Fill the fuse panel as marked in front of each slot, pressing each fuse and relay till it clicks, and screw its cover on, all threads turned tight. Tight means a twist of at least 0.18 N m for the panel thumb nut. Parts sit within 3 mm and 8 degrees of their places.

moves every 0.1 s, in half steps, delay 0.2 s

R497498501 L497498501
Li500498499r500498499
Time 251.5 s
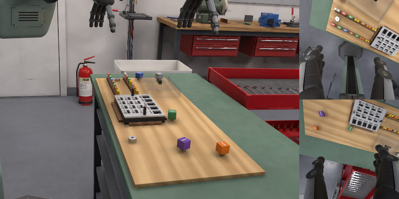C521 R544535520500600500445500583126t500425645i523574647m500574647r477574647e496451462 L458550591500600500556500417126t500576645i523426647m500426647r477426647e405456640

Li500490495r500490495
Li500486493r500486493
Li500480489r500480489
Li500484491r500484491
Li500487491r500487491
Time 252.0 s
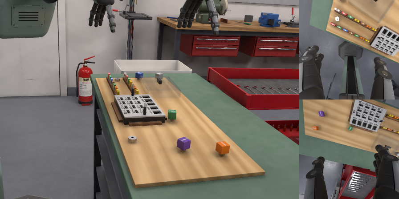C521 R544535520500600500445500583126t500425645i523574647m500574647r477574647e496451463 L458550591499600500556500417126t500576645i523416642m500426647r477416642e405456640

Li500491492r500491492
hold
hold
Ri500503499r500503499
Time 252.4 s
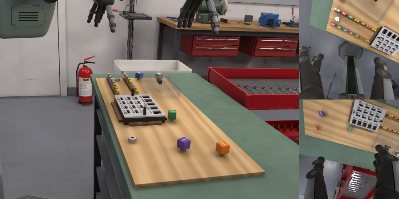C521 R544535520500600500445500583126t500425645i523574647m500574647r477574647e496451463 L458550591499600500556500417126t500576645i523400632m500426647r477400632e405456640

Ri500511495r500511495 Li500499500r500499500
Ri500517491r500517491
Ri500519489r500519489
Ri500514491r500514491
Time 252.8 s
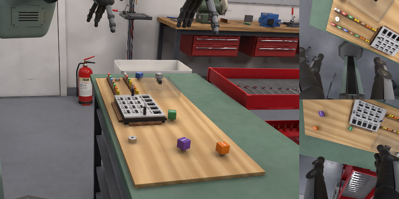C521 R544535520500600500445500583126t500425645i523579644m500574647r477579644e496451463 L458550591499600500556500417126t500576645i523397628m500426647r477397628e405456640

Ri500512491r500512491
Ri500509493r500509493
hold
Ri500504497r500504497
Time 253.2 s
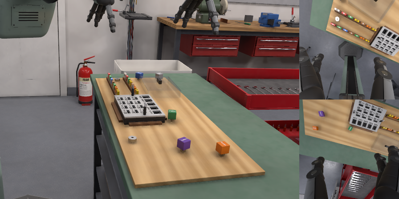C521 R544535520500600500445500583126t500424645i523597633m500574647r477597633e496451463 L458550591499600500556500417126t500576645i523397629m500426647r477397629e405456640

B500498495
B498493482
B497486464
B495479448
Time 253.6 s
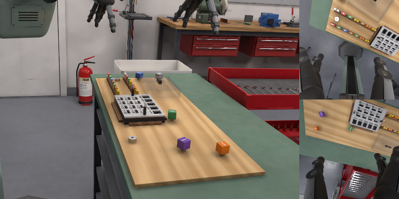C521 R544535518500600499445500584126t500424645i523603629m500574647r477603629e496451462 L459550590500600500555500417126t500576645i523398629m500426647r477398629e406456640

B494475439
B493473435
B494473435
B494477443
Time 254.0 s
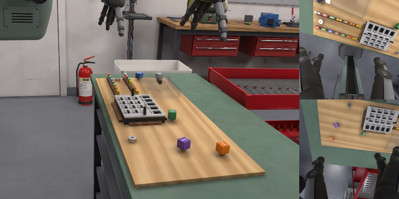C521 R544536483499600500459500591126t500424645i523603629m500574647r477603629e489451439 L472550568500600500541500409126t500576645i523398629m500426647r477398629e425456628

B495483455
L495500508 B497489471
hold
hold
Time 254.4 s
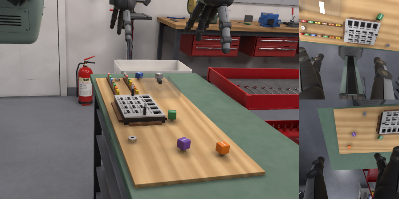C521 R539536448499600500474499597126t500424645i523603629m500574647r477603629e476451412 L481550543500600501526501404126t500576645i523398629m500426647r477398629e445456609

hold
hold
hold
hold
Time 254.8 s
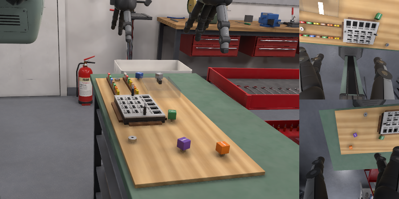C521 R539535448499600500475500597126t500424645i523603629m500574647r477603629e475451409 L481550544500600500526500403126t500576645i523398629m500426647r477398629e447456607

hold
hold
hold
Rt500502500m500498500 L491500530500478500500t500498500m500502500e480488513
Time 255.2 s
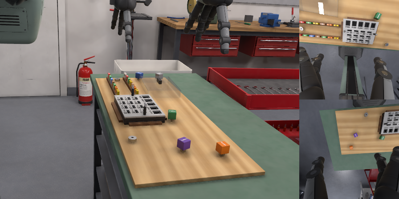C521 R538535447499600500475500597126t500424645i523603629m500574647r477603629e474451409 L481550543500600501525501403126t500576645i523398629m500426647r477398629e448456607

Rt500505500m500495500 L484500556502456501500t500495500m500506500e462488533
Rt500509500m500492500 L480508565502444501500t500491500m500509500e465504544
Rt500510500m500490500 L481520564502438501500t500490500m500510500
Rt500510500m500489500 L485536554502436501500t500490500m500510500
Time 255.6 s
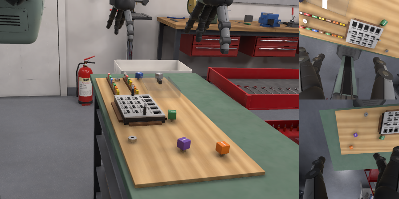C521 R539536447499600500475500597126t500427645i523603629m500571647r477603629e475451409 L480550549499600501541501409126t500573645i523398629m500429647r477398629e443455610

Rt500509500m500489500 L490548541503436502500t500491500m500511500
Rt500507499m500489499 L493556529502436504500t500493500m500511500
Rt500506499m500489499 L493558522501436503500t500494500m500511500
Rt500506500m500489500 L495560516502436501500t500494499m500511500e516538512
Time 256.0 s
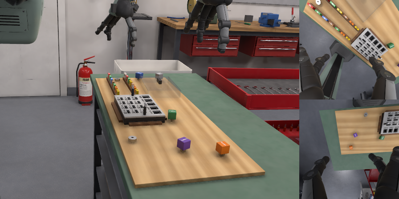C521 R538535448499600500475500597103t500438646i523603629m500559647r477603629e475451409 L477557560498600502577503437103t500562646i523398629m500441647r477398629e440461619

Rt500507500m500489500 L494562513502436501500t500493499m500511500e517534506
Rt500508500m500489500 L496564507501438503500t500492499m500511500e522544507
Rt500509500m500488500 L497568505501438503500t500492500m500512500e521552508
Rt500509500m500488500 L498566506501444503500t500491500m500512500e519552507
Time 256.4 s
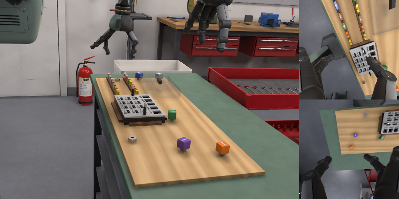C521 R539535447499600500475500597084t500444645i523603629m500546647r477603629e474451409 L476571564495600501598505480083t500555645i523398629m500454647r477398629e443469622

Rt500509500m500488500 L498556503499454502500t500491500m500512500e513542506
Rt500509500m500495500 L499532502500474500500t500491500m500512500
Rt500509500m500495500 L497510501t500491500m500512500
Rt500509500m500496500 Lt500491500m500512500
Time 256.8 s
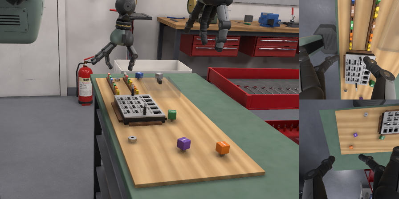C521 R539536447499600500475500597058t500455645i523603629m500531647r477603629e475451409 L476586565493600498597507524058t500545645i523398629m500469647r477398629e447479623

Rt500510500 Lt500489500m500506500
Rt500511500m500498500 Lt500488500m500506500
Rt500508498i500498502m500487497r500498502 Lt500488500
Rt500501499i500500499m500500501r500500499 L497498501t500488500
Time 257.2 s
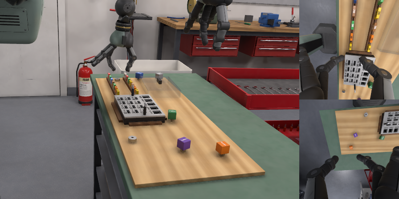C521 R538535447499600500475500597044t500464645i523603629m500527646r477603629e474451409 L476586565493600499597507524037t500535645i523398629m500481647r477398629e448480623

R494496501t500502500m500502501 Lt500488500
Rt500502500i500500499m500506501r500500499 Lt500492498i500501501m500513495r500501501
Lt500499500i500500499m500500499r500500499
Rt500502500i500502498r500502498 L497498501t500498500m500498500
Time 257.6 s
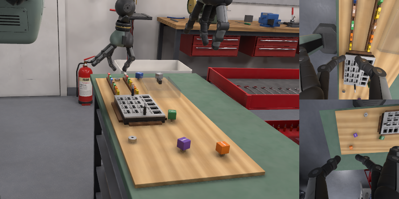C521 R538535447499600500475500597037t500469644i523601631m500524647r477601631e474451409 L476586565493600499597507524022t500524645i523398629m500483647r477398629e448480623

Ri500502498r500502498 Lt500498500
Lt500497500i500496496r500496496
R498498496 Lt500498500i500496496r500496496
R498496489501500498500i500502498r500502498 Li500496496r500496496
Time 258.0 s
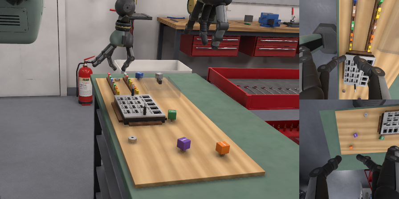C521 R538535447499600500475500597037t500471645i523598634m500526646r477598634e474451409 L476586565493600499597507524017t500520645i523401632m500484646r477401632e448480623

R497492482 Li500496496r500496496
R499490476502500497500 Li500496496r500496496
R498488470500500496500i500504497r500504497 Li500496496r500496496
R497488463502500494500e480496483
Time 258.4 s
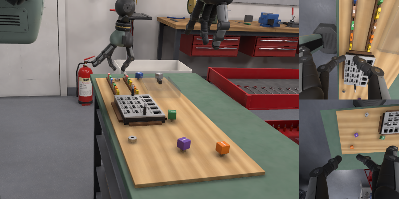C521 R538535445500600500475500597037t500472645i523596635m500526646r477596635e473451407 L476586565493600499597507524017t500518645i523401632m500484646r477401632e448480623

R496488457503500495500e476496478
R495488452503500495500i500504496r500504496e475500472
R494488446504500493500i500504496r500504496e473502468 Li500496496r500496496
R491490442504500493500e468506465
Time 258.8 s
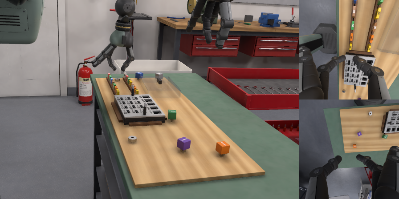C521 R538532436504600503475498597037t500472645i523599632m500526646r477599632e468451402 L476586565493600499597507524017t500518645i523401633m500484646r477401633e447480623

R490492441504498493500e466508464
R487496442507498493500e465512461 Li500496496r500496496
R484500443507498493500e460518458
R481506443507496493500e460524458
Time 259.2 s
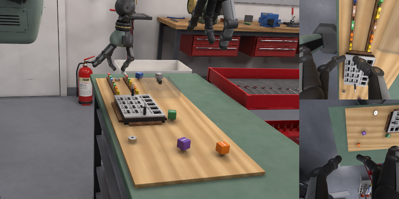C521 R537531424509599507474496596037t500472645i523599633m500526646r477599633e461452394 L476586565493600499597507524017t500518645i523402633m500484646r477402633e448480623

R481512448510494492500e461528457 Li500496496r500496496
R479518454513492491500e461534457
R478524460513490491500e464542456
R479530470513488491500e469548459
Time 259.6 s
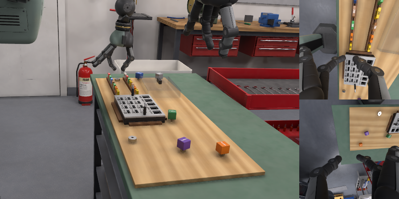C521 R535532413514598513471491595037t500472645i523599633m500526646r477599633e451457384 L476586565493600499597507524017t500518645i523402633m500484646r477402633e447480623

R480536483513486491500e472554461 Li500496496r500496496
R483542494515484491500e476558466
R486544508515482491500
R488548519515480491500 Li500494494
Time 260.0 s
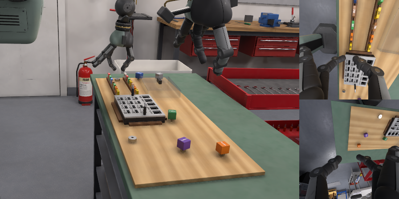C521 R530540406519595526460483590037t500472645i523599633m500526646r477599633e443468374 L476586565493600499597507524017t500518645i523402633m500484646r477402633e448480623

R489554524514480492500e496570476 Lr500496496
R488560526514484497500e503572481
R485568531513486499500e507574485 Li500496496
R485568538512486500500e514570492
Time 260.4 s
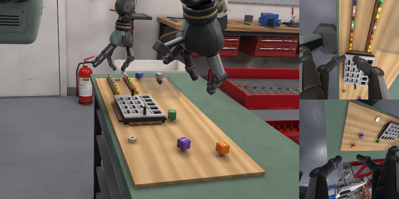C521 R528552410519590540447475581037t500472645i523599633m500526646r477599633e440482368 L476586565493600499597507524017t500518645i523401632m500484646r477402633e447480623

R488566552509484501500e526566500 Lr500496496
R490562560506480502500e536562504
R491558570507476500500
R492550576507476500500e544560513 Li500496496
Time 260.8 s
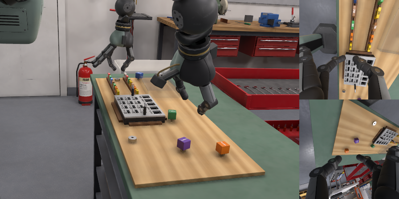C521 R526565418515586548439469573037t500472645i523599633m500526646r477599633e443496366 L476586565493600499597507524017t500518645i523402633m500484646r477403634e448480623

R492544580504474498500e551550520 Le502500497
R493538583502470497500e556538524 Lr500496497
R493534586499466494500e562528530
R494528581496468495500e564522533 Li500496496
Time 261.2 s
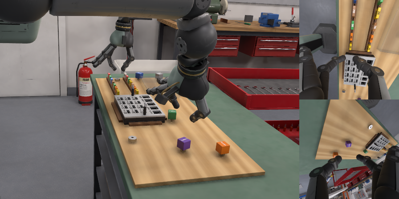C521 R525576433505584554427466560037t500472645i523599633m500526646r477599633e451508369 L476586565493600499597507524017t500518645i523402633m500484646r477403634e448480623

R493522574494468494500e559510535 Lr500496496
R492518568493468493500e557502536
R492512561491468492500e561494539 Lr500496497
R493510552489468491500e558488539 Li500494494
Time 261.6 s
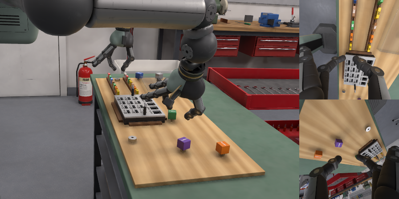C521 R524584453494585552412471538037t500472645i523599633m500526646r477599633e464512375 L476586565493600499597507524017t500518645i523402633m500484646r477400632e448480623

R497508543488470490500e549482538
R497504534486470491500e545474541 Lr500499499
R499502528485472490500e548470540 Li500496496
R502500520483474489500e542466538
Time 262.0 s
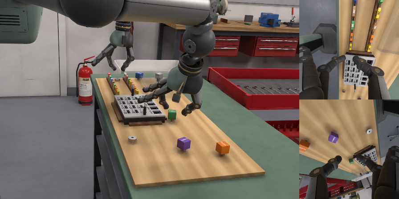C521 R523586462489589544404479520037t500472645i523599633m500526646r477599633e475510383 L476586565493600499597507524017t500518645i523401633m500484646r477398629e448480623

R504498509483476489500e533462538
R508494503483476489500e531462534
R508492498483478489500e526462533
R509492494483482489500e522460533 Li500496496
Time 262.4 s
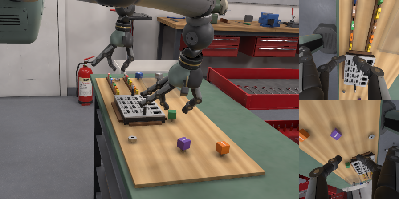C521 R524587466489595529401488500037t500472645i523599633m500526646r477599633e483502391 L476586565493600499597507524017t500518645i523402633m500484646r477398629e448480623

R511490490483484489500e518462531
R510488488482484491500e518468531
R511488486484486492500e515466528
R511488486486490491500e509468523 Li500496496
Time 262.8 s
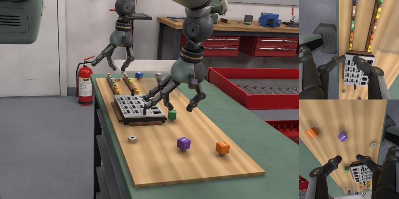C521 R527586464492598517401494489037t500472645i523599633m500526646r477599633e487494397 L476586565493600499597507524017t500518645i523402633m500484646r477398629e447480623

R510486485488492493500e507474519
R507488485489492495500e507476519
R507490488490494496500e507478519
R505490492493496496500e505482515 Li500494494
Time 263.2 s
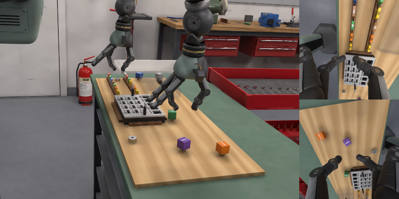C521 R529583461497600506402498481037t500472645i523599633m500526646r477599633e489487401 L476586565493600499597507524017t500518645i523402633m500484646r477398629e447480623

R504492493495496497500
R500496496 Li500496496
Li500496496
hold
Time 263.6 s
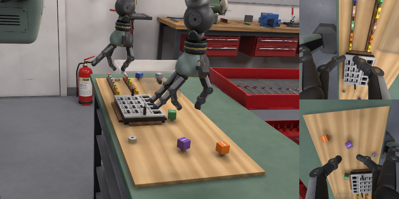C521 R531582458499600500403500477037t500472645i523599633m500526646r477599633e489483403 L476586565493600499597507524017t500518645i523401632m500484646r477398629e448480623

Li500496496
hold
L497500501
L498522499
L499552497498500499500i500496496
L501566498
L500562500
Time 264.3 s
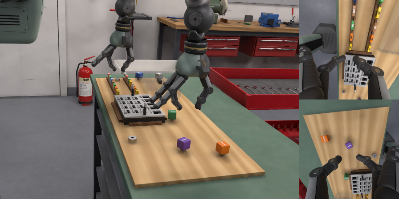C521 R531582458500600500403500476037t500472645i523599633m500526646r477599633e489483403 L476588565493600499597507524017t500518645i523402633m500484646r477398629e448481623

L497542501
L497516501i500496496
hold
hold
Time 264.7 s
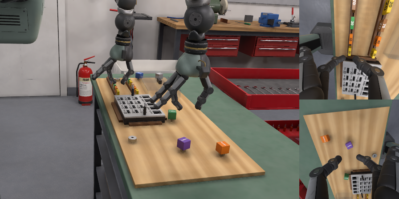C521 R531582458499600500403500476037t500472645i523599633m500526646r477599633e489483403 L476600564493600498597507524017t500518645i523402633m500484646r477398629e452489622

L497522501
L497544501t500499500i500495496m500501500
L497542501t500495500m500504500
L497524501
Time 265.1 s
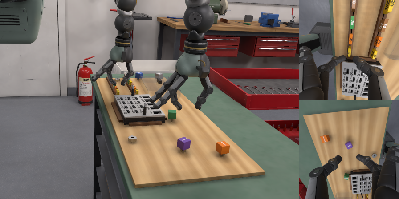C521 R531582458500600500403500477037t500472645i523599633m500526646r477599633e489483403 L476602564494600498597507524017t500518645i523402633m500484646r477398629e452491622

L496510502t500495500m500504500
L497502501t500495500m500504500
Lt500495500m500504500
Lt500500501m500502500
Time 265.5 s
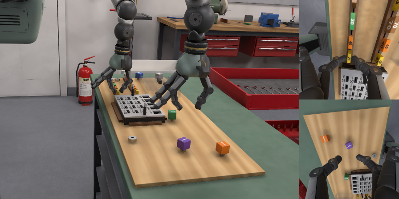C521 R531582458499600500403500476037t500472645i523599633m500526646r477599633e489483403 L476609564493600498597507524010t500515645i523399631m500487646r477398629e453495622

Lt500489495i500501500m500519491r500502502
Lt500476486i500503503m500536477r500506505
Lt500467477i500506505m500545463
Lt500468478i500507505m500544464r500506505
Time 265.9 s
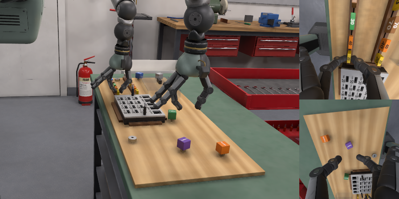C521 R531582458499600500403500476037t500472645i523599633m500526646r477599633e489483403 L476609564493600498597507524005t500512645i523399631m500489646r477398629e453495622

L497496501i500507505m500545464r500506505
L497490501t500469480i500507505r500506505
L498470499i500507504r500507505e496476502
L499452494499500502500i500507504e496466500
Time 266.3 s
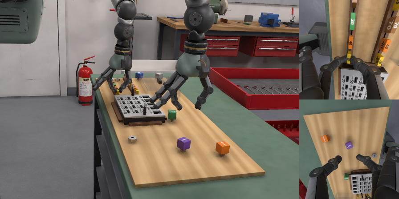C521 R531582458499600500403500476037t500472645i523599633m500526646r477599633e489483403 L475609564493600498597507524001t500510644i523407637m500490646r477404635e453495622

L505452473500500504500e512472481
R498498499 L513466446498500506500i500506503r500502501e532486457
L522482424498500506500i500506503r500502501e548496436
L524496418500500507500r500503502
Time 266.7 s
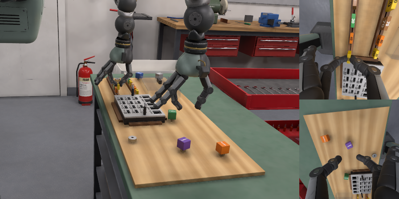C521 R531582458500600500403500476037t500472645i523599633m500526646r477599633e489483403 L476601562492600497597508524001t500510644i523415641m500490646r477411640e453490620

L517510432498500506500i500504502r500504502
L509516456498500503500
L502512482
L498504496r500502501
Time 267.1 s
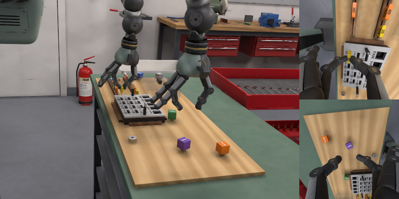C521 R532582458499600500403500476037t500472645i523599633m500526646r477599633e489483403 L481600546487599497596513524001t500510644i523420644m500490646r477414642e463491607

Li500501500r500503501
hold
hold
L497502501499500497500r500503501
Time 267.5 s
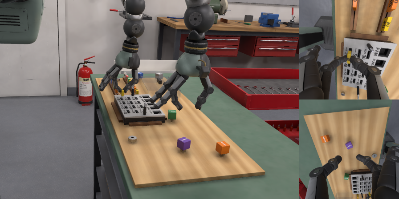C521 R531581458500600500403500476037t500472645i523599633m500526646r477599633e489483403 L481602543487599496596514524001t500510644i523422645m500490646r477418644e465492605

L494504501500500493500
L496508502
L496510502
L499510502
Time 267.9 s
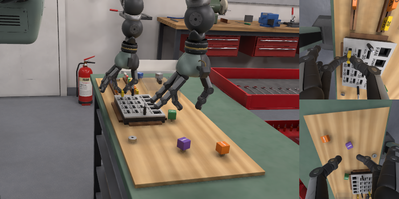C521 R532582458499600500403500476037t500472645i523599633m500526646r477599633e489483403 L481602543489599496596512524001t500510644i523422645m500490646r477421644e464493605

L497512501
L497518501
L497524501
L497528501
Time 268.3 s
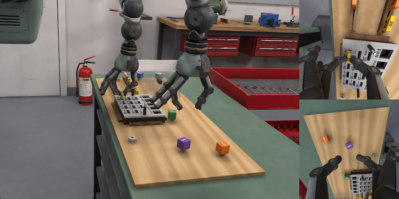C521 R532582458499600500403500476037t500472645i523599633m500526646r477599633e489483403 L481605543490599496596511524001t500510644i523422645m500490646r477422645e465494605

L497534501
L499530502
hold
L496524502500500500500
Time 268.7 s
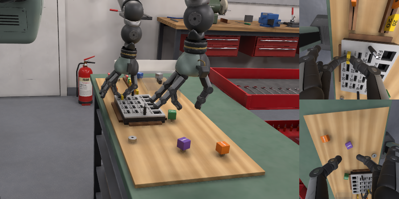C521 R531581458500600500403500476037t500472645i523599633m500526646r477599633e489483403 L481607543490599496596511524001t500508642i523422645m500489645r477422645e465496605

L494524501
R499498502
Lt500478488m500538477
L496514500t500492497m500515495
L496504500t500501500m500501500
L496502500m500501500
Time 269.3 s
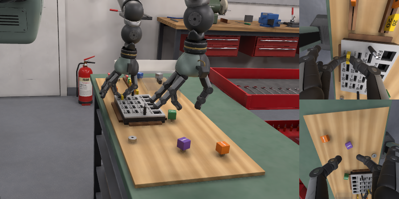C521 R531582458500600500403500476037t500472645i523599633m500526646r477599633e489483403 L481607543490599496597511524001t500508642i523422645m500489645r477422645e465496605

L496500500m500501500
L494496501t500501500m500501500
L496490502t500502500m500499500
L495474504m500499499
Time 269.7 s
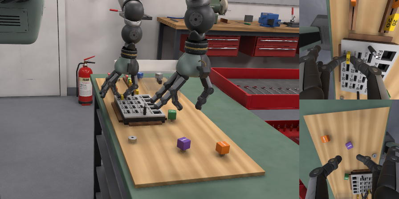C521 R532582458499600500403499477037t500472645i523599633m500526646r477599633e489483403 L481607543490599496596511524006t500510643i523422645m500487646r477422645e465496605

L494458513t500500499m500500499e489466510
L487462535501500498500t500502500i500495498r500496498
L481476559t500504501i500486492m500499500r500486492
L477490580501500498500t500505502i500483491m500498501r500483490
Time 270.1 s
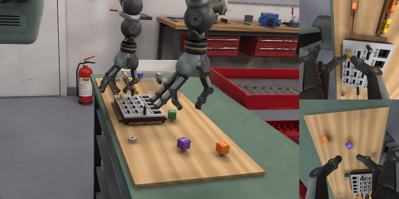C521 R531582458499600500403500477037t500472645i523599633m500526646r477599633e489483403 L481602544490599496596511524008t500512643i523422645m500486645r477422645e464492607

R498498503498500499500 L475498588502500497500t500505502i500484490r500484490
L474502590i500488491m500498501r500488491
L475506584501500498500i500494495e446498556
L481516564501500498500r500495496e460504541
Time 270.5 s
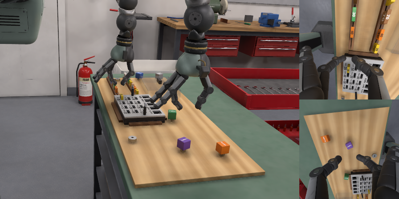C521 R532581458500600500403500476037t500472645i523599633m500526646r477599633e489483403 L476599562492600497597508524013t500516644i523404635m500485646r477405635e454489619

L486524541i500497498e478512524
L494518520501500498500i500496496r500498499
Li500496496r500499499
hold
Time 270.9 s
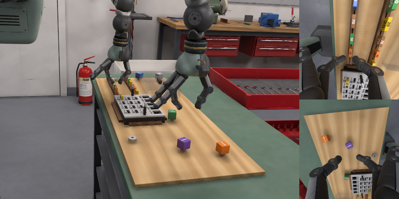C521 R531581458500600500403500477037t500472645i523599633m500526646r477599633e489483403 L473603574493600498597508524015t500517645i523401633m500484646r477398630e445490629

hold
L497512501
L499526502t500499500m500501500
L499526502500498500500t500496500m500504500
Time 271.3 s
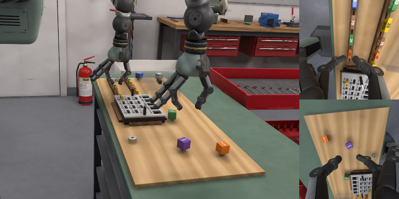C521 R531582458500600500403500476037t500472645i523599633m500526646r477599633e489483403 L473604575493600498597507524015t500517645i523398629m500484646r477401632e445491629

L500518500e504522500
L498510499t500496500m500505500e500524504
L497504501t500496500m500505500e497522505
Lt500496500m500505500
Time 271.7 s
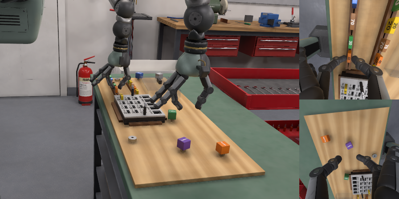C521 R532581458500600500403500476037t500472645i523599633m500526646r477599633e489483403 L473609575493600498597507525010t500514645i523398629m500487646r477402633e446495629

Lt500501500m500501499
Lt500488495i500503503m500520490r500497498
Lt500476486i500505504m500536475r500501500
Lt500468479i500506505m500545464r500504503
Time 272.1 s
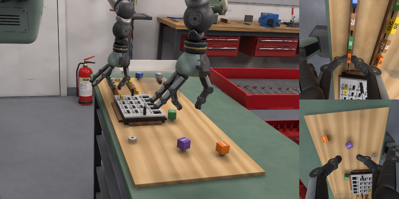C521 R531581458500600500403500476037t500472645i523599633m500526646r477599633e489483403 L473609575493600498597507525006t500513645i523398629m500489647r477402633e445497630

Li500506505m500543465r500506505
L498496499t500469480i500506505r500507505
L498488499i500507505m500544465r500507505
L498464499i500507505r500506504
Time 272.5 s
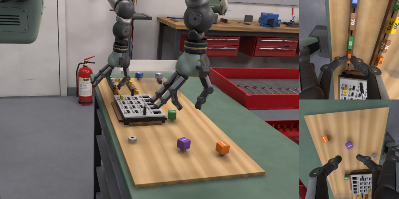C521 R531582458500600500403500477037t500472645i523599633m500526646r477599633e489483403 L473609575493600498597507525001t500511643i523404634m500491645r477405635e445497630

L499442494i500507504r500507504
L504436474499500502500i500507504
L509442452500500504500i500507504r500505503
L517464421500500504500i500507504r500505502e558470435
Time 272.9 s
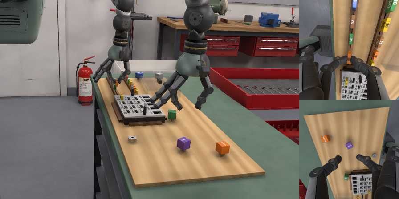C521 R531582458500600500403500476037t500472645i523599633m500526646r477599633e489483403 L473602574493600498597507525001t500511643i523411639m500491645r477412640e444493630

L525486400500500504500e573480418
L526496391500502504500e575494408
L525500393498502506500i500502501r500504502
L522506398
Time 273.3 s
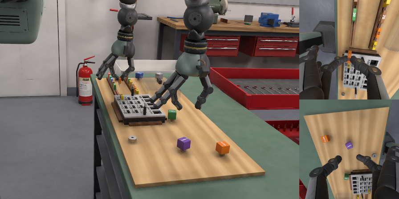C521 R532581458500600500403500477037t500472645i523599633m500526646r477599633e489483403 L478594556490599498596510525001t500511643i523419644m500491645r477419644e454487619

L520514409498500503500
L512528439
L507538471
L502528494
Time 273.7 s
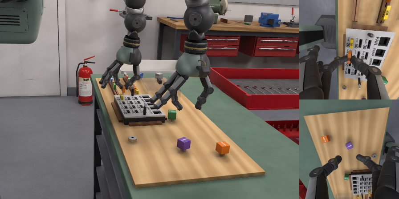C521 R531582458500600500403500476037t500472645i523599633m500526646r477599633e489483403 L483597535487599497596514524001t500511643i523420645m500491645r477422645e467490600

hold
hold
L497498501
hold
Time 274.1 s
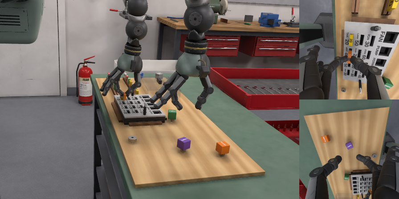C521 R532582458500600500403500476037t500472645i523599633m500526646r477599633e489483403 L484602533487599497596514524001t500511643i523420645m500491645r477423645e469494596

L496502500500498493500
L496506500500498488500
L494508501501500491500
L496508500
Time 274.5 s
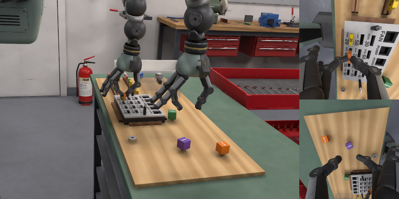C521 R532582458500600500403500477037t500472645i523599633m500526646r477599633e489483403 L484602532490599497596511525001t500511643i523420645m500491645r477423645e469494596

L497510501
L499514502
L499518502
L497524501
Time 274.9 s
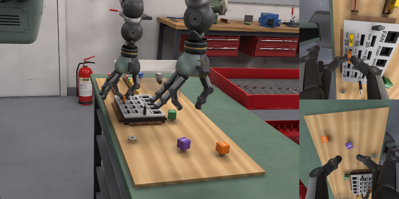C521 R531582458500600500403500477037t500472645i523599633m500526646r477599633e489483403 L483604532492600497597508524001t500510643i523420645m500491645r477423645e469496596

L496530502
L496534502
L497534501
hold
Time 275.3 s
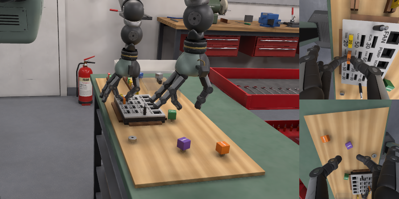C521 R531581458500600500403500476037t500472645i523599633m500526646r477599633e489483403 L483607532493600497597508524001t500510642i523420645m500491645r477423645e470498596

hold
hold
L494514501t500485493m500526487
L494504501t500501500m500501501
L494502501e501494498
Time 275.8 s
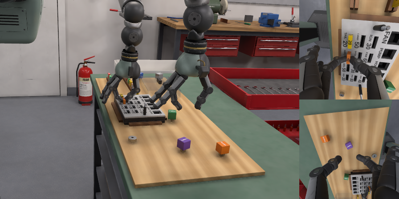C521 R531582458500600500403500476037t500472645i523599633m500526646r477599633e489483404 L484607532493600497597508524001t500509642i523420645m500490644r477423645e470498596

L496502500m500501500
L496496500t500500499m500501499
L494490501t500501500m500500499
L494472506m500499499
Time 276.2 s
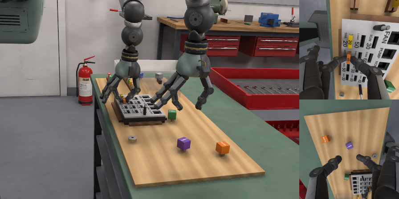C521 R532582458500600500403500477037t500472645i523599633m500526646r477599633e489483403 L484607532492600497597508524005t500511642i523420645m500488646r477423645e470497595

L494458513m500500499
L489462536i500497499m500499500r500497499
L482476562t500502501i500488493m500498501r500486493
L476490582t500504502i500483489m500497501r500483490
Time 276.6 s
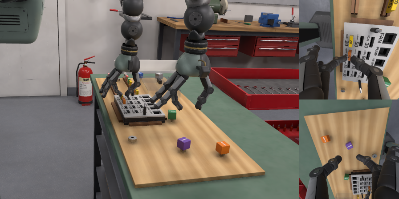C521 R532582458500600500403500477037t500472645i523599633m500526646r477599633e489483403 L483601534493600497597508524007t500512642i523420645m500488645r477423645e469494597

L477498592t500505502i500485490m500497501r500484489
L475500595501500498500i500489491r500489491e448490574
L473500594t500503501i500493494r500491493e443488571
L474500593i500495496m500499501r500493495e440492564
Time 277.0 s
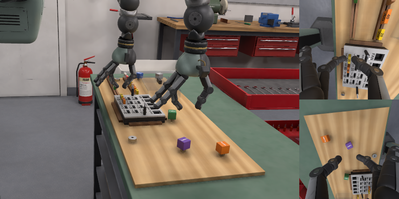C521 R531581458500600500403500476037t500472645i523599633m500526646r477599633e489483403 L479599552493600497597508524013t500515644i523404635m500485646r477406636e460491612

L474500593i500496497
L476500591
L479506586
L482516566r500498498
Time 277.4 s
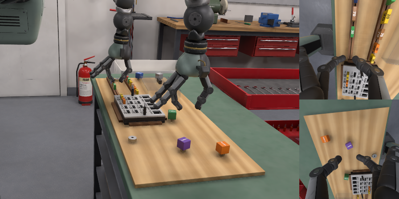C521 R531582458500600500403500477037t500472645i523599633m500526646r477599633e489484403 L473599572493600497597507524016t500517645i523397629m500484647r477398630e447489627

L488524542r500498498
L494516520
hold
L498500499
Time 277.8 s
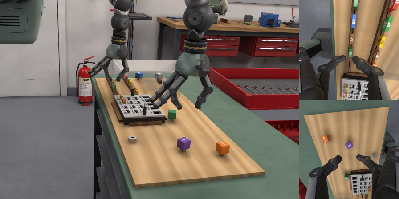C521 R531581458500600500403500477037t500472645i523599633m500526646r477599633e489483403 L470603585493600497597508524016t500517645i523397629m500484647r477399631e436492636

hold
hold
hold
L500514500
L500528500501498498500t500499501m500502500r500498498
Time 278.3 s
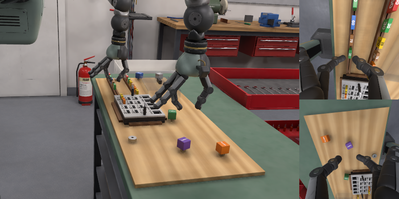C521 R531582458500600500403500476037t500472645i523599633m500526646r477599633e489483403 L470603585493600498597507524016t500517645i523397629m500484647r477399631e436492636

L497528501t500496501m500506500
L498518499
L498510499t500494500m500506500e502516501
Lt500494500m500506500e497520505
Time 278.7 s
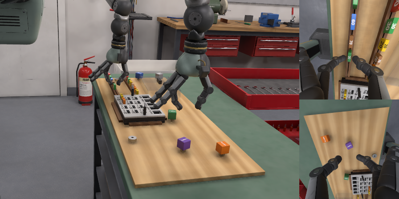C521 R531582458500600500403500477037t500472645i523599633m500526646r477599633e489483403 L470608585493600498596507525014t500517645i523397629m500485647r477400631e437495636

Lt500496500m500501500
Lt500487494i500501501m500520490r500499499e499512502
Lt500475485i500504504m500537474r500502502
Lt500467477i500507506m500547460r500505504
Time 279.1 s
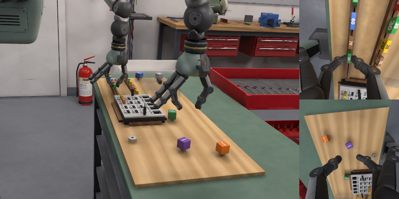C521 R531581458500600500403500477037t500472645i523599633m500526646r477599633e489483403 L470609585494600498597507525006t500513646i523397629m500489648r477400631e437498636

Li500508506m500546461r500507505
Lt500469479i500507505m500547461r500507505
L497496501i500506505r500507505
L497490501i500507504r500507504
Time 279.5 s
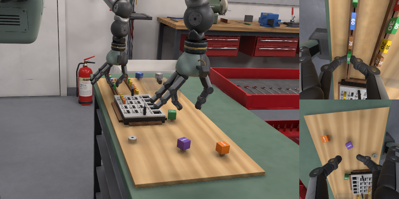C521 R531582458500600500403500477037t500472645i523599633m500526646r477599633e489483403 L470609585493600498597507525001t500509644i523403634m500490646r477405635e436499637

L498466499i500507504m500547462r500507504
L499442494i500507504r500505503
L503434476t500470480i500507504m500547461r500506503e511460486
L507440455501500503500i500507504e533458471
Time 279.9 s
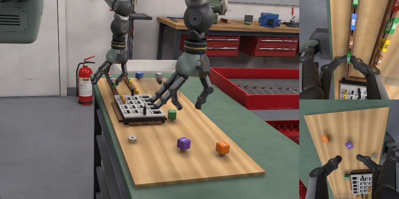C521 R531582458500600500403500476037t500472645i523599633m500526646r477599633e489483403 L470608585493600498597507525001t500509644i523411639m500490646r477412640e435497637

L515462427500500504500e559472452
L524484406r500504502e577488435
L526496396501500503500
L524498395498502503500
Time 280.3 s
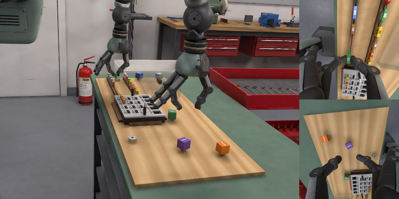C521 R531582458500600500403500477037t500472645i523599633m500526646r477599633e489483403 L472595576492600498596508525001t500509644i523419644m500490646r477419644e441490632

L524498395498502503500
L523498396499500502500
L523498396499500502500
L525498397499500502500
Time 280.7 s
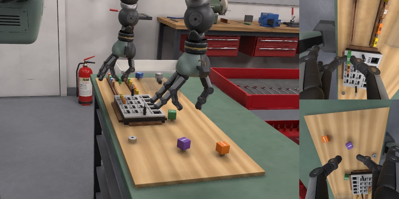C521 R532582458500600500403500477037t500472645i523599633m500526646r477599633e489483403 L479594553490599498596510525001t500509644i523420645m500490646r477422645e458490615

L523500396498500503500e544504407
L524500399
L522506405499500502500
L519514415
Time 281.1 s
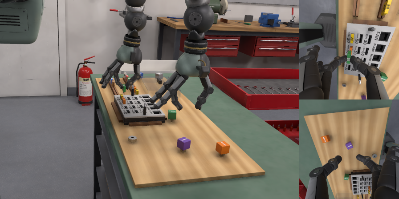C521 R532582458500600500403500476037t500472645i523599633m500526646r477599633e489483403 L484594530488599497596513525001t500509644i523420645m500490646r477422645e469492595

L512528444
L507538474498500499500
L502528494
hold
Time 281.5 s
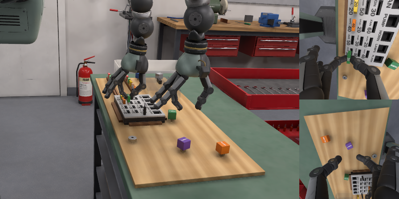C521 R532582458500600500403500477037t500472645i523599633m500526646r477599633e489483403 L489598512487599497596514525001t500509644i523420645m500490646r477422645e474496578

hold
hold
L497502501499500497500
L497506501498500496500
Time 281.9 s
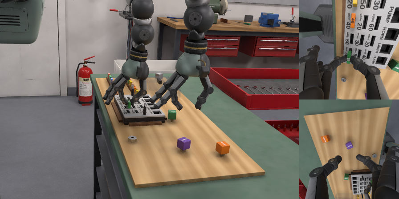C521 R532582458500600500403500476037t500472645i523599633m500526646r477599633e489483403 L489602511487599497596514525001t500509644i523420645m500490646r477422645e475498577

L498510503
L498510503
L497510501501498498500
L497512501
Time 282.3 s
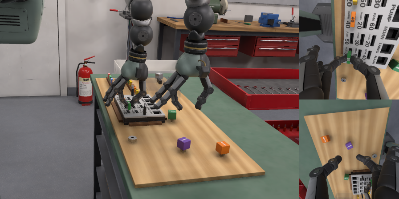C521 R531582458500600500403500477037t500472645i523599633m500526646r477599633e489483403 L489603511488599496596512524001t500509644i523420645m500490646r477422645e475499577

L497516501
L499522502
L498530503
L498534503
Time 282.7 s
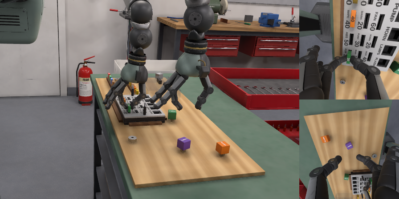C521 R531582458500600500403500476037t500472645i523599633m500526646r477599633e489483403 L489605511489599496596512525001t500509644i523420645m500490646r477422645e475501577

L497532501
hold
Li500501500m500548463r500501500
hold
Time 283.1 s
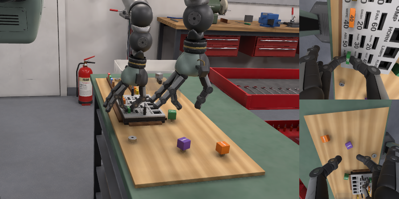C521 R531581458500600500403500476037t500472645i523599633m500526646r477599633e489483403 L489608511489599496596512525001t500508642i523420645m500489646r477422645e475502576

L494522501t500478487m500540475
L494514501t500492496i500499500m500516494r500499500
L494504501t500501500m500501500
L497502501m500500501
L497500501m500500499
L494496501t500501500m500501499
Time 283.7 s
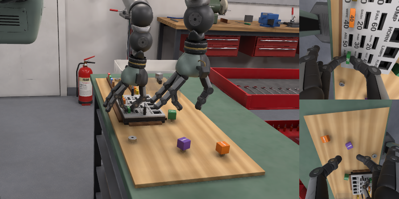C521 R532582458500600500403500477037t500472645i523599633m500526646r477599633e489483403 L489608511489599496596512525004t500509643i523420645m500487646r477422645e475502576

L494490501t500503500m500499499
L494472506t500504500m500498499
L492454516t500502500m500499500
L487460544t500502500i500497498m500499500r500497498
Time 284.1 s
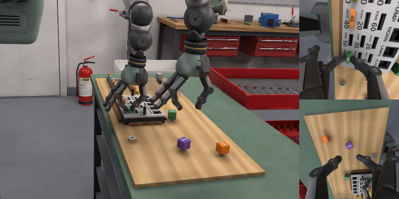C521 R532582458500600500403500477037t500472645i523599633m500526646r477599633e489483403 L489606511489599496596512525008t500511643i523420645m500486646r477422645e475502577

L480476573t500503501i500488493r500487493e483474565
L474492593500502500500t500504502i500483489m500499501r500483490
L474498602501502498500t500504502i500484489r500484489
L471500605i500488491r500490492
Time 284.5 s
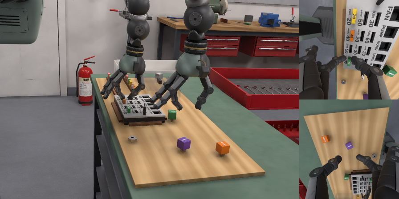C521 R531582458500600500403500476037t500472645i523599633m500526646r477599633e489483403 L486599522489599496596511525011t500514643i523414641m500485646r477415642e473496586

L471498605t500502501i500492494r500491493
L471498605501500498500i500495496
L472500603r500496497e446488577
L471500602t500501500r500499499
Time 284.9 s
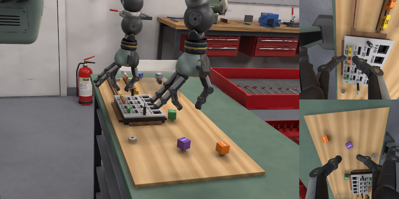C521 R531582458500600500403500477037t500472645i523599633m500526646r477599633e489483403 L481599542490599496596511525015t500517645i523400631m500484647r477402633e464494606

L472500603i500498498
L472500603501500498500
L472500603r500498498
L472500601501500498500e425494559
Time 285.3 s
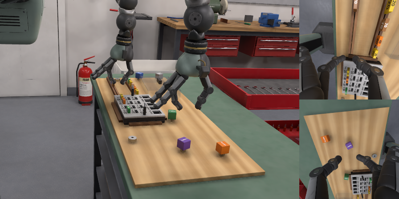C521 R531582458500600500403500477037t500472645i523599633m500526646r477599633e489483403 L476600564491599497596510525016t500518645i523400631m500484647r477399630e451492623

L474500602e420494556
L474498602501500498500e420500548
L474498602e417506545
L472498603501500498500e421506535
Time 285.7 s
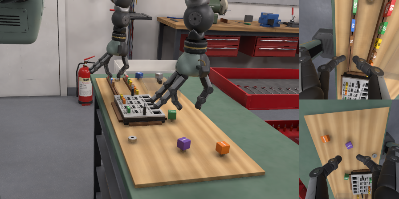C521 R531581458500600500403500476037t500472645i523599633m500526646r477599633e489483403 L470600586492600497597509525016t500518645i523399631m500484647r477399631e433492637

L474500602
L475502600501500498500
L473506594
L480514573
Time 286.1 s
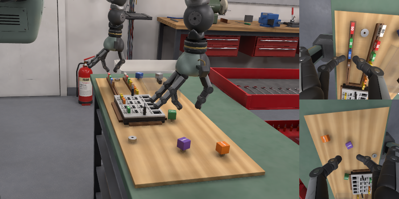C521 R531581458500600500403500476037t500472645i523599633m500526646r477599633e489483403 L464600611493600497597508524016t500518645i523399631m500484647r477399631e415493646

L486522548503500499500e477522507
L493516522
L498504506
hold
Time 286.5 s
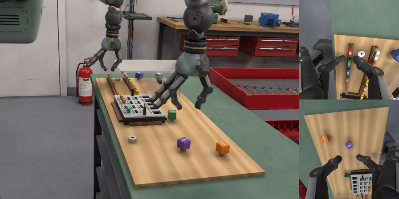C521 R531582458500600500403500477037t500472645i523599633m500526646r477599633e489483403 L460603626493600498597508524016t500518645i523399631m500484647r477399631e403497649

hold
hold
hold
L499500497
hold
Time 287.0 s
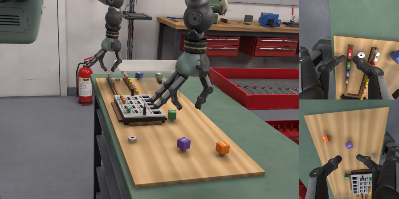C521 R531581458500600500403500476037t500472645i523599633m500526646r477599633e489483403 L460604626493600498597507524016t500518645i523399631m500484647r477399631e403498649

L498498496
hold
L498498499
hold
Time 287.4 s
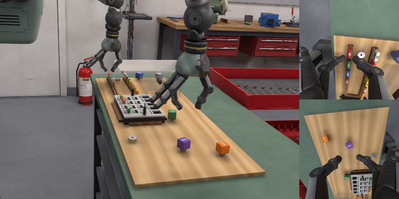C521 R531581458500600500403500476037t500472645i523599633m500526646r477599633e489483403 L460604625493600498597507524016t500518645i523399631m500484647r477399631e403498649

L497506501
L499518502
L499522502t500497500i500498498m500504500r500498498
L497520501t500495500m500506500
L497514501e502516501
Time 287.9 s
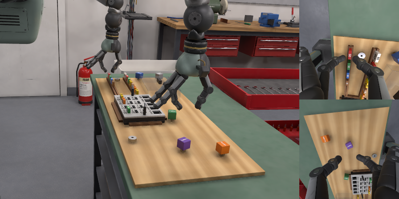C521 R531581458500600500403500477037t500472645i523599633m500526646r477599633e489483403 L460606626493600498597507524016t500518645i523399631m500484647r477399631e404499649

Lt500495500m500506500
Lt500495500m500506500
L498498499t500499500m500502499
Lt500487494i500499499m500521489r500499499
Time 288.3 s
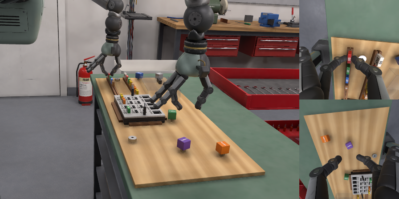C521 R531582458500600500403500477037t500472645i523599633m500526646r477599633e489483403 L460609626493600498597507524008t500514645i523400631m500489647r477400632e404501649

Lt500475486i500502502m500538474r500502501
Lt500467478i500505504m500546461r500505504
Li500507505m500545462r500506505
L498496499t500468479i500507505m500546462r500505503
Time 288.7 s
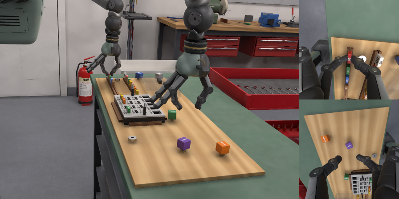C521 R531581458500600500403500477037t500472645i523599633m500526646r477599633e489483403 L460609626493600498597507524003t500512645i523401632m500491646r477401633e404501649

L498494499i500507505r500503502
L498480499t500469480i500507504r500503502
L499454497i500507504r500506503
L501438487
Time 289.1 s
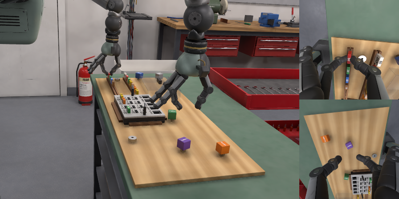C521 R531581458500600500403500477037t500472645i523599633m500526646r477599633e489483403 L460609626493600498597507524001t500511644i523408638m500491646r477410639e404501649

L504436467i500506503e509472496
L511450441i500506503r500505503
L519474417499500502500i500506503r500506503
L523492403
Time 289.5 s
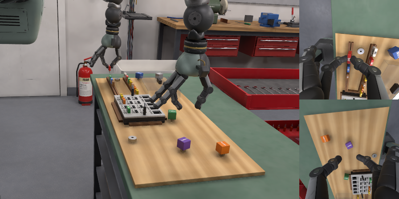C521 R531581458500600500403500476037t500472645i523599633m500526646r477599633e489483403 L461598623493600498597507525001t500511644i523415642m500491646r477415642e402497649

L525496397501500503500
L523498396501500503500
L523498396498500503500e592488459
L523498396e588490454
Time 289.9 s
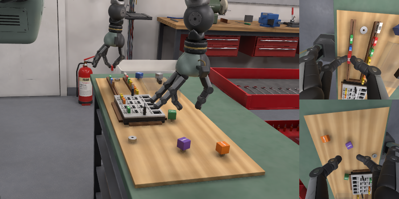C521 R531582458500600500403500477037t500472645i523599633m500526646r477599633e489483403 L465594607493600498597508525001t500511644i523421645m500491646r477421645e417494645

L523498396499500502500e591494446
L522498398e587500441
L524498399499500502500e583502436
L524500399e578504429
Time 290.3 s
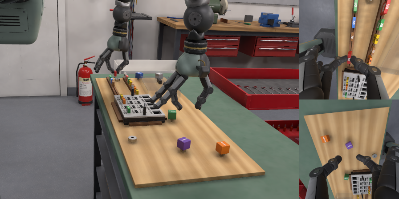C521 R531581458500600500403500477037t500472645i523599633m500526646r477599633e489483403 L471594581490600498596510525001t500511644i523421645m500491646r477421645e437492635

L525498397499500502500
L522498398499500502500e568496422
L524496399499500502500e563492415
L524498402499500502500e556500415
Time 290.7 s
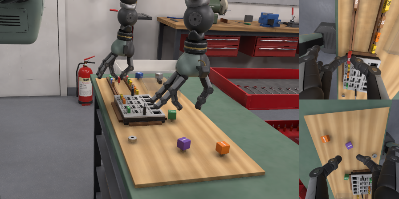C521 R531582458500600500403500477037t500472645i523599633m500526646r477599633e489483403 L477594559489599498596511525001t500511644i523421645m500491646r477421645e454492620

L524500399e550510413
L522504402497500501500e543512414
L521510411
L517522432499500502500
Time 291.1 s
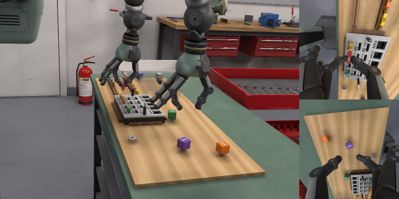C521 R531582458500600500403500477037t500472645i523599633m500526646r477599633e489483403 L483594537487599497596513525001t500511644i523421645m500491646r477421645e466492602

L507536462
L501532487
L498516499
hold
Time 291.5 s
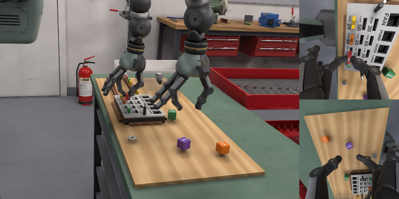C521 R532582458500600500403500477037t500472645i523599633m500526646r477599633e489483403 L486599522486599497596514525001t500511644i523421645m500491646r477421645e472497587

hold
hold
hold
hold
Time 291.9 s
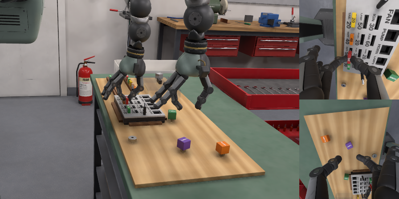C521 R531582458500600500403500476037t500472645i523599633m500526646r477599633e489483403 L486601521486599497596514525001t500511644i523421645m500491646r477421645e473498587

L497498505
hold
hold
hold
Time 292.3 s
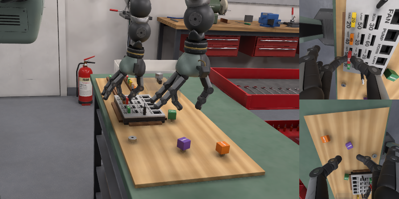C521 R532582458500600500403500477037t500472645i523599633m500526646r477599633e489483403 L486601521486599497596514525001t500511644i523421645m500491646r477421645e473498587

L496502502499500494500
L496506502498500492500
L495508504
L496508502
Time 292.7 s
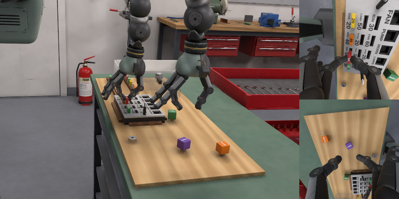C521 R531582458500600500403500476037t500472645i523599633m500526646r477599633e489483403 L486601522487599497596514525001t500511644i523421645m500491646r477421645e472498588

L497510501
L500512500
L499518502
L498524503
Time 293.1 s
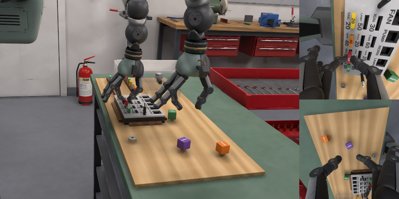C521 R531582458500600500403500476037t500472645i523599633m500526646r477599633e489483403 L486604522490599496596511524001t500511644i523421645m500491646r477421645e472499588

L498528503
L499532502
L498526503
hold
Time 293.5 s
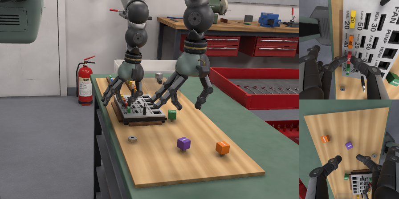C521 R531581458500600500403500477037t500472645i523599633m500526646r477599633e489483403 L486607522490599496596511524001t500510643i523421645m500491646r477421645e473502588

L496524502
hold
L496522502t500478487i500501500m500539475r500501500
L496514502t500492496m500515494
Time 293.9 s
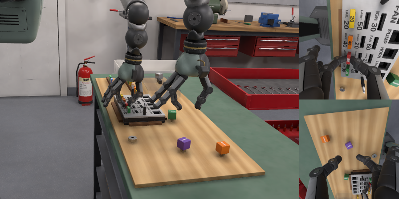C521 R531582458500600500403500476037t500472645i523599633m500526646r477599633e489483404 L486608522490599496596511524001t500509642i523421645m500490645r477421645e473502588

L496504502t500501500i500499500m500501500r500499500
L496502502i500499500m500501500r500499500
L496500502t500501500m500501500
L494496501m500501500
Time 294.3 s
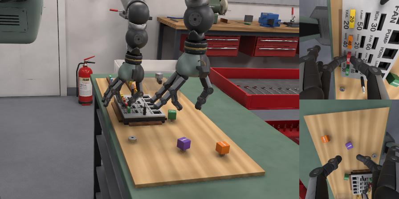C521 R532582458500600500403500477037t500472645i523599633m500526646r477599633e489483403 L486607522490599496596511524004t500510642i523421645m500488646r477421645e473502588

L494490501t500503500m500499499
L496470507t500503500m500498499
L494454517t500501499m500500499
L486462545t500502500i500495497m500497500r500495497
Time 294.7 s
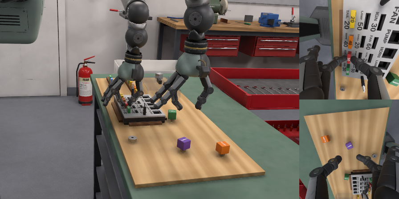C521 R532582458500600500403500477037t500472645i523599633m500526646r477599633e489483403 L486607522490599496596511524007t500512643i523421645m500487647r477421645e473502588

L479478574501500498500t500502501i500487492r500486492e474476564
L474492597t500503502i500485491m500497501r500484490e463480581
L474496604t500503502i500484490r500487491
L471500605i500488491r500489491
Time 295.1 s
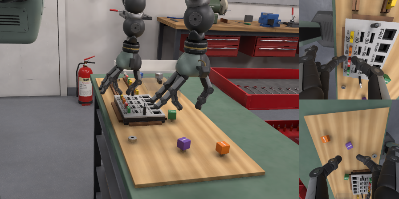C521 R531582458500600500403500477037t500472645i523599633m500526646r477599633e489483403 L484600531490599496596510525011t500514643i523417642m500485646r477417642e469496597

L471500605501500498500t500502501i500492494r500492494
L472500603i500496497r500495497
L472500603i500496496r500497498e435490570
L473500606501500498500i500497497r500499499
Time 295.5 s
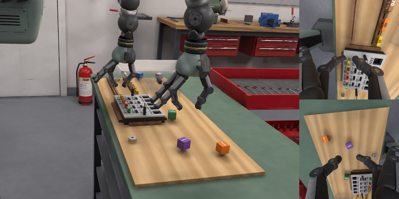C521 R531582458500600500403500477037t500472645i523599633m500526646r477599633e489483403 L478599554491600496596509525015t500517644i523401632m500484647r477401632e457494617

L473498606i500497497
L472498603i500497498r500497498
L471500605503500499500r500497498
L472500603i500497497r500497497e421500547
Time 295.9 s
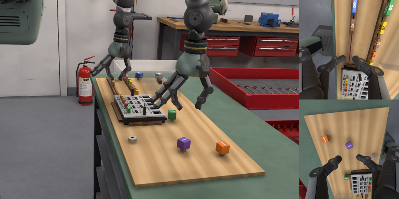C521 R531581458500600500403500476037t500472645i523599633m500526646r477599633e489484403 L472599579492600497597508524016t500518645i523400632m500484647r477401632e441493632

L474500602501500498500e420500540
L475502603i500499499r500499499e422504533
L475506595501500498500r500497497
L480514573
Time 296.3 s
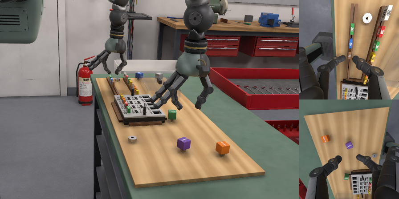C521 R531581458500600500403500476037t500472645i523599633m500526646r477599633e489483403 L466599602493600497597508524016t500518645i523397629m500484647r477400631e422493643

L486522548r500497497
L494518525
hold
hold
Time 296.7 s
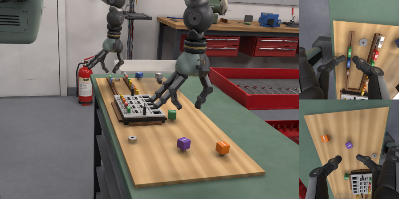C521 R531581458500600500403500477037t500472645i523599633m500526646r477599633e489483403 L463603616493600497597507524016t500518645i523397629m500484647r477399631e410496648

hold
hold
hold
hold
L499498497
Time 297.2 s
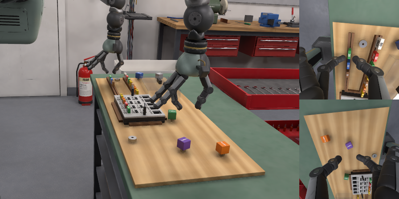C521 R531582458500600500403500476037t500472645i523599633m500526646r477599633e489483403 L463603616493600498597507524016t500518645i523397629m500484647r477399631e410497648

hold
hold
hold
L497512498
L497526498t500499500m500502500r500498498e507524500
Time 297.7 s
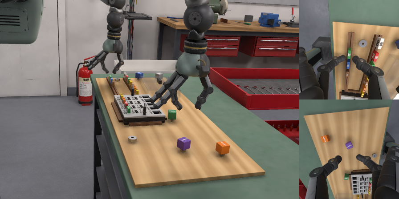C521 R531581458500600500403500477037t500472645i523599633m500526646r477599633e489483403 L463603616493600498597507524016t500518645i523397629m500484647r477399631e410497648

L498526499t500495500m500505500
L498518499
L498510499m500505500
L498504499t500495500m500505500
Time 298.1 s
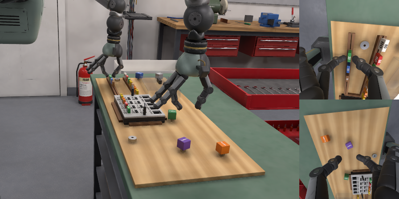C521 R531582458500600500403500477037t500472645i523599633m500526646r477599633e489483403 L463608616493600498597507524012t500516645i523397629m500486647r477400632e410500648

Lt500495500m500505500
Lt500494498i500501501m500510496
Lt500482490i500505505m500529482r500501500
Lt500471481i500506505m500543466r500503503
L498498499t500469478i500506505m500545462r500506504
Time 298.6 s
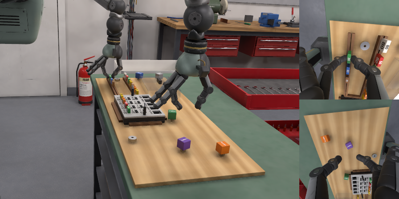C521 R531581458500600500403500476037t500472645i523599633m500526646r477599633e489483403 L463609616493600498597507524005t500512645i523397629m500489648r477400632e411500648

Lt500469479i500506505m500546463r500505504
L498496499t500470480i500506505r500506504
L498490499i500507505r500507504
L498468499r500505503
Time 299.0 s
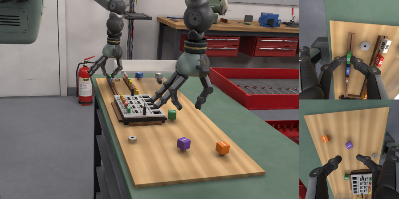C521 R531582458500600500403500477037t500472645i523599633m500526646r477599633e489483403 L463609616493600498597507524001t500510643i523403634m500490646r477406636e411500648

L500448493r500506503
L504444474i500504503r500507504
L513452454i500505503
L522472428501500503500i500504502r500506503
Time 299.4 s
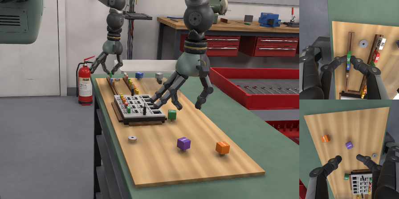C521 R531582458500600500403500476037t500472645i523599633m500526646r477599633e489483403 L463605616493600498597507525001t500510643i523410639m500490646r477412640e409499648

L529488409i500501500e586482469
L530498403500500504500i500501501e597484459
L529498402i500504502m500546462r500502501
L530498401499500502500i500503502
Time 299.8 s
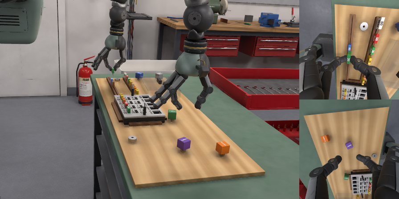C521 R531581458500600500403500477037t500472645i523599633m500526646r477599633e489483403 L468597601493600498597508525001t500510643i523415642m500490646r477420644e420495644

L529498402499500502500i500499499
L529498402i500500499
L530498401499500502500e579500434
L532498402i500502501e576498425
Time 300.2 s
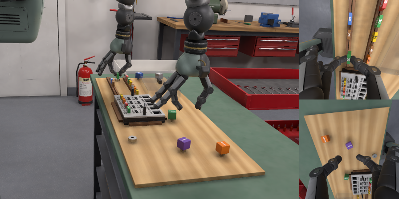C521 R531582458500600500403500476037t500472645i523599633m500526646r477599633e489483403 L474597580491600498596510525001t500510643i523417643m500490646r477422645e439494634

L532498404499500502500i500505502
L530498403
L530498401499502502500e561494415
L529500402498502503500e555484405
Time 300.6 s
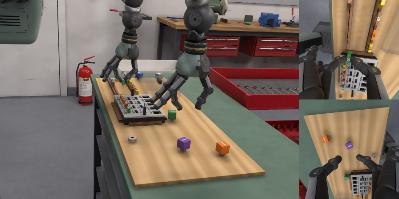C521 R531582458500600500403500477037t500472645i523599633m500526646r477599633e489483403 L482597559489599498596511525001t500510643i523418643m500490646r477422645e456494619

L529498405e546490408
L528502411
L526506417
L519518441499500502500
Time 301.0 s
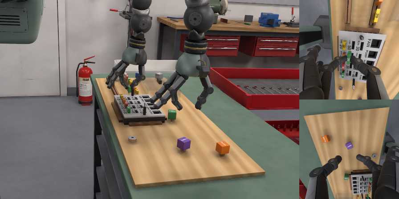C521 R531582458500600500403500477037t500472645i523599633m500526646r477599633e489483403 L489597537487599497596513524001t500510643i523422645m500490646r477422645e468492599

L509526468
L503518488
L498506499
hold
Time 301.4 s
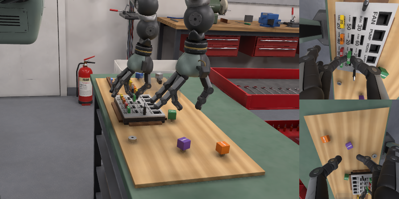C521 R532582458500600500403500477037t500472645i523599633m500526646r477599633e489483403 L493600524486599497596514524001t500510643i523422645m500490646r477422645e473496586

hold
hold
hold
hold
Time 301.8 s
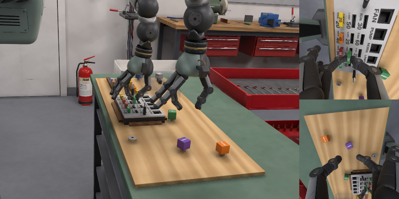C521 R531582458500600500403500476037t500472645i523599633m500526646r477599633e489483403 L493601523486599497596514524001t500510643i523422645m500490646r477422645e473497585

L495498504
hold
hold
hold
L499504502499498497500
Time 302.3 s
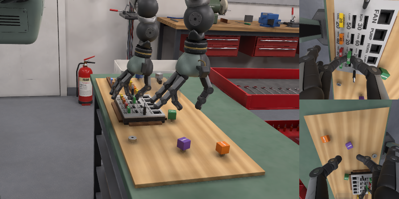C521 R531582458500600500403500477037t500472645i523599633m500526646r477599633e489483403 L493601524486599497596514524001t500510643i523422645m500490646r477422645e473497586

L499510502498498496500
L498510503498500496500
L498510503
L499510502
L497512501
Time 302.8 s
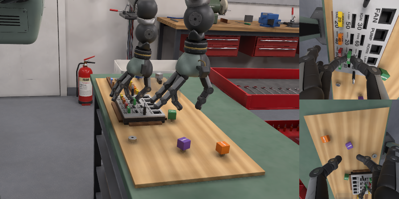C521 R531582458500600500403500477037t500472645i523599633m500526646r477599633e489483403 L493603524488599496596512524001t500510643i523422645m500490646r477422645e473498587

L497518501
L499524502
L499528502t500471482
L496530502
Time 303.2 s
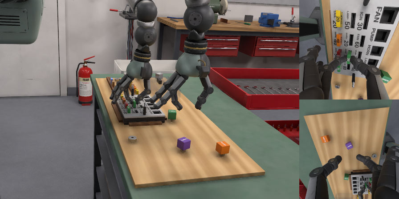C521 R531582458500600500403500476037t500472645i523599633m500526646r477599633e489483403 L493605524489599496596512524001t500509643i523422645m500490646r477422645e473500587

L496526502t500471481m500546463
hold
L496526502
hold
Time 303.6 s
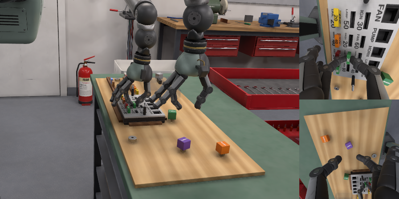C521 R531581458500600500403500476037t500472645i523599633m500526646r477599633e489483403 L493608524489599495596512524001t500509643i523422645m500490646r477422645e473501586

L496524502t500478487m500538475
L494514501t500492496m500515494
L494504501t500501500m500501500
L494502501m500500501
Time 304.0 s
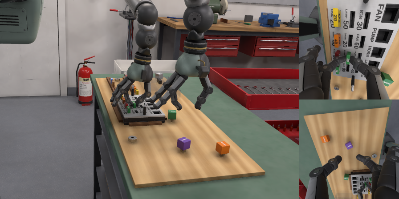C521 R531582458500600500403500476037t500472645i523599633m500526646r477599633e489483403 L494608524488599495596513524001t500508642i523422645m500489645r477422645e473501586

L494500501t500501500
L494498501t500501500m500500499
L494490501t500503500m500498499
L496468502t500503500m500497500
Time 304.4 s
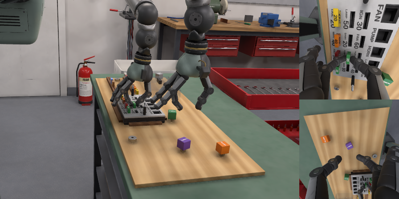C521 R532582458500600500403500477037t500472645i523599633m500526646r477599633e489483403 L494607524488599496596512524005t500510642i523422645m500487646r477422645e473501587

L497444508t500501500m500498500e495460508
L498438522501500498500t500501500i500495498r500495498
L498448544501500498500t500503501i500486492r500486492
L499468568501500498500t500504502i500483491m500499501r500486492
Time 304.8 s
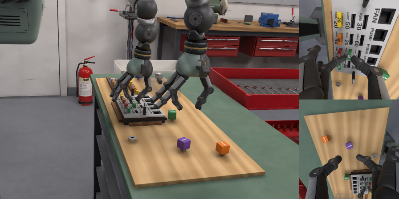C521 R532582458500600500403500477037t500472645i523599633m500526646r477599633e489483403 L493601524489599496596512524010t500513643i523422645m500485646r477422645e472497588

L502488587501500498500i500484490r500487491
L500498597501500498500i500488492m500499501r500488491
L501500600502500497500t500502501i500494495r500490492
L502500598r500492494
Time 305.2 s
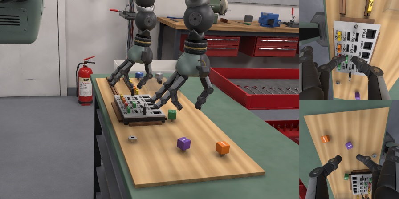C521 R531582458500600500403500476037t500472645i523599633m500526646r477599633e489483403 L494594537490599497596510524014t500516644i523405636m500484646r477409638e467491599

L501502595501500498500i500496497e462490556
L501514588501500498500
L501528574502500497500t500501500
L501542548
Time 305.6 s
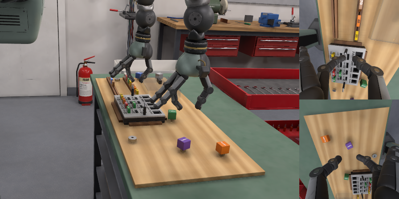C521 R531582458500600500403500477037t500472645i523599633m500526646r477599633e489483403 L495594559492600497597509524016t500517645i523399631m500484647r477398629e459489613

L499544523i500498498
L497528508
hold
L498498499
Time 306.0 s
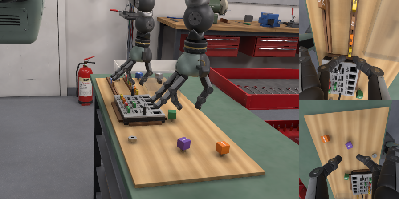C521 R531581458500600500403500477037t500472645i523599633m500526646r477599633e489483403 L495602570493600498597507524016t500518645i523399631m500484647r477397629e456493618

hold
L498500499
L498514499
L498526499t500498500i500498498m500502500
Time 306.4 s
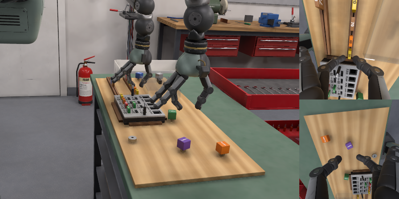C521 R531582458500600500403500476037t500472645i523599633m500526646r477599633e489483403 L495603570493600498597507524016t500518645i523399631m500484647r477397629e456494619

L498524499t500495500m500506500
L498518499
L497510501t500495500m500506500
L497504501t500495500m500506500
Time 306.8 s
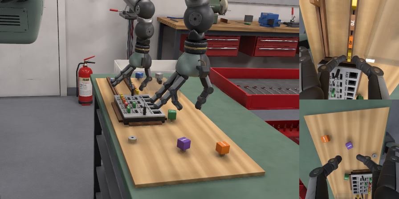C521 R532582458500600500403500477037t500472645i523599633m500526646r477599633e489483403 L495608570493600498597507524014t500517645i523400631m500485647r477397629e457496618

Lt500497500m500501500
L497500501t500488495i500499499m500520490r500501501
Lt500476486i500502502m500537474r500504504
Lt500468478i500505504m500547460r500507506
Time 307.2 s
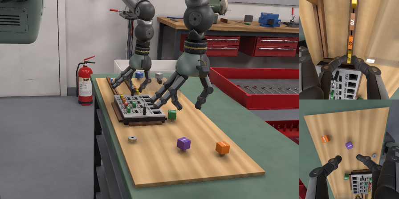C521 R531582458500600500403500476037t500472645i523599633m500526646r477599633e489483403 L495609570493600498597507524006t500513645i523400631m500489648r477397629e457497618

Li500507505m500545462r500508506
Lt500469479i500507505m500546462r500507505
L497496501t500470480i500507505r500506505
L497490501i500507504r500507504
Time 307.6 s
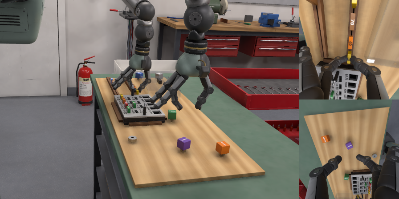C521 R531582458500600500403500477037t500472645i523599633m500526646r477599633e489483403 L495609570493600498597507524001t500510644i523405635m500491646r477403634e457498618

L497468501i500507504r500507504
L498444499i500505503r500507504
L496422491i500506503r500507504e494454498
L492414479499500502500r500507504e496448491
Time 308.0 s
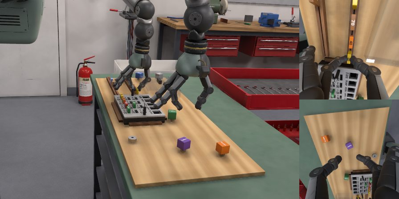C521 R532582458500600500403500476037t500472645i523599633m500526646r477599633e489483403 L495606570493600498597507524001t500510644i523413641m500491646r477412640e456496618

L492430457498500503500
L490456437500500504500t500470481i500504502
L490478418500500504500
L488494407500500504500
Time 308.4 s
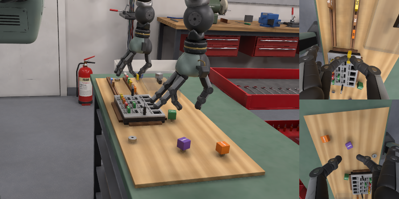C521 R531582458500600500403500477037t500472645i523599633m500526646r477599633e489483403 L494590565492600498597508524001t500510643i523419644m500491646r477419644e455486617

L486502406500500504500
L485510415500500504500
L488532433498500503500
L493554455e525536461
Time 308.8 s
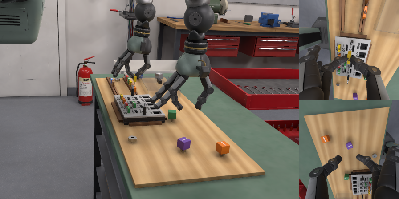C521 R532582458500600500403500477037t500472645i523599633m500526646r477599633e489483403 L492588545489599498596511525001t500510643i523422645m500491646r477420645e463486605

L497560479499500502500e518536471
L497550493
L497528498
hold
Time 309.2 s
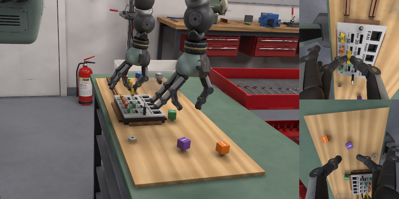C521 R531582458500600500403500476037t500472645i523599633m500526646r477599633e489483403 L491598535487599497596513525001t500510643i523422645m500491646r477420645e469493596

hold
hold
L498502503497500498500
L500506504496502495500
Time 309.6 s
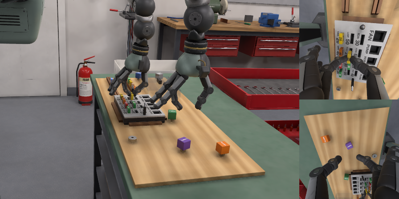C521 R531582458500600500403500476037t500472645i523599633m500526646r477599633e489483403 L491601534487599497596514524001t500510643i523422645m500491646r477420645e470495595

L498508503
L497508501
L497510501
L497512501
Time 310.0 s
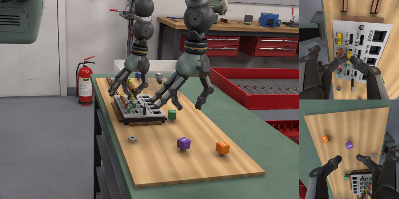C521 R532582458500600500403500477037t500472645i523599633m500526646r477599633e489483403 L491602534489599495596512523001t500510643i523422645m500491646r477420645e469496597

L499516502
L499524502
L499530502
L496534502
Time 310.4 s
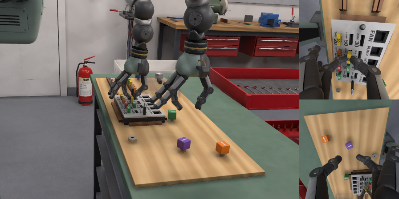C521 R531582458500600500403500477037t500472645i523599633m500526646r477599633e489483403 L491605534489599495596512523001t500510643i523422645m500491646r477420645e469498597

L497530501
hold
hold
L496514502t500485492m500528485
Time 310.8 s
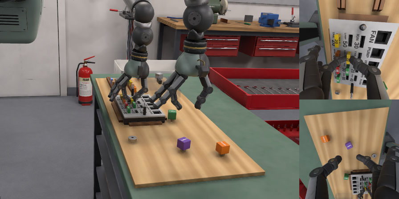C521 R531581458500600500403500476037t500472645i523599633m500526646r477599633e489483403 L491607534489599495597512523001t500508642i523422645m500490646r477420645e470500596

L496504502t500501500m500501500
L496502502
Lt500501500m500501500
L494498501m500501500
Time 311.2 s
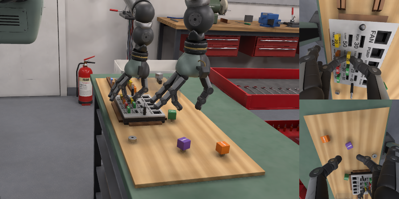C521 R531582458500600500403500476037t500472645i523599633m500526646r477599633e489483403 L491607534489599495596512523003t500509642i523422645m500488646r477420645e470500596

L494490501t500501500m500501500
L495464504t500503500m500497500
L496440510t500501499m500499499
L493438529t500503500i500494497m500497499r500495497e483456527
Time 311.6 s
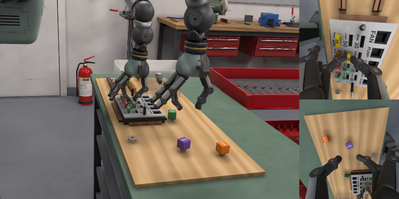C521 R532582458500600500403500477037t500472645i523599633m500526646r477599633e489483403 L491606535489599495596512523007t500512643i523422645m500487647r477420645e469499597

L491452551t500504501i500486492m500498500r500487492e474462545
L491472577501500498500t500504502i500483490r500483490e465476559
L490490598t500504502i500484489e458486566
L488500606i500488491r500489492
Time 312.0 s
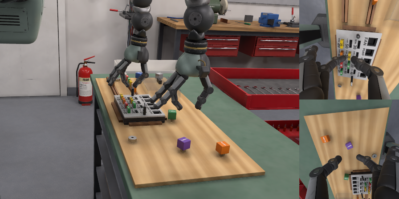C521 R531582458500600500403500476037t500472645i523599633m500526646r477599633e489483403 L490594542489599495597511523012t500514643i523414641m500485646r477413641e466491603

L488500606501500498500t500502501m500499500r500493494
L488500606i500495496
L488498606501498498500r500497497
L488500606501498498500
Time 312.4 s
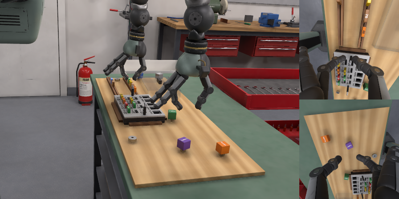C521 R532582458500600500403500477037t500472645i523599633m500526646r477599633e489483403 L488594565490599496597510523015t500517644i523399631m500484646r477400631e455489618

L489500604501500498500e444494547
L489500604502500497500e445494541
L489498604e445498538
L488500606e447502535
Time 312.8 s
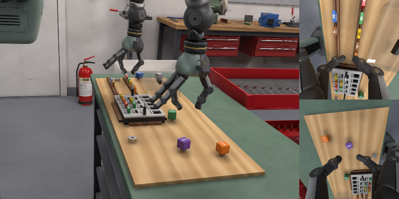C521 R531581458500600500403500477037t500472645i523599633m500526646r477599633e489483403 L486594588491600496597509524016t500517645i523397629m500483646r477398629e442488631

L489502604501500498500e454508528
L489512595e462510523
L491526582501500498500
L495540553
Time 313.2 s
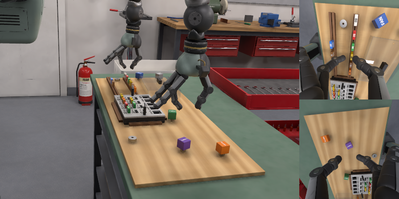C521 R531581458500600500403500476037t500472645i523599633m500526646r477599633e489483403 L484594608492600497597508524016t500517645i523397629m500483646r477398629e429488639

L496546528503500499500e501540506
L499530509e502530504
hold
hold
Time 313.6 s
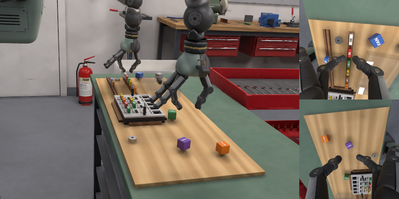C521 R531581458500600500403500477037t500472645i523599633m500526646r477599633e489483403 L482602621493600498597508524016t500517645i523398629m500483646r477398629e425494642

hold
hold
L498500499
L498506499
L496518500
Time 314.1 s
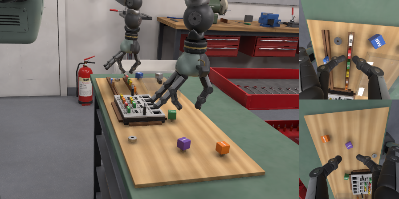C521 R531581458500600500403500476037t500472645i523599633m500526646r477599633e489483403 L482604621493600498597507524016t500517645i523398629m500483646r477398629e425495642

L496524500t500497500m500503500
L497522501t500496500m500504500
L500514500m500504500
L498508499t500496500m500504500
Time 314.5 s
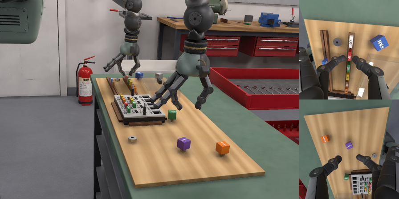C521 R531582458500600500403500477037t500472645i523599633m500526646r477599633e489483403 L482607621493600498597507524016t500517645i523398629m500484646r477398629e426497642

L498502499t500496500m500504500
Lt500496500m500504500
Lt500499500m500501500
Lt500488494i500502501m500520490r500503502
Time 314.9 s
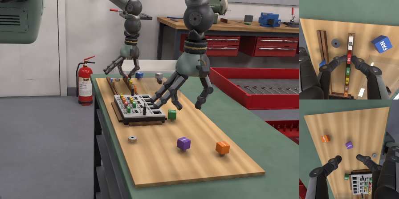C521 R531582458500600500403500476037t500472645i523599633m500526646r477599633e489483403 L482609621493600498597507524008t500513645i523398629m500488646r477398629e427498642

Lt500476486i500504504m500537475r500505505
L498498499t500468479i500506505m500545463r500506505
L498496499i500506505m500544465r500506505
L498494499i500506505m500544465r500508506
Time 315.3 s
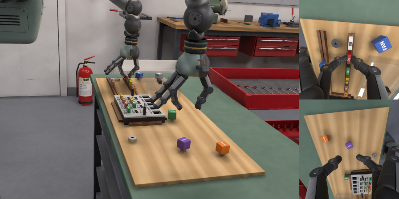C521 R531582458500600500403500477037t500472645i523599633m500526646r477599633e489483403 L482609621493600498597507524002t500511644i523400631m500491646r477400632e427498642

L498480499i500506505r500505504
L497456498i500507505
L498434492
L498424477
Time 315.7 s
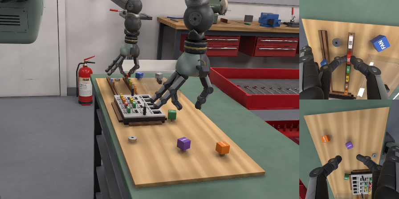C521 R531582458500600500403500477037t500472645i523599633m500526646r477599633e489483403 L482608621493600498597507524001t500510643i523406636m500490645r477411640e426497642

L500434455i500503502r500501500e512466489
L503458431501500503500
L506480412500500504500
L507494400r500505503
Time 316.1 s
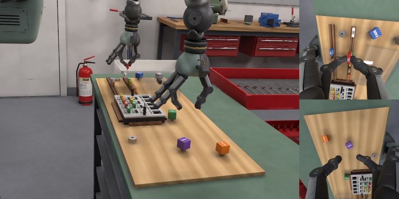C521 R531581458500600500403500477037t500472645i523599633m500526646r477599633e489483403 L482593614493600498597507524001t500510643i523412640m500490645r477411640e424491642

L506498397498500503500r500506504
L505498399
L505498399499500502500
L505498399501500503500r500500499e566498447
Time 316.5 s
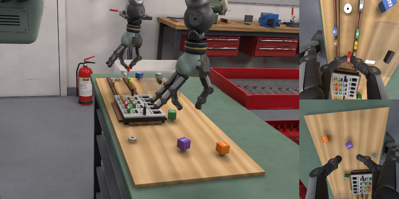C521 R532582458500600500403500476037t500472645i523599633m500526646r477599633e489483403 L484591593491600498597510524001t500510643i523413641m500490645r477416643e435489636

L508498398e565494442
L506498397498500503500
L505500399r500503501
L505498402499500502500r500505502
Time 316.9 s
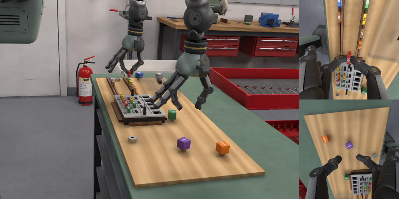C521 R531582458500600500403500476037t500472645i523599633m500526646r477599633e489483403 L486591574490599498596511524001t500510643i523413641m500490645r477418643e448489625

L505508411499500502500
L504526427
L503540450
L501548477497500501500
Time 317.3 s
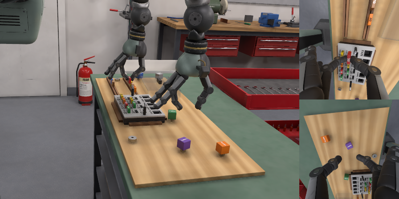C521 R531582458500600500403500476037t500472645i523599633m500526646r477599633e489483403 L488593550487599497596513524001t500510643i523413641m500490645r477421644e460491612

L499538494
L497518501
hold
hold
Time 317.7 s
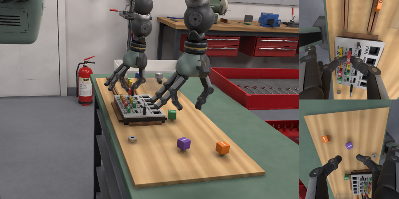C521 R532582458500600500403500477037t500472645i523599633m500526646r477599633e489483403 L488601545486599496596514524001t500510643i523413641m500490645r477422645e465497606

L497498501
L499502502501500498500
L498506503499500494500e498496503
L496508502499500494500e498502503
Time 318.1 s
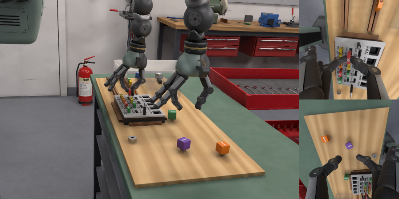C521 R531582458500600500403500477037t500472645i523599633m500526646r477599633e489483403 L488601545487599496596514524001t500510643i523413641m500490645r477422645e465498606

L496508502e500508500
L496510502e502508497
L499512502
L499516502
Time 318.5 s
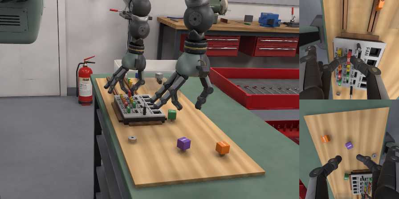C521 R531582458500600500403500477037t500472645i523599633m500526646r477599633e489483403 L488603545489599496596511524001t500510643i523413641m500490645r477422645e464498607

L497520501
L497528501
L499532502t500472482m500545464
L496534502
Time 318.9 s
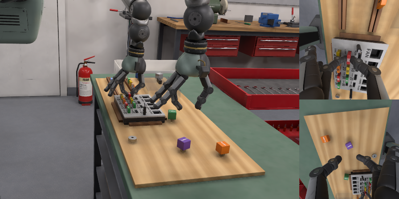C521 R531581458500600500403500477037t500472645i523599633m500526646r477599633e489483403 L488606545490599496596511524001t500509643i523413641m500490645r477422645e465500606

hold
hold
L496514502t500485492m500526486
L496504502t500501500m500501500
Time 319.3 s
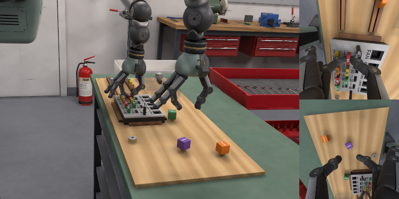C521 R531582458500600500403500476037t500472645i523599633m500526646r477599633e489483403 L488608545489599496596511524001t500508642i523413641m500489645r477422645e465501606

L494502501m500501500
L496500500t500501500m500501500
L496498500m500501500
L496490500t500501500m500499500
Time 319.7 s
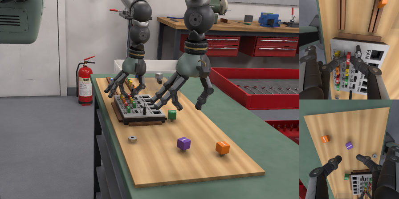C521 R532582458500600500403500477037t500472645i523599633m500526646r477599633e489483403 L488608545489599496596512524005t500510642i523413641m500488645r477422645e465501606

L496464502t500502500m500498500
L496440502t500501499m500499499
L496438510t500501500i500497498m500499500r500496498
L494450520t500503501i500492494m500498500r500488493
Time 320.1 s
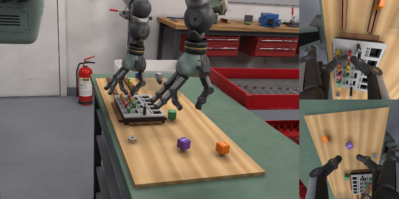C521 R532582458500600500403500477037t500472645i523599633m500526646r477599633e489483403 L488602545489599496596511524008t500512643i523413641m500487646r477422645e464499607

L493470552501500498500t500504502i500492494m500498501r500486492e473474535
L490488579t500505502i500491494m500498501r500483489
L489498600i500491493r500489493
L488500608i500493494m500499501r500493495
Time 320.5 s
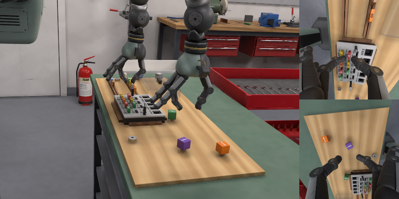C521 R531582458500600500403500477037t500472645i523599633m500526646r477599633e489483403 L487594550490599496596511524011t500514643i523408637m500485645r477413640e460492612

L487500610501500498500i500496496r500495497
L487500610i500497497r500495496e438494558
L486500607501500498500e436492552
L488498608501500498500i500497498
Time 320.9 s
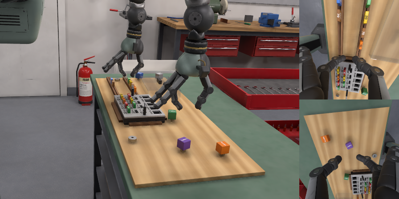C521 R531582458500600500403500477037t500472645i523599633m500526646r477599633e489483403 L485594576491600496597510524016t500517644i523401633m500484647r477400631e448491627

L488498608501500498500r500497497
L488498608502500497500i500496496
L488500608r500496496
L488500608i500498498r500496496e454500523
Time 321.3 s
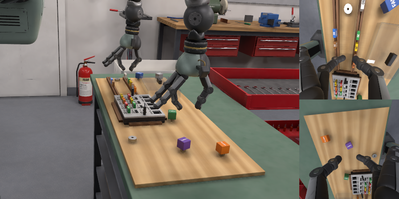C521 R531581458500600500403500477037t500472645i523599633m500526646r477599633e489483403 L483594600492600497597509524016t500517644i523400631m500484647r477401632e433491637

L489500604501500498500e460498518
L491502593
L491510570503500499500
L494522543
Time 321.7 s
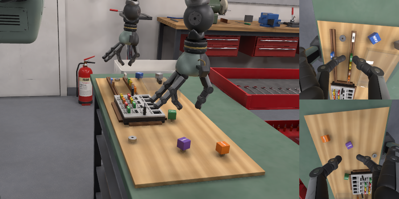C521 R531582458500600500403500476037t500472645i523599633m500526646r477599633e489483403 L480594623493600497597508524016t500517644i523397629m500484647r477400632e422491643

L497540519
L500546504501500498500
L499532497
hold
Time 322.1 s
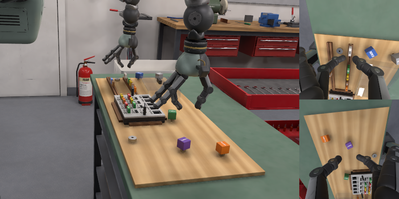C521 R531581458500600500403500477037t500472645i523599633m500526646r477599633e489483403 L479601631493600498597508524016t500517644i523397629m500484647r477400632e419494645

L498498499
hold
hold
hold
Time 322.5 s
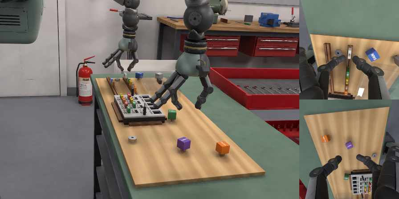C521 R531581458500600500403500476037t500472645i523599633m500526646r477599633e489483403 L479603631493600498597507524016t500517644i523397629m500484647r477400632e420496645

L499498497
hold
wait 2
L498512499
L498526499t500499501m500502500r500497497
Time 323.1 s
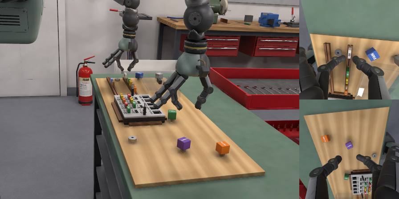C521 R531581458500600500403500477037t500472645i523599633m500526646r477599633e489483403 L480603631493600498597507524016t500517644i523397629m500484647r477400632e420496645

L498526499t500496501m500505500
L498518499m500505500
L497510498t500495500m500506500
Lt500494500m500506500
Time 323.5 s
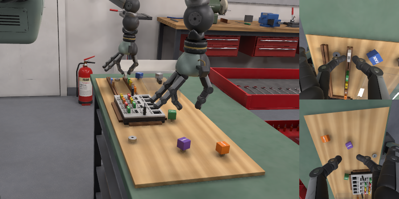C521 R531582458500600500403500477037t500472645i523599633m500526646r477599633e489483403 L480608631493600498597507524012t500516645i523397629m500486647r477401632e421497644

Lt500494500m500506500
Lt500493497i500501501m500511495r500497497
Lt500481490i500505504m500530482r500499499
Lt500470480i500506505m500544465r500502502
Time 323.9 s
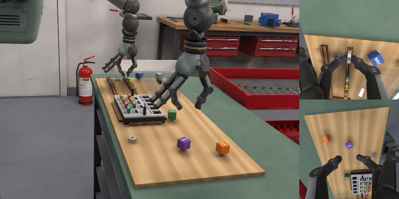C521 R531581458500600500403500476037t500472645i523599633m500526646r477599633e489483403 L479609631493600498597507524005t500512646i523397629m500489648r477401632e421498644

Lt500468477i500506505m500546461r500505504
Lt500467478i500506505m500547461r500506504
L498496499t500468479i500506505r500506504
L500488500i500507505r500505503
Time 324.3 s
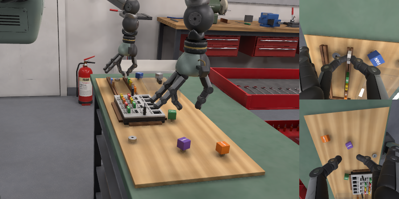C521 R531582458500600500403500477037t500472645i523599633m500526646r477599633e489483403 L479609631493600498597507524001t500510644i523403634m500491646r477405636e421498644

L498466499i500507504r500507504
L498442496i500507504r500507504
L500420486i500507504r500507504
L500412474501498503500t500469480i500507504r500506503
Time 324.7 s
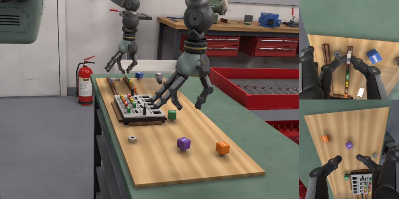C521 R531582458500600500403500476037t500472645i523599633m500526646r477599633e489483403 L480605631494600498597507524001t500510644i523411639m500491646r477413640e420497644

L503430450i500507504r500505502
L507458426
L510480409499502502500i500504502r500503501
L514494400
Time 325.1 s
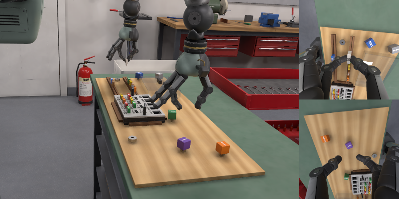C521 R531581458500600500403500477037t500472645i523599633m500526646r477599633e489483403 L480589623493600498597507525001t500510644i523419644m500491646r477420644e419491644

L512500394501500503500e567490465
L512498394e569478458
L512498394499500502500e568474453
L511498396498500503500e567484450
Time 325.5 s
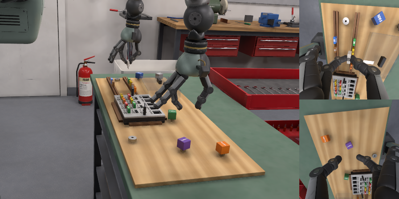C521 R531581458500600500403500477037t500472645i523599633m500526646r477599633e489483403 L483588604492600499597508524001t500510644i523421645m500491646r477422645e429489639

L510498398e566498447
L513498397e563500445
L511500396499500502500
L510498398
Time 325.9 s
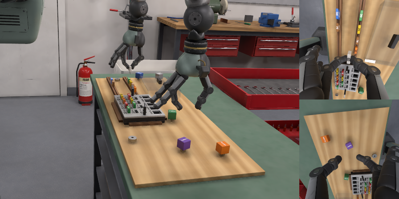C521 R531582458500600500403500477037t500472645i523599633m500526646r477599633e489483403 L487588579490600498596510524001t500510644i523421645m500491646r477422645e443485629

L513498397499500502500
L513500397
L511498396499500502500
L510498398e548506421
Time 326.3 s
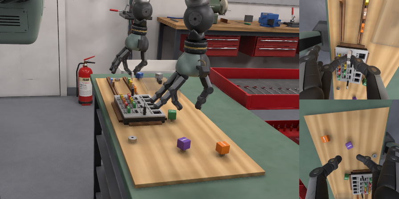C521 R531582458500600500403500477037t500472645i523599633m500526646r477599633e489483403 L490588556489599498596511524001t500510644i523421645m500491646r477422645e457486615

L512498399497500501500e542506418
L513498397497500501500e538506413
L513502401499500502500
L510508409
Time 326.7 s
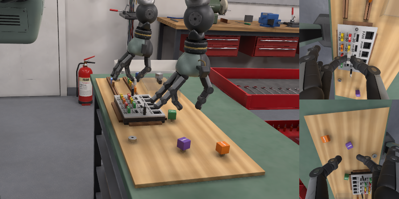C521 R531582458500600500403500476037t500472645i523599633m500526646r477599633e489483403 L493588533488599497596513524001t500510644i523421645m500491646r477422645e467487598

L508530427
L505552451
L501560477
L498552492497500501500
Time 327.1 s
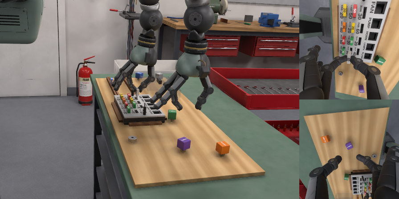C521 R531582458500600500403500477037t500472645i523599633m500526646r477599633e489483403 L496593515487599497596514524001t500510644i523421645m500491646r477422645e473491580

L498530499
L499508502i500501500m500547460
hold
hold
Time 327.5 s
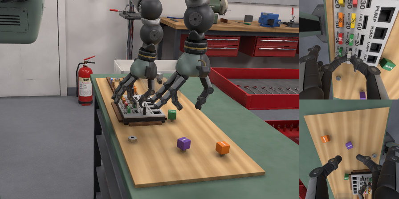C521 R532582458500600500403500476037t500472645i523599633m500526646r477599633e489483403 L496602513486599496596514524001t500510644i523421645m500491646r477422645e475498576

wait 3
L496498502
hold
hold
L498498503
hold
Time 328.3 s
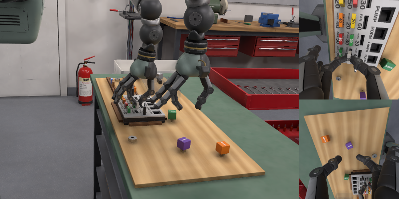C521 R532582458500600500403500477037t500472645i523599633m500526646r477599633e489483403 L496602513486599496596514524001t500510644i523423645m500491646r477422645e475498576

L497500501
L498504499499500497500
L497508501
L499508502
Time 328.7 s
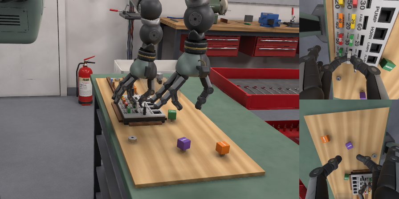C521 R531582458500600500403500476037t500472645i523599633m500526646r477599633e489483403 L496602513487599496596514524001t500510644i523423645m500491646r477422645e475498576

L499510502
L499510502
L496514502
L496520502
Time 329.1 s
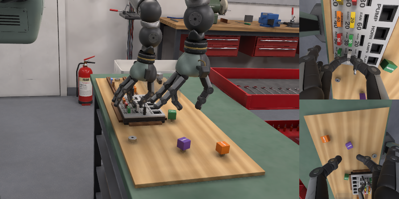C521 R531582458500600500403500477037t500472645i523599633m500526646r477599633e489483403 L496604513487599496596513524001t500510644i523423645m500491646r477422645e475500576

L498526503
L499530502t500470481m500548459
L499528502
Lt500470480m500547462
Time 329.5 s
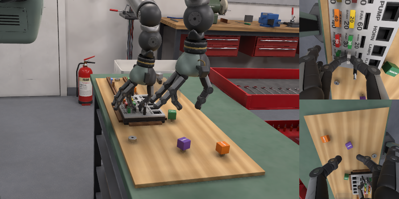C521 R531581458500600500403500477037t500472645i523599633m500526646r477599633e489483403 L496607513488599496596513524001t500509643i523423645m500490646r477422645e475502576

L496526502
hold
hold
L494514501t500484492m500529485
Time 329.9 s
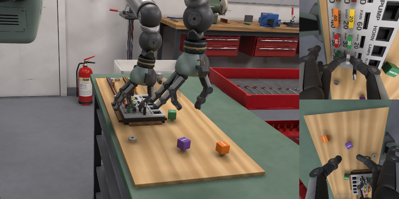C521 R531581458500600500403500476037t500472645i523599633m500526646r477599633e489483404 L496608513488599496596513524001t500508643i523423645m500489646r477422645e475502575

L494504501t500501500m500501500
L494502501
L496500502t500501500m500501500
L494498501m500501500
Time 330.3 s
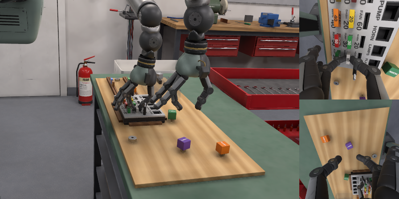C521 R532582458500600500403500477037t500472645i523599633m500526646r477599633e489483403 L496607513487599496596513524004t500509643i523423645m500488646r477422645e475502575

L494490501t500501500m500500499
L495464504t500503500m500497500e498476503
L495440508t500501499m500499499e496458514
L488436526t500502500i500495498m500497500r500496498e491456532
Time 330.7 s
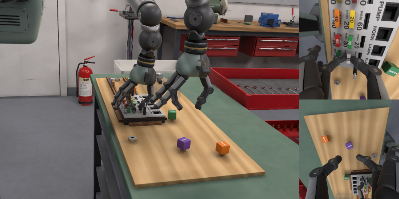C521 R532582458500600500403500477037t500472645i523599633m500526646r477599633e489483403 L496606513487599496596513524007t500512643i523423645m500487646r477422645e475502576

L481450549t500504501i500487493r500486492
L473472573501500498500t500504502i500486492m500498501r500483491
L470490592t500504502i500486492r500486491
L465500601t500503501i500488491r500489492
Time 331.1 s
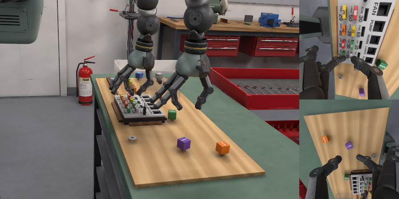C521 R531582458500600500403500476037t500472645i523599633m500526646r477599633e489483403 L494595518488599496596513524011t500513643i523418643m500485646r477418643e473493583

L464500602501500498500i500489492r500494495
L465498601t500502500i500495495r500491493e454488587
L465498601501500498500e450488579
L464500602i500496496r500496496e444490578
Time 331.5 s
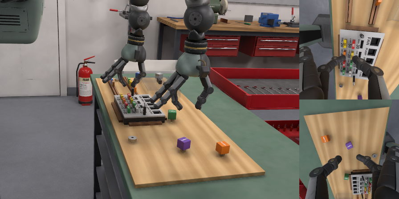C521 R532582458500600500403500476037t500472645i523599633m500526646r477599633e489483403 L487594542490599497596511524016t500517645i523402633m500484647r477403634e466491603

L464500602501500498500i500498498
L465498601
L465500601501500498500
L465500601501500498500i500498498
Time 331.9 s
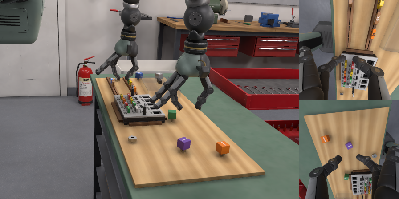C521 R531582458500600500403500477037t500472645i523599633m500526646r477599633e489483403 L480594561491600497597510524017t500518645i523403634m500484647r477398629e453489620

L465500601501500498500i500497497e419498560
L466498602501500498500
L466502599501500498500
L468514591i500495496
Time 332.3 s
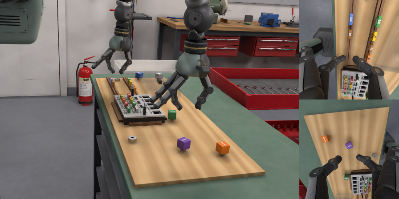C521 R531582458500600500403500476037t500472645i523599633m500526646r477599633e489483403 L472594585492600497597508524017t500518645i523405635m500484647r477398629e436489635

L473526580501500498500
L483540553
L490546527503500499500i500496496e498516503
L496530507i500496497
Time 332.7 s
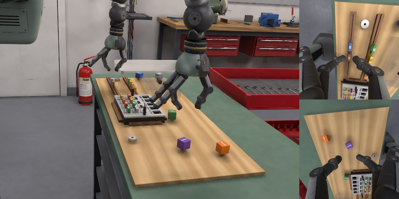C521 R531581458500600500403500477037t500472645i523599633m500526646r477599633e489483403 L466598604493600497597508524017t500518645i523402633m500484647r477397629e419493645

hold
Li500496496
Li500498498
hold
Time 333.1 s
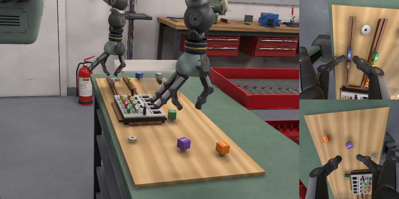C521 R532582458500600500403500476037t500472645i523599633m500526646r477599633e489483403 L465603606493600498597507524017t500518645i523399630m500484647r477397629e418495645

hold
L499500497
L500500496
hold
hold
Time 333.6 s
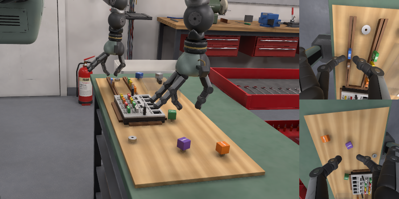C521 R531581458500600500403500477037t500472645i523599633m500526646r477599633e489483403 L465603606493600499597507524017t500518645i523397629m500484647r477398629e418495645

hold
L497512501e501516503
L497524501t500499500m500502500e503526502
L497526501t500496500m500505500e503524502
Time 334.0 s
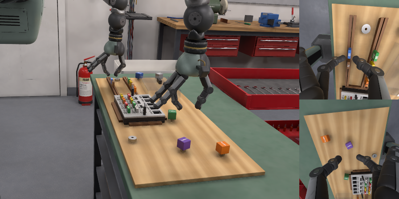C521 R531581458500600500403500476037t500472645i523599633m500526646r477599633e489483403 L465604606493600499597507524017t500518645i523397629m500484647r477397629e419495645

L500518500m500505500e504516500
L498510499t500496500m500505500e506506499
Lt500496500m500506500
Lt500496500m500506500
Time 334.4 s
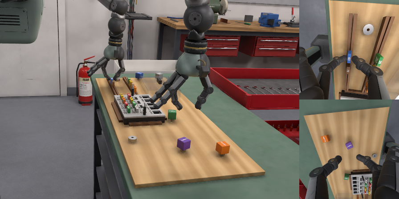C521 R531582458500600500403500477037t500472645i523599633m500526646r477599633e489483403 L465608606493600498597507524011t500516645i523397629m500487647r477397629e419500645

Lt500501500m500501499
Lt500488494i500503503m500520489r500503503
Lt500476487i500506505m500537475r500505504
Lt500467479i500506505m500545463r500506505
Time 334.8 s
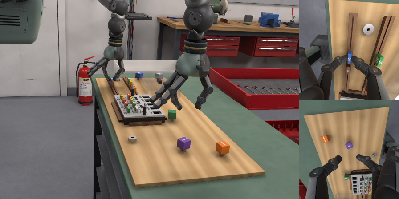C521 R531581458500600500403500476037t500472645i523599633m500526646r477599633e489483403 L465609606493600498597507524006t500514645i523397629m500490647r477398629e419500645

Li500506505r500506505
L500496500i500506505r500506505
L500488500i500506505r500507505
L498466499i500507505r500507505
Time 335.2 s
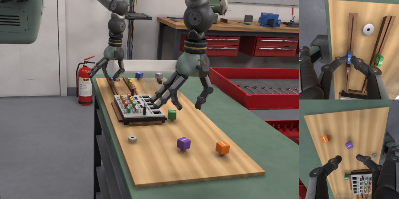C521 R531581458500600500403500477037t500472645i523599633m500526646r477599633e489483403 L465609606493600498597507524002t500511644i523403634m500492646r477403634e419500645

L498440496r500507504
L504418486r500507504
L510412473499498502500i500503502r500507504
L520432449i500503502r500507504e543462477
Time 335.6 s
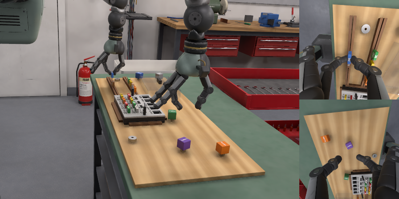C521 R531582458500600500403500477037t500472645i523599633m500526646r477599633e489483403 L465600605493600498597507524001t500511643i523411640m500492646r477412640e417497646

L531460429501500503500e573466463
L538484413500502504500r500505502e591462449
L542496404e599472437
L543498402499500502500e593484436
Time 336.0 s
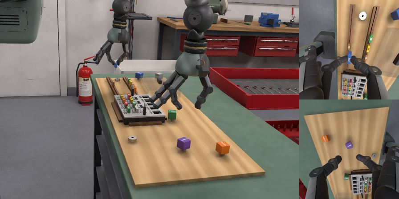C521 R531581458500600500403500477037t500472645i523599633m500526646r477599633e489483403 L470588596492600498597508525001t500511643i523413641m500492646r477418644e424489642

L542498401499500502500e588494432
L543498402499500502500e583502429
L543498402499500502500e576504425
L543498402499500502500e571502417
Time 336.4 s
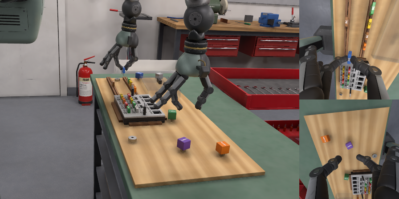C521 R532582458500600500403500476037t500472645i523599633m500526646r477599633e489483403 L480588574490599498596510524001t500511643i523414642m500492646r477422645e444485628

L543500402498500503500
L543500406
L540506411
L531528429499500502500
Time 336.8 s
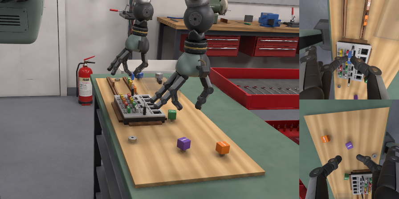C521 R532582458500600500403500477037t500472645i523599633m500526646r477599633e489483403 L491588550487599497596513524001t500511643i523414642m500492646r477422645e460485611

L521552452
L511560476
L503554492
L499530502
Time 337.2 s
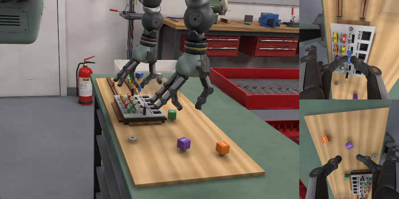C521 R532582458500600500403500477037t500472645i523599633m500526646r477599633e489483403 L497596536486599497596514524001t500511643i523414642m500492646r477422645e469491596

hold
L497498501
hold
hold
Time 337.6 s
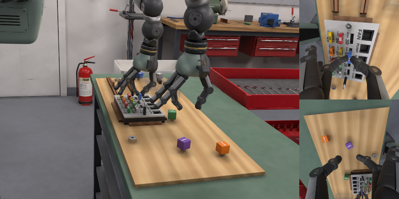C521 R531582458500600500403500476037t500472645i523599633m500526646r477599633e489483403 L498601536487599497596514524001t500511643i523414642m500492646r477422645e470496594

hold
L498500503
L497500505
hold
hold
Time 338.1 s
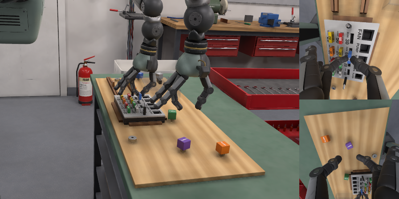C521 R532582458500600500403500477037t500472645i523599633m500526646r477599633e489483403 L498602536487599497596514524001t500511643i523414642m500492646r477422645e470496594

hold
L497500501498500496500
L494504501497500493500
L493506503499500494500
L496508502
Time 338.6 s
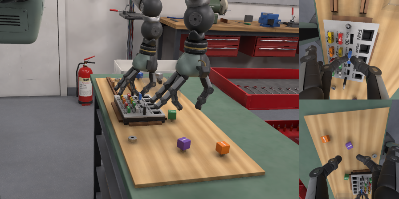C521 R532582458500600500403500476037t500472645i523599633m500526646r477599633e489483403 L498602536488599496596513524001t500511643i523414642m500492646r477422645e470496595

L499510502
L500514500
L497518501
L497522501e504510493
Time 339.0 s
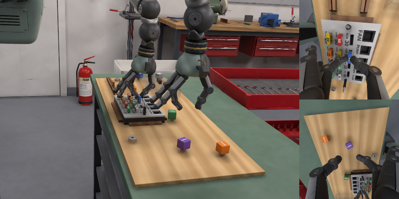C521 R531582458500600500403500476037t500472645i523599633m500526646r477599633e489483403 L497604536490599496596511524001t500511643i523414642m500492646r477422645e470497596

L499528502
L496534502t500471482m500545464r500501500
hold
L496526502
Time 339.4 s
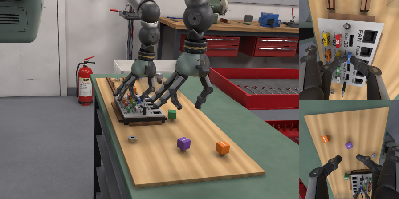C521 R531581458500600500403500476037t500472645i523599633m500526646r477599633e489483403 L498607536490599496597510524001t500510642i523414642m500491645r477422645e470499595

hold
hold
L496514502t500485493m500527486
L496504502t500501500m500501500
L496502502m500501500
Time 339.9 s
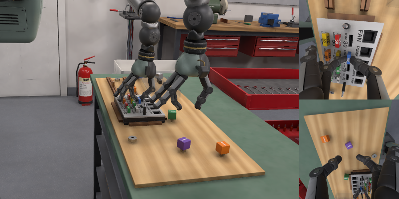C521 R531582458500600500403500476037t500472645i523599633m500526646r477599633e490483404 L498607536490599496597511524001t500509642i523414642m500490645r477423645e470499595

L494502501m500501500
L494498501t500501500m500501500
L494488501t500501500i500499499m500500499r500498499
L495462504t500503500i500498499m500497499r500497499
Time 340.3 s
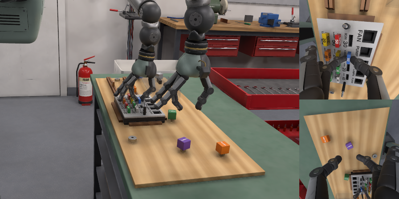C521 R532582458500600500403500477037t500472645i523599633m500526646r477599633e489483403 L498607536490599496596511524005t500511642i523414642m500488646r477423645e470499595

L495438511m500498499
L493438533501500498500t500503501i500494496m500497501r500492496
L490454557t500503502i500493495m500498501r500487493
L489474585501500498500t500503502i500495496m500498501r500486492e464474560
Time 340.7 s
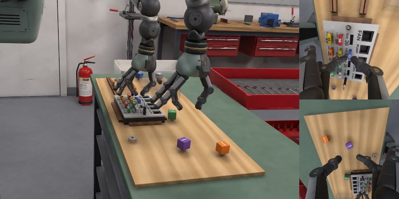C521 R532582458500600500403500477037t500472645i523599633m500526646r477599633e489483403 L497600537490599496597511524009t500513642i523412641m500487645r477420644e469494597

L488492606i500490492r500488492e456482569
L486500612501500498500t500502501i500491493r500489492
L484502611502500497500r500491493
L485512602i500493494m500499500
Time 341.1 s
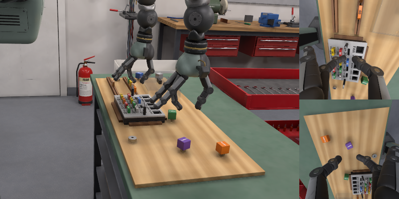C521 R531582458500600500403500476037t500472645i523599633m500526646r477599633e489483403 L495594554491600497597509524014t500516644i523408638m500485646r477407636e461489610

L488524590
L493540560501500498500
L496548533i500498498
L498532511
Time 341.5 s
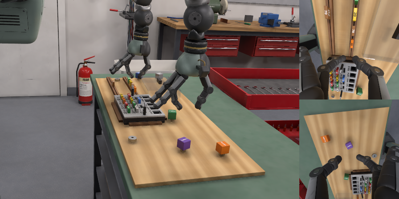C521 R531581458500600500403500477037t500472645i523599633m500526646r477599633e489483403 L493596576493600497597508524016t500517645i523400631m500484646r477398630e450490624

Li500497498
Li500497497
L496498500i500498498
L497502501
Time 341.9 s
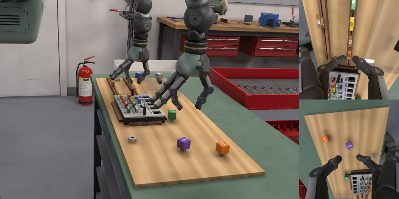C521 R532582458500600500403500477037t500472645i523599633m500526646r477599633e489483403 L493603580493600498597507524016t500518645i523400631m500484646r477398630e450493625

L498514499e508502491
L498526496t500499500m500501500
L497526498t500496500m500504500
L498518499
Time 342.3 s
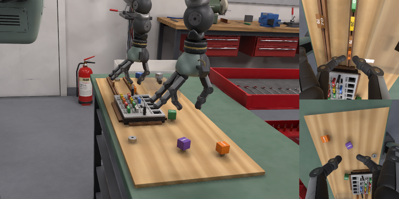C521 R531581458500600500403500477037t500472645i523599633m500526646r477599633e489483403 L492604580493600498597507524016t500518645i523397629m500484646r477398630e450494625

L497510501t500496500m500504500
Lt500496500m500504500
Lt500496500m500504500
Lt500496500m500505500
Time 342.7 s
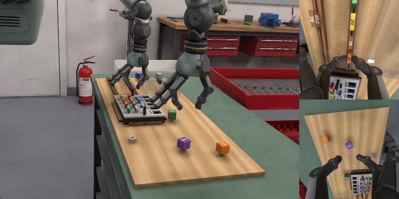C521 R531581458500600500403500476037t500472645i523599633m500526646r477599633e489484403 L492609580493600498597507524009t500514645i523397629m500487646r477398630e451496624

Lt500489495i500503502m500518491r500502502
Lt500477487i500506505m500535477r500505504
Lt500468478i500506505m500545462r500506505
Lt500469479i500506505m500544464r500506505
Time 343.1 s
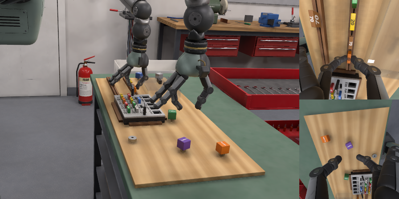C521 R531582458500600500403500477037t500472645i523599633m500526646r477599633e489484403 L492609580493600498597507524003t500512645i523399630m500490646r477398630e451496624

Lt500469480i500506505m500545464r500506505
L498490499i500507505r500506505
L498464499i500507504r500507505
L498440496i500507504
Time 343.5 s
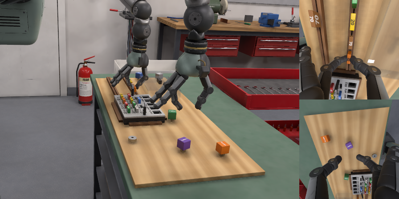C521 R531582458500600500403500477037t500472645i523599633m500526646r477599633e489484403 L492609580493600498597507524001t500510643i523405635m500490646r477404635e451496624

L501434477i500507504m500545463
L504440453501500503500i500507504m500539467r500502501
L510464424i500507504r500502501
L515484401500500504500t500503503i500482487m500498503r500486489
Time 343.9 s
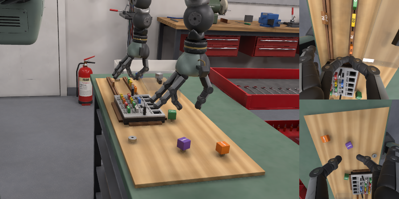C521 R531581458500600500403500476037t500472645i523599633m500526646r477599633e489484403 L493597577494600498597507524000t500506642i523414641m500496644r477411640e450490624

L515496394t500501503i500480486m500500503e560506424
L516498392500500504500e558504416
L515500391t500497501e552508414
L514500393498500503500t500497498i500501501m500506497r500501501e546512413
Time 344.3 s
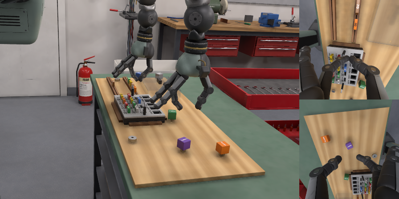C521 R532582458500600500403500476037t500472645i523599633m500526646r477599633e489483403 L496594556491600498597510524000t500509645i523402633m500494647r477401632e460489612

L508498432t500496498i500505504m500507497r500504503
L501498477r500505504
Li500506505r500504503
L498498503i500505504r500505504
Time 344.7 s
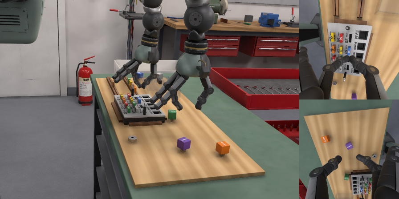C521 R532582457500600500403500477037t500472645i523599633m500526646r477599633e489483403 L499594537488599498596512524000t500508645i523401632m500494647r477401632e469490595

L494500520t500498499i500503502m500505498r500503503
L491500548501500498500t500504499i500497498m500497499r500499499
L485498580t500509500i500492494m500491500r500494495
L481498597499500497500t500510500i500492493m500489500r500493494
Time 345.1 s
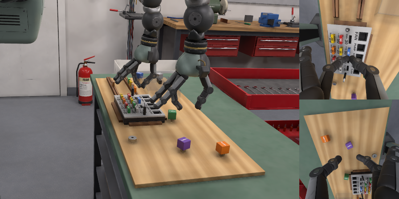C521 R531582458500600500403500476037t500472645i523599633m500526646r477599633e489483403 L499594540489599497596512524000t500508645i523406636m500494647r477405635e469490596

L481500609500500496500t500507501r500494495
L482500607500500496500e448492574
L481508601e452494562
L484520592499500497500t500501500i500498498
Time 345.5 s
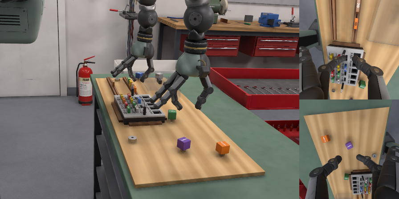C521 R531582458500600500403500477037t500472645i523599633m500526646r477599633e489483403 L496594558491600498597510524013t500517645i523400631m500485647r477399630e460489612

L488534571
L492546542501500498500i500498498
L495538518
L498518503501500498500i500498498
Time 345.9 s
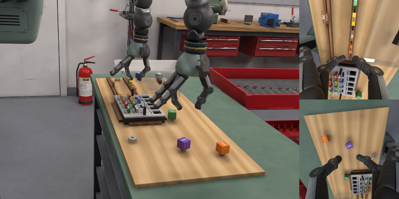C521 R531582458500600500403500477037t500472645i523599633m500526646r477599633e489483403 L493599577493600497597508524017t500518645i523402633m500483647r477397629e450490624

hold
hold
hold
L497498501
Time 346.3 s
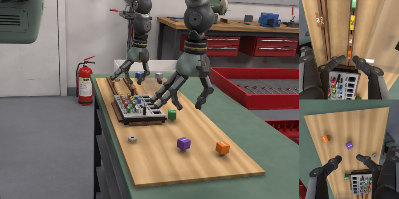C521 R531582458500600500403500476037t500472645i523599633m500526646r477599633e489483403 L493604580493600498597507524017t500518645i523404635m500483647r477397629e450493625

L497502501
L498514499
L498524499502502501500t500498500i500493494m500502500
L498522499t500495500m500505500
L498516499m500505500
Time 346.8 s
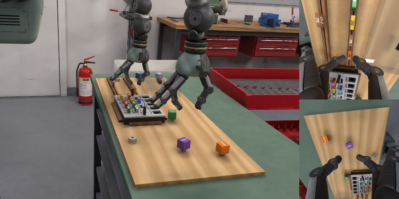C521 R531582458500600500403500476037t500472645i523599633m500526646r477599633e489483403 L492604580493600498597507524017t500518645i523405635m500483647r477397629e450494625

L497510501t500495500m500505500
Lt500495500m500505500
Lt500495500m500505500
Lt500493497i500498498m500512495r500501501
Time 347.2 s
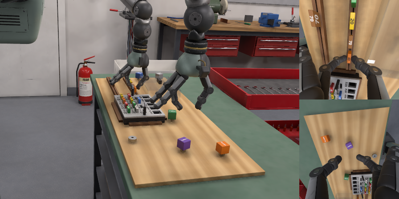C521 R531582458500600500403500476037t500472645i523599633m500526646r477599633e489483403 L492609580493600499597507523008t500514645i523400632m500488647r477397629e452496623

Lt500481490i500501500m500530482r500503503
Lt500470480i500504503m500544465r500506505
Lt500468478i500506505m500545462r500507506
Lt500468478i500505504m500546462r500507505
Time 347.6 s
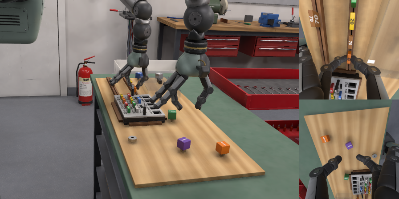C521 R531582458500600500403500477037t500472645i523599633m500526646r477599633e489483403 L492609580493600499597507523003t500511645i523402633m500490646r477399630e452496624

L497496501t500469479i500503502r500506505
L498488499t500470480i500503502r500507505
L498462499r500507504
L497440493i500503502
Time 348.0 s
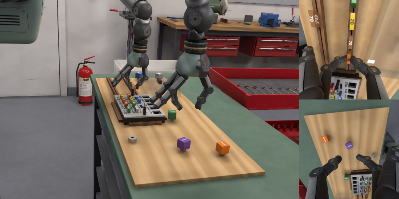C521 R531582458500600500403500477037t500472645i523599633m500526646r477599633e489483403 L492609580493600499597507523001t500509644i523409639m500490646r477406637e452496624

L502434475i500503502r500505503e505462489
L506442449499500502500r500507504e521466471
L511464422e540480447
L514486400500500504500e554500433
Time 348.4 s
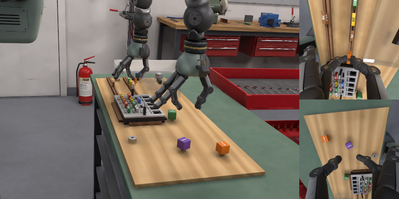C521 R531581458500600500403500476037t500472645i523599633m500526646r477599633e489483403 L493597576493600498597507523001t500509644i523412641m500490646r477414641e451490624

L515496391500500504500e559510421
L515498394e554512418
L514500393498500503500e550512413
L514500393498500503500
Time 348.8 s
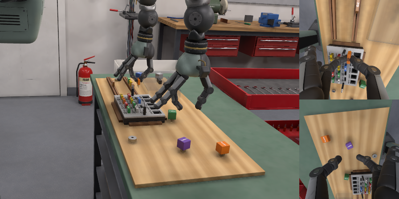C521 R532582458500600500403500477037t500472645i523599633m500526646r477599633e489483403 L497594555490600498597510524001t500509644i523413641m500490646r477419644e461488611

R497498501 L515498394499498502500
L516500396499498502500
L514506403498500503500
L510516417
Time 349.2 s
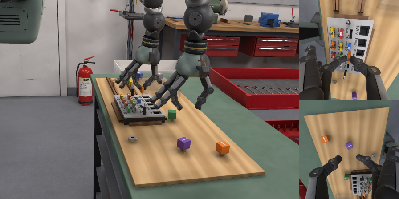C521 R532582458500600500403500476037t500472645i523599633m500526646r477599633e489483403 L500594531488599497596512524001t500509644i523413641m500490646r477419644e470491592

L506532445
L503538473
L499524494
L499506502500500500500
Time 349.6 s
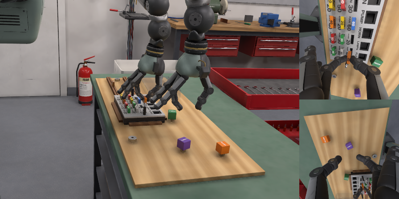C521 R532582458500600500403500477037t500472645i523599633m500526646r477599633e489483403 L503599515487599497596514524001t500509644i523413641m500490646r477419644e475496575

hold
hold
L497504501499500497500
L499508502
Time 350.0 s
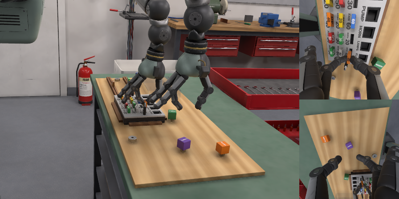C521 R531582458500600500403500476037t500472645i523599633m500526646r477599633e489483403 L503601515486599497596514524001t500509644i523413641m500490646r477419644e475498573

L498510503499498497500
L499508502
L497510501
L497512501
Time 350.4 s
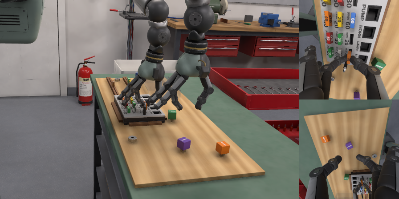C521 R532582458500600500403500477037t500472645i523599633m500526646r477599633e489483403 L503603515488599497596513524001t500509644i523413641m500490646r477419644e475499574

L498518503
L498524503
L498530503
L496536502
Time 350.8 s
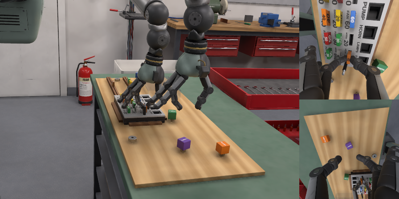C521 R531582458500600500403500476037t500472645i523599633m500526646r477599633e489483403 L503606515488599497596512525001t500509643i523413641m500490646r477419644e475501574

L497534501
hold
hold
Lm500547464r500501500
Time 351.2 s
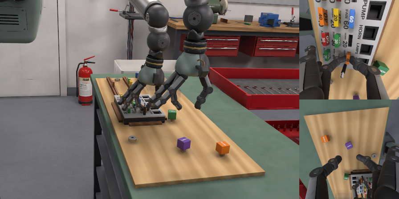C521 R531581458500600500403500476037t500472645i523599633m500526646r477599633e489483403 L503608515488599496596512525001t500507642i523413641m500489645r477419644e476502573

L494524501t500478487m500539476
L494514501t500492496m500515494
L494506501t500501500m500501500r500499500
L494502501m500501500
L494500501t500501500m500501500
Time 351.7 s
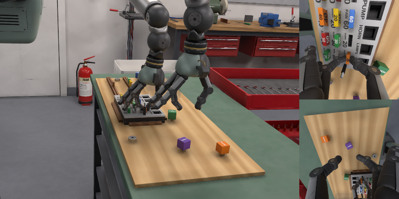C521 R531582458500600500403500476037t500472645i523599633m500526646r477599633e489483404 L503608515488599496596513525002t500508642i523413641m500488645r477420644e476502573

L494498501m500501500
L494490501t500503500m500498500
L495464504
L495440508t500501499e496456514
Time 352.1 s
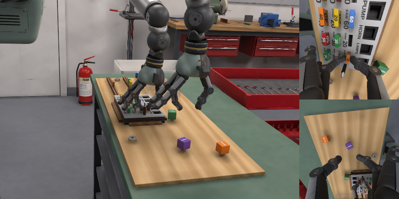C521 R532582458500600500403500477037t500472645i523599633m500526646r477599633e489483403 L503607515488599497596512525005t500510642i523413641m500487646r477419644e476502573

L492436528t500502500i500497498r500496498
L487450551t500503501i500492494r500488493
L484470577501500498500t500505502i500488491m500499500r500488492
L481490597i500489491r500489493
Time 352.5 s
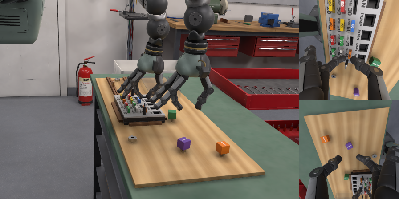C521 R531582458500600500403500477037t500472645i523599633m500526646r477599633e489483403 L502596519488599497596512525010t500512642i523412640m500485646r477418644e474495577

L479498605t500504502i500492493r500491493
L479500605499500497500i500495496r500490492
L477500604m500499501r500495495
L477500604501502498500r500497498e457488575
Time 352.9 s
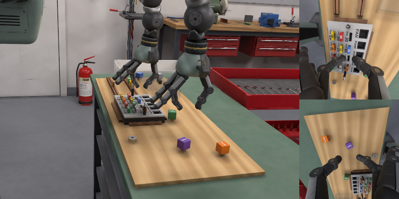C521 R532582458500600500403500476037t500472645i523599633m500526646r477599633e489483403 L499594539489599497596511525015t500517644i523400631m500484646r477403635e469491595

L479500605r500496496e456484567
L480498606501500498500
L479498605r500496496
L479498608501500498500i500500499
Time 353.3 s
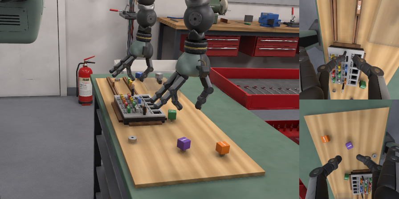C521 R531582458500600500403500477037t500472645i523599633m500526646r477599633e489483403 L494594562491600497597510524017t500518645i523398630m500483647r477401632e459488613

L479500605501500498500
L478502602501500498500i500499499
L482512595501500498500i500496496
L484526582501500498500i500496496e461508532
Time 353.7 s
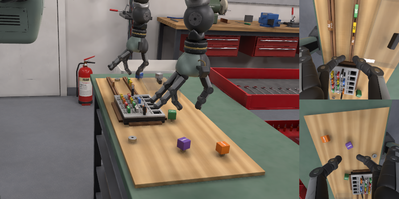C521 R531582458500600500403500476037t500472645i523599633m500526646r477599633e489483403 L490594585492600498597508524017t500518645i523400632m500483647r477398629e446488627

L489542555501500498500
L495546527i500496497
L496530510
Li500497497
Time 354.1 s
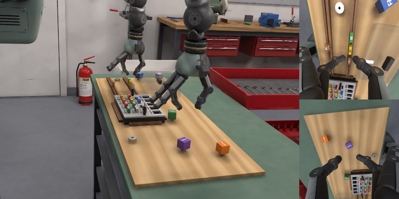C521 R531581458500600500403500477037t500472645i523599633m500526646r477599633e489483403 L487601600493600498597507524017t500518645i523400632m500483647r477398629e437490635

Li500499499
hold
hold
hold
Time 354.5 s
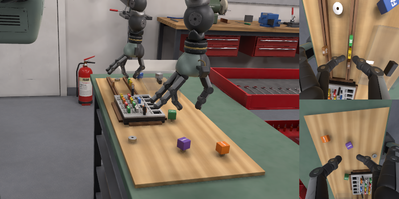C521 R531582458500600500403500476037t500472645i523599633m500526646r477599633e489483403 L487603600493600498597507524017t500518645i523397629m500483647r477398629e438492635

L498500499
L499500497
hold
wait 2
L497512501
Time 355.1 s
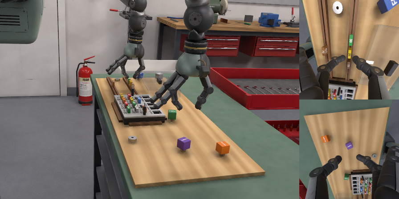C521 R531582458500600500403500477037t500472645i523599633m500526646r477599633e489483403 L487604600493600498597507524017t500518645i523397629m500483647r477398629e438492635

L497526501t500498500m500503500
L497526501t500495500m500506500
L497518501
L497510501t500495500m500506499
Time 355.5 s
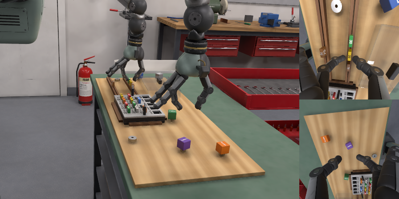C521 R531582458500600500403500476037t500472645i523599633m500526646r477599633e489483403 L487607600493600498597507524015t500517645i523397629m500484647r477398629e439494634

Lt500495500m500506499
Lt500499500m500501500
Lt500488494i500503503m500520490r500502502
Lt500476486i500506505m500537476r500504504
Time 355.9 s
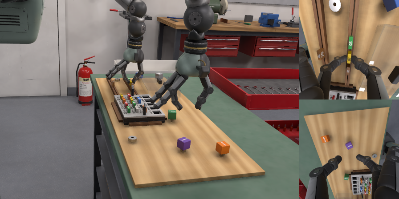C521 R531582458500600500403500476037t500472645i523599633m500526646r477599633e489483403 L487609600493600498597507524006t500513645i523397629m500489647r477398629e439495634

Lt500468478i500506505m500546462r500506505
Lt500469479i500506505m500545463r500506505
L498498499i500506505m500545463r500506505
L498496499t500470481i500506505r500507505
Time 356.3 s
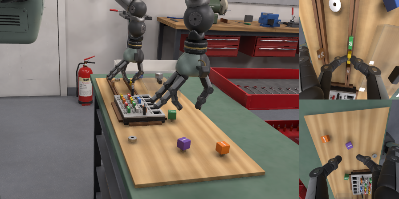C521 R531582458500600500403500477037t500472645i523599633m500526646r477599633e489483403 L487609600493600498597507524001t500510643i523402633m500491646r477402633e439495634

L498488499i500507505r500507505
L498466499r500506504
L499444494r500507504
L501434477i500503502
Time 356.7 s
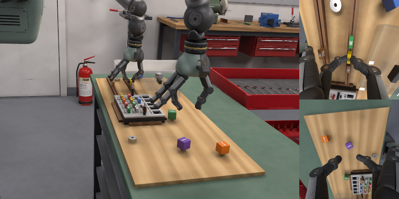C521 R532582458500600500403500477037t500472645i523599633m500526646r477599633e489483403 L487608600493600498597507524001t500510643i523409639m500491646r477410639e439495634

L506440454e516466482
L511462426501500503500i500503502m500546463r500505503
L515484405500500504500
L517496395i500501500r500504502
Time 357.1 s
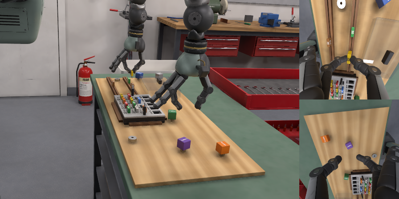C521 R531581458500600500403500477037t500472645i523599633m500526646r477599633e489483403 L488596595493600498597507524001t500510643i523412641m500491646r477415642e438489634

L516498392499500502500
L515498394498500503500e564504432
L515498394i500503502r500501500e561502425
L516498392499500502500i500505502r500502500
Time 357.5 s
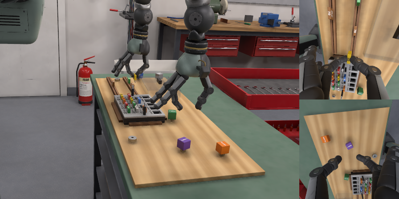C521 R532582458500600500403500477037t500472645i523599633m500526646r477599633e489483403 L492594571491600498597509524001t500510643i523414642m500491646r477420644e451488622

L517500395501500503500
L517498395498500503500
L515500398i500503501r500501500
L515506405499500502500
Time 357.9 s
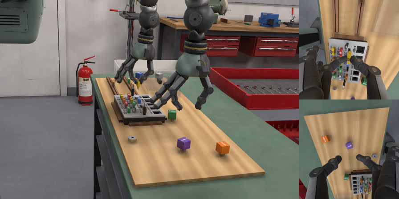C521 R531582458500600500403500477037t500472645i523599633m500526646r477599633e489483403 L496594550489599498596511524001t500510643i523419644m500491646r477422645e464489606

L513516416
L509528444
L502538471499500502500
L500526493
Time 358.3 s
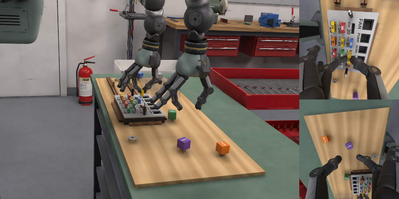C521 R532582458500600500403500476037t500472645i523599633m500526646r477599633e489483403 L500597527487599497596513524001t500510643i523421644m500491646r477423645e472493588

L497510501498500499500
hold
hold
hold
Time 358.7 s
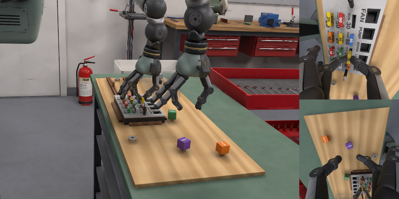C521 R532582458500600500403500476037t500472645i523599633m500526646r477599633e489483403 L500602525486599497596514524001t500510643i523421645m500491646r477423645e473497584

hold
L498498503
L500496504
hold
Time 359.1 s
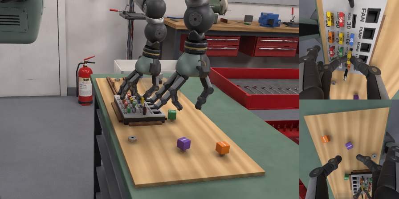C521 R532582458500600500403500477037t500472645i523599633m500526646r477599633e489483403 L500602525487599497596514524001t500510643i523421645m500491646r477423645e473497584

hold
hold
L497504501
L497508501498500499500
L496510502
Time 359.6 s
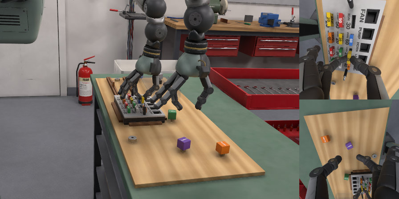C521 R532582458500600500403500476037t500472645i523599633m500526646r477599633e489483403 L500601525487599497596514524001t500510643i523421645m500491646r477423645e473497585

L496510502
L496510502
L497512501e503502492
L497518501
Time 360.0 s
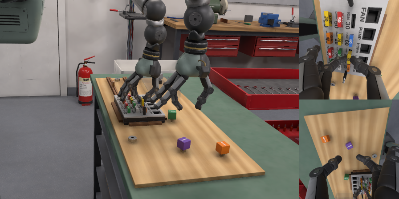C521 R532582458500600500403500477037t500472645i523599633m500526646r477599633e489483403 L500604525487599496596514524001t500510643i523421645m500491646r477423645e473499585

L497524501
L499528502
L498532503
L496526502
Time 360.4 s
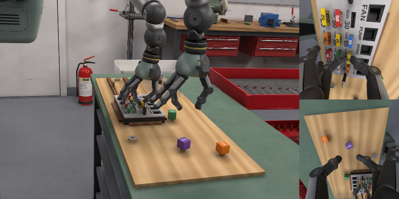C521 R531582458500600500403500477037t500472645i523599633m500526646r477599633e489483403 L500606525487599496596514524001t500510643i523421645m500491646r477423645e474499584

L496526502
hold
hold
L496514502t500478488m500538476
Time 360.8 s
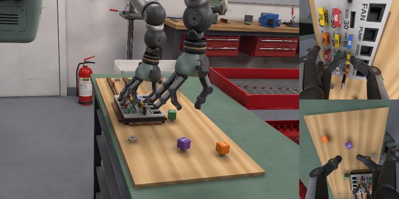C521 R531581458500600500403500476037t500472645i523599633m500526646r477599633e489483403 L501608525487599496596514524001t500509642i523421645m500490646r477423645e474500584

L496504502t500492497m500515494
L496502502t500501500m500501500
L496502502m500501500
L494498501m500501500
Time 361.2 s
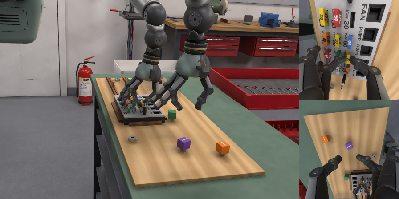C521 R532582458500600500403500476037t500472645i523599633m500526646r477599633e489483404 L501607525487599496596514524003t500509643i523421645m500489646r477423645e474500584

L494490501t500501500m500501500
L495466504t500504500i500496498m500497499r500495498
L495440508t500502500m500498499
L492436528499500497500t500503500i500492496m500497499r500492496
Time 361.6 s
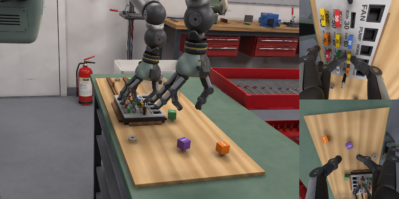C521 R532582458500600500403500477037t500472645i523599633m500526646r477599633e489483403 L500606526487599496596514524007t500512643i523421645m500487647r477423645e474500584

L487450551t500503501i500488493m500498500r500486492
L484472577501500498500t500503502i500487492m500498501r500484491
L481490597t500503502i500488492r500486491
L479500605501500498500i500490493r500491493e461486577
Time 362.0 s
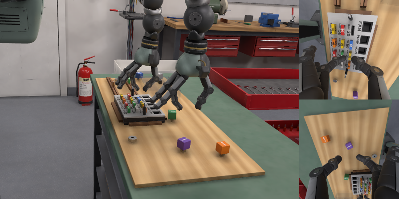C521 R531582458500600500403500477037t500472645i523599633m500526646r477599633e489483403 L499594533488599496596512524012t500515643i523412640m500485646r477412639e471492592

L479500605t500502500i500492494r500495496
L479498605501500498500t500501500
L479498605501500498500i500497497r500493494
L477500604501500498500r500496496
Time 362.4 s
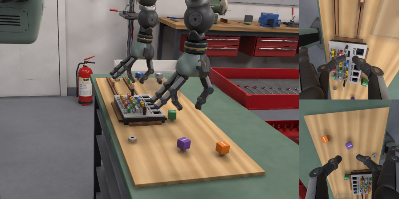C521 R532582458500600500403500477037t500472645i523599633m500526646r477599633e489483403 L495594553489599496596511524016t500517645i523401632m500484647r477403634e462489609

L480500603501500498500
L480500603502500497500e444492555
L479500605e441490552
L480498603501500498500
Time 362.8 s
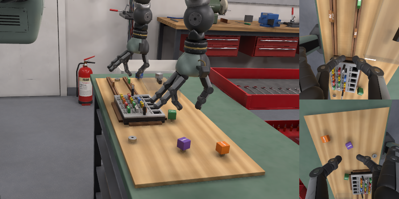C521 R531582458500600500403500477037t500472645i523599633m500526646r477599633e489483403 L491594578491600497597510524016t500518645i523398629m500484647r477398629e450489624

L480500603501500498500
L482512595
L484528582501500498500
L488542552
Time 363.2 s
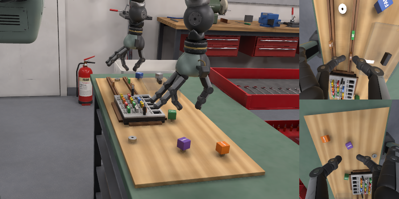C521 R531582458500600500403500477037t500472645i523599633m500526646r477599633e489483403 L487594598492600498597508524016t500518645i523398629m500484647r477397629e436488635

L493544526501500498500
L497528508
L499510502
hold
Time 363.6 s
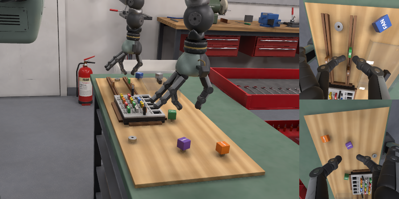C521 R531582458500600500403500477037t500472645i523599633m500526646r477599633e489483403 L485602610493600498597508524016t500518645i523398629m500484647r477397629e431492639

hold
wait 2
L499498497
L498498496
L498498496
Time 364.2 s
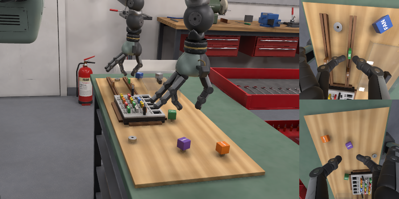C521 R531582458500600500403500477037t500472645i523599633m500526646r477599633e489483403 L485604611493600498597507524016t500518645i523398629m500484647r477397629e431493639

hold
hold
hold
R498510503499522502500 L497512501
R498522506500544504500 L497526501500498500500t500499500m500502500
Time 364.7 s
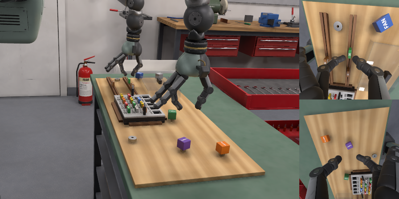C521 R531582458500600500403500477037t500472645i523599633m500526646r477599633e489483403 L485604610493600498597507524016t500518645i523398629m500484647r477397629e431493639

R500528504500552507500 L497526501t500496500m500505500
R501528503500552507500 L500518500m500505500
R500526500501552506500 L498510499t500496500m500505500
R498526499501552506500 Lt500496500m500505500
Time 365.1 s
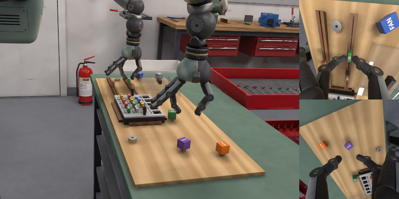C521 R532586459496600500400496507037t500472645i523599633m500526646r477599633e491486405 L484608610493600498597507525012t500516645i523398629m500486647r477397629e432495639

R497526498504550505500 Lt500496500m500505500
R498526499504552505500e503520499 Lt500495498i500500501m500509496r500501501
R499526497504552505500 Lt500483491i500503503m500528484r500504503
R498526499504550505500 Lt500471482i500506505m500542468r500506505
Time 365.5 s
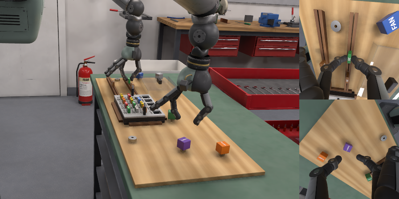C521 R531592459492600504411491544037t500472645i523599633m500526646r477599633e492491405 L484609610493600498597507525006t500513645i523398629m500489647r477397629e433496639

R497528498504552505500 Lt500468479i500506505m500545463r500506505
R498528499505548503500 Li500506505m500545463r500506505
R498518499503528502500 L498496499i500506505r500506505
R498506499502510501500 L498488499t500470481i500507505r500507505
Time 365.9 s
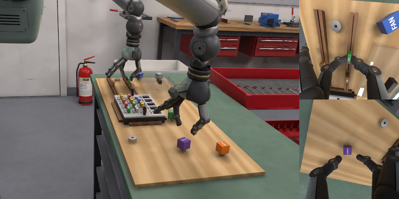C521 R532599459491599510435487574037t500472645i523599633m500526646r477599633e492496403 L484609610493600498597507525001t500511643i523403633m500491646r477403633e433496639

L497464501i500507505r500507504
L498438499i500507504r500507504
L500416486i500507504r500507504
L501410468501500503500r500507504
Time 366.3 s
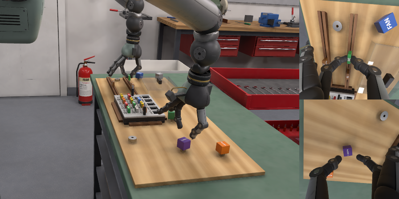C521 R532601459491599512441485580037t500472645i523599633m500526646r477599633e491499401 L485604610493600498597507525001t500511643i523410639m500491646r477411639e432495639

L506434442i500506503r500507504
L512464418500500504500r500507503
L514486403i500505502e565488454
R498498499 L515494394500502504500e572492446
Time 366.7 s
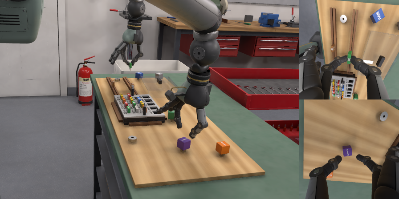C521 R532600459491599512441485580037t500472645i523599633m500526646r477599633e491498401 L486589601492600498597508525001t500511643i523417643m500491646r477418643e431487638

L516498389i500503501e573498440
L515500391498500503500e568500437
L515500391498500503500
L515498391
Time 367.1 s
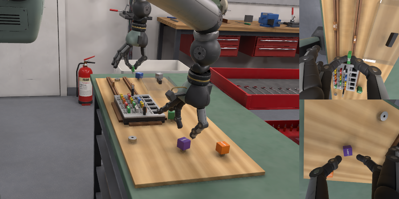C521 R532600459491599512441485580037t500472645i523599633m500526646r477599633e491498401 L490588578490599498596511524001t500511643i523422645m500491646r477423645e445485627

L514500395499500502500
L513508404498500503500
L511530431
L505548458
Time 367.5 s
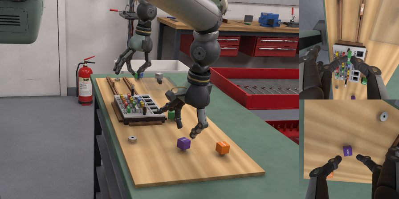C521 R532600459491599512441485580037t500472645i523599633m500526646r477599633e491499401 L494588555487599497596513524001t500510643i523422645m500491646r477423645e459486612

L501558484
L499554497
L498534503
hold
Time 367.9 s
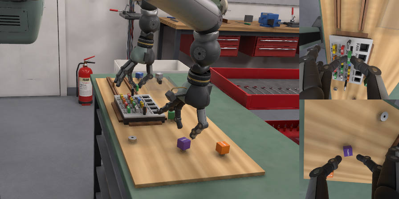C521 R532600459491599512441485580037t500472645i523599633m500526646r477599633e491499401 L495599546486599497596514524001t500510643i523422645m500491646r477423645e466493604

hold
hold
hold
hold
L498498503
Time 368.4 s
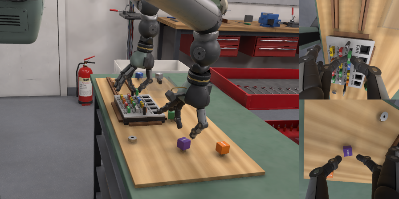C521 R532600459491599512441485579037t500472645i523599633m500526646r477599633e491499401 L495602547487599497596514524001t500510643i523422645m500491646r477423645e466496603

hold
hold
hold
R496522500 L497504501
R494546498t500501500m500499500 L497508501499500497500
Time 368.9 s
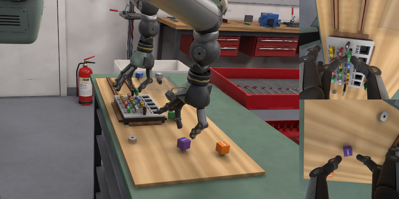C521 R532600459491599512441485580037t500472645i523599633m500526646r477599633e491499401 L495601547487599497596514524001t500510643i523422645m500491646r477423645e466496604

R496542500t500504500m500495500e509518513 L497510501
R497522501e507506507 L496508502
R497508501t500504500m500495500 L496510502m500546462
Rt500504500m500495500 L496512502
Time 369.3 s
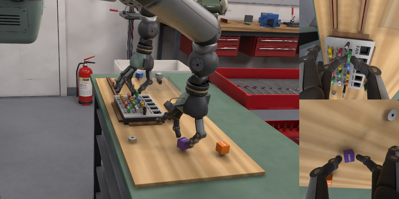C521 R531608458491599512441485580035t500472645i523599633m500525646r477599633e492502402 L495603547488599496596513524001t500510643i523422645m500491646r477423645e466497604

Rt500504500m500495500 L497516501
Rt500504500m500495500 L497524501498500499500
R499500502t500505499i500503497m500491497r500503497 L499532502
Rt500519493i500501499m500471486r500501499 L498536503e505516492
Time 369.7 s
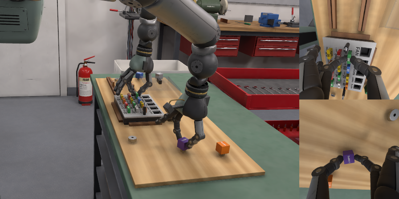C521 R531609458491599512441485580026t500477645i523599633m500520647r477599633e492502402 L495606547488599496596512524001t500510643i523422645m500491646r477423645e466498604

Rt500530485i500498502m500456472r500498502 L496532502e505512492
Rt500534481i500496503m500454467r500496503 Lm500546463e503516495
Rt500535481i500495504m500454468r500495504
Rt500534482i500494504r500494504
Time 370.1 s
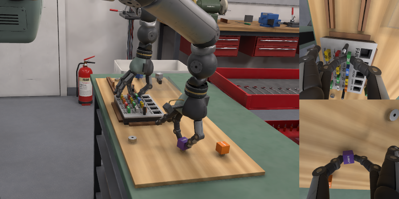C521 R531609458491599512441485579021t500478644i523596635m500517646r477596635e492502403 L495608547489599496596512524001t500509642i523422645m500490645r477423645e466499603

Rt500533482i500494504r500494504
hold
Ri500495503r500495503
R502496501
Ri500495503r500495503
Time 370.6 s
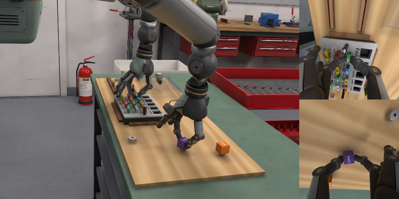C521 R531609458491599512441485579021t500479644i523589640m500518646r477589640e492502403 L495608547488599495596512524001t500509642i523422645m500490645r477423645e466499603

R501498503
hold
hold
R499496502 L494514501t500485493m500527486
R499490502 L494504501t500501500m500501500
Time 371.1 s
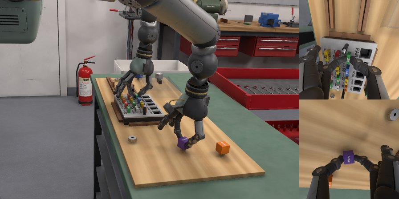C521 R531609458491599512441485579021t500479644i523584643m500518646r477584643e492502403 L495608547488599495596513524001t500509642i523422645m500490645r477423645e466499603

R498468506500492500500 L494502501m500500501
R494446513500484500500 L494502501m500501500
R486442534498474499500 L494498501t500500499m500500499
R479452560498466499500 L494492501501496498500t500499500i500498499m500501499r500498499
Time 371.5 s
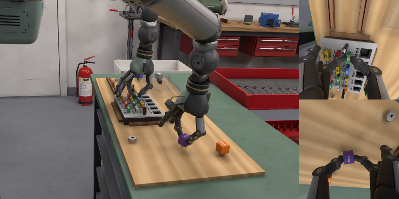C521 R531605459491599512438485577021t500479644i523584643m500518646r477584643e492501402 L495607547488599496596513524005t500511642i523422645m500488646r477423645e466499603

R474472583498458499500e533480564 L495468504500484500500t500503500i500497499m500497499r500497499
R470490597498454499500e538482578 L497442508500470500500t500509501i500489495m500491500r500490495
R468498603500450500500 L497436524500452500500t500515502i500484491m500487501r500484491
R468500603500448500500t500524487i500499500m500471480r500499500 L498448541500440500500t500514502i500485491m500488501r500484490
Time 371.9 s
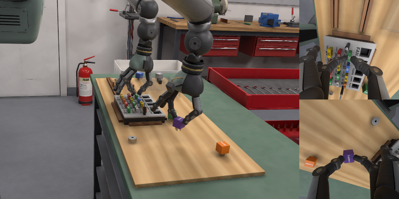C521 R528597470489599509422486561021t500479644i523584643m500518646r477584643e495495409 L495605547489599495595512529007t500512643i523421644m500488645r477421644e465498605

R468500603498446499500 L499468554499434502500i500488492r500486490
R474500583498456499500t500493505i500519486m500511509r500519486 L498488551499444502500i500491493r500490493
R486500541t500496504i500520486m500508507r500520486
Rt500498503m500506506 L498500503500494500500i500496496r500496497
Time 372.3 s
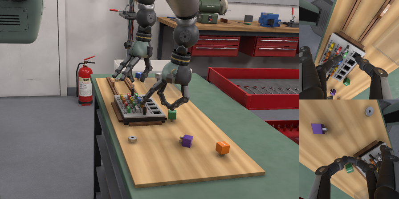C521 R521597494487599502404487523000t500490641i523583643m500501640r477583643e502493429 L495594556492599491571513569033t500526644i523402634m500475646r477403633e459494615

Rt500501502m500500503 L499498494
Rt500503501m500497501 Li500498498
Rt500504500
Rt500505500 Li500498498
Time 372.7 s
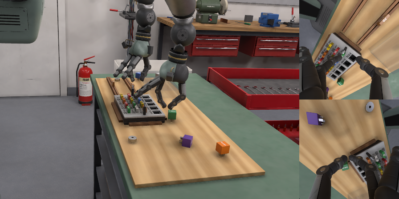C521 R520597497487599502403487519003t500486645i523602630m500507647r477602630e503493434 L495594558492599490566513574036t500527645i523400632m500474646r477398630e456495618

R500498496500508500500t500501500m500505500 Li500496496
R508498477500528500500t500496500m500508500
R516498460501548498500t500492500m500511500 Li500497498
R518500457501556498500t500489500m500512500
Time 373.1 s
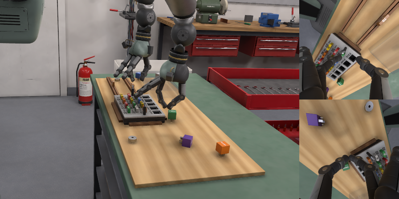C521 R520597497487599502403487521000t500490645i523602630m500506647r477602630e503494433 L495594558492599490567513573036t500527645i523401633m500474646r477398630e456495618

R516500460500560500500t500487500m500513500 Li500496496
R515498462498560499500t500487500m500512500 Li500498498
R514498464498560499500
R513498465498558499500e487506464
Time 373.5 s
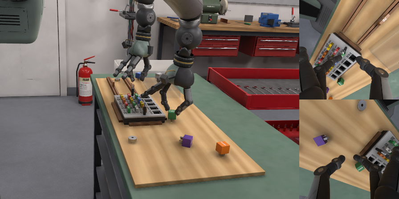C521 R525597487490599507422487562024t500479645i523602630m500520647r477602630e501496422 L495594558492599490567513573036t500527645i523398630m500474646r477398630e456495618

R514500464498560499500e488506471
R514498466500560500500e487508468
R514500466500560500500e487510468
R514504466498558499500
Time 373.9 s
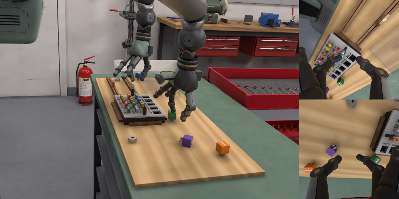C521 R528597480495599510457489589037t500471645i523602630m500527647r477602630e498498414 L495594558492599490567513573036t500527645i523398629m500474646r477398630e456495618

R513508465498558499500
R513514468498560499500
R511522471498558499500 L497498501
R508530479498556499500
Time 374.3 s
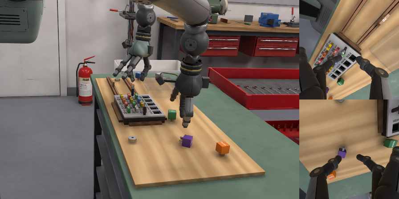C521 R532598472500599511500489599038t500471645i523602630m500527647r477602630e495500407 L495594558492599490567513573036t500527645i523398629m500474646r477398630e456495618

R503532488500548500500
R500518496500526500500
hold
R497498501
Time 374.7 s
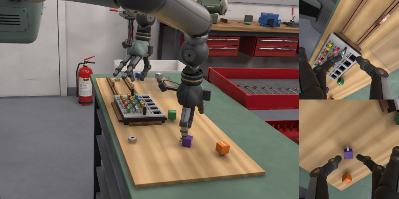C521 R534605468503600509536490593038t500471645i523602630m500527647r477602630e493505405 L495594558492599490567513573036t500527645i523398629m500474646r477398630e456495618

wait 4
R496498500
hold
hold
R501512503501500498500e506500509
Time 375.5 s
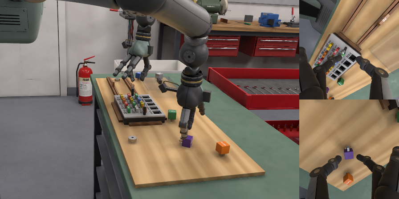C521 R534605468503600509537490592038t500471645i523602630m500527647r477602630e493506404 L495594558492599490567513573036t500527645i523398629m500474646r477398630e456495618

R504526505
R504530505
R501526503
R497522501
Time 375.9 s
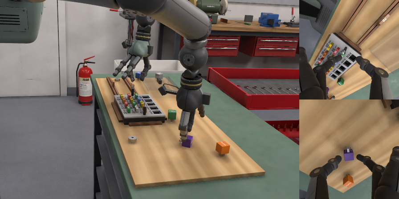C521 R534608468504599509537490592038t500471645i523602630m500527647r477602630e494506405 L495594558492599490567513573036t500527645i523398629m500474646r477398630e456495618

R498516499
R497508501
hold
R497498501
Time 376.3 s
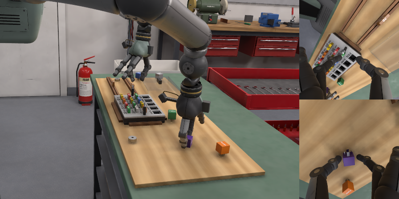C521 R534613469504599509537490592038t500471645i523602630m500527647r477602630e494509406 L495594558492599490567513573036t500527645i523398629m500474646r477398630e456495618

hold
Rt500502500m500497500
Rt500506500m500494500
hold
Rt500506500m500494500
Rt500506500m500494500
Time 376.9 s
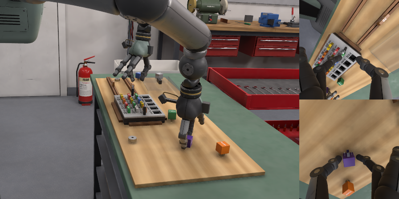C521 R534614468504599509537490592036t500472645i523602630m500526647r477602630e494509406 L495594558492599490567513573036t500527645i523398629m500474646r477398630e456495618

Rt500506500m500494500
Rt500505498m500492497
Rt500512495i500496503m500481491r500496503
Rt500519492i500494505m500470485r500494505
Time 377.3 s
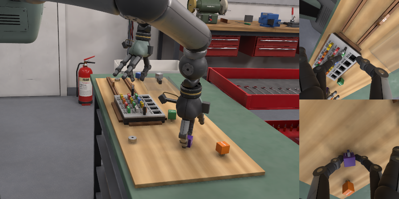C521 R534613468504599509537490592024t500478646i523602630m500520648r477602630e494509406 L495594558492599490567513573036t500527645i523398629m500474646r477398630e456495618

Rt500521491i500494505m500469484r500494505
Rt500522491i500494505r500494505
Ri500494505r500494505
Rt500521491i500493505r500493505
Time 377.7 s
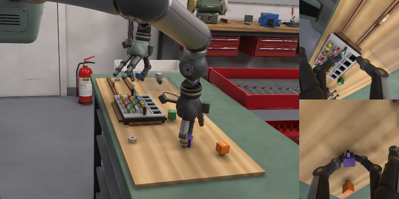C521 R534614468504599509537490592022t500479645i523597634m500518646r477597634e494509406 L495594558492599490567513573036t500527645i523398629m500474646r477398630e456495618

Ri500493504r500493504
hold
Ri500495503r500495503
R499494502i500493504m500469485r500493504
R499490502
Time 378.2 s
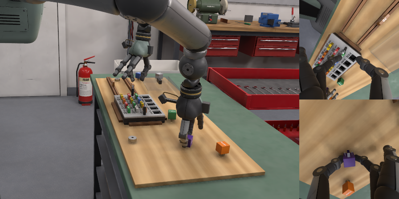C521 R534614468504599509537490592022t500479645i523588640m500518646r477588640e494509406 L495594558492599490567513573036t500527645i523398629m500474646r477398630e456495618

R497484501
R497480501
R497472501i500498501r500498501
R498464499
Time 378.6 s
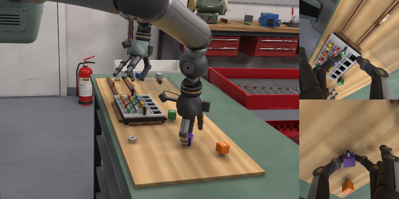C521 R534612469504599509537490592021t500479645i523582644m500518646r477582644e494508406 L495594558492599490567513573036t500527645i523398629m500474646r477398630e456495618

R498454499
R497452501
R496468502
hold
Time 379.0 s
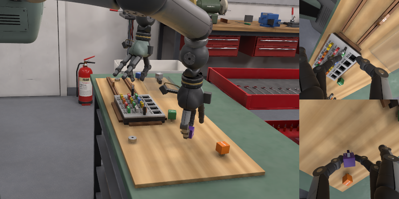C521 R535606468504599510537490592021t500479645i523580644m500518646r477580644e493505405 L495594558492599490567513573036t500527645i523398629m500474646r477398630e456495618

hold
hold
R496468502497482493500 L497480498505520496500t500503500m500498500e507474485
R493436503494464487500e496462495 L497464498511540490500e510442473
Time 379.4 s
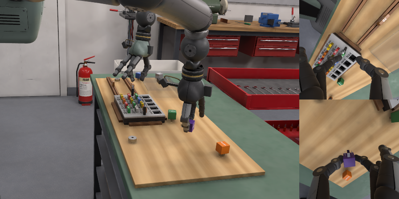C521 R534601469504599510537490592021t500479645i523580645m500518646r477580645e493504404 L495594558492599490567513573036t500527645i523398629m500474646r477398630e456495618

R489420507494456484500 L495456497513550487500e507438474
R484422511495452482500 L492458497511550486500e501454484
R480430520496450483500 L494462498510550485500e496464491
R475440532497450482500 L496466500507550485500e492466495
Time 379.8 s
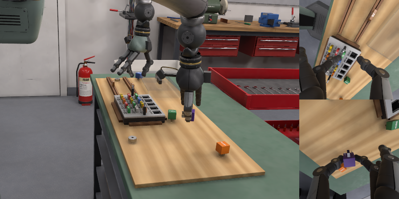C521 R534591469510599508516490598021t500479645i523580645m500518646r477580645e492498402 L495588557496600497583505556039t500530645i523398629m500472646r477398630e457486615

R468454539499450483500 L496466500507550485500
R461468544502452482500 L494466498505550484500
R457482549503452483500 L493466496503550483500
R456494550505450482500 L493468493502550482500
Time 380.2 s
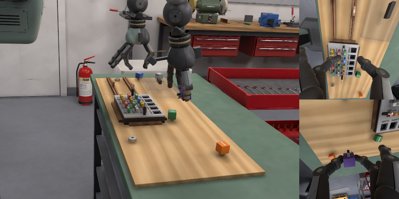C521 R530579474519598511482492598021t500479645i523580645m500518646r477580645e489492400 L495581557506600502596494526040t500530645i523398629m500472646r477398630e455478614

R456500550506450483500 L493468493500550481500
R457500549510450485500 L493470493499548483500
R459498550511450486500e491508485 L493472489496550483500
R460500548511452486500 L491476485496550483500
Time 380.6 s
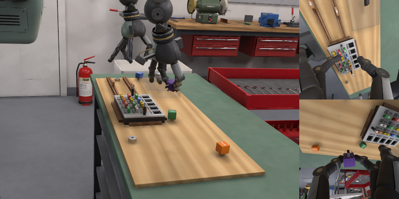C521 R520576486526594524443495582021t500479645i523580645m500518646r477580645e488493399 L494573556521598499597480484040t500530645i523398629m500472646r477398630e450474618

R458500547513450487500 L491482480494550484500
R460500548515450488500 L490490475492548486500
R459498550516450489500 L489496472491550485500
R458500551517450492500 L489498472488550485500
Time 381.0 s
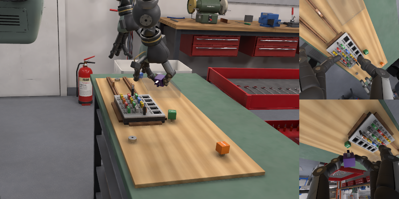C521 R512576497523588540417496555021t500479645i523580645m500518646r477580645e486496396 L493568552530595487581468451040t500530645i523398629m500472646r477398630e443474625

R457500553517450492500 L488498471487550487500
R457498553518450495500 L488498471489550488500
R456498555518450497500e514514519 L489500469488550490500
R454500558518452497500e522510528 L490500468485550490500
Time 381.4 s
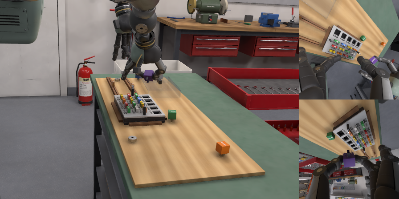C521 R503576508510581557402498521021t500479645i523580645m500518646r477580645e486501394 L491568545531590468555456429040t500530645i523398629m500472646r477398630e437481632

R457500556515458498500 L489500465484550492500
R462502549514464500500 L490500468485546493500
R477500528509478501500 L492498479490528496500
L495498492497510498500
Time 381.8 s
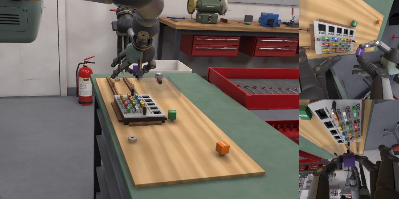C521 R493576521490573567401500486021t500479645i523580645m500518646r477580645e490503400 L489568538521584449523445419040t500530645i523398629m500472646r477398630e434486636

hold
R497498498
hold
hold
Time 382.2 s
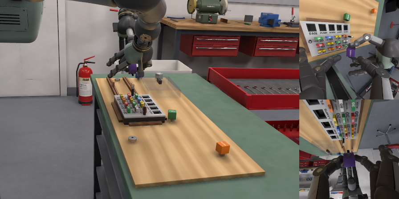C521 R490576524483571569403500476021t500479645i523580645m500518646r477580645e492505402 L488568535516581443511442420040t500530645i523398629m500472646r477398630e435488636

L498500499
L499500497
hold
hold
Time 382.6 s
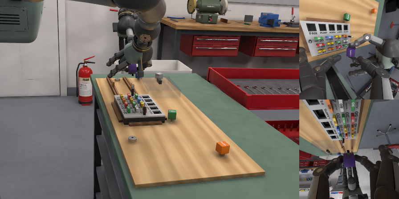C521 R490576524483571569403500476021t500479645i523580645m500518646r477580645e492505402 L488568535516581443511442420040t500530645i523398629m500472646r477398630e435488636

hold
L500512488500502504500
L504524479497504508500
L505526477
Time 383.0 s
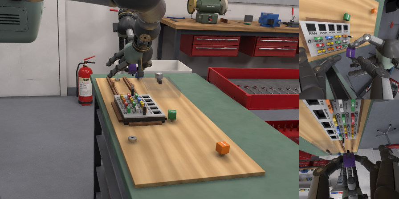C521 R490576524483571569403500476021t500479645i523580645m500518646r477580645e492505402 L488568535516581443511442420040t500530645i523398629m500472646r477398630e435488636

L503520481t500499500m500501500
L501514484500500500500t500498500m500503500
R497498501 L500510486t500493498i500504503m500512497r500501501
L500506493t500498500i500499500m500501500r500499499
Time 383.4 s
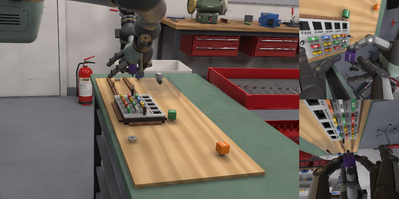C521 R490576524483571569403500476021t500479645i523580645m500518646r477580645e492505402 L489574530512581442512441420040t500530645i523398629m500472646r477398630e441491633

hold
Lt500502501
Lt500500501i500499499m500500501
Rt500521491i500499500m500470486r500499500 Lt500496500m500504500
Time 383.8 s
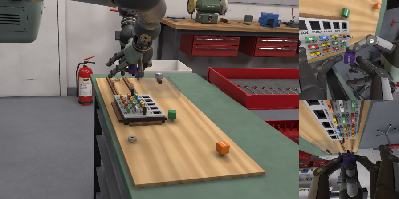C521 R490576524483571569403500476021t500479645i523580645m500518646r477580645e492505402 L489575529512581442512441420033t500527644i523398630m500476646r477398630e442492631

Lt500496500
Lt500495500m500504500
Ri500499500r500499500 Li500500501m500505499r500499499
Lt500490497i500503503m500516495r500501501
Lt500487496i500506505m500520493r500505504
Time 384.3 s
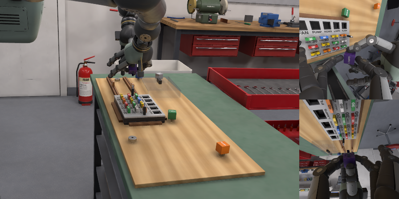C521 R490576524483571569403500476022t500479645i523579645m500518646r477579645e492505402 L489575529512581442512441420028t500524645i523397629m500478646r477399630e442492631

Lt500489496i500506505m500516494r500508506
Lt500490497i500506505m500514495r500507506
Lt500492498i500506505m500511497r500506505
Lt500493498i500507505m500509497r500507504
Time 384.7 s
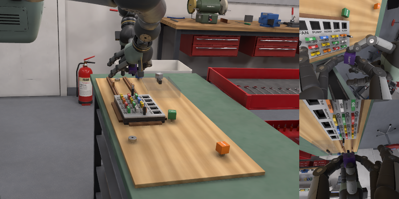C521 R490576524483571569403500476021t500479645i523578645m500518646r477578645e492505402 L490575529512581442512441420023t500522644i523402633m500482646r477403634e442492631

Lt500494499i500507505m500508498
Lt500495499i500507504m500507498r500502501
Lt500496499i500505503m500506498r500496497
Lt500497499i500503501m500504499r500493495
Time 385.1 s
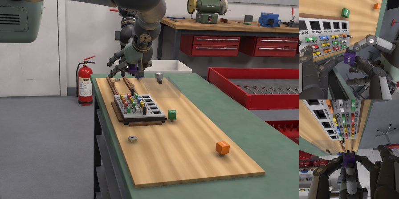C521 R490576524483571569403500476022t500479645i523578645m500518646r477578645e492505402 L489575529512581442512441420023t500522645i523408638m500481646r477411640e442492631

Rt500516494m500477491 Lt500498499m500502499r500491494
Rt500506498m500492497 Li500496498r500490493
Rt500499500m500500501 Li500494496r500490493
Rm500501500 Lt500496499m500506498
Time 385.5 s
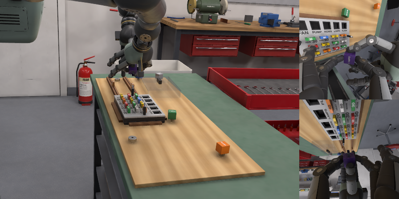C521 R490576524483571569403500476022t500479645i523578645m500519646r477578645e492505402 L489575529512581442512441420025t500523645i523414641m500480646r477413641e442492631

Rt500499500 Lt500494498i500501500m500509497r500497498
Rt500499500m500500499 Lt500493498i500506504m500511497r500502501
Rt500497499m500502499 Li500506504r500504503
Rt500493500i500508496m500507500r500508496 Li500507504r500504503
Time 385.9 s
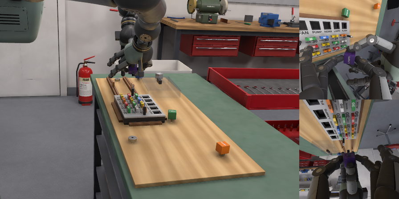C521 R490576524483571569403500476026t500477645i523578645m500521647r477578645e492505402 L489575529512581442512441420025t500523645i523409638m500480646r477405636e442492631

Rt500491500i500514493m500509500r500514493 Li500506503m500509497r500506504
Rt500494500i500514492m500507500r500514492 Lt500494499i500506503m500508498r500503502
Rt500497500i500513491m500503500r500513491 Lt500495499m500507498
Ri500512491r500512491 Lt500496499i500501500m500506498
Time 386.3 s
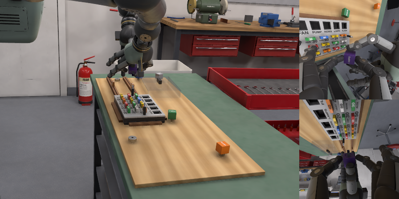C521 R490576524483571569403500476033t500474645i523581643m500524646r477581643e492505402 L490575529512581442512441420023t500522644i523416642m500481646r477408638e442492631

Li500497499m500505498
Lt500497499i500494497m500504499r500498498
Ri500503497r500503497 Lt500498499i500492496m500503499r500497497
Ri500502498r500502498 Li500493496m500504499
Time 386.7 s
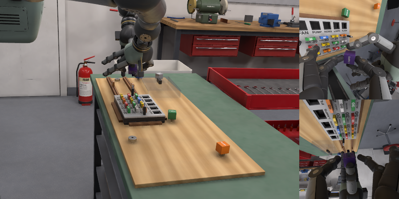C521 R490576524483571569403500476042t500469645i523599632m500529646r477599632e492505402 L490575529512581442512441420024t500523645i523420644m500481646r477411640e442492631

Li500494496r500499499
R498498499 Lt500493498m500510497
R500498493 Lt500483494m500526489
R501498484 Lt500471487i500502501m500541476r500503502
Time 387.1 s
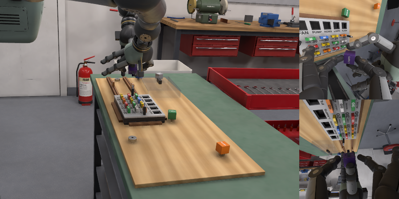C521 R490576524483571569403500476042t500469645i523602629m500529646r477602629e492505402 L489575529512581442512441420025t500523645i523411639m500480646r477409637e442492631

R503500473 Lt500466482i500506503m500547468r500506504
R507500462 Li500506504m500546468r500507504
R510498450 Lt500466481i500506503r500507504
R514498438 Li500505503m500547468r500507503
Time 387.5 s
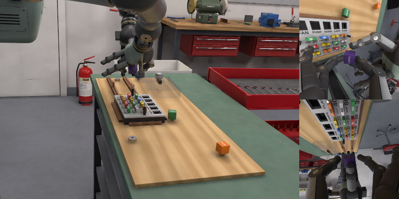C521 R491576521483571569403500476042t500469645i523602629m500529646r477602629e490505400 L490575529512581442512441420021t500521644i523412639m500482646r477411639e442492631

R514498429 Lt500467482i500506503r500506503
R514498429
R510498454
hold
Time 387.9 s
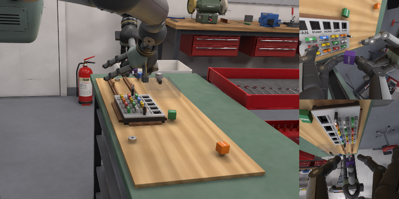C521 R494576508483571569403500476042t500469645i523602629m500529646r477602629e482504389 L489575529512581442512441420021t500520644i523418643m500482646r477419643e442492631

Li500502501m500547467r500501501
hold
hold
hold
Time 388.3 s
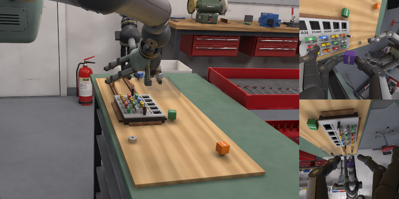C521 R496576502483571569403500476042t500469645i523602629m500529646r477602629e478504386 L490575528512581442512441420021t500520644i523421644m500482646r477421645e442492631

R496498500 L497496498
L496496500
hold
hold
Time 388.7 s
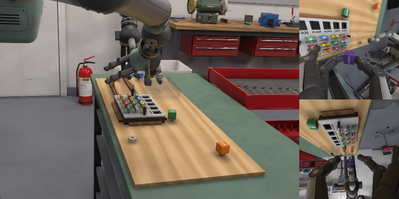C521 R495576502483571569403500476042t500469645i523602629m500529646r477602629e478504386 L489575528512581442512441420021t500520644i523422645m500482646r477422645e442492631

hold
L512498515506478502500
L525498528510454504500e498486499
L529498533511444505500e503480492
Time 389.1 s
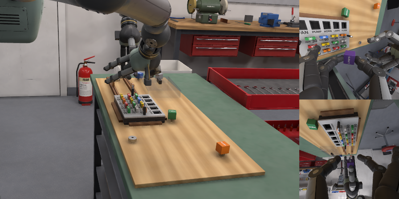C521 R495576503483571569403500476042t500469645i523602629m500529646r477602629e478504386 L490575529512581443513442420021t500520644i523422645m500482646r477422645e442492631

Re503496502 L527498532512444507500
L528498527512444507500
L528498527509444508500
L525498528508444510500
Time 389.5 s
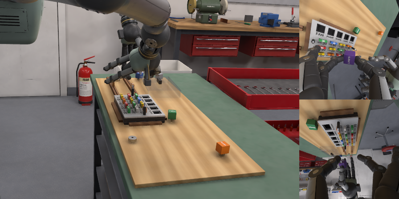C521 R495576503483571569403500476042t500469645i523602629m500529646r477602629e478504386 L496575535527586457544449426021t500520644i523422645m500482646r477422645e443488630

L525498528508446510500
L526498526507444511500
L527498524507444511500
L524498525506444513500e534478453
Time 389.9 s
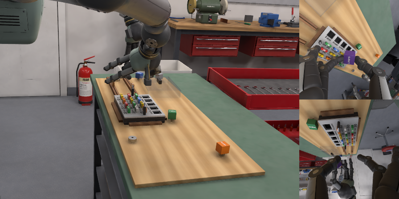C521 R495576503483571569403500476042t500469645i523602629m500529646r477602629e478504386 L502575541535590476573457447021t500520644i523422645m500482646r477422645e449484624

L524498525503444514500
R497498501 L524498525501444513500
L524498525501442513500
L524500525500444512500
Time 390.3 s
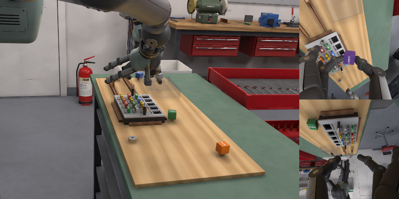C521 R495576502483571569403500476042t500469645i523602629m500529646r477602629e478503386 L509575548532595495594468486021t500520644i523422645m500482646r477422645e455480615

L524504525497444512500e520502468
L521514523496444514500e519490462
L518520521494444513500e519498467
L515524517494446510500e518506471
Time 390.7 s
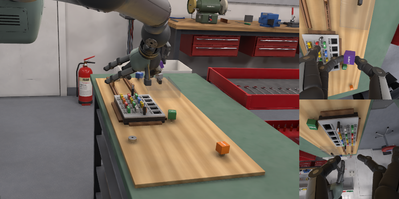C521 R495576502483571569403500476042t500469645i523602629m500529646r477602629e478504386 L514575553524597505595475521021t500520644i523422645m500482646r477422645e460480608

L512530515494444510500e517514477
L510532514492444509500e516522482
L507534511490446508500
L506536509490446508500
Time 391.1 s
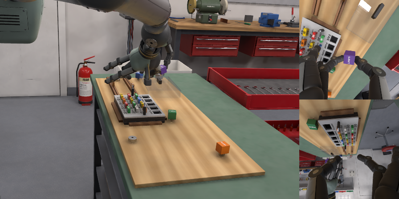C521 R495576502483571569403500476042t500469645i523602629m500529646r477602629e478503386 L518582557511599509576486563021t500520644i523422645m500482646r477422645e464480602

L505538508489446507500
L503538507488444504500
L502538508488444504500
L501540506487446501500
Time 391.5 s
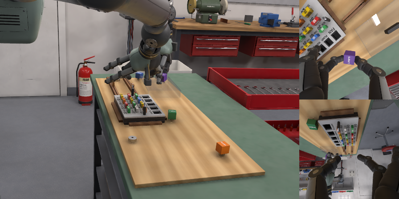C521 R495576502483571569403500476042t500469645i523602629m500529646r477602629e478503386 L520590558503600503545496589021t500520644i523422645m500482646r477422645e466488601

L501542506487444501500
L500544504486446500500
L500544504487446499500e488544523
L498544503490458496500e491536518
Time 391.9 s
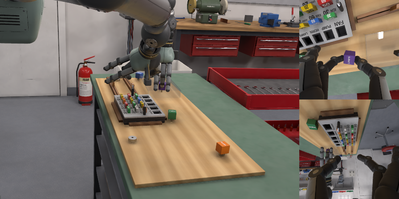C521 R495576502483571569403500476042t500469645i523602629m500529646r477602629e478503386 L520600559501600495504505600021t500520644i523422645m500482646r477422645e465498605

L496540502494470498500
L497526501496484500500
L498512499
hold
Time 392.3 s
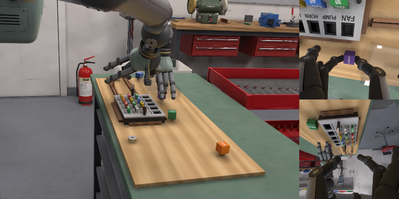C521 R495576502483571569403500476042t500469645i523602629m500529646r477602629e478503386 L520608559504599490477511597021t500520644i523422645m500482646r477422645e463507609

L496500502
hold
hold
hold
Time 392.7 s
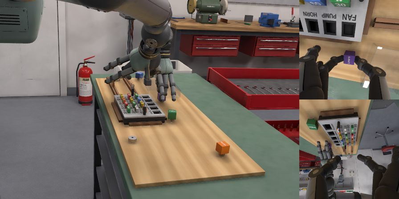C521 R495576502483571569403500476042t500469645i523602629m500529646r477602629e478503386 L520610559505599489475512596021t500520644i523422645m500482646r477422645e463508610

hold
Lt500482493m500528487
Lt500499500m500501500
Lt500501500m500500501
Lm500500499
Lt500501499m500501499
Lm500500499
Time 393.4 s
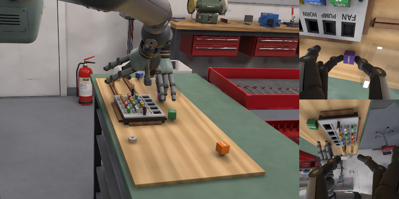C521 R495576502483571569403500476042t500469645i523602629m500529646r477602629e478503386 L520610559505599489475512596025t500522644i523422645m500479647r477422645e463508610

Lt500504500i500498499m500496500r500498499
Lt500506500i500488493m500494500r500487493
Lt500506501i500483491m500494500r500483490
Lt500503501i500484490m500497500r500483489
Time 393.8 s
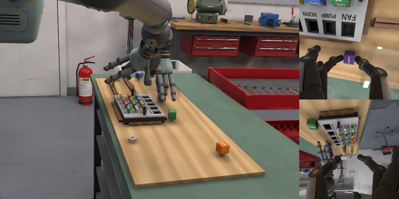C521 R495576502483571569403500476042t500469645i523602629m500529646r477602629e478503386 L520610559505599489475512596027t500524644i523422645m500478646r477422645e463508610

L497496501i500486490r500487490
L497488501i500494495r500491493
L497480501i500496497r500494495
L497472501
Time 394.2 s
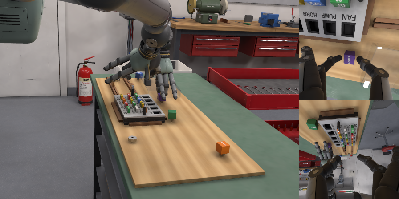C521 R495576502483571569403500476042t500469645i523602629m500529646r477602629e478503386 L520610559505599489475512596037t500529645i523405635m500474646r477402633e463508610

L499474502i500496497
L499486502i500496496r500498498
Li500496496
hold
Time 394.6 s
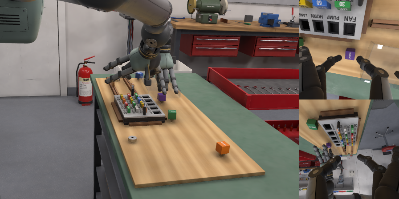C521 R495576502483571569403500476042t500469645i523602629m500529646r477602629e478503386 L520605559505599489475512596037t500528645i523402633m500474646r477400631e462505611

Li500498498
L497498501
R501498498t500501500m500499500 L497498501501504498500
R516498486492508497500t500502500m500497500 L497496501500526500500i500495495
R532496473486516496500t500509498i500498502m500486496r500498502 L497494501500550500500
R538496467482518495500t500502500i500501500m500498500r500501500 L499492502500562500500
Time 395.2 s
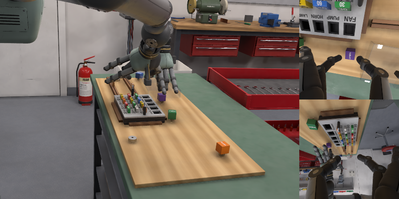C521 R496576502483571569403500476042t500469645i523602629m500529646r477602629e478503386 L520605559505599489476512596037t500528645i523403634m500474646r477399631e462505610

R538496467481518497500t500507499i500498502m500490498r500498502 L500494500498566499500
R535496470481520497500t500498501i500501499m500506502r500501499 L500494500498566499500e513478475
R536498473481520497500 L497494501500564500500
R534496472479520499500 L497494501500564500500
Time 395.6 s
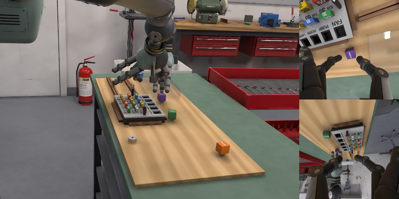C521 R504576495493579561401500488030t500474644i523602630m500522645r477602630e477501385 L520604559500599488518512598037t500528645i523402633m500474646r477399631e464502608

R533496474481520500500 L497494501500564500500
R530496474480518502500m500501500 L497494501500566500500
R530498474480518502500 L499494502500566500500
R532498475480520502500 L500496500500564500500
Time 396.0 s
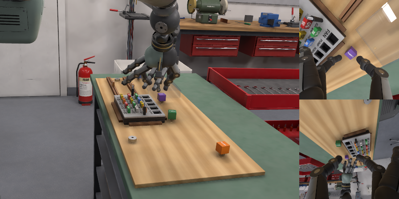C521 R512576489502587550400500503036t500473645i523602629m500526647r477602629e479498387 L520603559493599489561513578037t500528645i523402633m500473646r477399631e467498602

R532498475480520502500 L498496499500564500500e514478459
R532496475479518503500 L497494501500564500500
R530496474481520504500e524476534 L496494502500564500500e511488467
R532496475481520504500 L497496501500564500500e510504473
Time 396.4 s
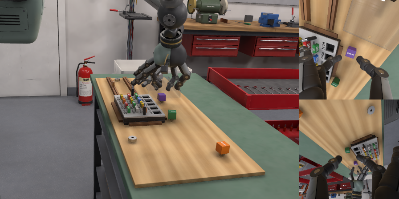C521 R520576483506593536402500517036t500472645i523603629m500526646r477603629e483495391 L520602559488599493591513540037t500528645i523402633m500474646r477399631e469493595

R533498474481518504500 L497496501500564500500e510508473
R533498474482518505500 L496498502500564500500
R533500474481520507500e525478542 L497498501501566498500e506504480
R534508472481520507500e526472549 L497500501501566498500
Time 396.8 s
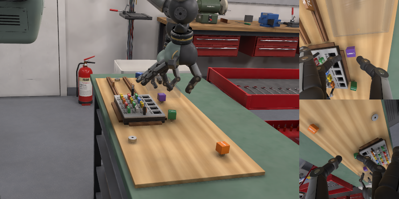C521 R527576476507597521405500531036t500472645i523603629m500526646r477603629e487491398 L520601559486599500599514493037t500528645i523402633m500474646r477399631e471492590

R536514473481518507500e526472552 L496502502500564500500e505504484
R529528480483518508500e527482555 L498502503500566500500e505504489
R519536488484516506500e526494552 L496502502501566498500
R509524494491510504500 L496504502501564498500e503502492
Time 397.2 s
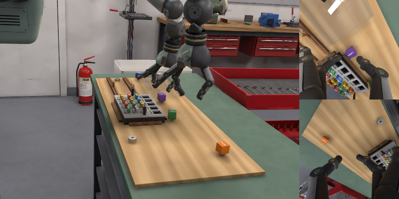C521 R535578470503600507410500544036t500472645i523603629m500526646r477603629e492485406 L520602560487599507584514448037t500528645i523402633m500474646r477399631e472491587

R499506497 L496502500501564498500e502506497
L496502500501564498500e501510503
L494502501501558498500
L496500502500536500500
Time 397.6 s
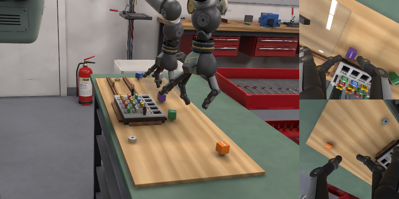C521 R538583468500600500414500551036t500472645i523603629m500526646r477603629e495485413 L521603560492599512550515414037t500528645i523402633m500474646r477399631e472491586

R498498503
hold
L497500501
hold
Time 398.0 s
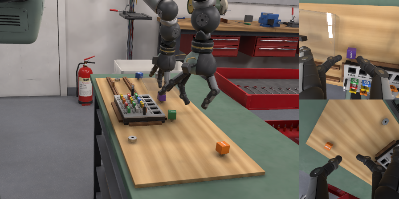C521 R538583468500600500414500551036t500472645i523603629m500526646r477603629e495485413 L520603560496599514524515404037t500528645i523402633m500474646r477399631e472490587

hold
L497516501
L497532498500498500500t500498500m500501500r500498498
L497532498t500495500m500504500
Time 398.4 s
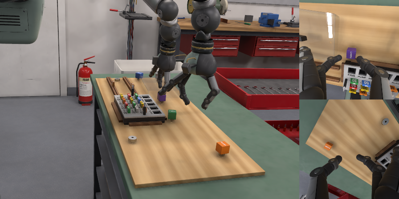C521 R538583468500600500414500551036t500472645i523603629m500526646r477603629e495485413 L520603560496599514524515404037t500528645i523402633m500474646r477399631e472490587

L498520499t500495500
L498510499t500495500m500504500
L497504501t500495500m500504500e502518501
Lt500495500m500504500e500518507
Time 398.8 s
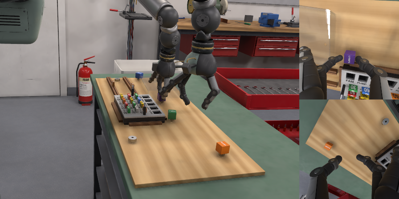C521 R538583468500600500414500551036t500472645i523603629m500526646r477603629e495485413 L520610559496599515525515404030t500525645i523402633m500477646r477400631e473495585

Lt500495500m500504500
Lt500494498i500496496m500510497r500498498
L497498501t500481491i500498498m500530486r500501501
Lt500470484i500501501m500545472r500504503
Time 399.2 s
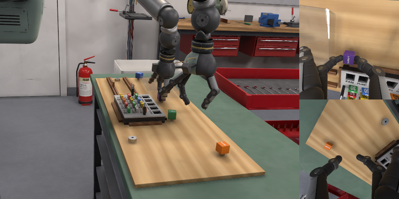C521 R538583468500600500414500551036t500472645i523603629m500526646r477603629e495485413 L520610559496599514525515404025t500521645i523402633m500478647r477400631e473497586

Lt500467481i500504503m500547468r500506505
L497496501t500467481i500505504m500548468r500507505
L497490501500496500500i500505504r500506505
L497468498500482500500t500468482i500505503r500506504
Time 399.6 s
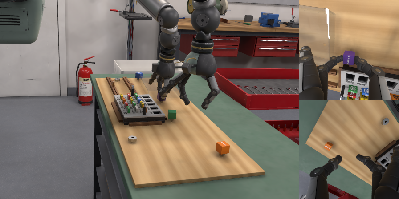C521 R538583468500600500414500551036t500472645i523603629m500526646r477603629e495485413 L520610559496599515525515404021t500519644i523405636m500480646r477404635e473497586

L495448492500464500500r500506504
L490448475498448499500
L486462458500438500500i500505503r500504503
L484478450500434500500i500506504r500503502e507502474
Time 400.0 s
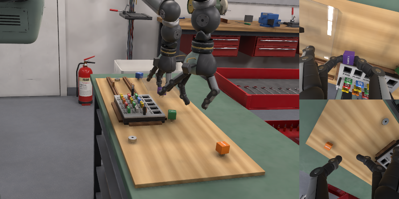C521 R538583468500600500414500551036t500472645i523603629m500526646r477603629e495485413 L520602557494599513542515411021t500519644i523411640m500480646r477411640e472494587

L485490445500432500500e508500469
L484496447500432500500r500499499e507500471
L485498445499434502500i500501500e507512474
L484498447498434499500i500499499r500499499e505506482
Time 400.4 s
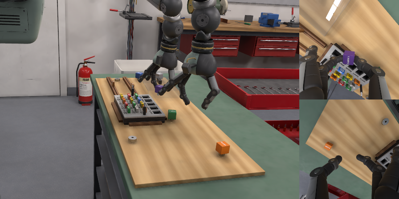C521 R538583468500600500414500551036t500472645i523603629m500526646r477603629e495485413 L517599546489599509580514441021t500519644i523416643m500480646r477415642e473493583

L482498446498434499500i500499499r500502501e504510486
L483498444500434500500i500502500r500503502e505520484
L484502443500434500500e505512482
L484510450500444500500i500503502r500503501e504512479
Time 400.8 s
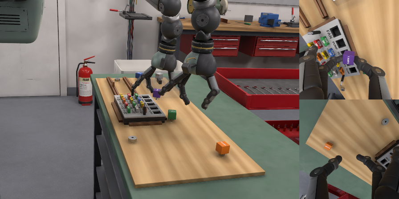C521 R538583468500600500414500551036t500472645i523603629m500526646r477603629e495485413 L514599534487599502598513486021t500519644i523416643m500480646r477414642e474495580

L487514461500458500500i500504502r500501500
L491512480498476499500
Li500502500r500503501
hold
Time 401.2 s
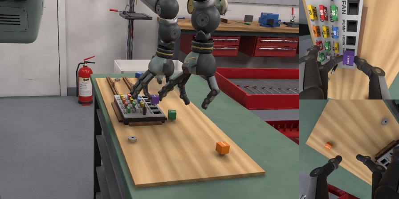C521 R538583468500600500414500551036t500472645i523603629m500526646r477603629e495485413 L512601523487599497596513523021t500519644i523421645m500480646r477417643e475498576

hold
Lr500503501
hold
hold
hold
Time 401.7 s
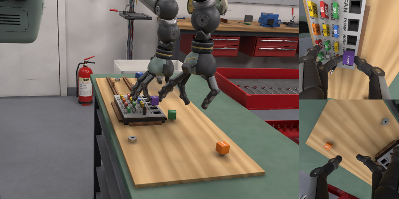C521 R538583468500600500414500551036t500472645i523603629m500526646r477603629e495485413 L512601524488599497596513524021t500519644i523422644m500480646r477421644e475499577

hold
L498504503
L498508503
L499510502
L497510501
L497510501
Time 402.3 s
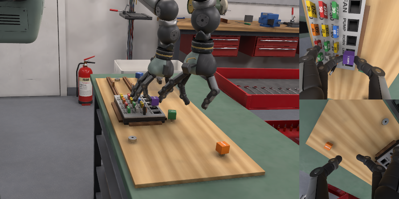C521 R538583468500600500414500551036t500472645i523603629m500526646r477603629e495485413 L512602524487599497596513524021t500519644i523422644m500480646r477422645e475500577

L496510502
L496514502
L496522502
L496532502
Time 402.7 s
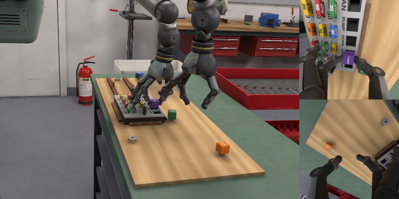C521 R538583468500600500414500551036t500472645i523603629m500526646r477603629e495485413 L512605524488599497596513524021t500519644i523422644m500480646r477422645e475501577

L496538502
L496532502
hold
hold
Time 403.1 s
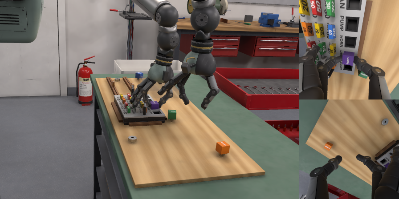C521 R538583468500600500414500551036t500472645i523603629m500526646r477603629e495485413 L512607524488599496596513524020t500517643i523420644m500479645r477421644e475503576

hold
L494516501t500477489i500502501m500540479
L494504501t500492497i500501500m500515496r500501500
L494502501t500501500i500499500m500501501r500499500
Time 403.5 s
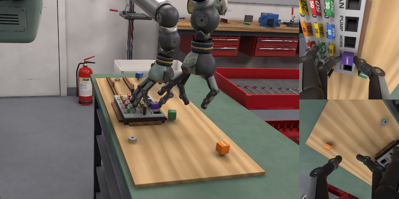C521 R538583468500600500414500551036t500472645i523603629m500526646r477603629e495485413 L512608524487599496596513524020t500517642i523420643m500479645r477421644e475503575

L494502501i500499500m500500501r500499500
L494498501
L493492503500498500500t500501500m500500499
L494476510500490500500t500503500i500499499m500498499r500499499
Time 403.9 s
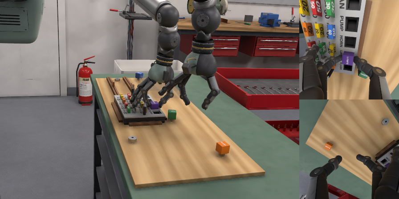C521 R538583468500600500414500551036t500472645i523603629m500526646r477603629e495485413 L512607524487599497596513524025t500519643i523419643m500477647r477420644e475503576

L492464523500480500500t500503500m500497499
L491470548500460500500
L488486571500442500500t500503500i500492496m500499500r500492496
L486496581500434500500t500504501i500486492r500488493
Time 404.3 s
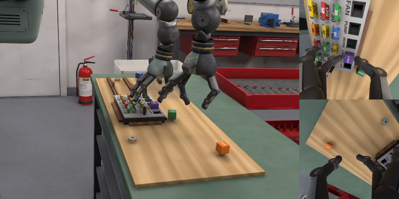C521 R538583468500600500414500551036t500472645i523603629m500526646r477603629e495485413 L511602527488599495593513535029t500522643i523419643m500475646r477419643e475501580

L487498580500432500500m500500501r500487492
L488498575500432500500t500504502i500489492m500499501r500488492e462512578
L487498570499432502500t500503501i500491493r500491494e466510573
L488498568499432502500r500493495e463512566
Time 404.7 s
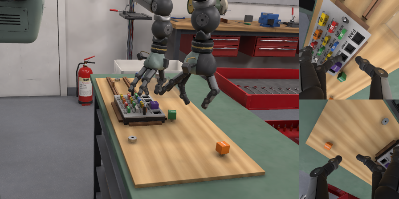C521 R538583468500600500414500551036t500472645i523603629m500526646r477603629e495485413 L509602544492599490565513575033t500525644i523407636m500474646r477408637e469503599

L488500568500430500500r500495496e458514563
L488500568500432500500i500497498
L489500566500432500500
L488498564500432500500r500498499
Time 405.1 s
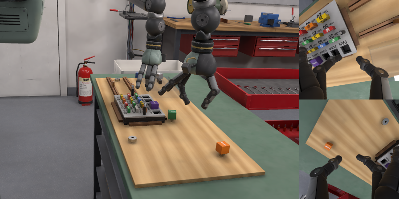C521 R538583468500600500414500551036t500472645i523603629m500526646r477603629e495485413 L507602558498599487520513597036t500528645i523399630m500474647r477399631e460505615

L486498562500432500500
L489498562498432499500
L489500562499432502500e459506535
L490498560499432502500r500499499e462504530
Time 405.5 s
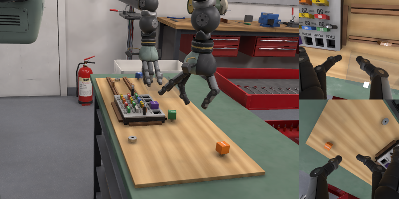C521 R538583468500600500414500551036t500472645i523603629m500526646r477603629e495485413 L505602572505599487470513594036t500528645i523397629m500474647r477398629e449508626

L489498559500432500500e463502529
L488500561500432500500
L490498560500432500500
L489498562500432500500
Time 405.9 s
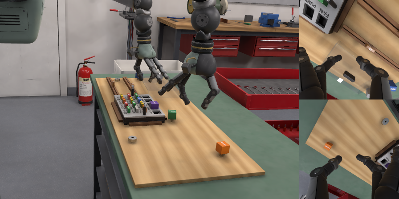C521 R538583468500600500414500551036t500472645i523603629m500526646r477603629e495485413 L503602585510599491427514567036t500528645i523397629m500474647r477399630e440509634

L489498562500432500500
L489498562500432500500
L489500562500432500500
L490500565500432500500e479500510
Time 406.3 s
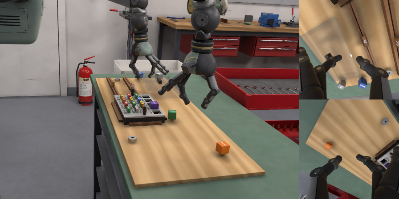C521 R538583468500600500414500551036t500472645i523603629m500526646r477603629e495485413 L501601597513599496405514529036t500528645i523397629m500474647r477399630e432510639

L490498565500432500500e479496510
L489498566501432498500e483500508
L489498569500432500500e487502506
L489498574500432500500e487500506
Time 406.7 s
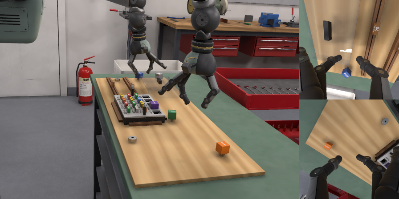C521 R538583468500600500414500551036t500472645i523603629m500526646r477603629e495485413 L499601612514599503404514478036t500528645i523397629m500473647r477399630e427510642

L489500574500434500500e493500503
L488506568500440500500
L491510556500450500500
L494510532501470498500
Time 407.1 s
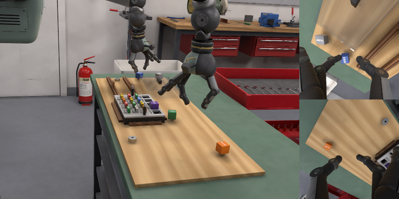C521 R538583468500600500414500551036t500472645i523603629m500526646r477603629e495485413 L497602629510599510430514430036t500528645i523397629m500473647r477399630e423511644

hold
L498498499
hold
hold
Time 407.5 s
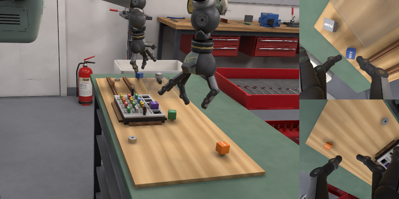C521 R538583468500600500414500551036t500472645i523603629m500526646r477603629e495485413 L496604636509599512445515418036t500528645i523397629m500473647r477399630e422512644

hold
L499498497
L500498496
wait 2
L497498498
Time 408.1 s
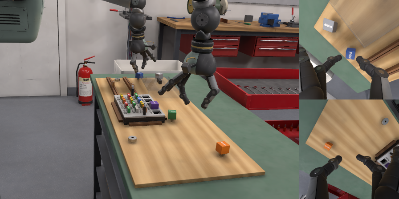C521 R538583468500600500414500551036t500472645i523603629m500526646r477603629e495485413 L496604635509599512444515418036t500528645i523397629m500473647r477399630e422512644

hold
R495498516500508500500 L497508501
R487498544502522501500 L498524503
R480500573504536505500 L498532503t500497500m500504500
R477500589506548506500 L498526503500500500500t500496500m500505500
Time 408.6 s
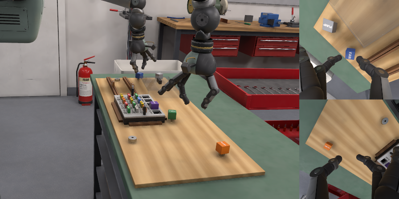C521 R538583469500600500415500553036t500472645i523603629m500526646r477603629e496485414 L496604635509599512444515418036t500528645i523397629m500473647r477399630e422512644

R475502595506554506500 L497514501t500496500m500505500
R474504590507556504500 Lt500496500m500505500
R474512585507558504500 L498500496t500496500m500505500
R475524584508558503500e516530546 Lt500496500m500505500
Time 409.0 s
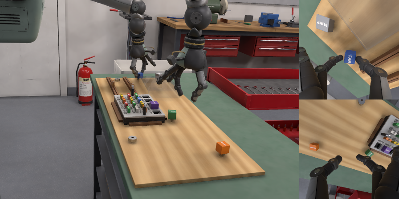C521 R533583488497600504437495578036t500472645i523603629m500526646r477603629e500488424 L496610636508599512444515418030t500525645i523397629m500477647r477399630e422514643

R480542577508556503500e514538545 Lt500495499m500509497r500499499
R482562566511556502500e511550538 Lt500482493i500503502m500529486r500501501
R487570546509548501500e508558524 L500498500t500470485i500506505m500544472r500504504
R492564523507536500500e505552510 Lt500466481i500506505m500547467r500507506
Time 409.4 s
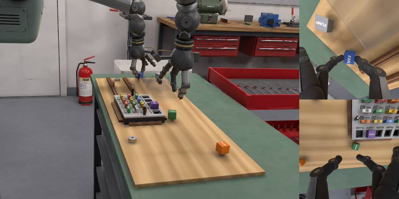C521 R528589506498600510475490596036t500472645i523603629m500526646r477603629e504494434 L496610636509599512444515418025t500523645i523397629m500480647r477399631e422515643

R497546505504524500500e502536504 L498496496t500466481i500506505r500508506
L498492496i500506505
R498502496 L498478496500510500500t500467482i500507505r500506504
L497458493500530500500i500507505m500547468r500506504e498476503
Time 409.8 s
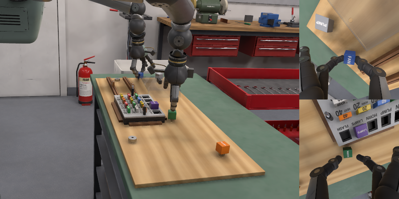C521 R527602513500599514503486599036t500472645i523603629m500526646r477603629e505504437 L496610636509599512444515418021t500521644i523403634m500482646r477405636e422515643

L499448483500548500500r500507504
L501452465500558500500i500504503
L502466452502564501500r500504502
L504482446502568501500i500501500r500504502
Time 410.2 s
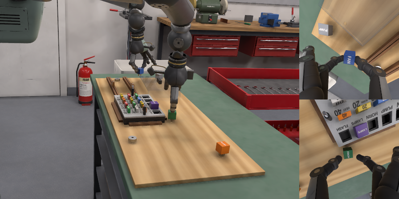C521 R527603513501599515504485599036t500472645i523603629m500526646r477603629e505504437 L496605635510599511433515428021t500521644i523410639m500482646r477411640e420511645

L505492444500568500500i500499499r500505502
R498498499 L504496446500566500500
L503498447500566500500r500504502e519496493
L503498447500568500500e519490493
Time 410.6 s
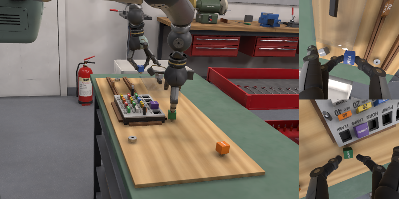C521 R527603513500599515504485599036t500472645i523603629m500526646r477603629e505504437 L497599623514599504405514473020t500521644i523415642m500482646r477418643e420509645

L503498447500568500500
L504498448500566500500
L503498450500566500500
L502498452500566500500
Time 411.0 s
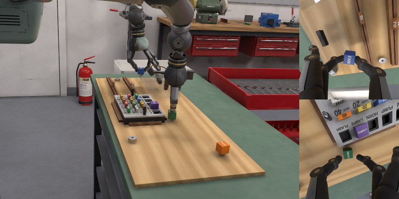C521 R527603513501599515504485599036t500472645i523603629m500526646r477603629e505504437 L498599614514599498402514517020t500521644i523416643m500482646r477421645e424508643

L503498450500566500500
L505498451500566500500
L505498451500568500500e537490479
L505496451501568498500
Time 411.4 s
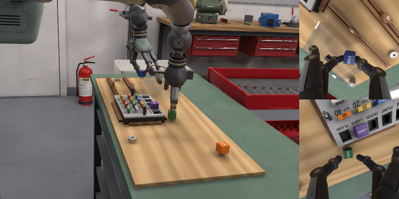C521 R527603513501599515504485599036t500472645i523603629m500526646r477603629e505504437 L499599602510599491426514566020t500521644i523416643m500482646r477422645e429508641

L503496450501566498500
L503498450500566500500
Re501500503 L503498450500568500500e547480466
L503498450500568500500e550466463
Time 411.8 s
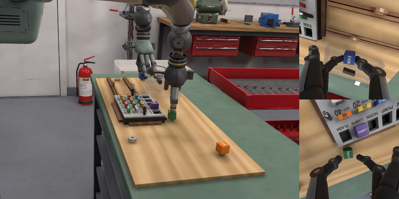C521 R527603513501599515504485599036t500472645i523603629m500526646r477603629e505504437 L501599591505599487467514593020t500521644i523416643m500482646r477422645e436506637

L504498448501568498500
L503498447501566498500
L503498447500566500500
L503498447500566500500
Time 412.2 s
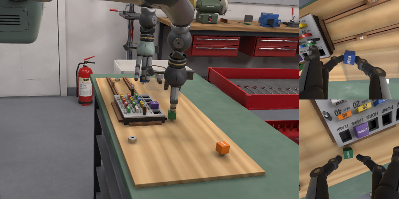C521 R527603513500599515504485599036t500472645i523603629m500526646r477603629e505504437 L502599581497599487517514598020t500521644i523416643m500482646r477422645e446501629

L504498446501566498500
L505498444501566498500
L504498441500568500500e547484437
L504500438500566500500e544480433
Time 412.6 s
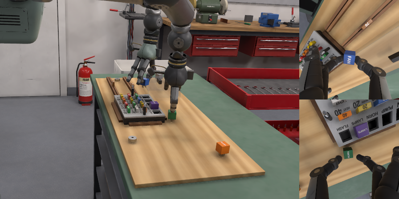C521 R527603513501599515504485599036t500472645i523603629m500526646r477603629e505504437 L502599571492599489556514581020t500521644i523416643m500482646r477422645e455499620

L504506441501562498500e540490437
L502514452501552498500e533504445
L500514467500536500500e522502462
L499508487500516500500e511504479
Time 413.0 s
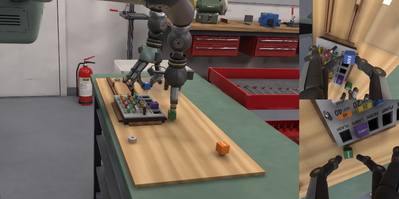C521 R527603513500599515504485599036t500472645i523603629m500526646r477603629e505504437 L504600557488599495591513540020t500521644i523416643m500482646r477422645e464496607

hold
L497498501
hold
R499508502 L498500499499498497500
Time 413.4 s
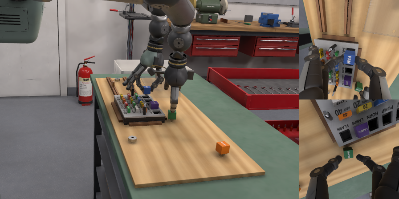C521 R527603513501599515504485599036t500472645i523603629m500526646r477603629e505504437 L504602553487599497596514524020t500521644i523416643m500482646r477422645e467497602

R501524503 L496506500500498496500
R501530503t500503500m500497500 L496508500502498497500
R499524502t500505500m500495500 L497508501
R497514501 L497508501
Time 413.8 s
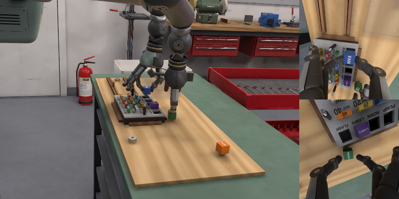C521 R527604513500599515504485599036t500472645i523603629m500526646r477603629e505506438 L504602552488599497596512525020t500521644i523416643m500482646r477422645e466497603

R497506501t500505500m500495500 L497510501
Rt500505500m500495500 L497512501
Rt500505500m500495500 L498518499
Rt500506498i500499501m500490497r500499501 L497528501
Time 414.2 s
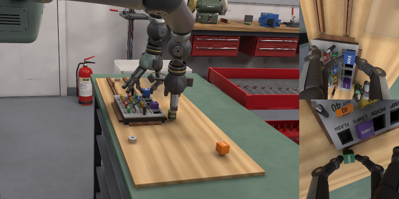C521 R527609514501599515504485599027t500477645i523603629m500522646r477603629e505508438 L504605552489599498596511525020t500521644i523416643m500482646r477422645e467498602

R498500499t500519492i500496504m500470486r500496504 L497536501
Rt500530484i500494505m500455471r500494505 L496536502
Rt500533481i500494505m500453467r500494505 L496530500
Rt500534481i500494505m500452467r500494505
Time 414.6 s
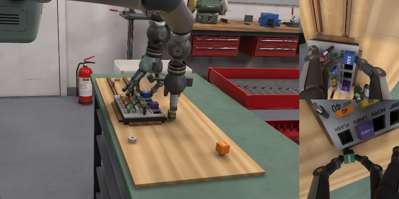C521 R527609513501599515504485599024t500479645i523602629m500520647r477602629e505508438 L504607552489599498596511525020t500520643i523416643m500482645r477421645e467500602

Ri500494505r500494505
Ri500493505r500493505
Ri500493505r500493505
hold
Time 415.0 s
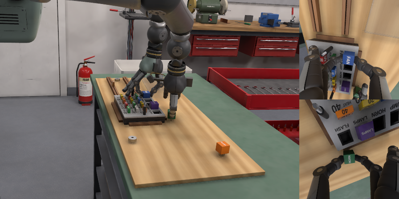C521 R527609514501599515504485599021t500480644i523596635m500519646r477596635e505508439 L505608552489599497596511526020t500519642i523416643m500481645r477418643e467501601

R503498499i500496503r500496503
R504498500
Ri500499500r500499500
hold
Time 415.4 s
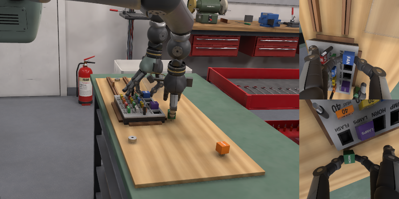C521 R527609513501599515504485599021t500480644i523589640m500519646r477589640e505508439 L505608552489599498596511525020t500518642i523416643m500480645r477418643e467501601

hold
R500496500 L493516500t500484494i500498499m500528488r500502501
R500492500501496498500 L493506500t500499500i500499500m500501501r500500501
R500474500500480500500 L496502500t500500499m500500501r500499500
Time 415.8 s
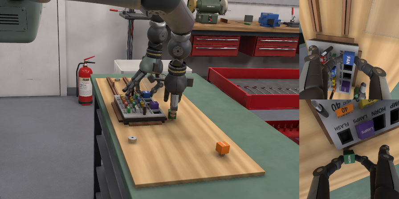C521 R527609514501599515504485599021t500480644i523584643m500519646r477584643e505508439 L505608552489599498596511525020t500518642i523416643m500480645r477418643e467501601

R497458501500464500500 L494502498t500500499r500500499
R491450506498450499500 L494498498t500501500i500501500m500501500r500499499
R487454509498440499500 L494490501t500501500i500499500m500500499
R484460514498436499500 L495466504500492500500t500503500i500498499m500496499r500496498
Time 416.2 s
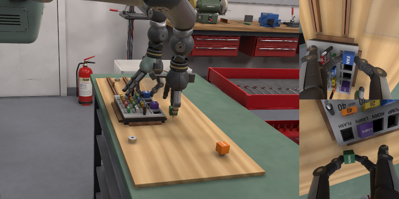C521 R528606513499599515494485599021t500480644i523583644m500519646r477583644e505505438 L505608552488599498596512525024t500520643i523415643m500478647r477417644e467501602

R482466517498438499500e501466532 L499446513500482500500t500503500i500496498r500498499
R479474522498438499500e500468540 L504450538500470500500i500498499m500497500
R475482524499436502500e500476545 L511468569500456500500t500502501i500492494r500491494
R474490531499438502500e498478551 L515486588499446502500t500503502i500490493m500499501r500488492
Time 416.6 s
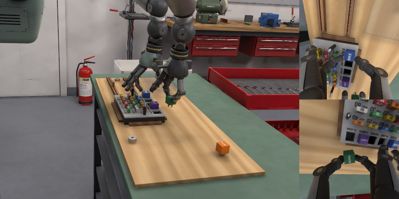C521 R525597516494599513452486587021t500480644i523583644m500519646r477583644e505497443 L504603553489599497595512529028t500523643i523414642m500477646r477416642e466497604

R474496531498438499500e497482553 L518496599499438502500i500493494r500487491
R472500530498438499500 L517500601499436502500t500502501i500488491r500490492
R470498528500438500500 L516498598498436499500m500499500r500493494e463506543
R469500530501438498500 L517498593498436499500
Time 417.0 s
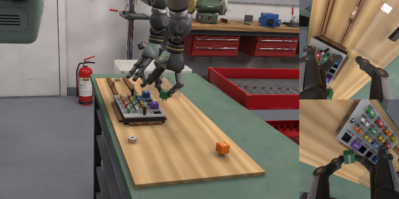C521 R520594521489599508418486556021t500480644i523583644m500519646r477583644e505492452 L507597568490599493579512560034t500526644i523408638m500474646r477407637e458497616

R469500530501438498500e490484560 L516498591499434502500t500501500i500496497
R468504532498436499500 L516496591499434502500i500496496
R470516528498442499500 L514500590500436500500i500497498
R479532518500462500500 L514502590500436500500
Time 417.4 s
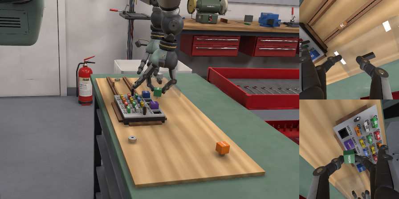C521 R513594529487599501401487507021t500480644i523583644m500519646r477583644e503489463 L512597592495599488536513592036t500527644i523400632m500473647r477398630e450498625

R494538506503482499500 L518498592498436499500
R499526497 L518496592498436499500
L518498594500434500500
L517504596500438500500
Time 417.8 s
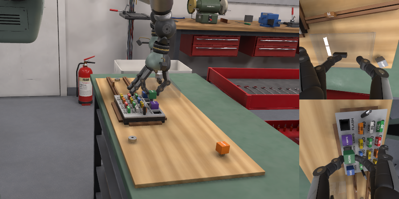C521 R509600533488599497404487477021t500480644i523583644m500519646r477583644e501490472 L515598612501599486488514598037t500528645i523398630m500473647r477398629e445501630

L515510592501444498500
L511524569501454498500
R499500497 L506536539501466498500
L501524513501482498500
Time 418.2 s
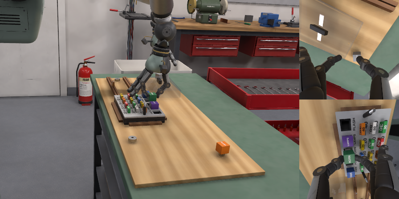C521 R509601533488599497404487476021t500480644i523583644m500519646r477583644e502491472 L519598631507599487450515585037t500528645i523398630m500473647r477398629e443504632

hold
L498498496
hold
hold
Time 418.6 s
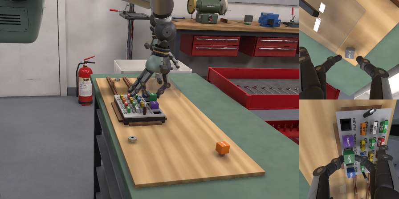C521 R510601533488599497404487477021t500480644i523583644m500519646r477583644e502491472 L521604639510599489433515572037t500528645i523399630m500473647r477398629e444508631

hold
L499496494
R496498495 L499496494
hold
hold
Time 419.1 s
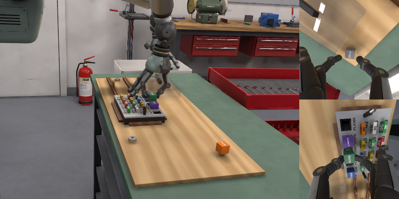C521 R509601533488599497404487477021t500480644i523583644m500519646r477583644e502491472 L521604639510599489433515573037t500528645i523399630m500473647r477398629e444508631

hold
R498502499502500501500 L499514497
R497506498504500500500 L500530496500502500500t500499500m500502500
R498508496504500500500 L499530497t500496500m500505500
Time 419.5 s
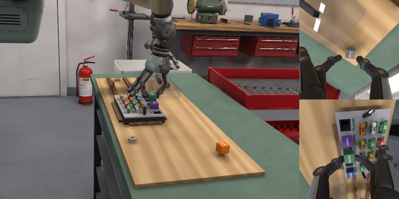C521 R509601533488599498404487477021t500480644i523583644m500519646r477583644e502491471 L521604639510599489433515573037t500528645i523399630m500473647r477398629e444508631

R498508496 L499518497500500500500
R497508498 L498508496t500496500m500505500
R498510499 Lt500496500m500505500
R498514499 L497498498t500496500m500505500
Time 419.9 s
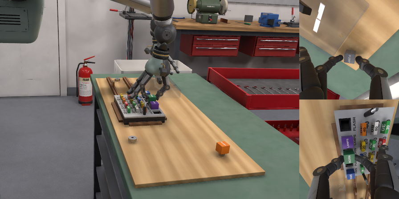C521 R509603533487599500404487476021t500480644i523583644m500519646r477583644e502492470 L521610638510599489434515573030t500525644i523399630m500477647r477398629e446511629

R499522497 Lt500496500m500505500
R499532497 Lt500489496i500501500m500519492r500502502
R498538496 Lt500476490i500503503m500537480r500505504
R499532494 Lt500466481i500506505m500547466r500506505
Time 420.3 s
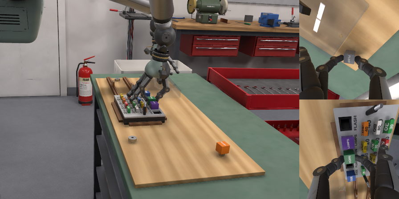C521 R509605533487599500404488476020t500481643i523583644m500520646r477583644e502494471 L521610638510599489434515573025t500523645i523399630m500480647r477398629e446512629

R497528493 Lt500467482i500506505m500545468r500506505
Lt500466481i500507505m500546468r500506505
Li500506504r500507505
Lt500467482i500504503r500507504
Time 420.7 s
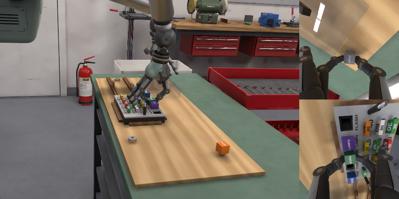C521 R509607533487599500404488476020t500483642i523583644m500521645r477583644e502495471 L521610638510599489434515573021t500521644i523405636m500483645r477404634e446512629

Li500505503r500507504
Rt500530484i500506496m500451469r500506496 L500498500i500505503r500507504
L502498501i500503502r500507504
Li500503502r500507504
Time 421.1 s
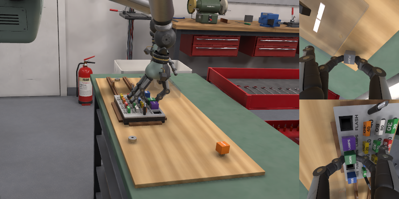C521 R509607533487599500404488476020t500483642i523583644m500521645r477583644e502495471 L521610638510599489434515573021t500521644i523411640m500483645r477412640e446512629

Lr500507503
Li500501500
hold
R496520495t500516494i500502499m500472489r500503499 L499496497
R496510495t500501500i500501500m500499501r500501500 L499494497i500503501
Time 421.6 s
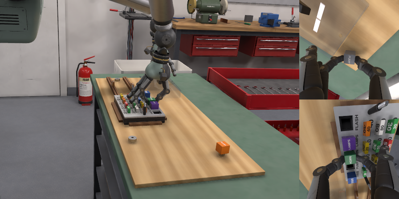C521 R509607533487599500404488476020t500483642i523584643m500521645r477584643e502495471 L521610639510599489434515573021t500521644i523415642m500483645r477420644e447512628

R496504495t500499500m500500501 L499478497500506500500i500505502
R494504494r500498501 L499450494500516500500
R494500494t500499500i500499500m500499500r500499501 L494430480500528500500i500505502
R496494495t500498500i500501500m500499499 L489426458500538500500
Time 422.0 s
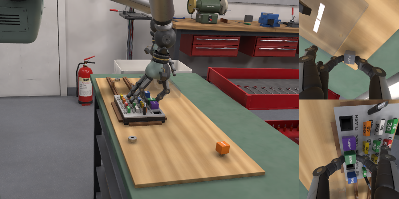C521 R510607533487599500404487476024t500482643i523584643m500523646r477585643e502495471 L521609639510599489435515574021t500521644i523417643m500483645r477422645e446511629

R497478493t500496500i500502499m500502499r500503499 L486442432503548499500
R500454493500498500500t500496500i500504498r500503498 L483470411503554499500e502472497
R511446479t500497500m500502500r500503498e499462483 L481490396502558501500e511480486
R526458455500498500500t500497501i500506496r500507495e501464468 L481498388500562500500
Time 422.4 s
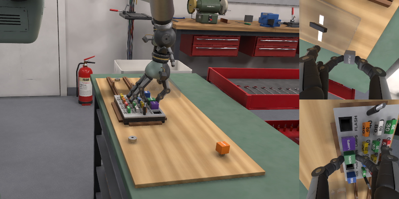C521 R509605533487599500404487476027t500478643i523585642m500523646r477584643e503494470 L520595631507599487457515589021t500521644i523422645m500483645r477422645e444503631

R541476431499498502500t500497501i500507495m500501501r500509494 L483498388500564500500
R549492415499496502500t500497502i500512491r500514490 L482502389502566501500
R555498409500496500500t500497501i500509493m500501501r500510492 L483500392500566500500
R556500408500496500500i500506496r500506495 L481498391500566500500
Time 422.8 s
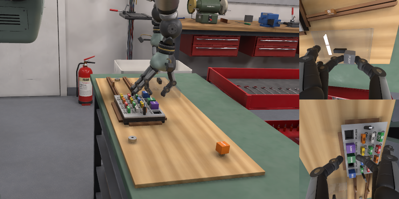C521 R514596524487599499404487475032t500475643i523591639m500525646r477587641e503487462 L517594608500599486501514599021t500521644i523422645m500483645r477422645e446499629

R555498409497496501500i500504496r500506495 L482498394500566500500
R554498411497496501500i500504496r500506495e503514454 L483498392500566500500
R557498410498496499500r500505496e504530448 L481498391500564500500
R556500408498494499500 L481498388500564500500
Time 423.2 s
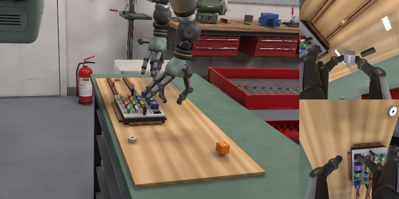C521 R527596505486599498405486472036t500473644i523598633m500526647r477598633e504485450 L513594585493599488548514586021t500521644i523422645m500483645r477422645e454497622

R556500408r500502498 L481500388500562500500e546486427
R556498412498496499500r500501499 L481500391501558498500
R554498411498496499500e499516478 L481502403499550497500
R554498411498496499500i500501500r500502498e501518484 L483508418498540499500
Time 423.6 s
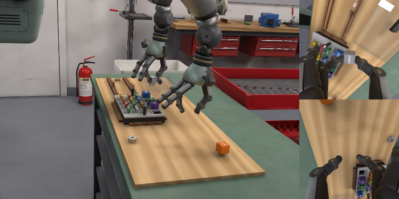C521 R540596486486599497406486469036t500472644i523602629m500526647r477602630e504489439 L510594561488599493583514554021t500521644i523422645m500483645r477422645e463494609

R553502413498496499500r500502498e503522495 L489522443500528500500
R553506416498496499500 L495536473500514500500
R542518434 L498536496
R526530459498498499500e506544516 L498518503
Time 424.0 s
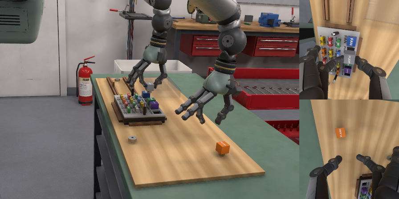C521 R552596466487599496407486466036t500472644i523603629m500526647r477601631e503491434 L507597543487599497596513526020t500521644i523422645m500483645r477422645e469494596

R510530480e505538518
R501516491e503520514
R498500499e501508510
hold
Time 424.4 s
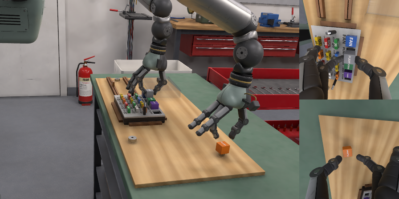C521 R559602456486599495408485464036t500472644i523603629m500526647r477601631e504498435 L507602543487599497596513524021t500521644i523422645m500483645r477422645e470497594

hold
R498496503500498500500
hold
R497498501500500500500
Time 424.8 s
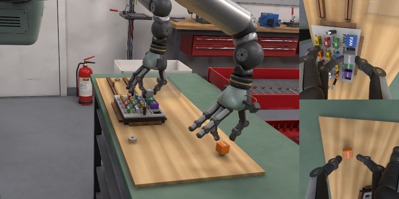C521 R559603455487599495408486464036t500472644i523603629m500526647r477601631e504498435 L507601543487599497596513524021t500521644i523422645m500483645r477422645e470497595

hold
hold
R494498501
R492496505 L495500504
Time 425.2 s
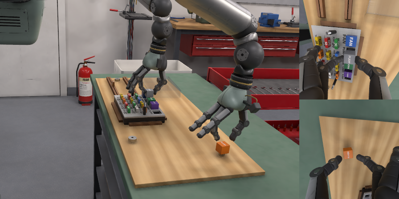C521 R559603455486599495408485464036t500472644i523603629m500526647r477601631e504498436 L507601543487599497596513524021t500521644i523422645m500483645r477422645e470497595

hold
hold
hold
R498516499 L496502500504502498500
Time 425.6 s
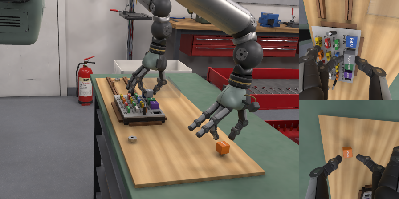C521 R559603456486599495408485464036t500472644i523603629m500526647r477601631e504498435 L507602543487599497596513524021t500521644i523422645m500483645r477422645e470497595

R498532499t500501500m500498500r500502498 L497506498505502496500
R496532500t500504500m500495500 L497510498
R497518501 L498510499
R497508501t500504500m500495500 L497508501
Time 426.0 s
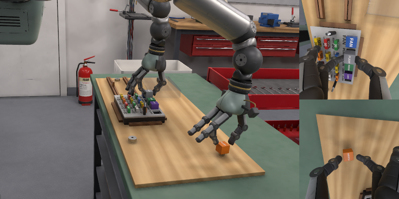C521 R559607455486599495408485464035t500473644i523603629m500526647r477601631e504500436 L506603543489599499596511524020t500521644i523422645m500483645r477422645e470497594

Rt500504500m500495500 L497508501
Rt500504500m500495500 L496514502
Rt500499501m500499500 L496524502
Rt500512496i500497502m500480492r500501499 L496534502
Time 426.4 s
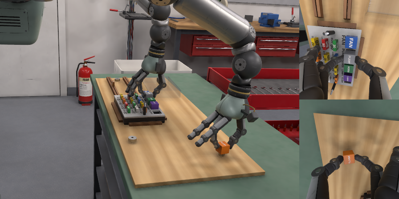C521 R559609455486599495408485464026t500477644i523603629m500521647r477600631e505502437 L507605542489599499597511524020t500521644i523422645m500482645r477422645e471499594

Rt500525489i500495505m500463479r500498502 L496538502
Rt500535481i500494505m500453467r500495504 L495536504
Ri500494505m500455469r500493505
Ri500494505m500455469r500493505
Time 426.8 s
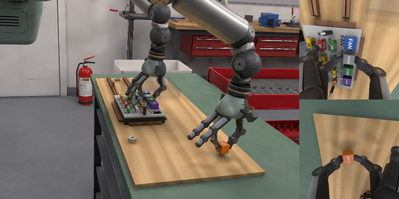C521 R558609455487599495408486464021t500478644i523600632m500517645r477599633e505502437 L507607542489599499596511524020t500519643i523420644m500481645r477420644e471501593

Ri500494505r500493505
R499498502i500493505m500454469r500493504
Ri500495503r500493504
R501498503
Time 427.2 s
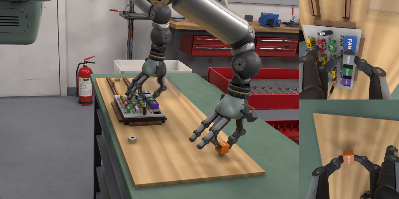C521 R559609455487599495408485464021t500479644i523594636m500517645r477592638e505503437 L507608542488599498596512524020t500519642i523420644m500481645r477420643e471501593

Ri500497502r500494503
Ri500495503r500494503
hold
Ri500497502r500496502
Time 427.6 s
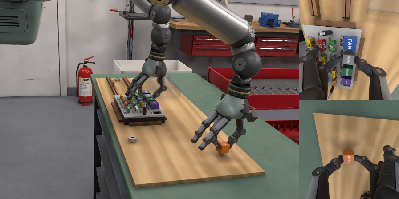C521 R559609455487599495408485464021t500479644i523588640m500517645r477583643e505503438 L507608542488599498596512524020t500519642i523420644m500481645r477420643e471501593

Ri500498501r500497501
R500496500 L493522503t500484494i500501501m500528489r500501501
R500494500 L493510503t500499500i500500501m500501501r500500501
R498480503 L493502503t500501500i500501500m500500501r500501500
R494456506i500499500 L494502501i500500499r500500499
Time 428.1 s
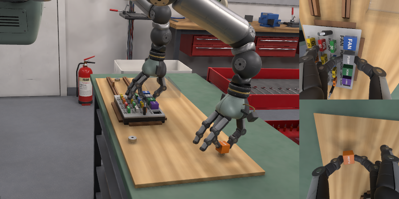C521 R559609455487599495408485464021t500479644i523583643m500517645r477578645e505503438 L507607543488599498596512524021t500519643i523420644m500481645r477420644e471501593

R486440515500502500500 L493498500t500500499i500501500m500501499r500499499
R471440531500504500500i500498501 L494494501t500501500i500499499m500500499
R456454550500504500500i500497501 L495480504t500502500i500499500m500498499
R446476567500504500500 L496454507t500502500m500497500e496464507
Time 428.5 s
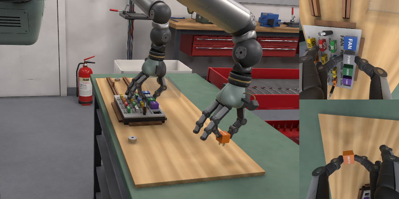C521 R558600458486599495408485465021t500479644i523582643m500517645r477578645e504497435 L507607542489599499596511524025t500522643i523420643m500479646r477419643e471501593

R437492576500504500500 L502442523t500492499i500481488m500517495r500482489e491456514
R434498581500506500500i500498501 L509454549501502498500t500478492i500486492m500536483r500487492e485470531
R434500581500506500500e505512515 L512476574499504497500t500468485i500495497m500547470r500495498e481486538
R436500583500504500500 L518490594t500506503i500490493m500488505r500490493
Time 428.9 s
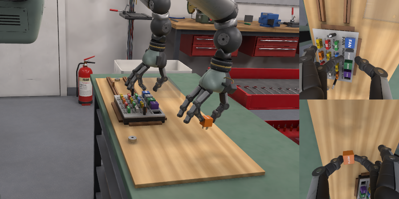C521 R546596472487599495406486468021t500479644i523579645m500517645r477578645e503492432 L507598546489599499597511524019t500521643i523411639m500485644r477410639e469494595

R437500581500504500500 L522496604499502497500t500507504m500484509
R434498581500506500500 L522498607499504497500t500509504m500481509
R435498580501506498500e504488545 L521500605m500489504
R435498580501504498500e504488550 L521500605499502497500i500498498
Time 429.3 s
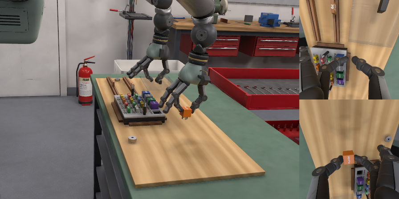C521 R535596487487599495405486471021t500479644i523578645m500517645r477578645e504494436 L511596563491600499597509522006t500516642i523400632m500491643r477400632e464491606

R437500576502504501500e504500550 L520500603499502497500t500502501
R440506573502504501500 L520502603499504497500
R453512560500504500500 L518508587
R469524537 L513520562501502498500
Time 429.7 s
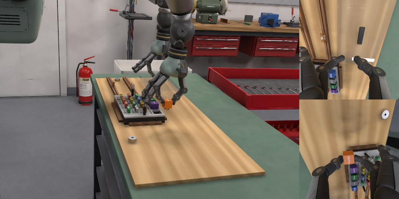C521 R519596506487599496404487475021t500479644i523578645m500517645r477578645e505492445 L517596589492600498598508519022t500521645i523399631m500481646r477399631e459491613

R485526516 L506522535
R493514503502500501500 L502510511501500498500
L498500499
hold
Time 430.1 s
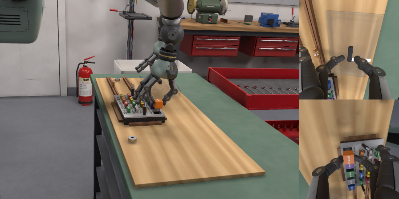C521 R514601514487599496404487476021t500479644i523578645m500517645r477578645e505496452 L519600601492600498598508518023t500522645i523399631m500481646r477399631e458493615

hold
hold
hold
R500500496 L500498496
hold
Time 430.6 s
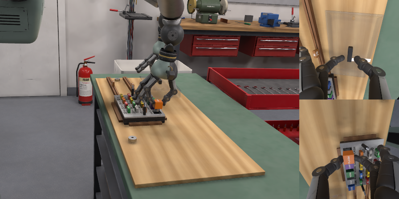C521 R514601514487599497404487476021t500479644i523578645m500517645r477578645e505496452 L519600601493600498598507518023t500522645i523399631m500481646r477399631e458494616

Rm500455470 L498498496
hold
hold
R495502497503500495500 L498514499
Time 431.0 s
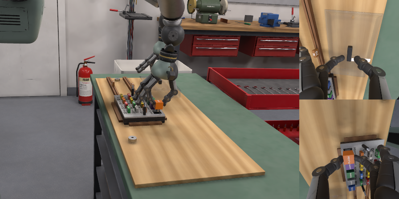C521 R514601514487599497404487476021t500479644i523578645m500517645r477578645e505496452 L520600601493600499598507518023t500522645i523399631m500481646r477399631e458494615

R493506496505500492500 L498528499t500498500i500498498m500501500
R495508497 L498528499t500495500m500505500
R498508499 L498518499
R498508499 L498510499t500495500m500505500
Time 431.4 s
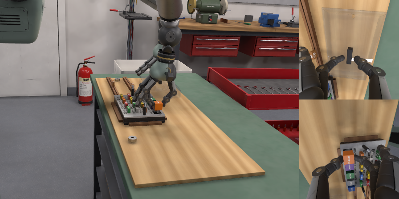C521 R514602513490600498403490476021t500479644i523578645m500517645r477578645e505497450 L519603601493600498598507518023t500521645i523399631m500481646r477399630e459496615

R498510499 Lt500495500m500505500
R498516499 Lt500499500m500501500
R498522499 Lt500489495i500499499m500517492r500501500
R499532497 Lt500479489i500502502m500531481r500503503
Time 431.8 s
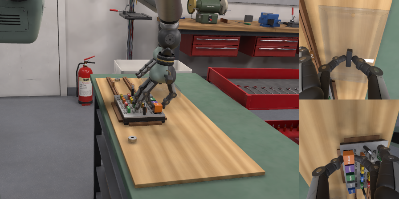C521 R513604513491600499403491476021t500479644i523578645m500518645r477578645e505498450 L520606601493600498598507518013t500516645i523400631m500486647r477399630e459497615

R499538497 Lt500476487i500506504m500535478r500506505
R498536496t500531484m500453469 Lt500478489i500507505m500532481r500507505
R496528495500500500500 Lt500477488i500507505m500534480r500507505
Lt500476488i500507504m500534479r500506505
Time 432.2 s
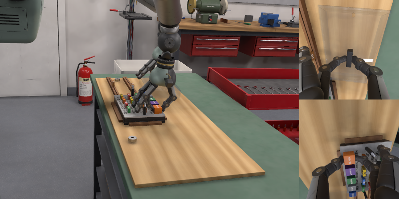C521 R514607514491600499403491476020t500481643i523578645m500519645r477580644e505500450 L519606601493600499598507518007t500514644i523403634m500489645r477403634e459498614

Li500507504r500507504
Li500507504
Lt500477488i500507504r500501501
L503496499i500507504m500533480
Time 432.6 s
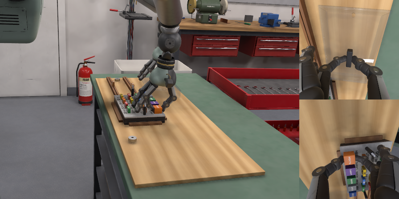C521 R514607514491600500403491476020t500481642i523578645m500519644r477581643e505500450 L519606601493600498598507518007t500514644i523413640m500489645r477412641e460498614

Lt500478488i500507503
hold
L500498500
hold
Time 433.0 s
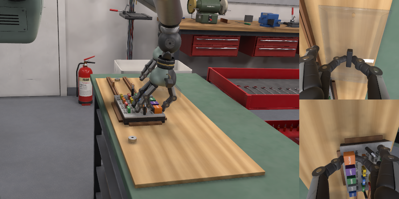C521 R514607514490600500403491476020t500481642i523578645m500519644r477581643e505500450 L520606601493600498598507518007t500514644i523421644m500489645r477413641e460498614

hold
R495516497t500516494m500473489r500498501 L500494500
R495506497t500501500m500499501r500500501 L500488500
R495504497t500499500m500500501r500501500 L499464497
R495502497r500500499 L498438496
R495498497m500499499r500501499 L497412498
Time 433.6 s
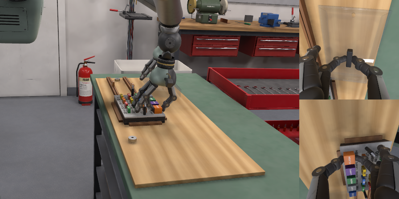C521 R514606514490600499403491476021t500480643i523578645m500519645r477581643e505500450 L520606601493600499598507518007t500514644i523422645m500489645r477412641e459497614

R495490497t500499500m500499499r500499500 L495404497e489442498
R496466495501492498500t500498500m500501499 L492420486
R494444491501482498500t500500499m500500499 L488448471
R486440477499470497500 L478472441
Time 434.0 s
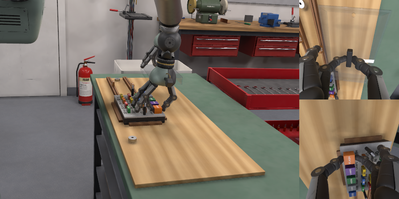C521 R514606514491600499403491476025t500478643i523578645m500521646r477582643e505499450 L520592601493600498598507518007t500514644i523422645m500489645r477412641e456487616

R478450460499462497500t500499501i500512494m500502501r500510495e493452467 L471488415502498501500
R471472437501452498500t500497502i500514492r500512493 L466496400502496501500
R465490424501446498500i500514492m500503501r500513492 L466498396
R461500419502444497500t500497501i500513491m500502501r500512491 L464498392499498502500
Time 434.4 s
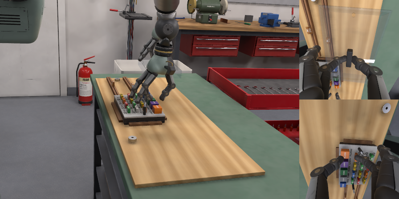C521 R512596510493600498409492460026t500478642i523578645m500521645r477581643e504490444 L517582592493600499598507518007t500514644i523422645m500489645r477412641e456482615

R462500422502442497500t500498501i500512491r500509493 L463498394499496502500
R463500424502442497500i500509493r500507495 L465498398
R464500425501444498500i500506495m500501500r500504497 L464500399500498500500e528488449
R464506425501444498500r500502498 L463500398499498502500e527480442
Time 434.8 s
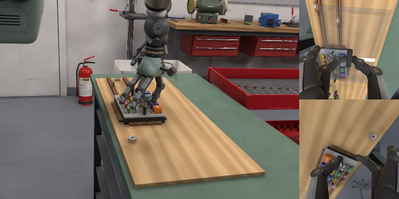C521 R505593494496600497431495428032t500475644i523595636m500524646r477596634e501486429 L510582570493600499598507520007t500514644i523422645m500489645r477412641e459483611

R465516428502444497500 L464498399499496502500e527490442
R469540440503444499500r500502498e480538438 L467498403
R478560456503448499500e487560454 L469502414500498500500
R487564475501458498500e495560473 L481516441
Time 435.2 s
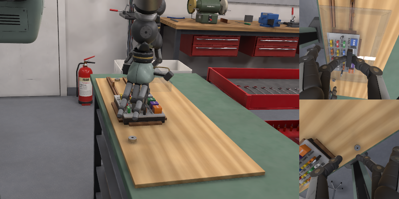C521 R497595476500600498472498404034t500473645i523602629m500525646r477599632e496486414 L502582545492600499597508523007t500514644i523422645m500489645r477412641e465480600

R494554491501470498500e499556490 L487530468
R497530501500484500500e500536496 L493544489
R496508502500494500500e499514497 L496548500
Re500502500 L499528502
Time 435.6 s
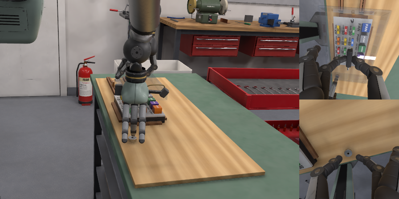C521 R494608469500600500504500400034t500473645i523602629m500525646r477600631e494498407 L498586530492600499597508524007t500514644i523422645m500489645r477412641e469483591

R497498501r500503497 L497508501
L497498501
hold
hold
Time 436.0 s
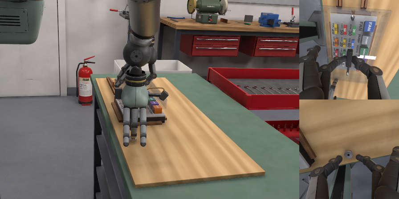C521 R494609470500600500507500400034t500473645i523602629m500525646r477600631e494500406 L497593530492600498597508524007t500514644i523422645m500489645r477412641e470488590

hold
R498498503 L496498502
R497498505 L495498504
hold
hold
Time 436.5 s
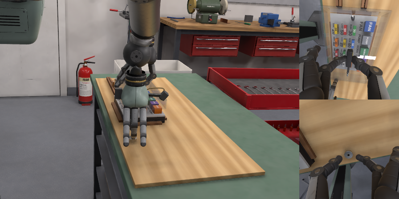C521 R494609470500600500507500400034t500473645i523602629m500525646r477600631e494500406 L497593530492600498597508524007t500514644i523422645m500489645r477412641e470488590

hold
R497512501 L496502500501500498500m500532481r500499499
R498524499t500502500m500499500r500502498 L496506500
R498524499t500505500m500496500 L496508500499500497500
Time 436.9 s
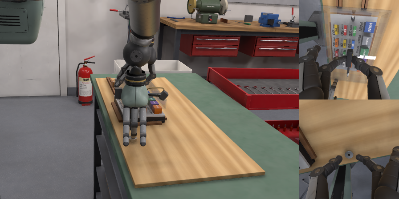C521 R494609470500600500507500400034t500473645i523602629m500525646r477600631e494500407 L497593530492600498597508524007t500514644i523422645m500489645r477412641e470488591

R497516501 L497508501
R496508502t500505500m500496500r500503497 L498510503
R497504501t500505500m500496500 L499508502
R499500502t500505500m500496500 L497508501
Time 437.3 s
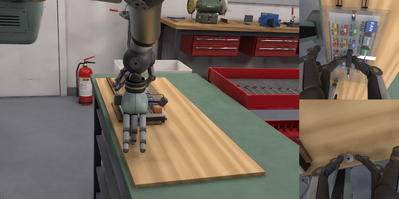C521 R494614470500600500507500400027t500477645i523602629m500522646r477599632e495503407 L497595530494600499597506524007t500514644i523422645m500489645r477415643e470489590

Rm500496500 L497510501
Rt500506498i500499500m500492497r500503497 L499512502
Rt500516494i500496503m500477490r500501499 L499510502
Rt500519492i500494505m500474488r500497503 L497506501
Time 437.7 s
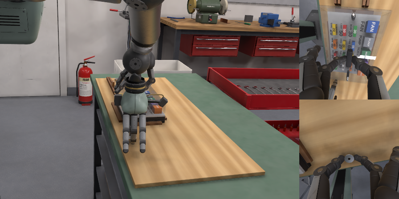C521 R494614470500600500507500400022t500480645i523602629m500519647r477599632e495503407 L497598530494600499597506524007t500514644i523422645m500489645r477416643e471491590

Rt500519491i500494505m500473487r500495504
Rt500520491i500494505m500473487r500494505
Ri500494505m500472486r500494504
Rt500520491i500493505m500470485
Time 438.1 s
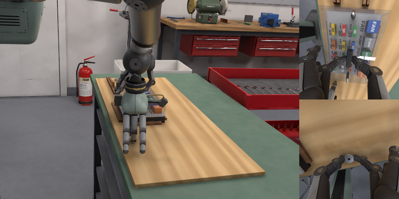C521 R494614470500600500507500400018t500481644i523597633m500517645r477596635e495503407 L497599530494600498597506524007t500513644i523422645m500488645r477416643e471492590

Rt500521491i500493504r500497502
R497498501i500494504 Lt500488495m500518492r500498499
R497494501i500493504 Lt500501500m500501500r500499500
R499478502500490500500i500493504 Lm500499500
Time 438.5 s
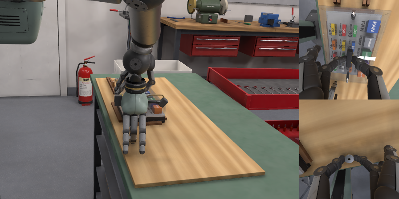C521 R494614470500600500507500400018t500482644i523588640m500517645r477586642e495503407 L497599530494600498597506524007t500513644i523422645m500488645r477416643e471492590

R498452503500474500500t500520491i500495502 L497498501
R498432506500456500500i500497502e496454502 L497496501t500501500r500501500
R499422513498442499500i500497501 L497494501i500498499m500499500r500499500
R503426525498434499500 L496488507t500504500i500495498m500497500r500498499
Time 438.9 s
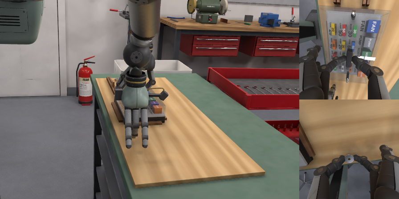C521 R494608470500600500520500402018t500482644i523582643m500517645r477586642e494500406 L497599530494600499597506524011t500515644i523422645m500486646r477415643e471492590

R508436540500432500500 L494478517501504498500t500509500i500489495m500492500r500492495
R511456554499432502500i500498501 L487478539501510498500t500511500i500484491m500490500r500489493
R513480565499432502500 L480488565500518500500t500508501i500484490m500492501r500489492
R515492573500432500500e529484578 L474496590500526500500i500487491r500493495e466482568
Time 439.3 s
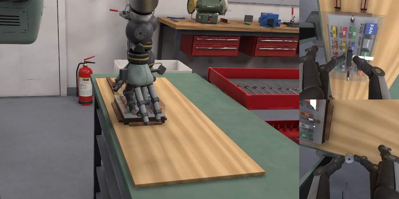C521 R495593476500600500563500423018t500482644i523579644m500517645r477586642e494490409 L496596532494600499597506522021t500520644i523415642m500482646r477411640e470490592

R514498575500432500500e525484580 L472500601499532497500i500491493r500494495e458478573
R516498576500432500500 L470500604499534497500m500499500r500495495
R516500576500434500500 L470500599501534498500r500495495
R514504571501442498500 L472498596501534498500i500498498
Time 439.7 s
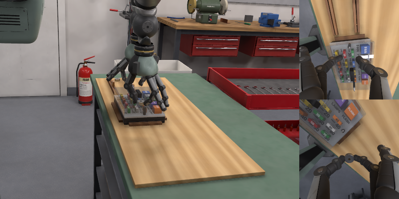C521 R498592490500600500591500458018t500482644i523578645m500517645r477587642e500486425 L492595549495600500600505505032t500526645i523400632m500476647r477403634e463485605

R511514554501454498500 L471498595499536497500
R506516532501470498500 L472498593499536497500
R501508513 L473498592501536498500i500498498e436506564
L475498588501536498500e436516559
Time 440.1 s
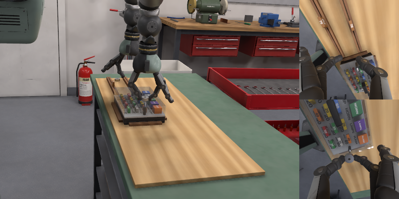C521 R502594505500600500600500502018t500482644i523578645m500517645r477587642e503485440 L485595573497600501597503476033t500526645i523399631m500475647r477398629e451483621

L474500590501536498500e428528561
L473500592498534499500e425524554
L472500596498534499500
L475500595499536497500e425518540
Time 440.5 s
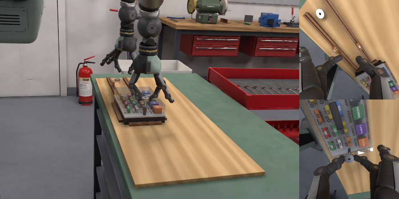C521 R502595506500600500600500505018t500482644i523578645m500517645r477587642e503486442 L480595593498600501587502451033t500526645i523399631m500475647r477398629e436486635

L472506596501536498500e424530537
L473518594501534498500
L476538582499532497500
L482554562501528498500e467546515
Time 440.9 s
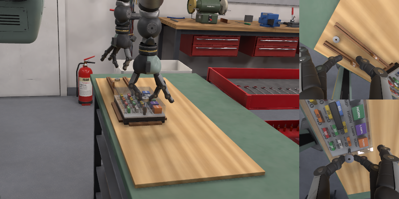C521 R502595507500600500600500505018t500482644i523578645m500517645r477587642e503486442 L474596614499600500572501430033t500526645i523399631m500475647r477398629e418491645

L489558536501522498500e489548507
L494544513500514500500e501528503
Le504510500
L499500497
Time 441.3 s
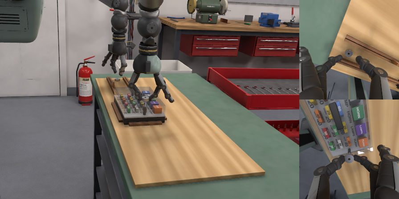C521 R502595507500600500600500505018t500482644i523578645m500517645r477587642e503486442 L471607626500600500558500419033t500526645i523399631m500475647r477398629e409500648

L499496497501500498500
hold
hold
hold
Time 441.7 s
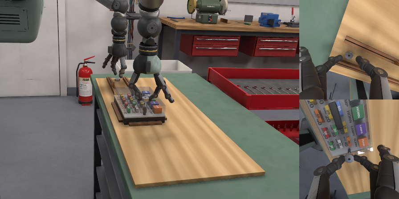C521 R502595506500600500600500505018t500482644i523578645m500517645r477587642e503486442 L471609626500600500556500417033t500526645i523399631m500475647r477398629e409501648

hold
R499500494 L500496493
hold
R499498494
hold
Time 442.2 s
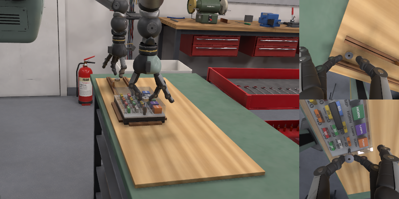C521 R502595507500600500600500505018t500482644i523578645m500517645r477587642e503486442 L471609626500600500556500417033t500526645i523399631m500475647r477398629e409501648

hold
R498502499 L497512498
R500506500 L496526500t500498500i500498498m500502500
R500506500 L496528500t500495500m500505500
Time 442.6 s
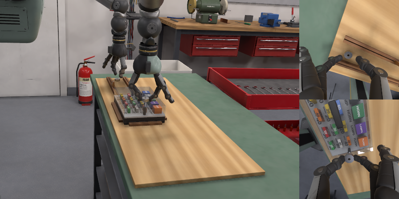C521 R502595506500600500600500505018t500482644i523578645m500517645r477587642e503486441 L471609626500600500556500417033t500526645i523399631m500475647r477398629e410501648

R498504499 L498518499t500495500
R497506498 L497508498t500495500m500505500
R497508498 L499502497t500495500m500505500
R499508497 Lt500496499m500506499
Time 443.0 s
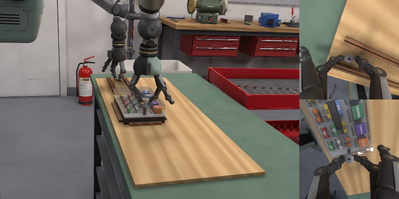C521 R502596506500600500600500505018t500482644i523578645m500517645r477587641e504487442 L470615626500600500556500417027t500523645i523400631m500479647r477398629e411503648

R499506497 Lt500487495i500500499m500521492r500502502
L499500497t500478490i500503502m500534482r500504504
Lt500476488i500506505m500536480r500506505
Lt500477489i500505504m500533482r500506505
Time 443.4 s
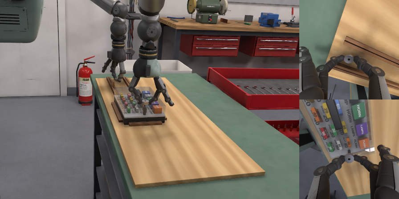C521 R502598506500600500600500505018t500482644i523578645m500517645r477587641e504488442 L470615626500600500556500417020t500520645i523400632m500482646r477398629e411503648

Lt500480491i500504503m500530485r500506505
Lt500480491i500503502m500531484r500507505
Lt500479491i500503502m500532484r500507505
L498496499r500507504
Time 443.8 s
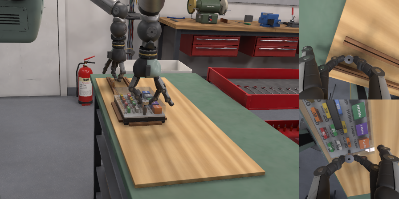C521 R502598506500600500600500505017t500482644i523578645m500517645r477587641e504488442 L470615626500600500556500417017t500518644i523408638m500483646r477404635e411503648

L498494499i500502501r500507504
L499488497500498500500i500502501m500532483r500507504
L500464496500486500500i500503502r500507504
L500436493500470500500i500504502m500532484r500507504
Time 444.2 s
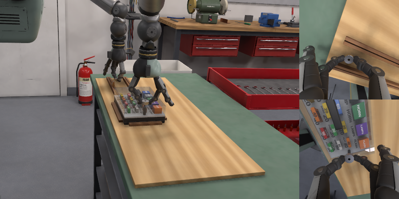C521 R502598506500600500600500505017t500482644i523578645m500517645r477587641e504488442 L470615626500600500556500417017t500518644i523411640m500483646r477413640e411503648

L499414483500450500500
L505408470499436502500
L512428451501434503500t500480492i500503501m500531484
L519456432501434503500e549478486
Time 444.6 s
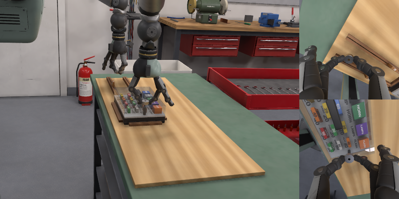C521 R502598506500600500600500505018t500482644i523578645m500517645r477587641e504488442 L470606625500600500568500427017t500518644i523415642m500483646r477419644e407500649

L521480421499432502500t500481492i500504502e559484481
L523492415499430502500i500504502m500531485e567482476
L521498414499430502500i500504502m500530485e574480469
L522498417500430500500t500482492e570486468
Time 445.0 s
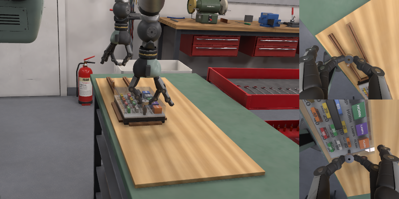C521 R502598506500600500600500505017t500482644i523578645m500517645r477587641e504488442 L475592612500600500597500475017t500518644i523418643m500483646r477421645e415496646

L523498415500430500500m500529486
L521498414500430500500e574494457
L521498414500430500500e573484452
L523498415500430500500e569488451
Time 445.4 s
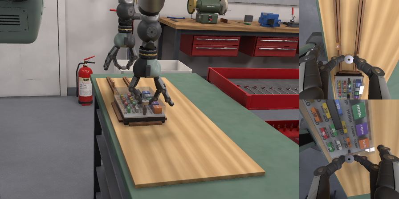C521 R502598506500600500600500505017t500482644i523578645m500517645r477587641e504488442 L480592594500600500597500526018t500518644i523422645m500483646r477421645e430493640

L524498413499430502500e569502447
L524498409499430502500e570496438
L525500405500432500500e569488432
L523502408500436500500e563498431
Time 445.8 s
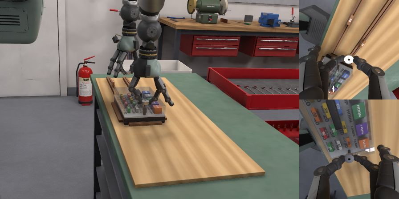C521 R502598506500600500600500505017t500482644i523578645m500517645r477587641e504488442 L484592578500600501576499565018t500518644i523422645m500483646r477421645e445491629

L518508426498450499500
L512516451498466499500
L505512477500482500500
L500504493500494500500
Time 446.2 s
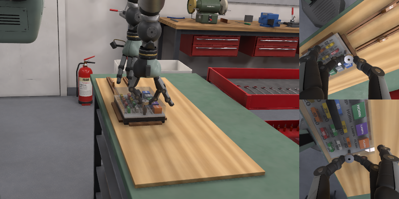C521 R502598506500600500600500505017t500482644i523578645m500517645r477587641e504488442 L490594557500600500533500594018t500518644i523422645m500483646r477421645e458491615

L498498499
hold
hold
hold
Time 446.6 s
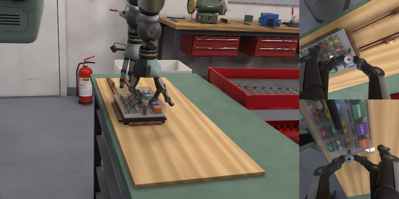C521 R502598506500600500600500505017t500482644i523578645m500517645r477587641e504488442 L491595554500600500525500597018t500518644i523422645m500483646r477421645e460493613

hold
L499498502
hold
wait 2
L496504500
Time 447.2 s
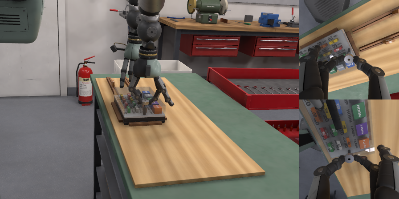C521 R502598506500600500600500505017t500482644i523578645m500517645r477587641e504488442 L491595554500600500526500597018t500518644i523422645m500483646r477421645e460492613

L496506500
L496506500
L497506501
L498506499
L498506499
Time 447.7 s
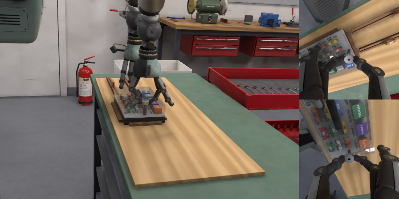C521 R502598506500600500600500505017t500482644i523578645m500517645r477587641e504488442 L491596554500600500526500597018t500518644i523422645m500483646r477421645e460493613

L498508499
L498508499
hold
hold
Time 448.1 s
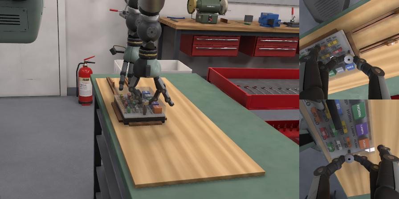C521 R502598506500600500600500505017t500482644i523578645m500517645r477587641e504488442 L491598554500600500526500597018t500518644i523422645m500483646r477421645e460494613

R499502497499548502500 L500502500500550500500
R499502497499598502500 L499502502500600500500e503480492
R501502498500620500500 L499502502501620498500
R501502498500622500500 L502502501501620498500
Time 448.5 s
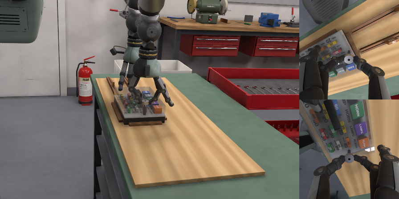C521 R502598506500600500600500492017t500482644i523578645m500517645r477587641e504489442 L491598554500600500538500592017t500518644i523422645m500483646r477421645e460494613

R501502498500624500500e502522494 L502502501500622500500e505474484
R501500498500622500500 L502502501500622500500
R499500497500622500500 L502500501501622498500
R499502497500622500500e501510498 L502500501501622498500
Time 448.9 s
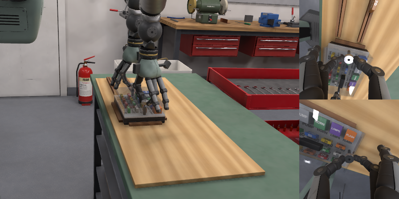C521 R502598506500600500557500418017t500482644i523578645m500517645r477587641e504494440 L491598554500600500596500529017t500518644i523422645m500482646r477421645e461489611

R500502496500620500500e500496500 L503502499501622498500
R500500496500622500500 L503502499499622497500
R500500496500622500500e499500502 L501500498498622499500
R500502496500622500500e501496503 L501502498500622500500m500530485e503472476
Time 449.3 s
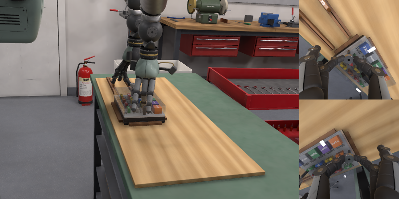C521 R503598506500600500472500404017t500482644i523578645m500517645r477587641e505496440 L491598554500600500582501443017t500518644i523422645m500482646r477421645e461483607

R500500496500622500500 L501500498501622498500
R500500496500624500500e500506500 L501500498499622497500
R500500496500622500500e501496503 L501502498498622499500e502496494
R499500497498622499500t500515494m500476490r500501499 L499502497500622500500t500486495m500524490
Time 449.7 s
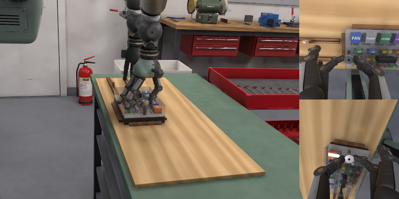C521 R503598506500600500408500461017t500482644i523578645m500517645r477587641e505496439 L491598554500600500508501400017t500518644i523422645m500483646r477421645e462477603

R499500497500622500500t500505498m500491497r500501500e500500500 L499500497500622500500t500495498m500509497
R499500494501614498500t500499500m500500501e499494502 L499500497498614499500t500500499m500500501
R499498497501570498500m500501500r500501499 L498500499498572499500t500500499m500499500
R498498499500520500500t500499500 L497498501500520500500t500500499m500499500
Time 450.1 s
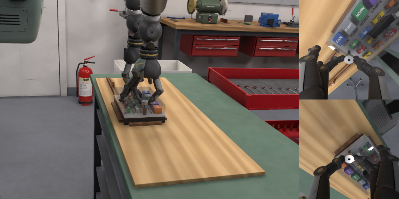C521 R502598506500600500412500548018t500482644i523578645m500518646r477586642e505496439 L491598554500600501427500432018t500519644i523422645m500483646r477421645e462474600

R499498502500456500500t500499500m500499499 L499498502500456500500m500499499
R499498502500406500500t500496500m500501499e500480512 L499498502500406500500t500502500m500497499e499532528
R497498501498384499500m500502499 L499498502500384500500t500504500m500496500e499550539
R498496499498382499500t500496500 L499498502500380500500
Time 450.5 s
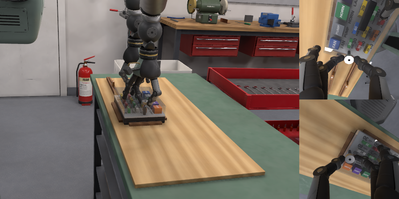C521 R502598506500600500427500569022t500481644i523578645m500521646r477586641e505495439 L491598554500600500412500452022t500521644i523422645m500481646r477421645e462473600

R497498501500380500500i500503499r500502499 L497498501500378500500i500495498r500496498
R498498499500382500500t500498501i500514493m500501501r500508494 L498498499500382500500t500502501i500486492r500487492
R498498499500380500500t500498500i500517490m500502501r500512491 L498498499500382500500i500485491m500499501r500483489
R498498499500380500500i500516489 L497500501502380501500i500487491r500484489
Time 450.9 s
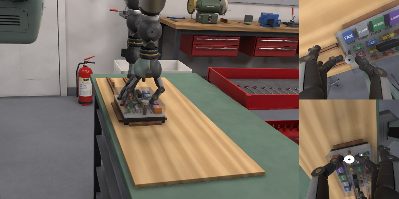C521 R503598506500600499400500491028t500477644i523578645m500522645r477586641e504490441 L491598554500600500478500402029t500524644i523422645m500478646r477421645e461482607

R499498502500380500500t500498500i500509493r500509493 L498500499502380501500i500487491m500499500r500489492e502524508
R497500501500380500500r500506495 L498498499500380500500m500499500r500493495
R498500499500380500500 L498498499500380500500i500493494r500495496
R498498499500380500500i500505496 L497500501500380500500r500496497e501514503
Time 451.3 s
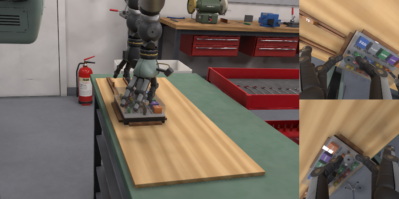C521 R503598506500600500454500411031t500475644i523593637m500524646r477598633e503486443 L491598554500600500570500429031t500526645i523405635m500476647r477403634e461488610

R498498499500380500500i500503497 L498500499500380500500t500501500i500498498
R498498499500380500500i500504497e494472517 L498498499500380500500i500498498
R497498501500380500500i500504497 L498498499500382500500
R497498501500380500500t500501500i500507494m500499500 L497498501500380500500t500498500i500496497m500502500e500520504
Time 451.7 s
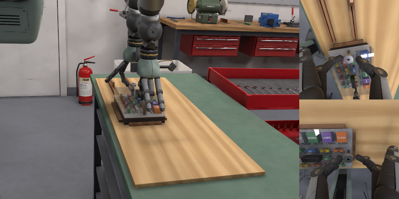C521 R503598506500600500541500409032t500474644i523596635m500524646r477602630e502481445 L491598554500600500599500510032t500526645i523401633m500476647r477398629e460491612

R498498499500380500500t500504500m500496500 L497500501500378500500t500495500m500505500
R498498499500388500500 L498498499500388500500e502496497
R498498499500428500500t500504500m500496500 L498498499499430502500t500495500m500505500
Rt500504500m500496500 L498498499500474500500t500495500m500504500
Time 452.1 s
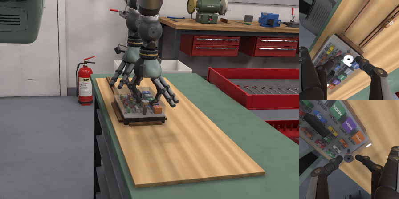C521 R503598506500600500596500474031t500475644i523601630m500523646r477602629e501476449 L491598554500600500555500584030t500525645i523399631m500477647r477397629e460496613

Rt500504500m500496500 L498500499t500497499m500506498
Rt500502500m500496499 Lt500490496i500504503m500518493r500503503
Rt500512496i500498502m500481492r500497503 Lt500484493i500506505m500527487r500506505
Rt500522490i500495504m500467482r500494505 Lt500483493i500506505m500527487r500506505
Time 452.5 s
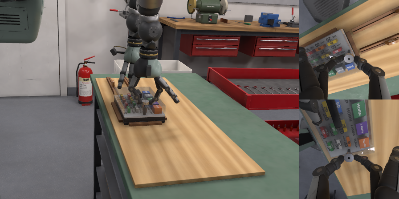C521 R503598506500600500600500505023t500479644i523602629m500519646r477602629e500474451 L491598554500600500526500597022t500520645i523397629m500481647r477397629e460495613

R499498502t500524489i500493506m500466481 Lt500482493i500506505m500528487r500506505
Ri500493505m500468483r500494505 Li500506505r500506505
Rt500521491i500494505m500470485r500494505 Lt500482492i500507505m500528486r500506505
Ri500494505m500471485r500493505 Lt500482493i500507504m500528487r500506504
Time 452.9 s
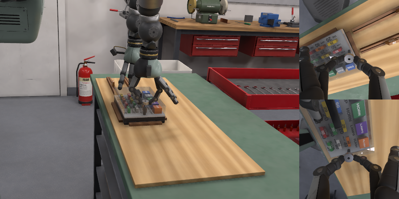C521 R503598506500600500600500505018t500481644i523599632m500516645r477599633e500474451 L491599554500600500526500596018t500519644i523403634m500483646r477403634e460495613

Rt500520492i500493504m500472487r500493505 Lt500483493i500506504m500527487r500504503
Rt500519492i500495504m500473487r500496503 Li500506504r500503502
R497498501500526500500i500496503r500496503 L498498499500526500500i500507504m500526488r500504502
R497498501500574500500t500518493i500494503m500474488r500497502 L498498499500574500500t500484493i500504502r500502501e503482492
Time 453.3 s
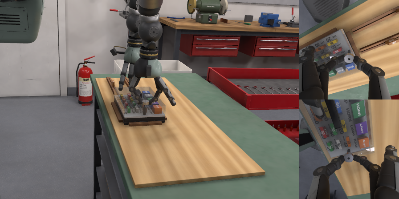C521 R503598506500600500600500505018t500481644i523593638m500516645r477591638e500474451 L491598554500600500526500596018t500518644i523411640m500483646r477410639e460495613

R499498502500608500500i500497502r500499500 L498498499500608500500r500502501
R499498502501618498500i500499500m500475488e509526486 L497498501500618500500i500502501r500504502
R499498502501622498500i500498501 L496498500500620500500
R498498499500622500500t500517493i500499501m500475489 L497498501501620498500e504474486
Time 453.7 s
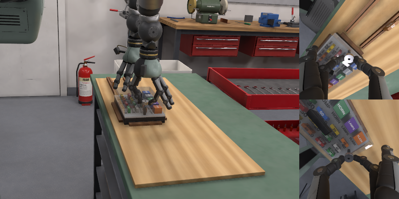C521 R503598506500600500592500460018t500481644i523584642m500516646r477586642e501477449 L491598554500600500567500575018t500519644i523417643m500483646r477413641e460492612

R498498499500622500500i500497501m500476489 L498498499501620498500i500502501r500503502
R500498500500622500500i500499500 L497498501500620500500
R501498498500622500500i500501499e505524489 L497498501500622500500e501474487
R501498498500620500500i500498501m500477490 L498498499498622499500
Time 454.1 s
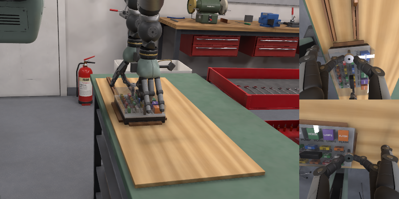C521 R502598506500600500527500404018t500481644i523584643m500516646r477583643e503483445 L491599554500600501600500495018t500518644i523419644m500483646r477417643e461487609

R499498497500622500500 L498498499498620499500i500501500r500499499
R500498496500622500500 L500498500500620500500e503472481
R500498496498620499500 L500498500501620498500
R500498496498622499500e503522495 L498498499501622498500i500502501r500501500
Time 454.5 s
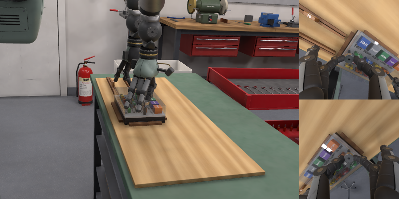C521 R502598507500600500442500419018t500481644i523582644m500516646r477583643e504488442 L491599554500600500559500419018t500519644i523420645m500483646r477419644e461481607

R500498496500622500500t500516494i500499500 L498498499498620499500
R498500496500622500500m500477490e503520492 L500498500498620499500r500503501e500492493
R498498496500620500500t500508497m500488496r500503498 L499498497500620500500t500492497i500500499m500514495r500501500
R498498496500618500500t500499500i500501500m500499500r500501500 L499498497500620500500t500499500i500499499m500501500r500498499
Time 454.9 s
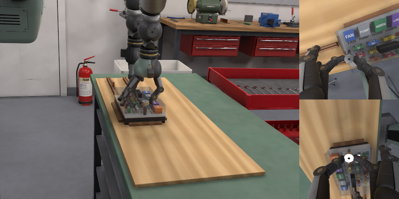C521 R503598507500600500400500495018t500481644i523580644m500517646r477583643e504493440 L491599554500600500474500403018t500519644i523422645m500483646r477419644e462475602

R496500495500594500500m500501500e500506500 L499498497500594500500t500501500m500499500
R496500495498548499500 L499498497498546499500
R497498498498486499500t500499500m500500499e500482512 L497498498498486499500t500501500i500499500m500499500
R498498499500426500500i500501499m500500499e498472511 L497498501500428500500
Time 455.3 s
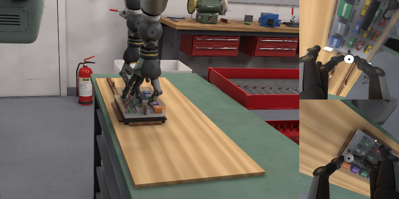C521 R503598506500600500428500569021t500479644i523581644m500518646r477583644e505496439 L491598554500600500412500453021t500520644i523422645m500481646r477419643e462472599

R497498501500392500500t500495500i500504498m500504500r500503498 L497500501502392501500t500504500m500497500e501546536
R498500499500380500500m500505500 L497500501500380500500m500497499
R498498499500380500500r500502499e498492506 L499498502500380500500m500497499
R498498499500380500500i500507496m500502500r500507496 L498498499500380500500i500496498r500496498
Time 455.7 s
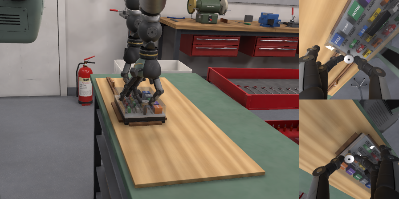C521 R503598506500600500406500535025t500478645i523582644m500521646r477584643e504491441 L491598554500600500438500422024t500521644i523421644m500479646r477418643e462476603

R498498499500380500500i500510494r500511492 L498498499500380500500t500501500i500487493m500498501r500489493
R497498501500380500500i500509494r500507495 L497500501500380500500t500501500i500484491r500487491
R497498501498380499500i500505496r500510492e497474517 L499498502500380500500t500501500i500485490r500487491
R497498501500380500500i500504497 L497498501500380500500t500501500i500490492r500491493
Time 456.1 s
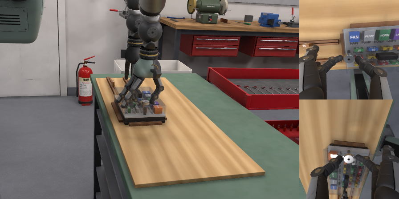C521 R503598506500600500414500449032t500475645i523590639m500524646r477590639e504488442 L491598554500600500522500402030t500524644i523417643m500476646r477414641e461484608

R498498499500380500500i500504497r500507494 L497498501499380502500i500495496r500494496
R498500499500380500500i500505496r500507494e494474517 L498500499499380502500t500501500i500495496r500495496e501522506
R498498499500380500500r500507494 L499500497502380501500e504510498
R498498499500382500500i500504497r500504496 L498498499502382501500i500496496r500498498
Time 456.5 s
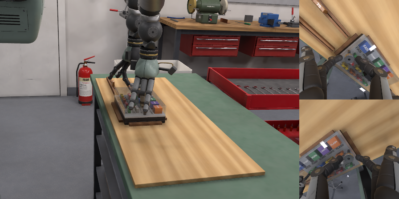C521 R503598506500600500486500401032t500474644i523595636m500524646r477597634e503483445 L491598554500600500590500456032t500525645i523404635m500475647r477401632e460490612

R498498499500380500500r500502498 L498498499500380500500i500497497
R497498501500380500500i500504497r500501499 L497498501500380500500i500497497e498520506
R497498501500380500500t500503500i500504496m500497500 L498498499500380500500t500497500m500504500
R498498499500382500500t500504500m500496500e489472524 L498498499500382500500t500496500m500505500e502500497
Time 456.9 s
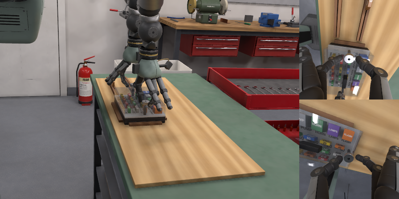C521 R503598506500600500568500427032t500474644i523599633m500524646r477601630e501477449 L491598554500600500591500542032t500526645i523401632m500475647r477398629e460494613

R498498499500408500500 L498500499500406500500m500505500
R498498499500454500500t500504500m500496500 L498498499500454500500t500496500m500505500
Rt500504500m500496500 Lt500496500m500504500
Rt500499500m500500501 Lt500496500
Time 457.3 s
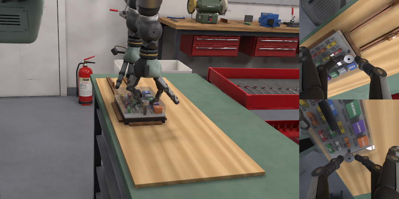C521 R503598506500600500600500500026t500477644i523599632m500521646r477603629e499472453 L491598554500600500531500595026t500523645i523401632m500479647r477398629e460495613

Rt500506498i500503498m500489496r500497502 Lt500495498i500498498m500511496r500501501
R500498500500528500500t500516493i500500499m500474488r500495505 L498498499500528500500t500487495i500501500m500523490r500504503e502490497
R500498500501574498500t500525489i500496503m500463479r500494505e511528483 L498498499500574500500t500482492i500504503m500530485r500506505
R498498499501608498500t500523489i500494505m500466481r500494505e517548466 L498498499500608500500t500484493i500505504m500527487r500506505
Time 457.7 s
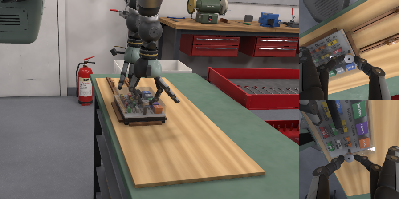C521 R503598506500600500600500505022t500479644i523599633m500519647r477602629e499471453 L491598554500600500526500597021t500520645i523401632m500482647r477398629e460495613

R498498499500618500500t500524489i500494505r500494505 L498498499501618498500t500484494i500504503r500506505
R500498500500620500500t500522490i500493505m500468483r500494505 L500498500501620498500i500503502m500526488r500507505e504472486
R500498500500618500500i500494504m500469484r500493505 L500498500500618500500m500525488r500507504
R500498500501620498500t500521491i500494504m500470485 L498498499500620500500t500485494i500501500r500507504
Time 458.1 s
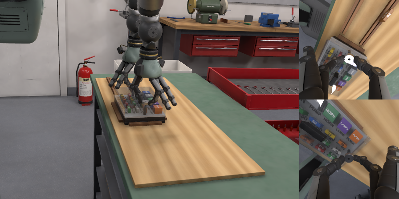C521 R503598506500600500580500440017t500481644i523595636m500516645r477596635e502479448 L491599554500600500582500557018t500519644i523408638m500483646r477404634e461491612

R500498500501622498500i500494504r500497502 L498498499498620499500m500525489r500507504e501474487
R501498498500620500500t500520491m500471485r500497502 L498498499498620499500i500498499m500524489r500506503
R501498498500620500500e505524489 L498498499501620498500t500486495r500505503
R501498498500620500500t500520492i500499500m500471486 L498498499501620498500m500524490r500505503
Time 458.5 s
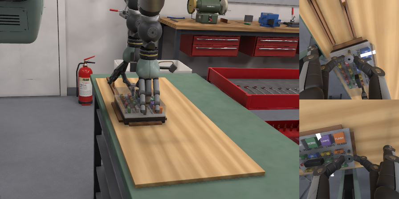C521 R503598506500600500504500400018t500481644i523588641m500517645r477589640e503485444 L491599554500600500596500473018t500519644i523414642m500483646r477412639e461485609

R499498497500620500500 L498498499500622500500
R499498497500620500500t500519492e502512497 L498498499500620500500m500523490r500504502e502474478
R499498497500620500500i500497501 L498498499498620499500t500486495r500504502
R499498497498620499500t500518492i500496502m500472486e502510497 L498498499498620499500t500487495m500522491
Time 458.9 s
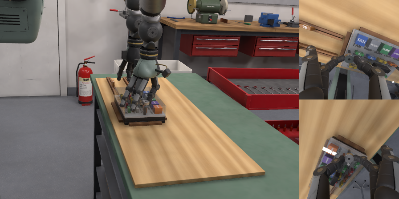C521 R503598506500600500433500426018t500481644i523584643m500517646r477587641e504491441 L491599554500600500549500413018t500519644i523412641m500483646r477417642e462480605

R499498497500622500500t500518493i500495502m500473487 L499498497500620500500m500521491e503494492
R499498497500620500500t500509497i500499500m500486495 L499498497501622498500t500494498m500511496r500501500
R499498497500618500500t500499500i500503499m500499500 L499498497498620499500t500499500i500499500m500501500r500499499
R499498497498594499500m500500499 L499498497500594500500t500501500m500499500r500498499
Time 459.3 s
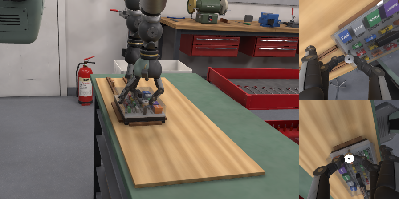C521 R503598506500600500402500518018t500482644i523581644m500517646r477587641e504493440 L491599554500600500453500412018t500519644i523412641m500483646r477422645e462475602

R497498498500548500500t500499500m500500499 L498498499500546500500
R498500499500484500500t500499500 L498500499500484500500t500501500m500500499
R497500501500426500500t500499500m500499500e499482509 L497500501500426500500t500501500i500501501m500500499
R497498501500392500500t500496500m500502500 L497500501500392500500t500505500i500499500m500496500r500499500e500538531
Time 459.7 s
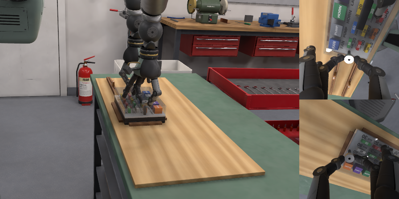C521 R503598506500600500431500572022t500480644i523584643m500520646r477587641e505497439 L491598554500600500410500457022t500521645i523412641m500481647r477421644e462472599

R497498501500382500500m500503500 L497498501500382500500i500493495m500494500r500490494e498550541
R498498499500380500500 L497498501500380500500t500505500i500490492m500494500r500487492
R498498499500380500500i500503498m500502500r500503498 L499498502500380500500t500502500i500491493m500497500r500486492
R497498498500380500500t500498500i500509494r500508494 L500498500500380500500i500494495r500486491
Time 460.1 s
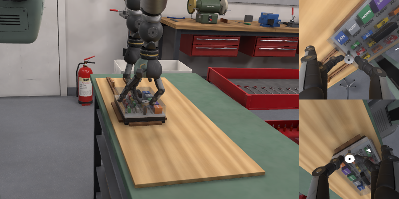C521 R503598506500600500403500524026t500478644i523584643m500522646r477587641e504493440 L491599554500600500447500415026t500523645i523411640m500479646r477419643e462479605

R497498501501380498500i500514490r500508494e497476512 L498498499500380500500i500495496m500501500r500490493
R498498499501380498500t500498501r500509493 L498500499500380500500r500494495
R498498499500380500500i500510492r500510492 L498498499500380500500e500522507
R497498501500380500500i500506495 L497498501499380502500i500496497
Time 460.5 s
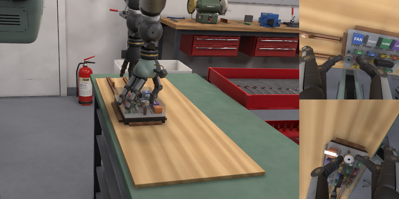C521 R503598506500600500427500431030t500475644i523591638m500523646r477592638e504488442 L491599554500600500543500410033t500526645i523406636m500475646r477400632e461486609

R499498502500380500500i500505496e495474518 L497498501500380500500i500496497e500516504
R498500499498380499500 L498500499500380500500i500496497r500498498e501512503
R498498499500380500500r500501499 L498498499500380500500i500496496
R497498498500380500500r500501499 L498498499499382502500i500496496
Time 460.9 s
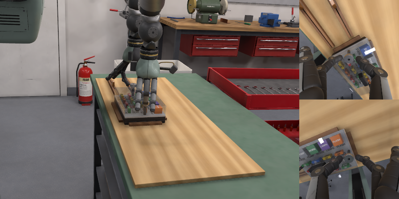C521 R503598506500600500508500400032t500474645i523601630m500524646r477601630e503483445 L491599554500600500597500477033t500526645i523403634m500476646r477399631e460491612

R498498499500380500500e492474521 L498500499499380502500e500522504
R498498499500380500500t500504500m500498501 L498500499502380501500t500497500m500503500r500498498
R497498501500382500500t500506500m500496501 L498498499502382501500t500495500m500505500e503502499
R498498499500406500500 L498498499500406500500e502492497
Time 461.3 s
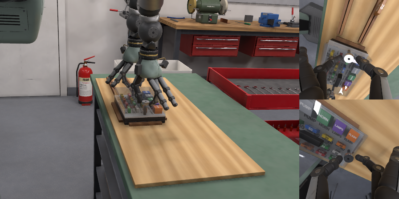C521 R503598506500600500583500444032t500474645i523603629m500524646r477602629e501477449 L491599554500600500579500561033t500526645i523399630m500476646r477399631e460495613

R498498499500454500500t500505500m500494500 L498498499500452500500t500495500m500505500r500498498
R498498499500488500500t500504499m500493498r500499501 Lt500498500m500501500
Rt500511496i500497503m500484494r500495504 Lt500492498i500502502m500512496r500499499
Rt500514494i500494505m500479490r500494505 Lt500483493i500504504m500526488r500502501
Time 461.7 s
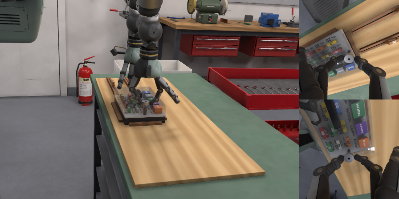C521 R503598506500600500600500504024t500479645i523603629m500520647r477602629e500473452 L491599554500600500528500596024t500522645i523398629m500480646r477399631e460495613

R498498499500528500500t500513495i500493506m500482492r500494505 L498498499500528500500t500476489i500506505m500535481r500505504
R500498500500574500500t500513495i500494505m500481492r500494505 L497498501500574500500t500478490i500506505m500532483r500506505
R500498500501608498500t500515495i500494505m500479492r500494505e514542471 L498498499501608498500t500479491i500506505m500531485r500505504e503478492
R498498499501620498500t500515494i500494505m500479491r500493505 L498498499499620497500t500481492i500506505m500530486r500504502
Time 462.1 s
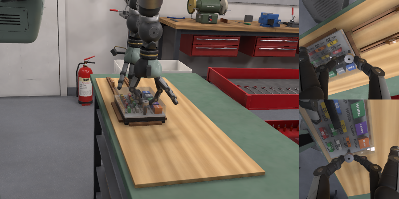C521 R503598506500600500600500504019t500481645i523599632m500517646r477598633e500473452 L491599554500600500528500596018t500519644i523399631m500483646r477402634e460495613

R498498499500622500500i500494504r500493504 L498496499500620500500i500507505m500528486r500503502
R500498500500620500500t500515495m500480492r500494504 L497498501500620500500t500482493m500528487e504474486
R500498500500620500500t500514495i500497502m500481492r500494504 L497498501500620500500t500483493m500526488r500505503
R500498500501620498500i500496503r500493504 L497498501501618498500t500484493i500504502r500504503
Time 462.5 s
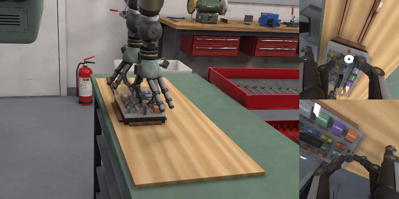C521 R503598506500600500565500424018t500481645i523591638m500517646r477590639e502481446 L491599554500600500592500538018t500519644i523408638m500483646r477410639e461490611

R501498498501618498500t500513495i500495503m500482493r500496502 L500498500501618498500i500504502m500525489e502474485
R501498498500618500500i500498501m500483493 L500498500500620500500t500484494i500505503m500524490r500502501
R501498498500620500500i500501499r500499500 L500498500498620499500t500485494i500505503r500498499
R501498498500620500500t500512496i500499500r500498501e502514497 L500498500498618499500e502472482
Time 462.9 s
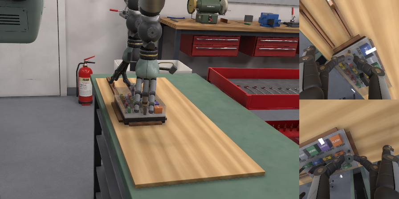C521 R503598506500600500493500400018t500481645i523588641m500517646r477583643e504487443 L491599554500600500593500463018t500519644i523413641m500483646r477413641e461484608

R501498498500620500500 L500498500499620497500m500523490r500500499
R501498498500622500500i500496502m500483494r500497501e501512498 L500498500501622498500t500486494i500501500r500500499
R499498497500620500500i500496502 L501498498500620500500m500522490r500501500
R499498497500620500500i500496502 L501498498500620500500r500505502e503492492
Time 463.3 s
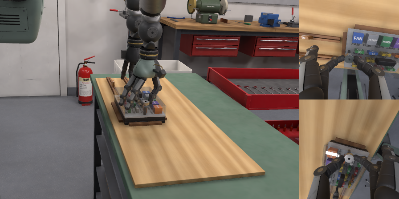C521 R503598506500600500412500452019t500481645i523585642m500517646r477581644e504492441 L491599554500600500518500402018t500519644i523418644m500483646r477412641e462478604

R499498497500618500500t500506498i500499500m500491497 L501498498498618499500t500493498m500511496r500503502
R499498497500620500500t500499500i500502499m500499500r500502500 L499498497498620499500t500499500m500500501r500500501
R498498499500594500500m500500499e500504504 L499498497498594499500t500501500m500499500r500498499
R498498499500546500500t500499500 L499498497500546500500m500499500
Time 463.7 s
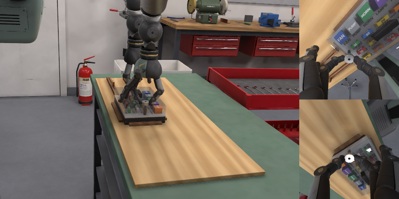C521 R503598506500600500404500528019t500481645i523581644m500518647r477579645e505496439 L491599554500600501444500417018t500519644i523419644m500483646r477416642e462475601

R498498499498486499500t500499500m500500499e500482512 L498498499500486500500t500500499m500500499r500498498
R498498499500428500500t500498500e498472511 L498498499500428500500t500501499m500500499r500497498
R497498501500392500500t500495500i500501499m500504500r500501499 L498500499500392500500t500504500m500496500r500496497e500542533
R496500500500380500500t500495500i500510494m500504500r500509494 L497500501500380500500t500505500m500495500r500497498e499554539
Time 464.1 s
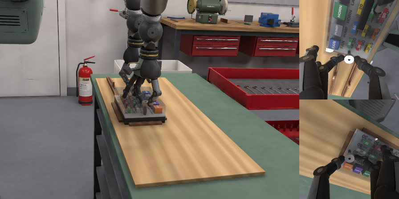C521 R503598506500600500427500568023t500480645i523584642m500521647r477581644e505495440 L492599554500600500412500452023t500521645i523418644m500481646r477418644e462473599

R497498498500378500500i500513491m500504500r500515491e498490506 L497498501500378500500t500504500r500496498
R498498499500380500500t500497500i500513491m500502500r500517489 L497498501500382500500t500501500i500496498m500498500r500495497
R498498499500382500500i500510492r500513491 L498498499500382500500t500501500i500489493r500489493
R498498499500380500500i500507494r500508493 L498498499500380500500i500486492r500483488
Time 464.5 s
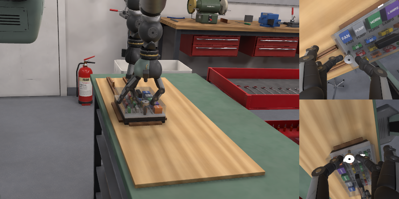C521 R503598506500600500400500491031t500476645i523591638m500524647r477588640e504490441 L491599554500600500478500402030t500525644i523418644m500477646r477418644e461482606

R497498501500380500500i500505496m500499500r500505496 L498498499500380500500i500487491
R497498501500380500500r500503497e497474517 L498498499500380500500i500489492r500491493e500524507
R498500499501382498500r500504496 L497500501500380500500i500492494
R500498500501382498500 L497500501500380500500r500496496e501516503
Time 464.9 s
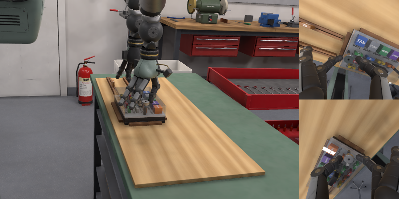C521 R503598506500600500436500423033t500474645i523600631m500525647r477599632e504486443 L491599554500600500553500415031t500525644i523407637m500476646r477407637e461488610

R498498499500380500500r500503498 L498500499499380502500r500496496
R498498499500378500500e493472522 L498498499499380502500i500499499e499516502
R498498499500380500500r500504497 L498498499500380500500i500498498
R497498501500382500500r500502498 L500498500502382501500
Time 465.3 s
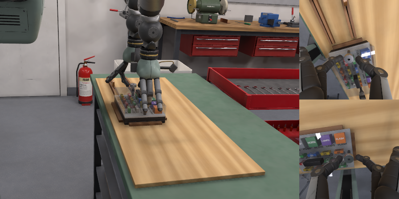C521 R503598506500600500530500405033t500474645i523603629m500524647r477600632e502481446 L491599554500600500600500499032t500526644i523399631m500476646r477401633e460492612

R497498501500380500500t500504500m500497500 L498498499500380500500t500498500m500503500
R498498499500378500500t500505500m500495500 L498498499500380500500t500496500m500504500e501500498
R498498499500408500500t500505500m500495500 L497498501499408502500i500498498
R498498499500456500500t500505500m500495500 L498498499500456500500t500496500m500504500
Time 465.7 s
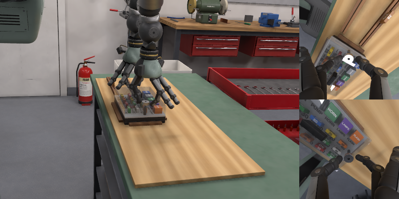C521 R503598506500600500593500464032t500474645i523603629m500524647r477601630e501475450 L492599554500600500564500577031t500525644i523399631m500476646r477401633e460497613

Rt500503499m500495499r500502498 L498500499500488500500t500496501m500504501
Rt500512496i500497503m500482493r500499500 Lm500504500
Rt500519492i500494505m500472487r500497503 Lt500496499i500498498m500508498
R498500499500528500500t500519492i500494505r500494505 L498498499500528500500t500486494i500501500m500523489r500499499e502490497
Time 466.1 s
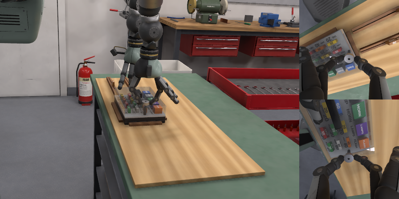C521 R503598506500600500600500505022t500479645i523603629m500519647r477600631e500472452 L491599554500600500526500596024t500522644i523400631m500480646r477401633e460496613

R498498499500574500500t500519492i500494505r500494504 L497498498500574500500t500479490i500504503m500533482r500503502
R498498499501608498500t500518493i500494505m500476489r500494504e513540473 L498498499501608498500t500483492i500506505m500528486r500505504e505476489
R498498499501618498500t500517493i500494505r500495503 L497498501501618498500t500482493i500505504m500527488r500505504
R498498499500620500500i500494504m500477490r500493504 L497496501500620500500t500483493i500504502r500503502
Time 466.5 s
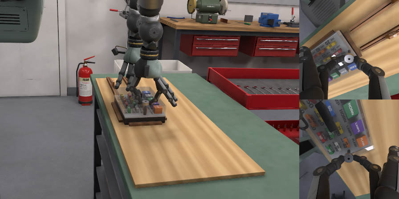C521 R503598506499600500598501480018t500480644i523597634m500516646r477594636e500474451 L491599554500600500550500587018t500519644i523404634m500483646r477403634e460494612

R498498499500618500500t500517494i500496503r500493504 L497498501500618500500i500503502r500502502e503474488
R498498499500620500500i500497502m500478490r500493504 L499498502499620497500m500526488
R498498499500620500500t500516494i500496502r500494503 L499496502501620498500t500484494i500505503m500525489r500502501
R500498500500620500500i500498501r500495502 L500498500500620500500t500485494i500504503e505472482
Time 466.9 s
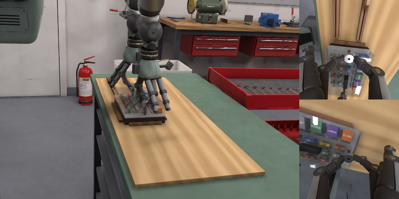C521 R503598506500600500547500412018t500480644i523590639m500516646r477586641e503482445 L491599554500600500599500517018t500519644i523410639m500483646r477409639e461489610

R500498500500620500500t500515494i500498501m500479491r500496502 L500498500500620500500m500524489
R500498500500622500500i500496502m500480491r500496501 L500498500499622497500i500502501m500523490
R500498500500618500500m500480492e503520492 L500498500499618497500t500486494i500498499
R500498500500620500500e501508498 L500498500498618499500
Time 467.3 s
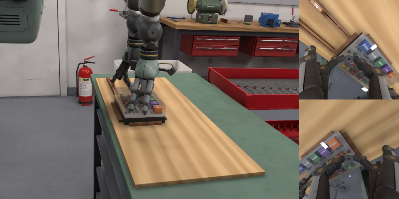C521 R503598506500600500460500408018t500480645i523587641m500516646r477580644e504488442 L491599554499600500575501434018t500519644i523413641m500483646r477415643e462483607

R500498500500620500500t500514495i500497502m500480492 L500498500500620500500t500486495i500500499
R501498498500618500500i500497502 L501498498501620498500i500500499e504470474
R499498497501620498500 L501498498499620497500i500501500
R498498499499620497500t500506498i500499500m500490496e502518497 L501498498498618499500t500493497i500499500m500512496r500497499
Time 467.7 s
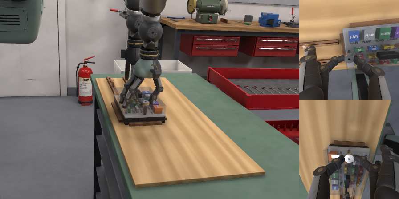C521 R503598506500600500404500473018t500481644i523583643m500517646r477577645e504492441 L491599554499600500496500400018t500519644i523412641m500483646r477416643e462478603

R498498499500622500500t500499500i500502499m500499500 L499498497498622499500t500500499i500499500m500501500r500499500
R498498499500592500500m500500499 L500498496500594500500t500501500m500499500
R498498499500544500500t500499500m500500499 L500498496500546500500r500502501
R498498499500486500500t500499500m500500499 L499498497500486500500t500501500m500499500r500501500e501502498
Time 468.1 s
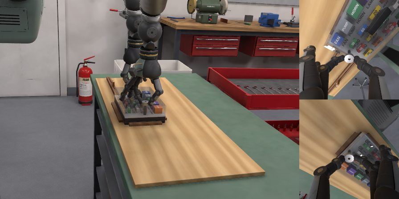C521 R503598506500600500413500549019t500481645i523581644m500518647r477577645e505496439 L491599554500600500427500432019t500520644i523412641m500483646r477415643e462472599

R500498500500428500500t500498500i500501499m500501500r500502499e500482507 L498498499500426500500i500499499m500499500r500501500e500528526
R497498501500392500500t500495500i500504497m500504500r500506497 L498498499500392500500t500504500i500497498m500495500r500498499e499558549
R497498501500382500500i500510494m500505500r500515492 L498498503500382500500r500498500e498562548
R497500501500380500500t500496500i500513492m500504500r500515492 L498500503500380500500t500503500
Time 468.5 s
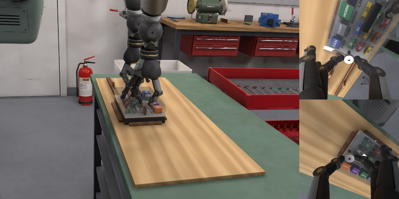C521 R503598506500600500422500562023t500479645i523583643m500520646r477577645e505496439 L492599554500600500416500445023t500521645i523413641m500480647r477417643e462473599

R498498499500380500500i500512491m500502500r500516490 L498498499500380500500t500502500i500493495r500491494
R497498498500380500500i500506495r500509494e498478511 L497498498500380500500i500491493r500493495
R497498498500380500500i500504496m500499500r500508494 L497498498500382500500t500501500i500491493r500487491
R498498499501380498500i500505496r500506496 L497500501500382500500i500493494r500493495
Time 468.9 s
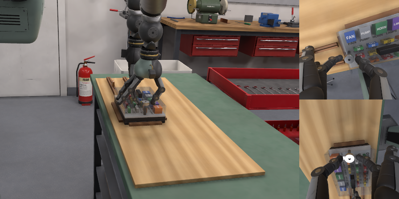C521 R503598506500600500405500469033t500475645i523595636m500525646r477593636e504491441 L492599554500600500500500400031t500525645i523409639m500476647r477414642e461483607

R499498502500380500500i500504496r500505496e495472518 L500500500500380500500i500495496r500492494
R499498502500380500500i500504497 L498498499500380500500r500493494
R498498499500382500500i500505495 L497498501500380500500i500498498r500495496e501516503
R497500498500380500500 L497498501499380502500e501508498
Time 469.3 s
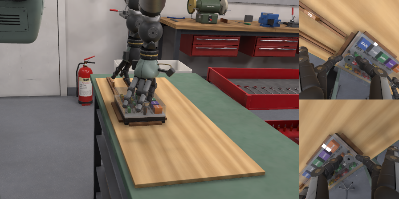C521 R503598506500600500465500406032t500474645i523597634m500524646r477602630e503486444 L491599554500600500578500437032t500526645i523400631m500476647r477402634e461489611

R498498499500378500500 L498498499499380502500
R498498499500380500500 L498498499500380500500r500499499
R499498502501382498500i500502498e493474519 L498500499502380501500i500497498
R498498499500380500500t500503500i500504496m500497500 L498500499500380500500t500497500i500496497m500504500e501516503
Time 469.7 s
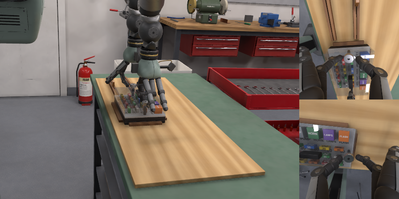C521 R503598506500600500551500414032t500474645i523599633m500524646r477603629e502480447 L491599554500600500598500521032t500526645i523401632m500476647r477398630e460492612

R498498499500378500500t500505500m500495500 L498498499500380500500t500496500m500505500e502498497
R498498499500408500500 L498498499500408500500t500496500m500505500
R498498499500456500500t500505500m500495500 L498498499500454500500t500496500m500505500
R498498499t500501500m500499500 Lt500496500m500504500
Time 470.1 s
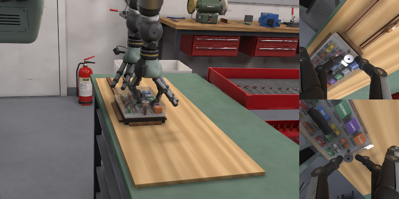C521 R503598506500600500599500486029t500476645i523598634m500522646r477603629e500474451 L491599554500600500545500589028t500524645i523398630m500478647r477398629e460495613

Rt500507498i500504497m500489496r500498502 Lt500495499i500499499m500509497r500501501
Rt500515494i500501499m500477490r500494505 Lt500485494i500502501m500524489r500504503
R498500499500526500500t500521490i500497502m500470484 L498498499500528500500t500478490i500505504m500535481r500506505e503490492
R498498499500574500500t500520491i500493505m500472486r500494505 L498498499500574500500t500480491i500507505m500531484r500506505
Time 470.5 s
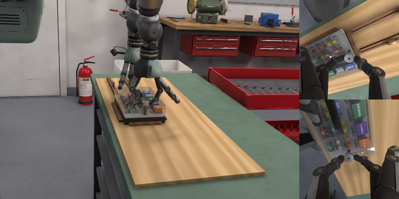C521 R503598506500600500600500505022t500479645i523598633m500518646r477602629e500473452 L491599554500600500526500597021t500521645i523399631m500481647r477398629e460496613

R498498499501608498500t500521491i500494505m500472486r500494505e513536475 L497498501500608500500t500481492i500506504m500529486r500506505
R498498499501618498500i500493505m500471486r500494505e516548470 L497498501500618500500t500482493i500503502m500528487r500506505
R498498499500620500500i500493504r500493505 L497498501501620498500i500501500m500527487r500507505
R500498500500622500500 L497498501501620498500t500483493r500507505
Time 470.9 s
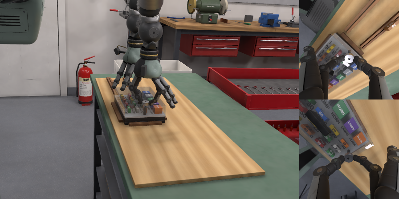C521 R503598506500600500591500460018t500480644i523594636m500516645r477596635e501477449 L491599554500600500567500574018t500519644i523410639m500483646r477404635e460493612

R500498500500620500500i500494503m500472486 L499498502500620500500i500498499m500526488r500504503e503476488
R500498500500618500500t500520492i500493504r500496502 L499498502500620500500t500484493r500504502
R500498500500618500500 L500496500499618497500t500484494r500501501e501474487
R500498500500620500500i500493503m500473487r500496502 L500498500499620497500
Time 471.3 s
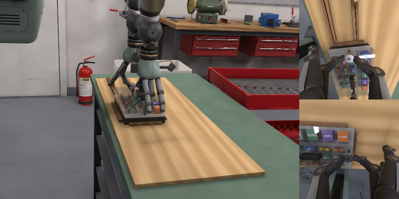C521 R503598506500600500536500407018t500480644i523587640m500516645r477589640e503485444 L491599554500600500600500506018t500519644i523415642m500483646r477410640e461488610

R500498500501622498500t500519492i500496502r500495503e503520492 L500498500500620500500m500525489r500502501e503470481
R500498500501620498500e501508498 L500498500500620500500r500501500
R501496498500620500500i500499501m500474488r500496502 L501498498499620497500t500485494
R501498498500620500500t500518493r500498501 L501498498499620497500m500524489r500502501
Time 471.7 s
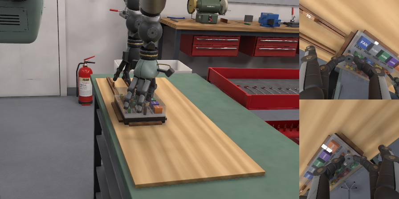C521 R503598506500600500441500419018t500481644i523579645m500516645r477585642e504491441 L491599554500600500559500419018t500519644i523411640m500483646r477412641e461482606

R501498498500620500500i500499500e502520494 L501498498500620500500r500504502
R501498498500620500500t500517493m500475488r500499500 L501498498500620500500m500523490r500505503
R499498497500620500500t500508497m500487495 L501498498498620499500t500492498m500512496r500501501e501472472
R499498497500618500500t500499500i500501500m500499500r500501500e500508500 L500498496498620499500t500501500m500501500r500497498
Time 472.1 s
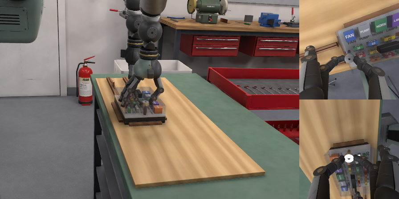C521 R503598506500600500400500495018t500481644i523578645m500517646r477581644e505494440 L491599554500600500474500403018t500519644i523411640m500483646r477415642e462476602

R499498497500594500500m500499500r500501500e499488509 L500496496498594499500m500499500
R498498499498546499500t500499500m500499500 L499498497498546499500
R498498499498486499500t500499500m500499499 L499500497500486500500t500500499m500500499
R498498499500426500500t500498500m500500499 L498500499500426500500t500501500m500500499e501536529
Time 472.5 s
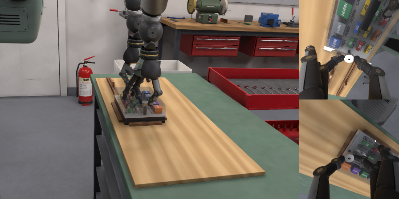C521 R503598506499600500428500569021t500480644i523578645m500519647r477582644e505495440 L491599554500600500412500453022t500521645i523411640m500481647r477415642e462470597

R498500499500392500500t500495500m500503499 L498498499500392500500t500504500m500496500e497562553
R497500501500380500500t500497500 L497498501500380500500t500504500e497566550
R497498501500380500500 L499498502500380500500t500503500m500496500
R497498498500380500500t500499500i500503499m500501500r500502499 L497498501500380500500i500495496r500494496
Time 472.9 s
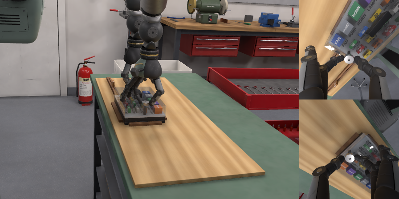C521 R503598506500600500411500545024t500479644i523578645m500521646r477581644e504493441 L492599554500600500429500429023t500522644i523411640m500480646r477414641e462476603

R497498498500380500500t500498500i500513493r500511493 L498498499500380500500t500501500i500491493r500489493
R497498501500380500500i500517489m500502501r500512493 L498498499500380500500i500493494r500488492
R500498500500380500500i500515490r500512492 L498498499500380500500t500501500i500493495r500490492
R500498500500380500500i500513490r500511492 L498500499499380502500i500489491r500493494
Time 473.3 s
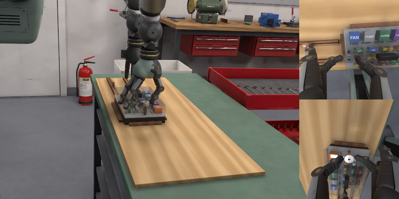C521 R503598506500600500414500449029t500476644i523582644m500523646r477584643e504488442 L491599554500600500522500402031t500525644i523410639m500476646r477409638e461485609

R498498499500380500500i500509493r500505496e496474514 L498500499499380502500e501522503
R497498501500382500500i500506495r500505496 L498498499502382501500i500493494e503510499
R497498501500382500500r500504496 L498498499502382501500e502510501
R497498498500380500500r500505496 L498498499500380500500i500498498
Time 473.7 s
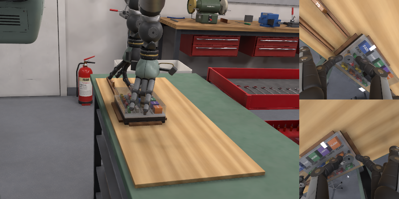C521 R503598506500600500475500403032t500475644i523598633m500524647r477595636e503484445 L491599554500600500584500447032t500525644i523403634m500476646r477400631e460491611

R498498499500380500500 L498498499500380500500
R498498499500380500500e492474521 L497498501500380500500e498522506
R500498500500382500500t500502501m500496500 L497500501500382500500t500497500m500502500e500514504
R497498501500380500500t500506501m500493500 L498498499500382500500t500494500m500506500e502498497
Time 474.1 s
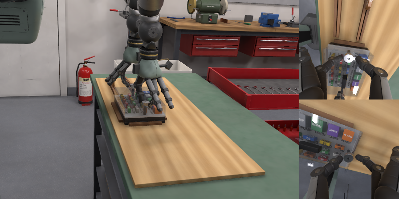C521 R503598506500600500568500427032t500475644i523602629m500524647r477601630e502478448 L491599554500600500591500542032t500526645i523399631m500476646r477398630e460494613

R497498501500406500500t500509500m500490500 L498500499500406500500t500491500m500509500
R497498498500454500500t500505500m500495500 L498498499500454500500t500497499i500498498m500505499
Rt500501500 L498498499t500487495i500501500m500520492r500504503
R499500497t500512495i500498502m500481491r500498502 Lt500475488i500503502m500537479r500506505
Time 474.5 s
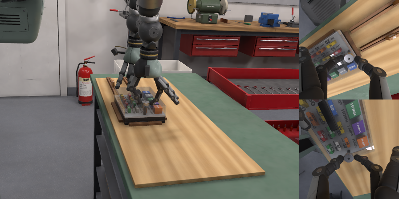C521 R503598506500600500600500500023t500478645i523602629m500519647r477602629e500472453 L491599554500600500531500595023t500521645i523400631m500480646r477398630e460495613

Rt500524489i500494505m500464480r500495504 L498498499500500500500t500468482i500505504m500546468r500506505
Rt500531483m500457471r500494505 Li500505504m500544469r500506505
Rt500531483i500494505r500494505 Lt500468482i500504503m500545469r500506505
Rt500531483i500494505m500457471r500494505 Lr500507505
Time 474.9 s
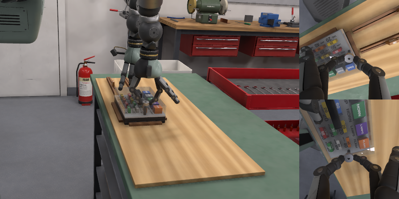C521 R503598506500600500600500505019t500480645i523602630m500517646r477602630e500472453 L491599554500600500526500596018t500519644i523405635m500483645r477402633e460496613

Rt500531483i500493505r500494505 Lt500469483i500502501r500507504
Rt500532483i500493505m500456470r500493505 L497494498i500502501r500506504
Lr500507504
Ri500495503 Li500504502r500507504
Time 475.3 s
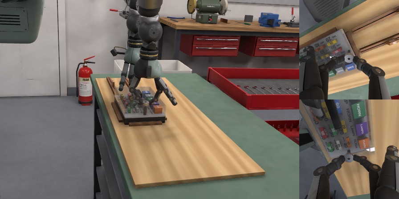C521 R503598506500600500600500505017t500481644i523593637m500516646r477594637e500472453 L491599554500600500526500597017t500518643i523410639m500483645r477410639e460496613

Rr500497502 Li500505503r500505502
Li500505503r500503502
R498496499500508500500i500497502 L498496499500508500500i500504502r500503501
R498498499500546500500 L497496498500548500500e504484490
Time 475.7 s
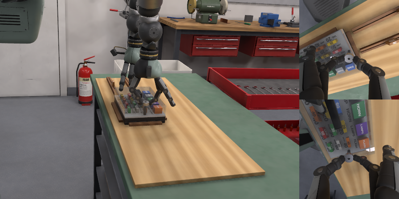C521 R503598506500600500600500505017t500481644i523587641m500516646r477589640e500472453 L491599554500600500526500597017t500518643i523414641m500483645r477418643e460496613

R498498499500588500500e513536475 L497496498501590498500
R498498499500610500500 L497496498501610498500i500503501r500502501
R499498497500614500500t500531483i500501499 L498496499500612500500
R498498499500614500500 L498496499500612500500
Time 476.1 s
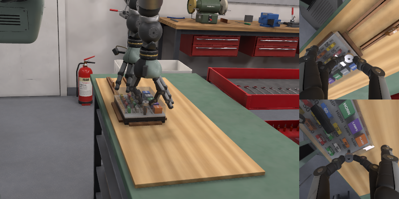C521 R503598506500600500596500472017t500481644i523584643m500516646r477587641e501476450 L491599554500600500557500582017t500518643i523418643m500483645r477421645e460493612

R498498499501614498500 L498496499501614498500i500503501e505474484
R498498499501614498500i500498501 L498496499501616498500
R499498497500614500500 L498496499501614498500
R501498498500616500500 L498496499499614497500e501474487
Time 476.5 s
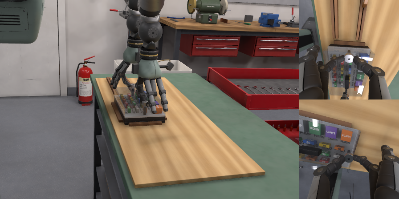C521 R503598506500600500552500415017t500481644i523585642m500516646r477587641e503482446 L491599554499600500597501523017t500518643i523421644m500483645r477422645e461489610

R500498500500614500500 L497496501498614499500
R498498499501614498500 L500496500500616500500
R500498500501608498500 L500496500501608498500
R501498498500566500500 L500496500499566497500
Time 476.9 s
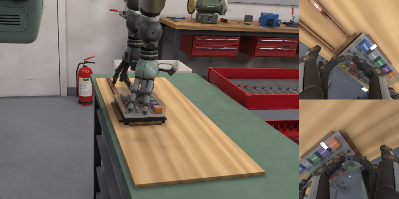C521 R503598506500600499461499408017t500481644i523583643m500516646r477587641e504488443 L491599554500600500575500434017t500518643i523423645m500483645r477422645e461483607

R501498498500524500500 L500496500498524499500
hold
hold
R499498497501528498500t500531483i500499500m500455469 L500496500501524498500
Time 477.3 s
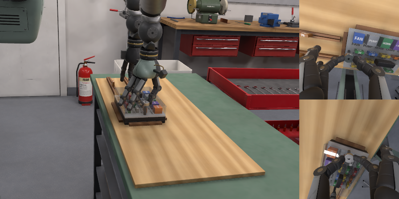C521 R503598506500600500421499439017t500481644i523583643m500516646r477587641e504492441 L491599554500600500533500406017t500518643i523423645m500483645r477422645e462481606

R498498499501558498500e499506497 L500496500501550498500e502484489
R499498497500568500500i500498501 L501496498500560500500e500494496
R501498498500564500500i500497501 L501496498500556500500e499508509
R501498498500542500500 L501496498498536499500
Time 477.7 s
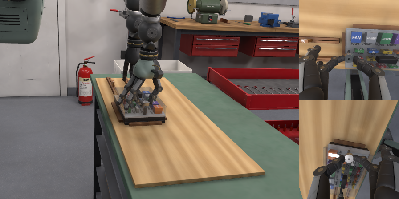C521 R503598506500600500413500451017t500481644i523582644m500516646r477587641e504493441 L491599554500600500521500402017t500518643i523423645m500483645r477422645e462479604

R499498497501516498500
hold
hold
R501498498500530500500 L501496498500528500500
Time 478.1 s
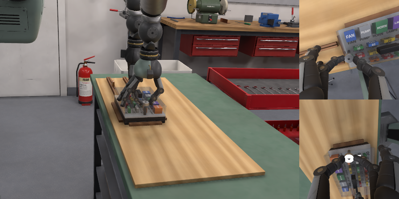C521 R503598506500600500401500487017t500481644i523579645m500516646r477587641e505494440 L491599554500600500489500401017t500518643i523423645m500483645r477422645e462480605

R501498498500556500500 L501496498500550500500
R499496497500544500500 L501496498498538499500
L501496498498516499500
hold
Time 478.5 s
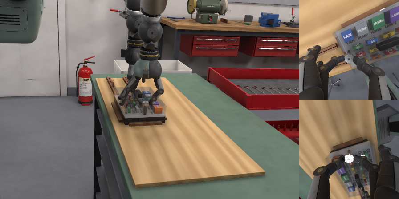C521 R503598506500600500400500507017t500481644i523578645m500516646r477587641e505496440 L491599554499600501471500404017t500518643i523423645m500483645r477422645e462479604

R499498497
R499498497501504498500 L501496498501502498500
R499498497501518498500 L501496498501516498500
R499498497498528499500 L501496498500528500500
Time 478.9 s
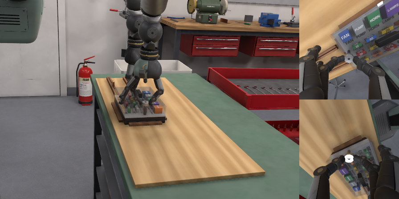C521 R503598506499600500401499514017t500481644i523578645m500516646r477587641e505496439 L491599554500600500465500406017t500518643i523423645m500483645r477422645e462479604

R499498497498522499500 L501496498498522499500
hold
hold
Rt500525488i500499500m500463479 L501496498500502500500t500476488m500537478
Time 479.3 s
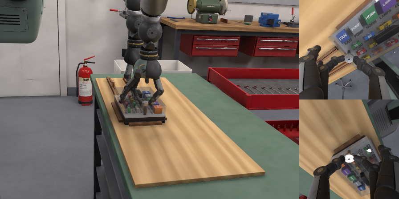C521 R503598506500600500404500527017t500481644i523578645m500516646r477587641e505497439 L491599554500600500453500412017t500518643i523423645m500483645r477422645e462478604

Rt500509497i500499500m500486495 Lt500491497m500514495
Rt500499500i500501500m500499500 Lt500501500m500500501
Ri500501500m500500499 Lm500499500
R498498499t500499500m500499500
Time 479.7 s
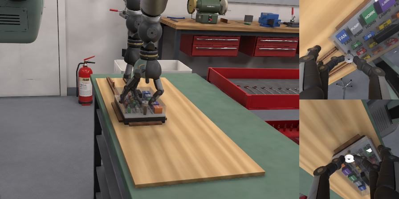C521 R503598506500600500404500528017t500481644i523578645m500517646r477587641e505497439 L491599554500600500453500412017t500518643i523423645m500483645r477422645e462478604

Rt500499500m500499500 L499498497t500500499m500500499
Rt500497500m500501500 Lt500501499m500500499
Rm500501499
Rm500501499 Lt500501500
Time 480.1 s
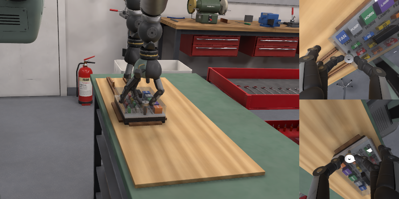C521 R503598506500600500404500528023t500479644i523579645m500520647r477587641e505497439 L491599554500600500452500412023t500521644i523423645m500480646r477422645e462478604

hold
R498494499m500501500 L497494501t500501500m500499499
R498478499t500496500i500511494m500505500r500507495e497470505 L496472500500498500500t500506501i500490495m500494500r500490495
R498456499500498500500t500494500i500514492m500506500r500508494e493446503 L496448500500494500500t500507501i500486492m500492501r500486492
R497436498500486500500i500514492m500506500r500508494e490442496 L494428501500482500500i500482490m500494501r500483489
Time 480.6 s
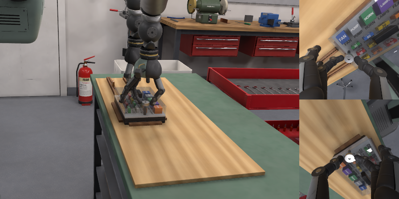C521 R503598506500600500404500528027t500477644i523579645m500521646r477587641e505497439 L491598554500600500452500412025t500522643i523423645m500479645r477422645e462478604

R495428497500474500500i500513491r500509493e489450491 L492418505500470500500t500504501i500484490m500497501r500485489
R495430492500468500500i500511492r500508493e487448487 L490418512500464500500t500503501i500488491r500489492
R499436487500468500500i500508493r500507494e480436490 L486426522500462500500r500493495
R497442479499466502500i500505496e478442482 L479442537500464500500i500496496r500496497
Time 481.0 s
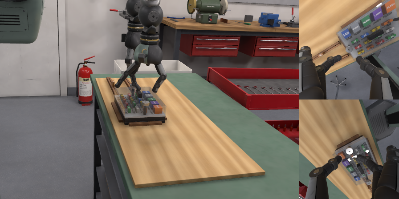C521 R503584506500600500401500515038t500471645i523596635m500527646r477597634e503485438 L491582555500600500467500406037t500528644i523402634m500473646r477404634e456469607

R497448472499466502500e480458468 L471458550502464501500r500498498
R496462457500468500500i500503497 L464478557501466503500i500496496
R497474446500468500500i500502498 L464492557499470502500r500499499e453500548
R495488437500468500500 L476500537500482500500r500499499
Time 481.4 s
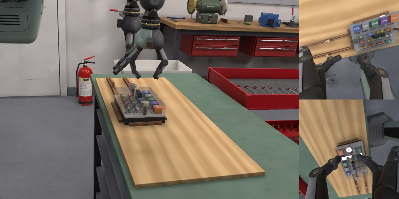C521 R503572501500600500400500490039t500471645i523601630m500528646r477602629e498473433 L486571564500600500494500400039t500529645i523401633m500472646r477399630e446463615

R495496440500472500500i500502498 L491498514
R497500460500484500500
Li500496496
hold
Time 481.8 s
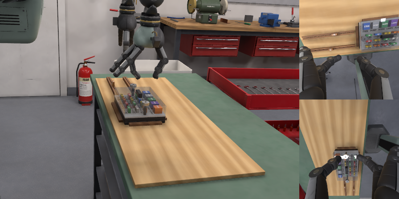C521 R502570490500600500404500471039t500471645i523601631m500528646r477602629e494472421 L482571570500600500505500400039t500529645i523402633m500472646r477398629e439463622

hold
hold
Li500496496
L498500499
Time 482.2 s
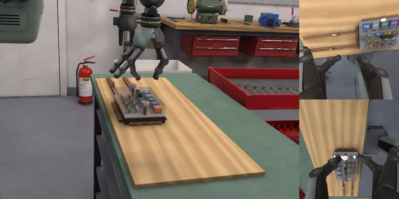C521 R502570488500600500405500469039t500471645i523601631m500528646r477602629e493472419 L482571570500600500505500400039t500529645i523402633m500472646r477398629e440463621

L497500501
L497500501
Li500496496
hold
hold
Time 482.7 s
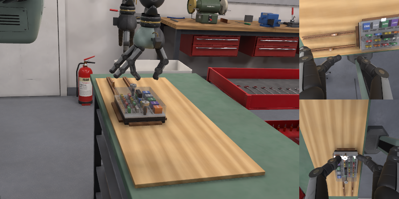C521 R502570488500600500405500469039t500471645i523601631m500528646r477602629e493472419 L482571570500600500505500400039t500529645i523402634m500472646r477398629e440463622

hold
R498498499
Li500496497
hold
hold
Li500496496
hold
Li500496497
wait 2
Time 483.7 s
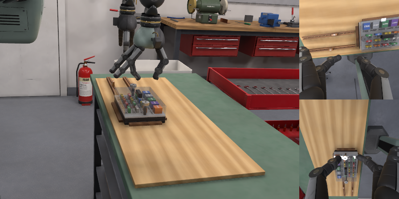C521 R502570488500600500405500469039t500471645i523601631m500528646r477602629e493472419 L482571570500600500505500400039t500529645i523401632m500472646r477398629e440463621

Li500499499
hold
hold
hold
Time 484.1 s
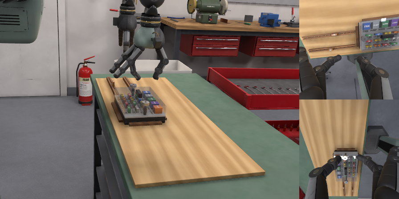C521 R502570488500600500405500469039t500471645i523601631m500528646r477602629e493472419 L482571570500600500505500400039t500529645i523398629m500472646r477398629e440463621

done
